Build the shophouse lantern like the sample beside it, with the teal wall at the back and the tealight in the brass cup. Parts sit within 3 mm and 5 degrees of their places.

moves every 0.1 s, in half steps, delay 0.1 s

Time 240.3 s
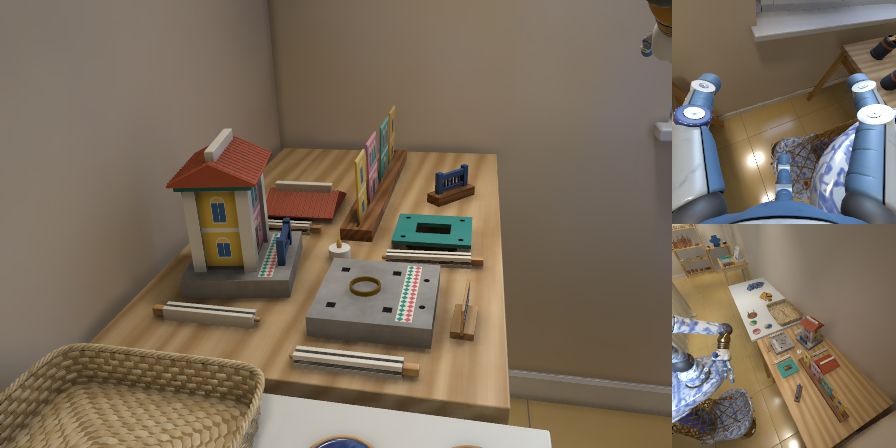C525 R639545478557557559556526421142t500418647i571541647m429541647e671465438

hold
R486508509500498502500t500506500i495497500m505497500
R466520523498496508500t500512500i490494500m510494500
R442532539499494514500t500511500i490494500m510494500
R427544552498492518500t500509499i491495499m509495499e470532581
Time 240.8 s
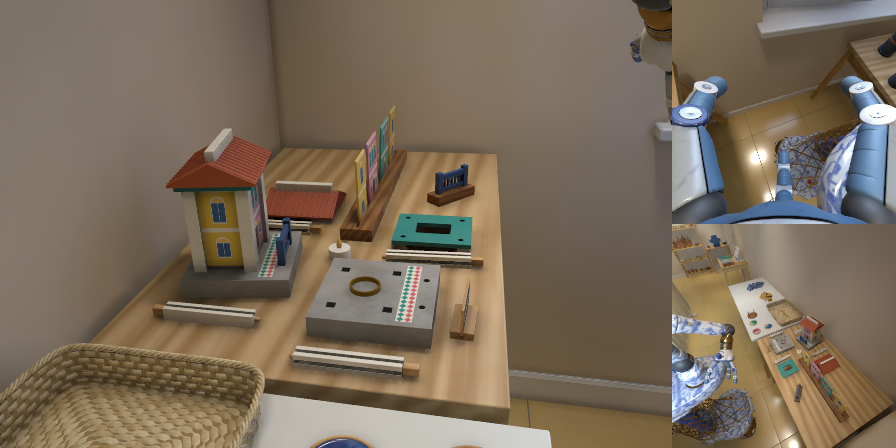C525 R634548482554559560556528422130t500427647i563536647m437536647e669465439

R415550559497488522500t500506500i492495500m508495500e470542592
R410552564499486524500t500505500i496498500m504498500e472544582
R410550566498486528500t500505500i497498500m503498500e477544569
R409548568497486530500t500502501i490494500m510494500e485542560
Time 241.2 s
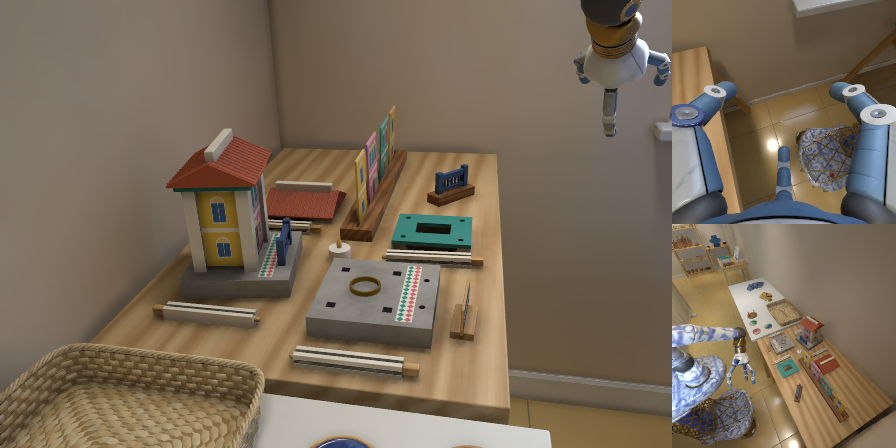C525 R616559495540568562557535426112t500435647i555532647m445532647e661474457

R409544570497484532500t500498500i498499500m502499500e490542555
R409542570497482534500t500501500e497542553
R409542570496482536500e499544549
R410542572496482536500e501548549
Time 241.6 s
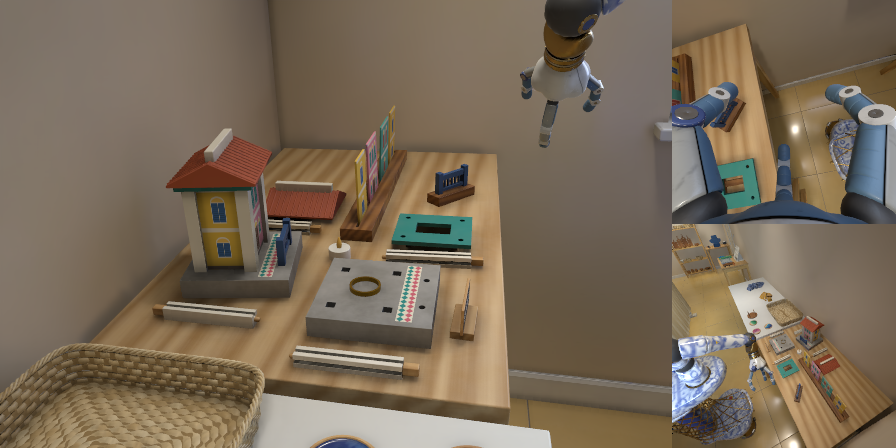C525 R595569509517576562556545430106t500437647i552530647m448530647e658483470

R408540572496482536500e501554549
R410540572496482536500e501558549
R410540572494482536500e500562547
R413540571494484536500e498566545
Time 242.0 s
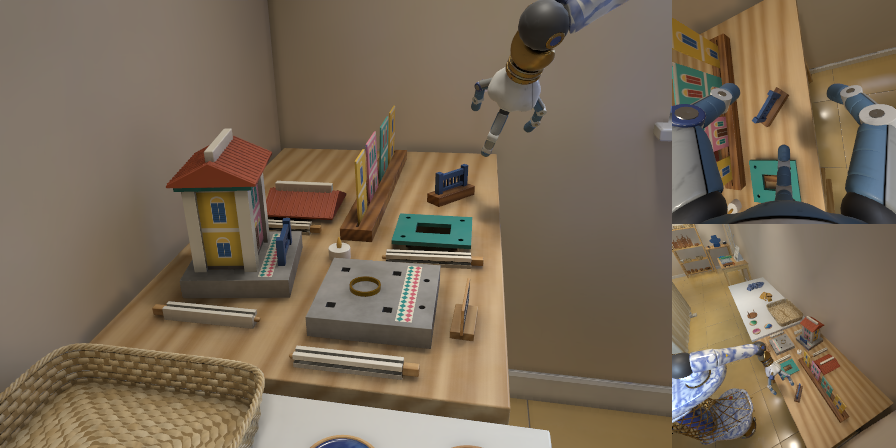C525 R575579525490580560551555434106t500438647i553530647m447530647e656495480

R423538563495486534500e499566541
R435534553496486530500e501560533
R455532539497490522500e501550525
R474534523499494514500
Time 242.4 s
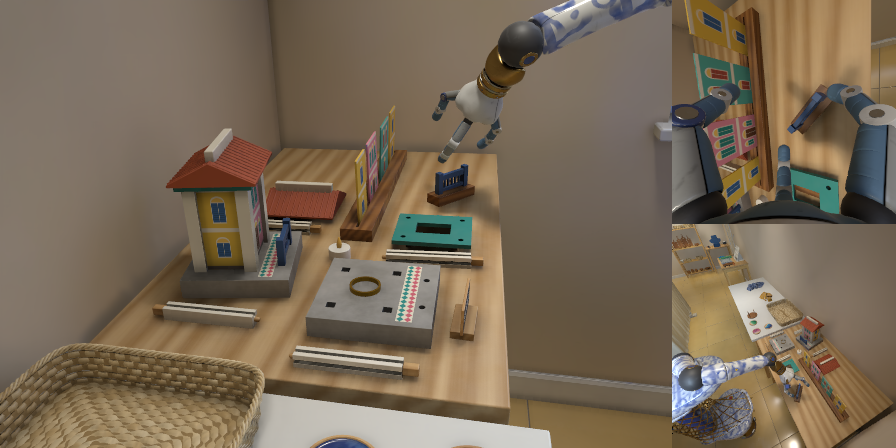C525 R558588538467578553545563436106t500438647i553530647m447530647e654512490

R490524510
hold
hold
hold
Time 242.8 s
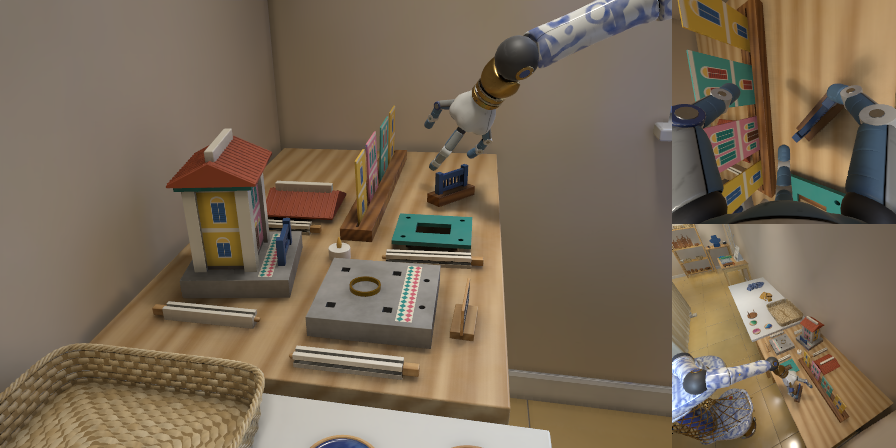C525 R556591539464577553544564437106t500438647i553530647m447530647e654515491

hold
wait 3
R500510500
R500522500
R500528500
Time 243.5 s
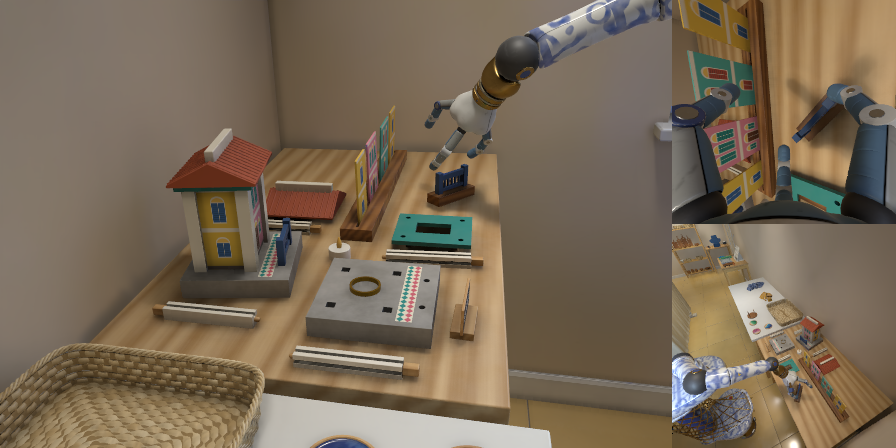C525 R556592539464577553544564437106t500438647i553530647m447530647e653516491

R500528498500502500500t500503500i498499500m502499500
R500524498t500509500i493496500m507496500
R500518500t500502500i498499500m502499500
R500510500t500504500i494497500m506497500
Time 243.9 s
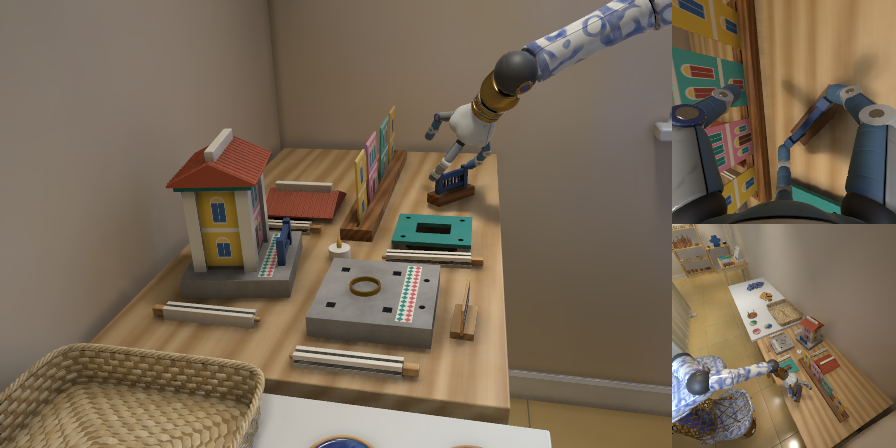C525 R556598539464577553543564437101t500441647i551529647m449529647e652517492

Rt500501500i500501500m500501500
hold
Rt500502500i501501500m499501500
Rt500503500
Rt500503500
Rt500499500i498499500m502499500
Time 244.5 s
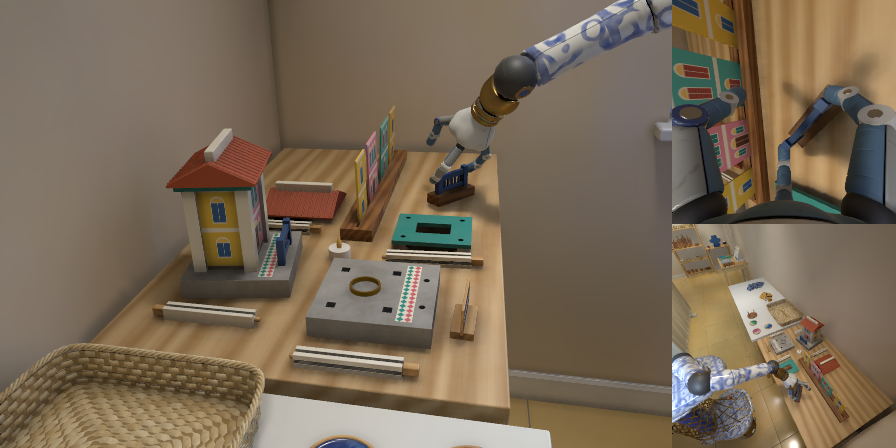C525 R556599539464577553543564437096t500447647i550529647m450529647e652518492

Rt500502500i493496500m506496500
Rt500503500i492495500m508495500
Rt500504500i492496500m508496500
hold
hold
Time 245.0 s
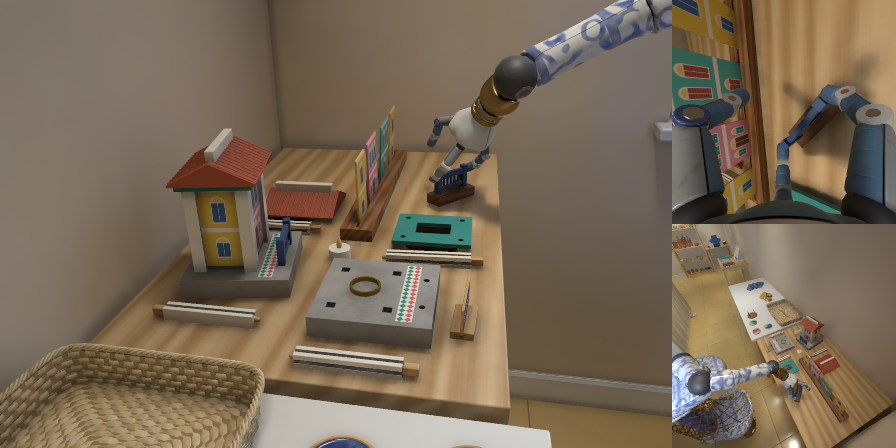C525 R556599539464577553543564437090t500450647i548526647m452526647e652518492

hold
R500478500e508494500
R499460496
R495464478500494500500
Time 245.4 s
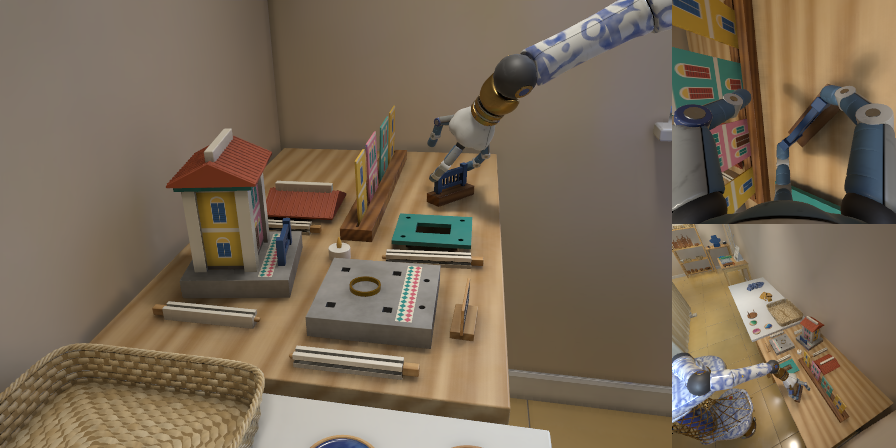C525 R556596539464577553543564437090t500450647i548526647m452526647e653516492

R488476454500488500500
R479486426498484500500e500478490
R474488404498482500500e494480489
R469490389498478498500e488480487
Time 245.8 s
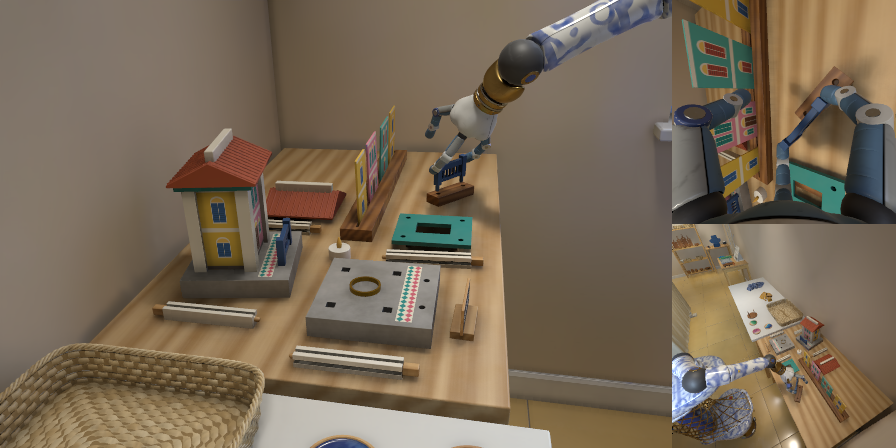C525 R553591526459577549549564441090t500450647i548526647m452526647e653511489

R467490382498476498500e481480486
R465490380498476498500e477482485
R465490378498476500500e473484484
R465490380498476500500e469488483
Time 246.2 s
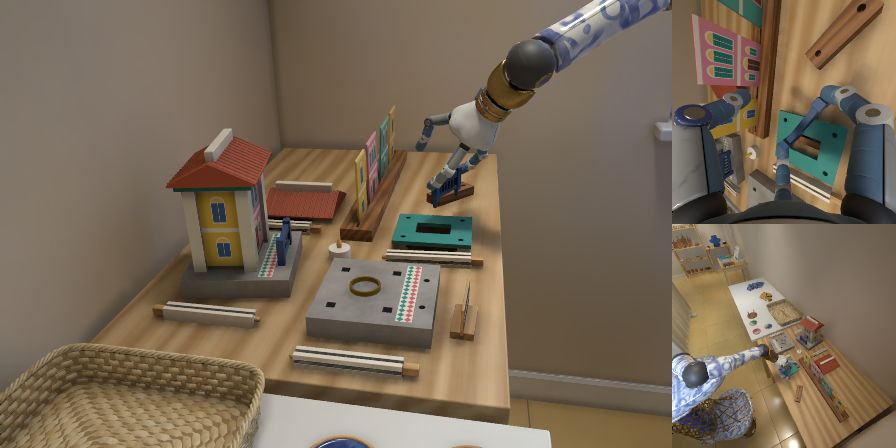C525 R545589500452578541559563450090t500450647i548526647m452526647e648507486

R467492380498476500500e465492482
R465492380498476500500e462492479
R465490380500476500500e456494476
R465490380500476500500e454496476
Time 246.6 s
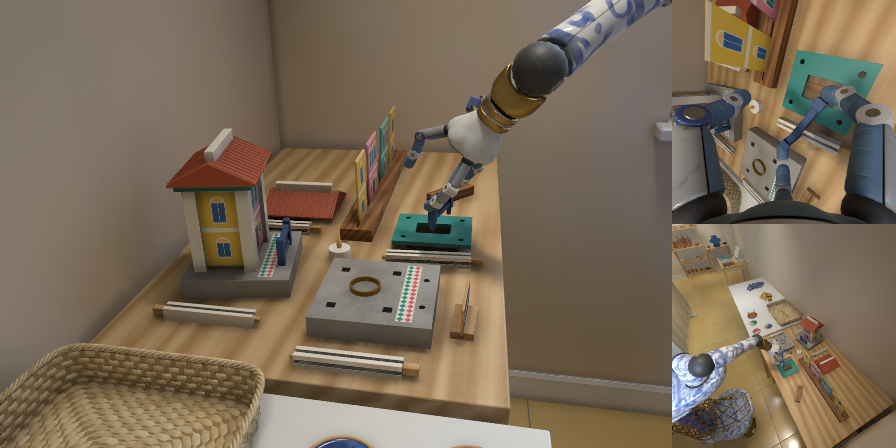C525 R538587474446578532567563461090t500450647i548526647m452526647e639505481

R467490380500476500500e453500473
R467492382500476502500e451502471
R468492384500476502500e451504471
R471494399500480502500e455506472
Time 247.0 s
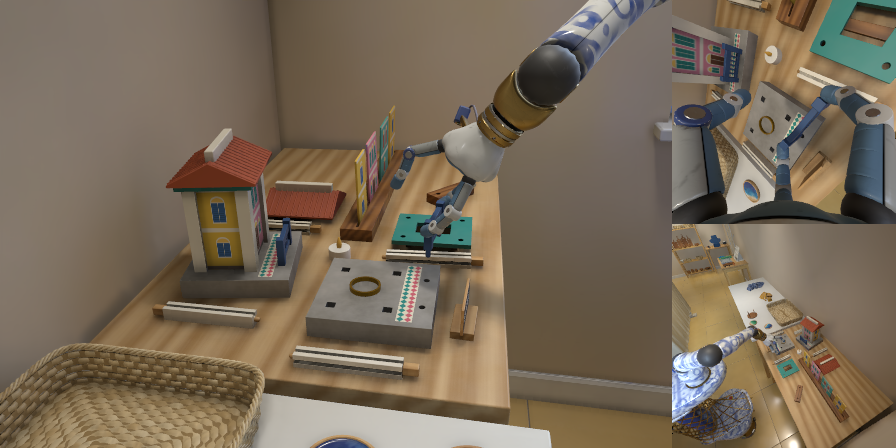C525 R531586450441577524572563472090t500450647i548526647m452526647e631505476

R475500417500482502500e460508475
R484510443500488502500e472512486
R492516470500492500500
R497516487
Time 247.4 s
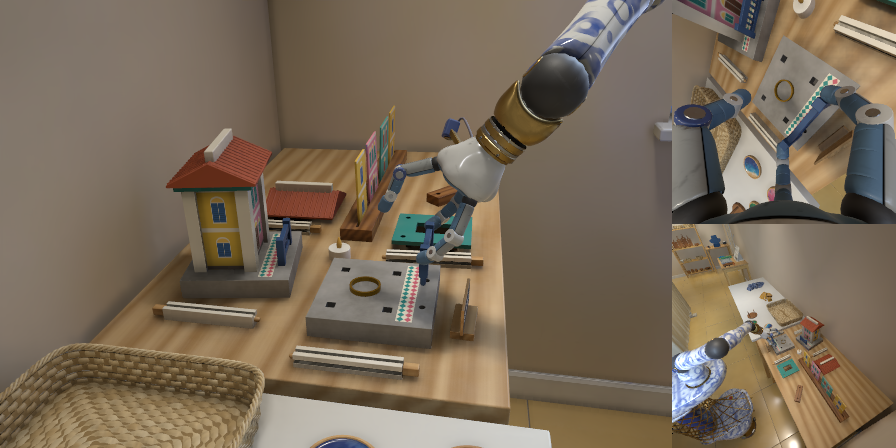C525 R526586431438577516575564482090t500450647i548526647m452526647e621508470

R501510496
R502504500
R500502502
hold
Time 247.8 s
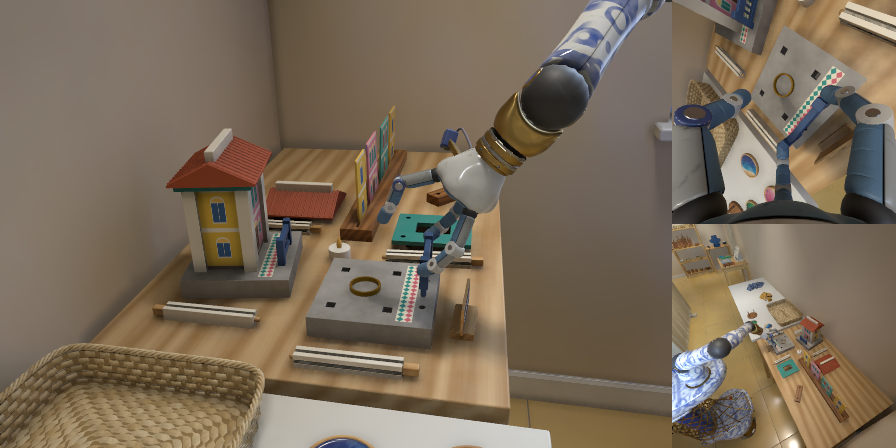C525 R526588430438577515575564483090t500450647i548526647m452526647e621509470

hold
hold
R502504500
R500510500
R500514498
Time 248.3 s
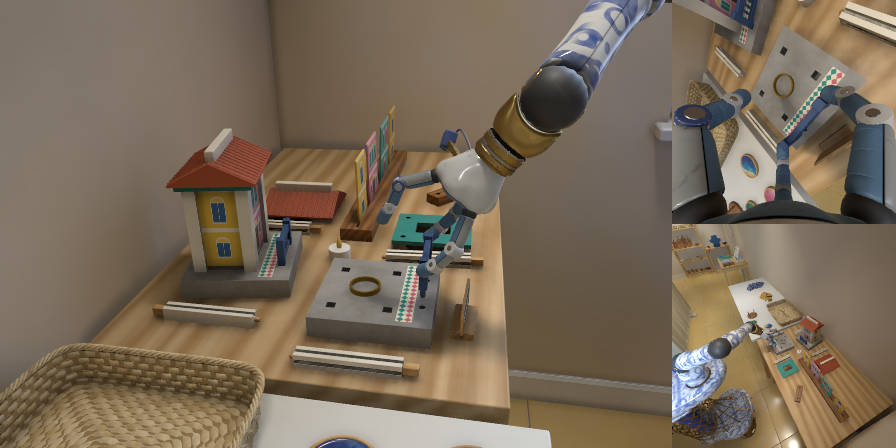C525 R525589430438577515575564483090t500450647i548526647m452526647e620509470

R500516498
R500514498
R500510500
R500508500
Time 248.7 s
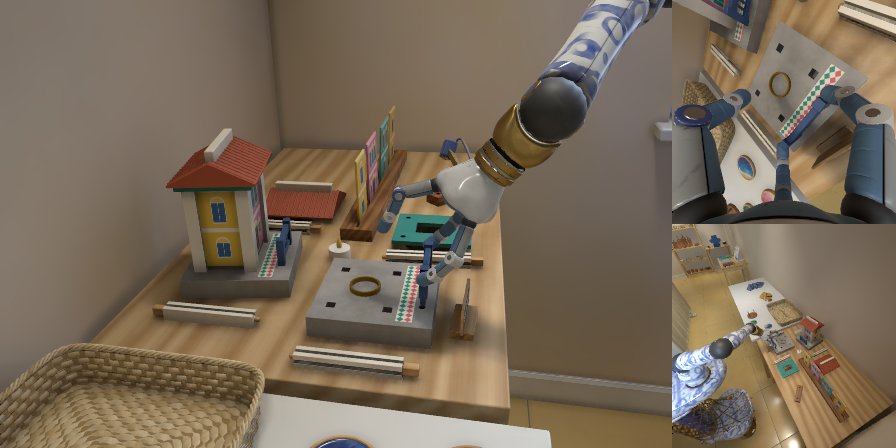C525 R525592430438577515575564483090t500450647i548526647m452526647e619511470

R502508500
hold
hold
R500500500
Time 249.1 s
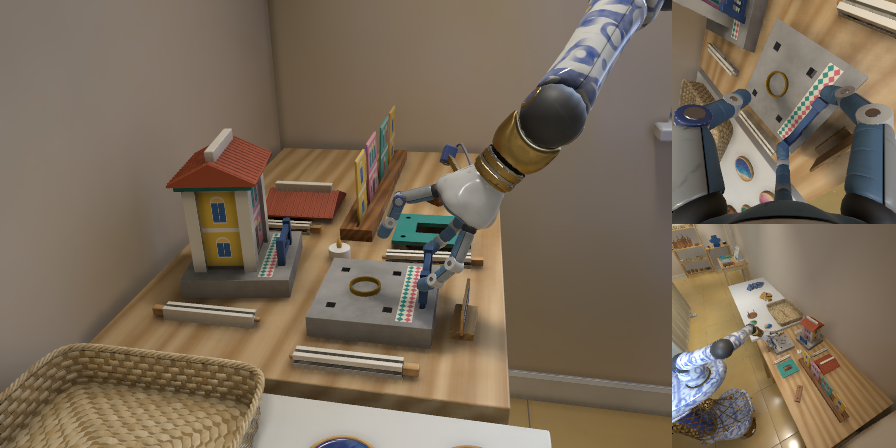C525 R526594430438577515575564483090t500450647i548526647m452526647e619511471

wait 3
R500508500
R500516500
R500512500
hold
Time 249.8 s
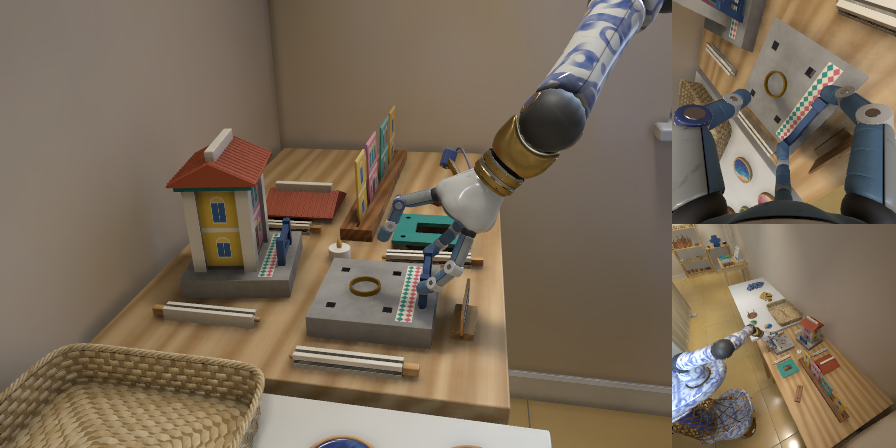C525 R525595430438577515575564483090t500450647i548526647m452526647e618512471

hold
hold
Ri493498500
R500498500t500494501i499501501m501502501
Rt500484501i509507501m491507501
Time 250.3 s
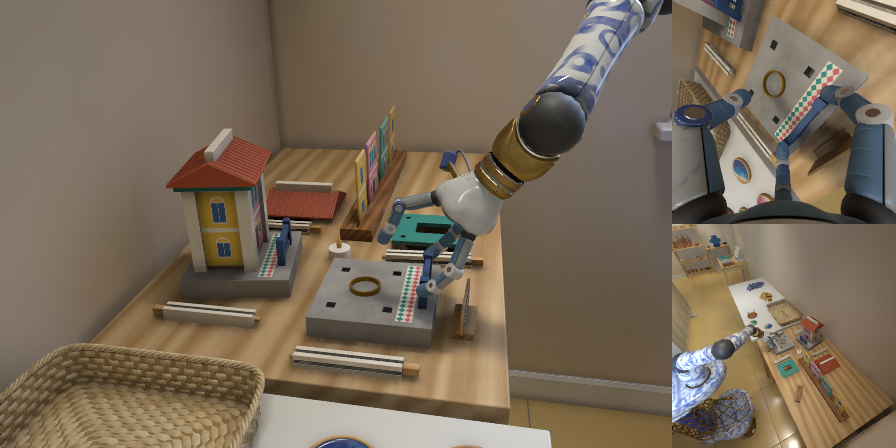C525 R525596430438577515575564483090t500450647i548525647m452525647e618512471

Rt500478500i515511500m485511500
Rt500482499i515510499m485510499
Rt500489499
Rt500495499
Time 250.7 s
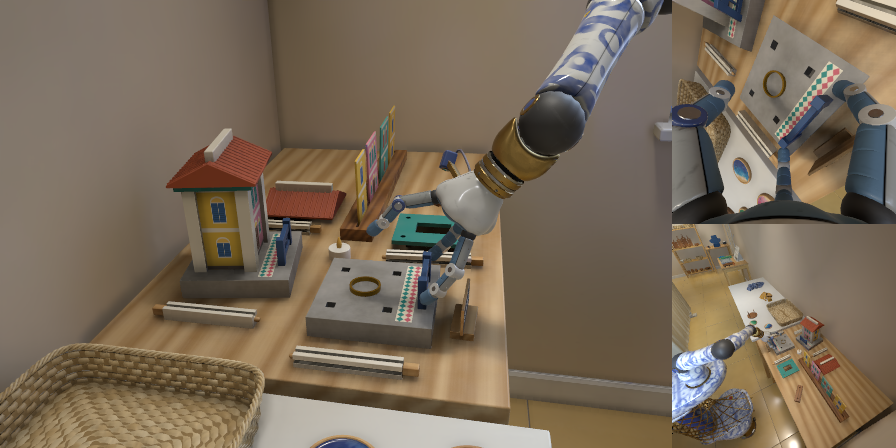C525 R525596430438577515575564483128t500428647i563536647m437536647e618512471

hold
Rt500500499
hold
hold
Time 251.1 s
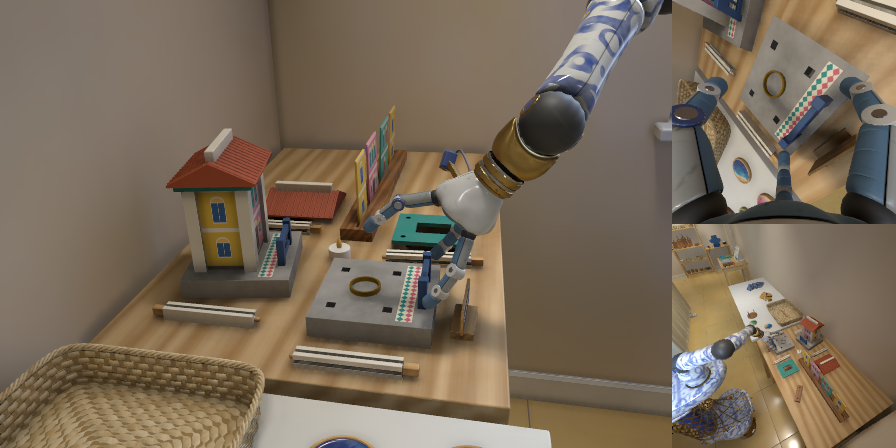C525 R525596430438577515575564483133t500425646i565537647m435537647e618512471

R500482500e505496503
R497466503498502502500t500504501i498499500m502499500
R487468512498510502500t500509501i493496500m507496500
R475476521496520499500t500512500i490494500m510494500
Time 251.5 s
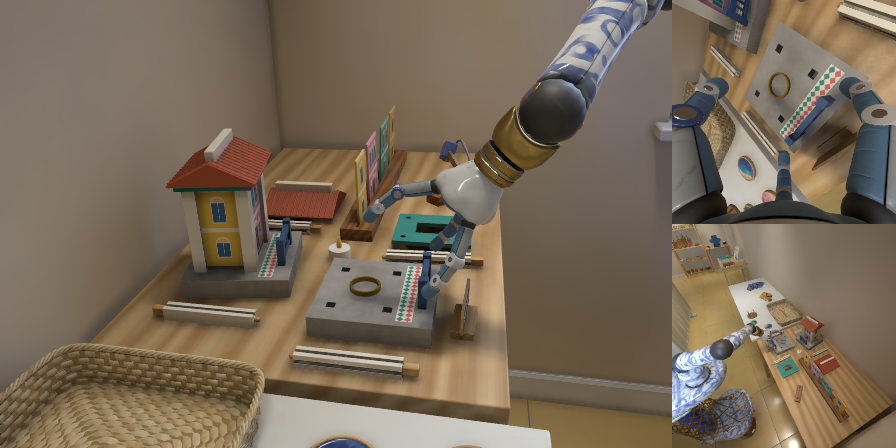C525 R524591431438577516574564480127t500429647i562536647m438536647e619511470

R464486533497526497500i490495500m510494500
R461494547498532498500t500506500i490495500m510494500
R458504558500536500500t500504500i490494500m510494500e469524483
R457510566500538500500t500505500i490494500m510494500e467532484
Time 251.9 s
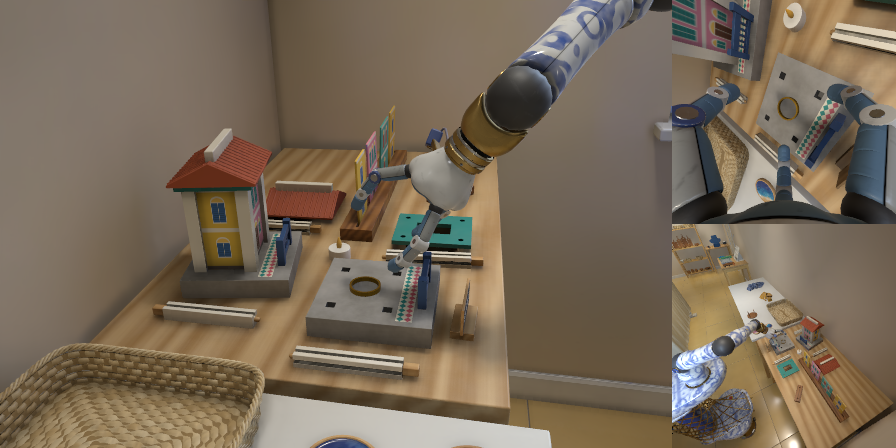C525 R517589439443578526570562465104t500439647i551530647m449529647e616511467

R455516574500540500500t500506500i490494500m510494500e464534480
R456518578502542500500t500508500i490494500m510494500e460538475
R456518578504540501500t500508500i490494500m510494500e459542471
R459518577504538501500t500509500i490494500m511494500e458546466
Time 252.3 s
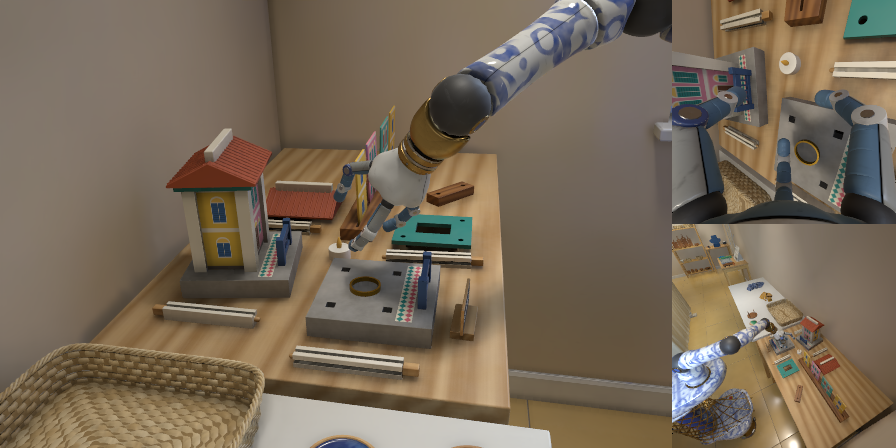C525 R507593458456578543555562444077t500448647i538522647m462522647e606521462

R460518571504536501500t500509500i495497500m505498500e459550462
R463518564504534501500t500512500i495497500m505497500
R470518553506528501500t500512500
R476520542506522501500t500502500i495497499m505497499
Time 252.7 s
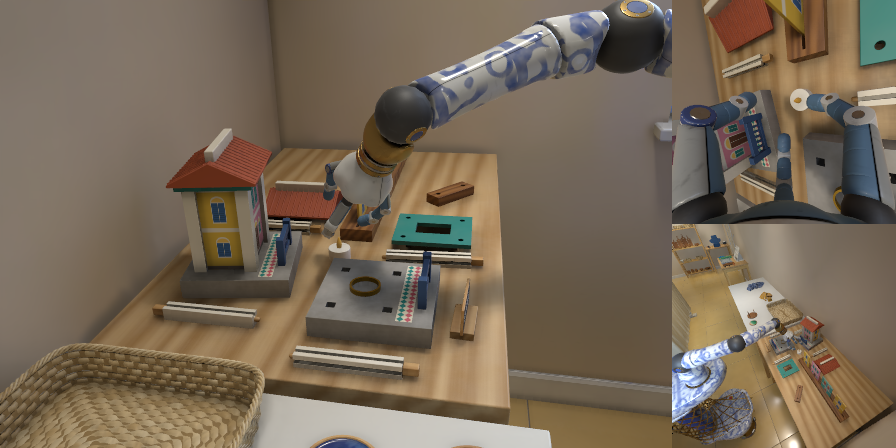C525 R500597472468578554539563433058t500461647i531518647m469518647e598532453

R486522528503514503500t500504499i491495498m509495498
R493524515502508502500t500501500i499499500m501500500
R497514505t500506499i497498499m503498499
Rt500502500i504502501m496502501
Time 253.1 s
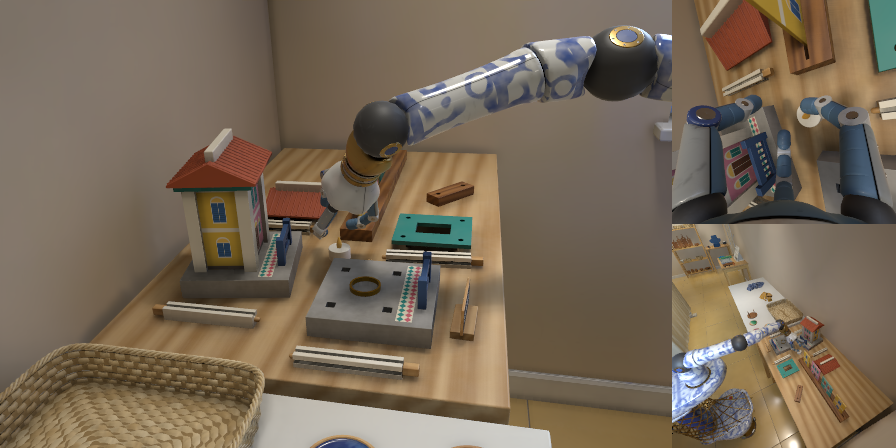C525 R498601476472577557534564431049t500464646i526515646m474515646e595537448

R500500500502500500500
hold
R500502500m498501500
R502512500
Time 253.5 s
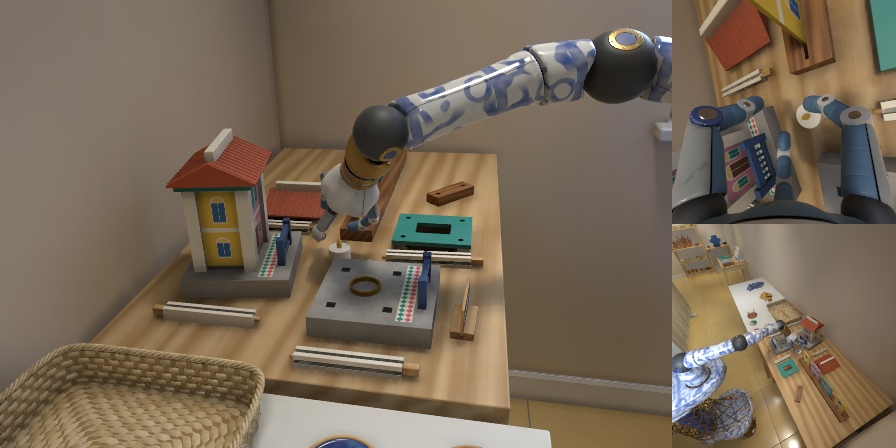C525 R498602476472576558533564431052t500466646i529517647m471517647e595538448

R502526500
R502534500
R502536498t500502500i497499500m502499500
R502530498t500504500i495498500m504498500
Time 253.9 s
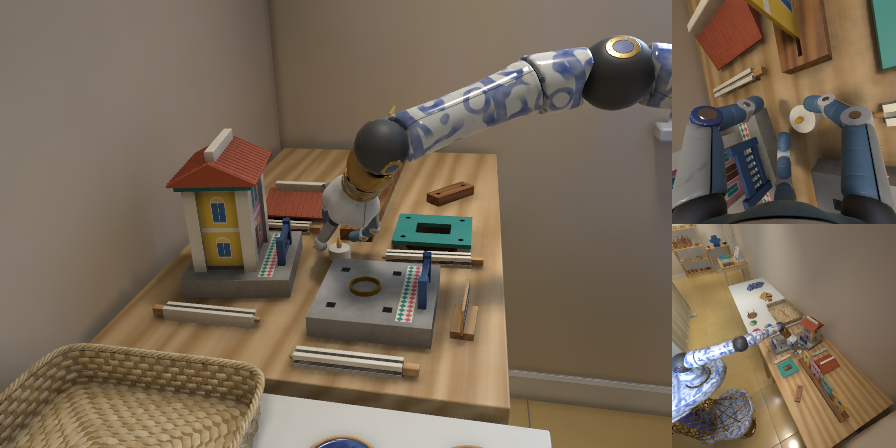C525 R498608476472576558533564431052t500466646i529517647m470517646e594541448

R500522500m504498500
R500512500t500504500i495497500m504498500
Rt500504500m504498500
Rt500504500i500499500m500501500
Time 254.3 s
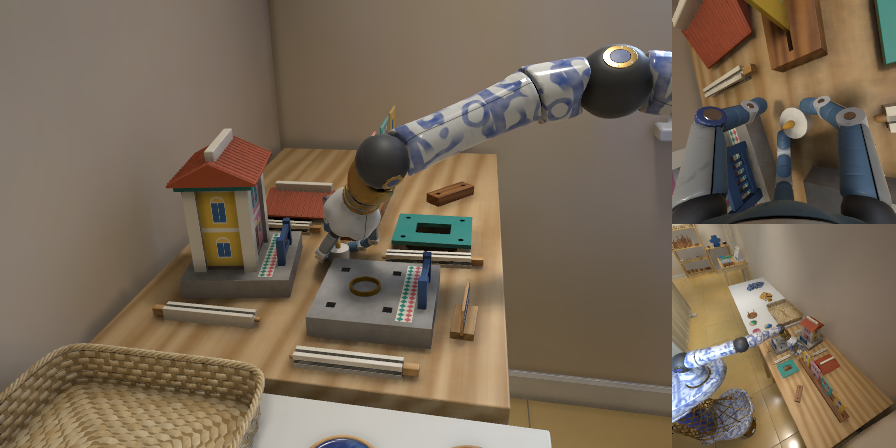C525 R498611476472576558533564431043t500470646i525514647m474515647e594543447

Rt500501500i497499499m502499499
Rt500502499i493497497m506497498
hold
Rt500503499i493497498m507497498
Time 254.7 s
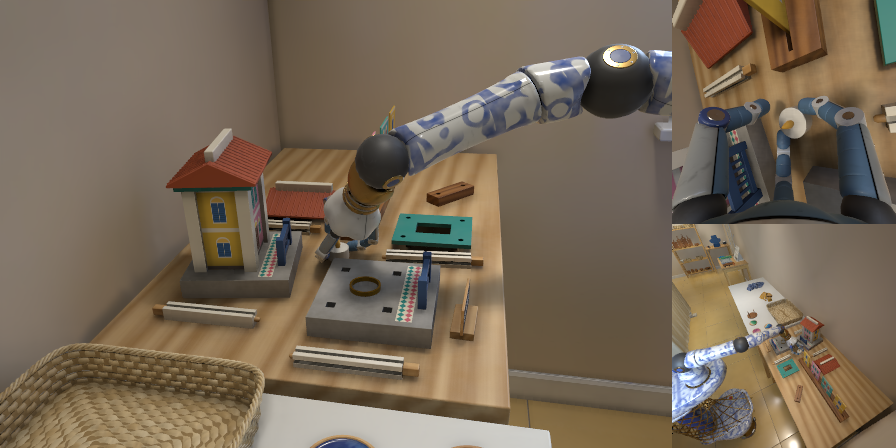C525 R498611476472576558533564431038t500474645i524512646m474513646e594542447

hold
Rt500501500
hold
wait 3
R503478497500494500500e506486518
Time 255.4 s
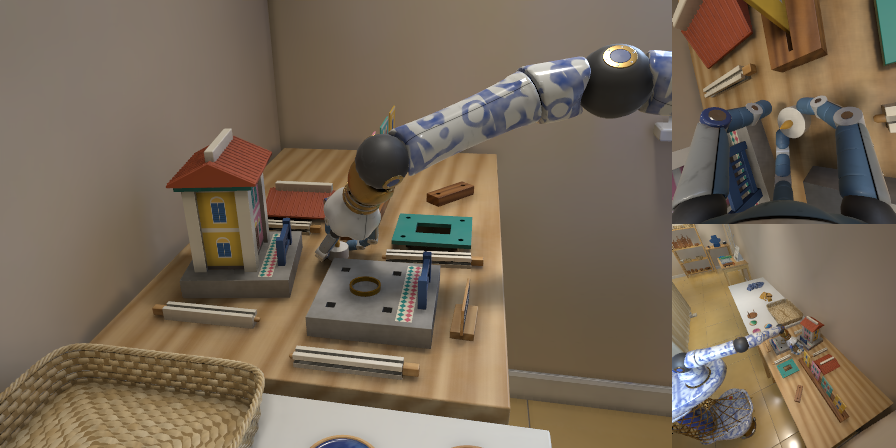C525 R498611476472576558533564431037t500475645i523511646m474513646e594542447

R507454487498486500500
R515440470496472499500
R519436451496456499500
R522450427498446500500e551432556
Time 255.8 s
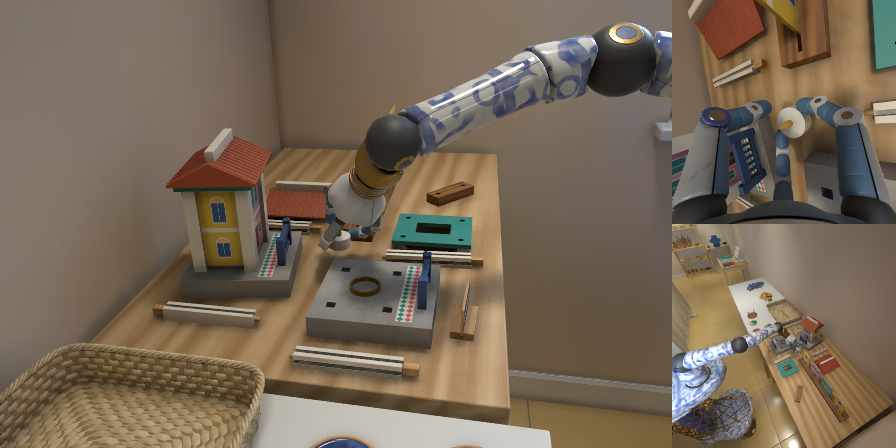C525 R500602471463577552544564437037t500475645i523511646m474512646e601530457

R523470407498440500500e547452547
R520482398498438500500e537464535
R518484398498440500500e529472525
R516488407500446500500e523480517
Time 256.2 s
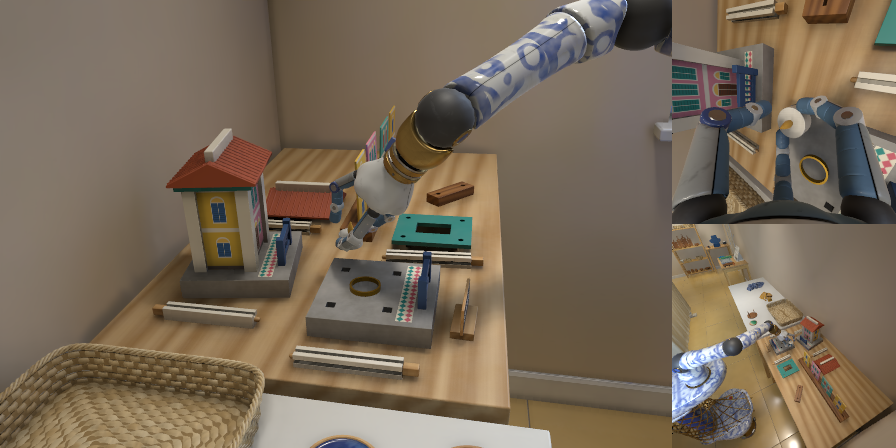C525 R504595451445577532567564461037t500475645i523511646m474512646e609521465

R513492421500452502500e517488514
R510506445500464502500
R505516468500478500500
R501516484
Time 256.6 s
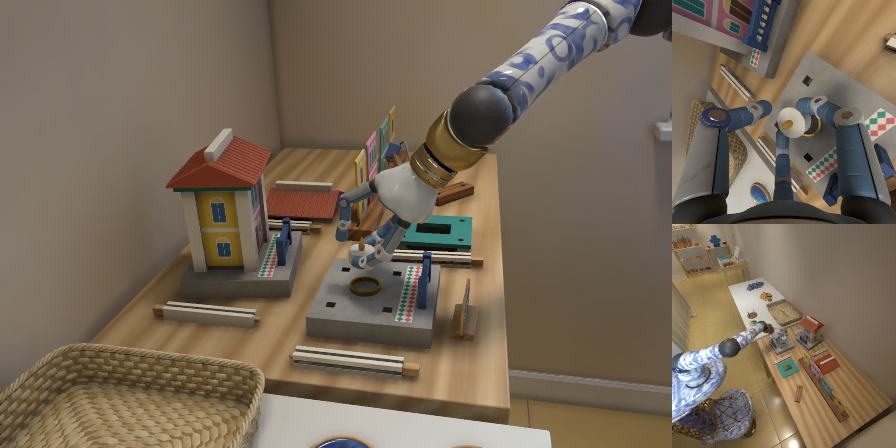C525 R506595436437576514574565484037t500475645i523511646m474512646e611520467

R499510494498496500500
R500506500
R500502502500500500500
R500500500
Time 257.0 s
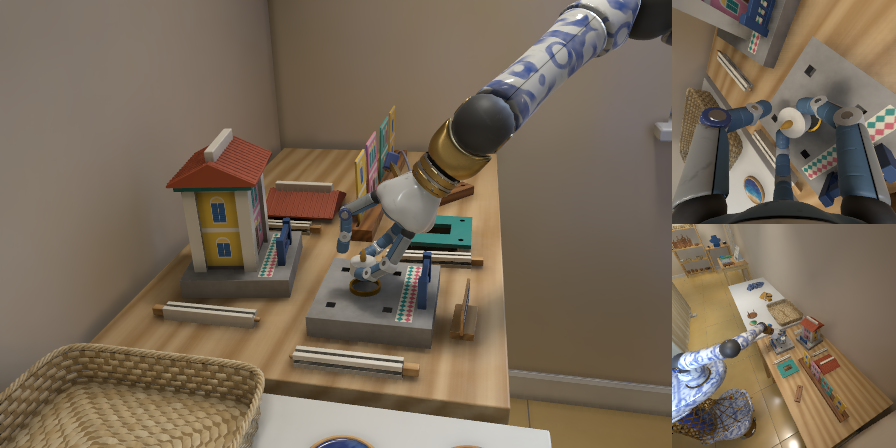C525 R506597435437577512575564486037t500475645i523511646m474512646e611520467

hold
hold
R502506500
R504512501
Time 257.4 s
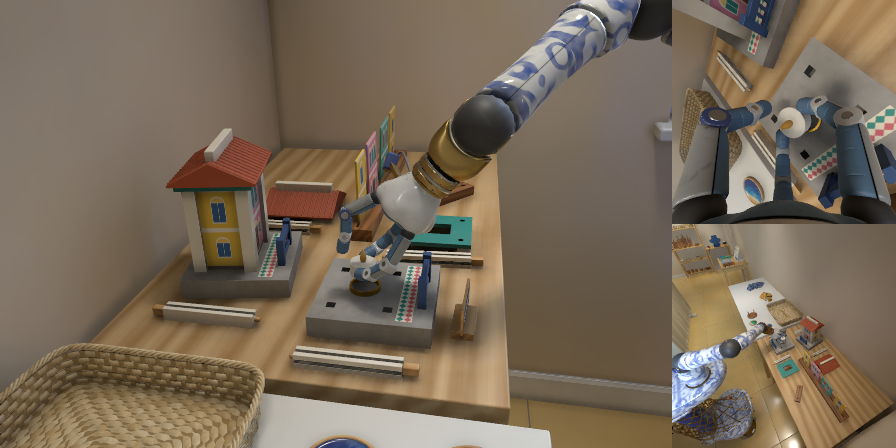C525 R506598435437576512575564486037t500475645i523511646m474512646e611521467

R504518501
R502520500
R500514500
R500510500
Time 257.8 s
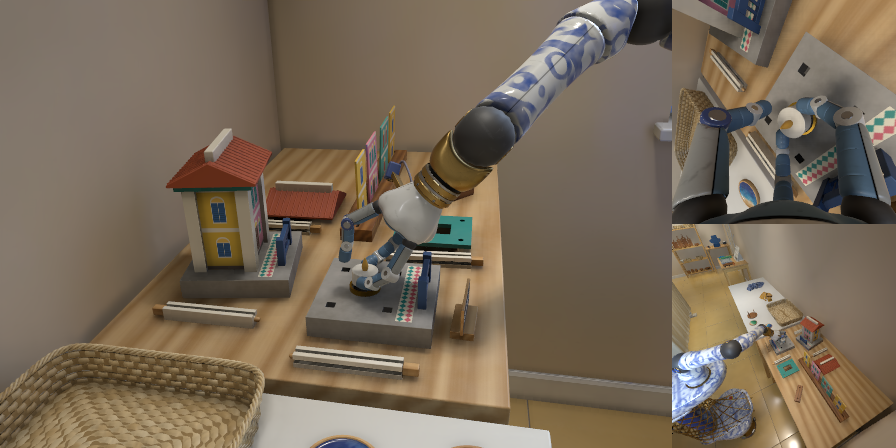C525 R507601435437576512575564486037t500475645i523511646m474512646e610522467

R502512500e499510504
R502514500e499514506
R500510500
hold
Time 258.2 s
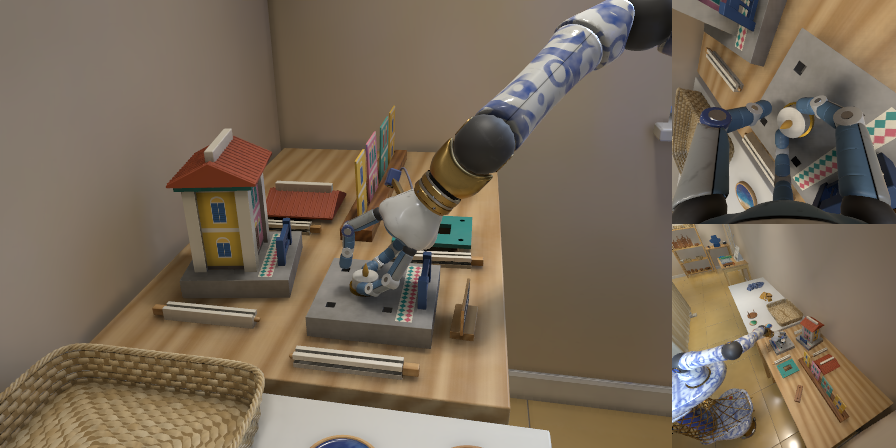C525 R507603435437576512575565486036t500475645i524510646m475511646e610524468

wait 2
R500500500t500497500i497502499m503502499
Rt500493501i503505500m498505501
Rt500490501i507507501m495507501
Rt500492501i507508501m495507501
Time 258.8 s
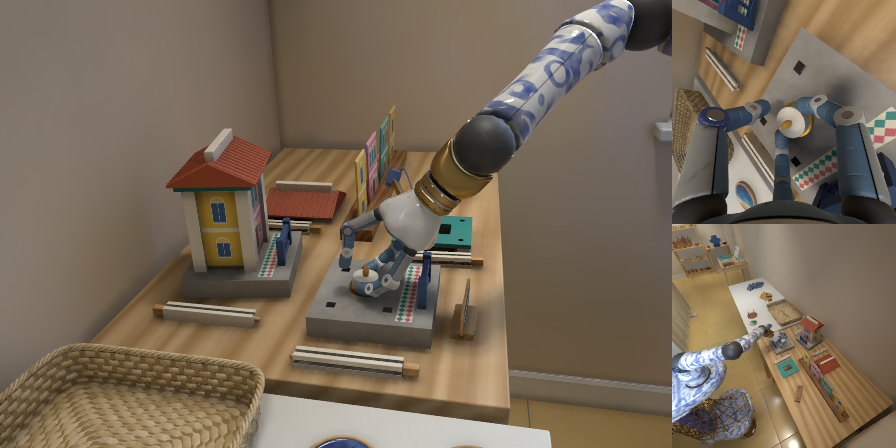C525 R507603435437576512575565486041t500471646i525512646m474511645e610524468

Rm494508502
R500502500i502502500m494509502
Rm493510502
Rm492511502
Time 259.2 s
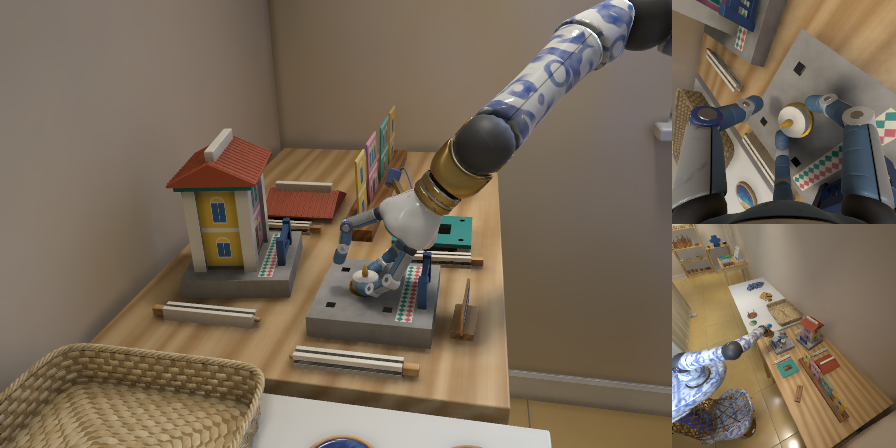C525 R507603435437576512575565486051t500465646i531518647m473513645e610524468

Rm492512502
Rm492512502
Rm492513502
Rm491514502
Rm494510502
R500498498m497503501
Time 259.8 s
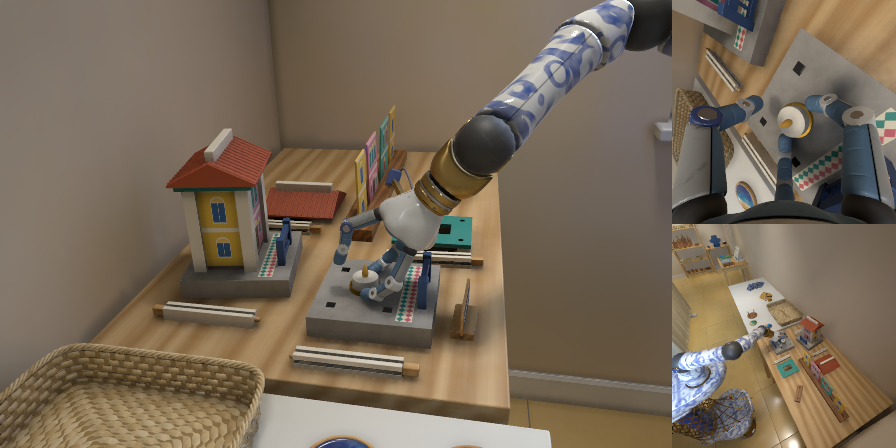C525 R507603435437576512575565486056t500465646i531518647m468520646e610524468

R503480495498504498500m498502501
R507458487495510497500m499501501
R518448467487522493500m502497500
R525450444478536489500t500503500i498498500m502496499e491472474
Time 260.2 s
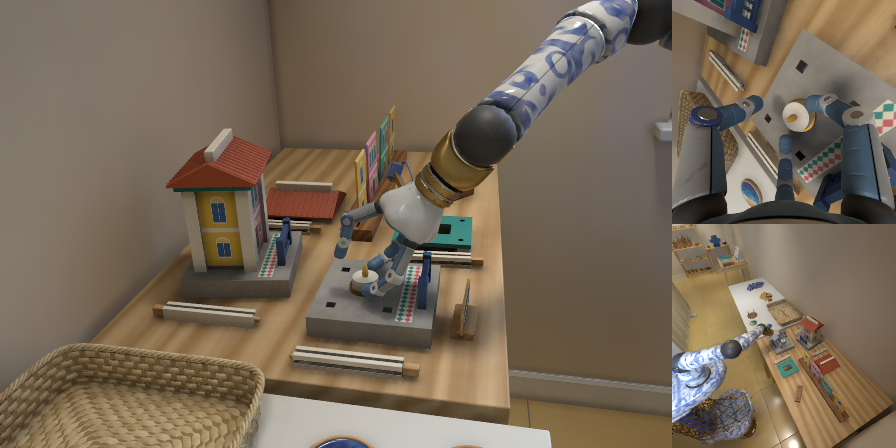C525 R508598433439578513575563479058t500465646i531518647m466522647e610519466

R523456423470546485500t500505500i496497500m507494499e478482460
R520464408467552484500m510493499e466490448
R528482402466556486500t500505500i496498500e465498447
R540502404468558487500t500505500i496498500m504497500e468504452
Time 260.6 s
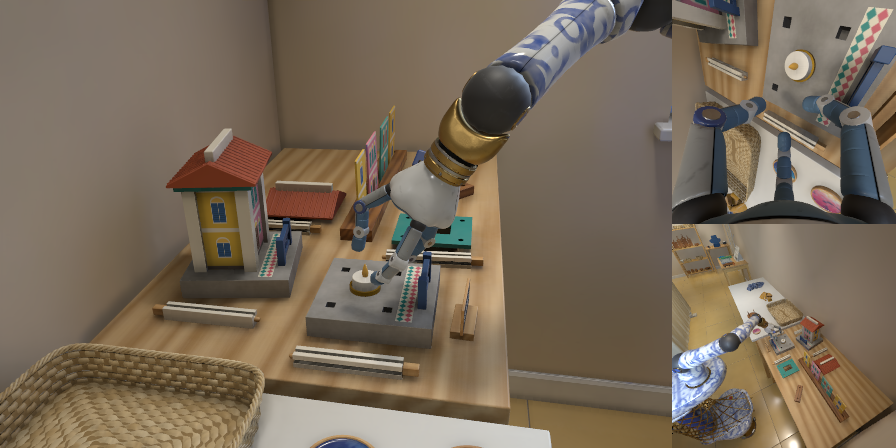C525 R514589416451586514567547442045t500469646i527515647m474515646e605516456

R551516409470558487500i496498500m503498500e471508455
R555524410472558486500i497498499m503498499e475510458
R556528412474560486500t500504499i494497498m506496498e473512455
R556528414474560486500t500501500i499500500m501500500e475512456
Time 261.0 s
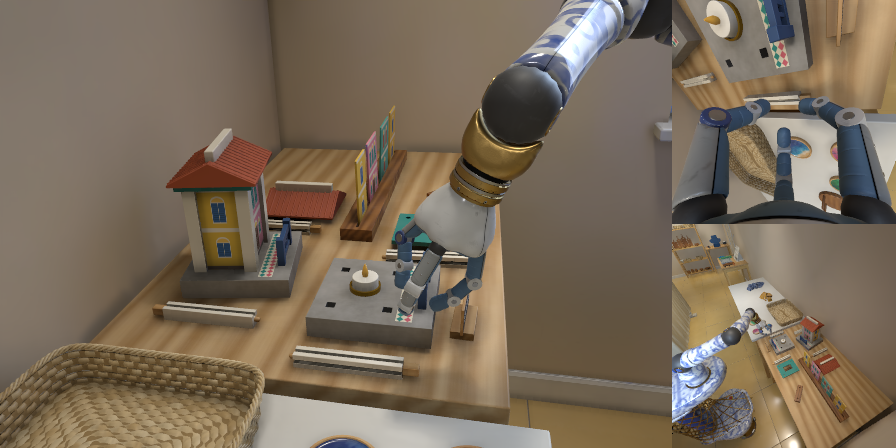C525 R525594396466593512537525410036t500474646i523513646m478512646e599518447

R556528414477562485500t500504499i496498499m503498499e475518454
R556526414479562483500t500499500i501501501m497502501e476520452
R556528412481562484500t500499501e477520448
R556528414483562484500t500498501i502501501e480522451
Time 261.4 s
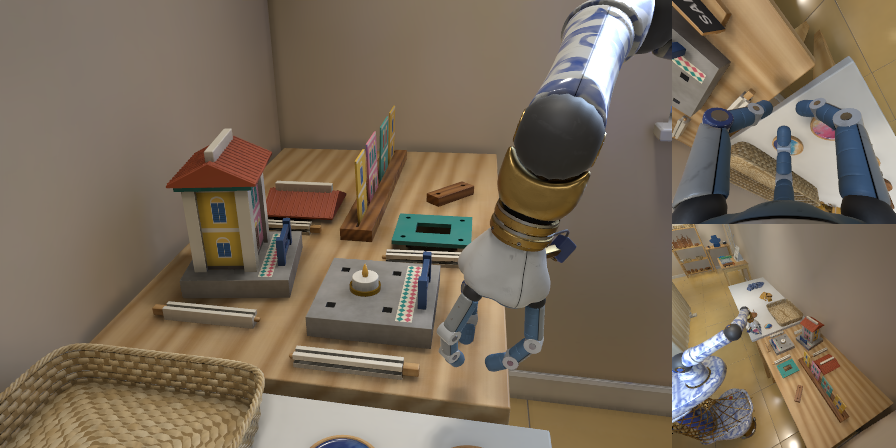C525 R537599379479597509499509400030t500477646i520512646m480511645e595521439

R553528416485560482500e482524451
R551524419485558482500e484524453
R546522430489550485500e488522462
R537518445492540490500
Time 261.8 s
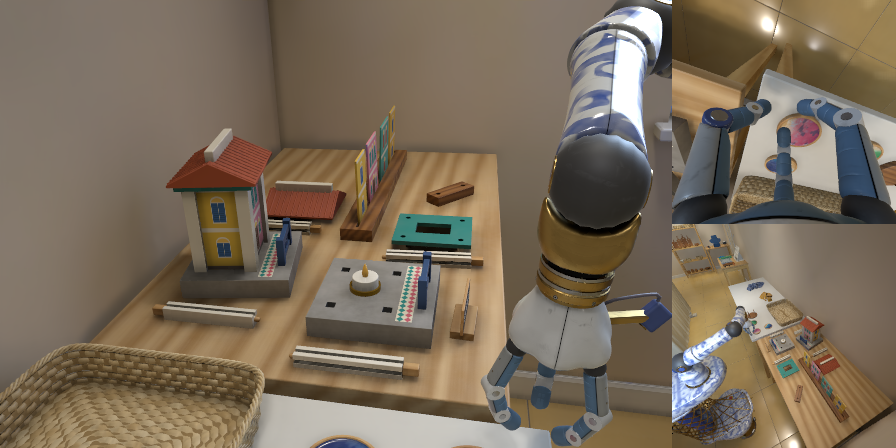C525 R550606358496600503451501413035t500475647i522513646m478513646e590527426

R521510468495522495500
hold
hold
hold
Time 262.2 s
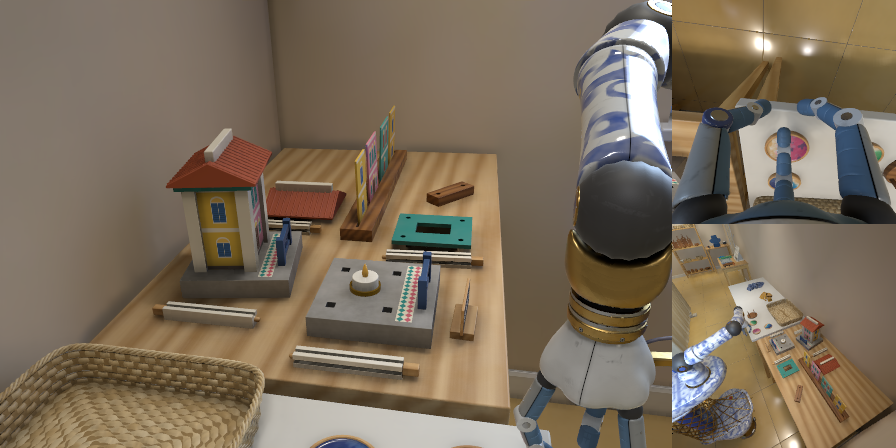C525 R554608353500600500440500420035t500475647i522513646m478513646e590527424

hold
R500490500e500490500
R500474500e500474500
R500460500e500462500
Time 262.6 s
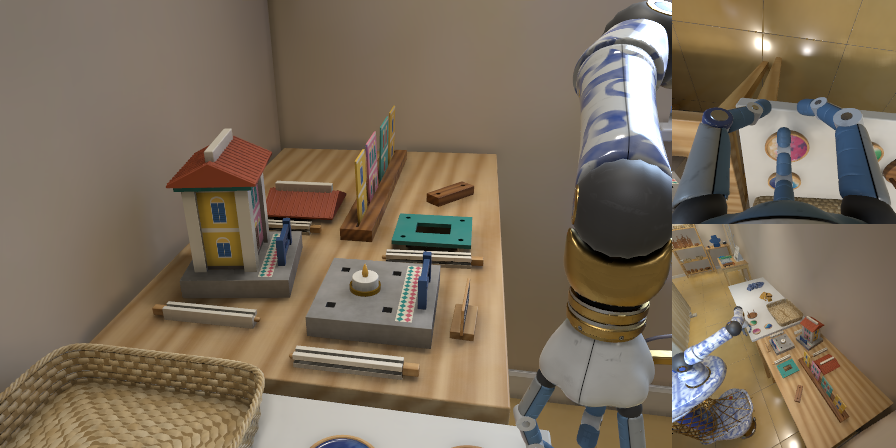C525 R554606353500600500440500420035t500475647i522513646m478513646e590525424

R500458500e500460500
R500466500e500466500
R502482500e500482502
Re500494500
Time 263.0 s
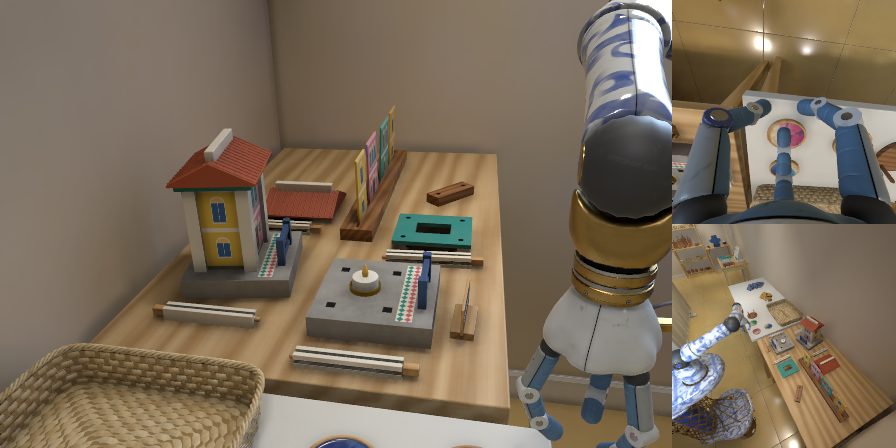C525 R554598353500600500440500420035t500475647i522513646m478513646e590518424

R500500500
hold
hold
hold
B502499499
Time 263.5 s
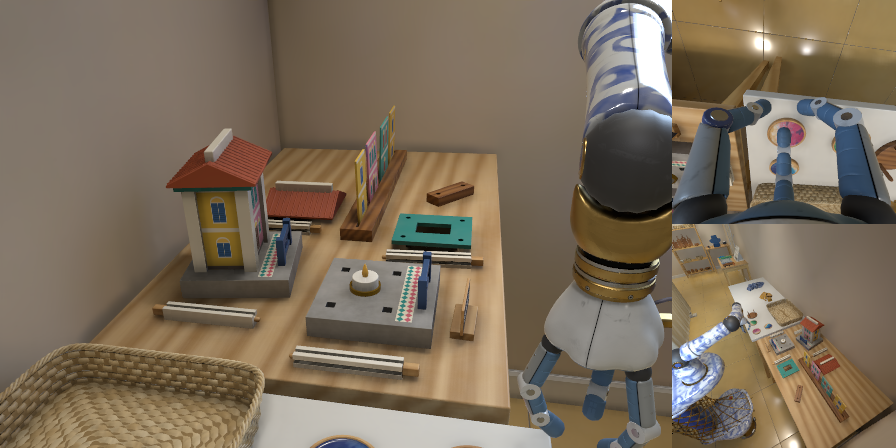C525 R554598353500600500440500420035t500475647i522513646m478513646e590518424

B507498498
B512496497
B518494496
B523492495
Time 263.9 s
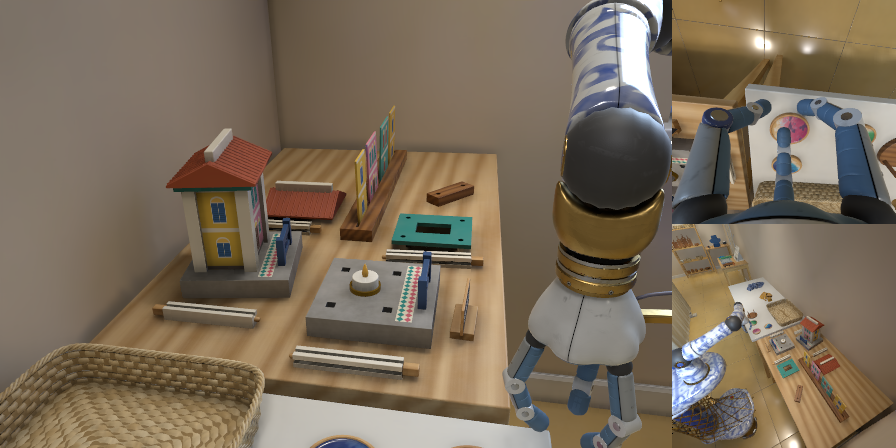C525 R549598356500600500439500421035t500475647i522513646m478513646e585518427

B528490494
B532489492
B535488491
B538487491
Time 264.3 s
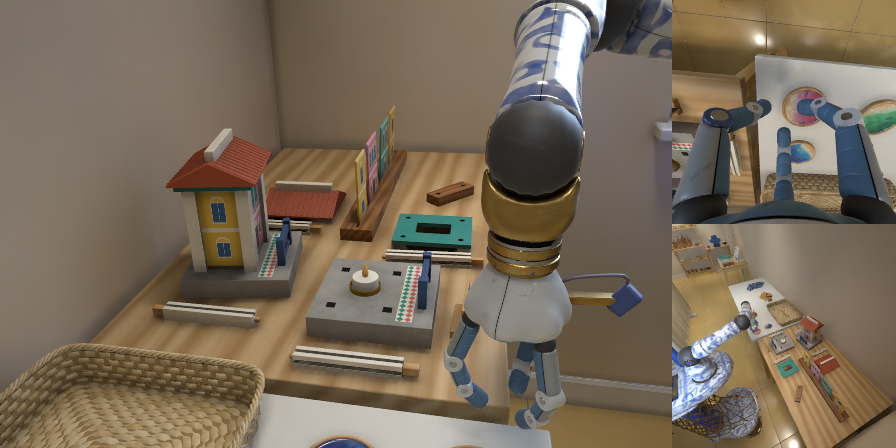C525 R535598365500600500437500422035t500475647i522513646m478513646e573518435

B540485490
B542485490
B543485490
B543485490
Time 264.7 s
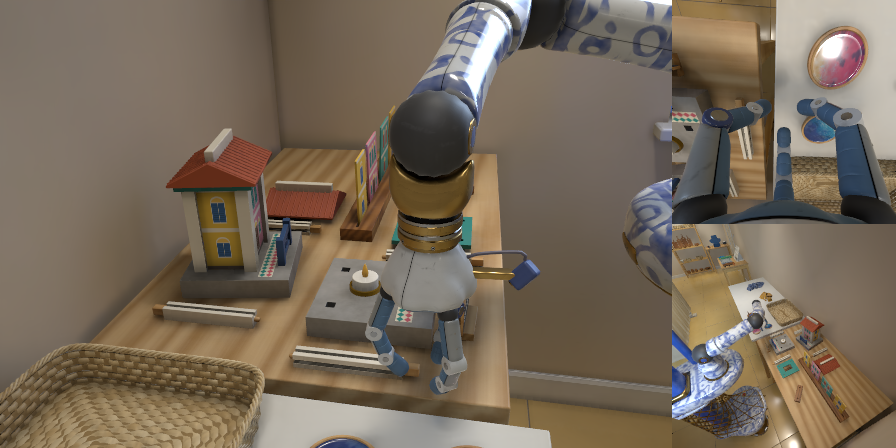C525 R517598378500600500435500424035t500475647i522513646m478513646e557518447

B542485489
B541486490
B539487491
B536487491
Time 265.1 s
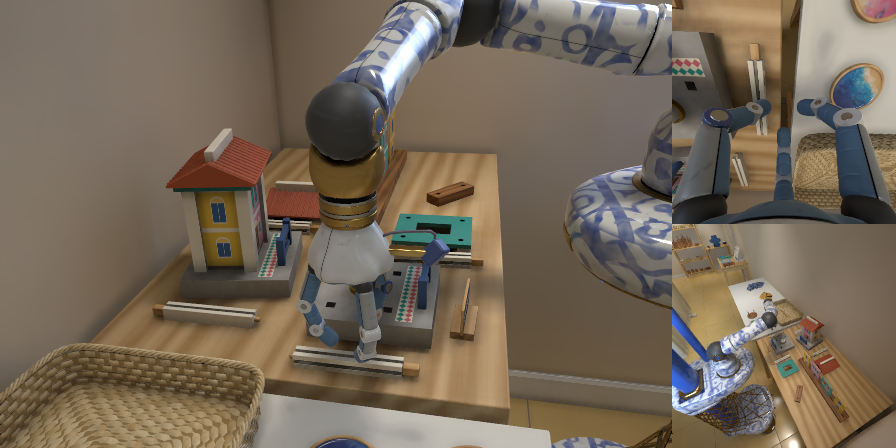C525 R499598392500600500433500426035t500475647i522513646m478513646e541518459

B532488492
B528490493
B523492495
B518494496
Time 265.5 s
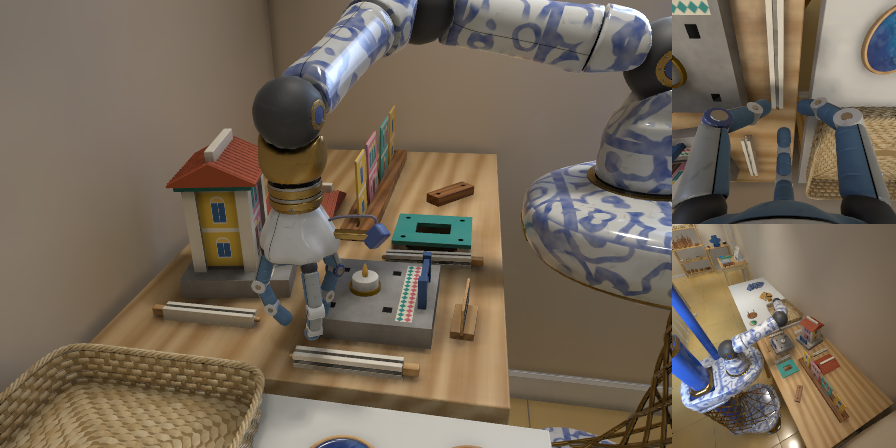C525 R486598402500600500431500427035t500475647i522513646m478513646e530518468

B513496497
B508498498
hold
hold
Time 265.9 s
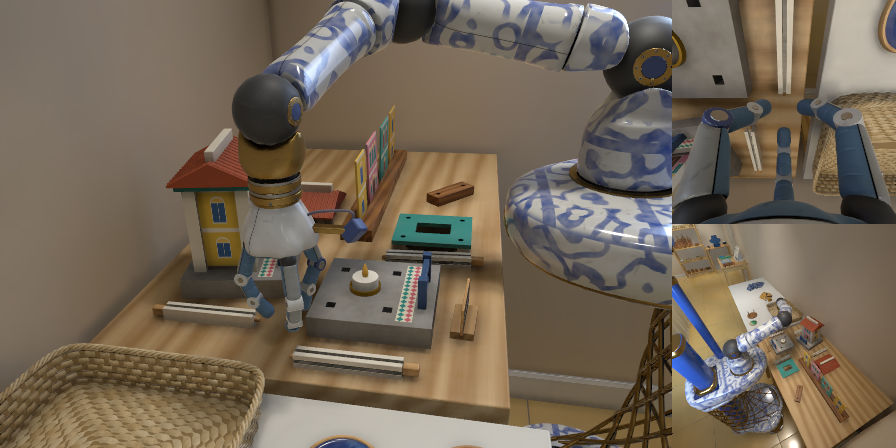C525 R483598405500600500431500428035t500475647i522513646m478513646e527518471

hold
hold
hold
Re505470487
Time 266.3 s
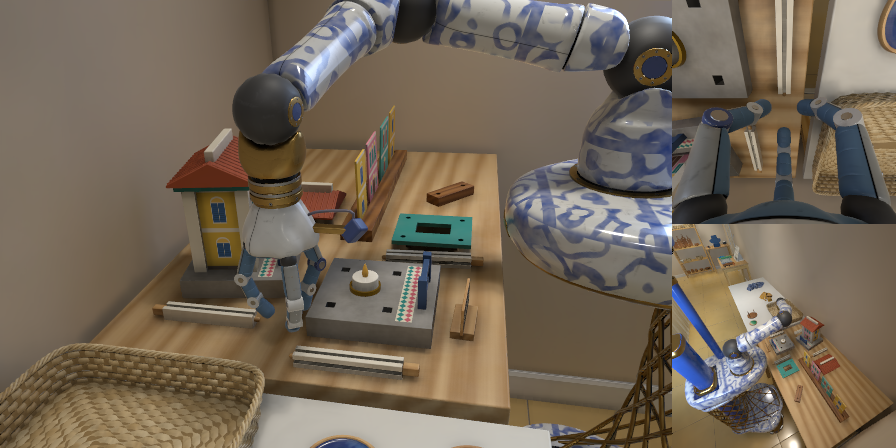C525 R483598405500600500431500428035t500475647i522513646m478513646e527518471

R502500500e513434470
Re518420455
Re520424447
Re521434441
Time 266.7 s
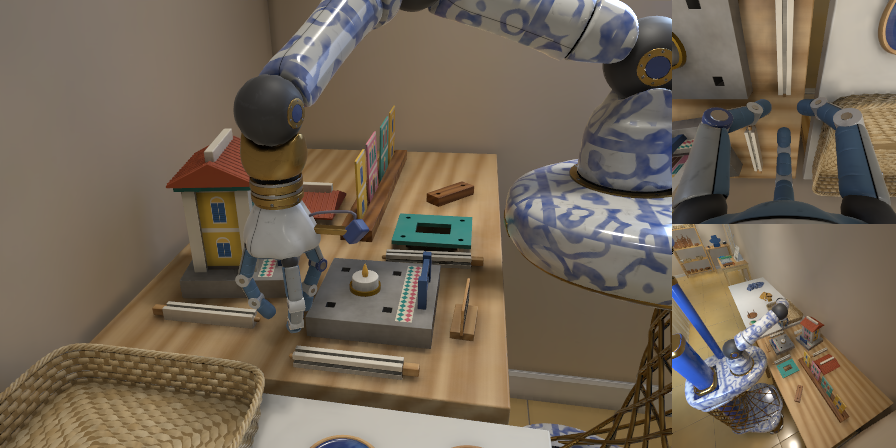C525 R483598404500600500431500428035t500475647i522513646m478513646e529507465

R500498502e524442440
Re524452438
Re524460438
Re522468437
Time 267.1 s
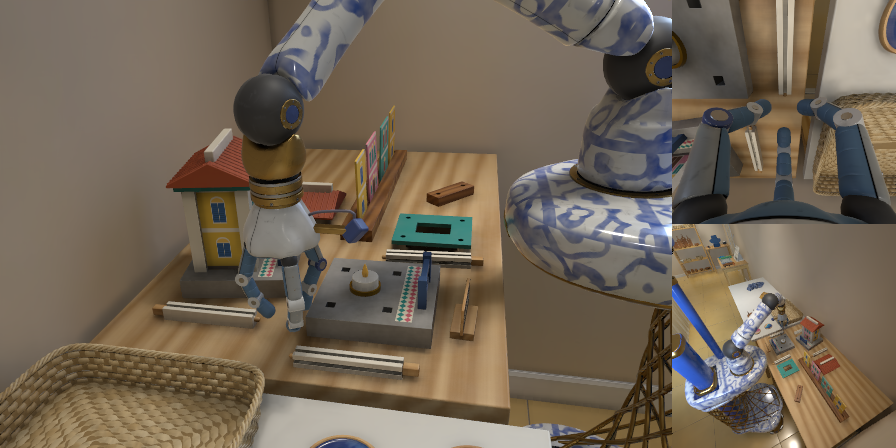C525 R483598405500600500431500428035t500475647i522513646m478513646e535492449

R500500502e522474437
Re522480437
Re524486438
R500498500e524490440
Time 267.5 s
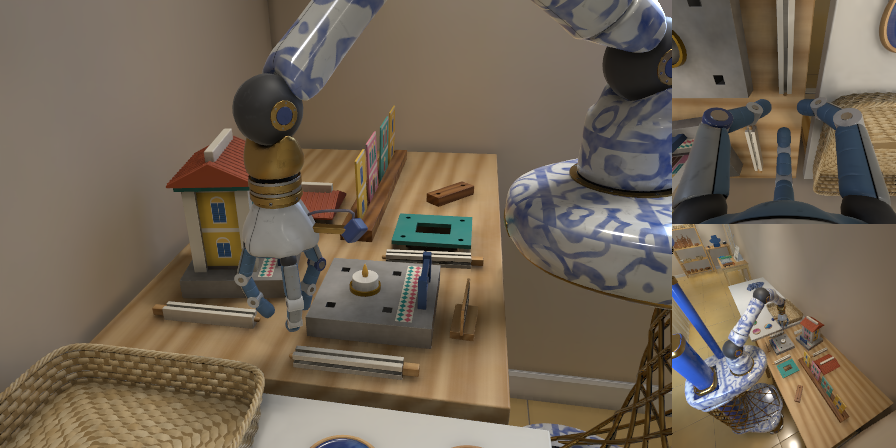C525 R483598405500600500431500427035t500475647i522513646m478513646e540487436

Re516494454
hold
R500500502
hold
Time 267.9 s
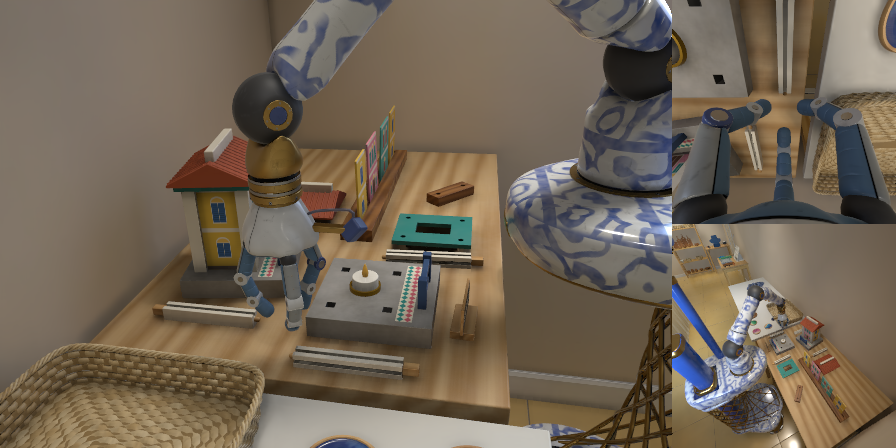C525 R483598405500600500431500427035t500475647i522513646m478513646e543486430

hold
R502518500
R502534498
R500536498
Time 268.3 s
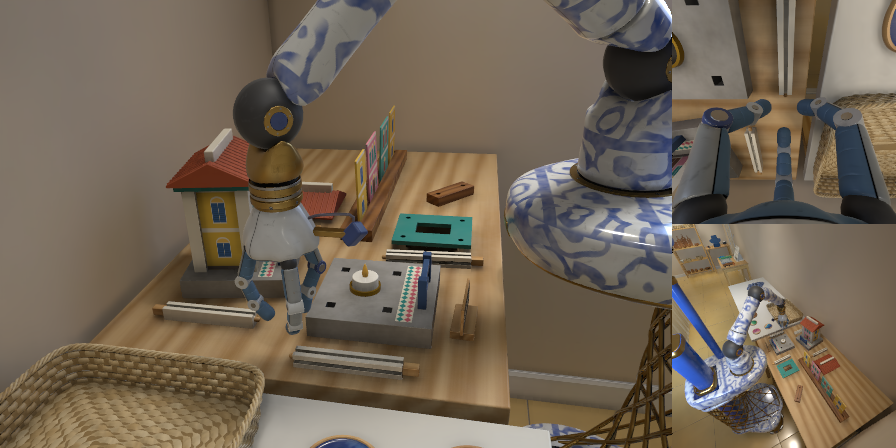C525 R483601405500600500431500427035t500475647i522513646m478513646e542487430

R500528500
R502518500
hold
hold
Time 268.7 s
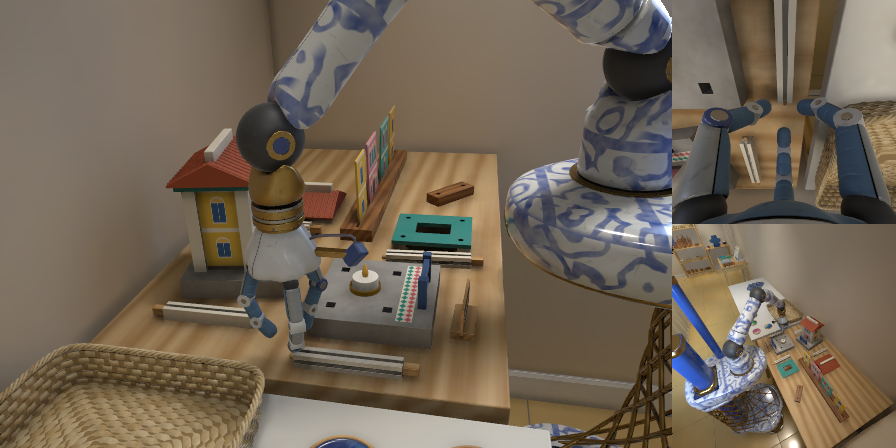C525 R483606404500600500431500427035t500475647i522513646m478513646e540491429

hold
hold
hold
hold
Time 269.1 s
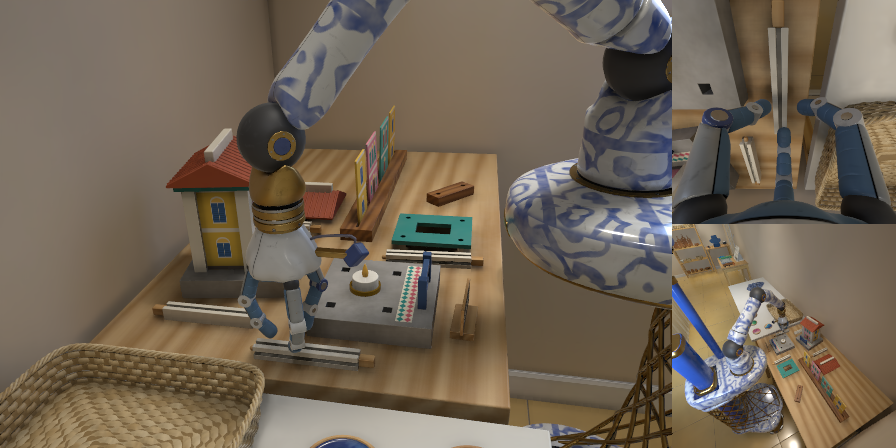C525 R483606404500600500431500427035t500475647i522513646m478513646e540491429

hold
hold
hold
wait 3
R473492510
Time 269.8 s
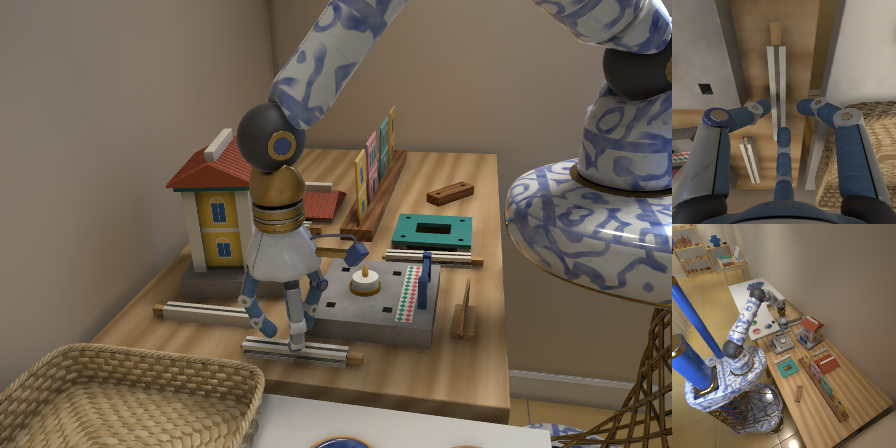C525 R483606404500600500431500427035t500475647i522513646m478513646e540491429

R444486521
R431488526
R433492524
R453506518
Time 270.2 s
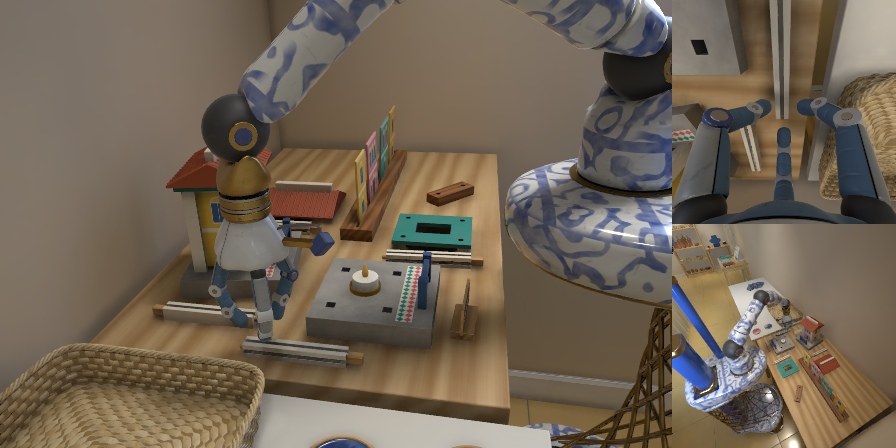C525 R472604408500600500431500427035t500475647i522513646m478513646e536495431

R476518509
R491514502
hold
hold
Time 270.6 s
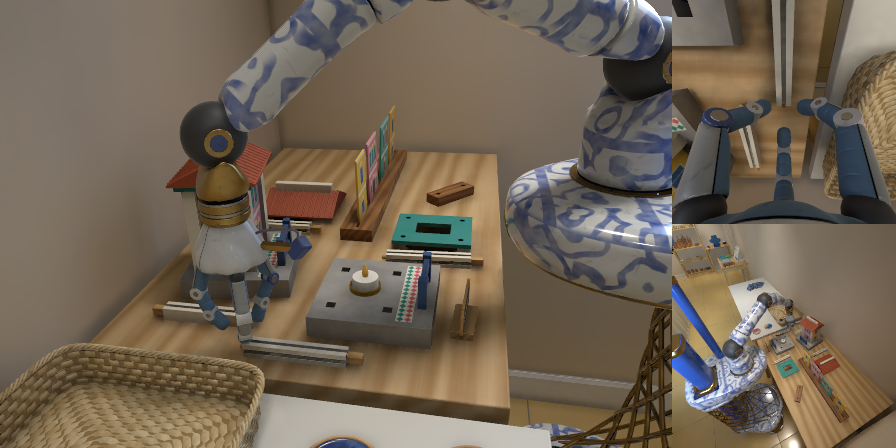C525 R467606410500600500431500428035t500475647i522513646m478513646e533502432

R500500500
R500502500
R500512500
R500522500
R500528500
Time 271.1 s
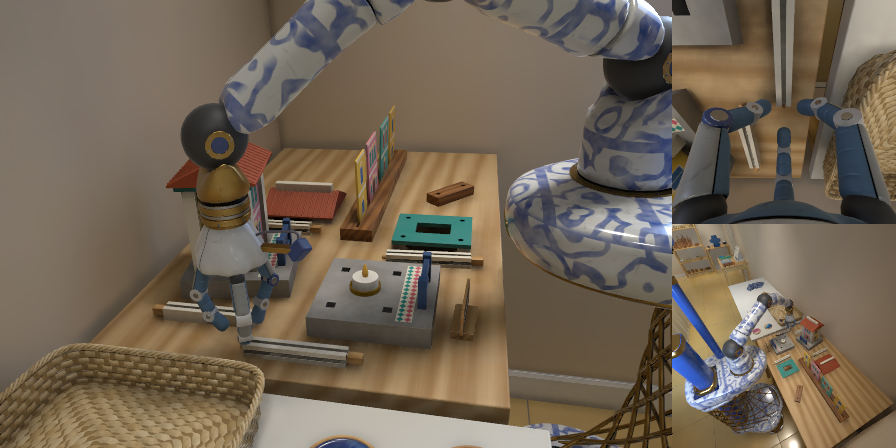C525 R467608410500600500431500428035t500475647i522513646m478513646e532503432

R500530500t500503500i498499500m502499500
R500526500t500505500i496498500m503498500
R502520500t500505500m503498500
Rt500505500i496497500m503498500
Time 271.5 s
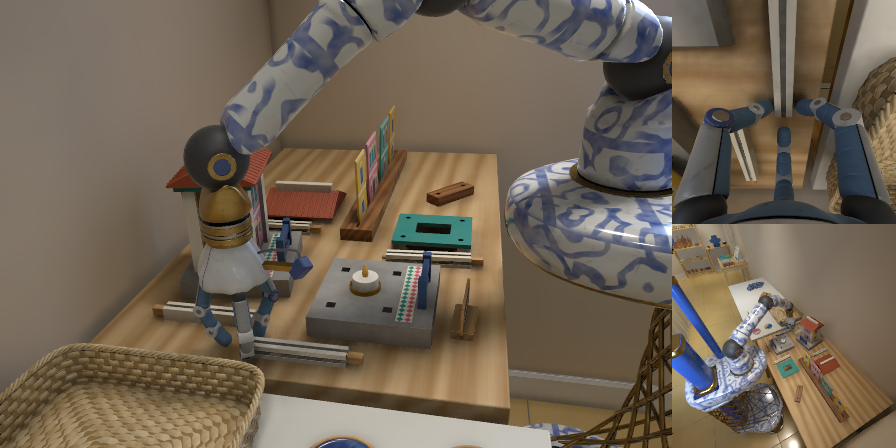C525 R467614410500600500431500428030t500478647i520512647m479512646e531507432

Rt500504500i496497500m504498500
Ri496498500
Rt500501500i500500499m504498501
Rt500503498i497498498m502499499
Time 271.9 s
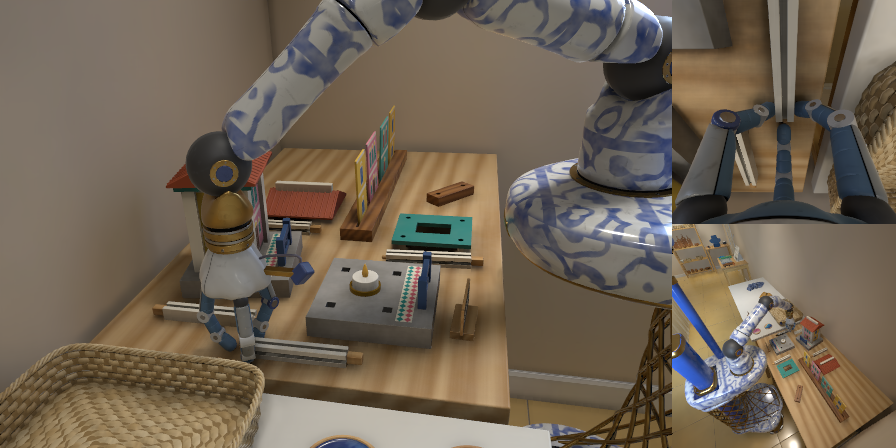C525 R467615410500600500431500428023t500482647i517510647m483510646e531507432

hold
R500496500t500504499i496497499m501499499
R500476500i496496499
R500450500
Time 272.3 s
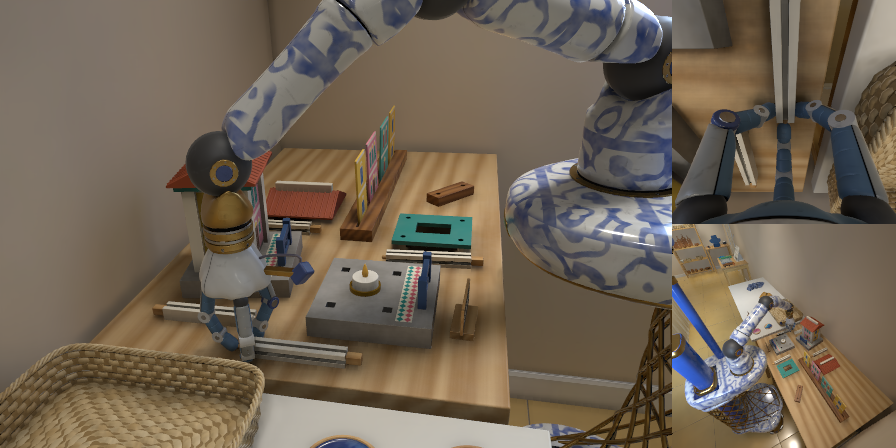C525 R467614410500600500431500428020t500483646i517511647m485508646e531505432

R500422500
R500404500
R500398500
R500402500
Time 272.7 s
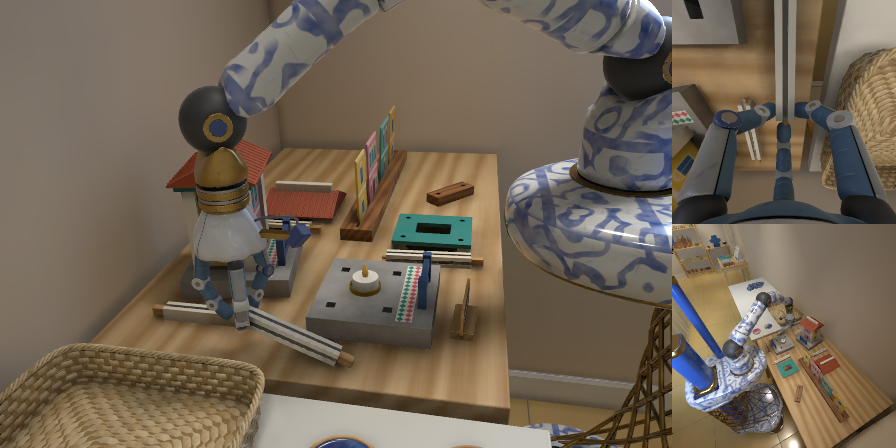C525 R467596410499600500431500428019t500483647i516511647m485508646e536495434

R500420500
R500440500
R500456500
R500462502
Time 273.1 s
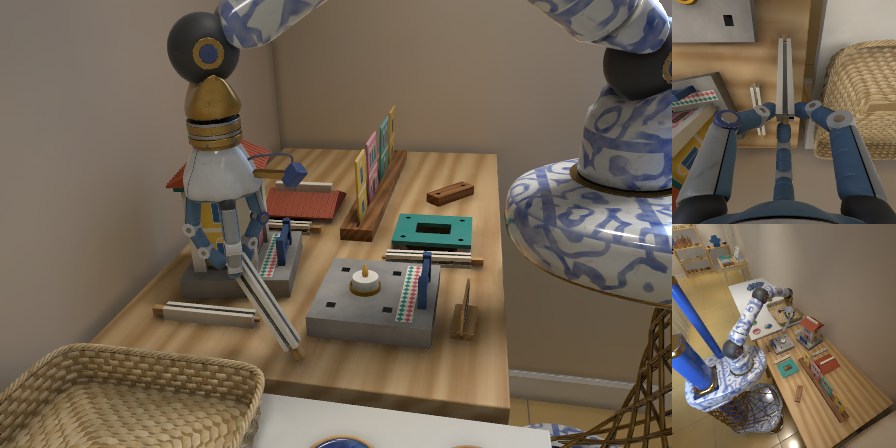C525 R467580410500600500431500427019t500483647i516511647m485508646e539489435

R509458514498500502500
R520450529497502503500
R536440549498502508500
R551440565498502508500
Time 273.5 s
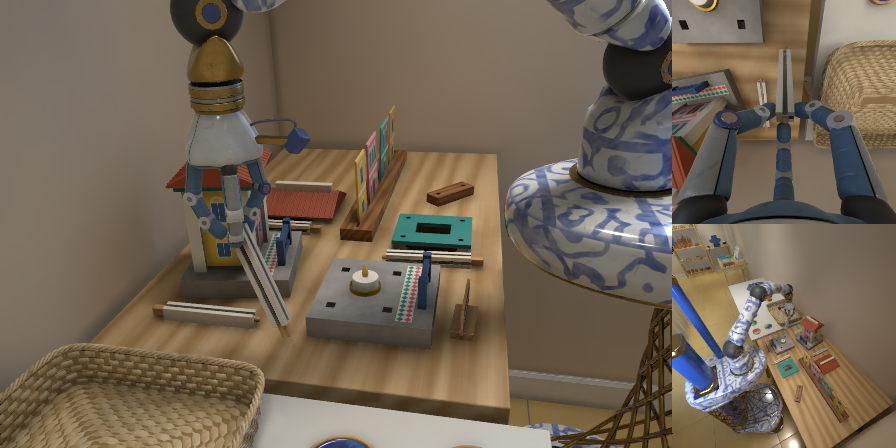C525 R470571414497600499431497428019t500483647i516511647m485508646e547479439

R564450580502500509500
R572464592507500508500
R576478592507500506500
R577486589507498506500
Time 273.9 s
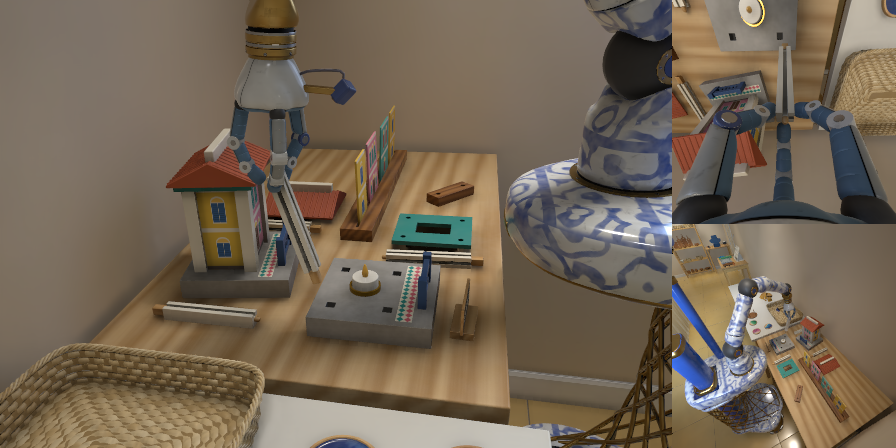C525 R481562430490600500431493428019t500483647i516511647m485508646e560467446

R572494575505498505500
R563500557
R543512536
R524520520
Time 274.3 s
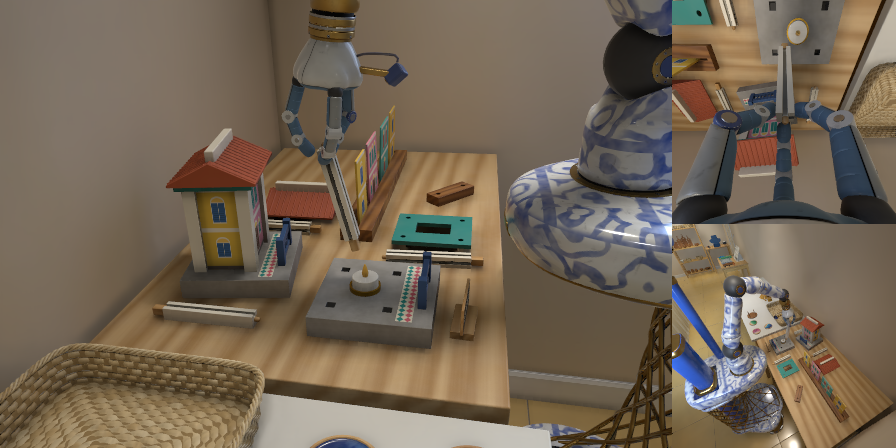C525 R497560446486599503432492427019t500483647i516511647m485508646e576458451

R508522508i498495499
R503518503
R500514500
R500510500
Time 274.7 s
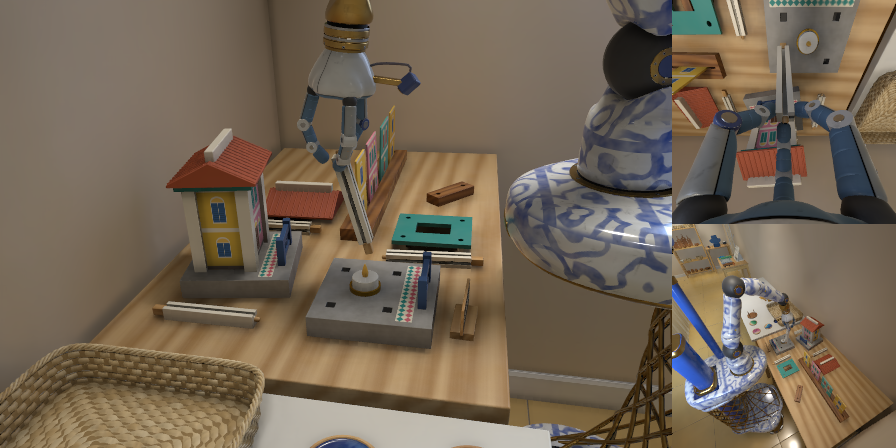C525 R500564449487599503432493427020t500483647i517510647m485508646e576458452

hold
R500500500
Ri496496498
hold
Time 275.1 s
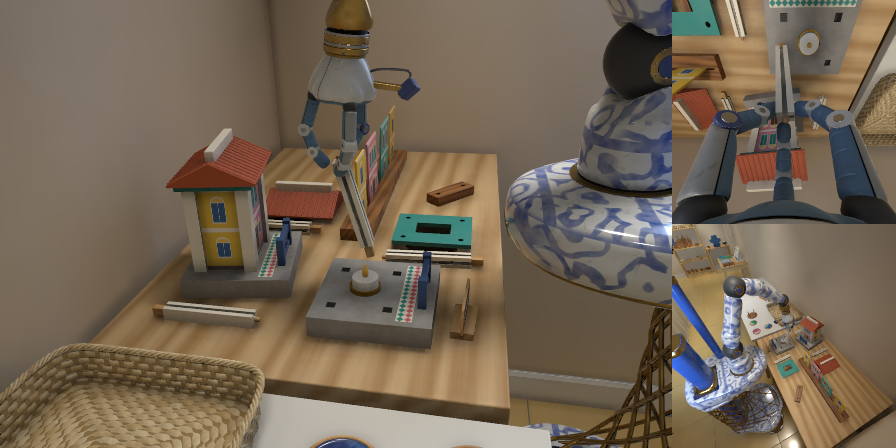C525 R500566449487599503432493427020t500483647i517510647m485508646e575458452

hold
R500498500
R500496500
R500496500501500504500
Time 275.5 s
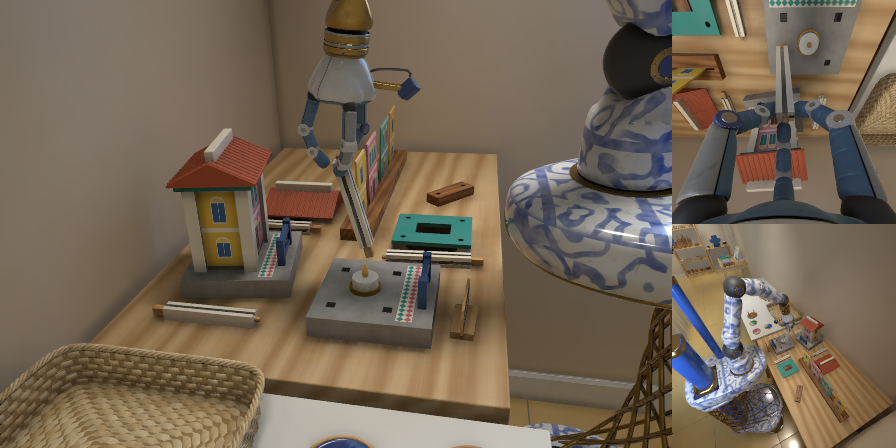C525 R500566449487599503432493427020t500483647i517510647m485508646e575458452

R502498500502502509500
R504500501502502511500
R502500500501504515500
R502500500502504517500
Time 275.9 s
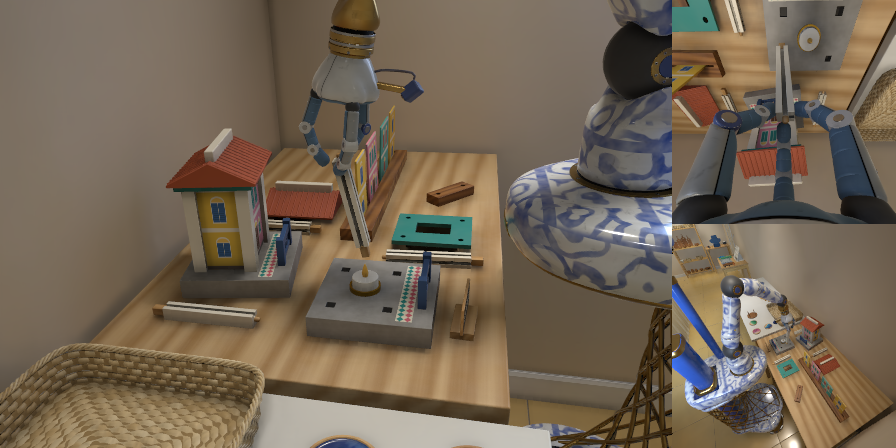C525 R500565449482598504431490428020t500483647i517510647m485508646e578457451

R504500501502504517500
R504498501503504515500
R502500500503504515500
R502500500502504517500
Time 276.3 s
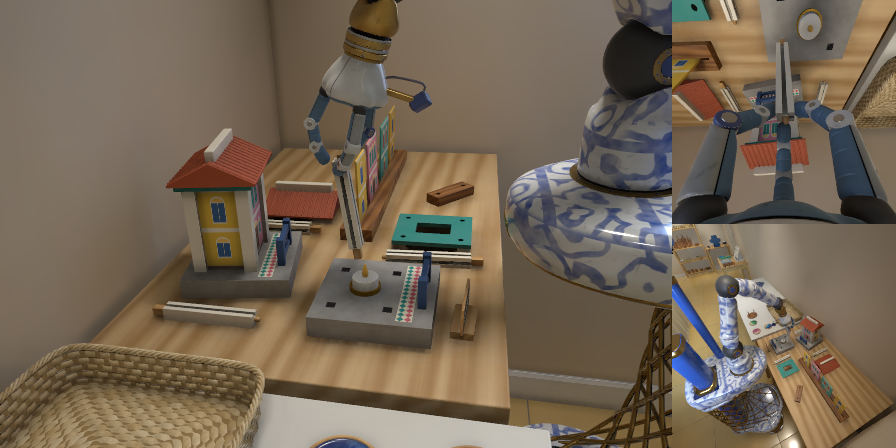C525 R500565449469595507431482430020t500483647i517510647m485508646e584455450

R504500501502504517500
R504498501501502513500
R502500500500502508500
R500504500
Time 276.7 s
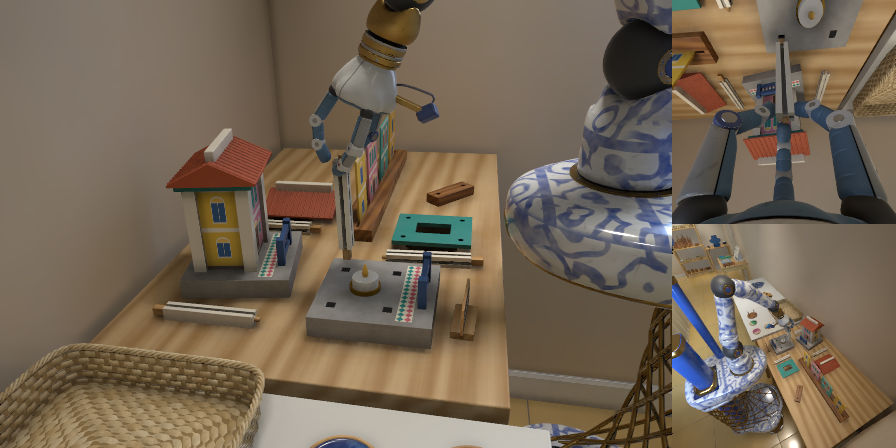C525 R500565449459591509431476431020t500483647i517510647m485508646e587455450

R500504500
R500502500
hold
hold
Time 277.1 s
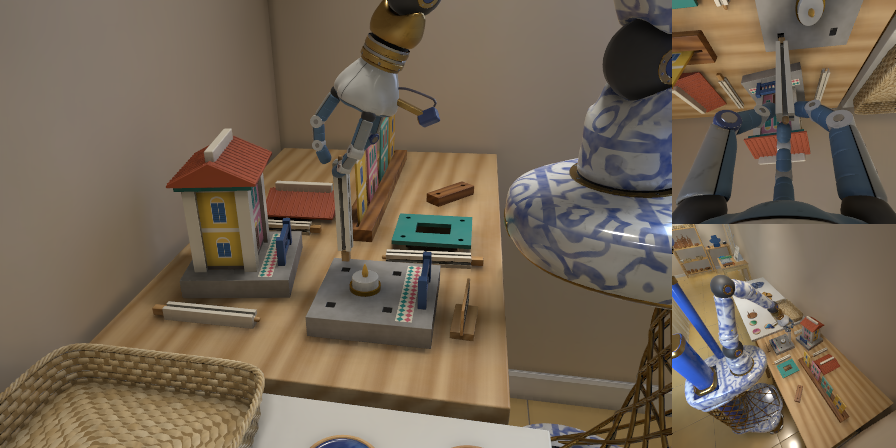C525 R500566449458590509431475432020t500483647i517510647m485508646e586455449

R500506500502498502500
R500512500
R500516500
R500518500
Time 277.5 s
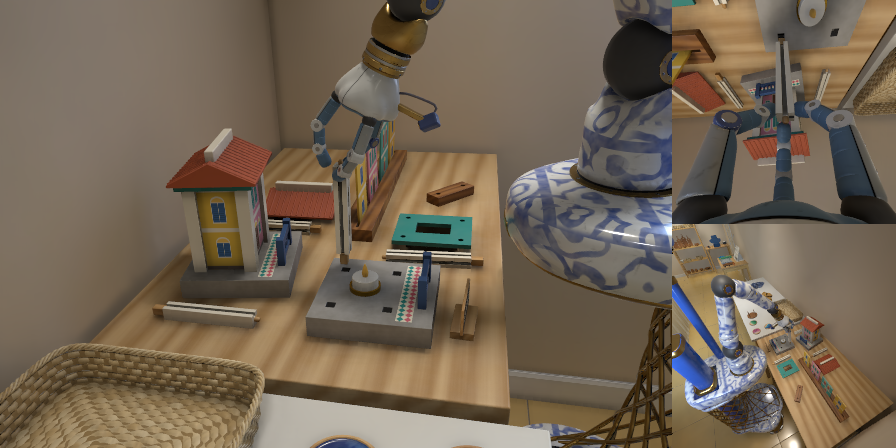C525 R500568449457590509432475431020t500483647i517510647m485508646e586455449

R500512500502500500500
hold
hold
hold
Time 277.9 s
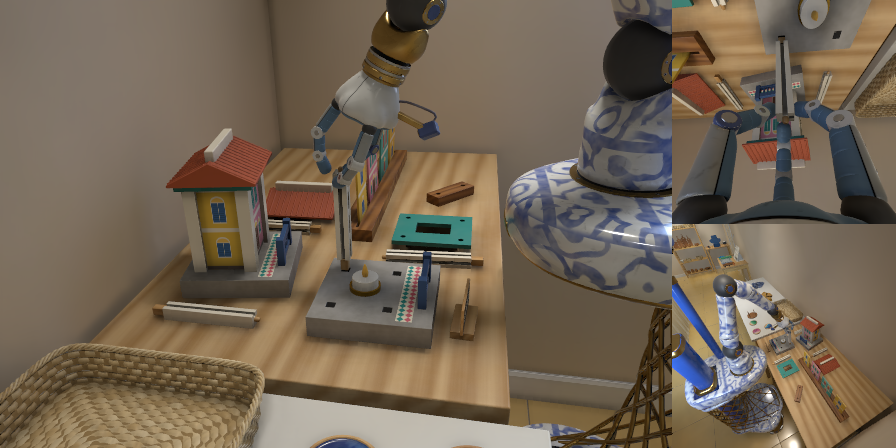C525 R500570449457590510432475431020t500483647i517510647m485508646e584455448

hold
hold
hold
R502500498
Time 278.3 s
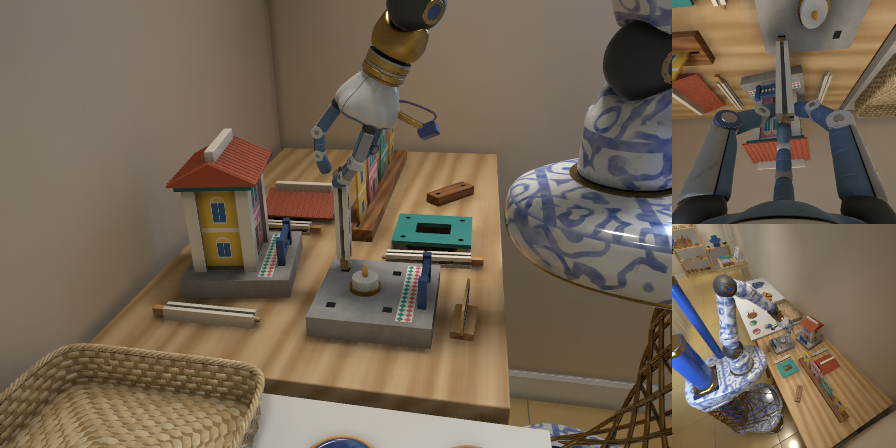C525 R500570449457590510432475431020t500483647i517510647m485508646e584455448

hold
R502502500
R500506500
R500508500
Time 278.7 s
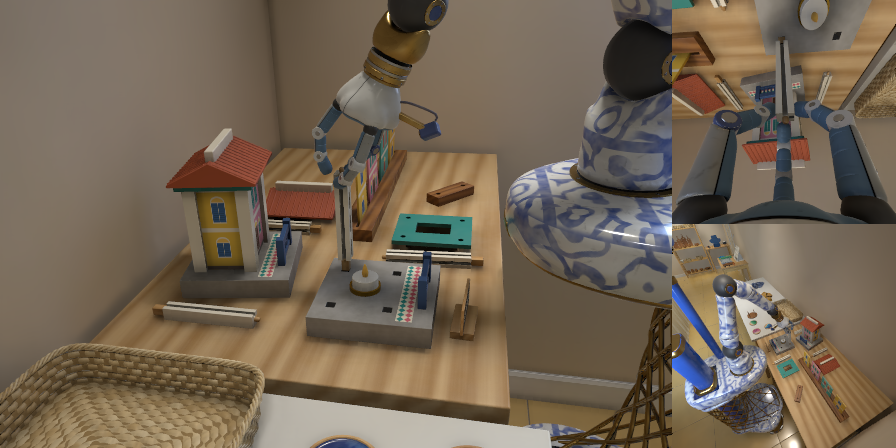C525 R500570449457590510432475431020t500483647i517510647m485508646e584455448

R500508500t500502499i495497498
hold
R500502500
hold
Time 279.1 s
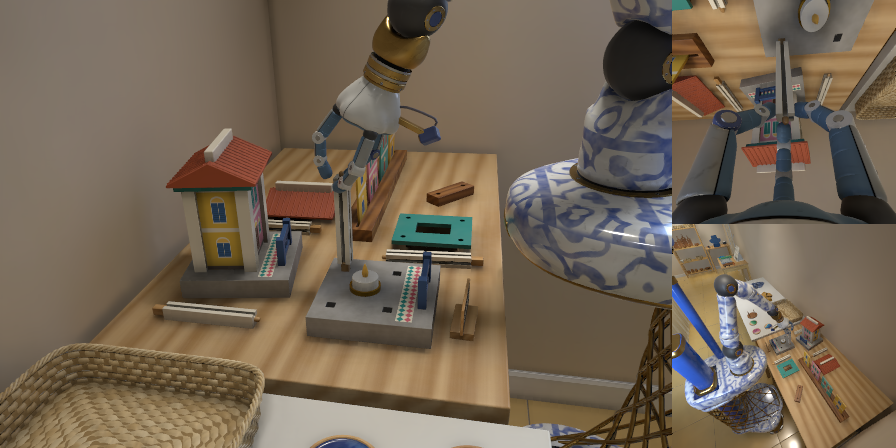C525 R500572449457590510432475431019t500482647i516510647m485508646e582456447

hold
R502508500
R502518500500498500500
R500518500500496500500
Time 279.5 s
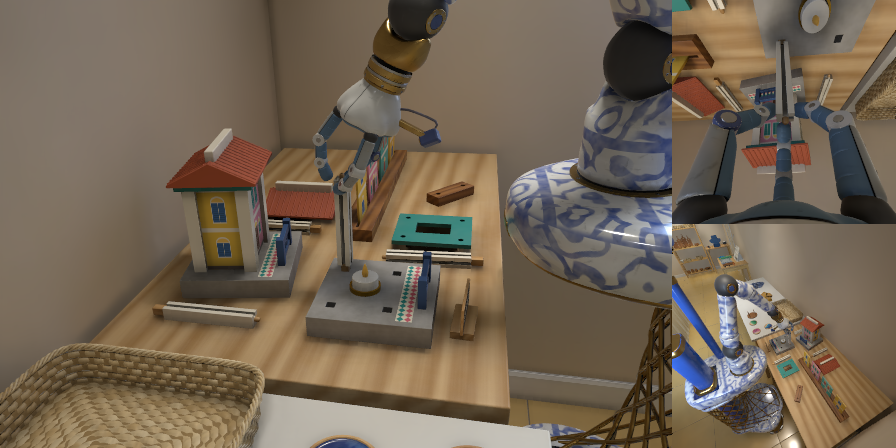C525 R501574449457590510433475430019t500482647i516511647m485508646e581456447

R500514500
Rt500503499i497496498
R500502500
hold
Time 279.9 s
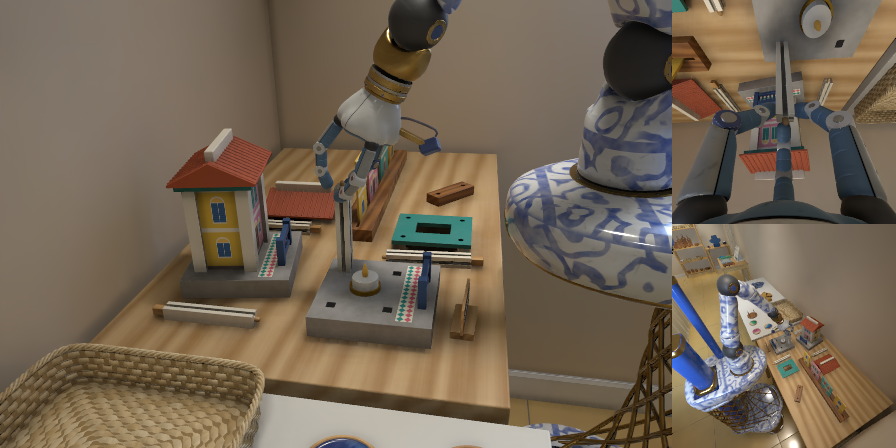C525 R500576449457590509433475430019t500483647i516511647m485508646e579457446

hold
Rt500501500i499498499
Rt500499500i500500501
Ri501500500m499501500
Rt500498500i501501500m498501500
Rt500498500i502501499m497502500
R500498500t500497500i503501500m497502500
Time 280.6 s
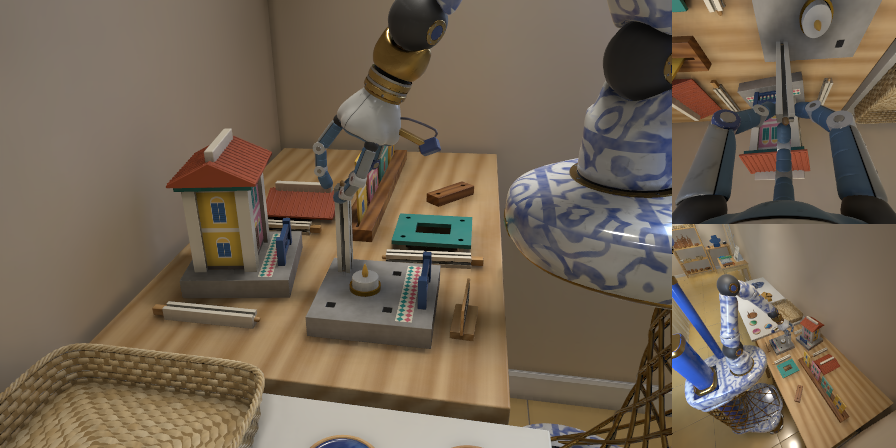C525 R500576449457590509433475430022t500481647i517512647m484509646e579457446

Rt500492500i507503500m492505501
Rt500490500i509504500m491506501
hold
hold
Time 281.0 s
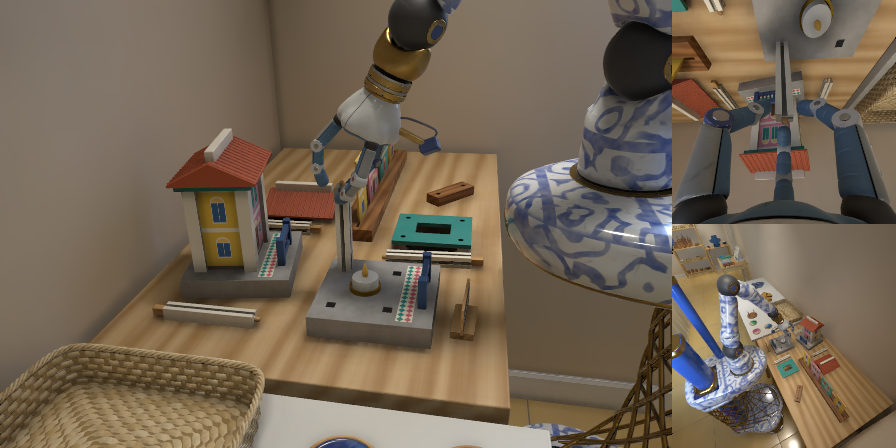C525 R500575449457590509433475430039t500472647i524515647m476514646e580457446

Ri501500500m498501500
hold
hold
R500476502
R495456505498500500500t500504500i497498500m502498500
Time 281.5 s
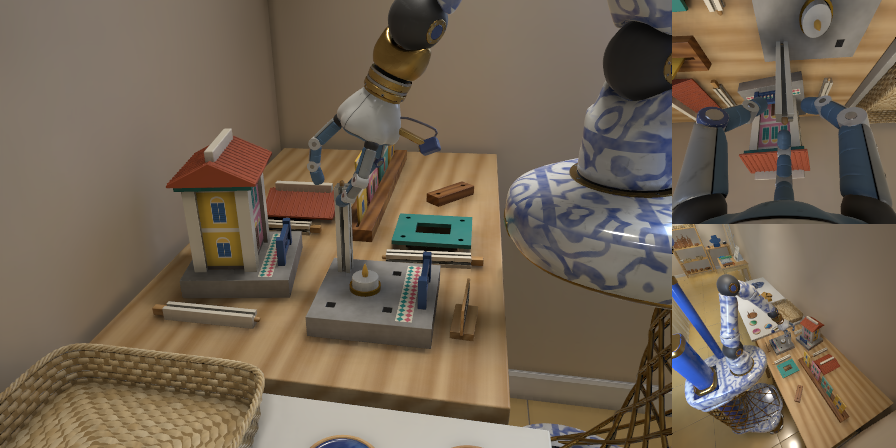C525 R500575449457590509433475430045t500470647i526515647m474516647e580457446

R483452521496500499500t500503499i497498499
R468462542497502497500t500504499i496497499m504498499
R462488571497502493500i498499500m503498500
R463512592498500491500t500503499i497498499m503499499
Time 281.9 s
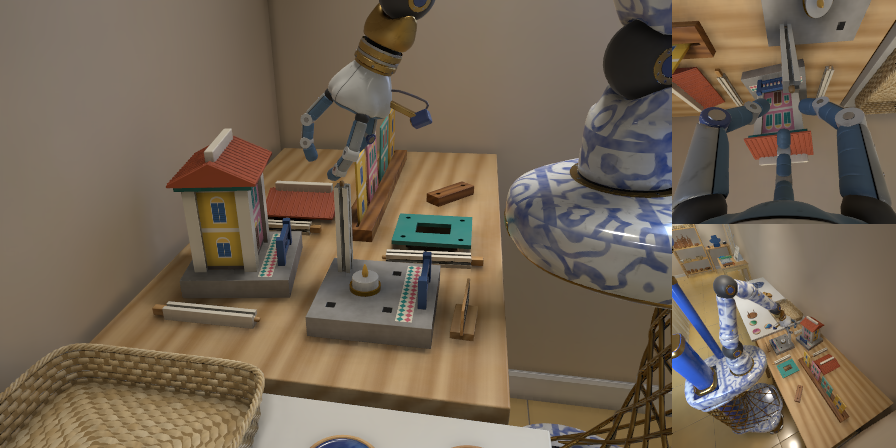C525 R496566455458591508432475431037t500473646i523513646m476514646e581456453

R467528603498498491500t500501500i499500500m501500500
R470536606498498489500t500502500i497498499m502499499
R467542603499498487500t500501500e437538556
R458548597497496485500t500499501i501500501m500500501e432548557
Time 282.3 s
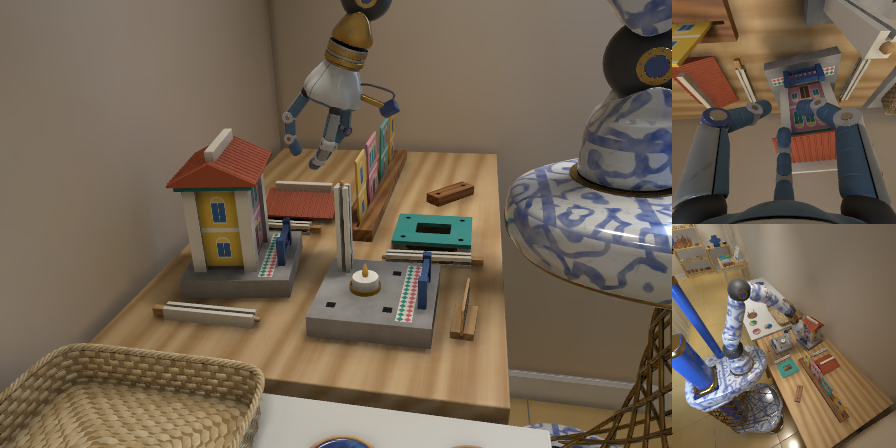C525 R489573478466594506431479431033t500476646i521512646m479513646e569462465

R446554586497494485500i502501501
R438558578499494485500
R430562568499494485500
R423562561499494485500
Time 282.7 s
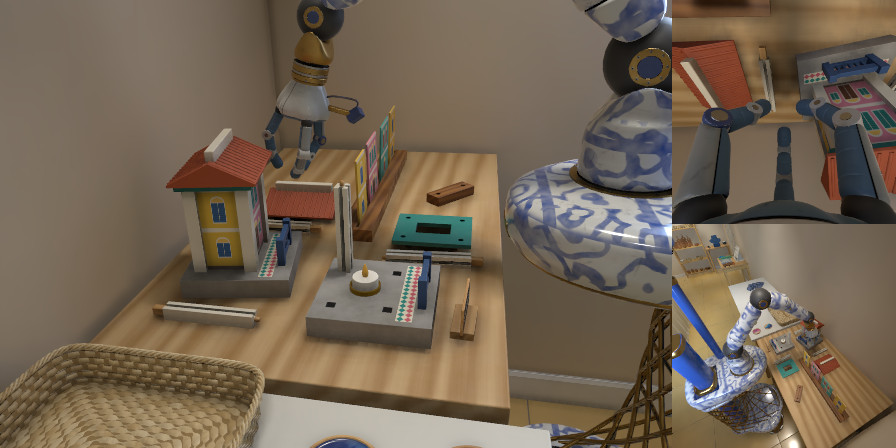C525 R477585496478597502432486428035t500474647i522512647m478513647e551478478

R414560547501496488500
R409556531502498490500
R418550521504500493500
R431544514503500495500
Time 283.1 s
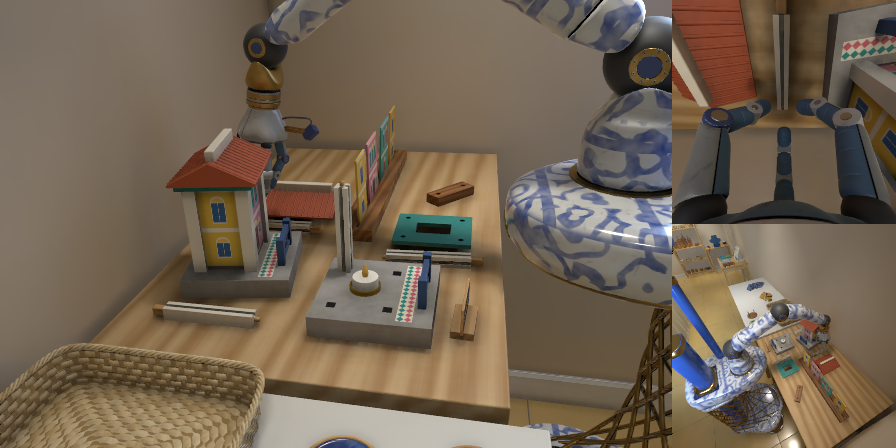C525 R459597505488599501433492426035t500474647i522512647m478513647e535504482

R456540507
R479536502502500500500
R492520498
hold
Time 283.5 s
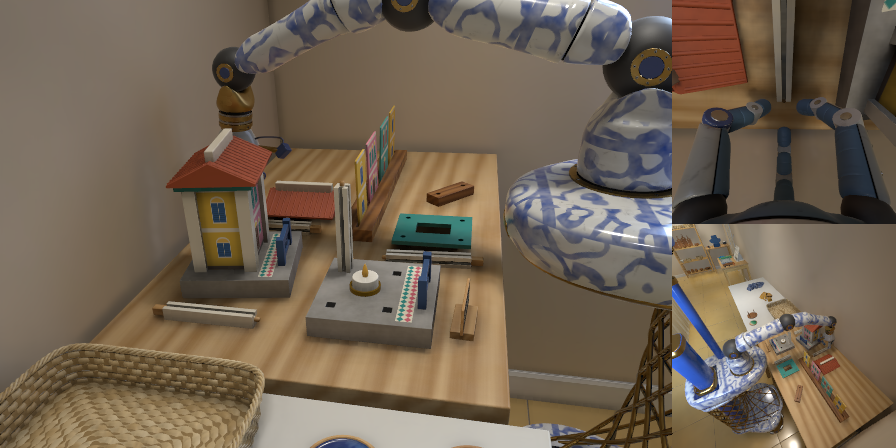C525 R451606507490600502433495426035t500474647i522512647m478513647e530517482

hold
R500500500
R500502500
R502510500
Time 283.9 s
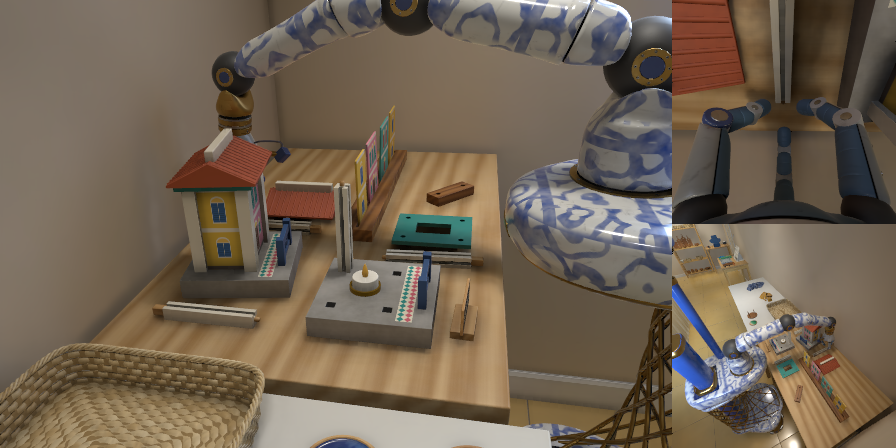C525 R451606507490599502433495426035t500474647i522512647m478513647e530517482

R502520500
R502528500
R502530500t500504500i498499500m503498500
R502526500t500506500i496498500m505497500
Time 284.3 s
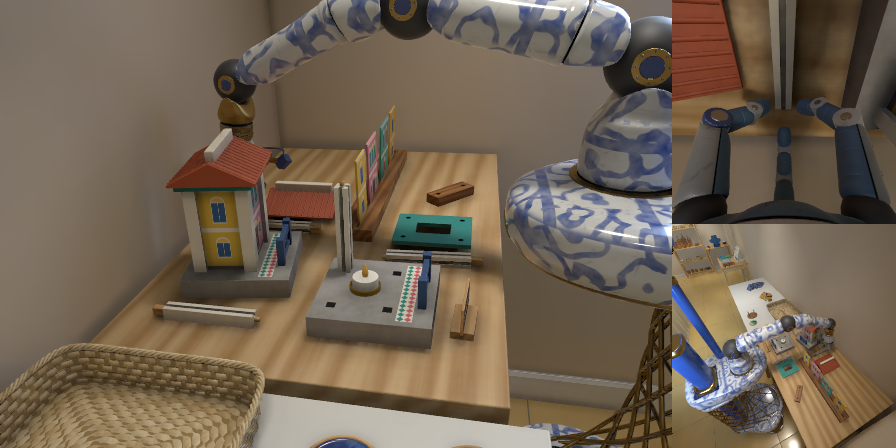C525 R451610507490599502433495426035t500474647i522512647m478513647e530519482

R502518502t500506500i496498500
R502510500t500505500i496498500m505497500
R500504500i496498500
Rt500504498i496498498m504498498
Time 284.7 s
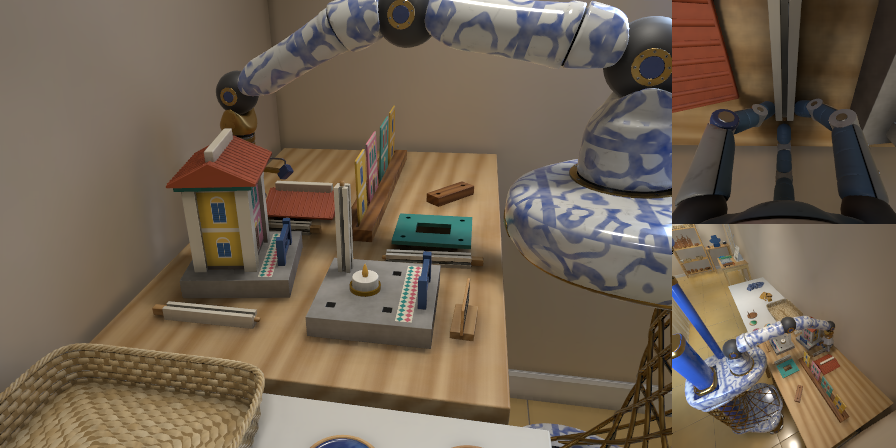C525 R451614507490599502433495426024t500481647i518511647m483510647e529521483

Ri497498498
Rt500504499i497497499m503498499
Ri497497499
R500494500
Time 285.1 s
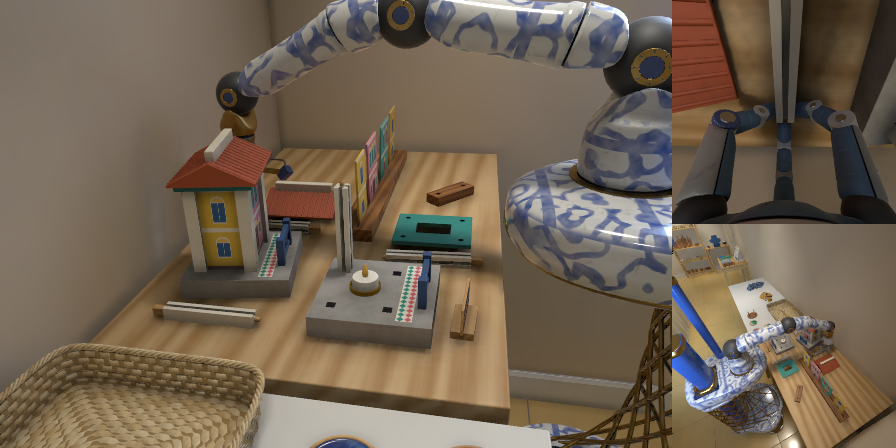C525 R451615507490599502433495426019t500483646i517511646m487508645e529522483

R500474500
R500450500
R500422500t500502499i498497499
R500404500m500501500
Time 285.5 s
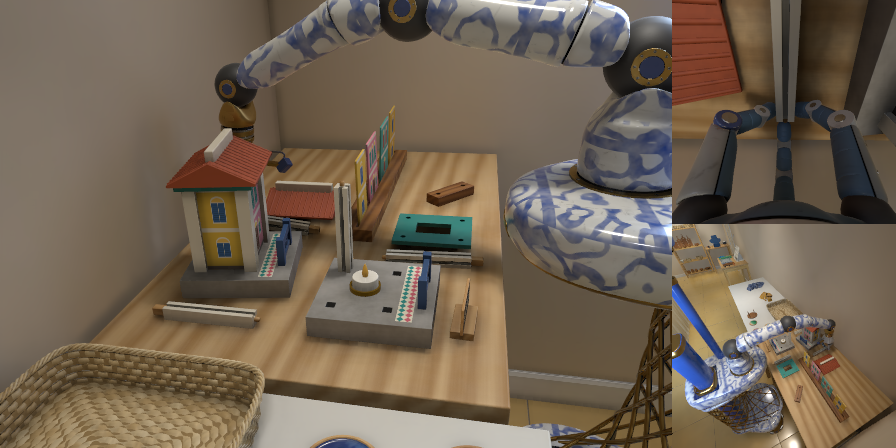C525 R451607507490599502433495426018t500483647i517511647m487508646e531515482

R500398500i499497499
R500402500m499500500
R500420500i498497499
R500440500i497497499m500499500
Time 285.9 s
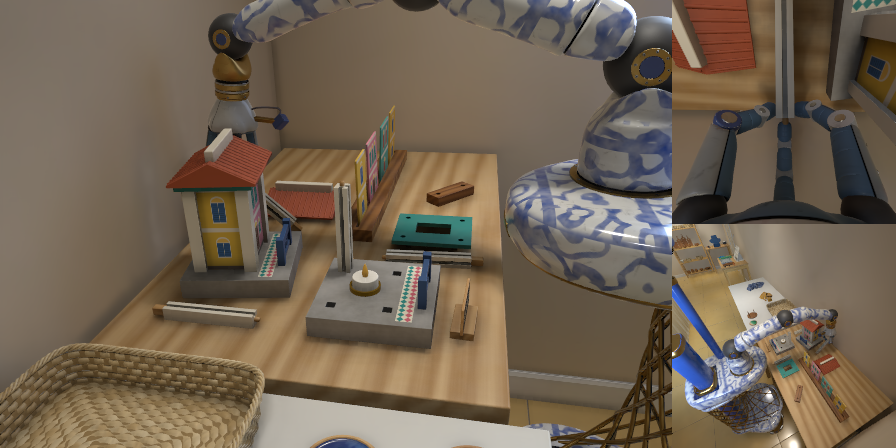C525 R451588507489599502433495426019t500483647i517510647m487508646e533507481

R500454500
R503462497500498500500m501499499
R519464486498488500500t500503499
R539462474496474501500
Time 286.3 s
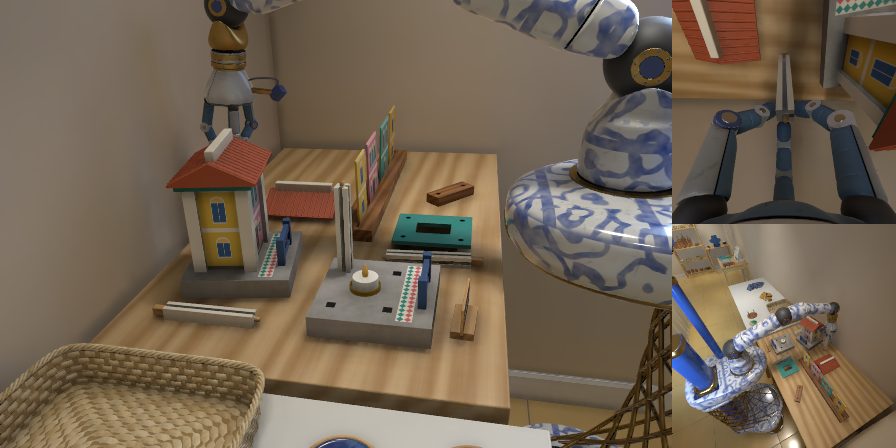C525 R452576506489599502434494425018t500483647i517510647m487507645e536500481

R560458462491462502500
R572454450489454502500
R578452443489450502500t500502499
R580452436489448502500
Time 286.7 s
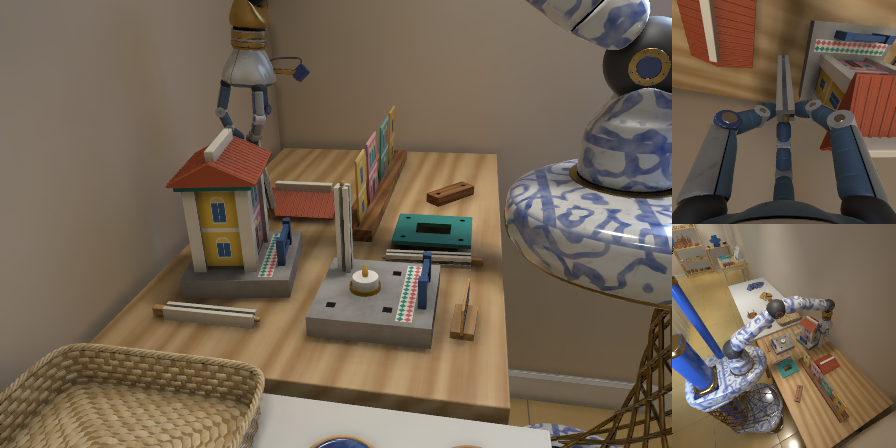C525 R463568499488599495455490412018t500483647i517511647m488507645e546486481

R574462424489448502500
R563472411489448504500
R545484399488446510500i497496498
R530492394487446513500
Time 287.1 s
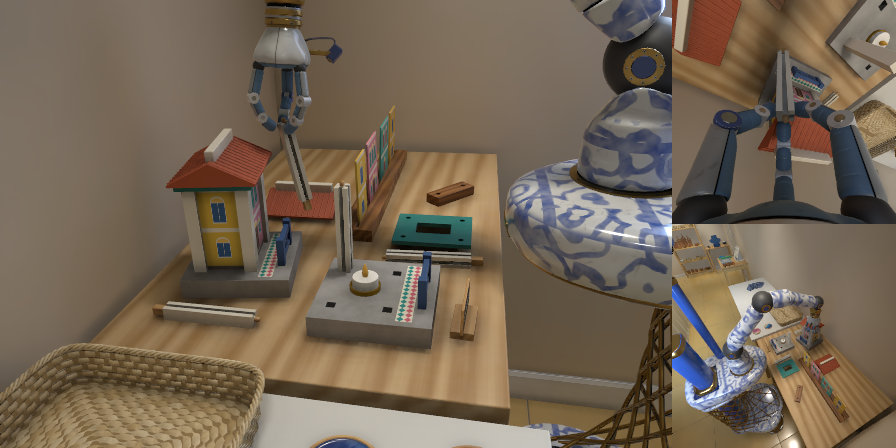C525 R479560482489598484492483402018t500483647i517511647m488507645e561471479

R520498390488450518500
R514500388487450522500
R510498390487450524500
R510498390487452524500
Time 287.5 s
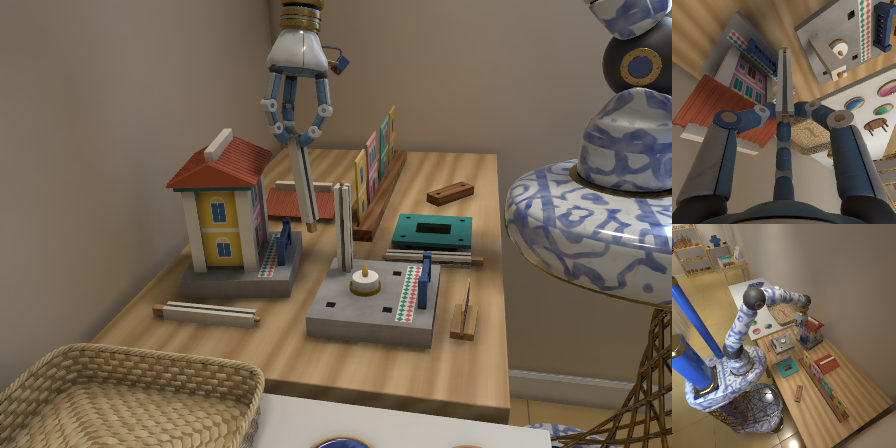C525 R484559458485595471532477408018t500483647i517510647m488507645e567466476

R520500392487456522500
R531500396488458518500
R538502412489466512500
R538506431491474504500
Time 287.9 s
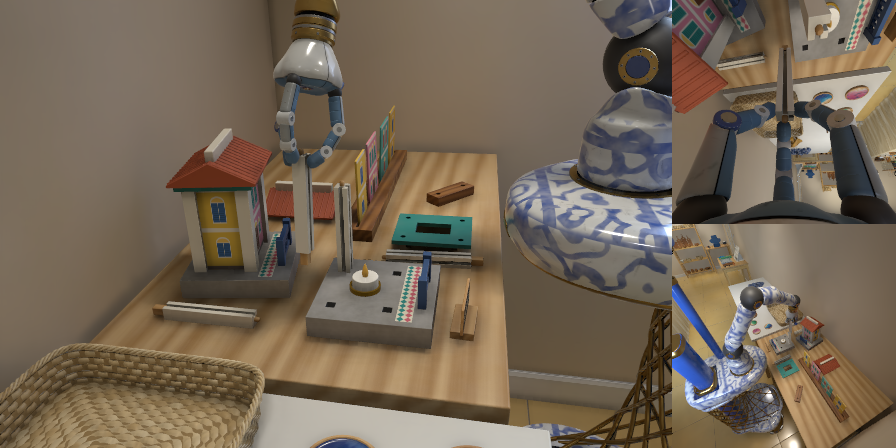C525 R489559435483589458564477427018t500483647i517510647m488507645e569465476

R530512455494484499500e495502497
R517518477496492499500e490504500
R506520491498496500500e489508506
R502518498498498500500e489508506
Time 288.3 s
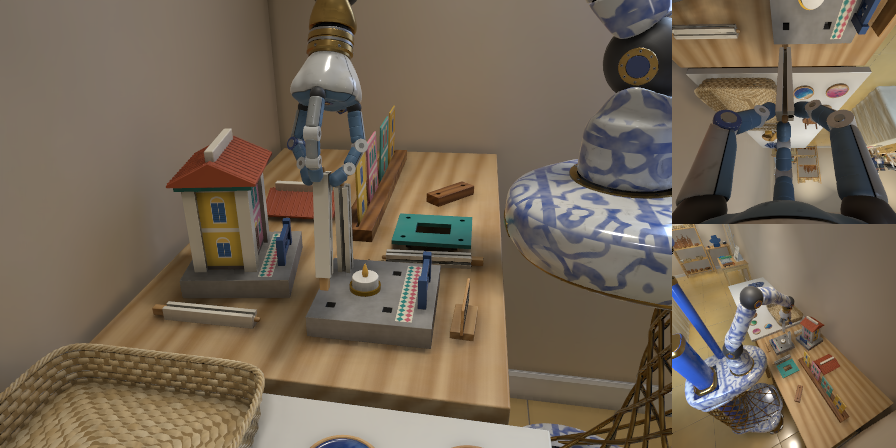C525 R495562424488587452574476437018t500483647i517510647m488507645e569465476

R500514500
R500510500
hold
hold
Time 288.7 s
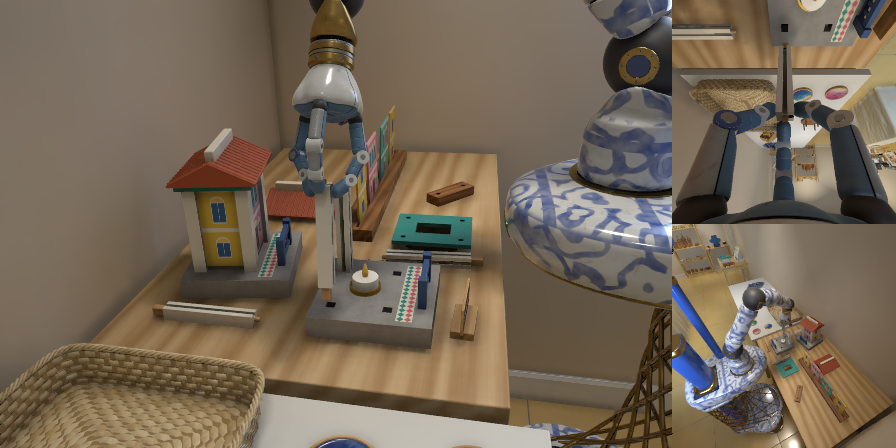C525 R495565423488587451574475438018t500483647i517510647m488507645e567466477

hold
R500502500502500498500
R500504500506502499500
R500504498511502498500
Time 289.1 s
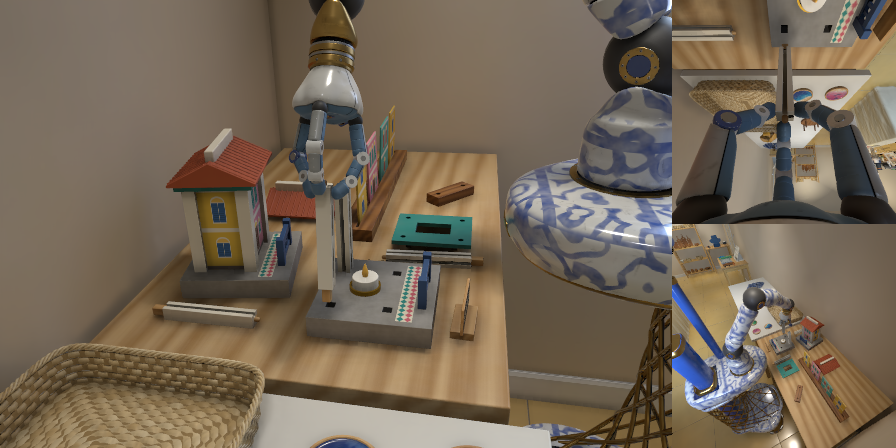C525 R495566424489587452574475438018t500483647i517510647m488507645e567466476

R500504498513502497500
R500504498515502497500
R500506500515502497500
R500506500511500498500
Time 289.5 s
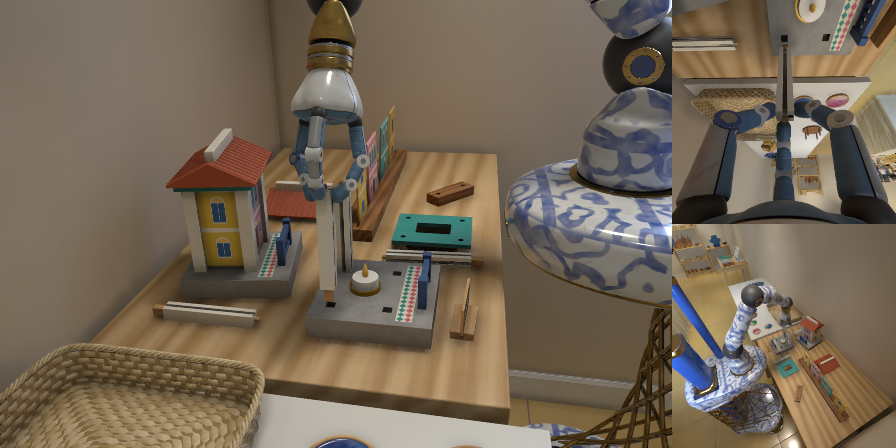C525 R495567423489592461573481434018t500483647i517510647m488507645e566465470

R498508498508500500500
R500508500
R500506500
hold
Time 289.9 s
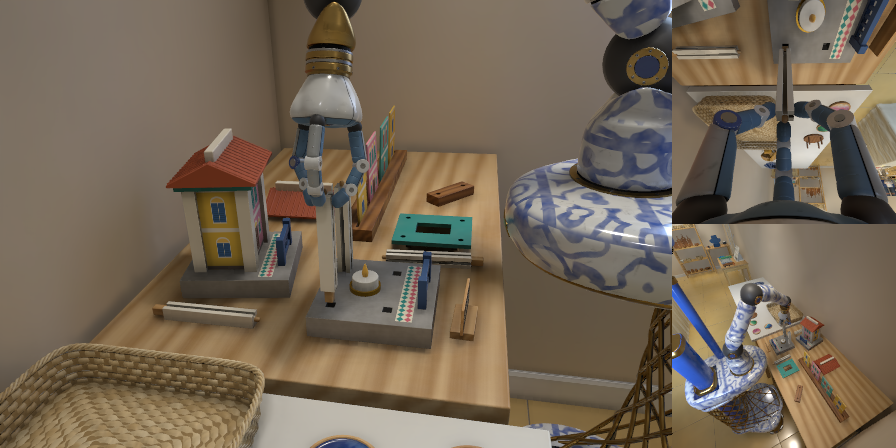C525 R495569423490593466572483433018t500483647i517510647m488507645e565465468

hold
hold
hold
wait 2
R502500500
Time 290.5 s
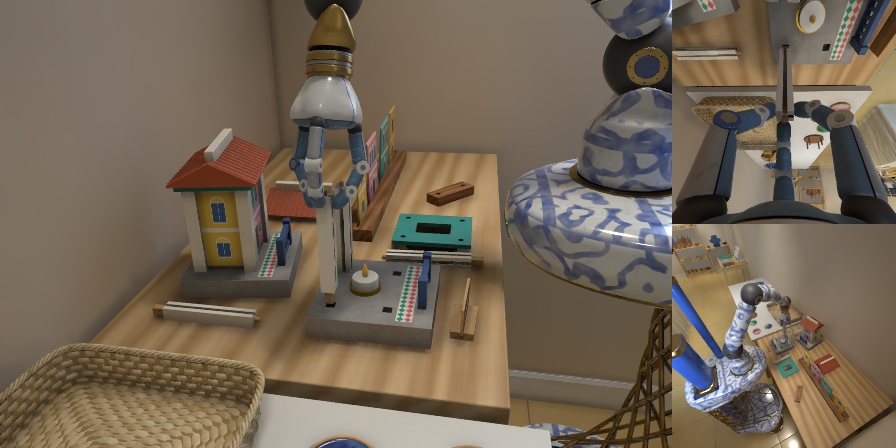C525 R495569423490593466572483433018t500483647i517510647m488507645e565465468

R502502500
R502504500
R502506500
R500508500
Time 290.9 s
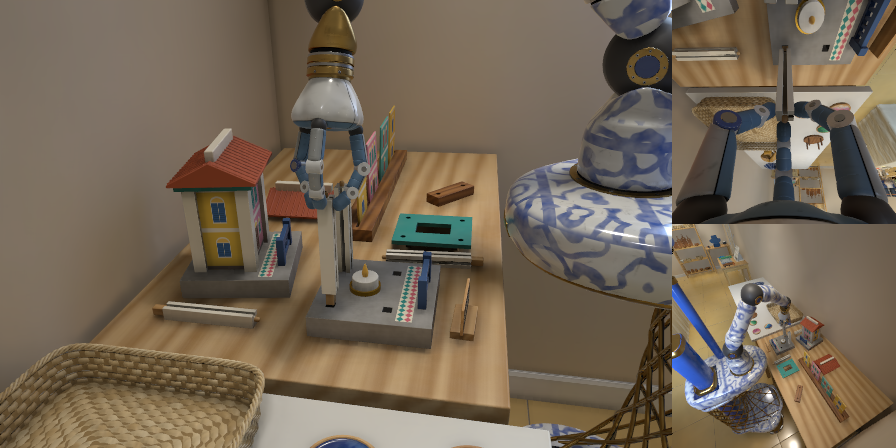C525 R496570423490593466572483433018t500483647i517510647m488507645e565465468

R500510500
hold
R502502500500500498500
hold
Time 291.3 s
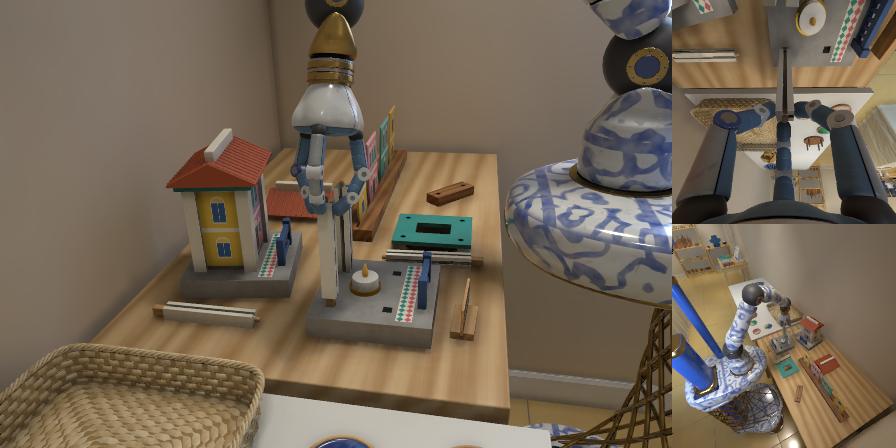C525 R496571423490593466572483433018t500483647i517510647m488507645e564466469

hold
R500508500
R500516500
R500516500
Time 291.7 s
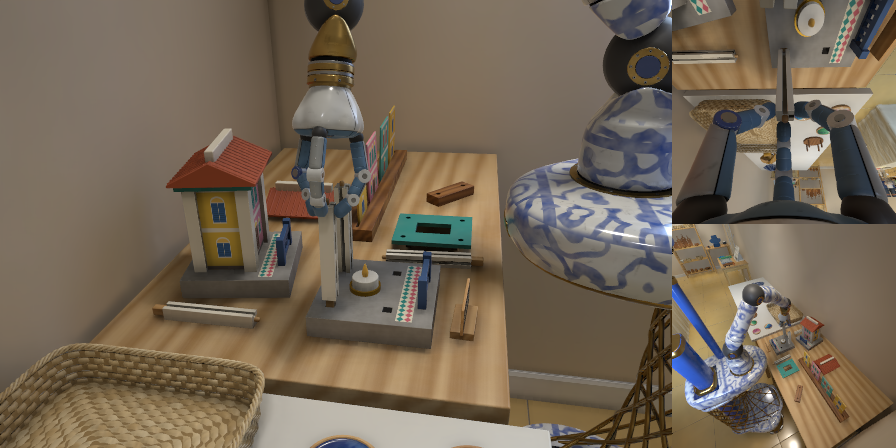C525 R496573423491594466572483433018t500483647i517510647m488507645e563467469

R500512502
hold
R500502500
hold
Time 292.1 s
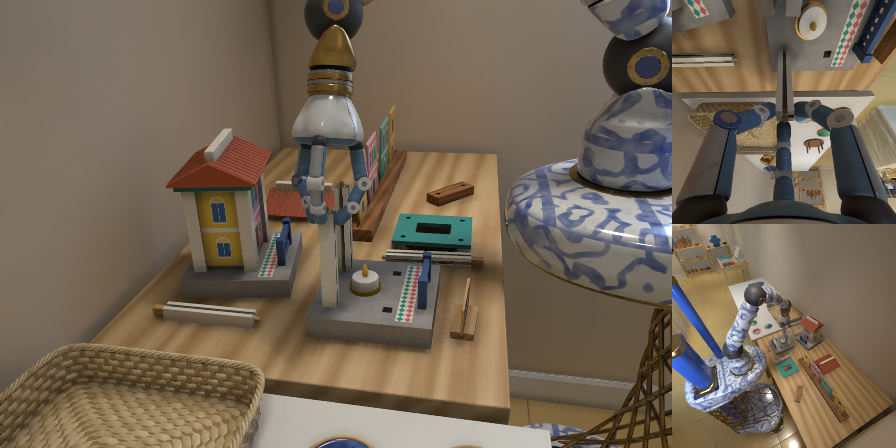C525 R496575423491594466572483433018t500482647i517510647m488507645e562467469

hold
R500498500t500502499i498497499
Rt500501500i499499500
Rt500499500i501500500
Rt500499500i501501500m499501500
Rt500498500i502501500m498501500
Rt500497500i502501500m497502500
Rt500494500i505503500m494503501
Rt500489499i509505499m489507501
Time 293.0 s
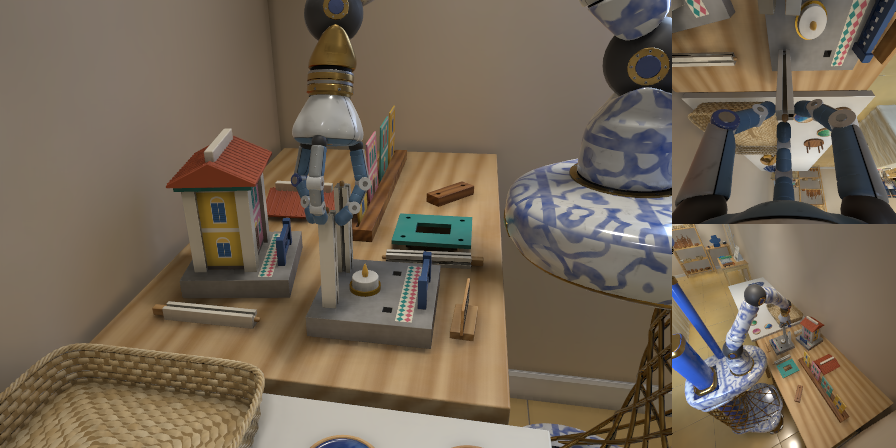C525 R496575423491594466572483433022t500480647i519511647m486508645e562467469

Ri507504499m489506501
Ri504502500m492505501
hold
hold
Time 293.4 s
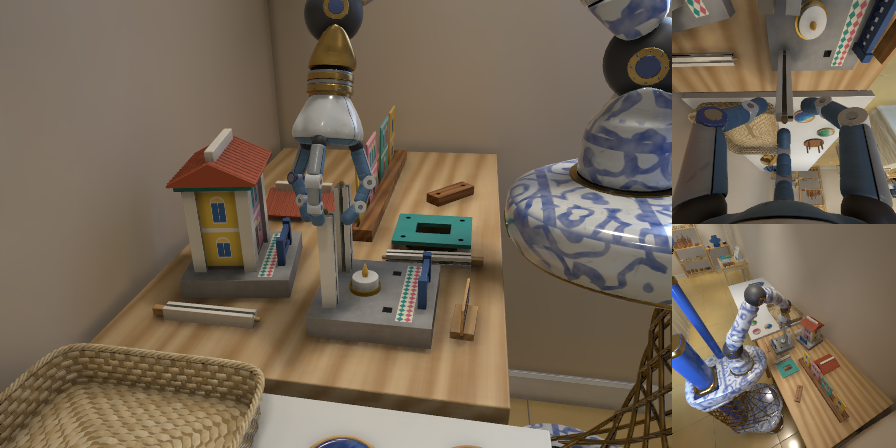C525 R496575423491594466572483433044t500469646i526516646m475514646e562467469

hold
hold
hold
R500474500
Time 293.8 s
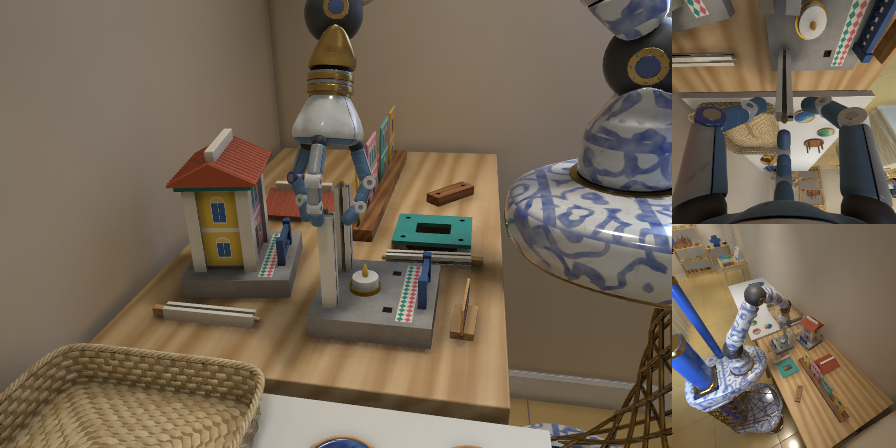C525 R496575423491594466572483433045t500469646i527516647m474515647e562467469

R494452501502504498500t500502500i497498500m502499500
R471448502506512493500t500504500i496497500m504498500
R442462502511518488500t500504500
R423502497515522487500t500501500i498499499m502499499
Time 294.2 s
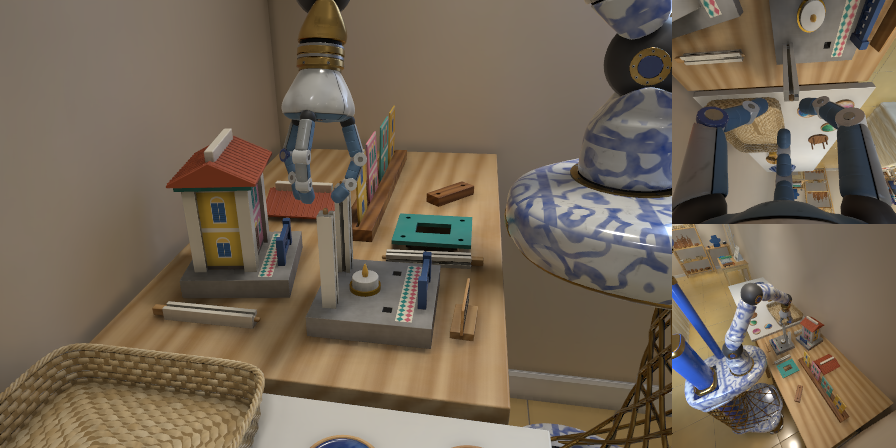C525 R491566424492595469568483428039t500472646i524514647m476514647e564466467

R421542497521526488500t500502500i496498499m503498499
R427572498523528489500t500501500i498499500m501499500
R436590500523530489500t500502499i497498499m502499499
R454600504520528492500t500501501i501501501m499501501
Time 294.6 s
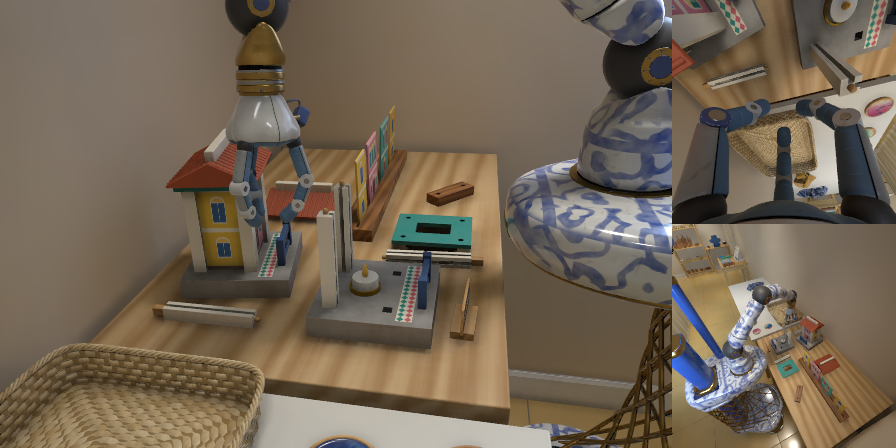C525 R474579424498599487548489413033t500474646i521512646m479512646e544481456

R470604508519528496500t500500501
R482596506517524498500
R491586504513520499500
R496570501508514502500
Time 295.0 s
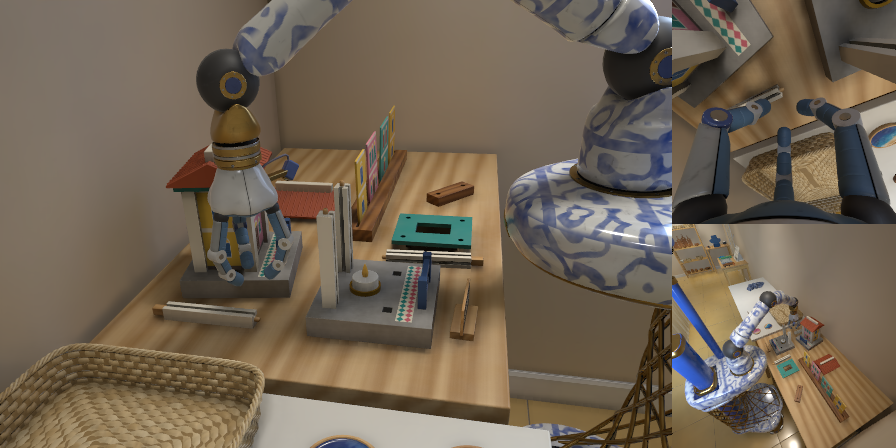C525 R469599425500600499531498405035t500474647i522513647m478513647e534494448

R500550500
R500526500
R500508502500500500500
hold
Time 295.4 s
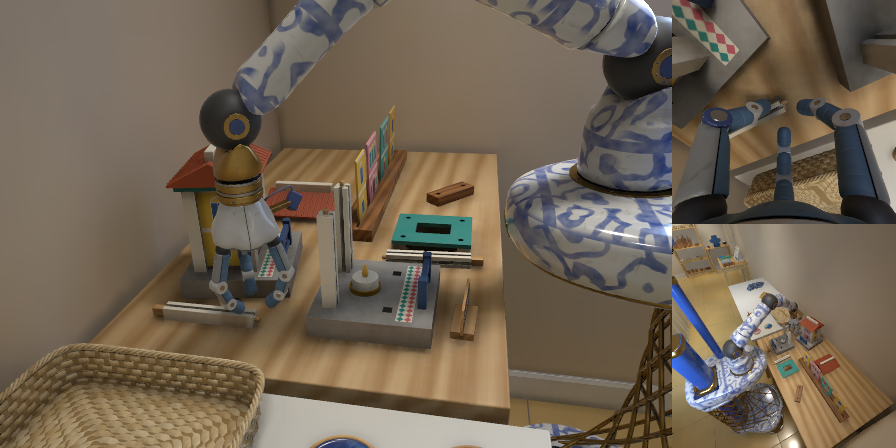C525 R469606425500600500529500404035t500474647i522513647m478513647e532497447

hold
R500510500500502500500
R500522500500504500500
R500530500500504500500
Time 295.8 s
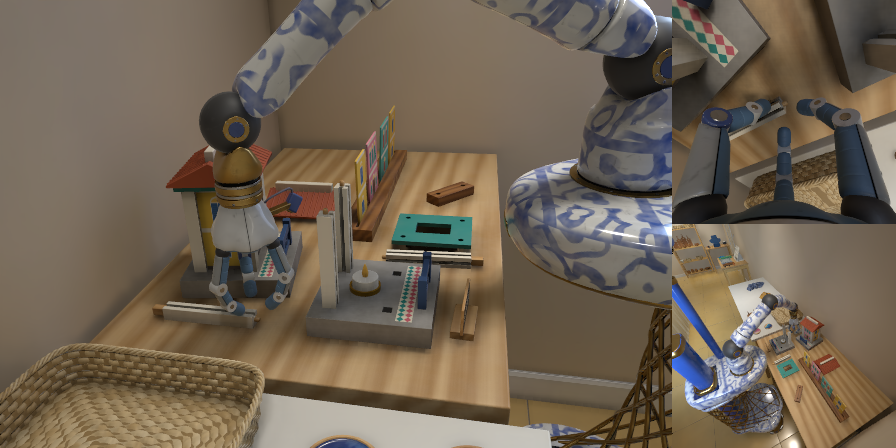C525 R469608426500600500528500404035t500474647i522513647m478513647e532498447

R500530500t500504500i497498500m503498500
R500524500500502500500t500506500i495497500m504497500
R500518500t500506500m505497500
R500510500t500506500i495497500m505497500
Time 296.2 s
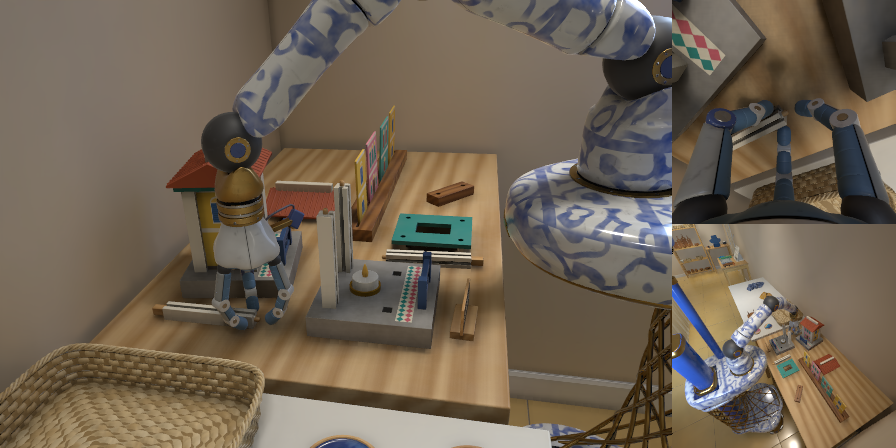C525 R468614426500600500526500403026t500479647i518511647m481511647e530502446

Rt500502499i497498499m502499499
Rt500503498i496497498m504498498
Rt500504498i496498498m504497498
Rt500504499i497498499
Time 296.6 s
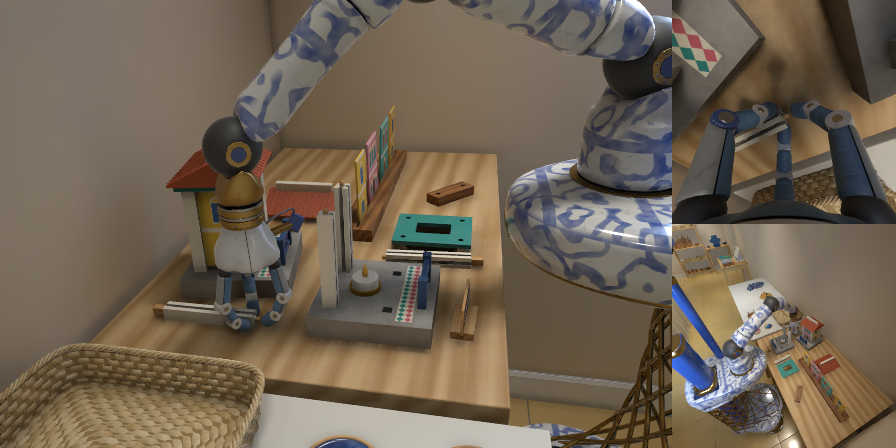C525 R468615426500600500526500403020t500482646i514508646m483510646e530503446

hold
R500494500
R500474500
R500450500
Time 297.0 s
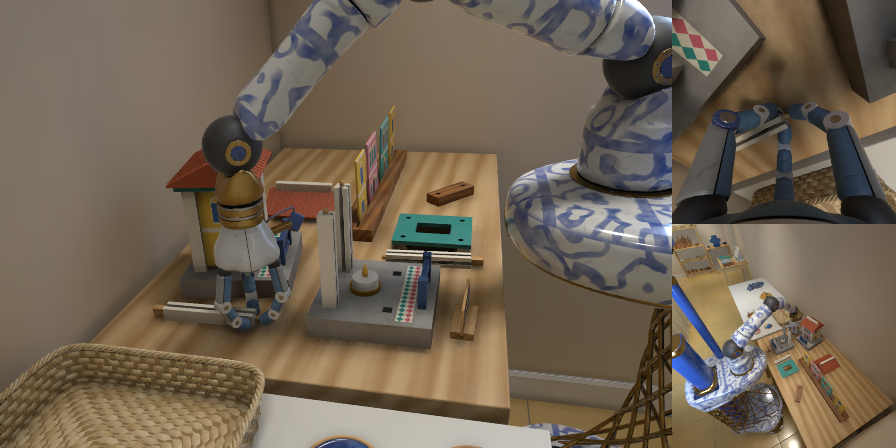C525 R468614426500600500526500403018t500482646i513507646m484510646e530503446

R500424500
R500404500
R500398500
R500402500
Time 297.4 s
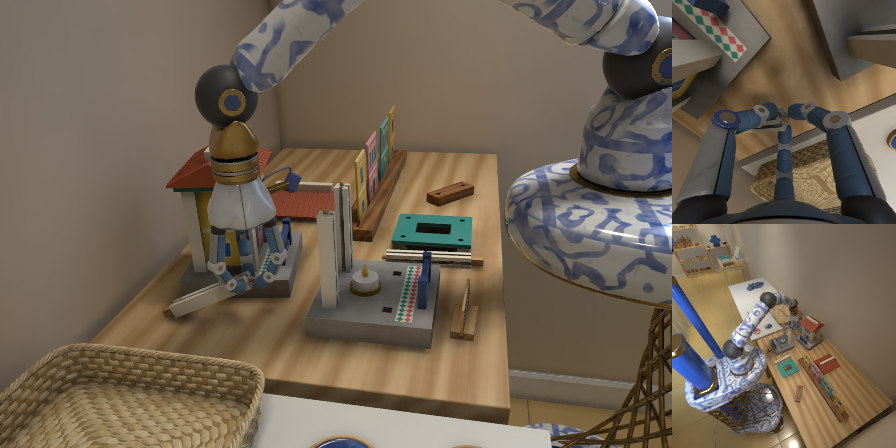C525 R468593426500600500526500403018t500482646i512507645m484510646e536491448

R500420500
R500440500
R498454500
R502462498
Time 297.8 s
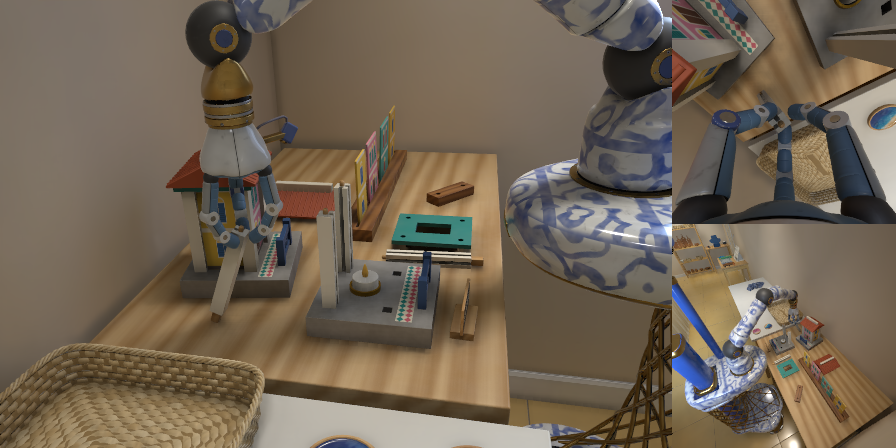C525 R469580425500600500526500403018t500482646i512507645m484511646e539486448

R517462489497498497500
R535458479492496492500
R556450467488496489500
R575448459487496485500
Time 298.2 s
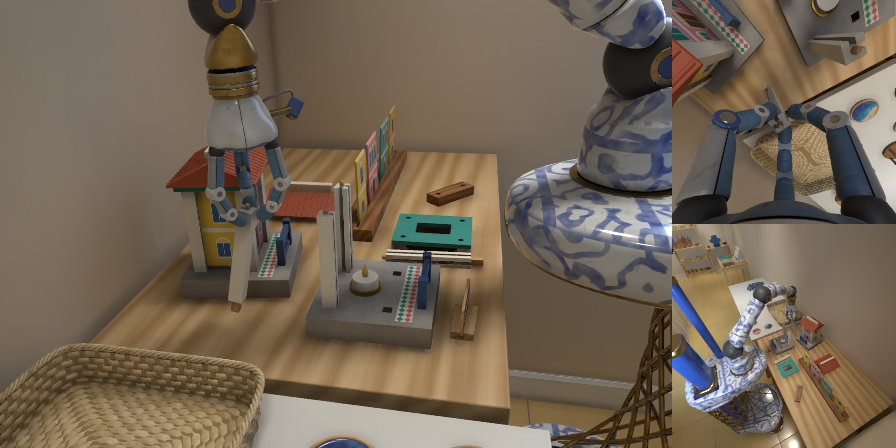C525 R476570421504600495528494404018t500482646i512507645m484511646e545479450

R593454459486494479500
R604464466487494475500
R610474477490496473500
R610482492494496472500e538470502
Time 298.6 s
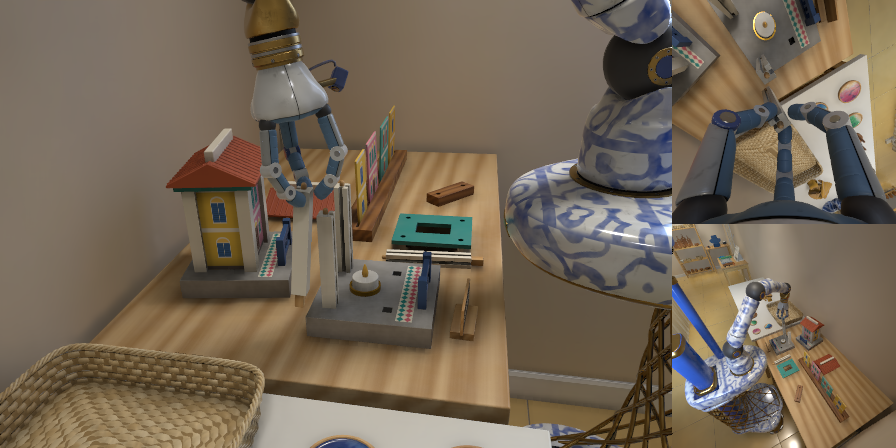C525 R495562414518598488529483406018t500482646i512507645m484511646e552473451

R598488511502498474500
R576494525509502479500m502496499
R549506527509502488500
R524516520508502493500
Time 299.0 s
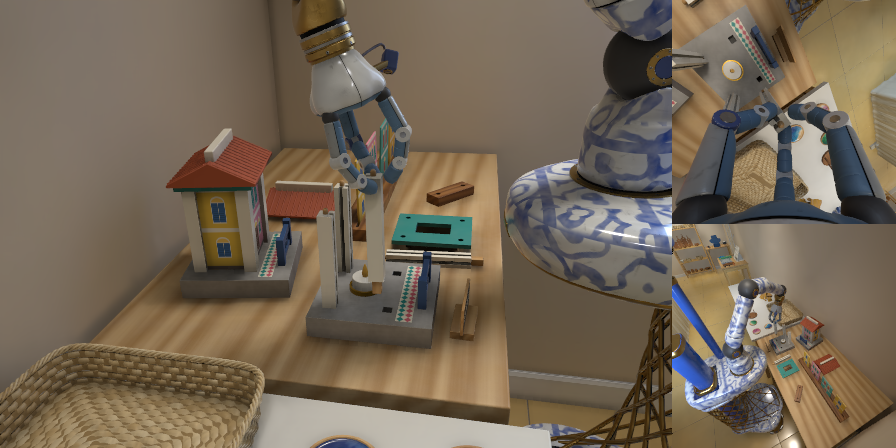C525 R515561418533594490526481405018t500482646i512507645m483510647e561466452

R510520510
R503520505
R500514502
R500510500
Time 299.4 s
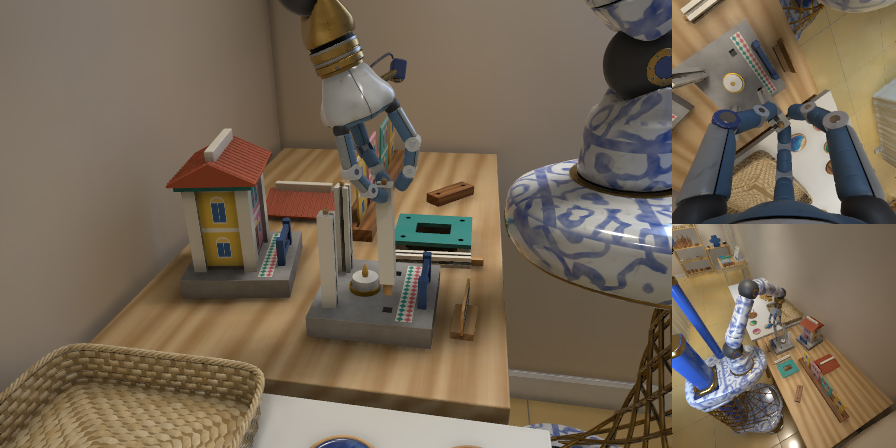C525 R516564419534594492525482405018t500482646i512507645m483510647e560466452

hold
hold
hold
R500504500
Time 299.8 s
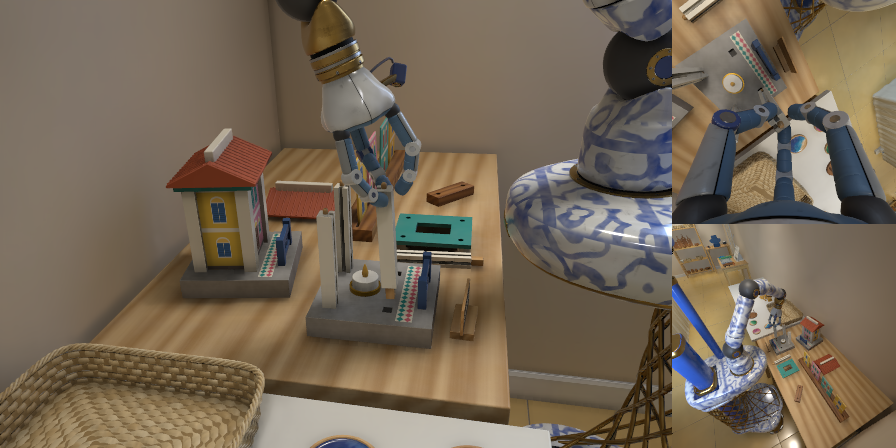C525 R516565419535594492525482405018t500482646i512507645m483510647e560467452

R502512500498502502500
R502516500497502503500
R502518502497502503500
R500514500
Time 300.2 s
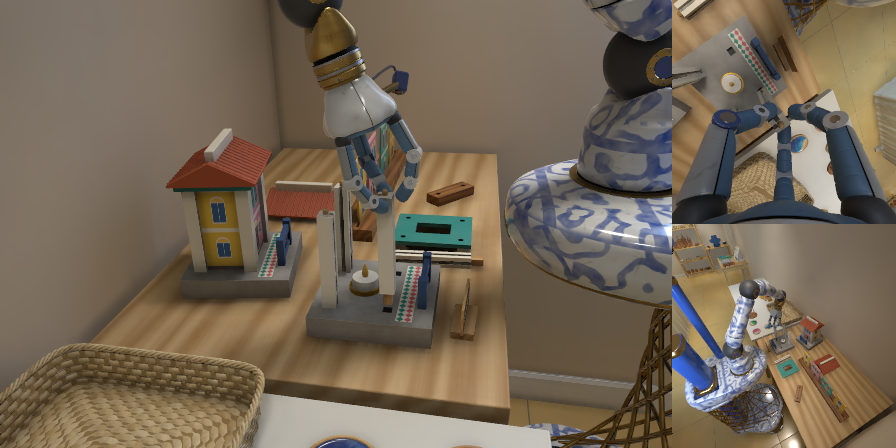C525 R516569419533594490525481405018t500482646i512507645m483510647e559467452

R500510500
hold
hold
hold
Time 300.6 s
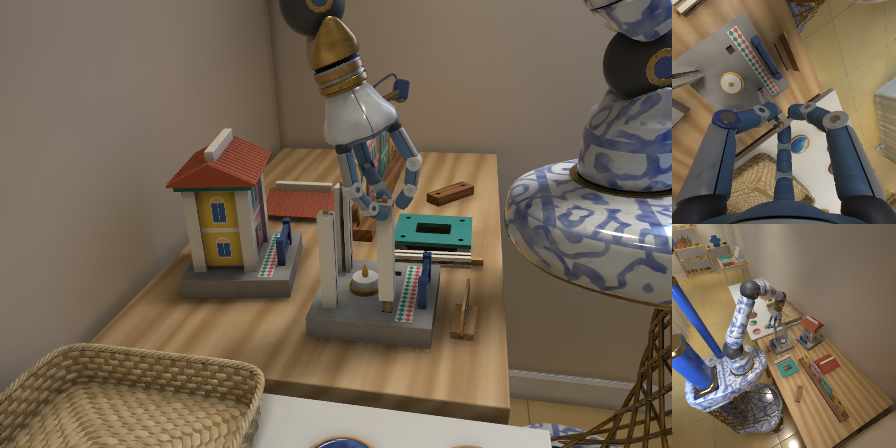C525 R516570419533594490524481405018t500482646i512507645m483510647e559467452

hold
hold
hold
hold
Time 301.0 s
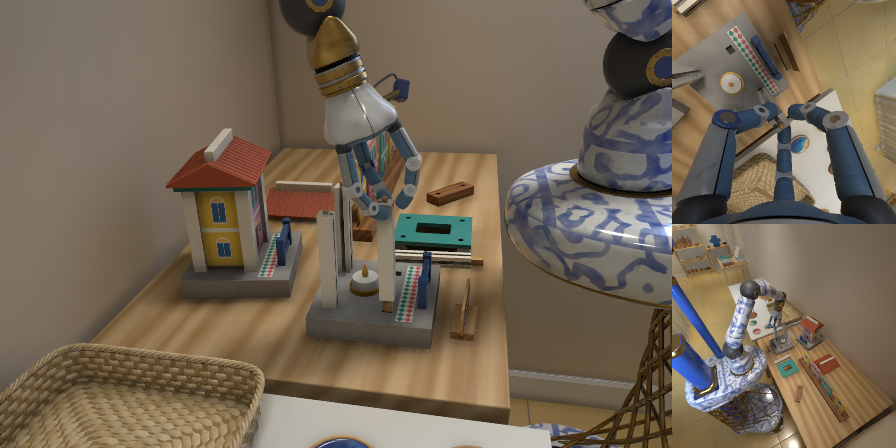C525 R516570419533594490524481405018t500482646i512507645m483510647e559467452

R500500502
hold
R499502504
R500504502
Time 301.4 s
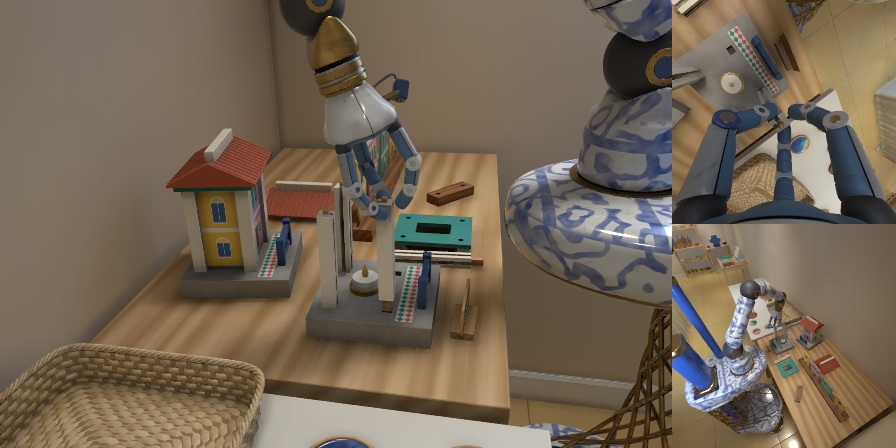C525 R516570419533594490524481405018t500482646i512507645m483510647e559467453

R500506500
R500508500
R502510500
hold
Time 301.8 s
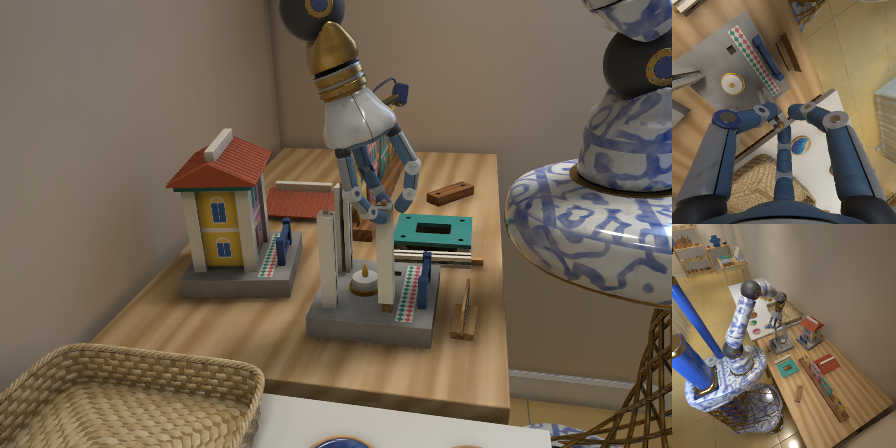C525 R516572420533594490524481405018t500482646i512507645m483510647e558468453

hold
hold
R498508500
R500516500
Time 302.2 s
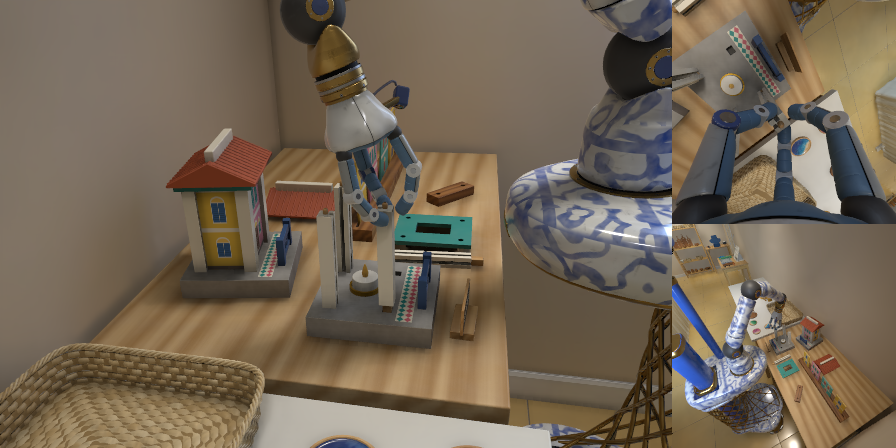C525 R516573419533594490524481405018t500482646i512507645m483510647e557468453

R500516500
R500512500
hold
R500502500
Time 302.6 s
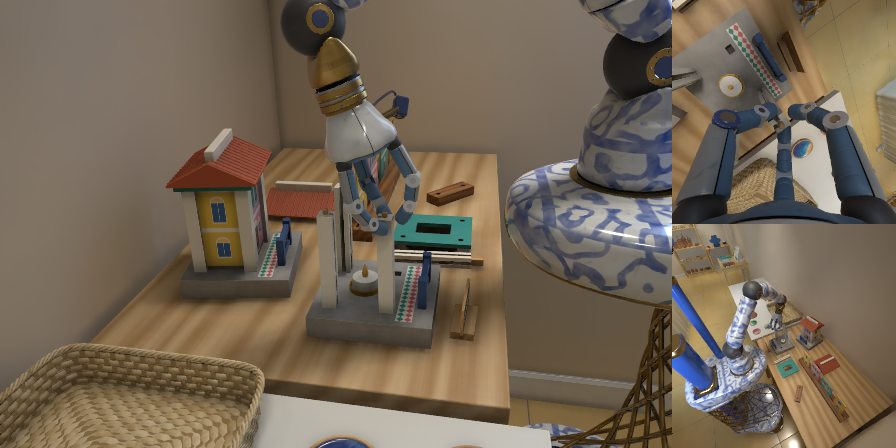C525 R516576419533594490524481405018t500483646i512507645m483510647e556469453

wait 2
Rt500501500m502498499
R500500500t500499500m500499500
Ri501501500m499500500
Rt500498500i502501500m498501500
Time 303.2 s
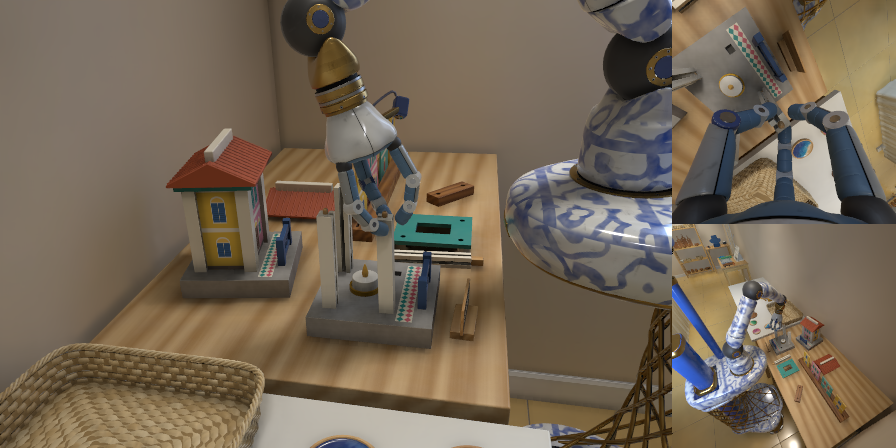C525 R516576419533594490524481405019t500481647i512507645m483511647e556469453

Rt500498500i503502500m497501500
Rt500497500i503502500m497501500
Rt500492500i509505501m493504500
Rt500490500i511506501m492504500
Ri510506501m494503500
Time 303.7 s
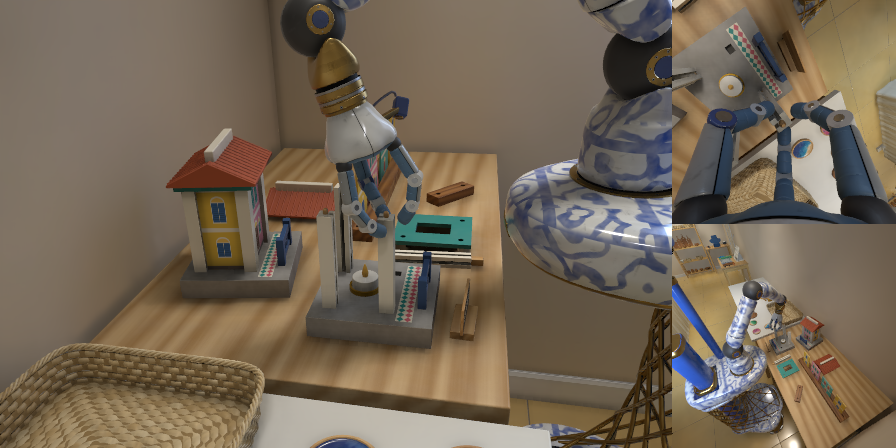C525 R516576419533594490524481405031t500475647i518510646m478513647e556469453

hold
hold
hold
hold
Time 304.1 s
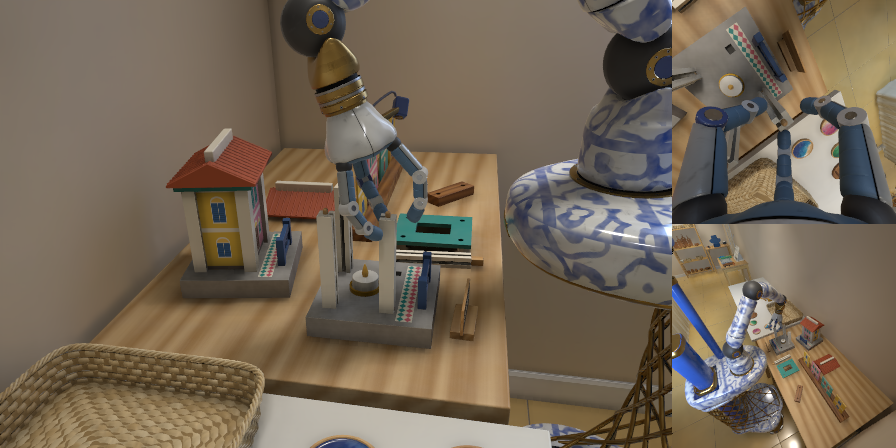C525 R516576419533594490524481405044t500470647i526515647m474515647e556469453

hold
R500478502
R499456506502504500500t500503500i498499500m503498500
R496458528505516503500t500502499i498499499m503498499
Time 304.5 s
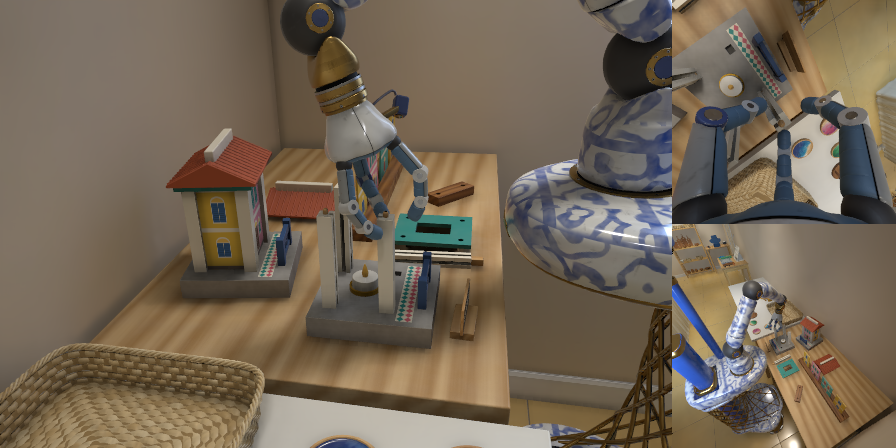C525 R516573420533594490524481405045t500470647i526515647m474515647e558468453

R493478552507528506500t500503499i497498499m504498499
R506502575510536508500t500503500i497498500m502499500
R525520590516542510500t500502500i498499500m502499500
R537532592515546514500t500500501i500500501
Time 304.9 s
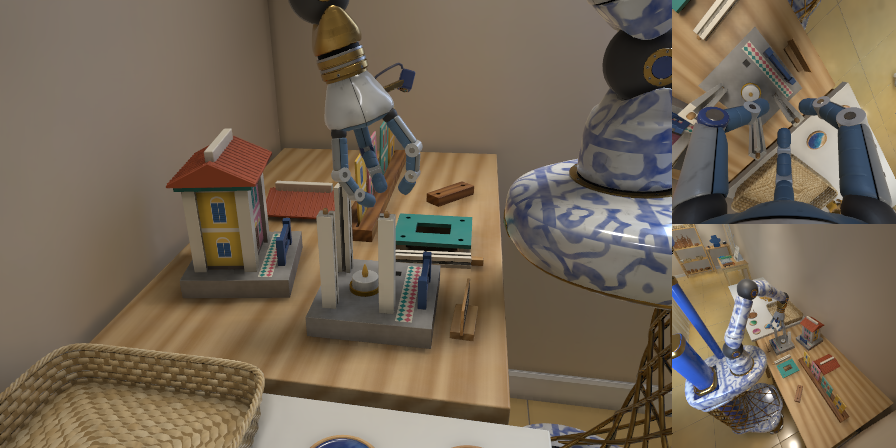C525 R516570432525596489503488401037t500473646i523513646m477513646e567463456

R539538593515548518500t500501500i498499500m502499500
R533546591515548518500m503498499
R524556585515548518500m501499500
R502574574513544515500i500500501m499501500
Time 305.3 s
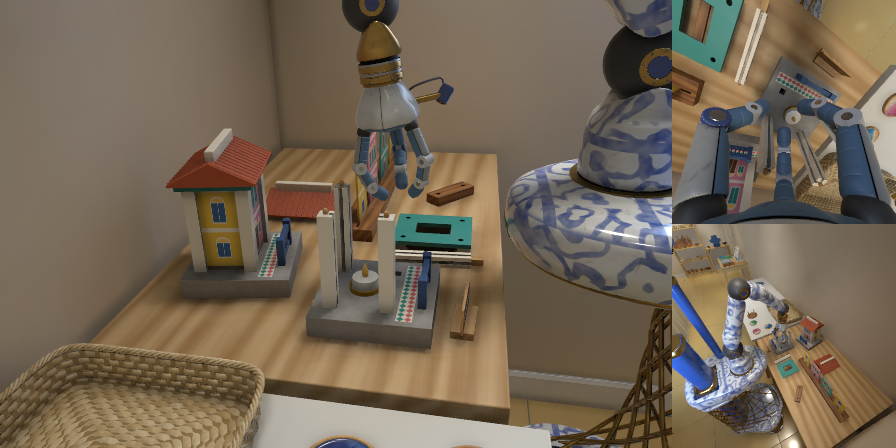C525 R523579452510599493468496405033t500474646i522513646m479512646e574459459

R487588561512542511500i501500500
R479588549509538506500
R481580539507532506500
R486566526505520503500
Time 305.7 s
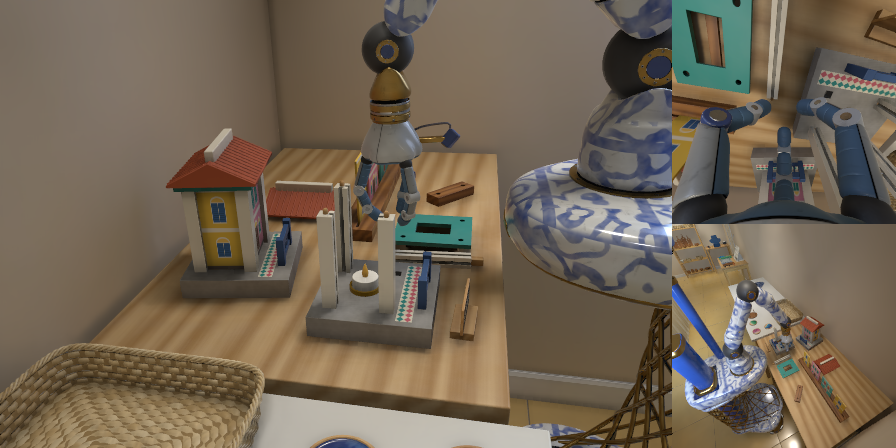C525 R521595464502600498443499418035t500475646i522512646m478513646e564465462

R493550513503510503500
R497528503
hold
hold
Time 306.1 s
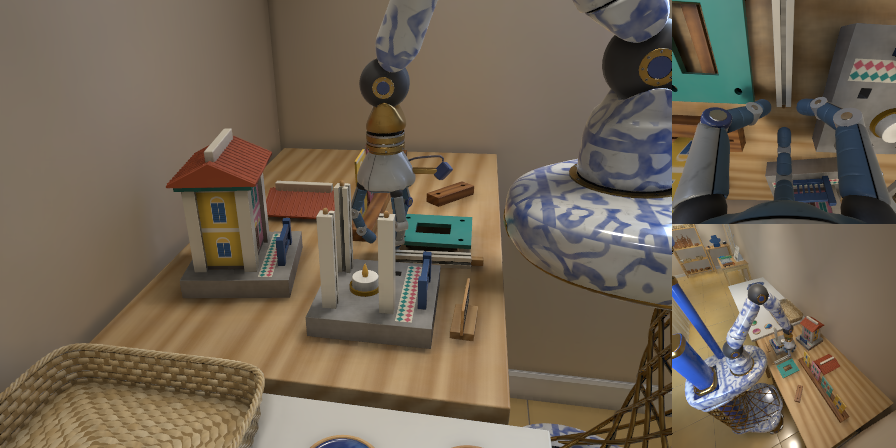C525 R519606468500600500435500424035t500475646i522512646m478513646e555471463

hold
hold
R498512500
R498524502
R498530502
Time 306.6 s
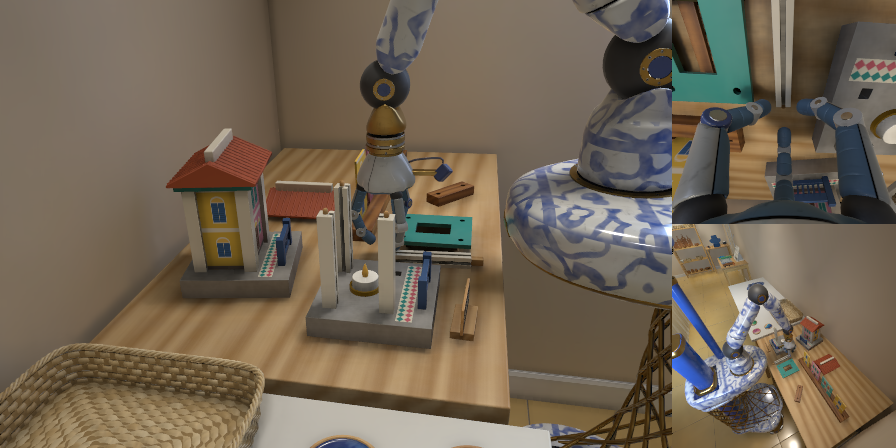C525 R519608468500600500435500424035t500475646i522512646m478513646e553473463

R498530502t500502500i498499500m501499500
R500526500t500504500i496498500m503498500
R500520500
R500510500t500504500i496498500m503498500
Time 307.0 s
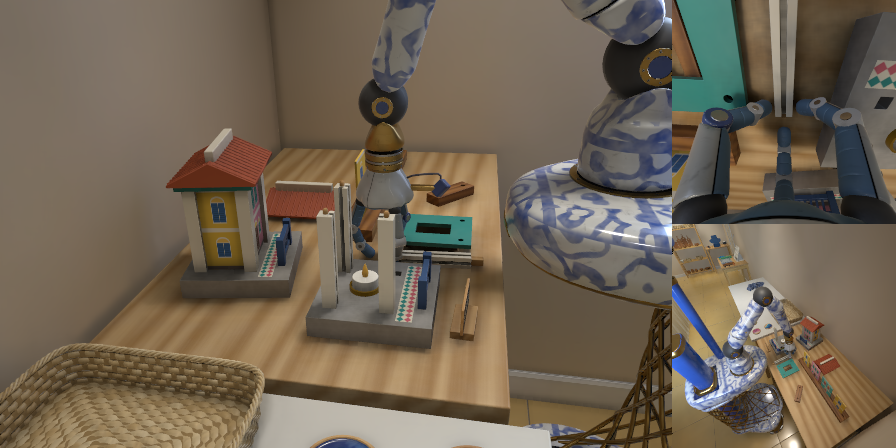C525 R518614468500600500435500424030t500477646i520511646m479512646e549477464

Rt500504500i496498500m503498500
Rt500504500i496498500m503498500
Rm504498500
Rt500501499i498498498m502499499
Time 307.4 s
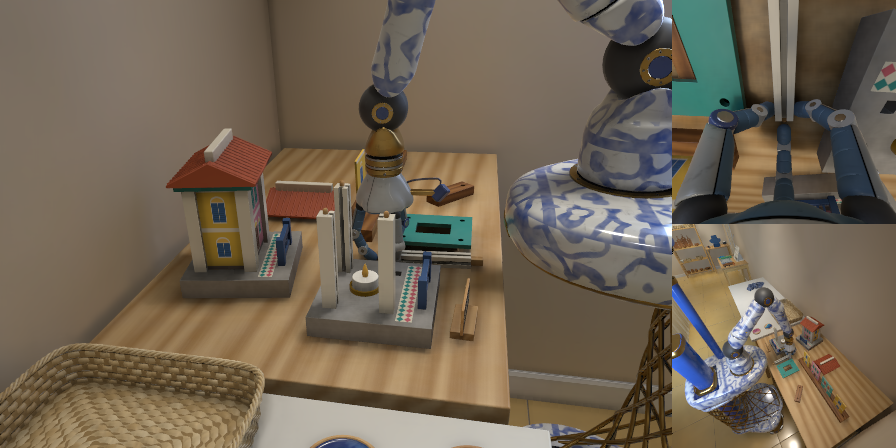C525 R518615468500600500435500424023t500481646i517510647m482510646e548477464

Rt500501499i498498498
Rt500503499i496497498m502499499
Rm501499500
Ri497497500
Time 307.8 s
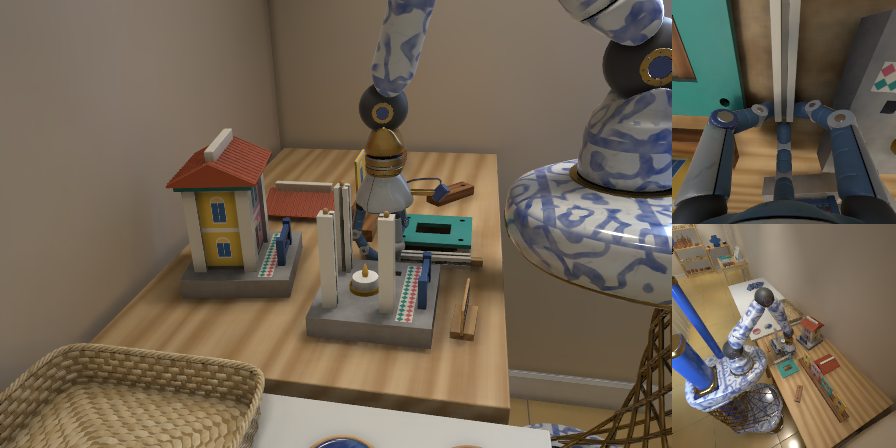C525 R518615468500600500435500424021t500481646i516510646m485509645e548477464

hold
hold
hold
R500476500
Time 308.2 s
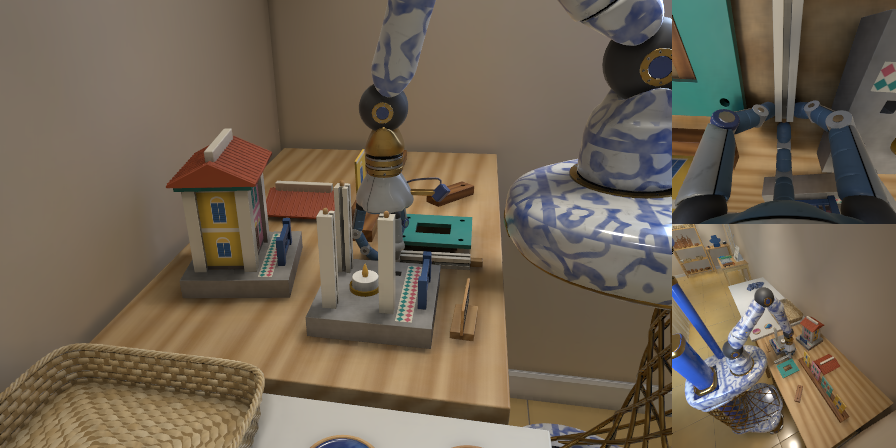C525 R518615468500600500435500424020t500482646i516510647m486508645e548477464

R500450500
R500424500
R500408500
R500400500
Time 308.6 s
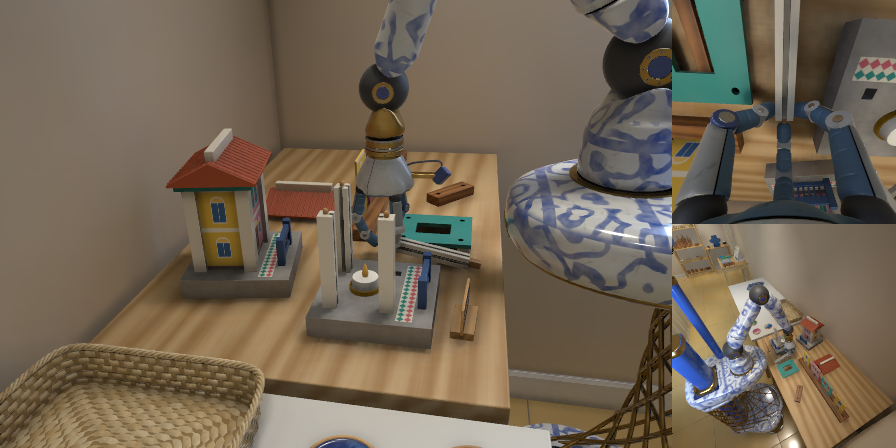C525 R518603468499600500435500424020t500482646i516510647m486508645e560467462

R500404500
R498418500
R498438500i498496498
R500454502
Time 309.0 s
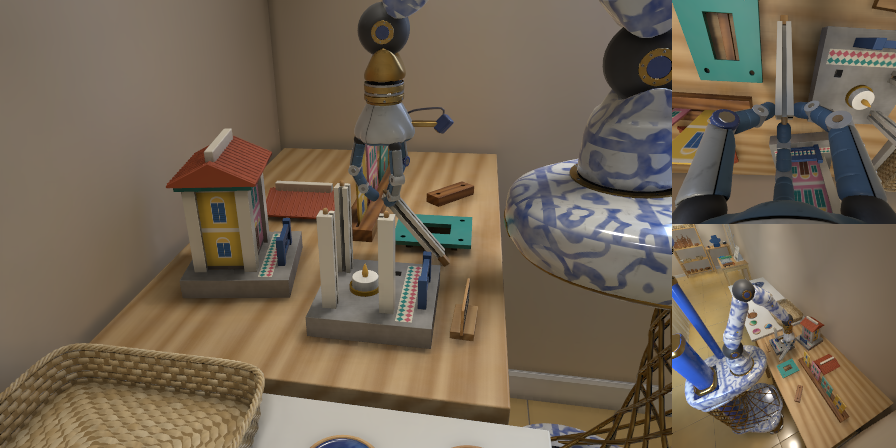C525 R518585468499600500435500424020t500482646i516510647m486508645e571461460

R500462500500504498500
R497464493504522501500
R495460487510542502500
R498460481516556503500
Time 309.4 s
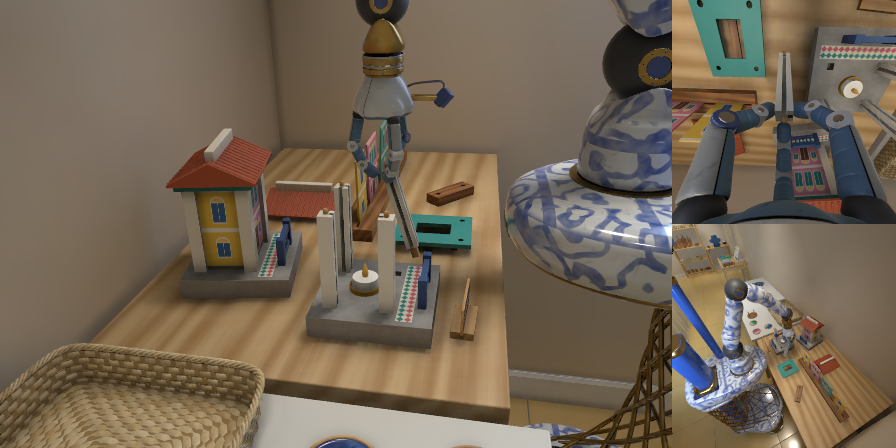C525 R518575467499600502427501432020t500481646i516510647m486508645e579457457

R497462477517566506500
R495464474517570508500
R496468472518572510500
R496474471518572512500
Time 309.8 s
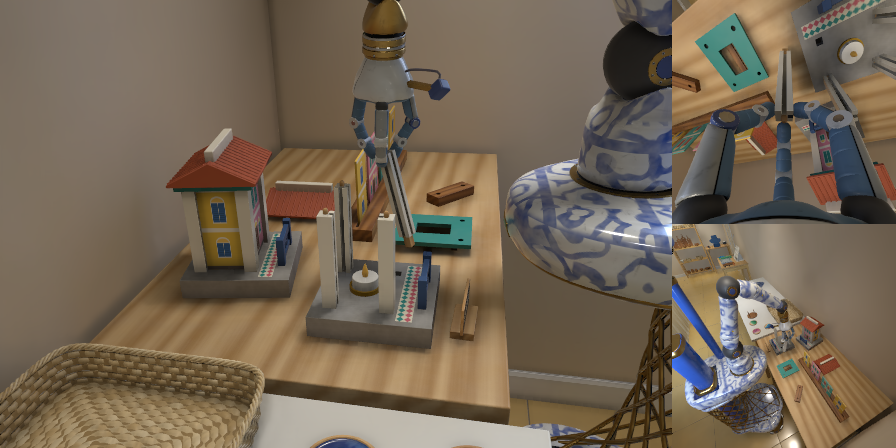C525 R517568463499599514405503468020t500481646i516510647m486508645e583456453

R497480467517572514500
R503484460516572512500
R508486453514572511500
R513488450514568511500
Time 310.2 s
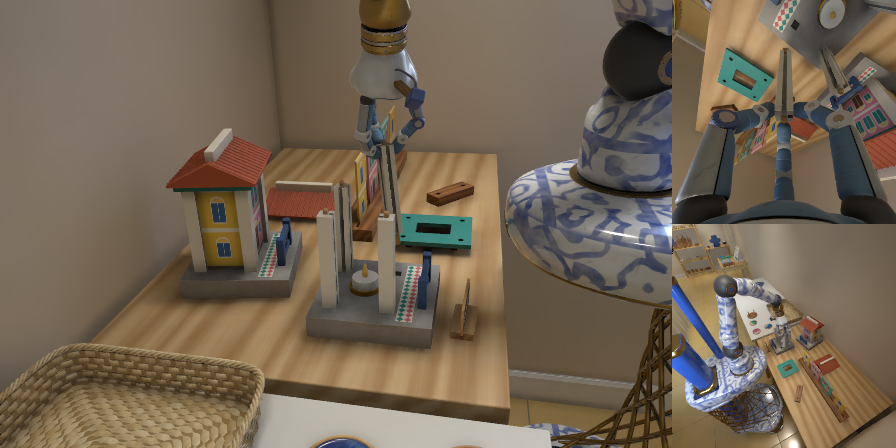C525 R518562455501596528404493527020t500481647i516510647m486508645e583456447

R515492452512564511500
R512504464508548508500
R507516477505532505500
R503518488502516502500
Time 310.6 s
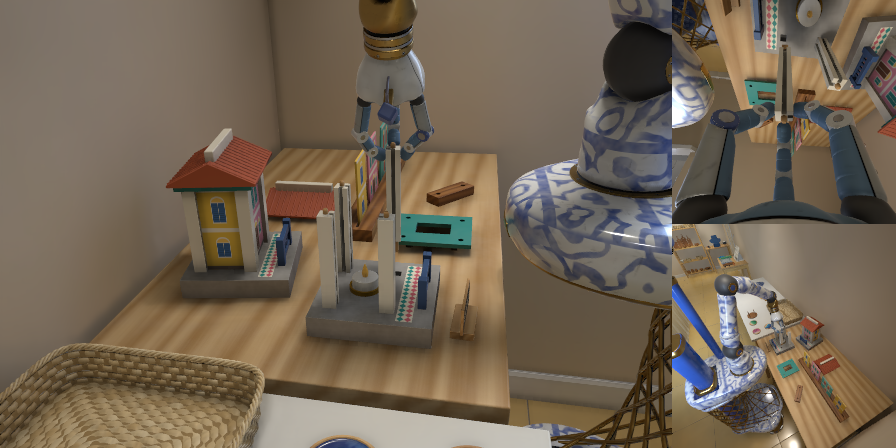C525 R520562446507594534422484560020t500481647i516510647m486508645e581457444

R500518498
R500514500
R500510500
hold
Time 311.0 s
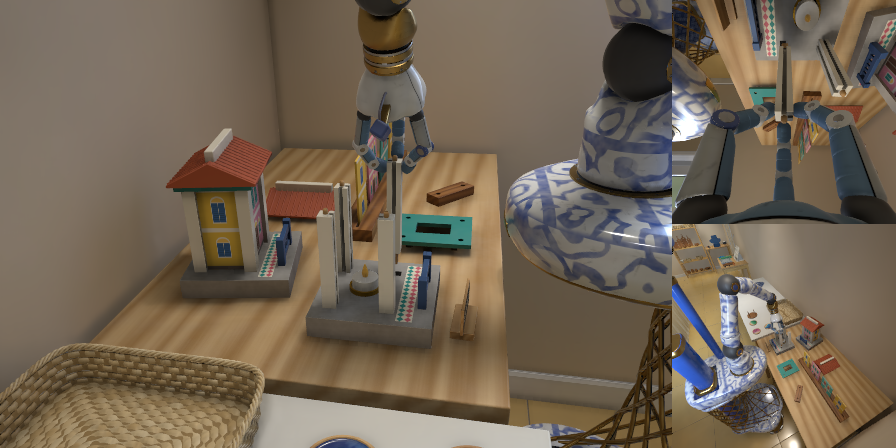C525 R521565445508594534427483566020t500481647i516510647m486508645e578458442

hold
hold
R502502502
R502506502502500498500
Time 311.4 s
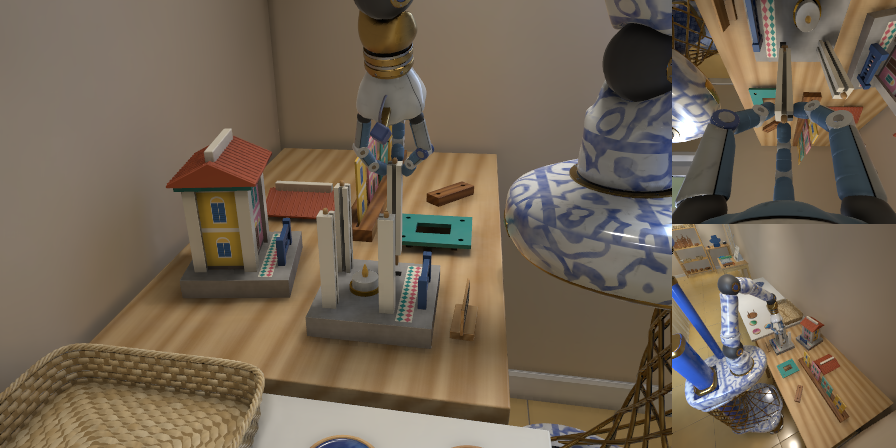C525 R521566445508594534426483565020t500481647i516510647m486508645e578458442

R502508500
R502508500502500498500
R502508500
R502510500502500498500
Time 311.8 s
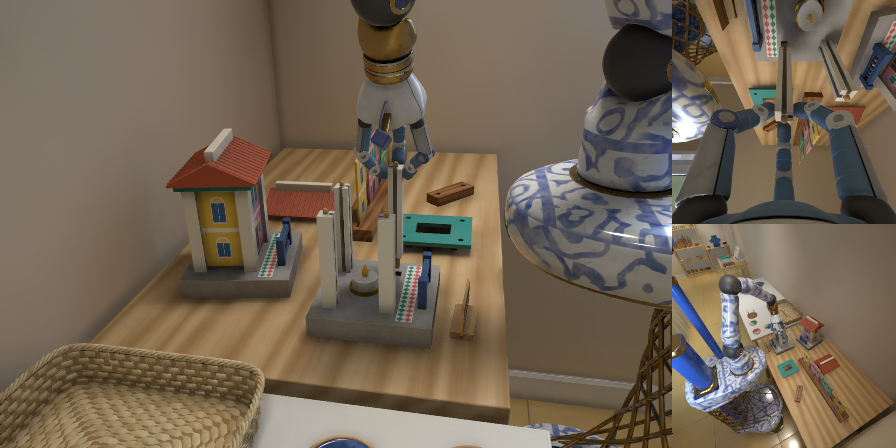C525 R521568445509593535426483565020t500481647i516510647m486508645e576459442

R502510500
R500506500
hold
R500500500
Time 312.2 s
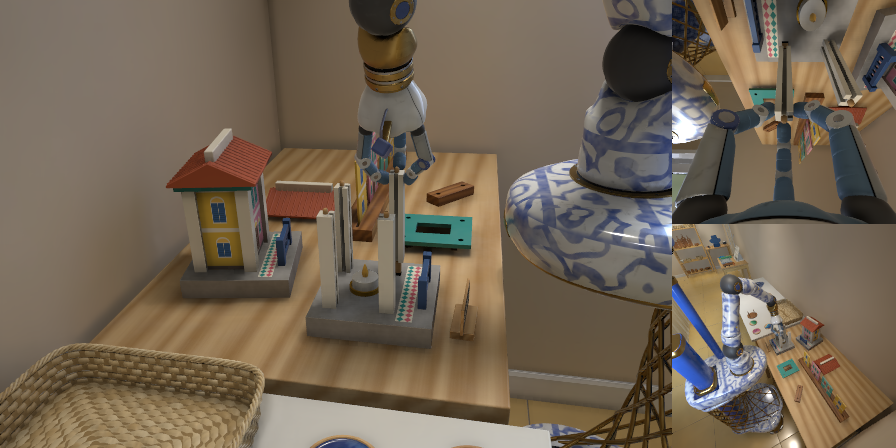C525 R521570445510593536426482565020t500481647i516510647m486508645e575459441

hold
hold
hold
hold
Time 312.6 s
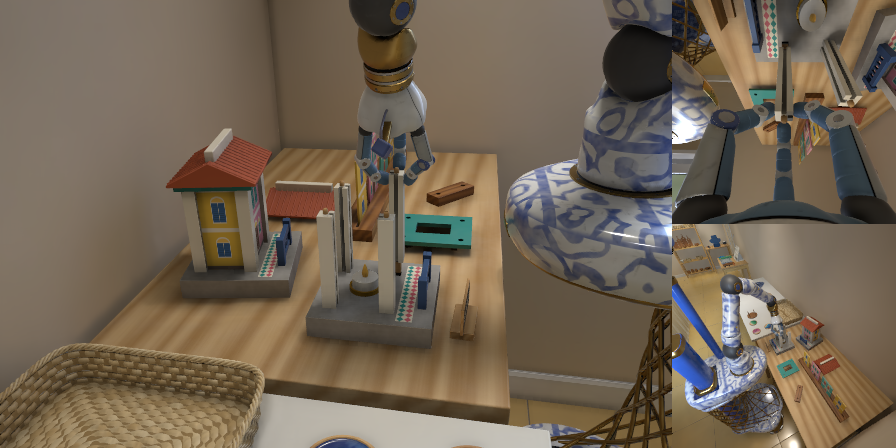C525 R521570445510593536426482565020t500481647i516510647m486508645e575459441

hold
R500500500
hold
R500502500
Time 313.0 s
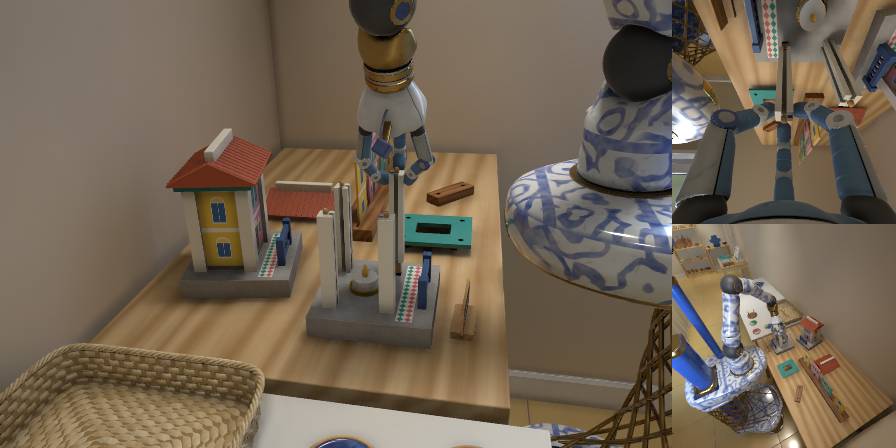C525 R521570445510593536426482565020t500481647i516510647m486508645e575459441

R500502498
R500504498
R500506500
R500508502
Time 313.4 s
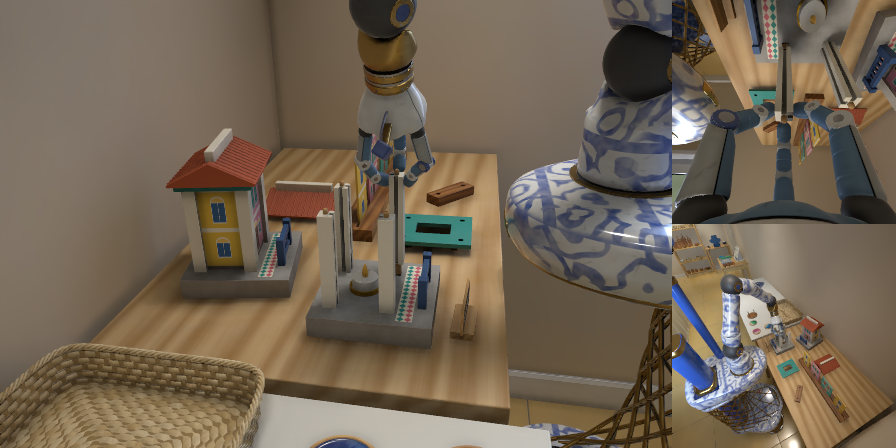C525 R521571445510593536426482565020t500481647i516510647m486508645e574460440

R500508500
R500506500
hold
hold
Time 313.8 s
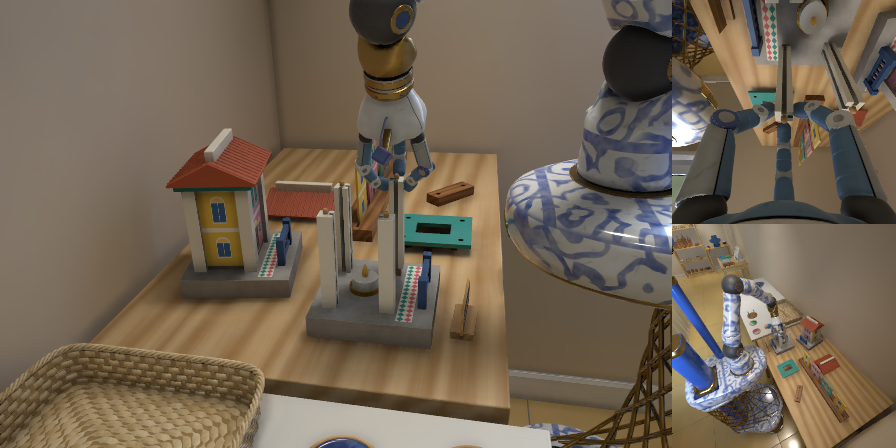C525 R521572445510593536426482565020t500481647i516510647m486508645e573460440

hold
R500508500
R500516500
R500516500
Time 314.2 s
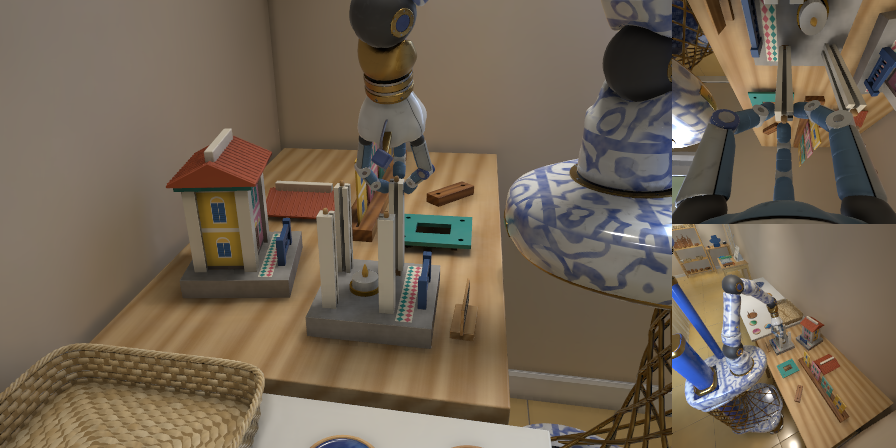C525 R521573445510593536426482565020t500481647i516510647m486508645e573460440

R500510500e496504489
R500506500
hold
hold
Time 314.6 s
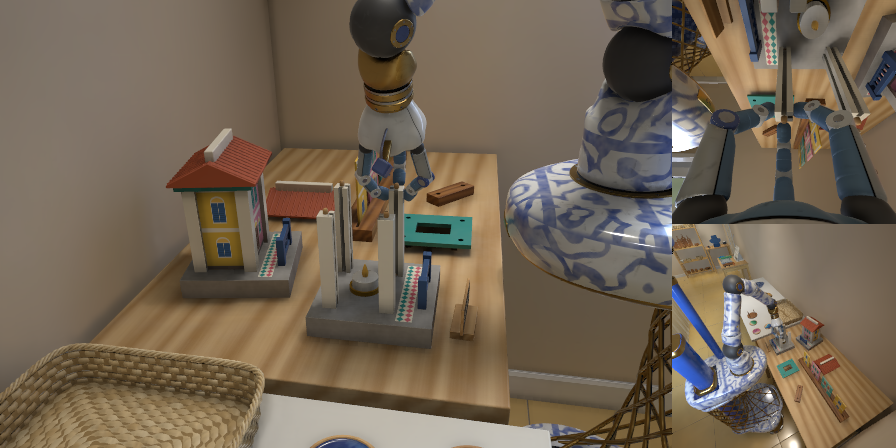C525 R521575445510593536426482565020t500481647i516510647m486508645e572461438

Rt500502499i499497499
R500498500t500501500i500499500
Rt500499500i501500500
Rt500499500i501501500m499501500
Rt500498500i502501500m498501500
Rt500497500i502501500m497502500
Rt500494500i505503500m494503501
Rt500491500i508505500m490506501
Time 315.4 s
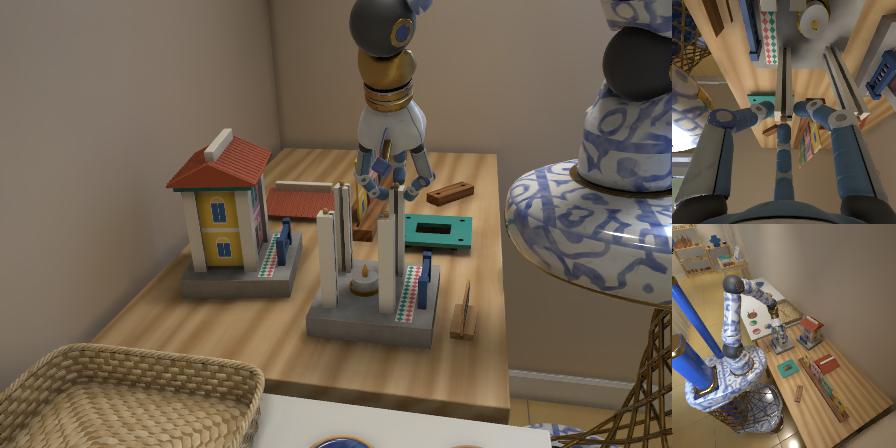C525 R521575445510593536426482565025t500478647i518511647m484509645e572461438

Rt500492500
Ri505502500
Rm497502500
hold
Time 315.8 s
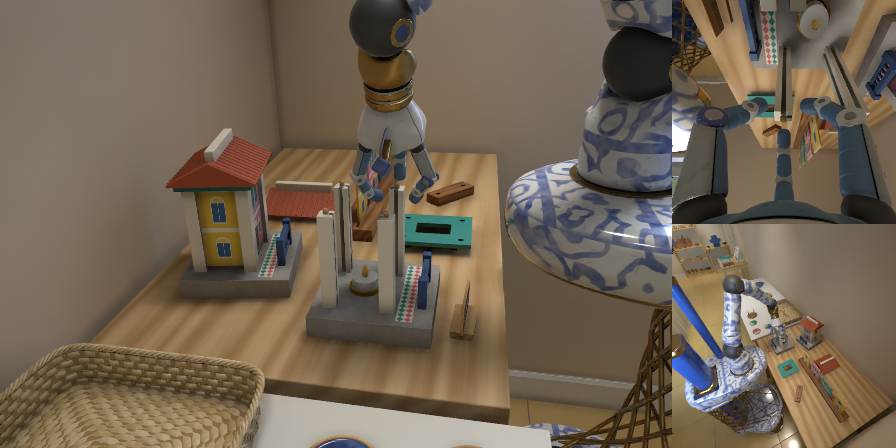C525 R521575445510593536426482565044t500469647i526515647m474515646e572461438

hold
R502478500
R501460504500498500500t500503500i497498500m502499500
R501466523497484497500t500505500i495497500m504498500
R499480543491468494500t500505500
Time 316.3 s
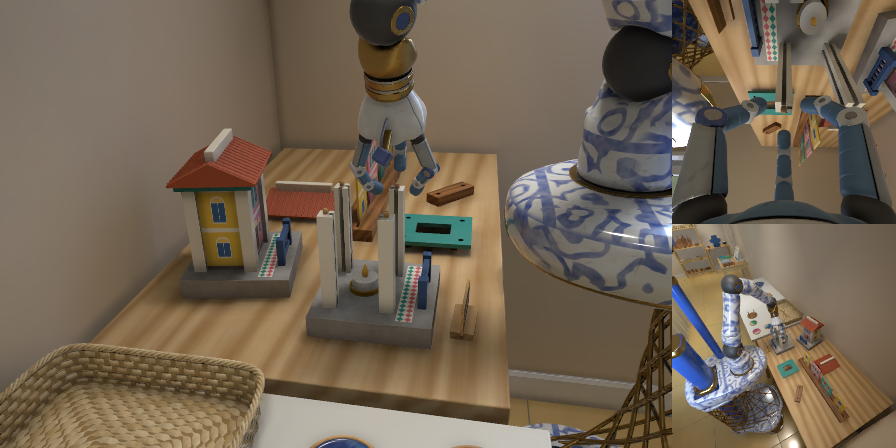C525 R521570446509593536425483563042t500471647i525514647m474515646e576459441

R494492562487454493500t500505500i495497500m504498500
R491500576485446493500t500505500i496498500m504498500
R487504585485440493500t500504500m504498500
R487504589487438493500t500502499i497499499m502499499
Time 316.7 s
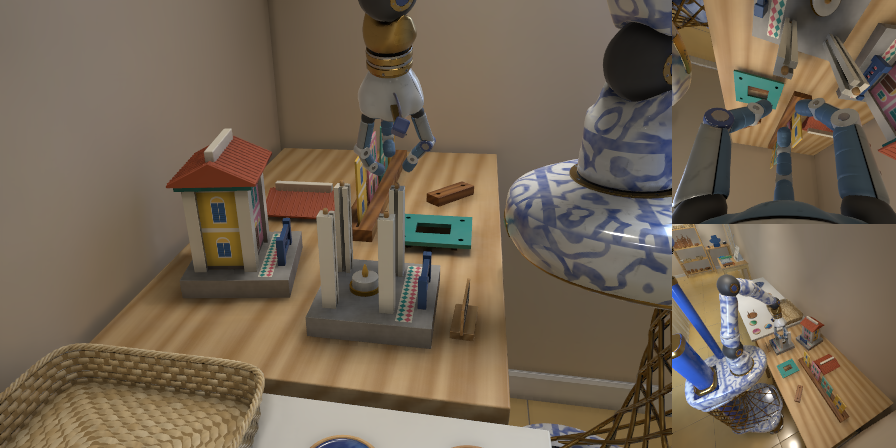C525 R520569458503595530408491539032t500477647i520511647m478513646e580457447

R486504591487436493500t500503499i496498498m503498499
R484504591487434493500t500501500i499499500m501499500
R484506591489434495500t500502499i498498499m502498499
R484506591490436498500t500501500m501499500
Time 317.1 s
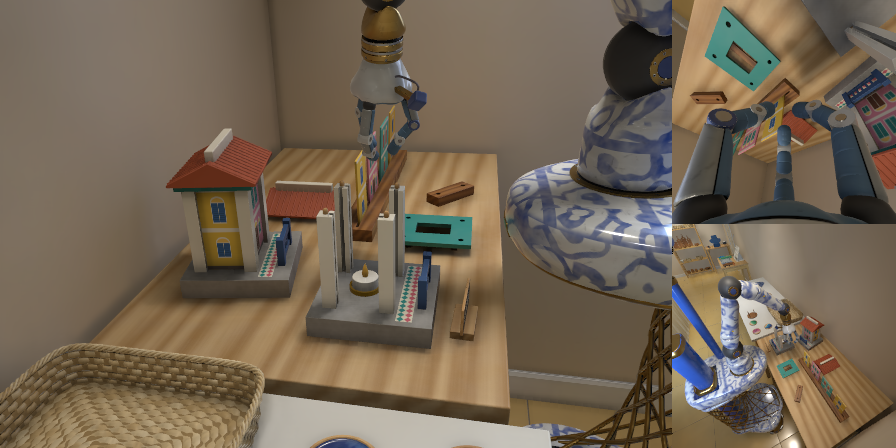C525 R516570479496598519401498488025t500480646i517510646m482511646e580457457

R485504589490436500500t500499501i501501501m500500501
R485506587490438500500
R487508577492444500500
R490512563494452501500
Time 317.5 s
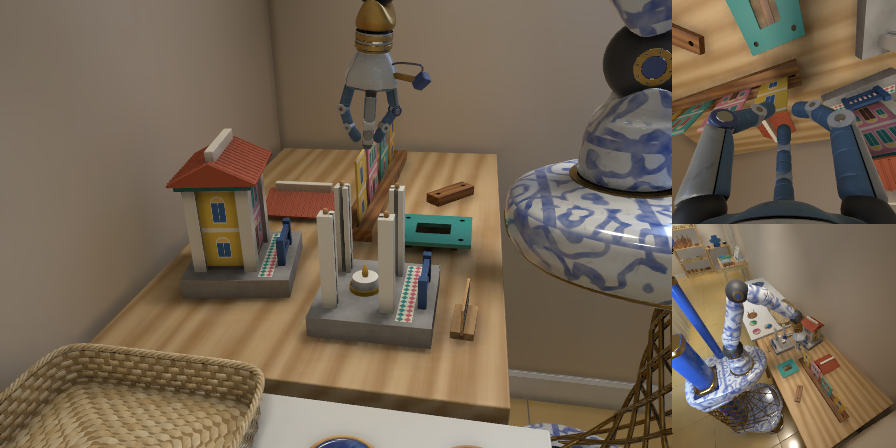C525 R513571496491599509414497450025t500479647i517510646m482511647e577459465

R493520539496468501500
R496526518498484500500
R499518504500494500500
hold
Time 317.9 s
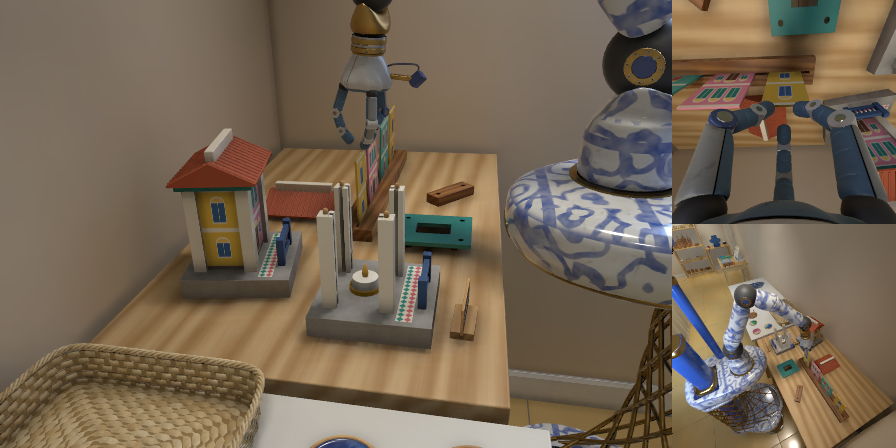C525 R511575505490599502429495430026t500479647i518510647m482511647e573462473

hold
hold
R498512498
R498524498500498500500
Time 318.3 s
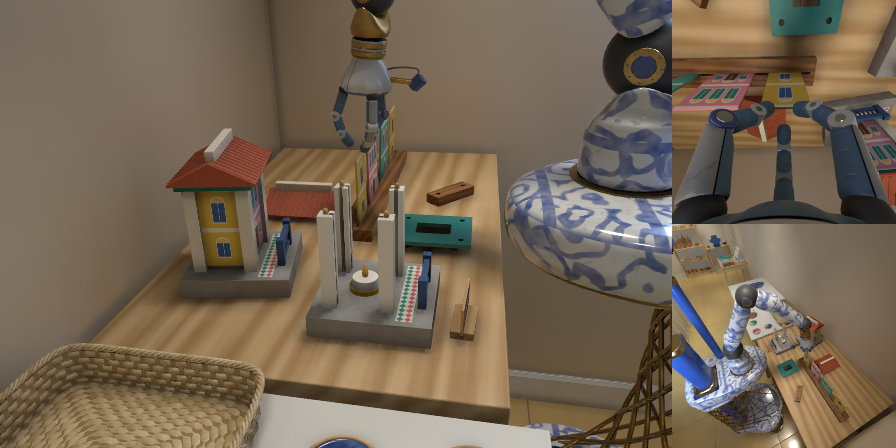C525 R511576505490599503429495429026t500479647i518510647m482511647e573463473

R498530498
R498530498t500504500i497498500m503498500
R500526498t500506500i495497500m505497500
R500520500t500506500
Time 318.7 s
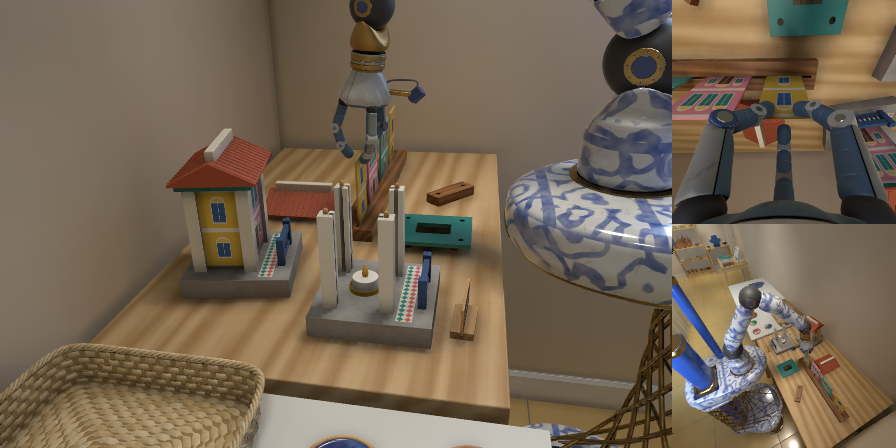C525 R511583505490599502430495429023t500481647i517510647m483510647e569465476

Rt500506500i495497500m505497500
R500504500t500506500i495497500m505497500
R500500500t500506500i495497500m505497500
Rt500506499i495497499m505497499
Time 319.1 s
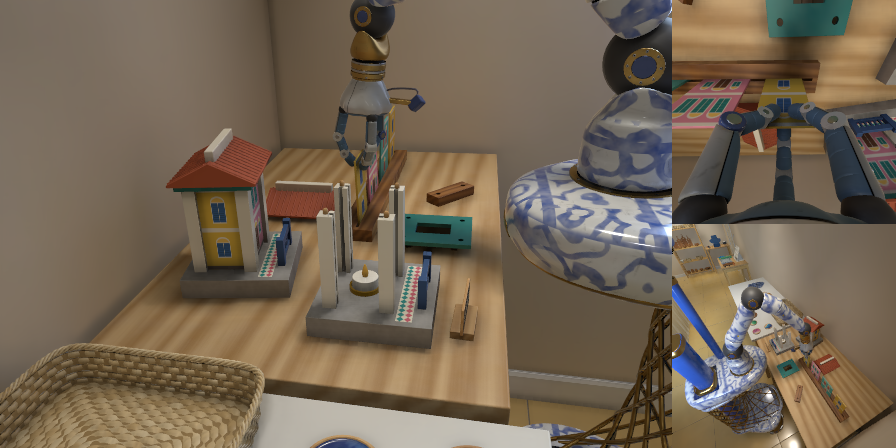C525 R511585505490599502430495429010t500488647i511507647m488507647e568466476

Rt500501499i494497499m501499499
Rt500502499i496498499m503499499
Rt500506497i494497496m509495495
Rt500511495i489494493m516491491
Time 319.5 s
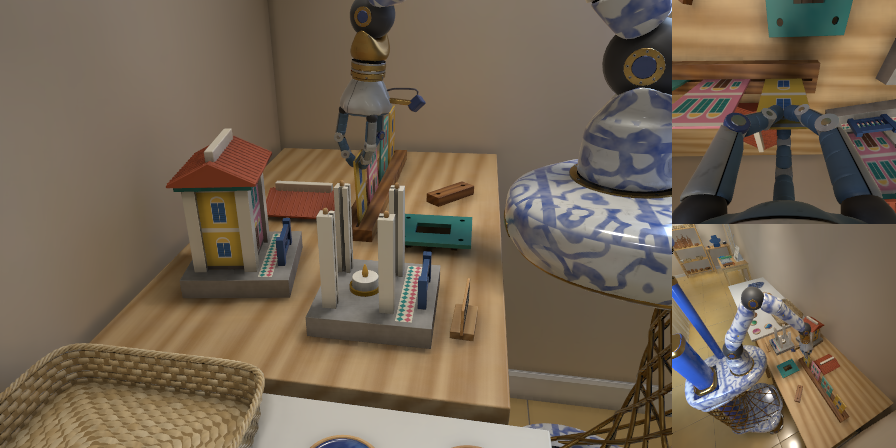C525 R511585505490599502430495429003t500491647i507503647m489506647e568466476

Rt500514492i485492489m519489487
Rt500513493i485493490
Rt500512494i485492490
Rm517489489
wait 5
R500478500
R498456498
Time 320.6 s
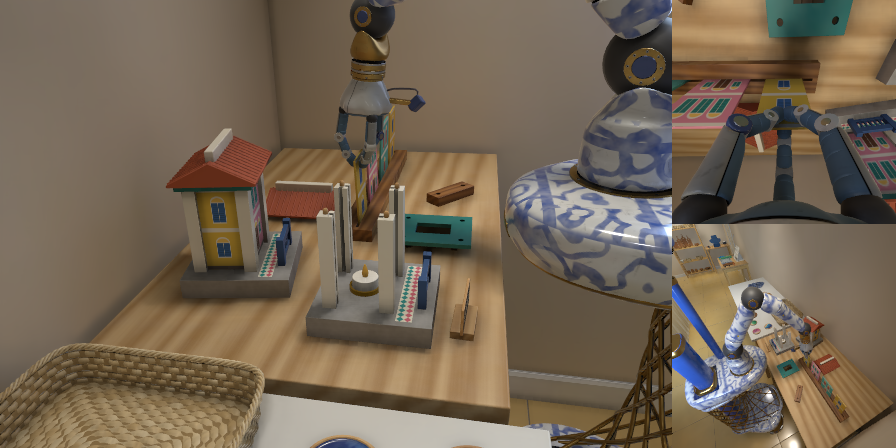C525 R511585505490599502430495429001t500493646i506503646m490506647e569465476

R499446487500508500500
R498446473500518500500
R495444450500530498500t500512493
R492438433500542498500
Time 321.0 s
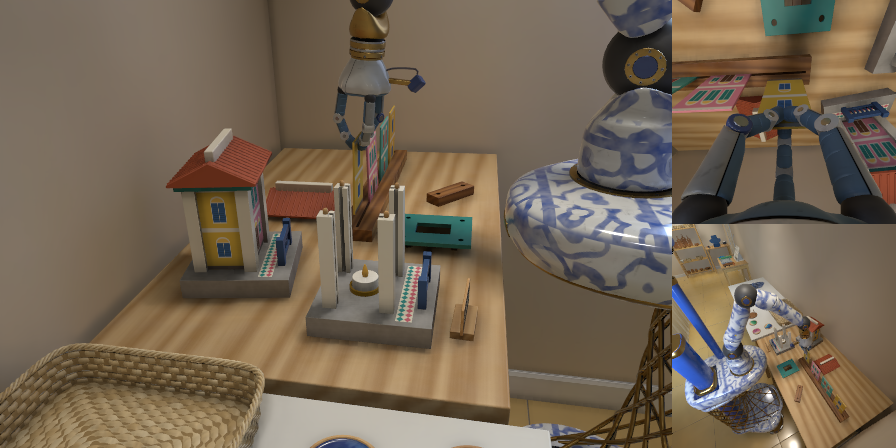C525 R510573501490599504424495436000t500493646i506503646m491506647e575460468

R491434422500548500500
R490432416500550500500
R490430414500550500500
R489430412500550500500
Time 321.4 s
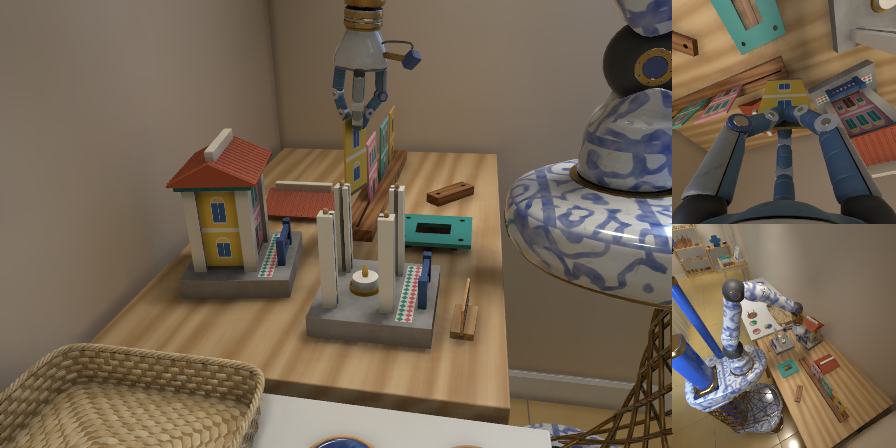C525 R509560486492599507408495462000t500493646i506503646m491506647e581457460

R489430412500552500500
R489432412502552502500
R491434412502552502500
R492440408502552500500
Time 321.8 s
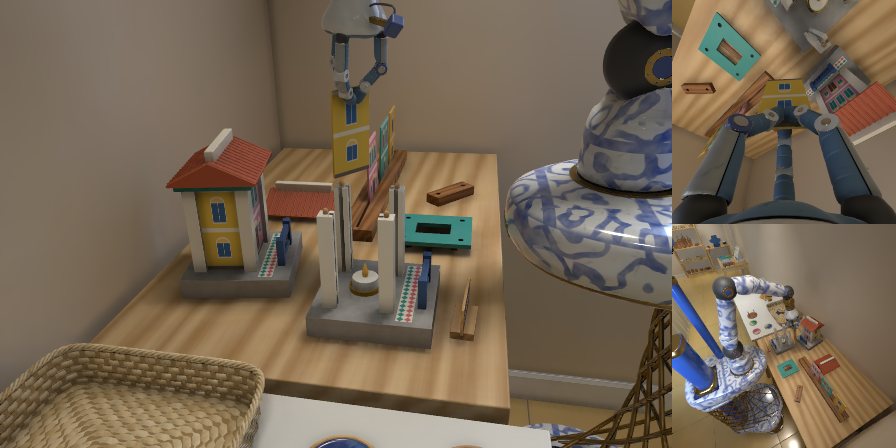C525 R507543464494599512400494504000t500493646i506503646m491506647e587455453

R491452402500550500500
R494470396498550500500
R495482392498550500500
R495492394500548500500
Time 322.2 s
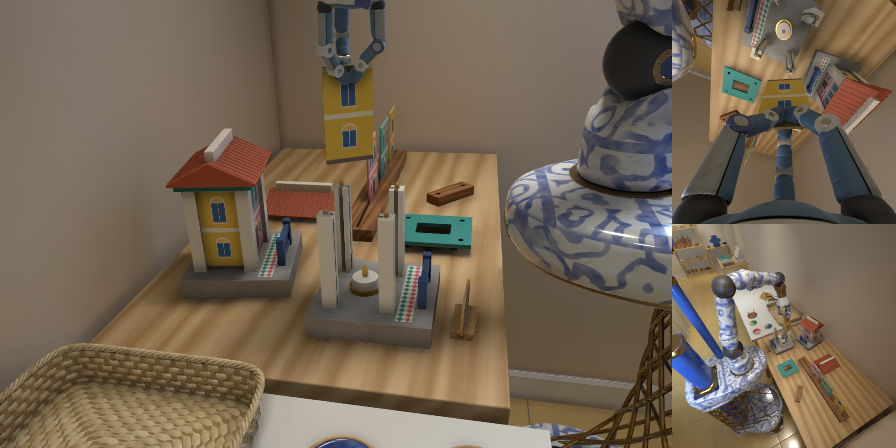C525 R506534442499599513409493541000t500493646i506503646m491506647e584456449

R496498407500542500500
R498502424498536502500
R499510451498524502500
R500518473500514500500
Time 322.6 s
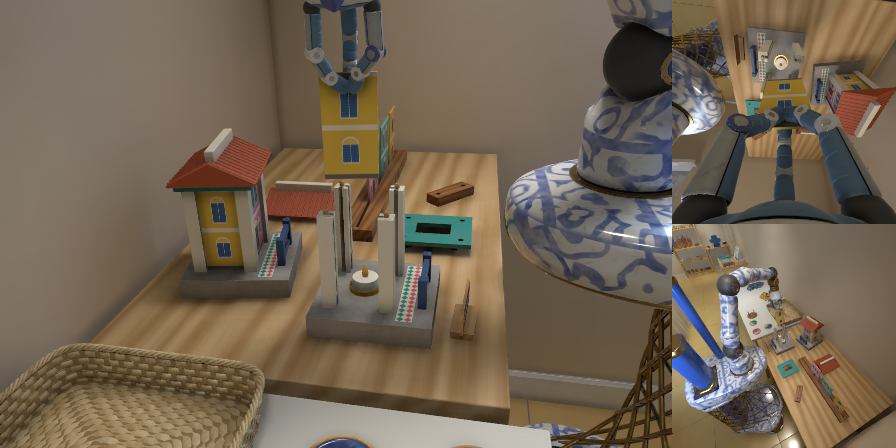C525 R505534424502599513425493565000t500493646i506503646m491506647e578458444

R500518490
R500512498498502500500
hold
hold
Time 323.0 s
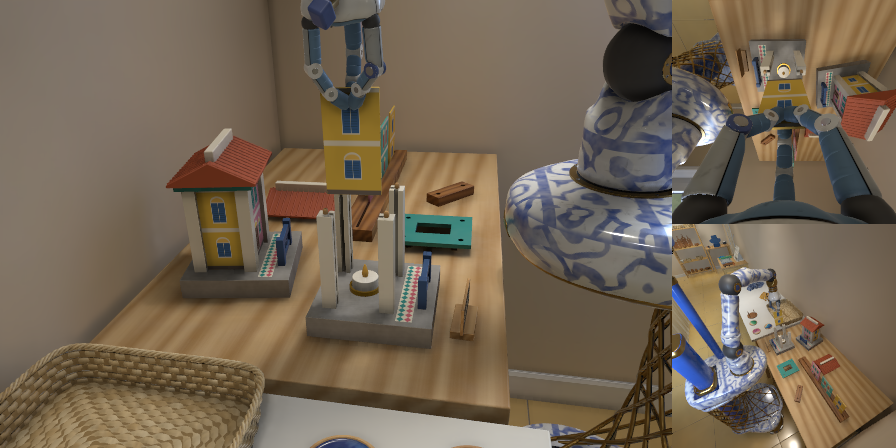C525 R505537421503599512428494569000t500493646i506503646m491506647e577458443

hold
R500502500498502502500
R500506500
R502508500496504501500
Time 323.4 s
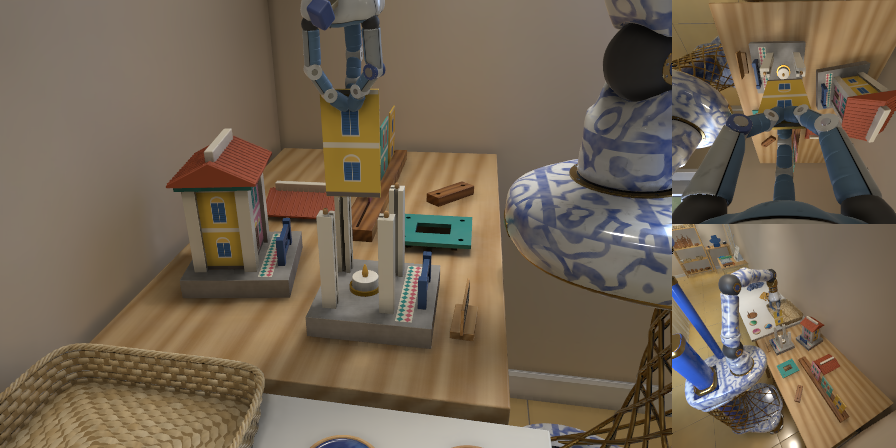C525 R505538421502599511428494569000t500493646i506503646m491506647e577458443

R502510498496504501500
R502512498496504501500
R502514498496504501500
R502514500
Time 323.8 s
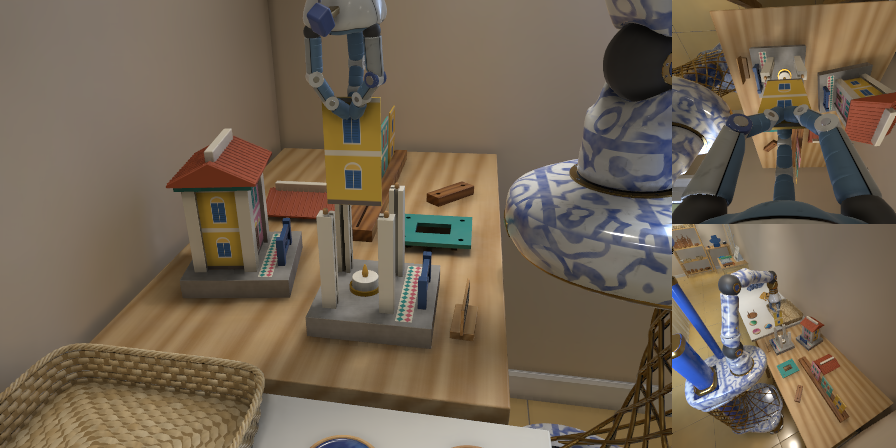C525 R505541421502600508431496572000t500493646i506503646m491506647e578458444

R500512500
R500506500
hold
hold
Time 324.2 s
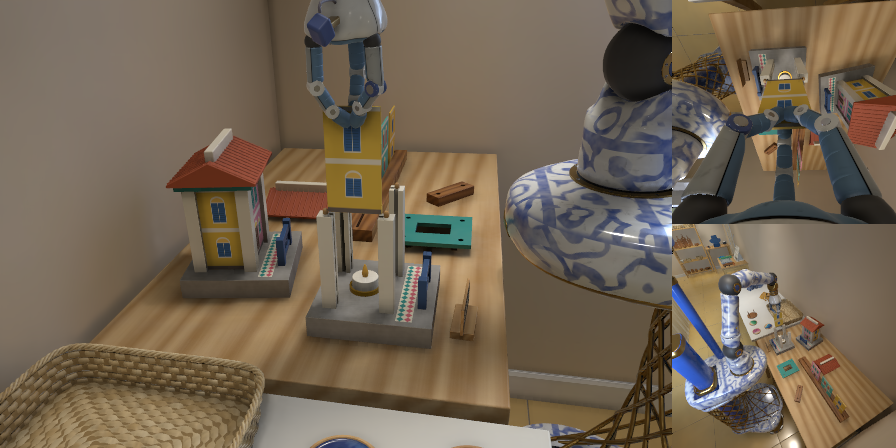C525 R506542421502600508431496572000t500493646i506503646m491506647e577458444

R500494500
R500490500
R500492500498502498500
R500494502
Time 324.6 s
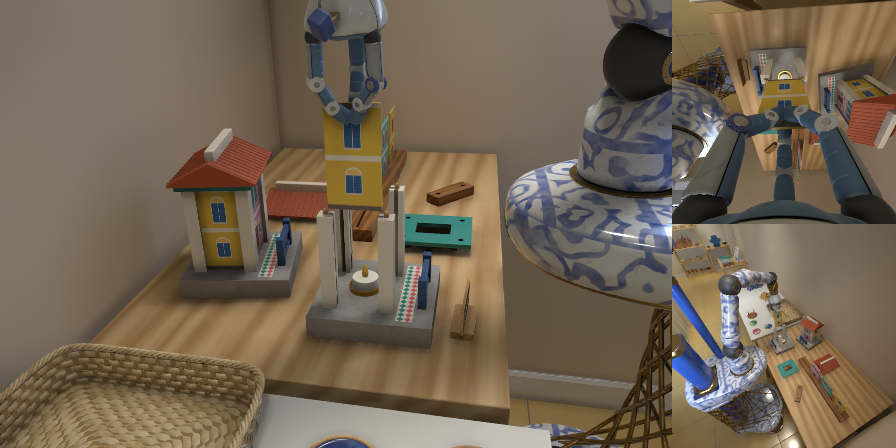C525 R506541421503600507431497573000t500493646i506503646m491506647e577458444

hold
R500500500500502498500
R500506500
R500510500
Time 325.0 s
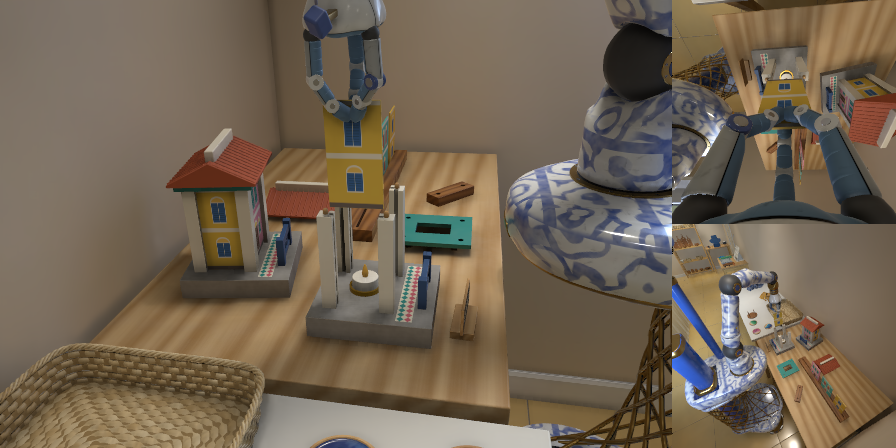C525 R505541421504600507432498573000t500493646i506503646m491506647e577458444

R502508500
hold
hold
hold
R500498500500498502500
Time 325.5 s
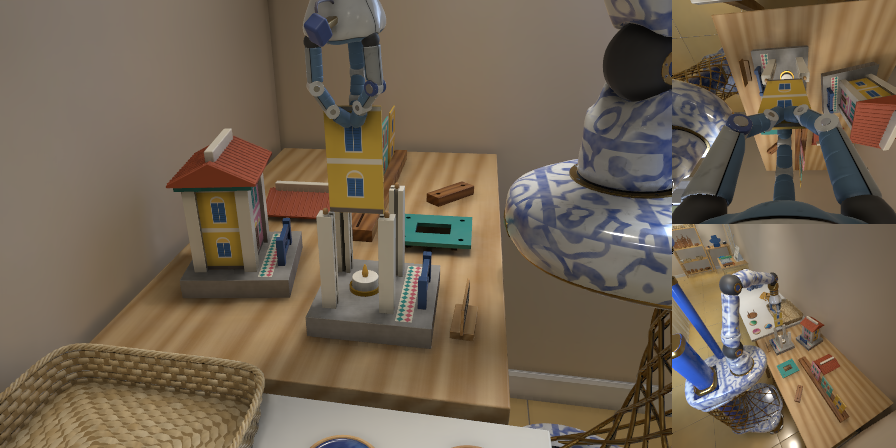C525 R506542421504600507432498573000t500493646i506503646m491506647e577458444

hold
R500498500500498502500
R500498500
R500498500
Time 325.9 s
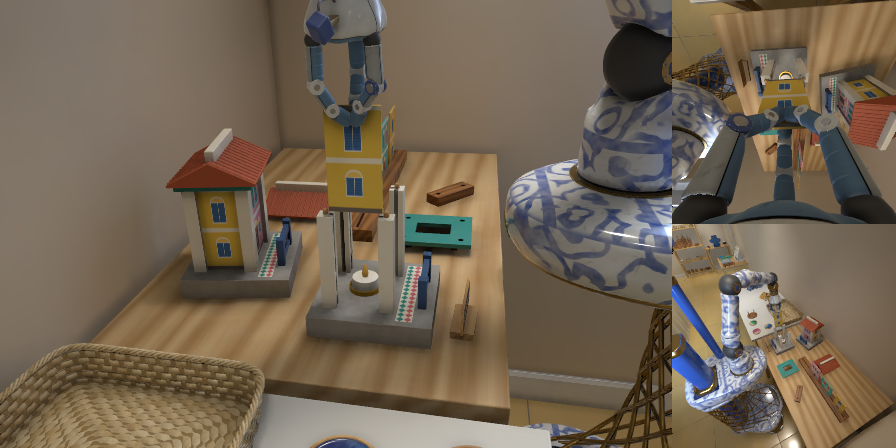C525 R506542421502600507431497572000t500493646i506503646m491506647e577458444

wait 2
R500502500
R502506500
R502510500
R500510500
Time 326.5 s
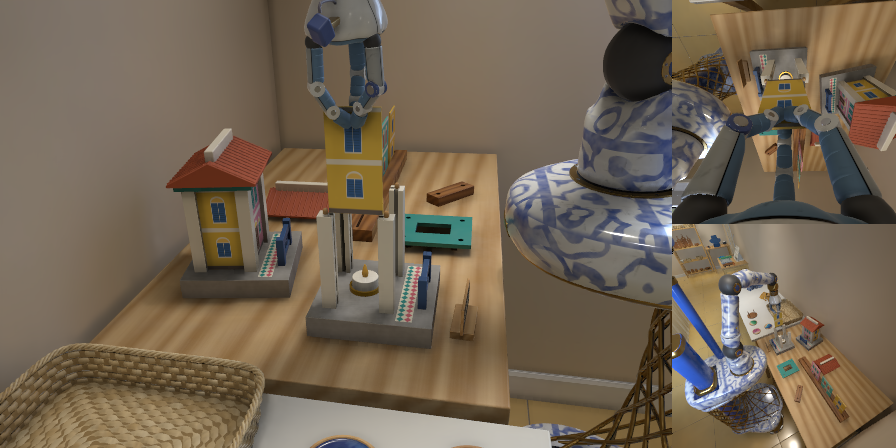C525 R506543421502600507431497572000t500493646i506503646m491506647e577458444

R500508500
R502508500
R502506500
hold
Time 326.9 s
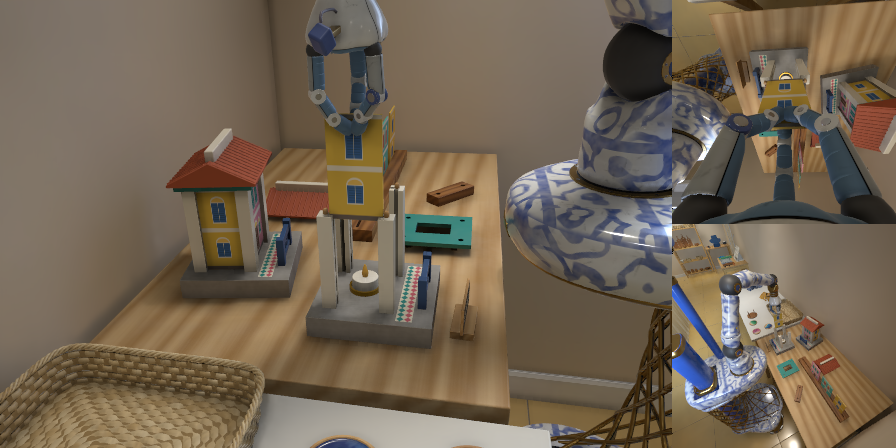C525 R506545421503600507431497572000t500493646i506503646m491506647e577458444

hold
hold
R500516500
R500534500
R500548500
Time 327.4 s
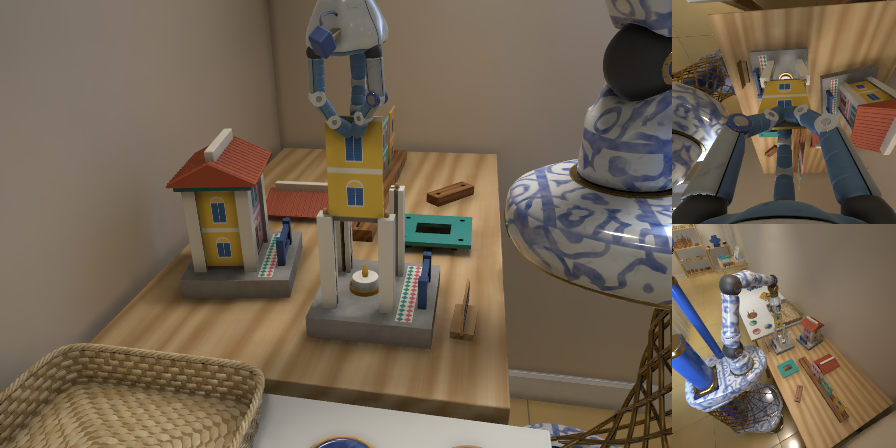C525 R506547421503600507431497572000t500493646i506503646m491506647e576459444

R500556500
R500566500
R500572500
R500570500
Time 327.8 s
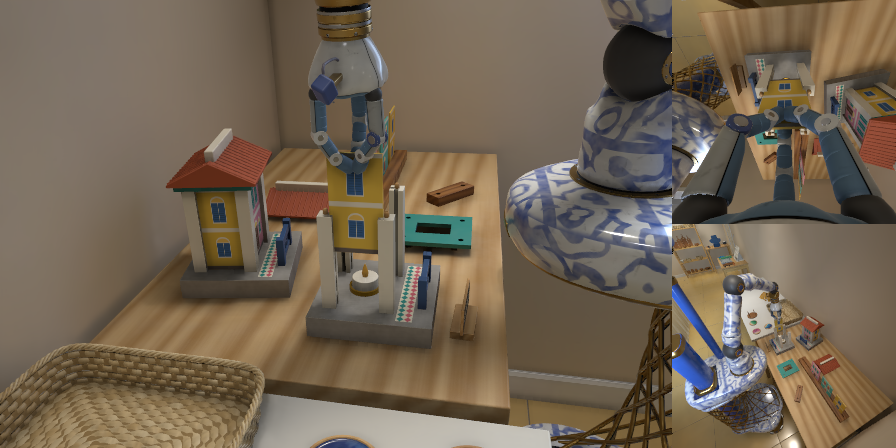C525 R506561421503600507431497572000t500493646i506503646m491506647e570461442

R500562502
R500552502
R502544500
R502534500
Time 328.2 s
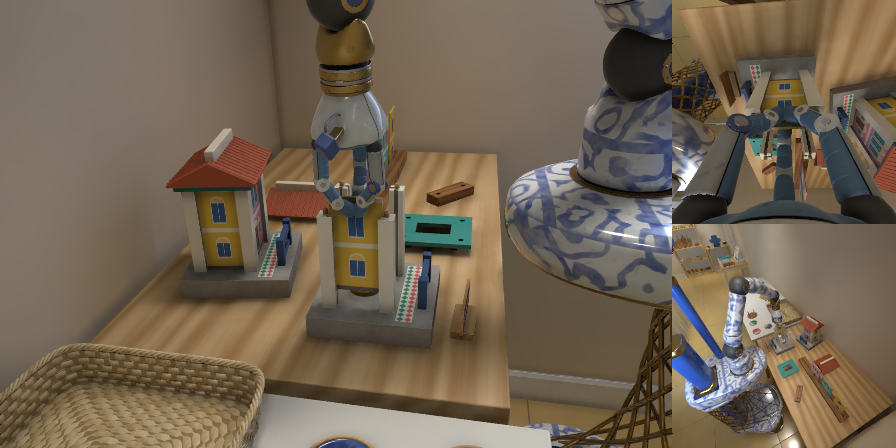C525 R505574421503600507431497572000t500493646i506503646m491506647e565465441

R500524500
R500512500
hold
hold
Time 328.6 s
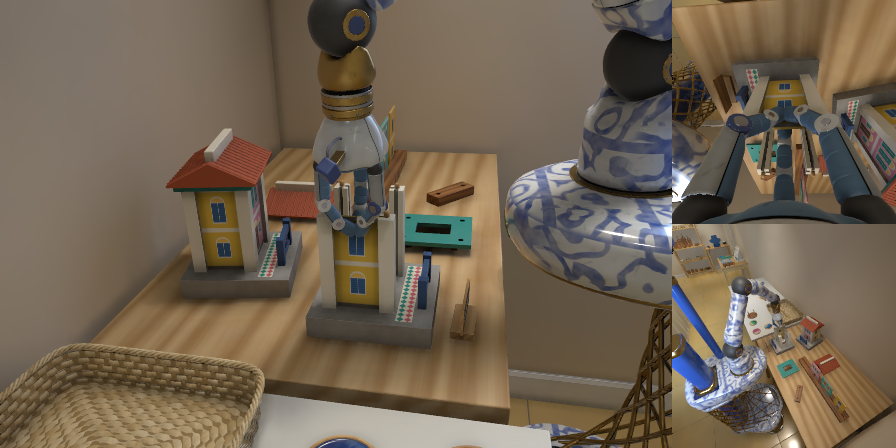C525 R506578421503600507431497572000t500493646i506503646m491506647e563465440

Rt500506497i492496495m509494495
Rt500499500i499500500m500499500
Ri501500500m499500500
Rt500499500i501501500m499501500
R500500500t500498499i502501499m499501499
Ri502502499m498501499
Rt500491500i507505500m493503499
Rt500486501i512508501m489505500
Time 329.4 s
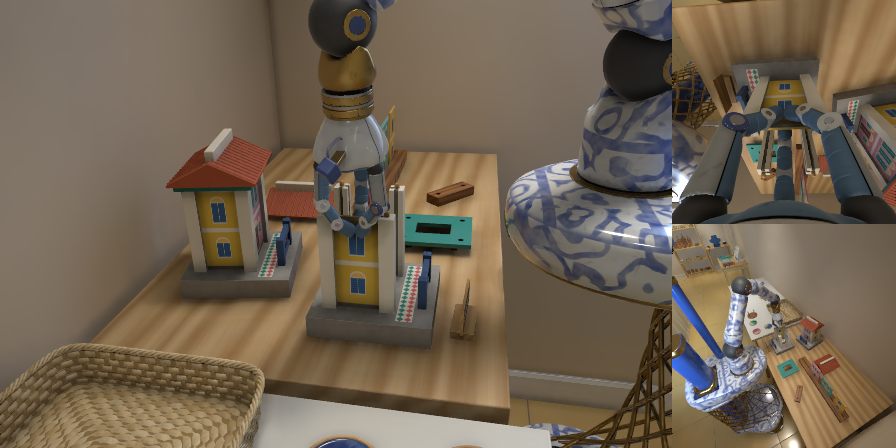C525 R506578421503600507431497572006t500490646i509504645m488508647e563465440

Rm492504500
Rm496502500
hold
hold
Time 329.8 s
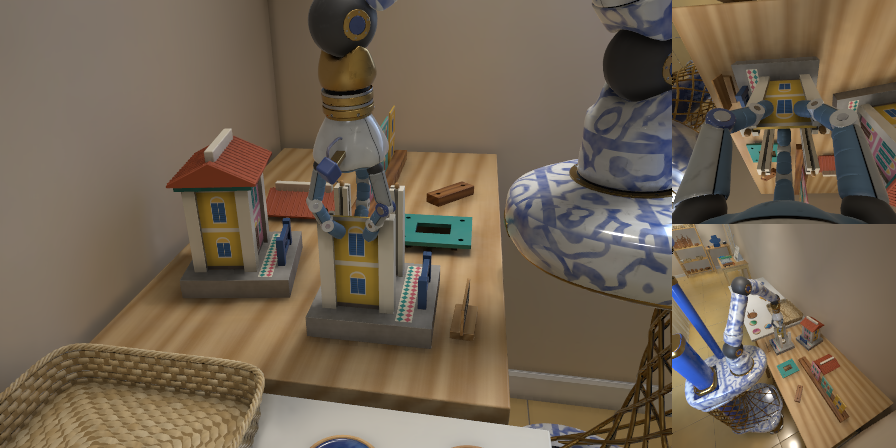C525 R506578421503600507431497572030t500477647i520511646m479512646e563465440

hold
R501474504500496500500
R502450511500492500500t500503500i498499500m502499500
R506446536498482500500t500503499i497498499m503498499
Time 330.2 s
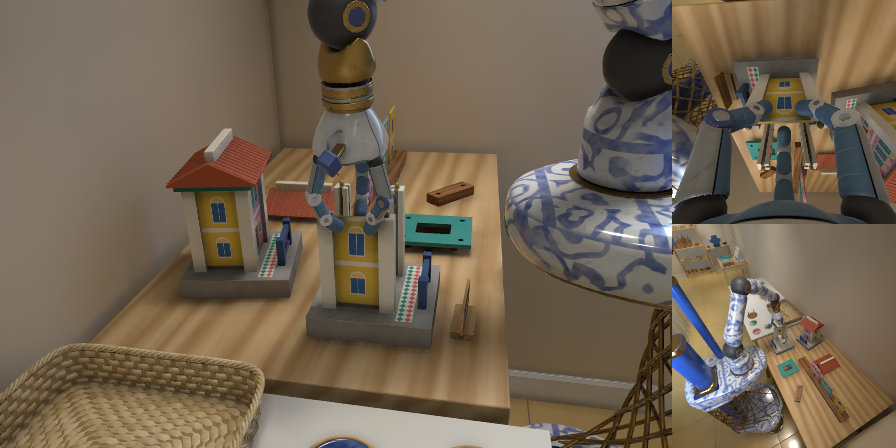C525 R506574421502600507430497571031t500476647i521512646m479512646e565465441

R512458566496470499500t500507497i491495496m508495496
R518474594497458497500t500501500i499500500m500499500
R523488611498452498500t500504499i496498499m504498499
R523496620498452498500t500497501i503502502m498502502
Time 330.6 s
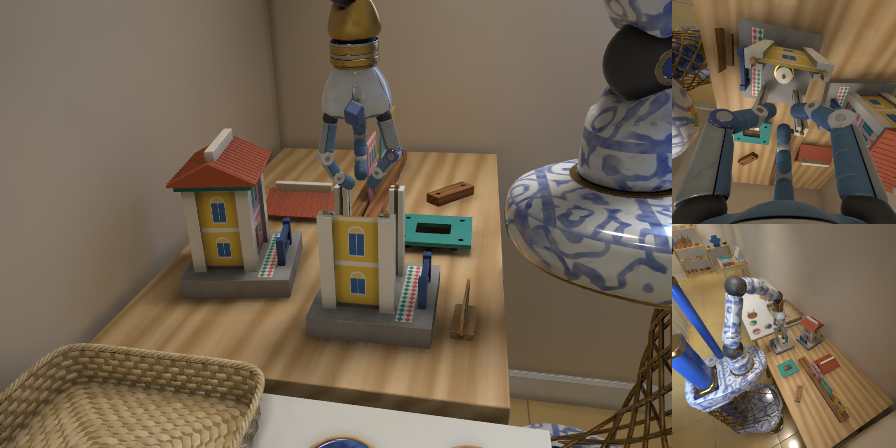C525 R509567437501600505414499551021t500481646i516509645m484509645e573460448

R520500621498450498500t500498501
R517504620498450498500
R512506621498450498500
R510508621498450500500
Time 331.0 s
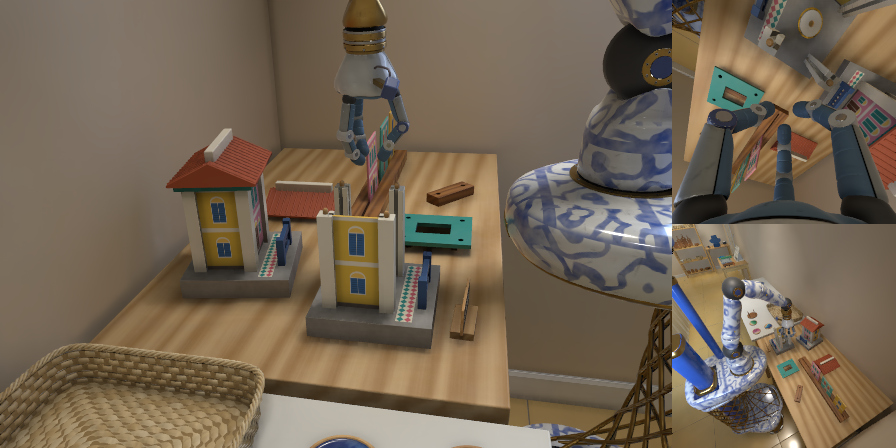C525 R513567467501600503401501513025t500479647i518510646m483511646e578458458

R510508621498450500500
R512508621500452498500
R512510621500452500500
R510510621500450500500
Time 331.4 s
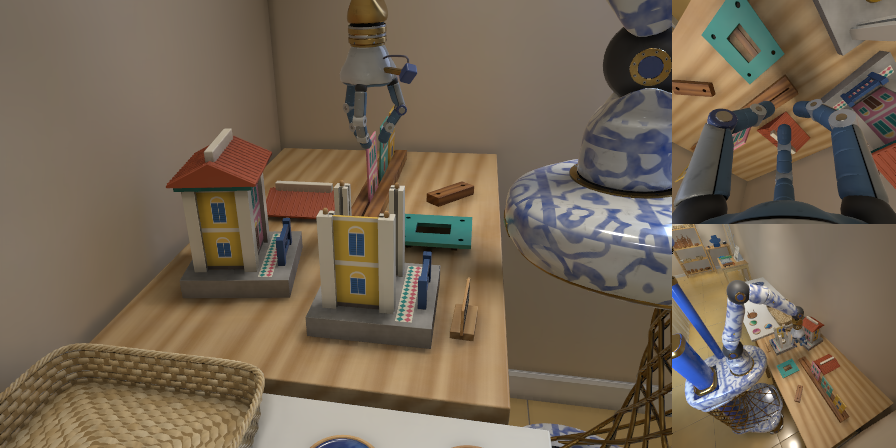C525 R515569493500600502403501476025t500479647i518510646m483511646e576460468

R510508621500450500500
R511508619500452500500
R510510613498454500500
R509512598500458500500
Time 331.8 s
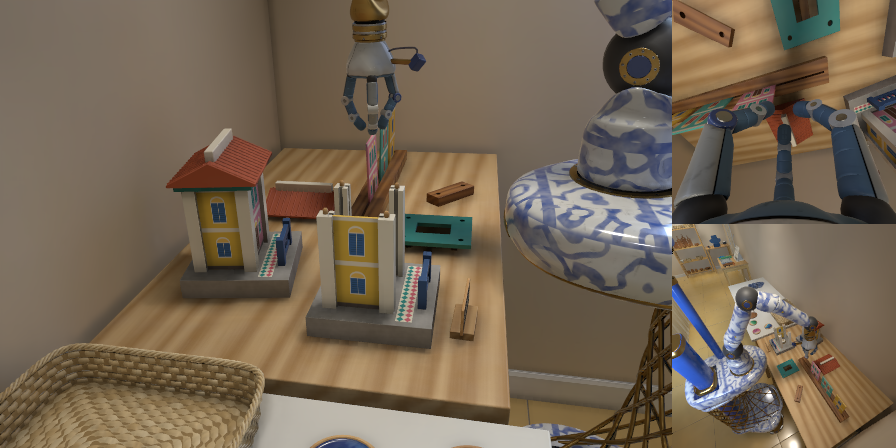C525 R517571519500600500418500443025t500479647i518510646m483511646e573465481

R506514577500466502500
R504520548500478500500
R501526523502490500500
R500518508502496500500
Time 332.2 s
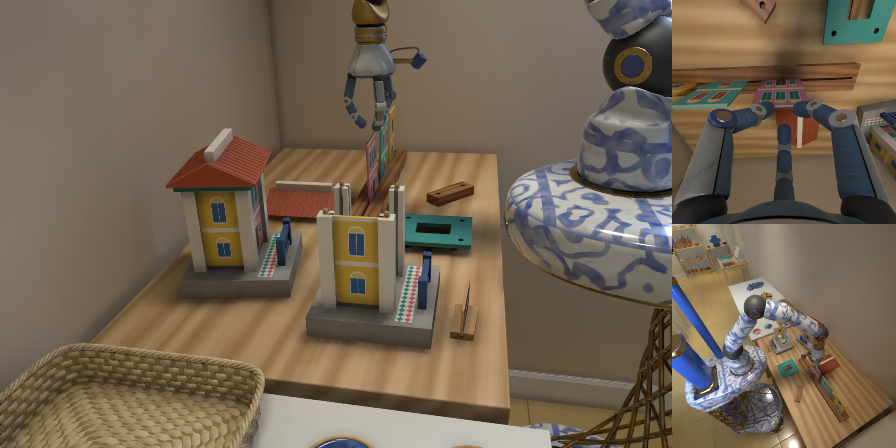C525 R518576531500600500429500430025t500479647i518510646m483511646e572469489

hold
hold
hold
hold
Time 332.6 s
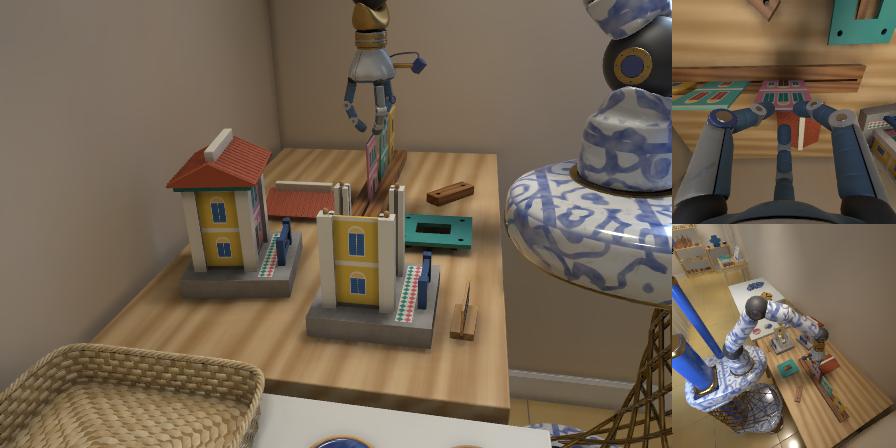C525 R518576531500600500429500429025t500479647i518510646m483511646e571470489

R498512500
R498524502500498500500
R498532502
R498530502500498500500t500503500i498499500m501499500
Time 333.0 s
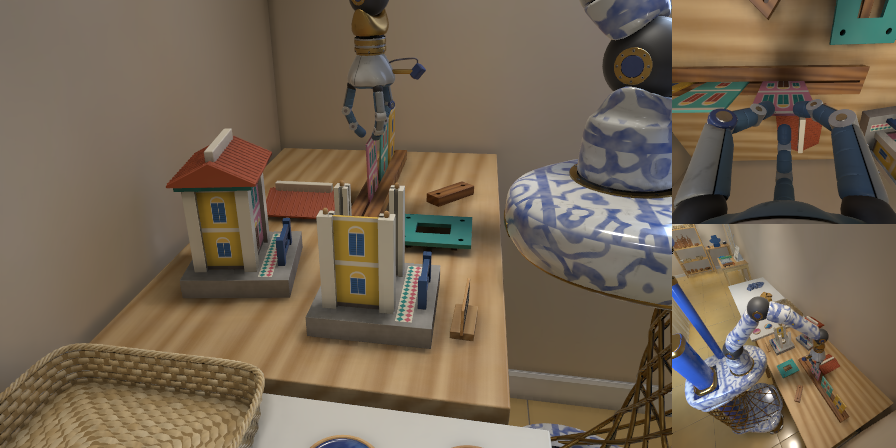C525 R517580531500600500430500429025t500479647i518510646m483511646e570471490

R498526500t500505500i496498500m503498500
R500520500t500505500
R500510500t500505500i496498500m503498500
Rt500505500i496498500m503498500
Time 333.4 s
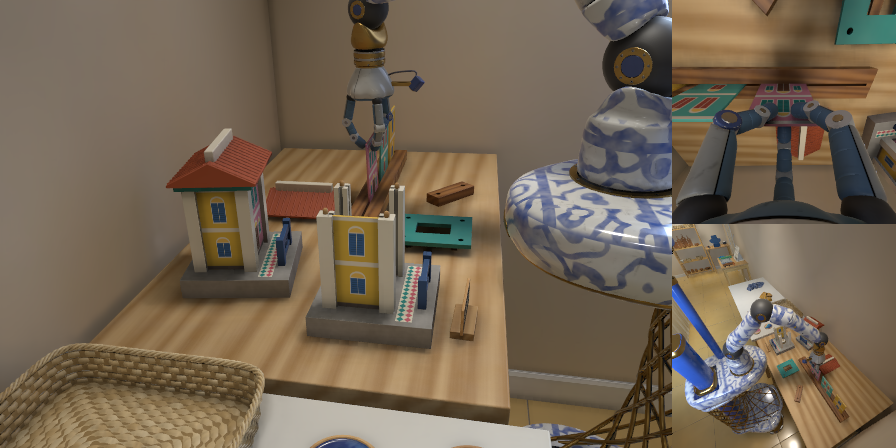C525 R517585532500600500430500428018t500484647i515509646m485509646e568473492

Rt500505500i496498500m503498500
Rt500505500i496497500m504498500
Rt500505500i496497500m504498500
Rt500505500i496497500m504498500
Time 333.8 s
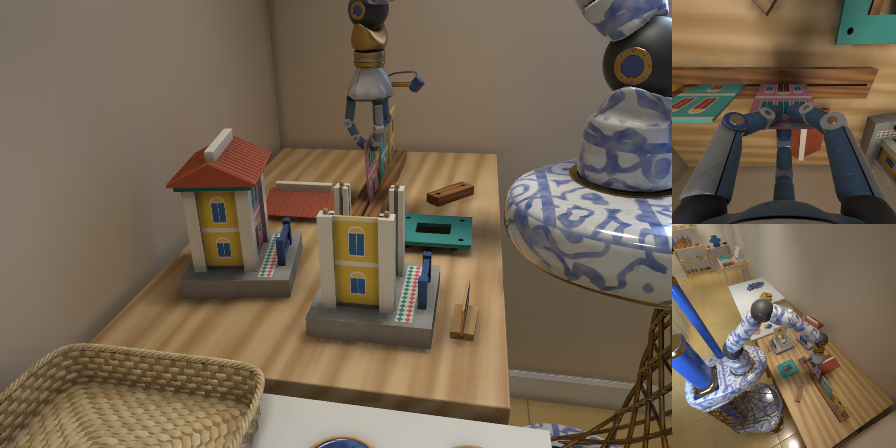C525 R517585532500600500430500428007t500490647i510506647m489507647e568473492

Rt500500499i496498500m499500500
Rt500499499i495498500m499500500
Rt500503499i498499499m502498499
Rt500508497i493496495m509495496
Rt500512495i489494492m514492493
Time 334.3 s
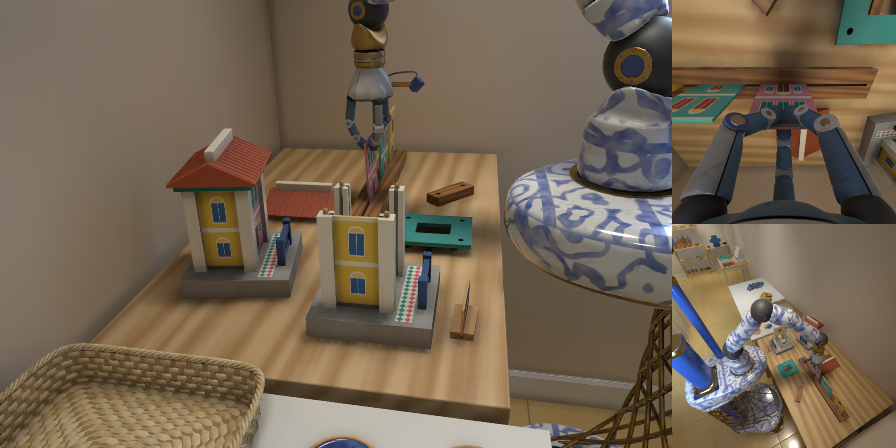C525 R517585531500600500430500428004t500491647i507504647m488507647e568473492

R500500500
hold
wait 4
R500476500
R500454498
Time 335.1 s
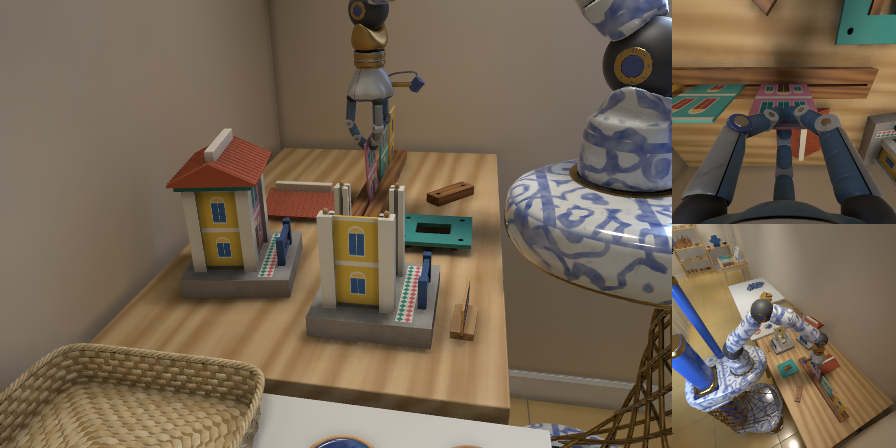C525 R517583532500600500430500428001t500493646i506503646m490507647e569472492

R500450484
R499456465
R499456440500500502500
R498452418
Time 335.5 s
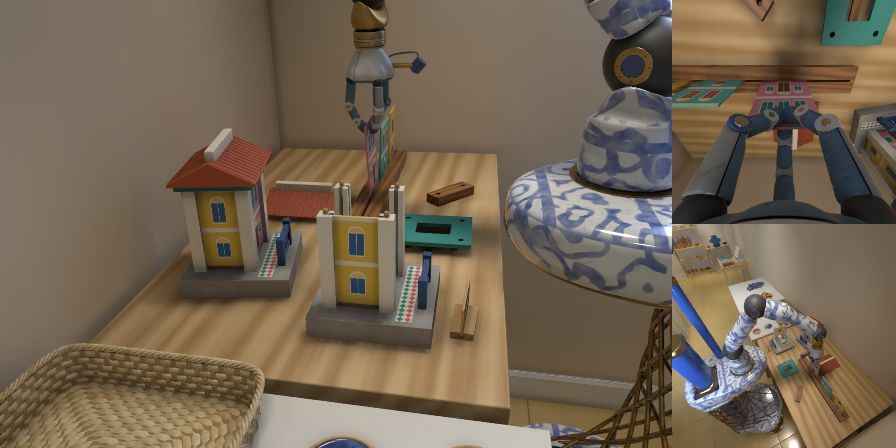C525 R517574526500600500430500428001t500493646i506503646m490507647e572468487

R500448400
R500446389t500510494i488493492m513491491
R498446387500500500500t500512494i487492491m515490491
R496446387t500513493i485492490m516489490
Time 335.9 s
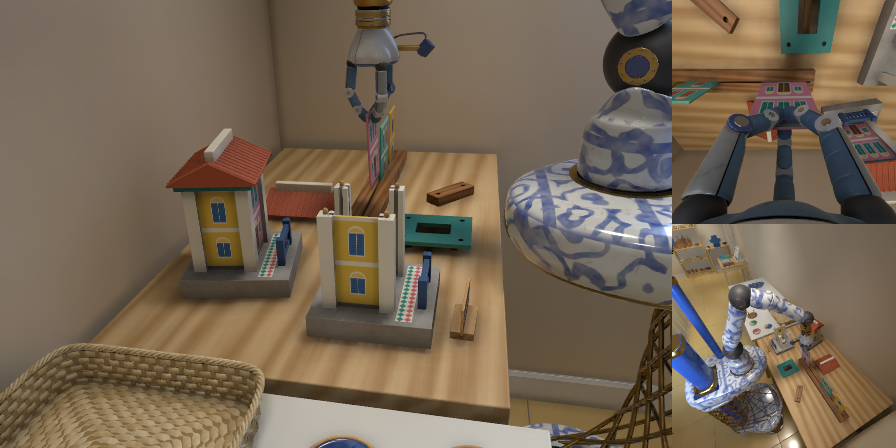C525 R517562501499600501430500428001t500494646i506503646m490506646e581458470

R497446385498500502500
R499446385
R498446387498498502500
R497446385
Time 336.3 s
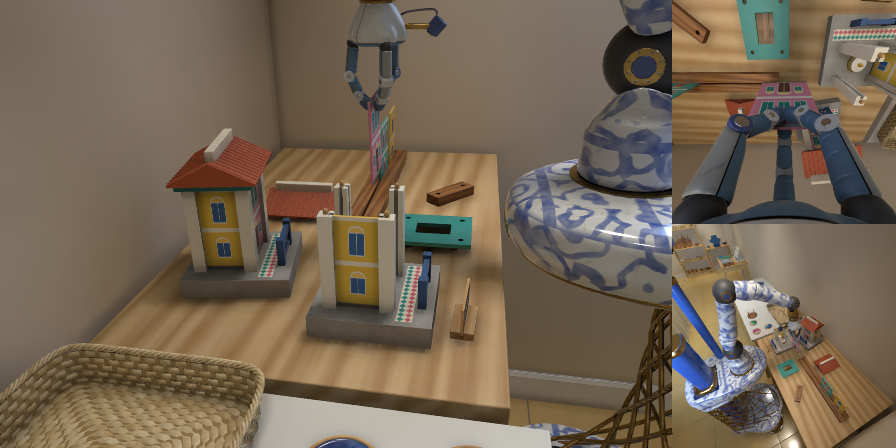C525 R517550477497600501431499428000t500494646i506503646m490506647e591454459

R499446385500500502500
R499448385
R501452384
R504458388
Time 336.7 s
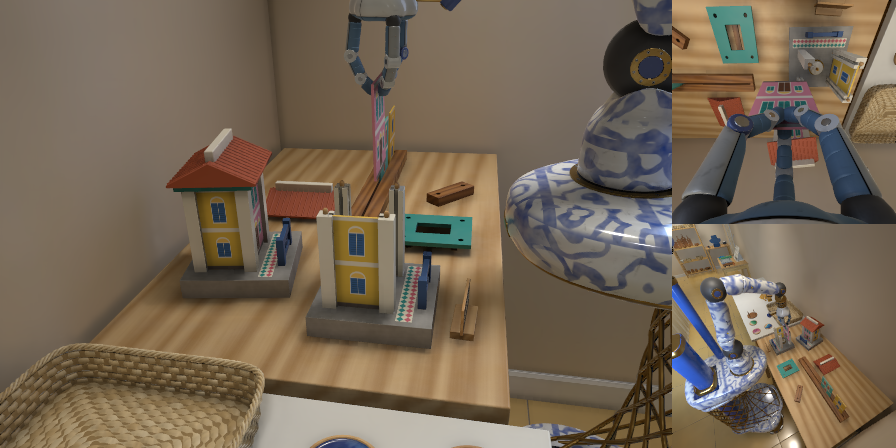C525 R517540455496600502431498428000t500494646i506503646m490506647e596453453

R507468401
R508478418496498499500
R507496442497498497500
R503510468
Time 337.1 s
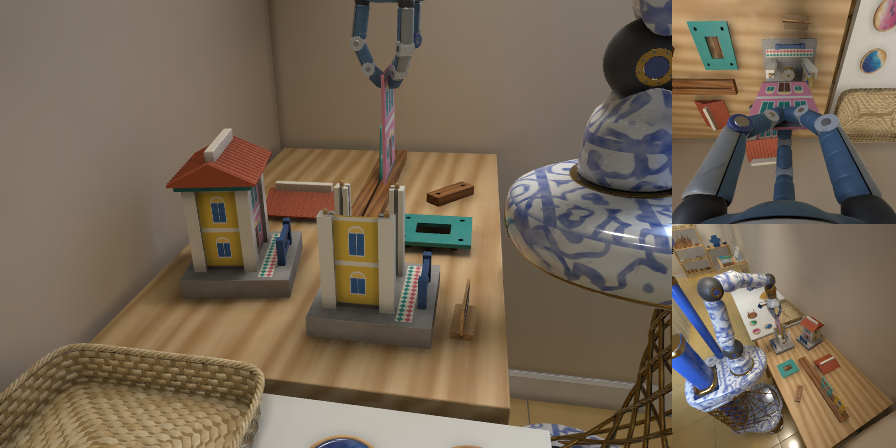C525 R519535434497600501431498428000t500494646i506503646m490506647e598453450

R501514488t500511494i488493492m514491491
R500510498t500509495i490494493m511492493
R500506500
hold
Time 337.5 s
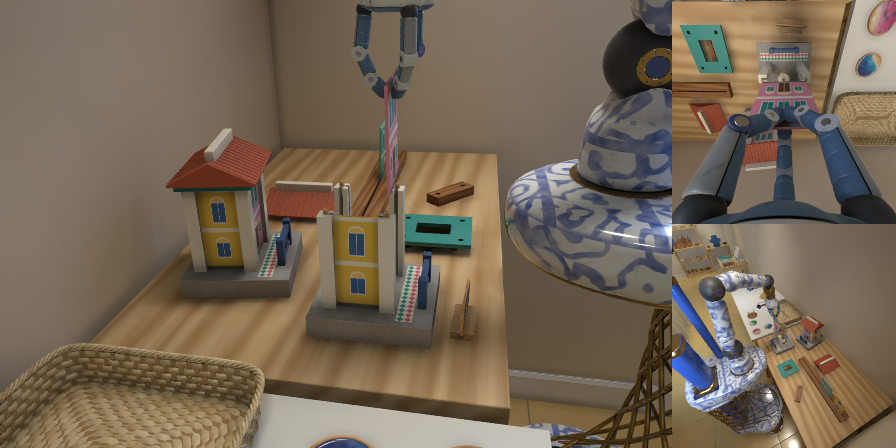C525 R519537432497600500431498428001t500494646i506503646m490507647e597453450

Ri490494494
hold
hold
R502506498502502502500
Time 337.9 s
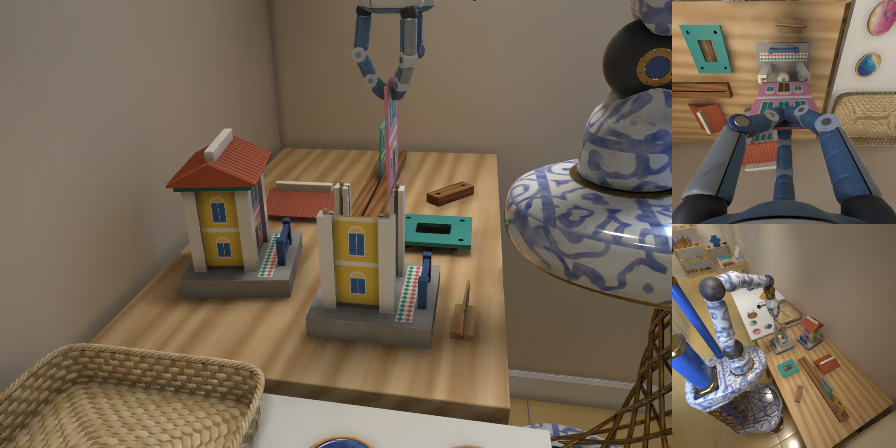C525 R519537432497600500431498428001t500494646i506504646m490507647e597453451

R503514497503502503500
R503520497503502503500
R502522498503504503500
R502516498
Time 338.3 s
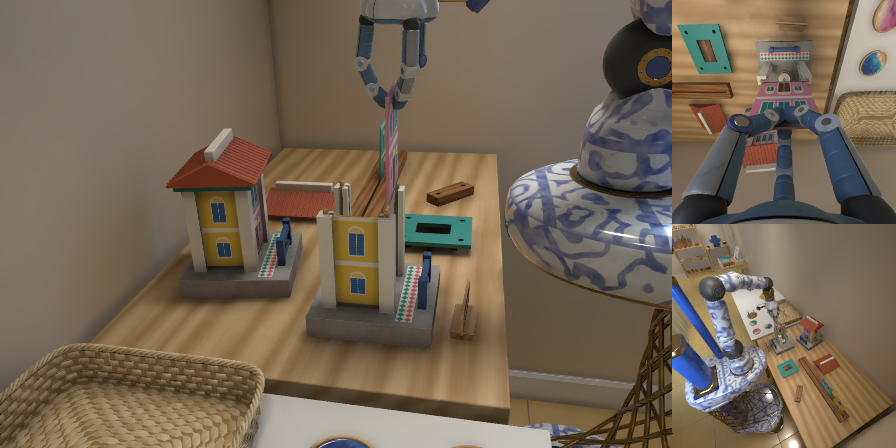C525 R520541431495600502430498429001t500494646i506504646m490507647e597453450

hold
hold
hold
R500500500
R498502500
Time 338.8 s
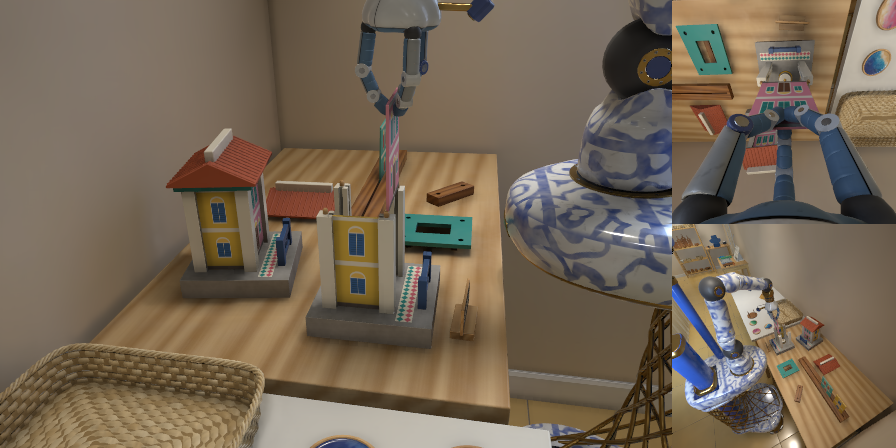C525 R520542431495600503429498429001t500494646i506504646m490507647e597453450

R498504500
R498504500
R500504500
R500506500
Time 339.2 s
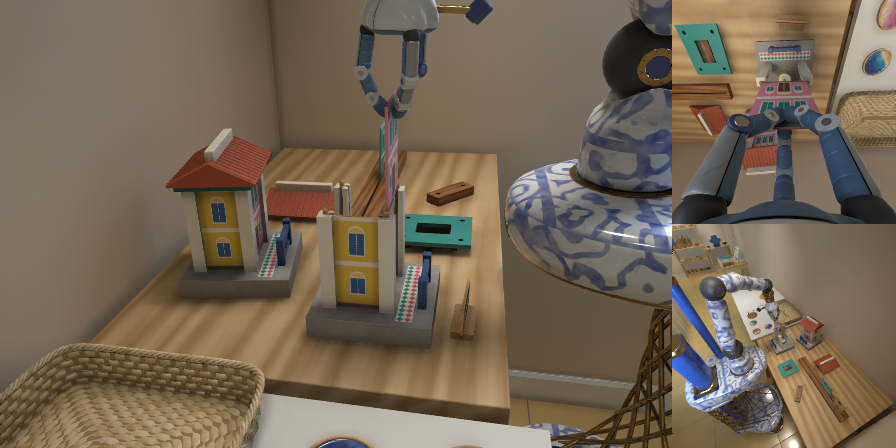C525 R519543431495600503429498429001t500494646i506504646m490507647e596453450

R500510500
R502510500
R502506500
hold
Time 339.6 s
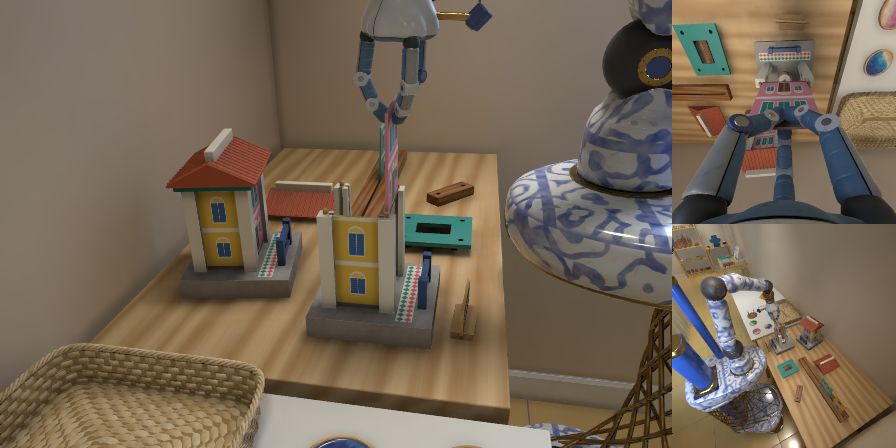C525 R520545431495600503429498429001t500494646i506504646m490507647e596453451

hold
R498516500
R500534500
R500548500m510491493
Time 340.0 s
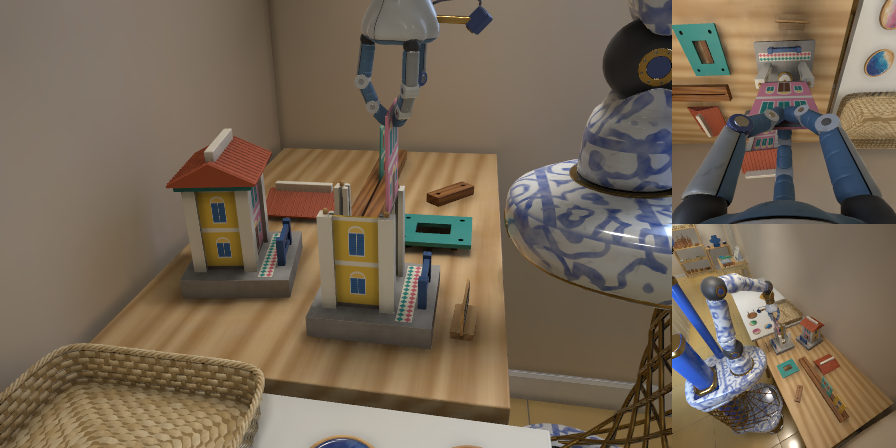C525 R520546431495600503429498429001t500494646i506504646m490507647e595453451

R500556500
R500566500i489494493m511490493
R502572500t500511494i487493492m513490492
R502570500t500512493i486492490m515489490
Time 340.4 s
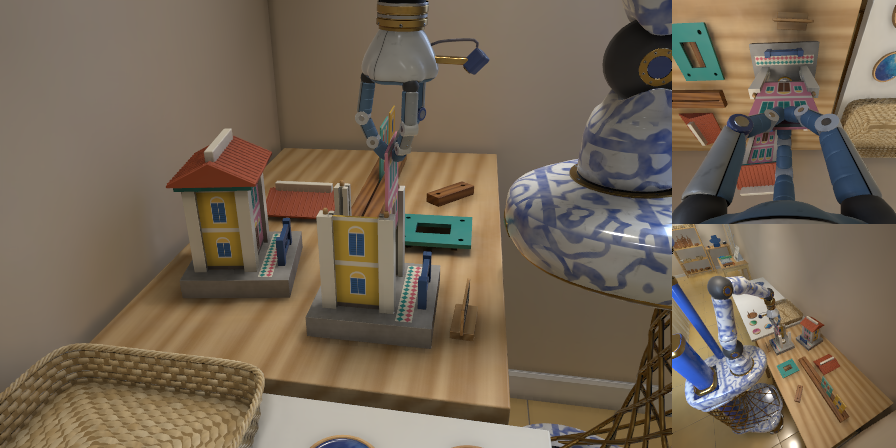C525 R519561431495600503429499429001t500494646i506503646m490506647e586455452

R502562500t500513493i485492490
R500552500
R500544500
R500534500
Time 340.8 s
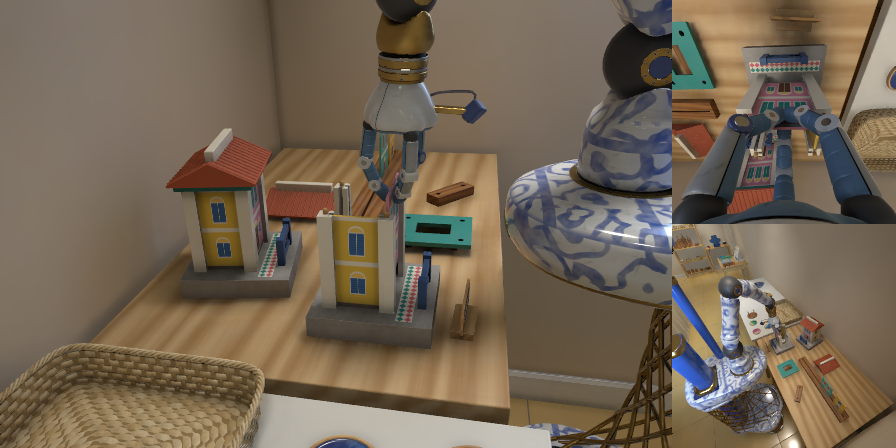C525 R519574431495600503429498429000t500494646i506504646m490506647e577458453

R502524500t500510494i488493492m513490492
R500512500t500509495i489494493m511491493
R500504500i490494494
Ri489494493
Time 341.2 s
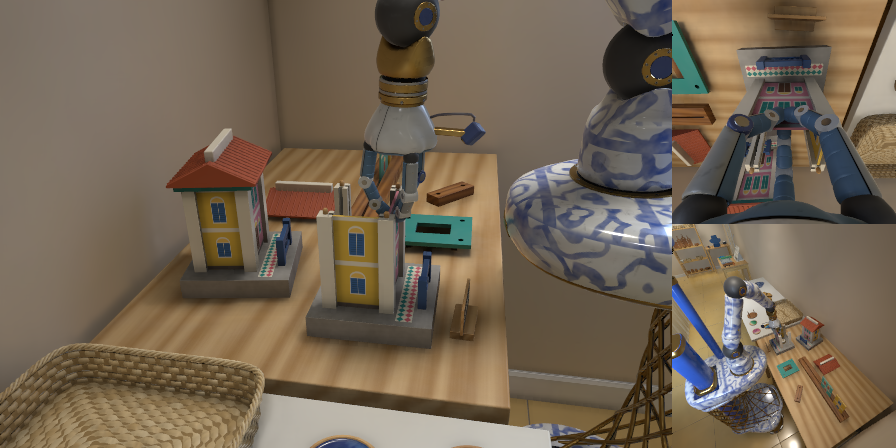C525 R519578431495600503429498429001t500494646i506503646m490506647e575459453

Rt500511494i488493492m513490492
Rt500509496i490494494m511492494
R500500502t500503498i497498498m504497498
Rt500499500i501500500m499500500
R500500500t500499500i501501500m499501500
Rt500498500i501501500m499501500
Rt500498500i502501500m498501500
Rt500493500i505503500m496502500
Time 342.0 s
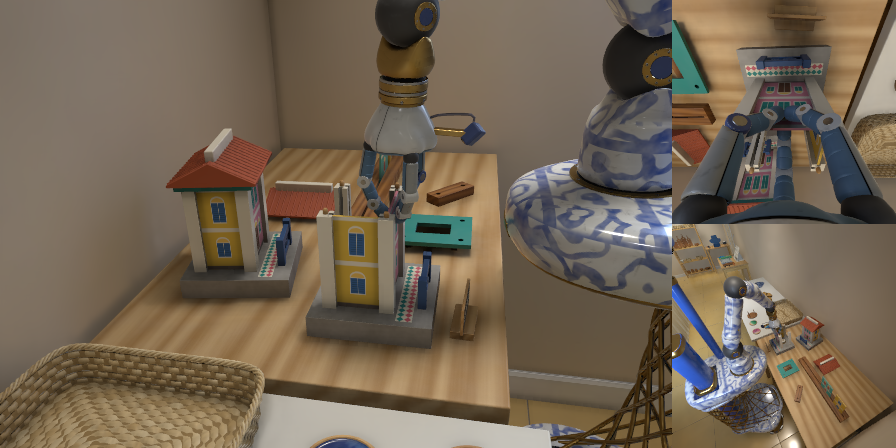C525 R519578431495600503429498429005t500491647i508505646m488508647e575459453

Rt500487500i510506500m491505499
Rt500487500i511507501m491505500
Rt500491500m494503500
Rm498501500
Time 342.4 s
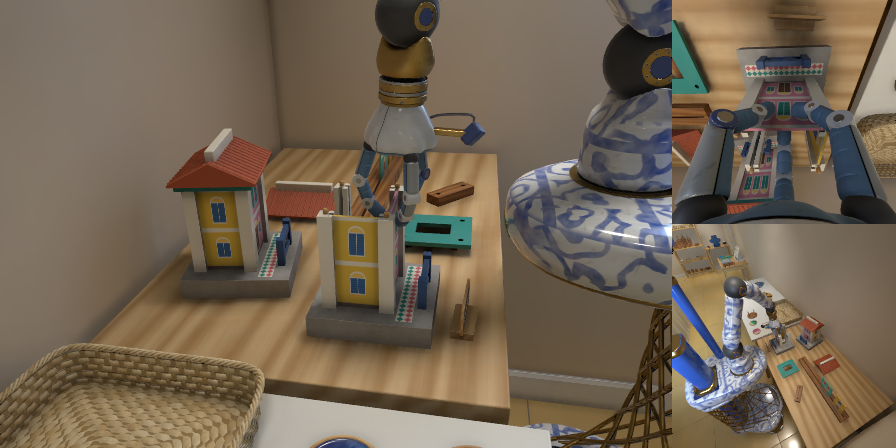C525 R519578431495600503429498429027t500479647i517510646m480512647e575459453

Ri502501500
hold
hold
R502474502
R504450509t500503500i498499500m503498500
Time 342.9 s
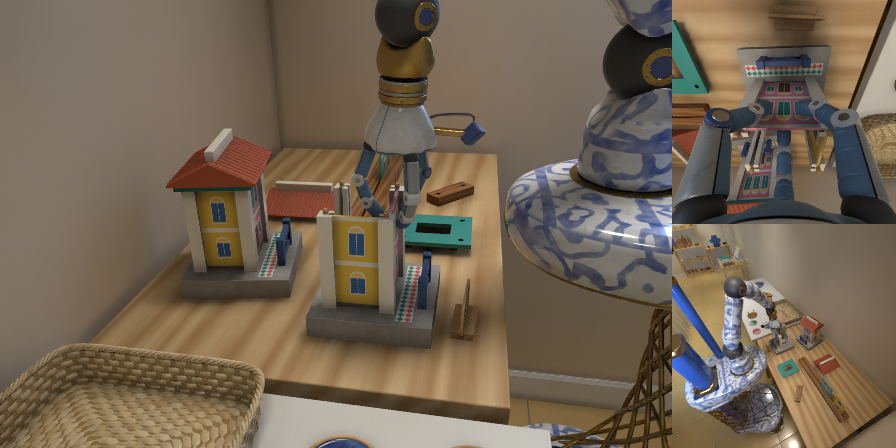C525 R519576431495600503429498429032t500476647i520512647m479512647e577458453

R513444534t500503499i496498499m504498499
R519452564500502498500t500507497i491494496m509495496
R516468594t500502499i498498499m502499499
R511484617498500498500t500499501i502501501m499501501
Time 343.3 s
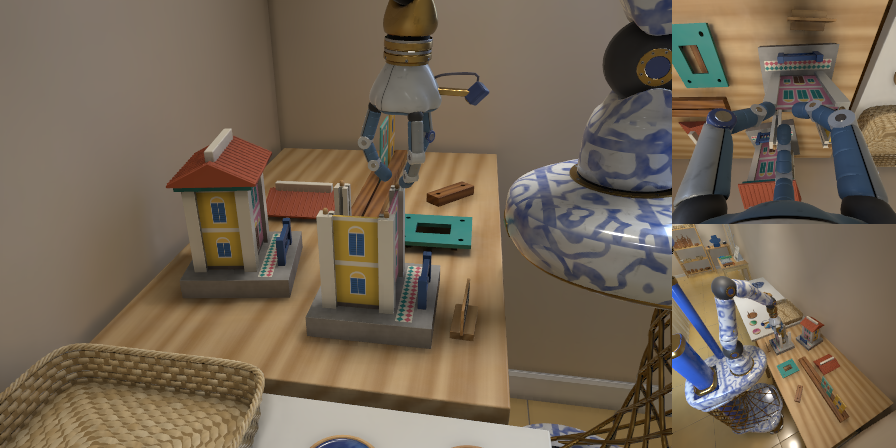C525 R523566444495600503429498430018t500482645i514508644m485509644e589454454

R507496626
R504504630500500498500
R502506630
R502508630500498498500
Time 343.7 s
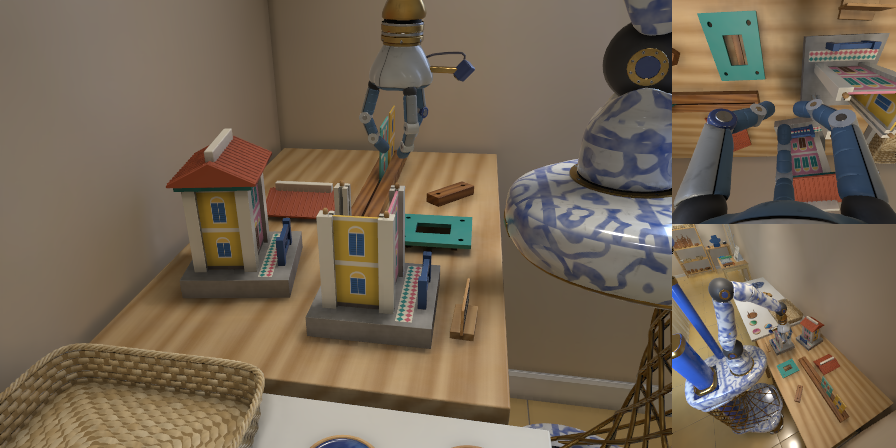C525 R523566468496600501429498430025t500479646i518510646m482511646e590454458

R503508628
R504508630
R504510632502500498500
R504510630e476522564
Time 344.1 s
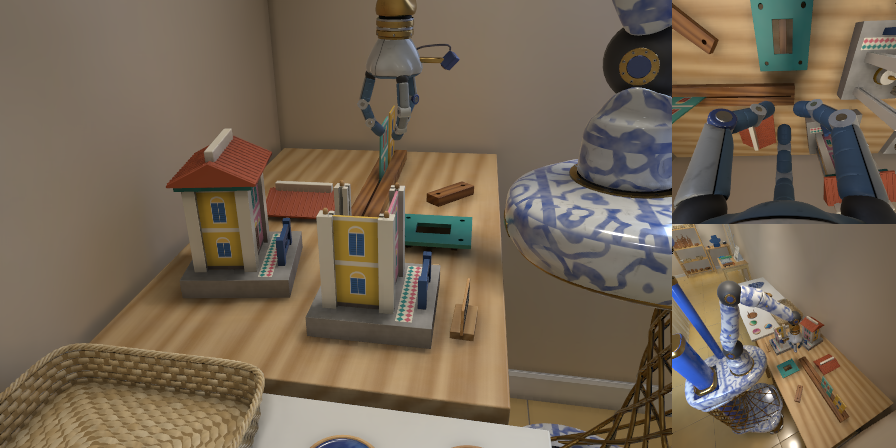C525 R524568499497600500430498429026t500479647i518511646m482511646e584457470

R502510630500500498500
R504508630500500498500
R502508630
R502510630502500498500
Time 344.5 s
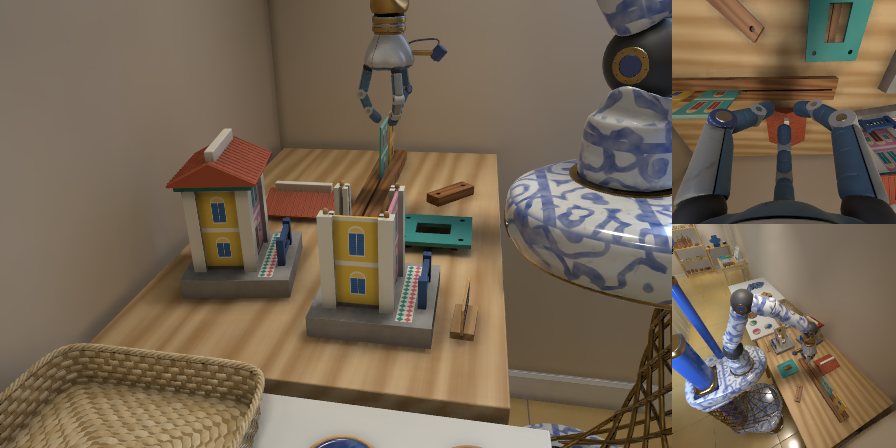C525 R525569528499600500430499429026t500479647i518511646m482511646e579464485

R501510627
R500512621
R502512603502498498500
R502514582
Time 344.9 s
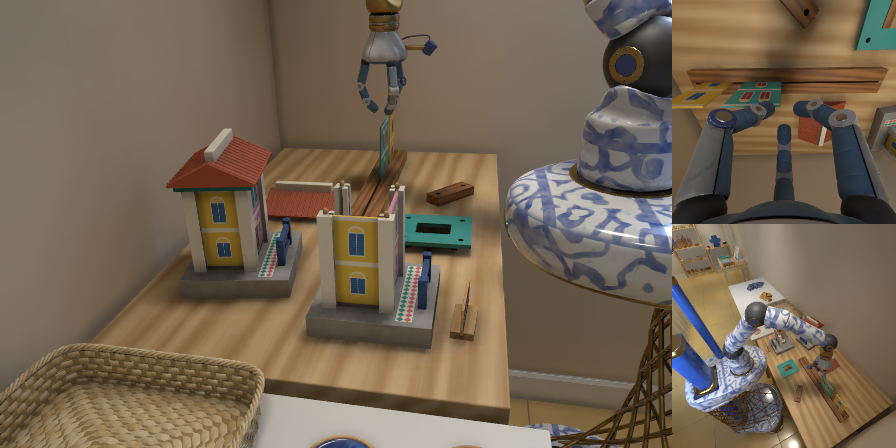C525 R525571551500600500430499429026t500479647i518511646m482511646e576471496

R499522551502500500500
R499528524
R498518508
hold
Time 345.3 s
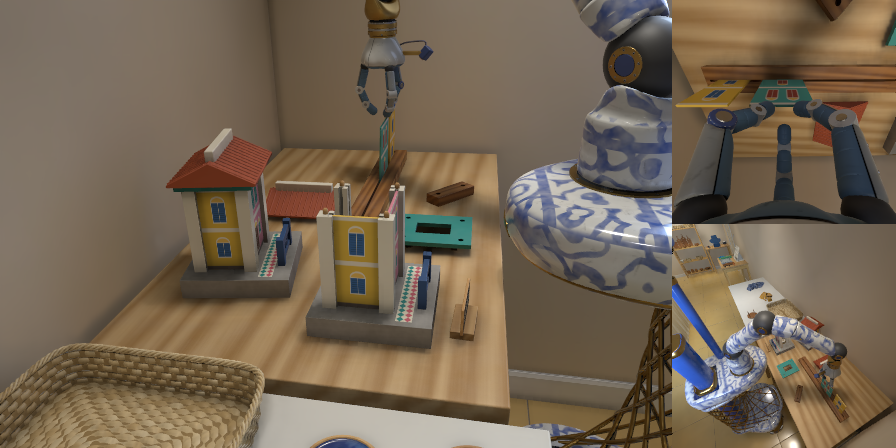C525 R525576560500600500430500428026t500479647i518511646m482511646e574479504

R500500500500500500500
hold
hold
R502512498
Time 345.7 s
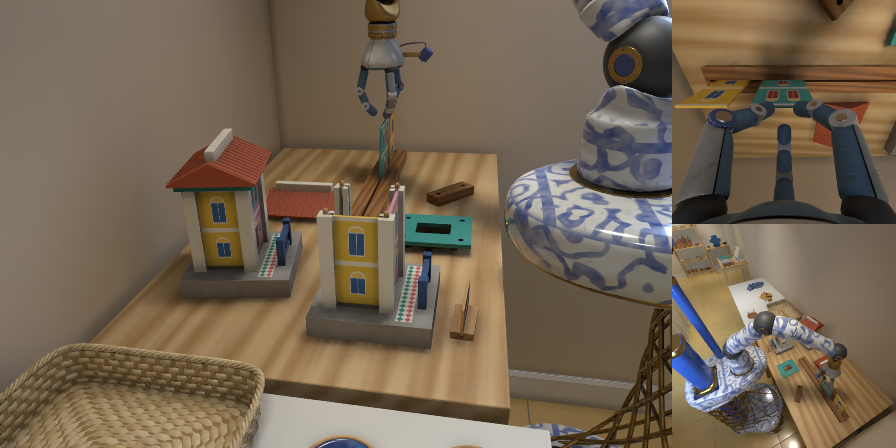C525 R525576560500600500430500428026t500479647i518511646m482511646e574479505

R504526499
R504532501
R502532500t500503500i498499500m502498500
R502528500t500505500i496498500m504497500
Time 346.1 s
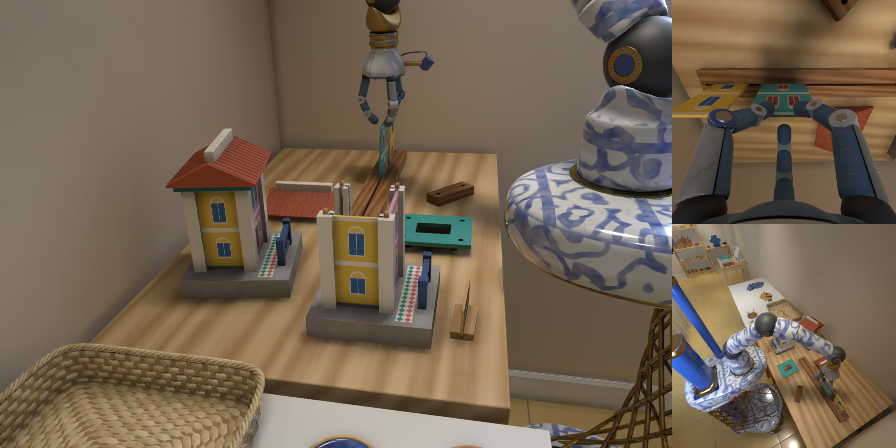C525 R526581560500600500430500428026t500479647i518511647m482511646e573481506

R500520500t500505500
R500510500t500505500i496497500m504498500
Rt500505500i496497500m504498500
Rt500505500i496497500m504498500
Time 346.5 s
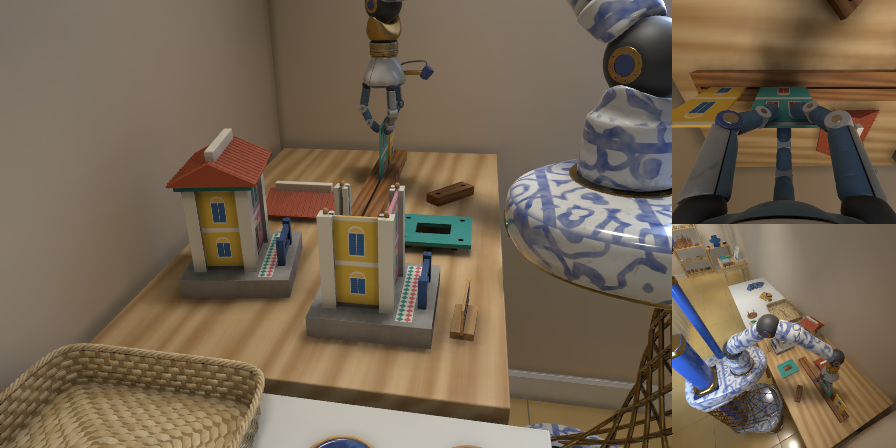C525 R526585560500600500430500428015t500485647i514508647m486508647e572482507

Rt500505500i495498500m504497500
Rt500505500i495498500m504497500
Rt500500499i495498500m501500500
Rt500499500i495497500
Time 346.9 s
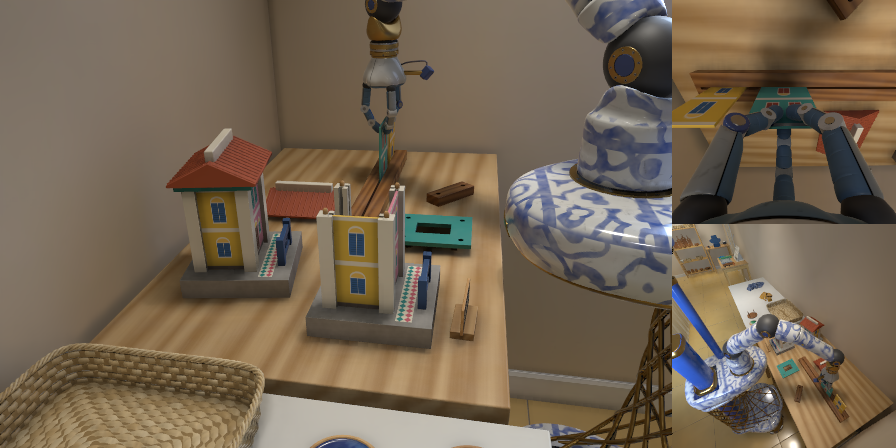C525 R526585560500600500430500428006t500490647i509505647m489506648e572482507

Ri494497499m500500499
Rt500506498i494497496m508495496
Rt500511495i489494492m515491492
Rt500514492i485492488m519489488
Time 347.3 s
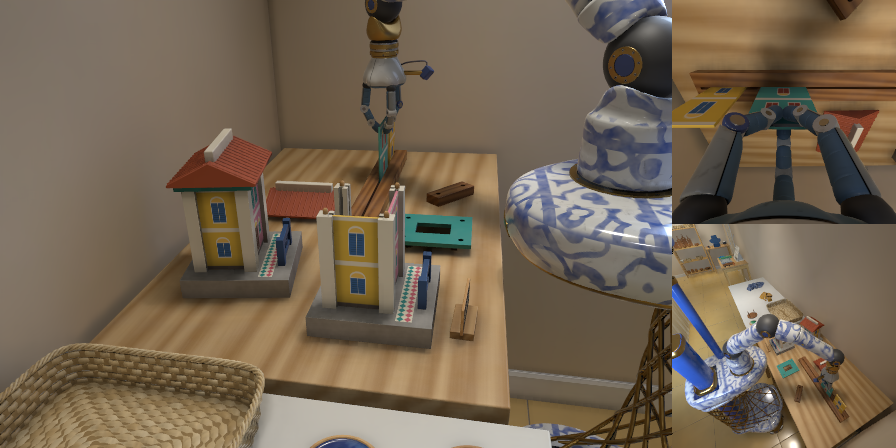C525 R526585560500600500430500428003t500491646i506503647m489506647e572482507

Rt500513493m518490489
hold
R500496500i486493490
R500476500
R498456498
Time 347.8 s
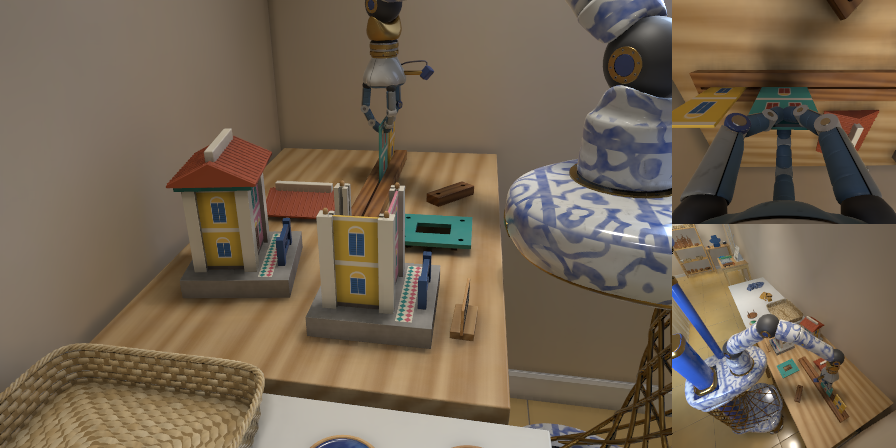C525 R526585560500600500430500428000t500493646i506502645m490506647e572482507

R497452485
R493458468
R486458442
R483456418
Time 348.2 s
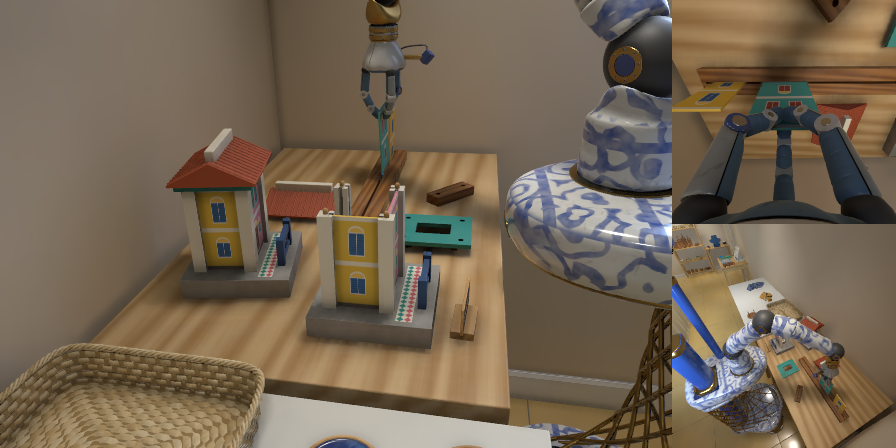C525 R525575555500600500430500428000t500493646i506503645m490506647e574475500

R479454401
R477454392
R475452388
R476452386498498498500
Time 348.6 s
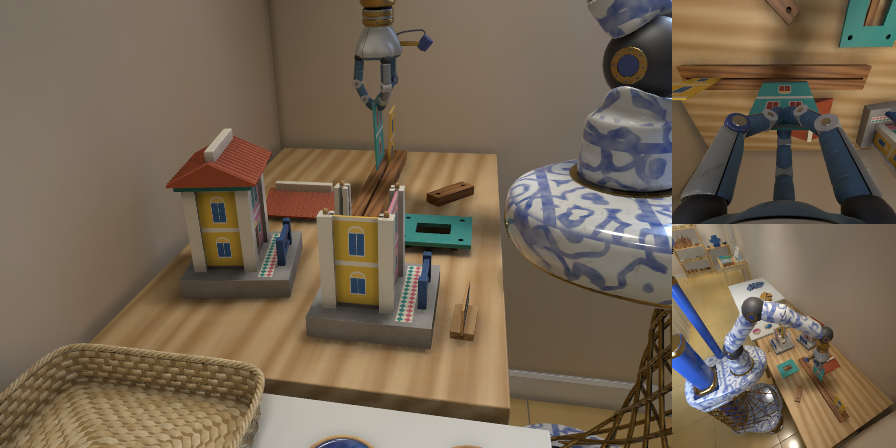C525 R520565534500600501430500428000t500493646i506503645m491506647e577465485

R474452386
R474452388
R474450386
R476452386
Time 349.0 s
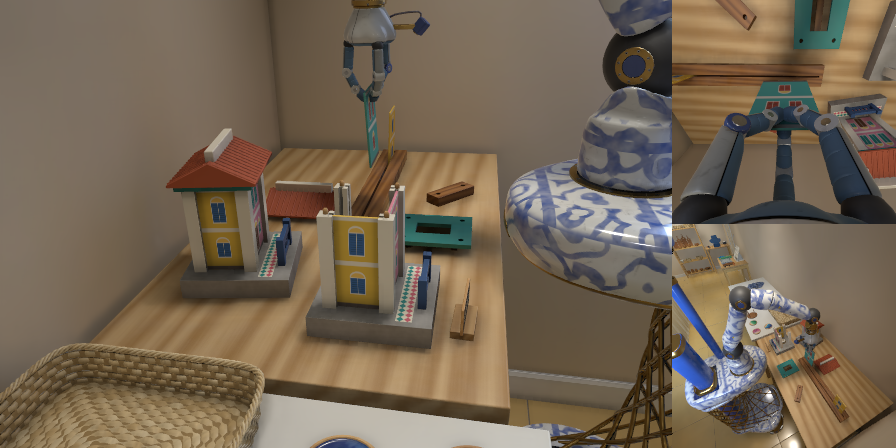C525 R515555509500600501431501428000t500493646i506503645m491506647e581459472

R476452386
R474452388496500499500
R474454388
R474454386
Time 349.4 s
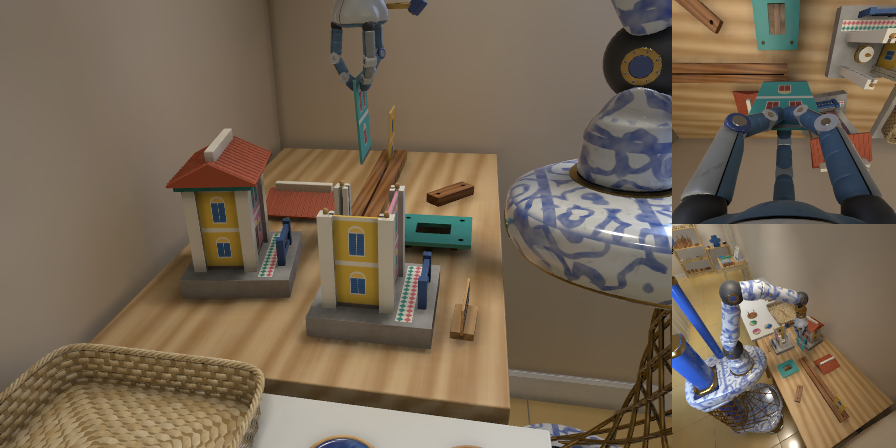C525 R511545487500600500431500428000t500493646i506503645m491506647e584456465

R474458384
R474462384
R474474386
R474486388498498500500
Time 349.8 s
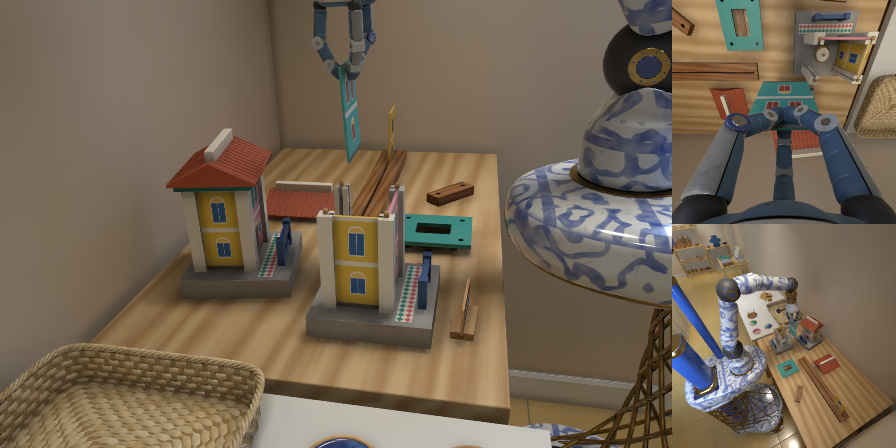C525 R505536459501600500431500428000t500493646i506503645m491506647e583456458

R477494401
R481498418
R489508446500500500500
R494516470
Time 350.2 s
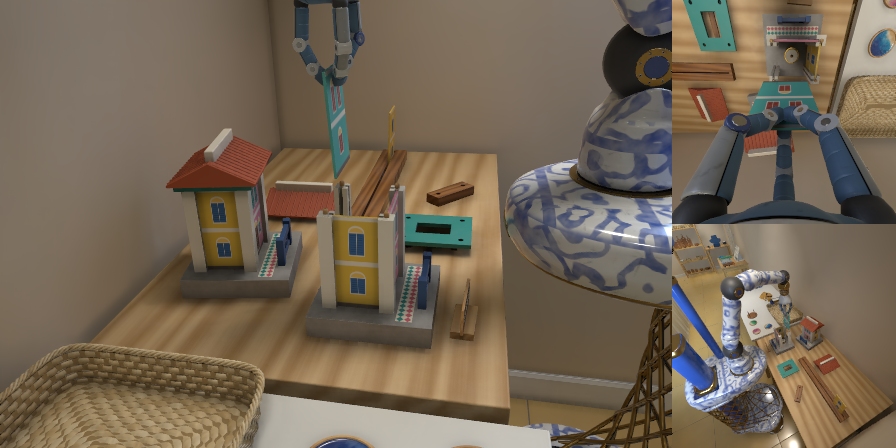C525 R501535439501600500431501427000t500493646i506503645m491506647e577458456

R496516489
R498510498
R500504500
hold
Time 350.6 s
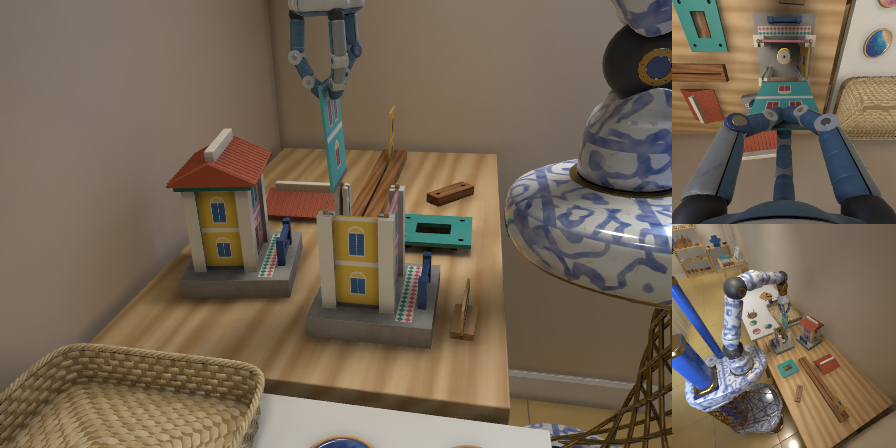C525 R500538436501600500431501427000t500493646i506503645m491506647e576458456

hold
R502502500502500502500
R502506500503502505500
R502508498503502507500
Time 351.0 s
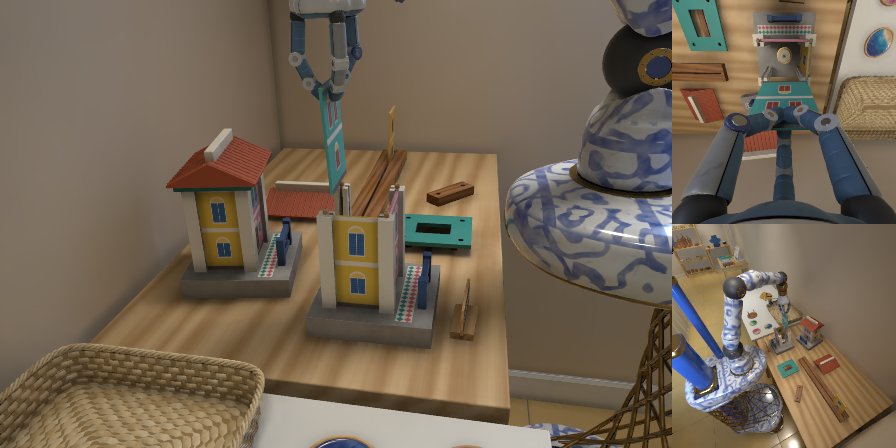C525 R500538436499600501431500428000t500493646i506503645m491506647e577458455

R500510498503502507500
R500512500503502505500
R502512500503502505500
R500512500
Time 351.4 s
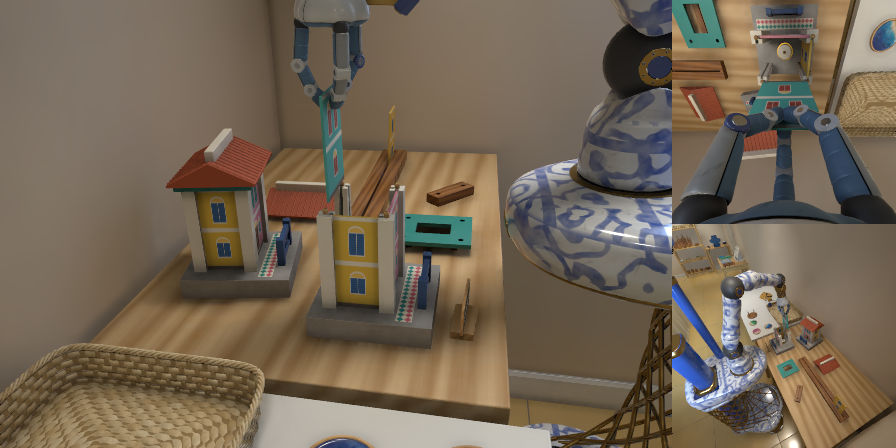C525 R500541436495600503430499429000t500493646i506503645m491506647e579457455

R502512500
R500508500
hold
hold
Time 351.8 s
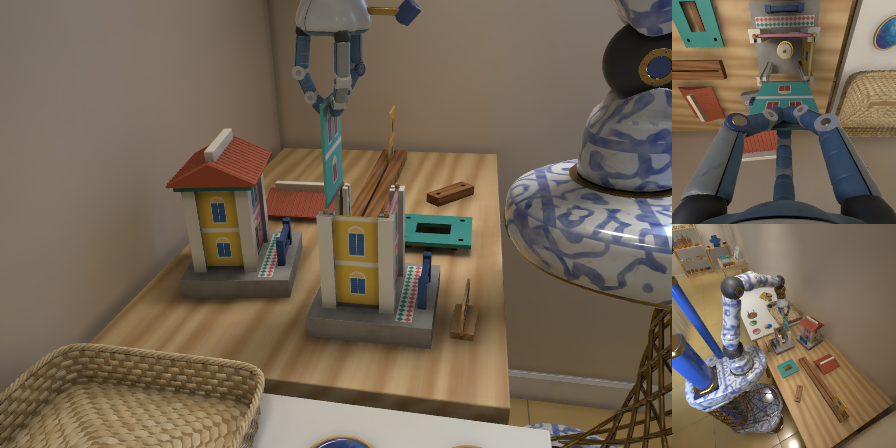C525 R500543436495600503430498429000t500493646i506503645m491506647e579457455

R500502500
R498504502
R498506502
R500508500
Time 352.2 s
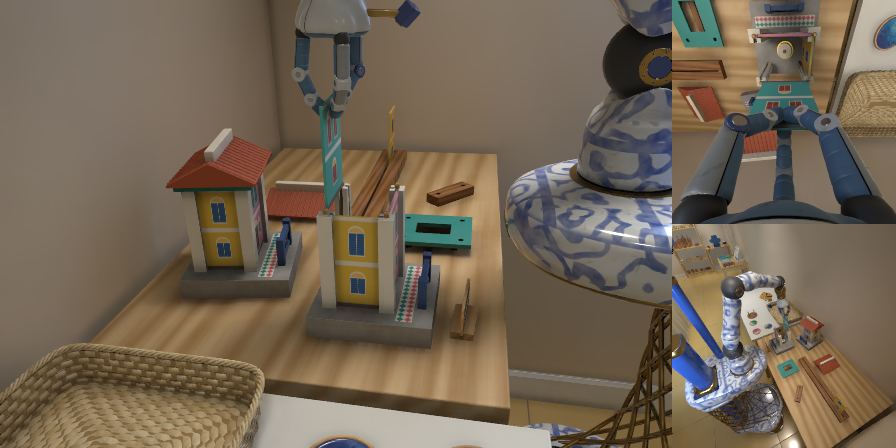C525 R500543436495600503430498429000t500493646i506503645m491506647e578457455

R502510500
R500510500
hold
hold
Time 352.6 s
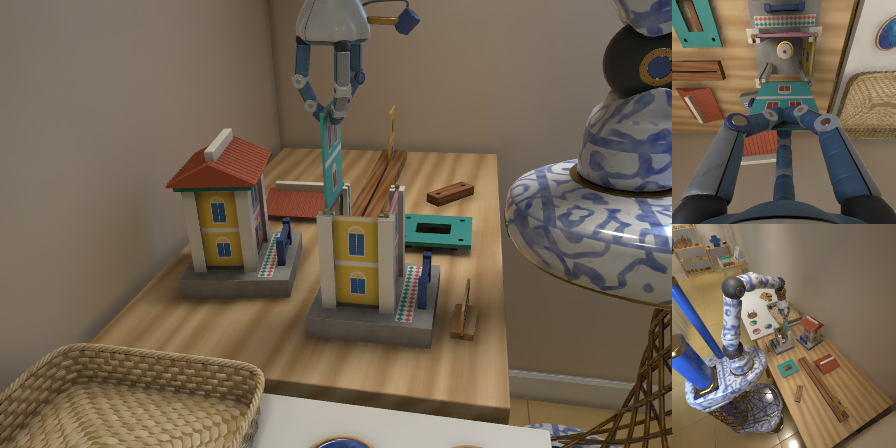C525 R500546436495600503430498429000t500493646i506503645m491506647e577458455

hold
R500516500
R500534500
R500548500
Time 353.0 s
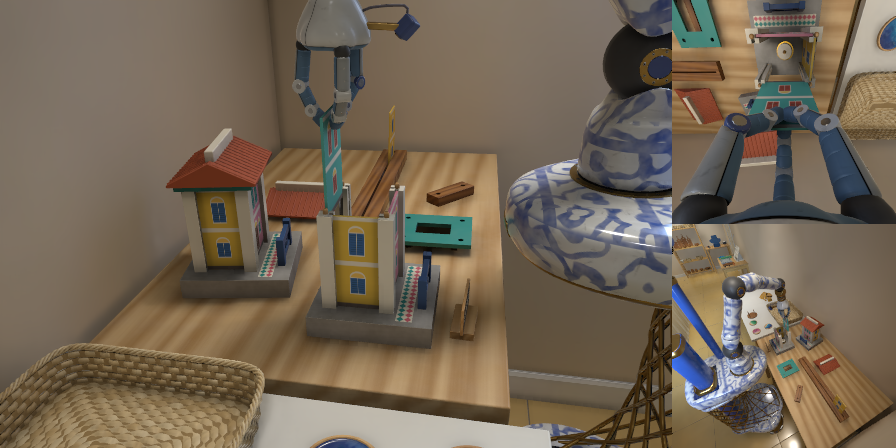C525 R500549436495600503430498429000t500493646i506503645m491506647e576458455

R502558500
R502566500
R500572500t500511494
R500570500
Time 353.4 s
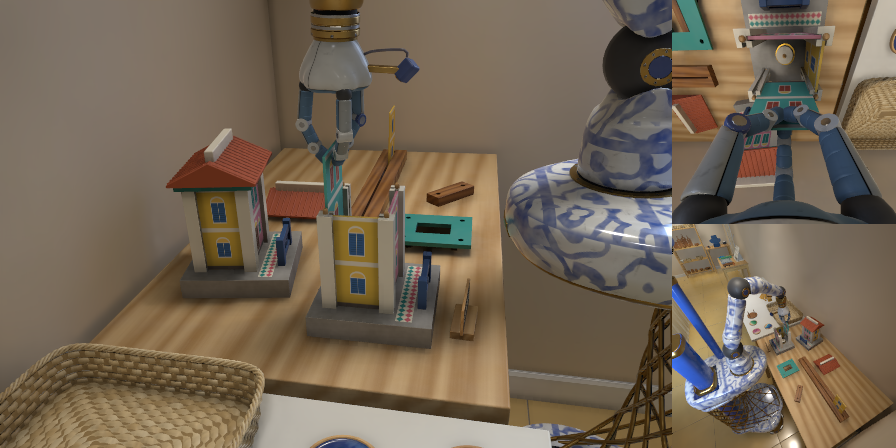C525 R500561436495600503430499429000t500493646i506503645m491506647e572460455

R500562500
R502552500
R502546500e476514507
R500534500
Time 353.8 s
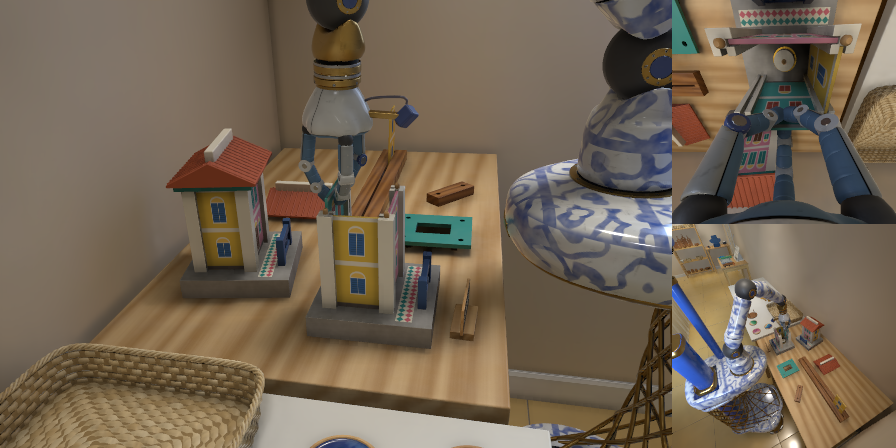C525 R500576436495600503430499429000t500493646i506503645m491506647e564464456

R500524500
R500512500
hold
hold
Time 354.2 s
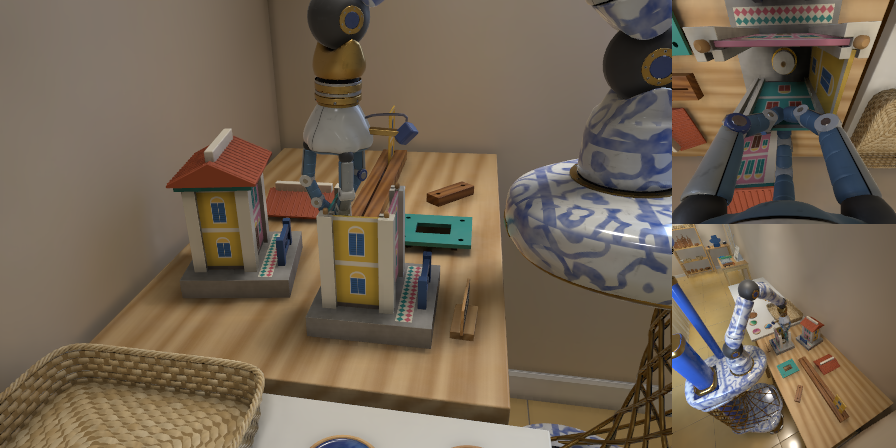C525 R500579436495600503430498429001t500492646i506503646m490506647e562465456

Rt500509495i489494493m513492492
Rt500503499i496498498m505497498
Rt500499500i501500500m499500500
Rt500499500i501501500m499501500
R500500500t500498500i501501500m499501500
Rt500498499i502501499m499501499
Rt500494500i506504500m496502499
Rt500488500i512508500m490505499
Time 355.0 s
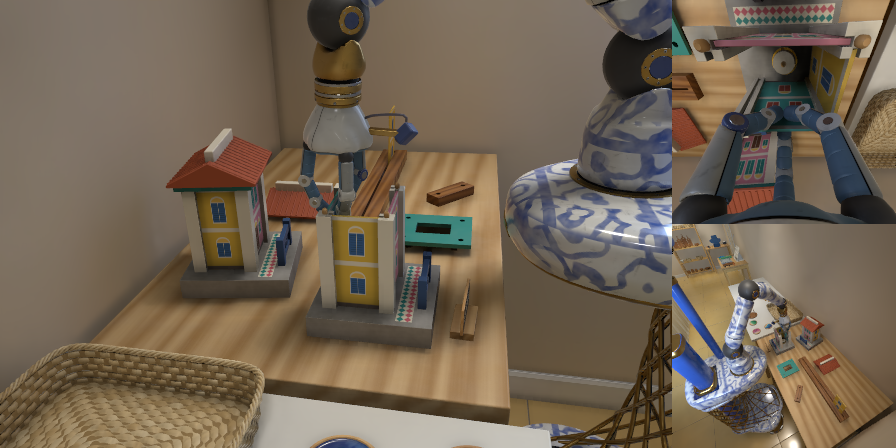C525 R500579436495600503430498429006t500490646i508504646m488508647e562465456

Rt500488501i511507501m491505500
Ri508505501m494503501
hold
Rt500498500
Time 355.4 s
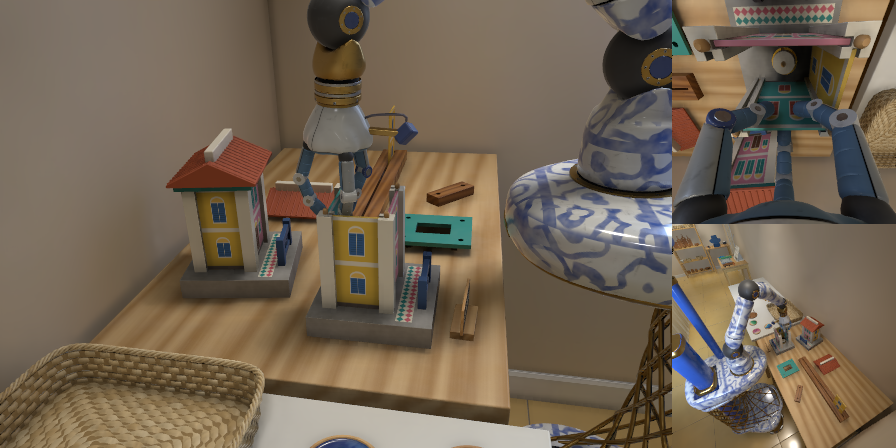C525 R500579436495600503430498429029t500478646i519511646m480512646e562465456

Rt500499500
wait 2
R503476503
R507450508t500502500i498499500m503498499
R516442530502502502500t500502499i497499499m505497498
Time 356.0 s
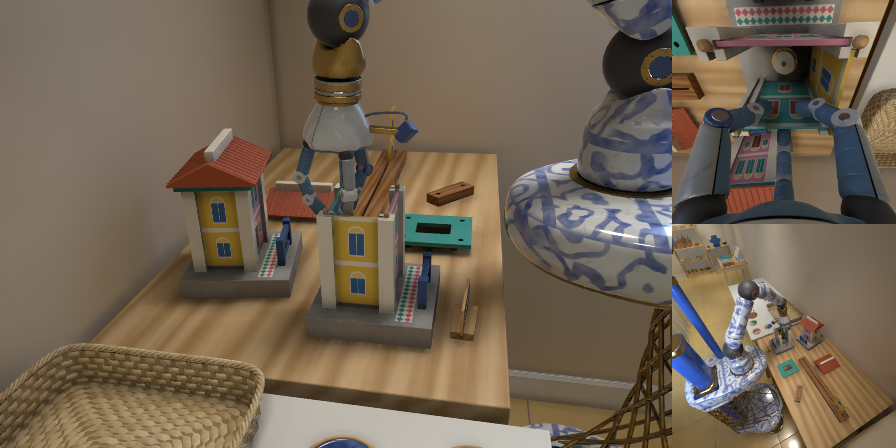C525 R500575436495600503430498429032t500476646i520511646m479512647e566463457

R524450559t500507498i492495497m510494496
R525468590t500501500i499500500m501499500
R525484612500500500500t500504499i495497498m505497498
R524496622t500498501i503502502m496502502
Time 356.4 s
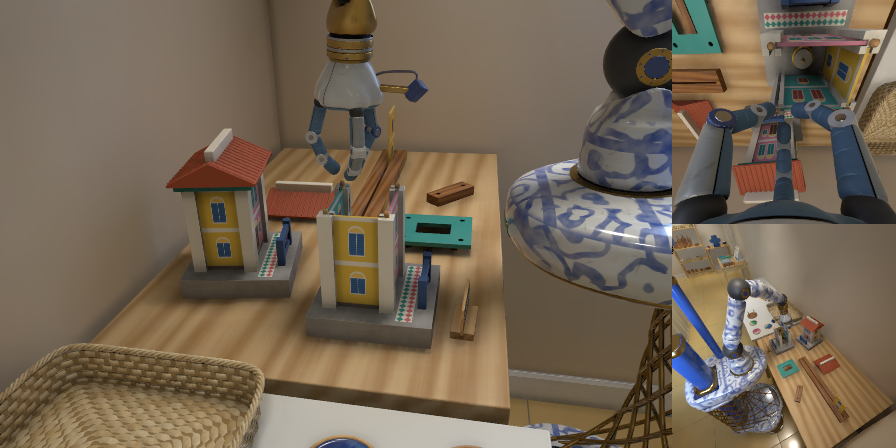C525 R504567448493600504429498429019t500481645i515509645m486508645e574459459

R526502623500500500500
R524506622
R526506624
R526506623
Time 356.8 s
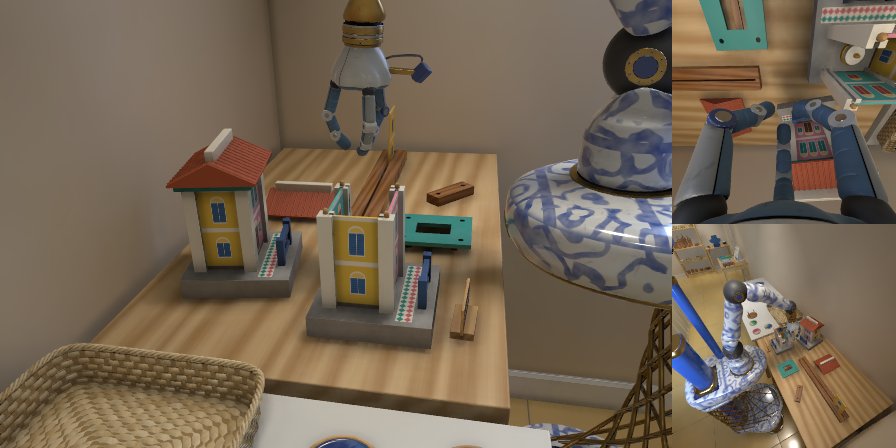C525 R510567478493600503429497429025t500479646i518510647m482510646e580458467

R526506623502500502500
R526506624
R526504624
R526504623
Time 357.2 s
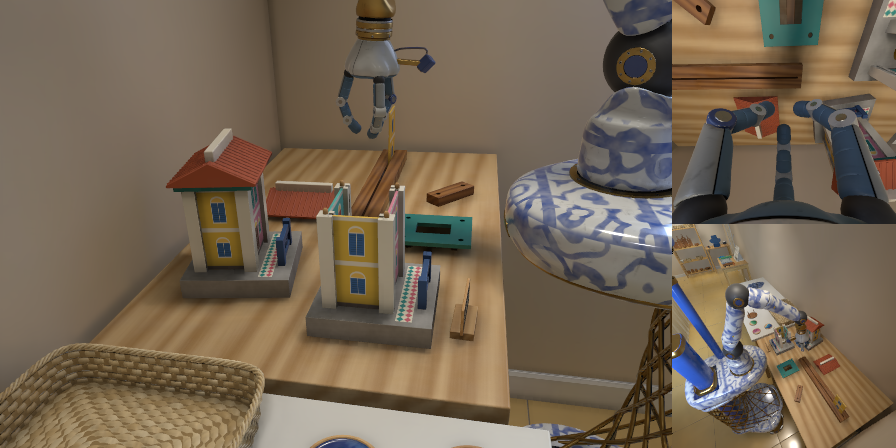C525 R515568502492600503430496429025t500479646i518511647m482510646e581459474

R526506623500498500500
R526506623
R526506624502500502500
R526506623
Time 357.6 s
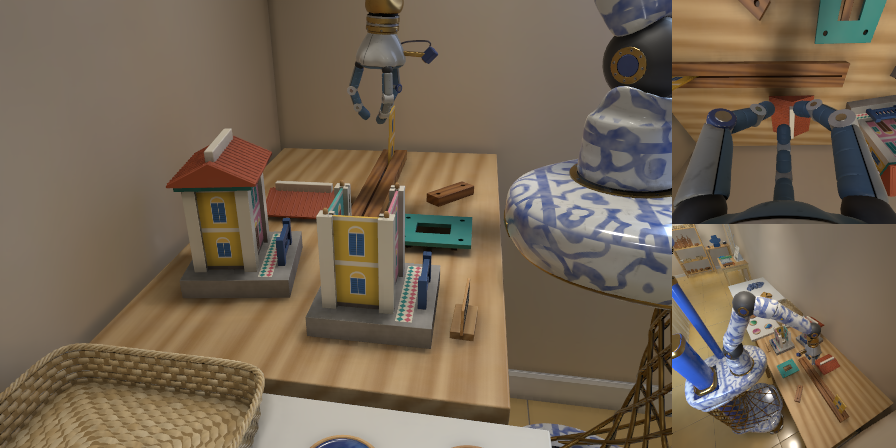C525 R520569529492600502430496428025t500479646i518511647m482510646e580464486

R526506623
R524504622
R524506622502500502500
R525506620
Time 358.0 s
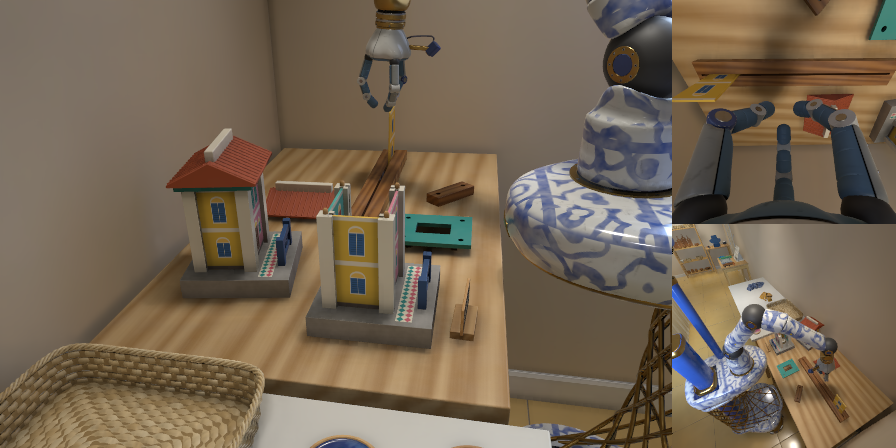C525 R527570559491600502430495429026t500479646i518511647m482510646e580475504

R522506613
R518508596502498500500
R514512575
R508520547
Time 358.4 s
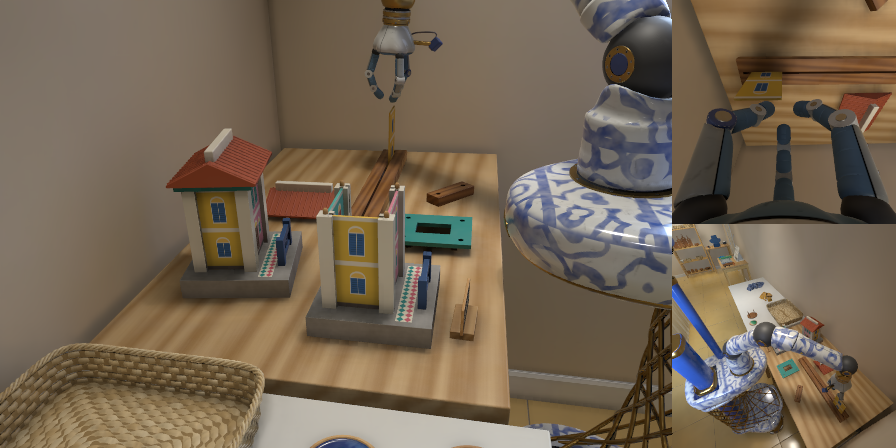C525 R531572580490600502431495428026t500479646i518511647m482510646e580486514

R505526524
R503518507
hold
hold
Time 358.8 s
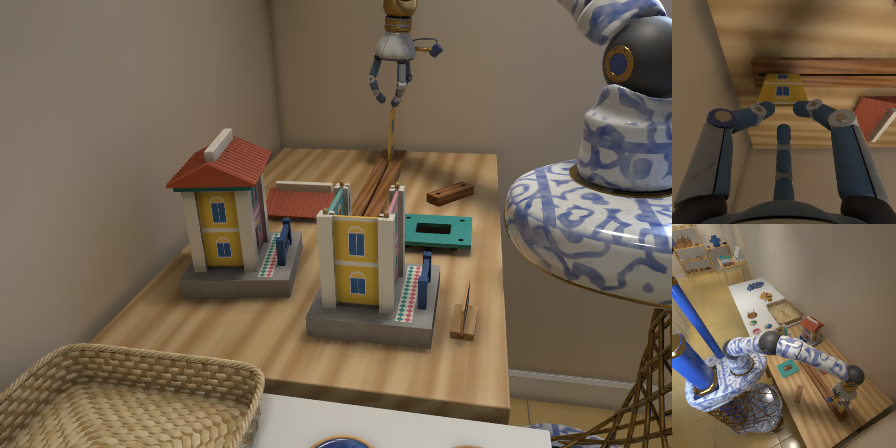C525 R532576587490600502431495428026t500479646i518511647m482510646e579492519

R498498500
hold
R500502500
R500512500
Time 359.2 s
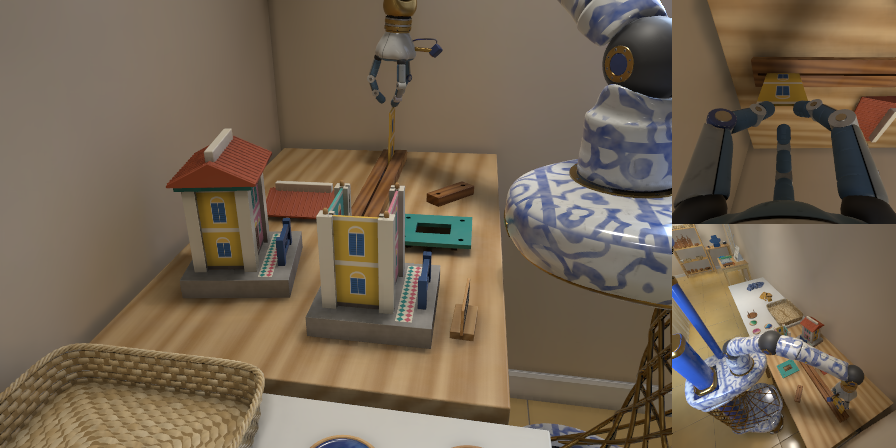C525 R532576587490599503431495428026t500479646i518511647m482510646e579492519

R502524500
R502534502
R500536500500502502500t500502500i497498500m502499500
R500530500t500504500i496497500m504498500
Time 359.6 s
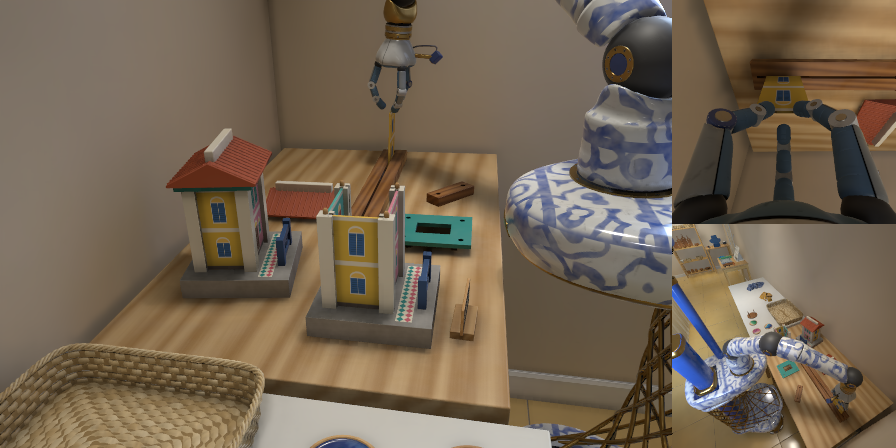C525 R532581587490599502431495428026t500479646i518511647m482510646e579494520

R500520500i495497500m504498500
R500510500t500504500i495497500m504498500
Rt500504501i495497500m504498500
Rt500504501i495497500m504498500
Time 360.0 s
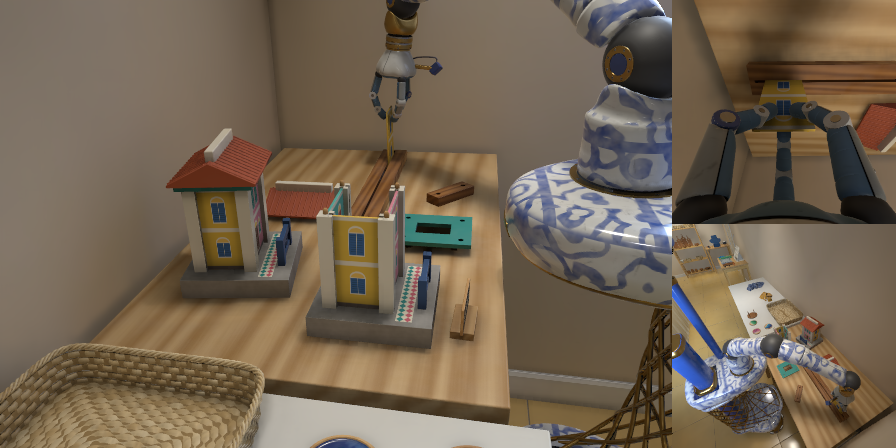C525 R532586587489599502430494429015t500484646i513507647m486508647e579496521

Rt500505500i495497500m504498500
Rt500506500i495497500m505497500
Rt500506500i494497500m503499500
Rt500506499m500500499
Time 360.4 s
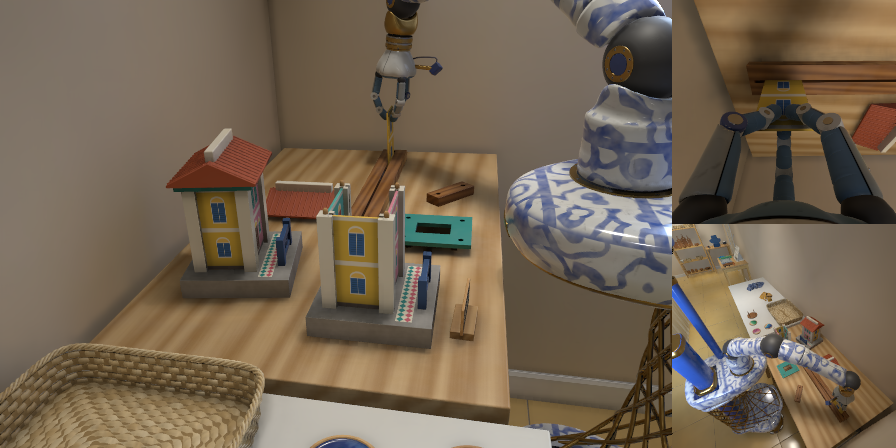C525 R532585587489599502430494429005t500490647i508504648m489506648e579496521

Rt500502499i496499498m504498498
Rt500506496i491496494m510494494
Rt500510494i486492490m517490491
Rt500513492i482490487m519489488
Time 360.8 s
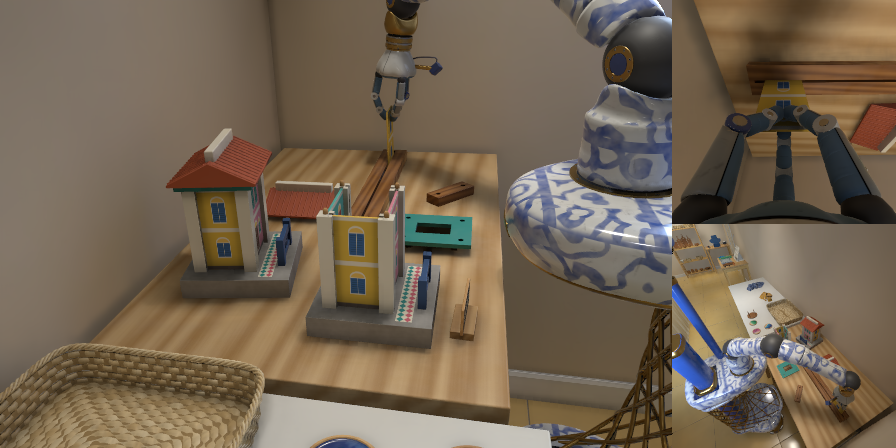C525 R532586587489599502430494429001t500492646i506503647m490506647e579496521

Rt500512493i483491488
hold
hold
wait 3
R500476500
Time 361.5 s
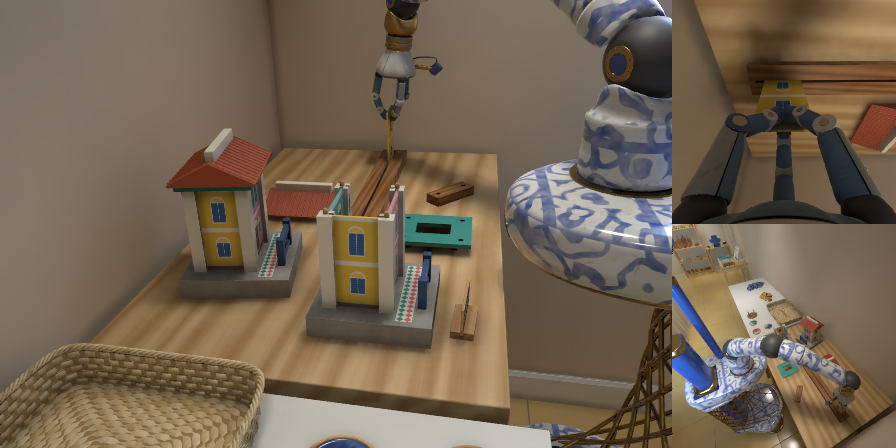C525 R532586587489599502430494429000t500493646i506502647m490506647e579496521

R498454498
R498452483500506500500
R496462464500512498500
R491464439500520498500
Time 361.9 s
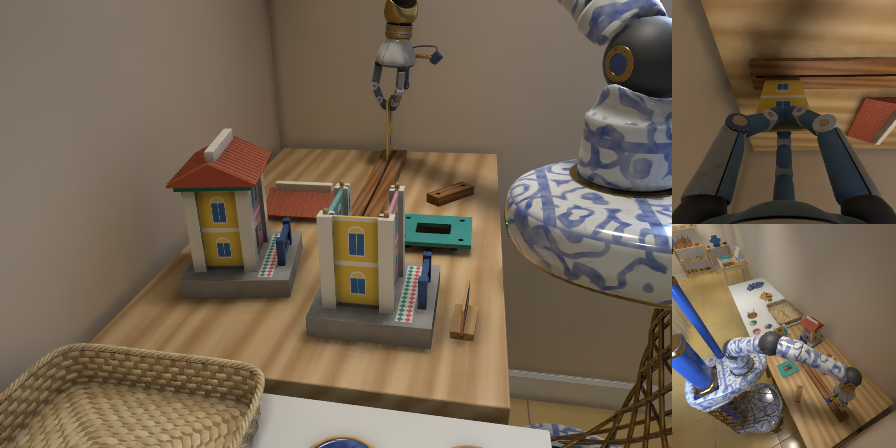C525 R532578585490599503428495431000t500493646i506502646m490506647e579489516

R486464415498528500500
R484464396498532500500
R482464385498536498500
R482464379498538498500
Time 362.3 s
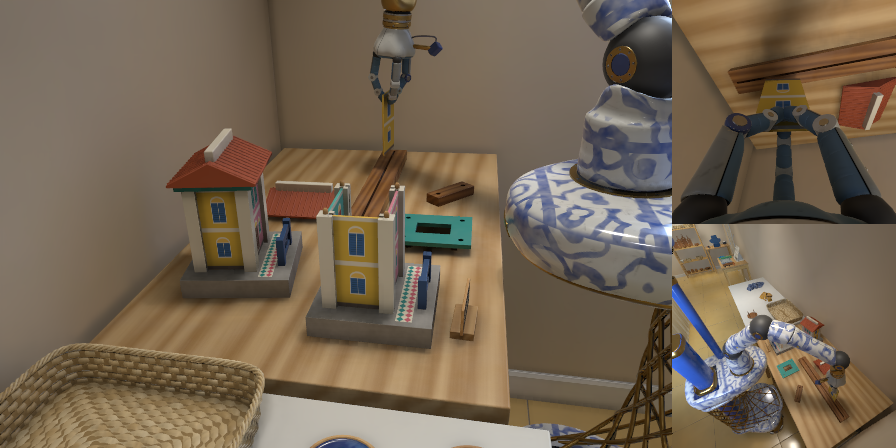C525 R529570566491599505415495447000t500493646i506502646m490506647e579473501

R482464379496538499500
R481462381496536499500
R481462383498536500500
R481464381498538500500
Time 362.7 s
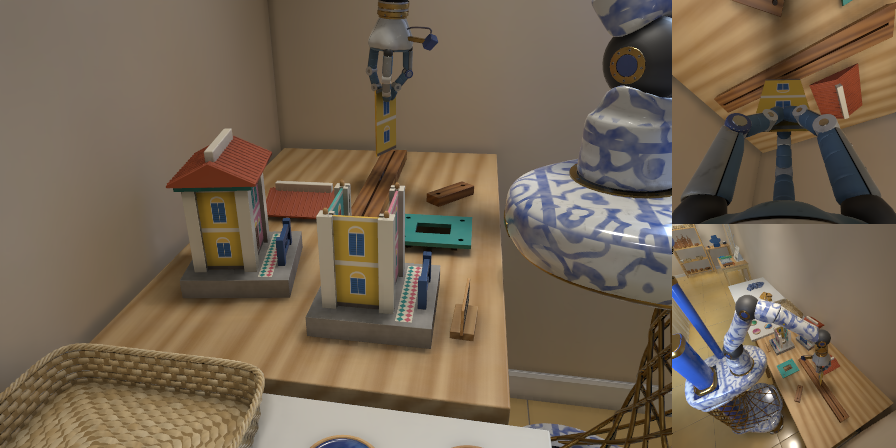C525 R525562540493600507404495473000t500493646i506502646m490506647e581462482

R481464381496538499500
R481464381496536499500
R479464381498536500500
R479462381498538498500
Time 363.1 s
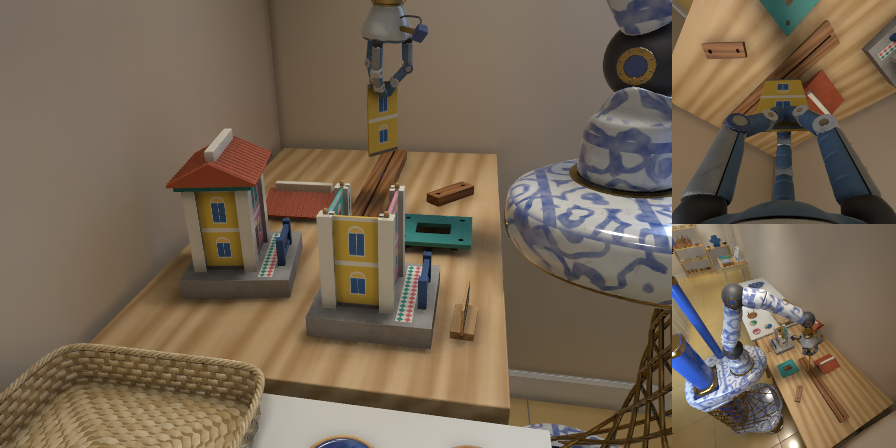C525 R522555514494600508400494501000t500493646i506502646m490506647e587456467

R479462381498538498500
R481464381500536500500
R479464381500536500500
R479464381498538500500
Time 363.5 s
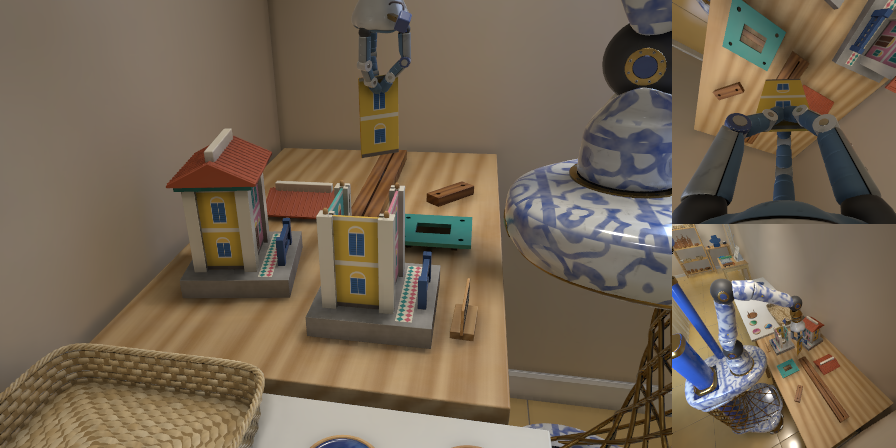C525 R518547488497599510404494528000t500493646i506502646m490506647e592454458

R479464381498538500500
R481464381500536502500
R480466385500536502500
R481472400500532500500
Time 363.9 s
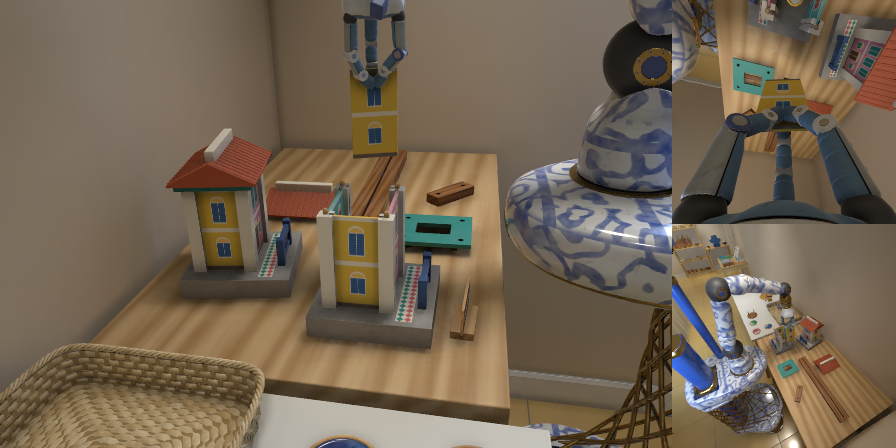C525 R514539462499599511416493554000t500493646i506502646m490506647e592454454

R485482419500526500500
R490498444500518500500
R494510470498512500500
R497514487
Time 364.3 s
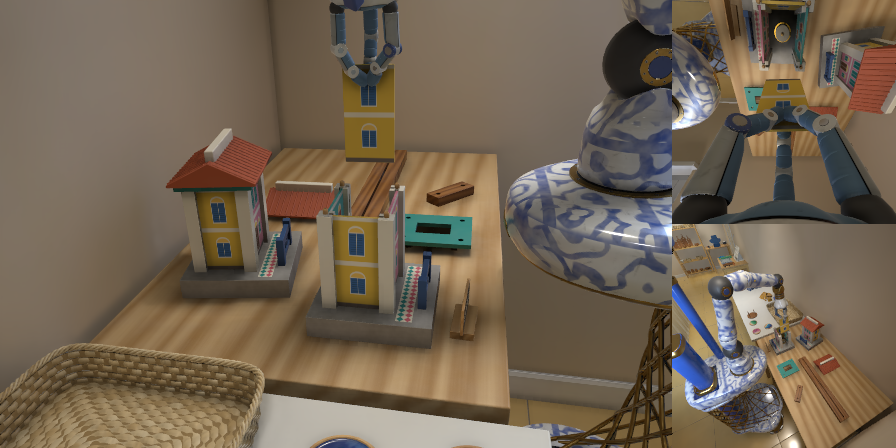C525 R512536448501599511426493567000t500493646i506502646m490506647e589454453

R501510496
R502504500
hold
hold
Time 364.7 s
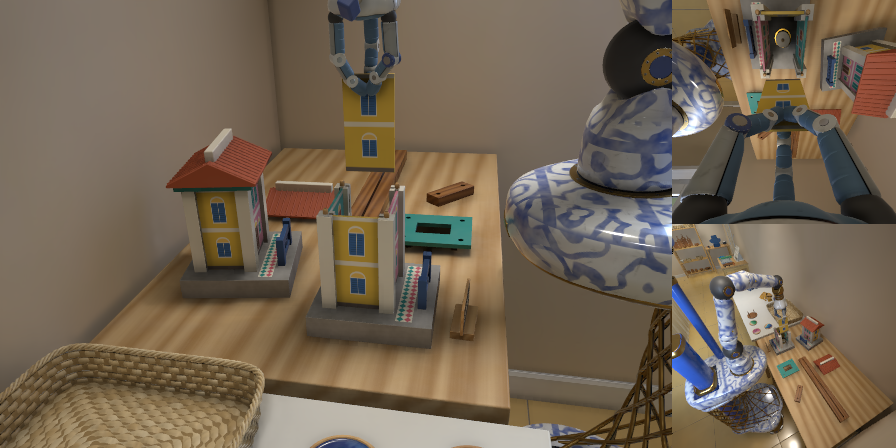C525 R511539446501599510428494569000t500493646i506502646m490506647e588454453

R500500500
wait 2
R498502500
R498504498500502502500
R498506498
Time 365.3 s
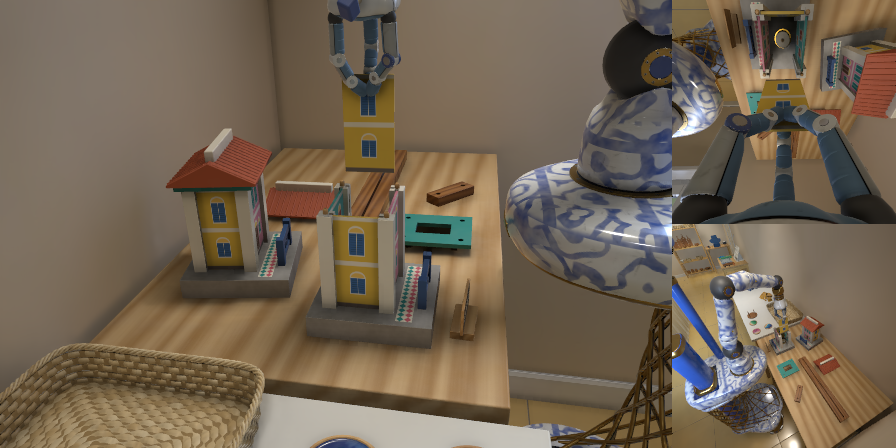C525 R511539446501599510428493569000t500493646i506502646m490506647e588455453

R500506498498502500500
R500508498
R498510500498502500500
R500512500
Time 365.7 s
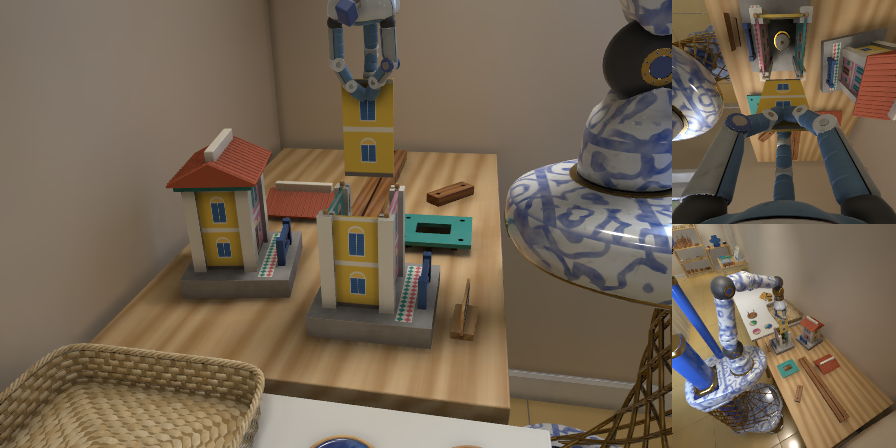C525 R511541445501600509429494570000t500493646i506502646m490506647e587455453

R500512500
R500508500
hold
hold
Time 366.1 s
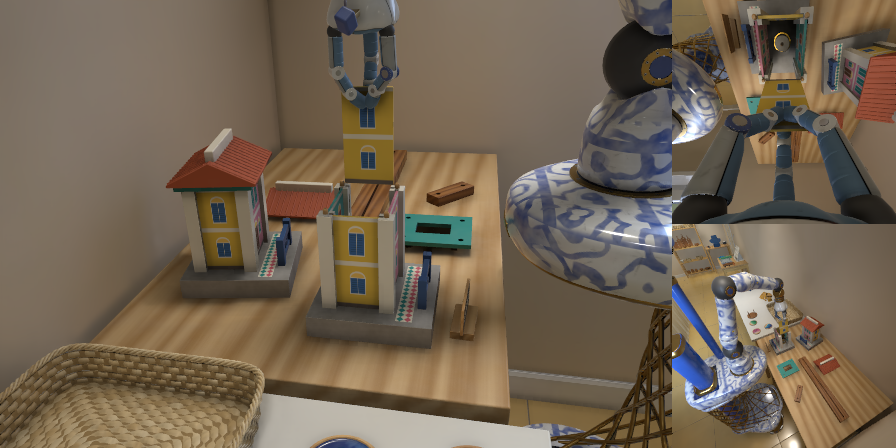C525 R511543445501600509429494570000t500493646i506502646m490506647e586455453

hold
R502502500
R502504498
R502506498
R500508500
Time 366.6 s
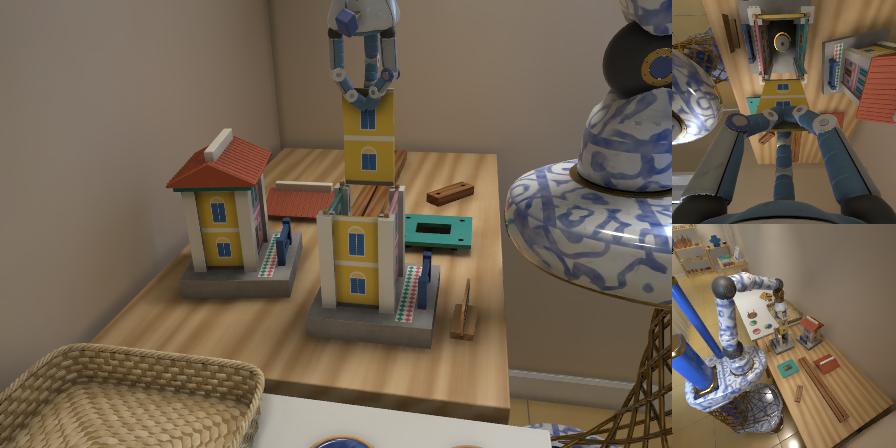C525 R511543445501600509429494570000t500493646i506502646m490506647e586455453

R500510500
R500510500
hold
hold
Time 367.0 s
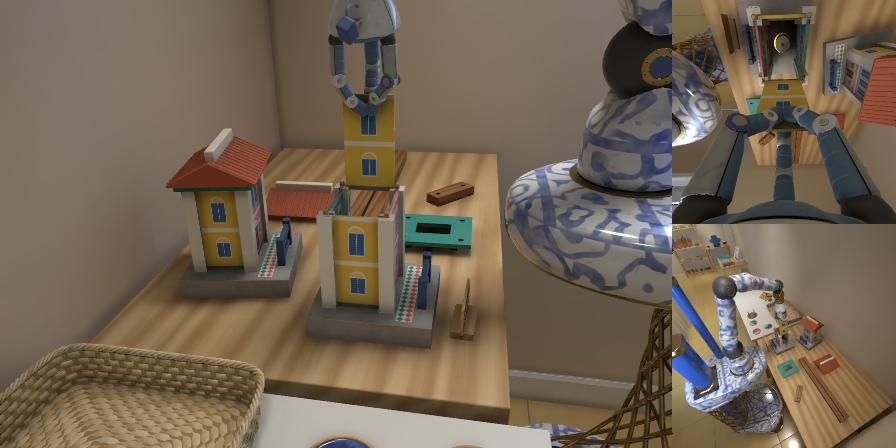C525 R511546445501600509429494570000t500493646i506502646m490506647e586455453

hold
R500516500
R500536500
R500550500
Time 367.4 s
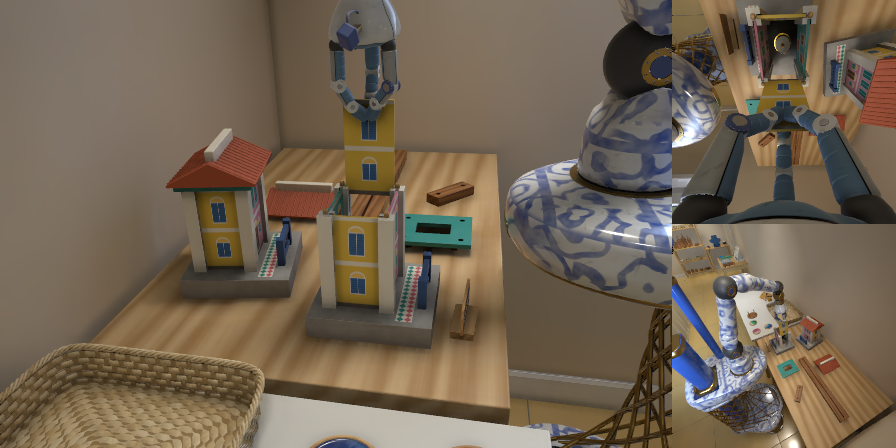C525 R511548445501600509429494570000t500493646i506502646m490506647e585455453

R502556500e477508511
R500564500
R500572502
R500570500
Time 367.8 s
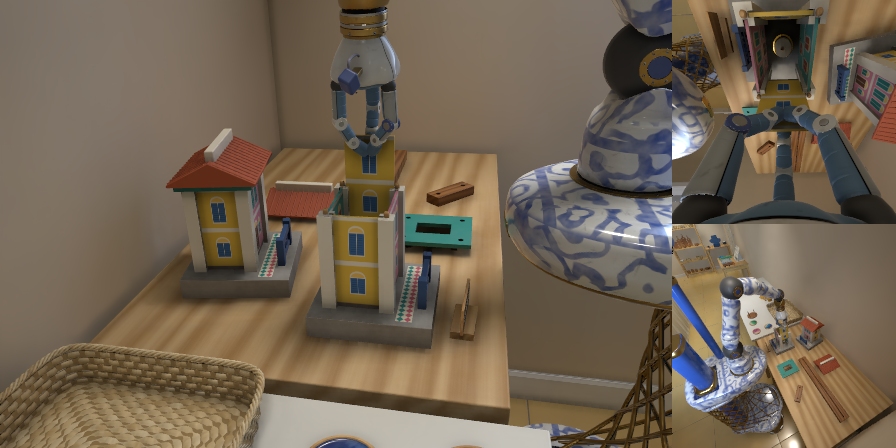C525 R511564445501600509429495570000t500493646i506502646m490506647e577458455

R500562500
R500554500
R502546500
R502534500
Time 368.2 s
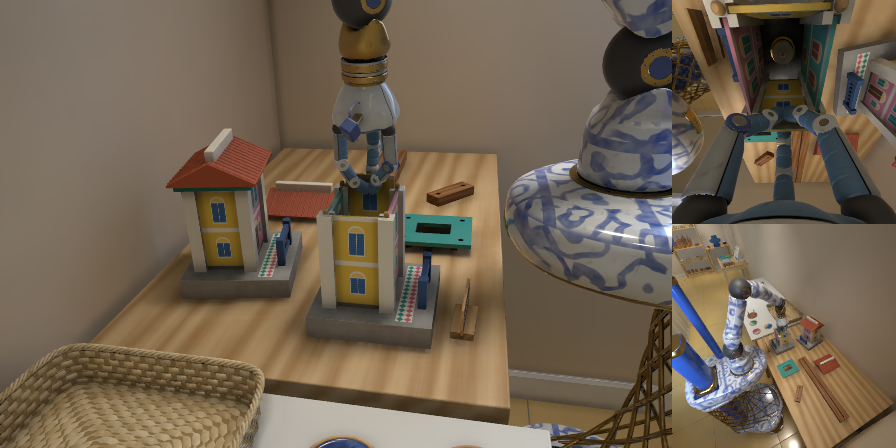C525 R511576445501600509429495570000t500493646i506502646m490506647e570461456

R500522500
R500512500
hold
hold
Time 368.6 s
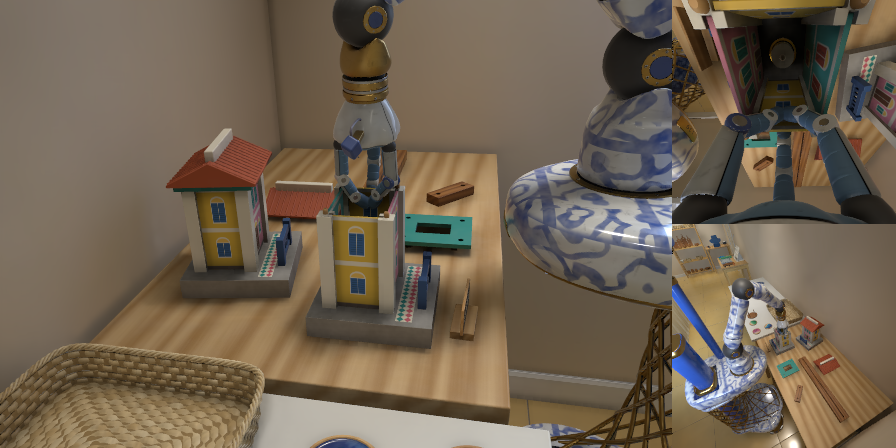C525 R511579445501600509429494570001t500493646i506502646m490506647e568462456

Rt500509495i487493492m514492492
Rt500503499i496498498m505497498
Rt500499500i501500500m499500500
R500500500t500499500i501501500m499501500
Rt500498499i501501499m499501499
Rt500498499i502501499m499501499
Rt500495500i506504500m496502500
Rt500494501i507505501m495503500
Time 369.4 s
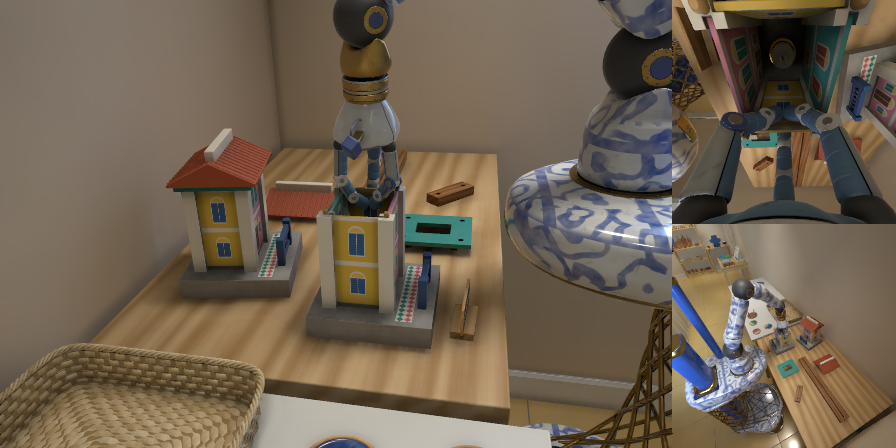C525 R511579445501600509429494570006t500490646i508504646m488507647e568462456

Rt500495501i506504501m497502500
Rm499500500
Rt500498500i501501500m501499500
Rt500499500
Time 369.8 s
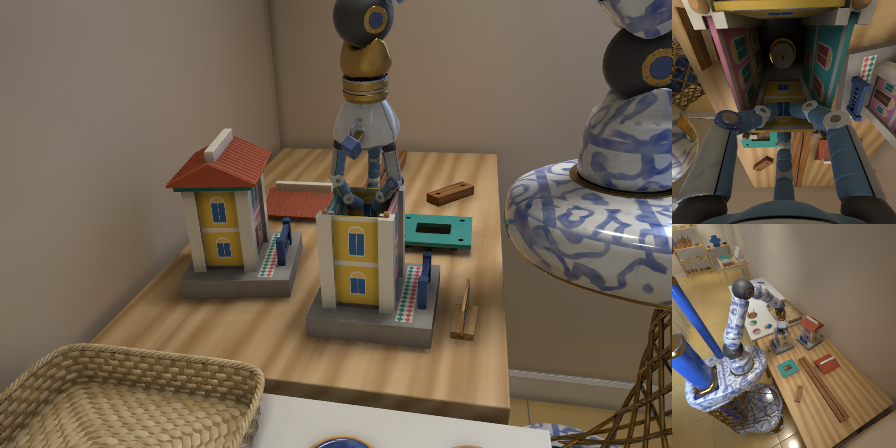C525 R511579445501600509429494570018t500484647i515508647m484509647e568462456

hold
hold
R502476502
R502454509t500497500i502502500m498501500
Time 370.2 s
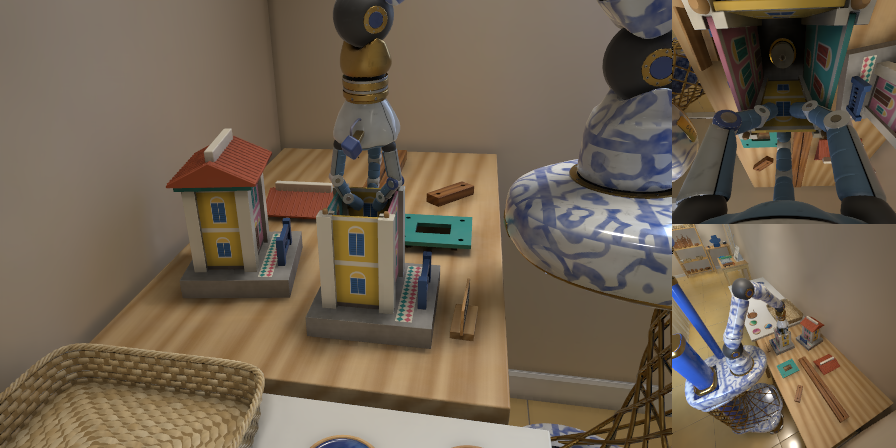C525 R511579445501600509429495570018t500483647i515508647m485509647e568462456

R510454531498498500500t500492500i507504500m493504500
R517472553496498499500t500487500i512507500m488507500
R535508565496498499500t500484500i515509500m485509500
R551544565496498501500t500487500
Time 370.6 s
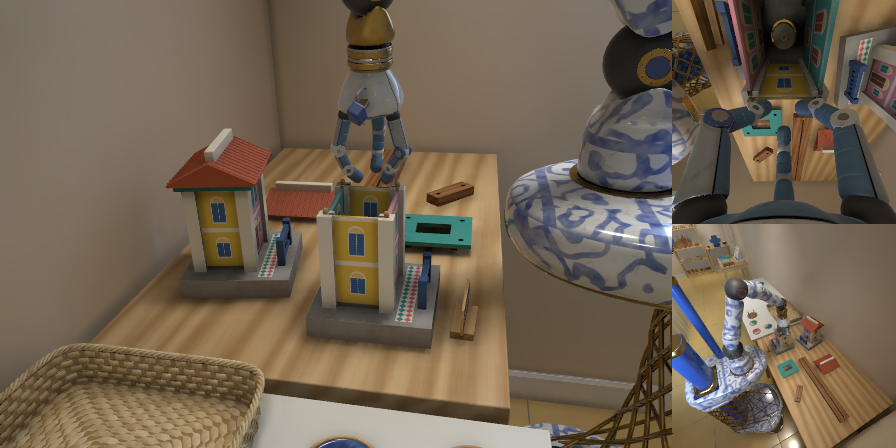C525 R515572455501600507428496569042t500470647i525514647m475514647e577458458

R560568560496500501500m493504500
R564576555494500501500t500497500
R565576551494498501500
R565576551496498499500
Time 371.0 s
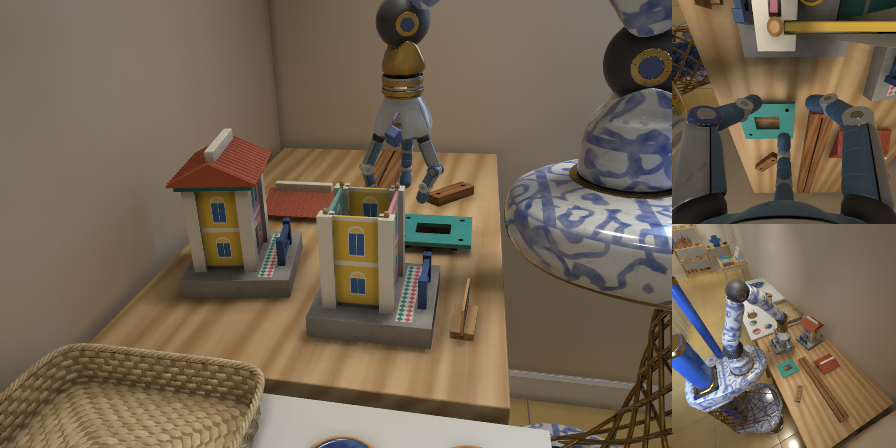C525 R529588467500600502428499569057t500463647i532518647m468518647e576459464

R558570543498498500500
R545564537498500500500
R530554523
R514542511500500500500
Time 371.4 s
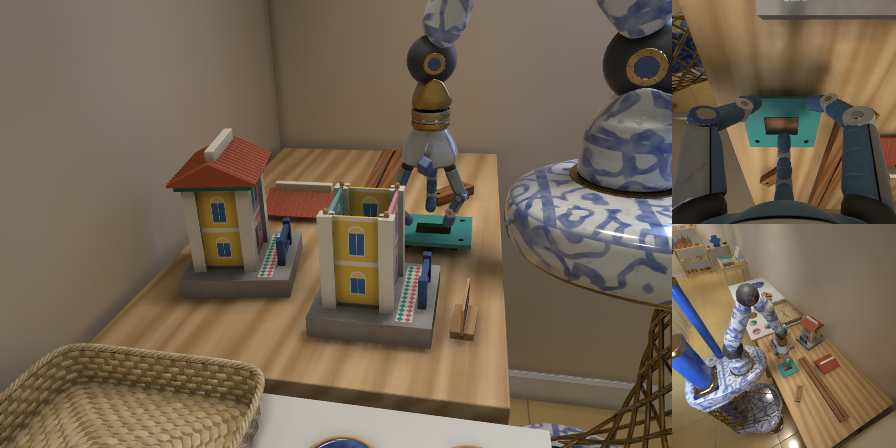C525 R538602475500600500427500569057t500463647i532518647m468518647e568464472

R505524503
hold
hold
hold
R498510502
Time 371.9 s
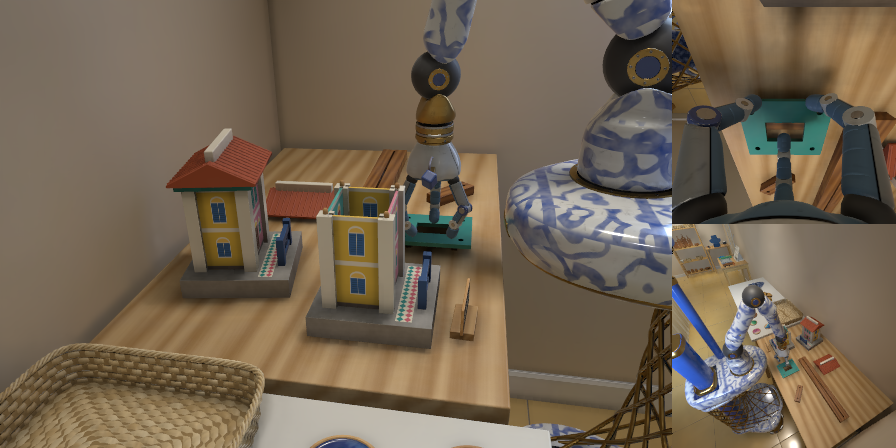C525 R539606476500600500427500568057t500463647i532518647m468518647e565466472

R499520504
R499526504
R498526502t500503500i497498500m503498500
R500524500t500509500i495497500m508496500
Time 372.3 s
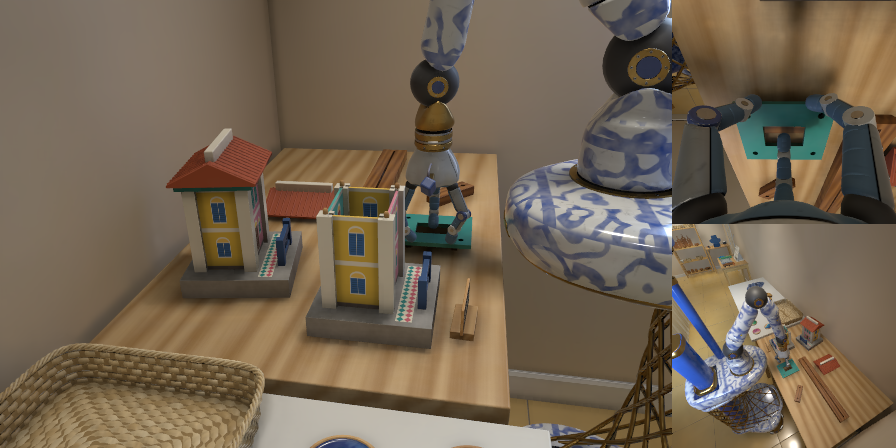C525 R539610476500600500427500568057t500463647i532518647m468518647e560470473

R500518500t500511500m506497500
Rt500505500i495497500m500500499
R500502500t500498499i495497499m500500499
Rt500503499i497499499m504497499
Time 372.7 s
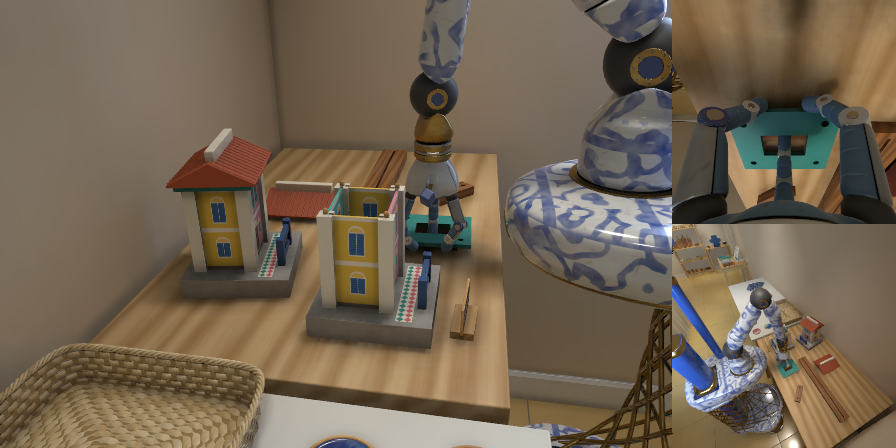C525 R539613476500600500427500569048t500470647i528515647m470518647e558471473

Rt500507498i494497498m509494498
Rt500509498i493497497m511494497
Rt500506498
Ri494499498
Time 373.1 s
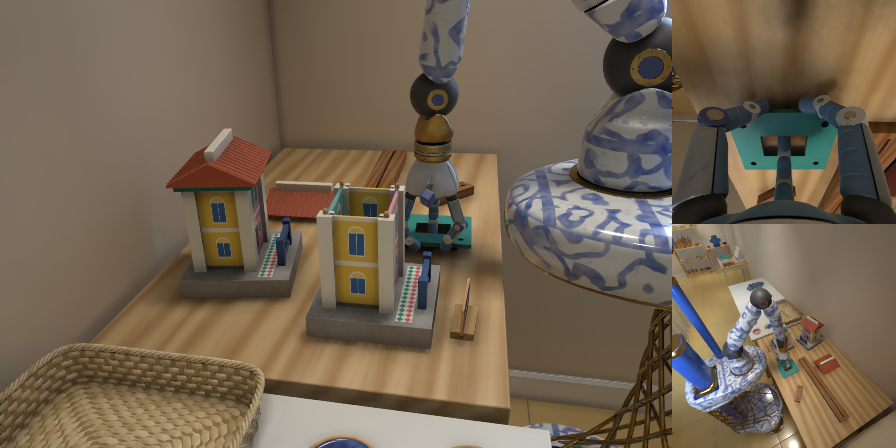C525 R539613476500600500427500569043t500473646i524512645m471518647e558472473

Ri495500499
Ri495501499m509493497
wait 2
R498478498500494500500
R495454493500486502500
R491434484500474502500t500504499i495502499
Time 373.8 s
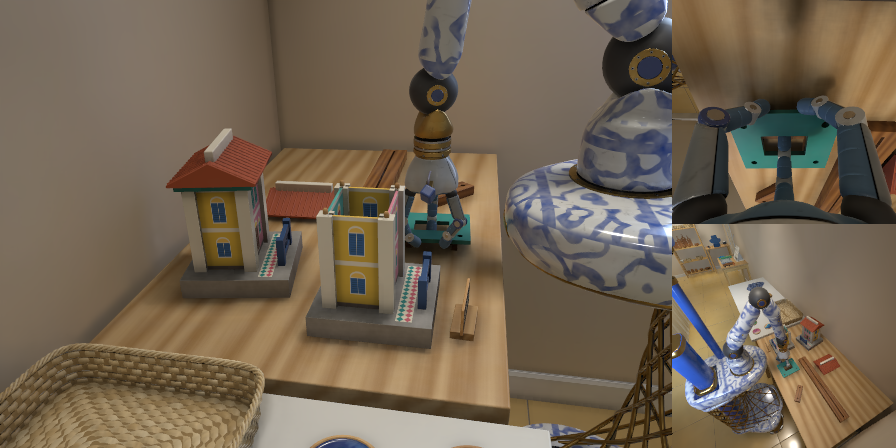C525 R538610476500600500425500566043t500473646i524512645m470518647e559470473

R485422474500462502500
R479412467500454502500
R475406464500448502500
R473404463498446502500
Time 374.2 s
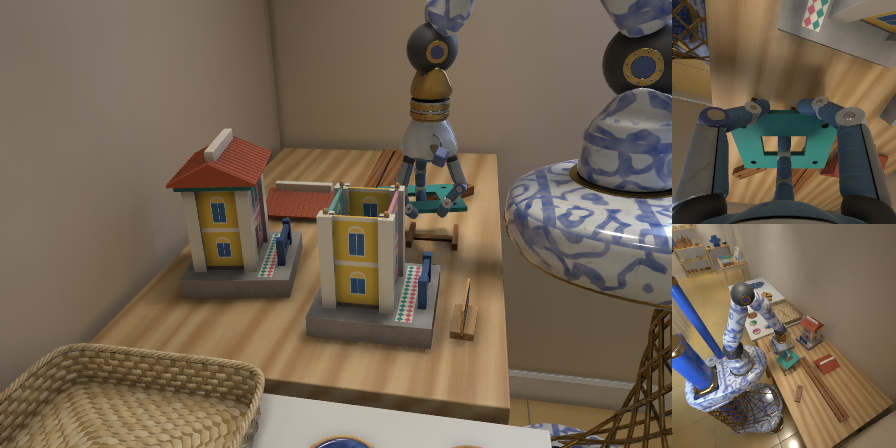C525 R535592470498600500409498541043t500473646i523513645m470518647e575461469

R472406461498446502500
R473410457498444502500
R472418449498442502500
R473438437500438500500
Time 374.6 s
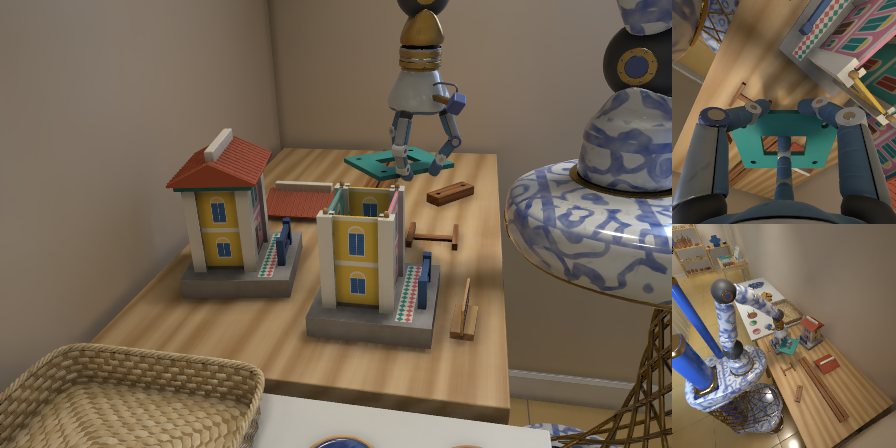C525 R529570459497600499400497496043t500473646i523513645m470518647e592454459

R474460425500436498500
R473476418502438498500
R475486417502440498500e469506512
R478492423502444498500
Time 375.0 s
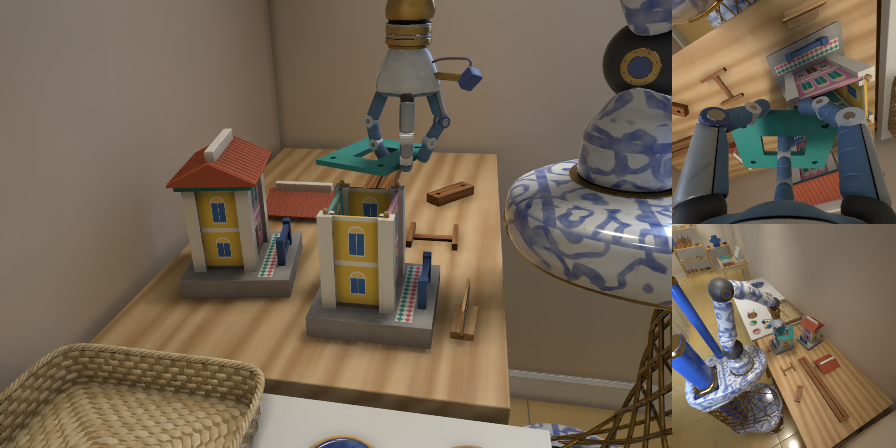C525 R523564442499600500413499450043t500473646i523513645m470518647e589454458

R479498436500450498500
R485508456500464498500
R491516476500480500500
R498516489i496502500m511493497
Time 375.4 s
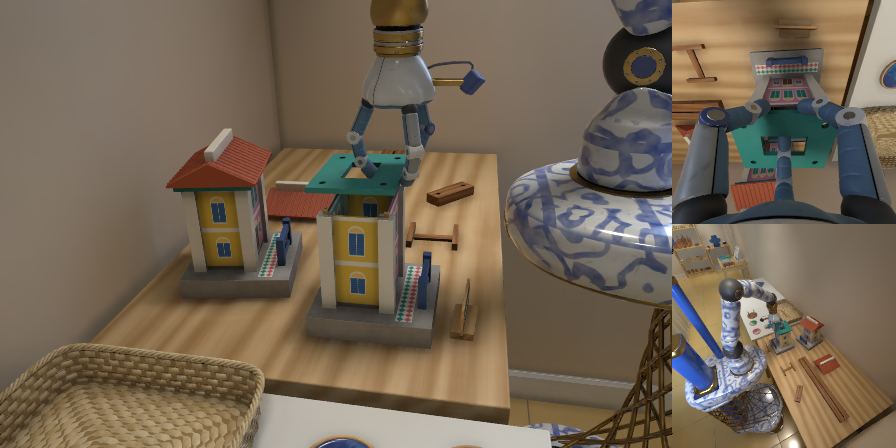C525 R520566432500600501430501429043t500473646i523513645m470518647e581457460

R500512498500498502500
hold
hold
hold
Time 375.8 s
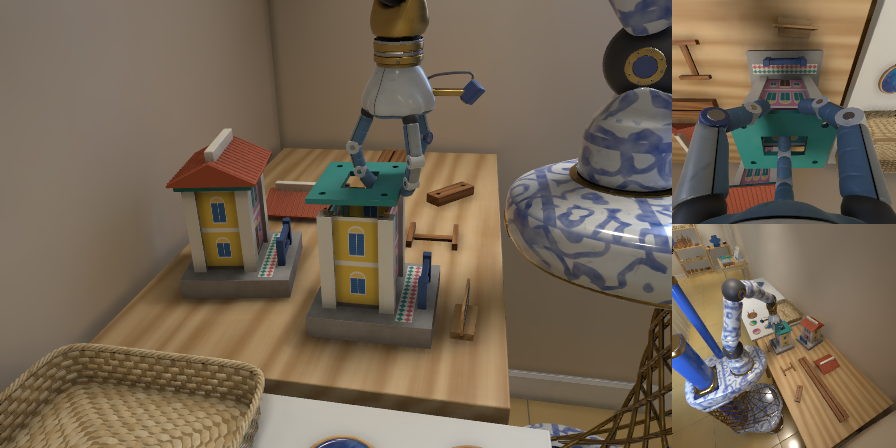C525 R520567432499600501431500428043t500474646i523513646m470518647e580457461

R500502498500500502500
R502506498499500504500
R502510500499498504500
R504512501499498504500
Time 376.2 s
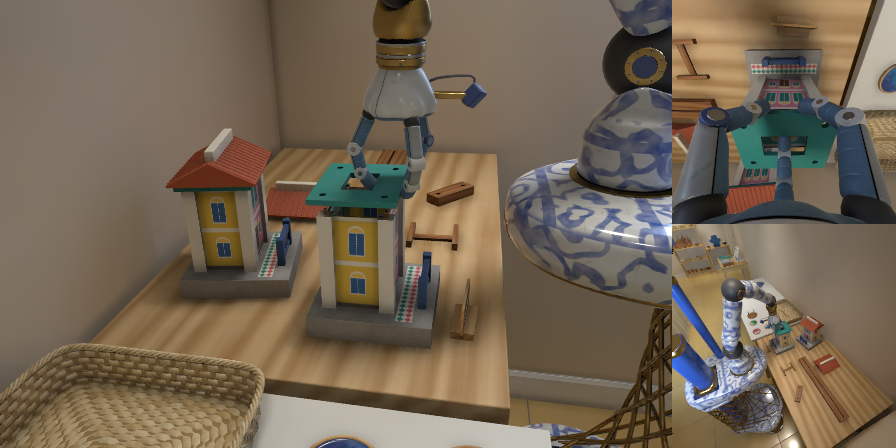C525 R520568431497600500431499427043t500474646i523513646m470518647e580457460

R502510500
R500506500
hold
hold
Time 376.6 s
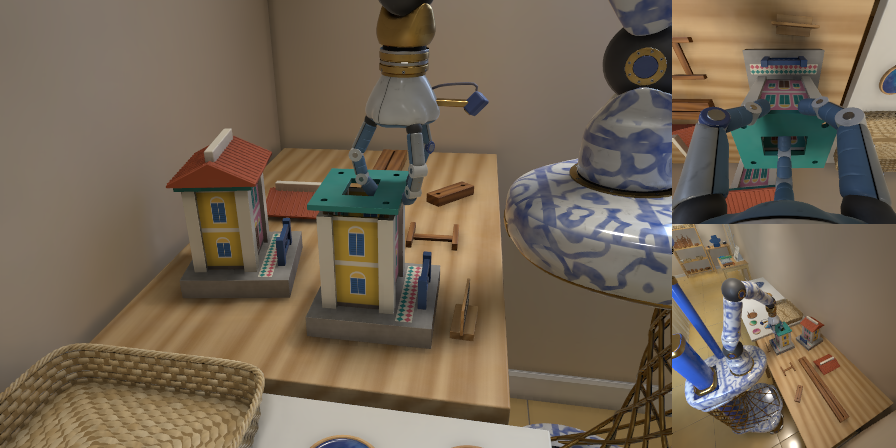C525 R521570431497600500431498427043t500474646i523513646m470518647e580457460

hold
R502500498
R502502498
R502502500
R502502500
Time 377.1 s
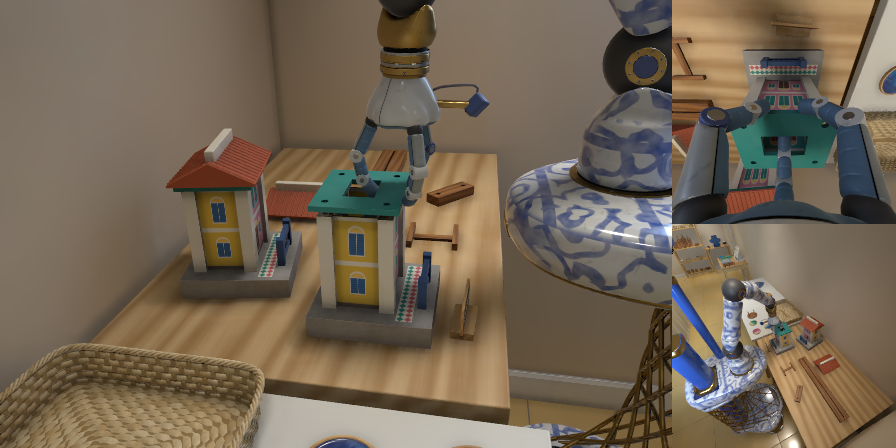C525 R521571431496600500432498427043t500474646i523513646m470518647e579457460

R502504500
R502506500
R500510500
R500512500
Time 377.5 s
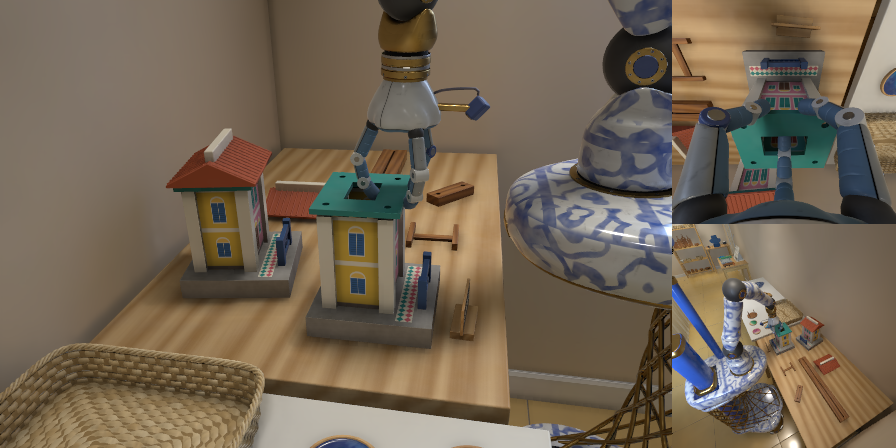C525 R521572431497600500432498427043t500474646i523513646m470518647e578458461

R500508500
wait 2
Rt500501500i498501500m506496499
R500500500t500499500i499500500m501500500
Ri501501500m499500500
Rt500498500i502501500m499501500
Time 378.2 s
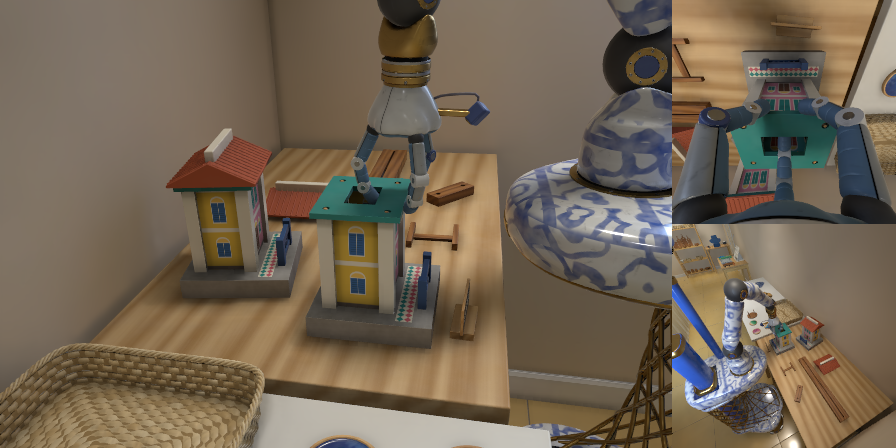C525 R521573431496600500432498427046t500472646i524514646m468519647e578458461

Rt500498500i503502500m499501500
Rt500497500i503502500m498501500
Rt500490500i509505500m493503499
Rt500488500i510506500m493504499
Rm496502499
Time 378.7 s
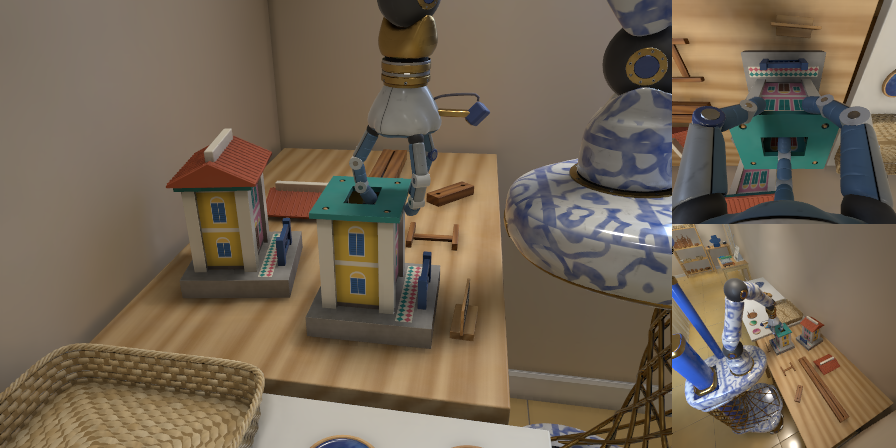C525 R521573431496600500432498427061t500463646i532518646m463522647e578458461

Rm500500499
Rm502498500
hold
hold
R498482508
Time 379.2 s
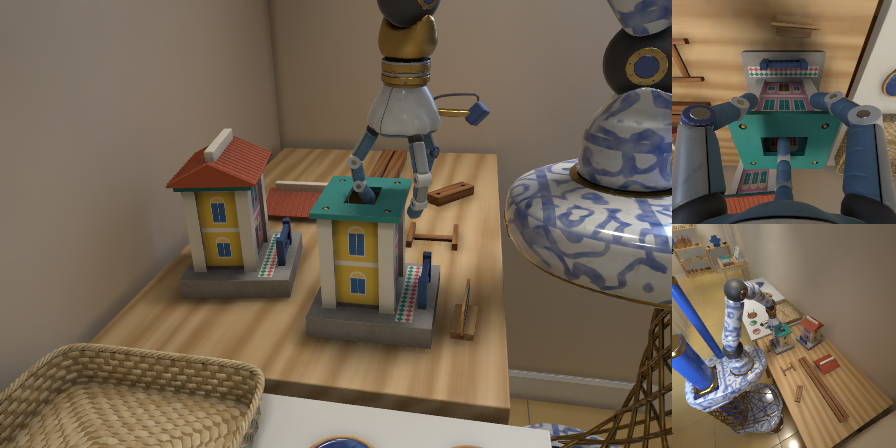C525 R521573431496600500432498427067t500459646i536521646m463521647e578458461

R496468518500498500500t500502500i498499500m502499500
R493468539498494498500t500508500i493496500m507496500
R484476562498490498500t500511500i490494500m510494500
R472482588498488498500t500511500i490494500m510494500
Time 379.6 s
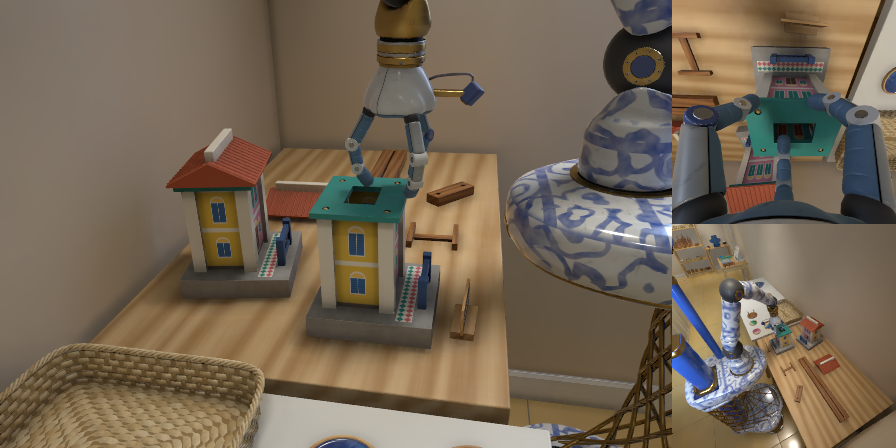C525 R519567439497600499435498424054t500466646i531517646m469518647e583456462

R465490603498486498500t500501500i499500500m501499500
R459500610500484498500t500504499i495497498m506497498
R457510609502482500500t500501500i498499500m502499500
R454524607502482500500t500504501i497498501m504498501
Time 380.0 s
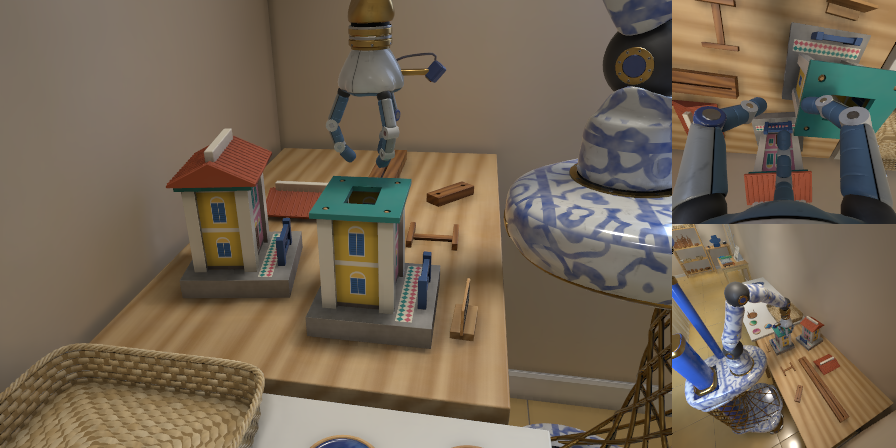C525 R512566459499600498443498418043t500470646i526515645m474515646e580458469

R454536605502484500500t500503501i498499501m503499501
R454544605502484500500t500501500i498499500m502499500e460546571
R453544602504484501500t500505498i493496497m508496497e460552569
R453544602503484503500t500501499i499499499m502499499
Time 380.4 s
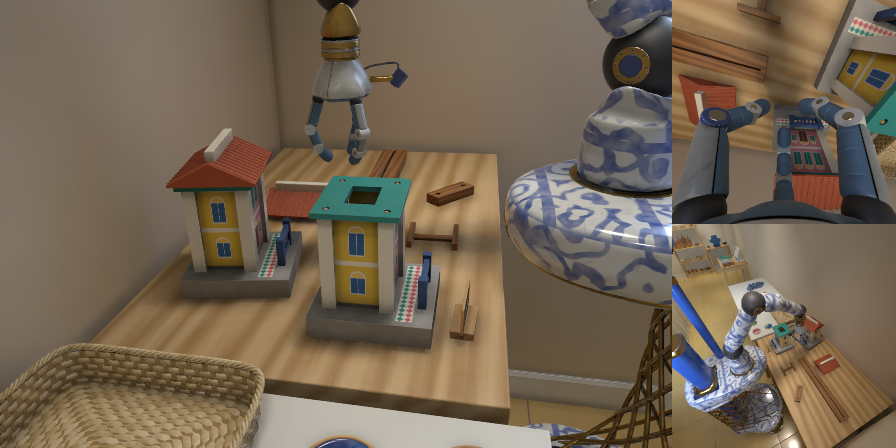C525 R501575485500600498455499411035t500474646i522513646m478513646e570470488

R453546600502484502500t500504499i496498499m505497498
R453546602502484500500t500504499i496498499m504497498
R453546602504484501500m504497499
R452546598504484501500t500497502i503502502m495502502
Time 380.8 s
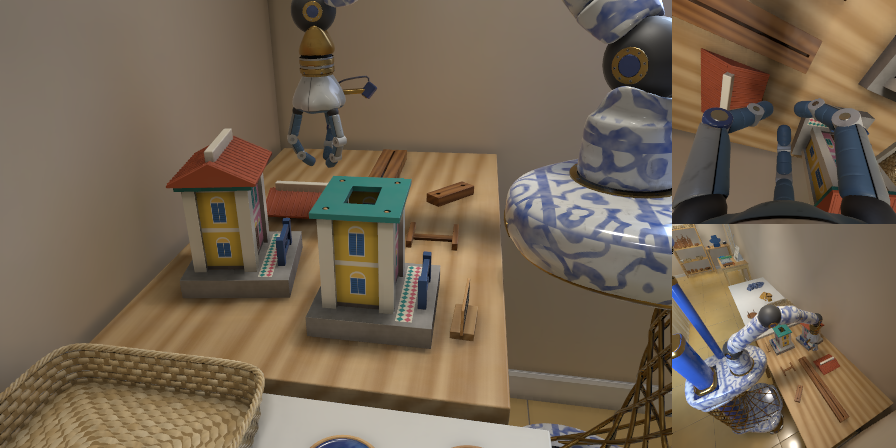C525 R492583505500600499464499407025t500478645i518510645m483510644e564480497

R455544593502484500500
R462540580502486500500
R470536563503490503500m498502501
R480534536503494503500
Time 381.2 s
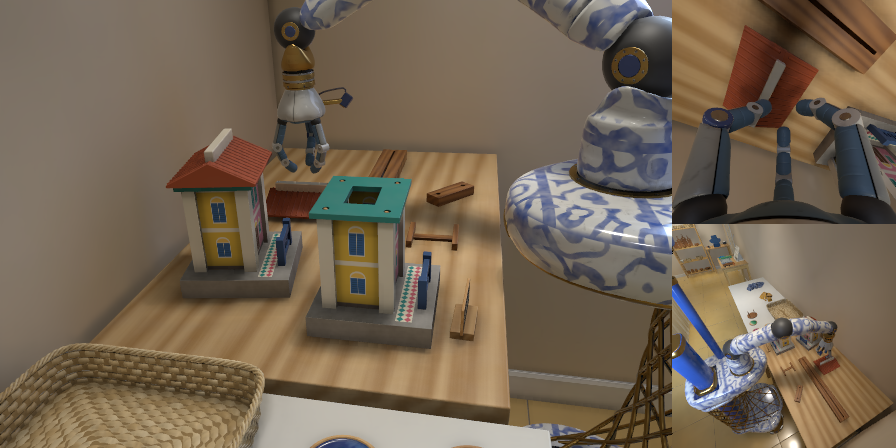C525 R483592524501600499475499403034t500475647i521512647m478512646e556496506

R488532518
R495520505
R498508500
hold
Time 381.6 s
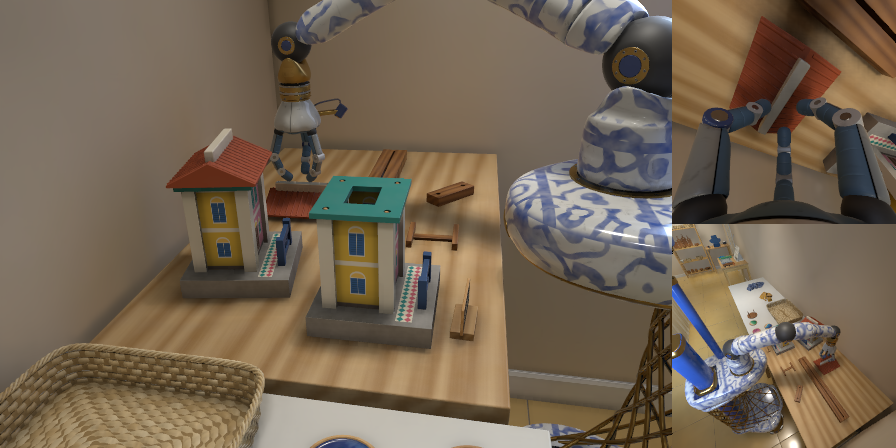C525 R481598528500600500477500403035t500475647i522513647m478513647e553503508

hold
hold
R500516502
R501532504t500504500i497498500m503498500
R500536502t500509500i493496500m507495500
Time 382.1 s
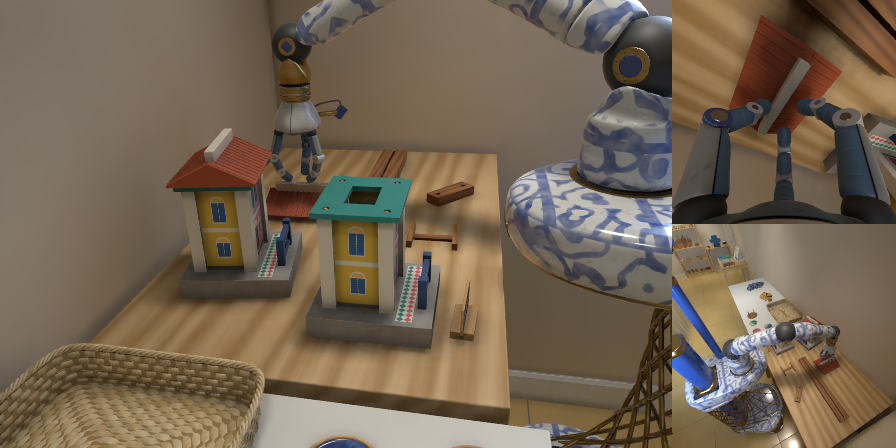C525 R481600528500600500476500403035t500475647i522513647m478513647e553505508

R500528500t500513500i489494500m511494500
R500514500500498500500t500502499i498499499m502499499
Rt500503497i496497497m504498497
R500502498t500507495i494495495m506495495
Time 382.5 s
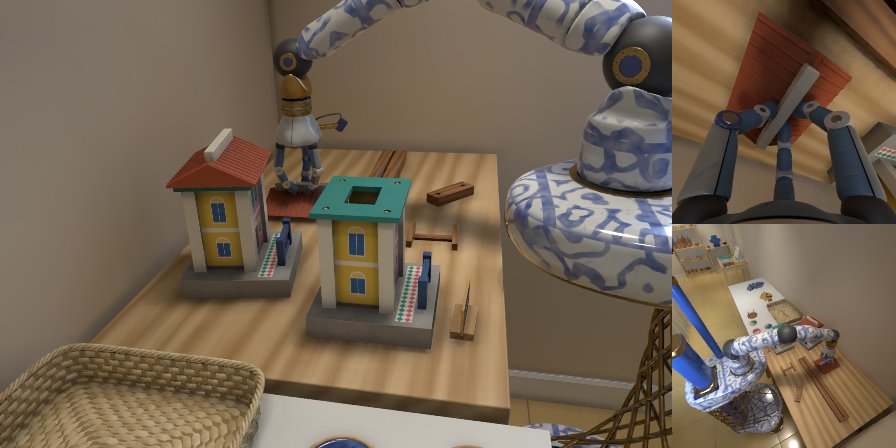C525 R481605528500600500477500403020t500481647i515510647m485510647e552507509

Ri492494495m508494495
Rt500508497
Rt500508497i495495498m505495498
R500494500500502500500i497495499m503496499
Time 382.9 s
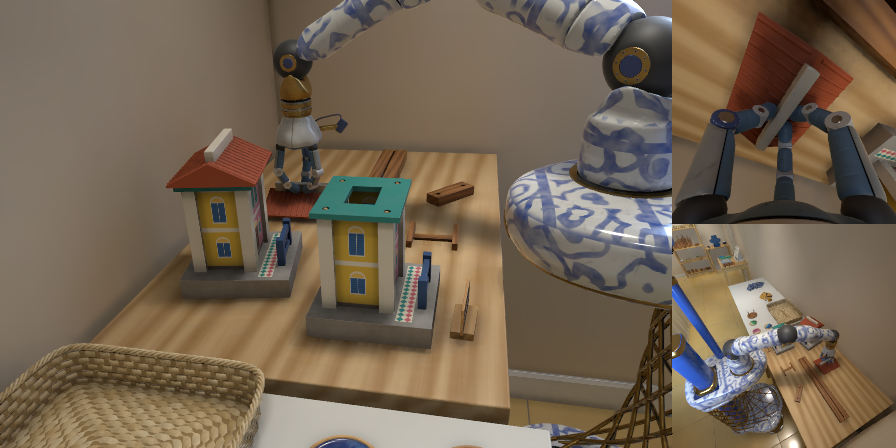C525 R481605528500600500477500403013t500482646i511508644m489508644e552507509

R501478496500504500500t500509496
R505460489500508500500
R511446470500520500500i498494497m502495498
R516438448500532500500
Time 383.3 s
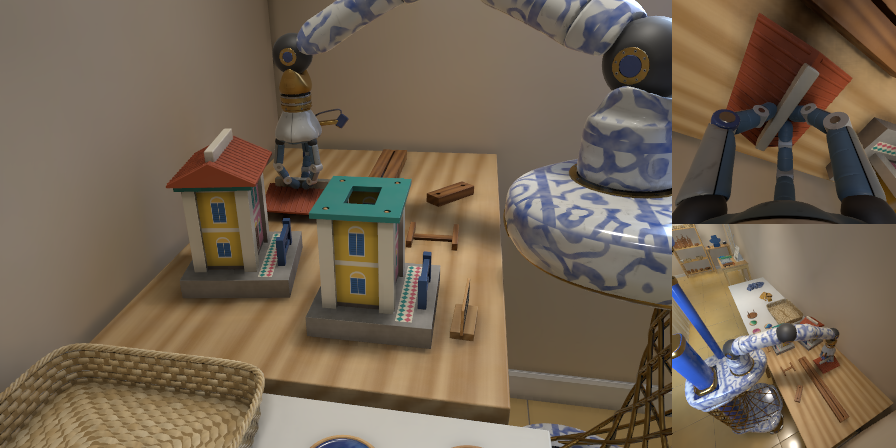C525 R481601527500600500474500403013t500482646i510508645m489508644e553503508

R522430429500544500500
R526424418498550500500
R530422412498552498500m501494498e531424452
R528422410498554498500e532430448
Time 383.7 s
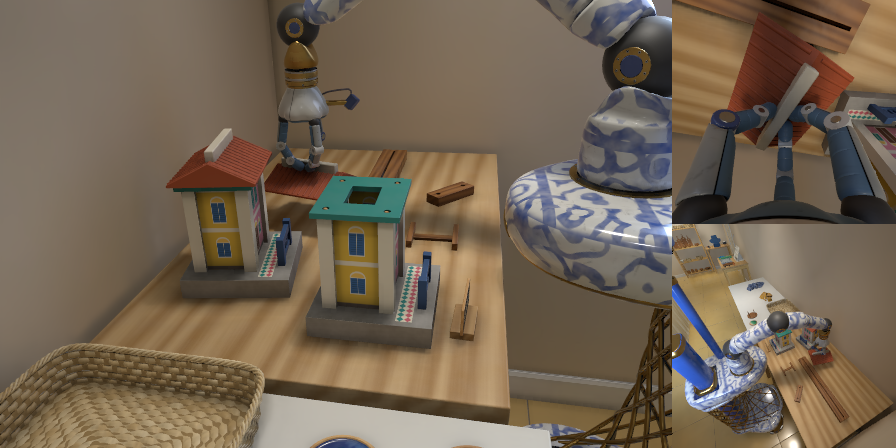C525 R486587513499600500447500415013t500482646i511508644m490508644e558487500

R528422410496554499500i499494498e532432439
R528422412496554499500e532438437
R528422410497554497500
R528424410497552497500
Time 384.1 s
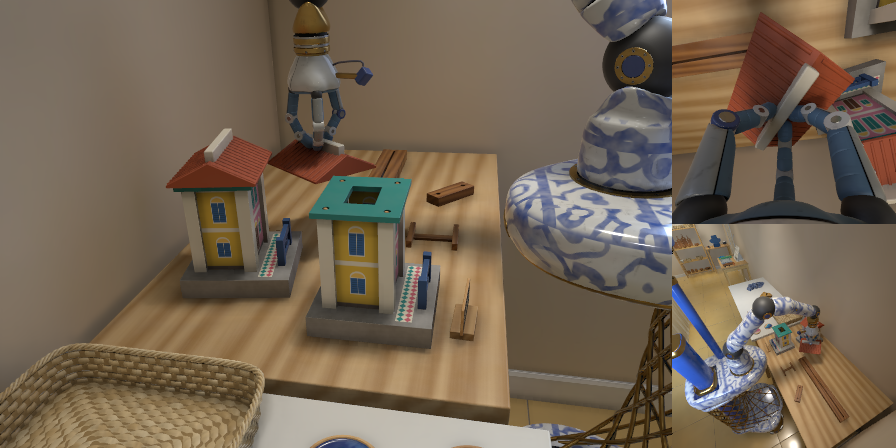C525 R493568491499600500415499447013t500482646i511508644m489508644e567469483

R525434403497552497500
R527446397497552497500i500494499m500494499
R526466389500552500500
R525484387502552500500
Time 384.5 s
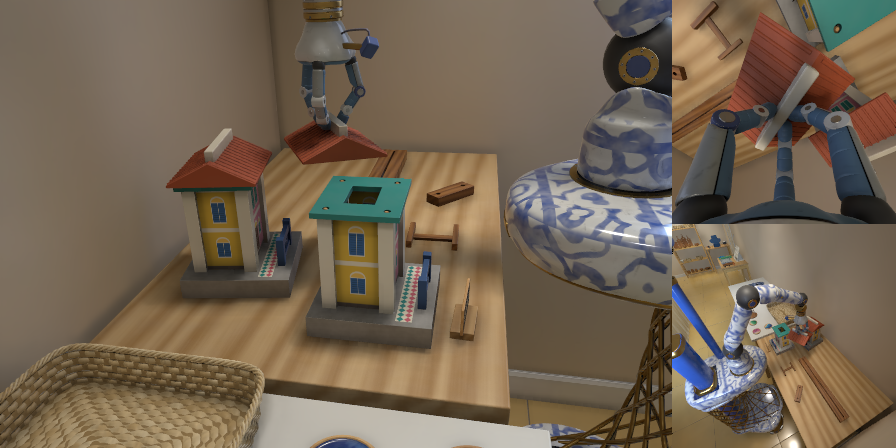C525 R499556470500600498401499483013t500482646i511507644m489508644e575461469

R522494392502548498500
R518496408502540498500
R514494429500530500500
R511492451498520500500
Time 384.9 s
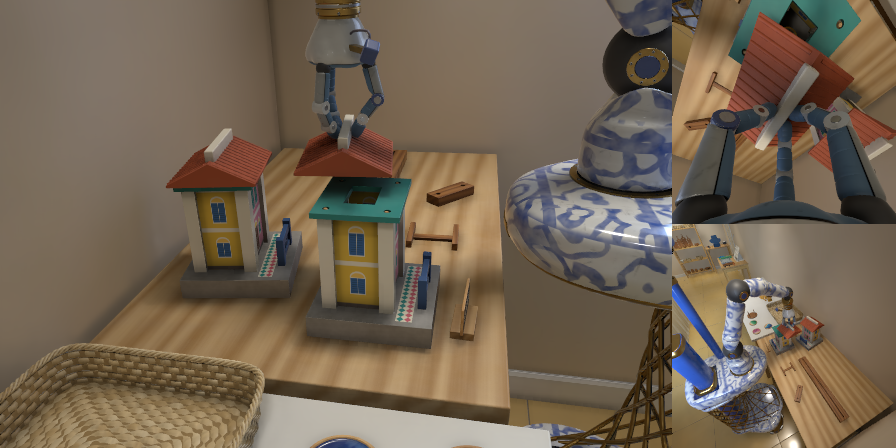C525 R504555448499600501401499516013t500482646i511507644m489508644e577458461

R505494477498510500500
R502498492i501494499m499493499
hold
hold
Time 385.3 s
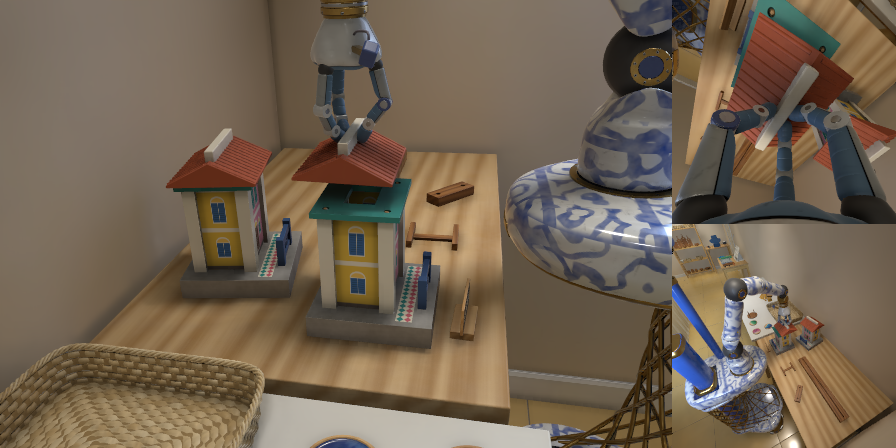C525 R505554443499600500403499523014t500482646i511507644m489507645e577458460

R501500496t500508497i495496497m505497497
R502502492500500498500
R503504486
R506504483498500498500
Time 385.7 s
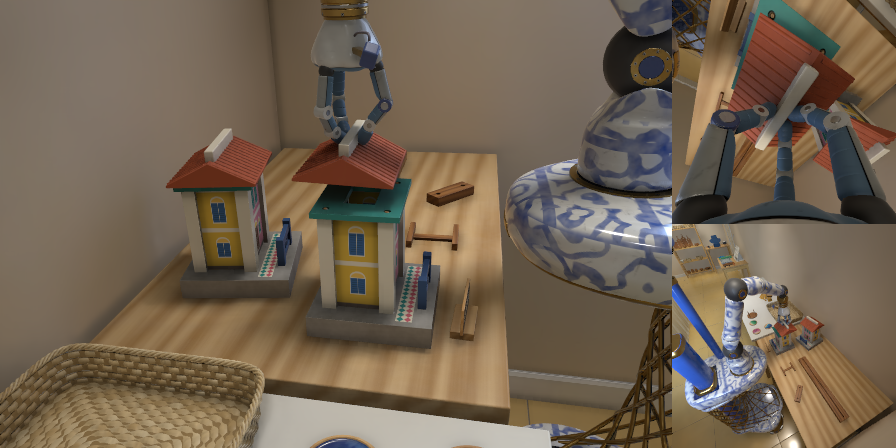C525 R505555442500600500403500523013t500482646i510508644m490508644e577458459

R506504481t500508496i497495498m502495498
R506506481
R506506481498500498500
R506506481
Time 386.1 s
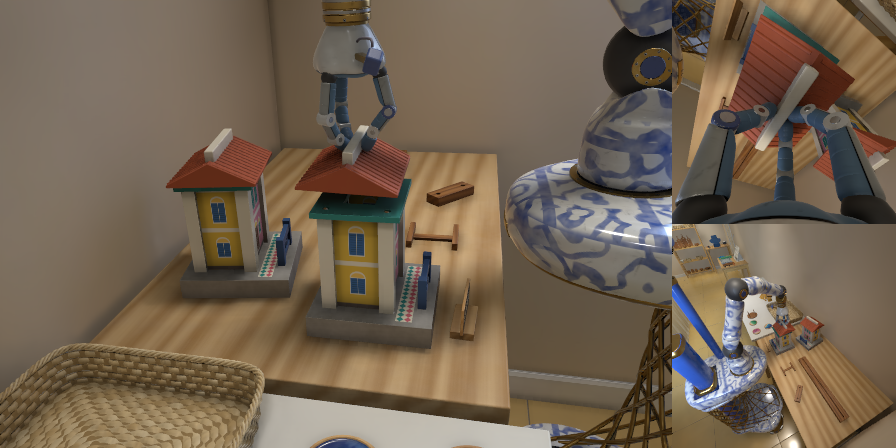C525 R506556438501600500403501523012t500482646i509508644m491508644e576459459

R505508485
R505508489500500498500
R501506494t500509496i498494498m501494498
R498506498
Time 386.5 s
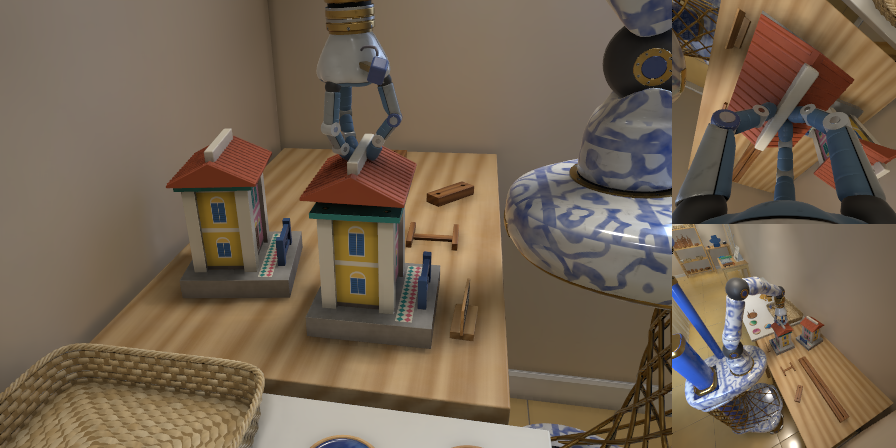C525 R507558435503600500403503523012t500482646i509508644m491508644e574459458

Rt500508496i497496497m503496497
hold
hold
R502498500
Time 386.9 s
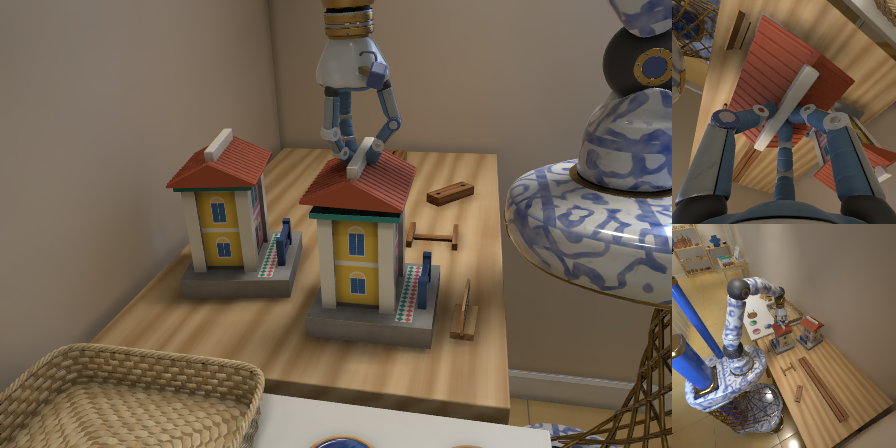C525 R507559435503600499403503523012t500482646i509508643m491508643e574459458

R502500498
R502500498
R502502498
R502504498
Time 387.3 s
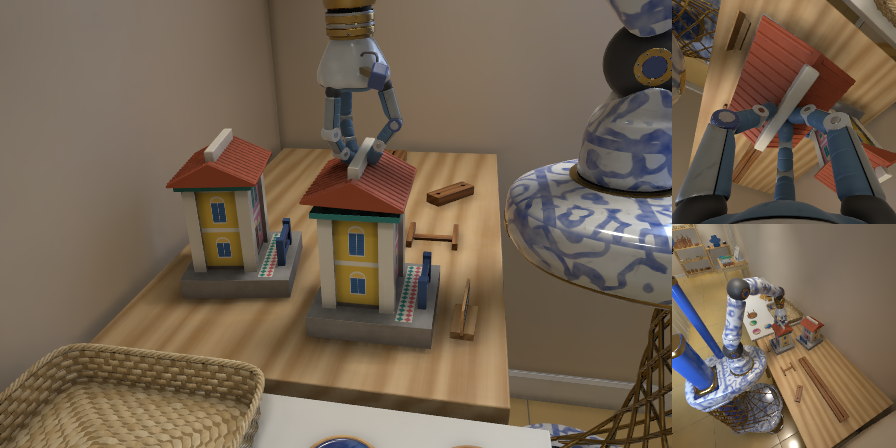C525 R507559434503600499403503523011t500482646i509508643m491508643e574459458

R502506500
R502510500i498495499m502496499
R500512500
R500508500
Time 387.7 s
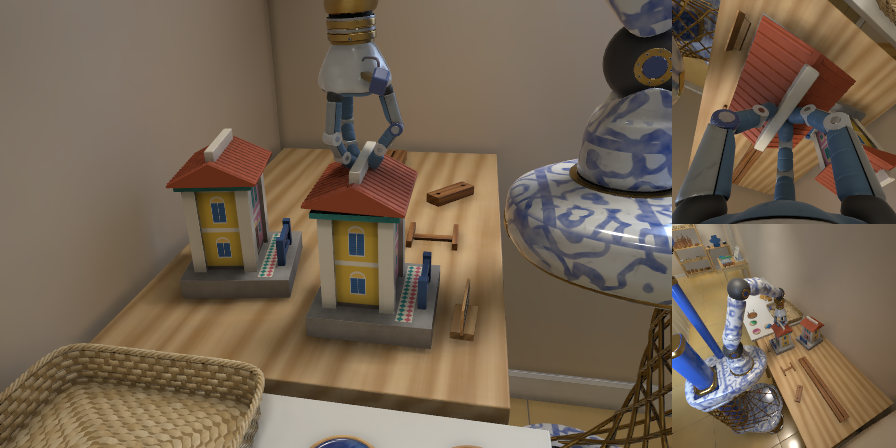C525 R508561434503600499403503523011t500482646i509508643m491508643e574459458

hold
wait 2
R500500500t500506497i498497498m502497498
Rt500502499i499499499m501499499
Rt500499500i501500500m499500500
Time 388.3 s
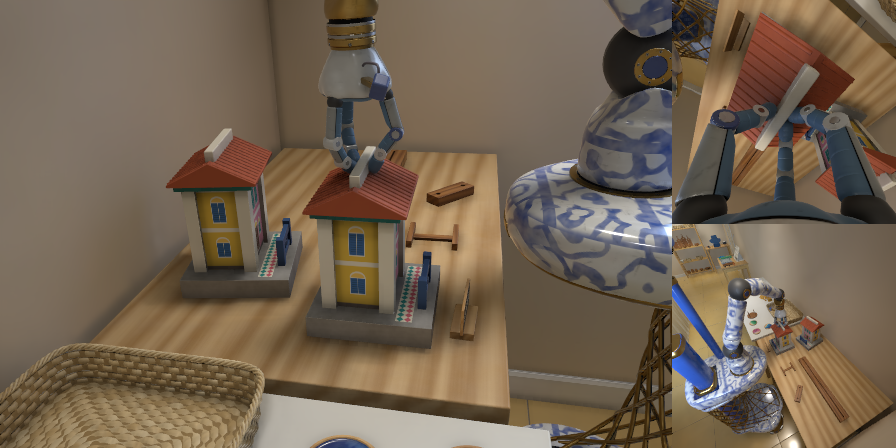C525 R508562434503600499403503523012t500482646i509508643m491508643e573460458

Rt500499500i502500500m498500500
Rt500498500i502501500m498501500
Rt500498500i503501500m497501500
Rt500494500i508503501m493503501
Rt500489500i514506502m487506502
R500498500t500490500i515506502m486506502
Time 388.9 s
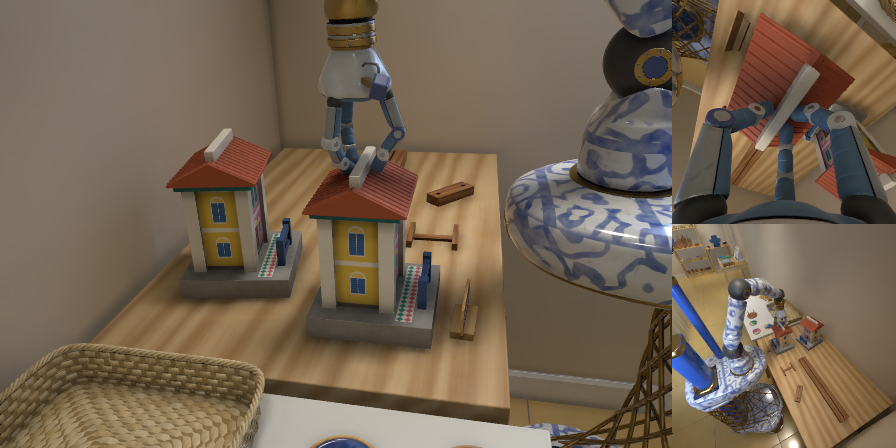C525 R508562434503600499403503523023t500476646i514511644m486511644e573460458

Rt500493500i511505502m489504502
hold
Ri503501501m496501501
hold
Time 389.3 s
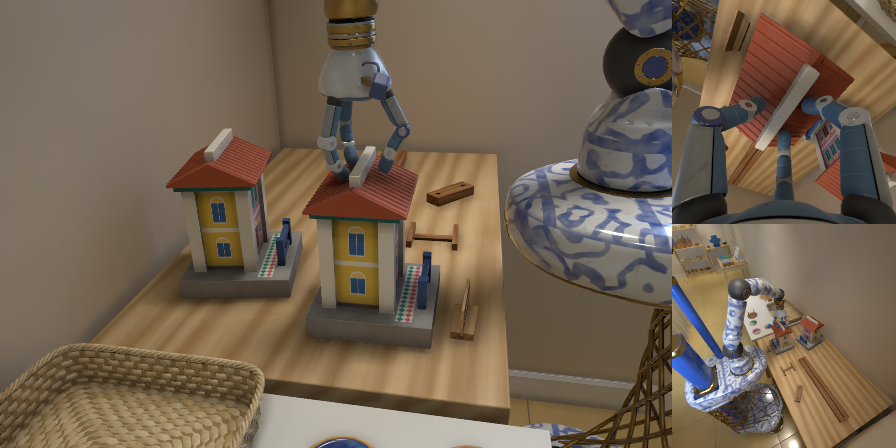C525 R508562434503600499403503523048t500467646i527516646m473516646e573460458

hold
R500476500i501500500
R500450500
R500432500
R500428500
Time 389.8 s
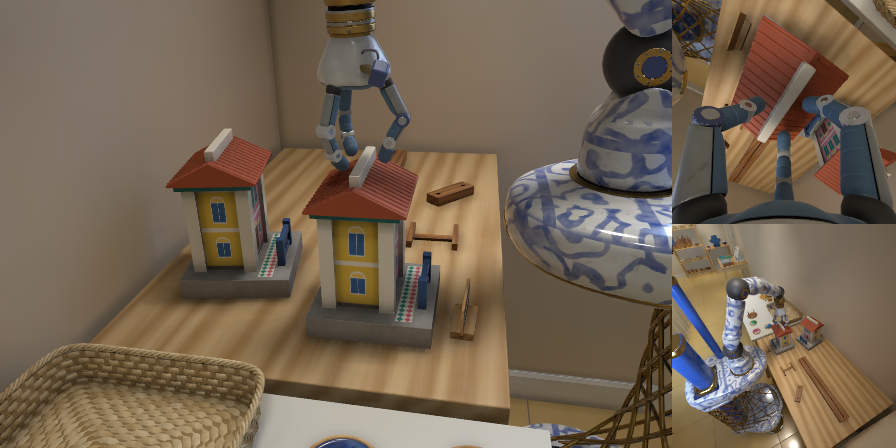C525 R508555434502600499403503523049t500467646i528516647m472516646e577458457

R500436500
R500450502
R500472500
hold
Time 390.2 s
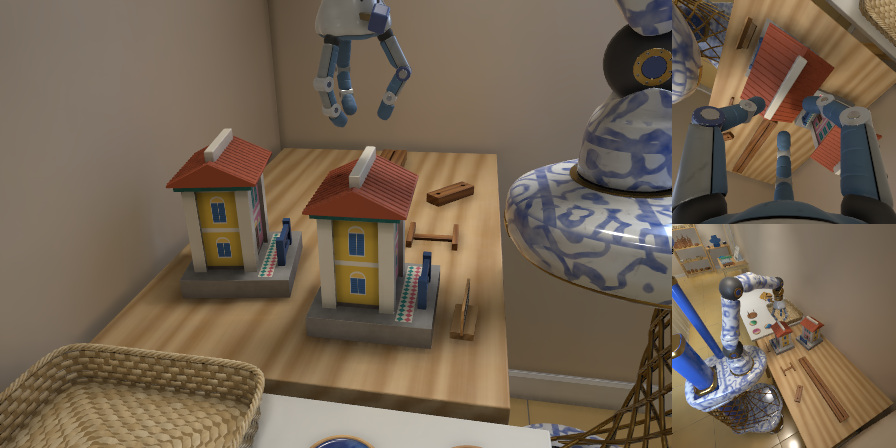C525 R508542434502600499403502523049t500467646i528516647m472516646e581456456

hold
hold
hold
hold
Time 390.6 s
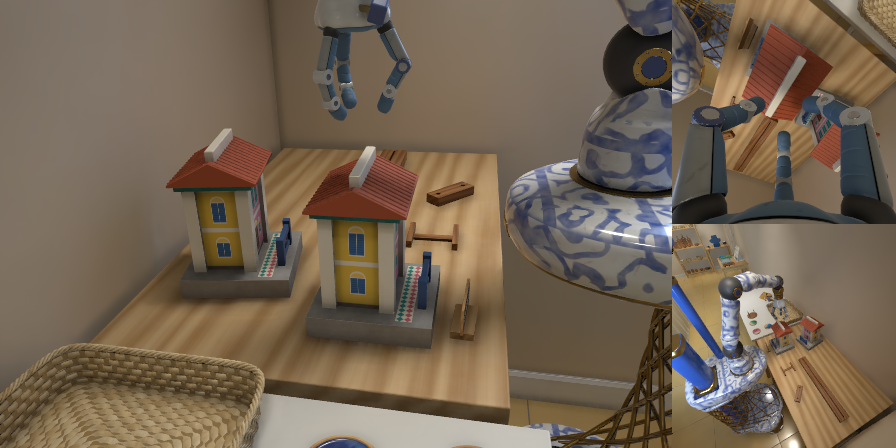C525 R508542434503600499403503523049t500467646i528516647m472516646e581456456

hold
hold
hold
hold
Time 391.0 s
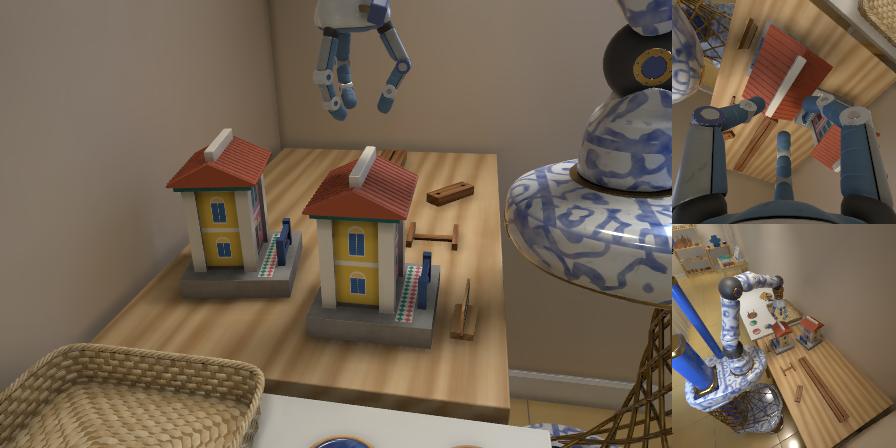C525 R508542434503600499403503523049t500467646i528516647m472516646e581456456

done
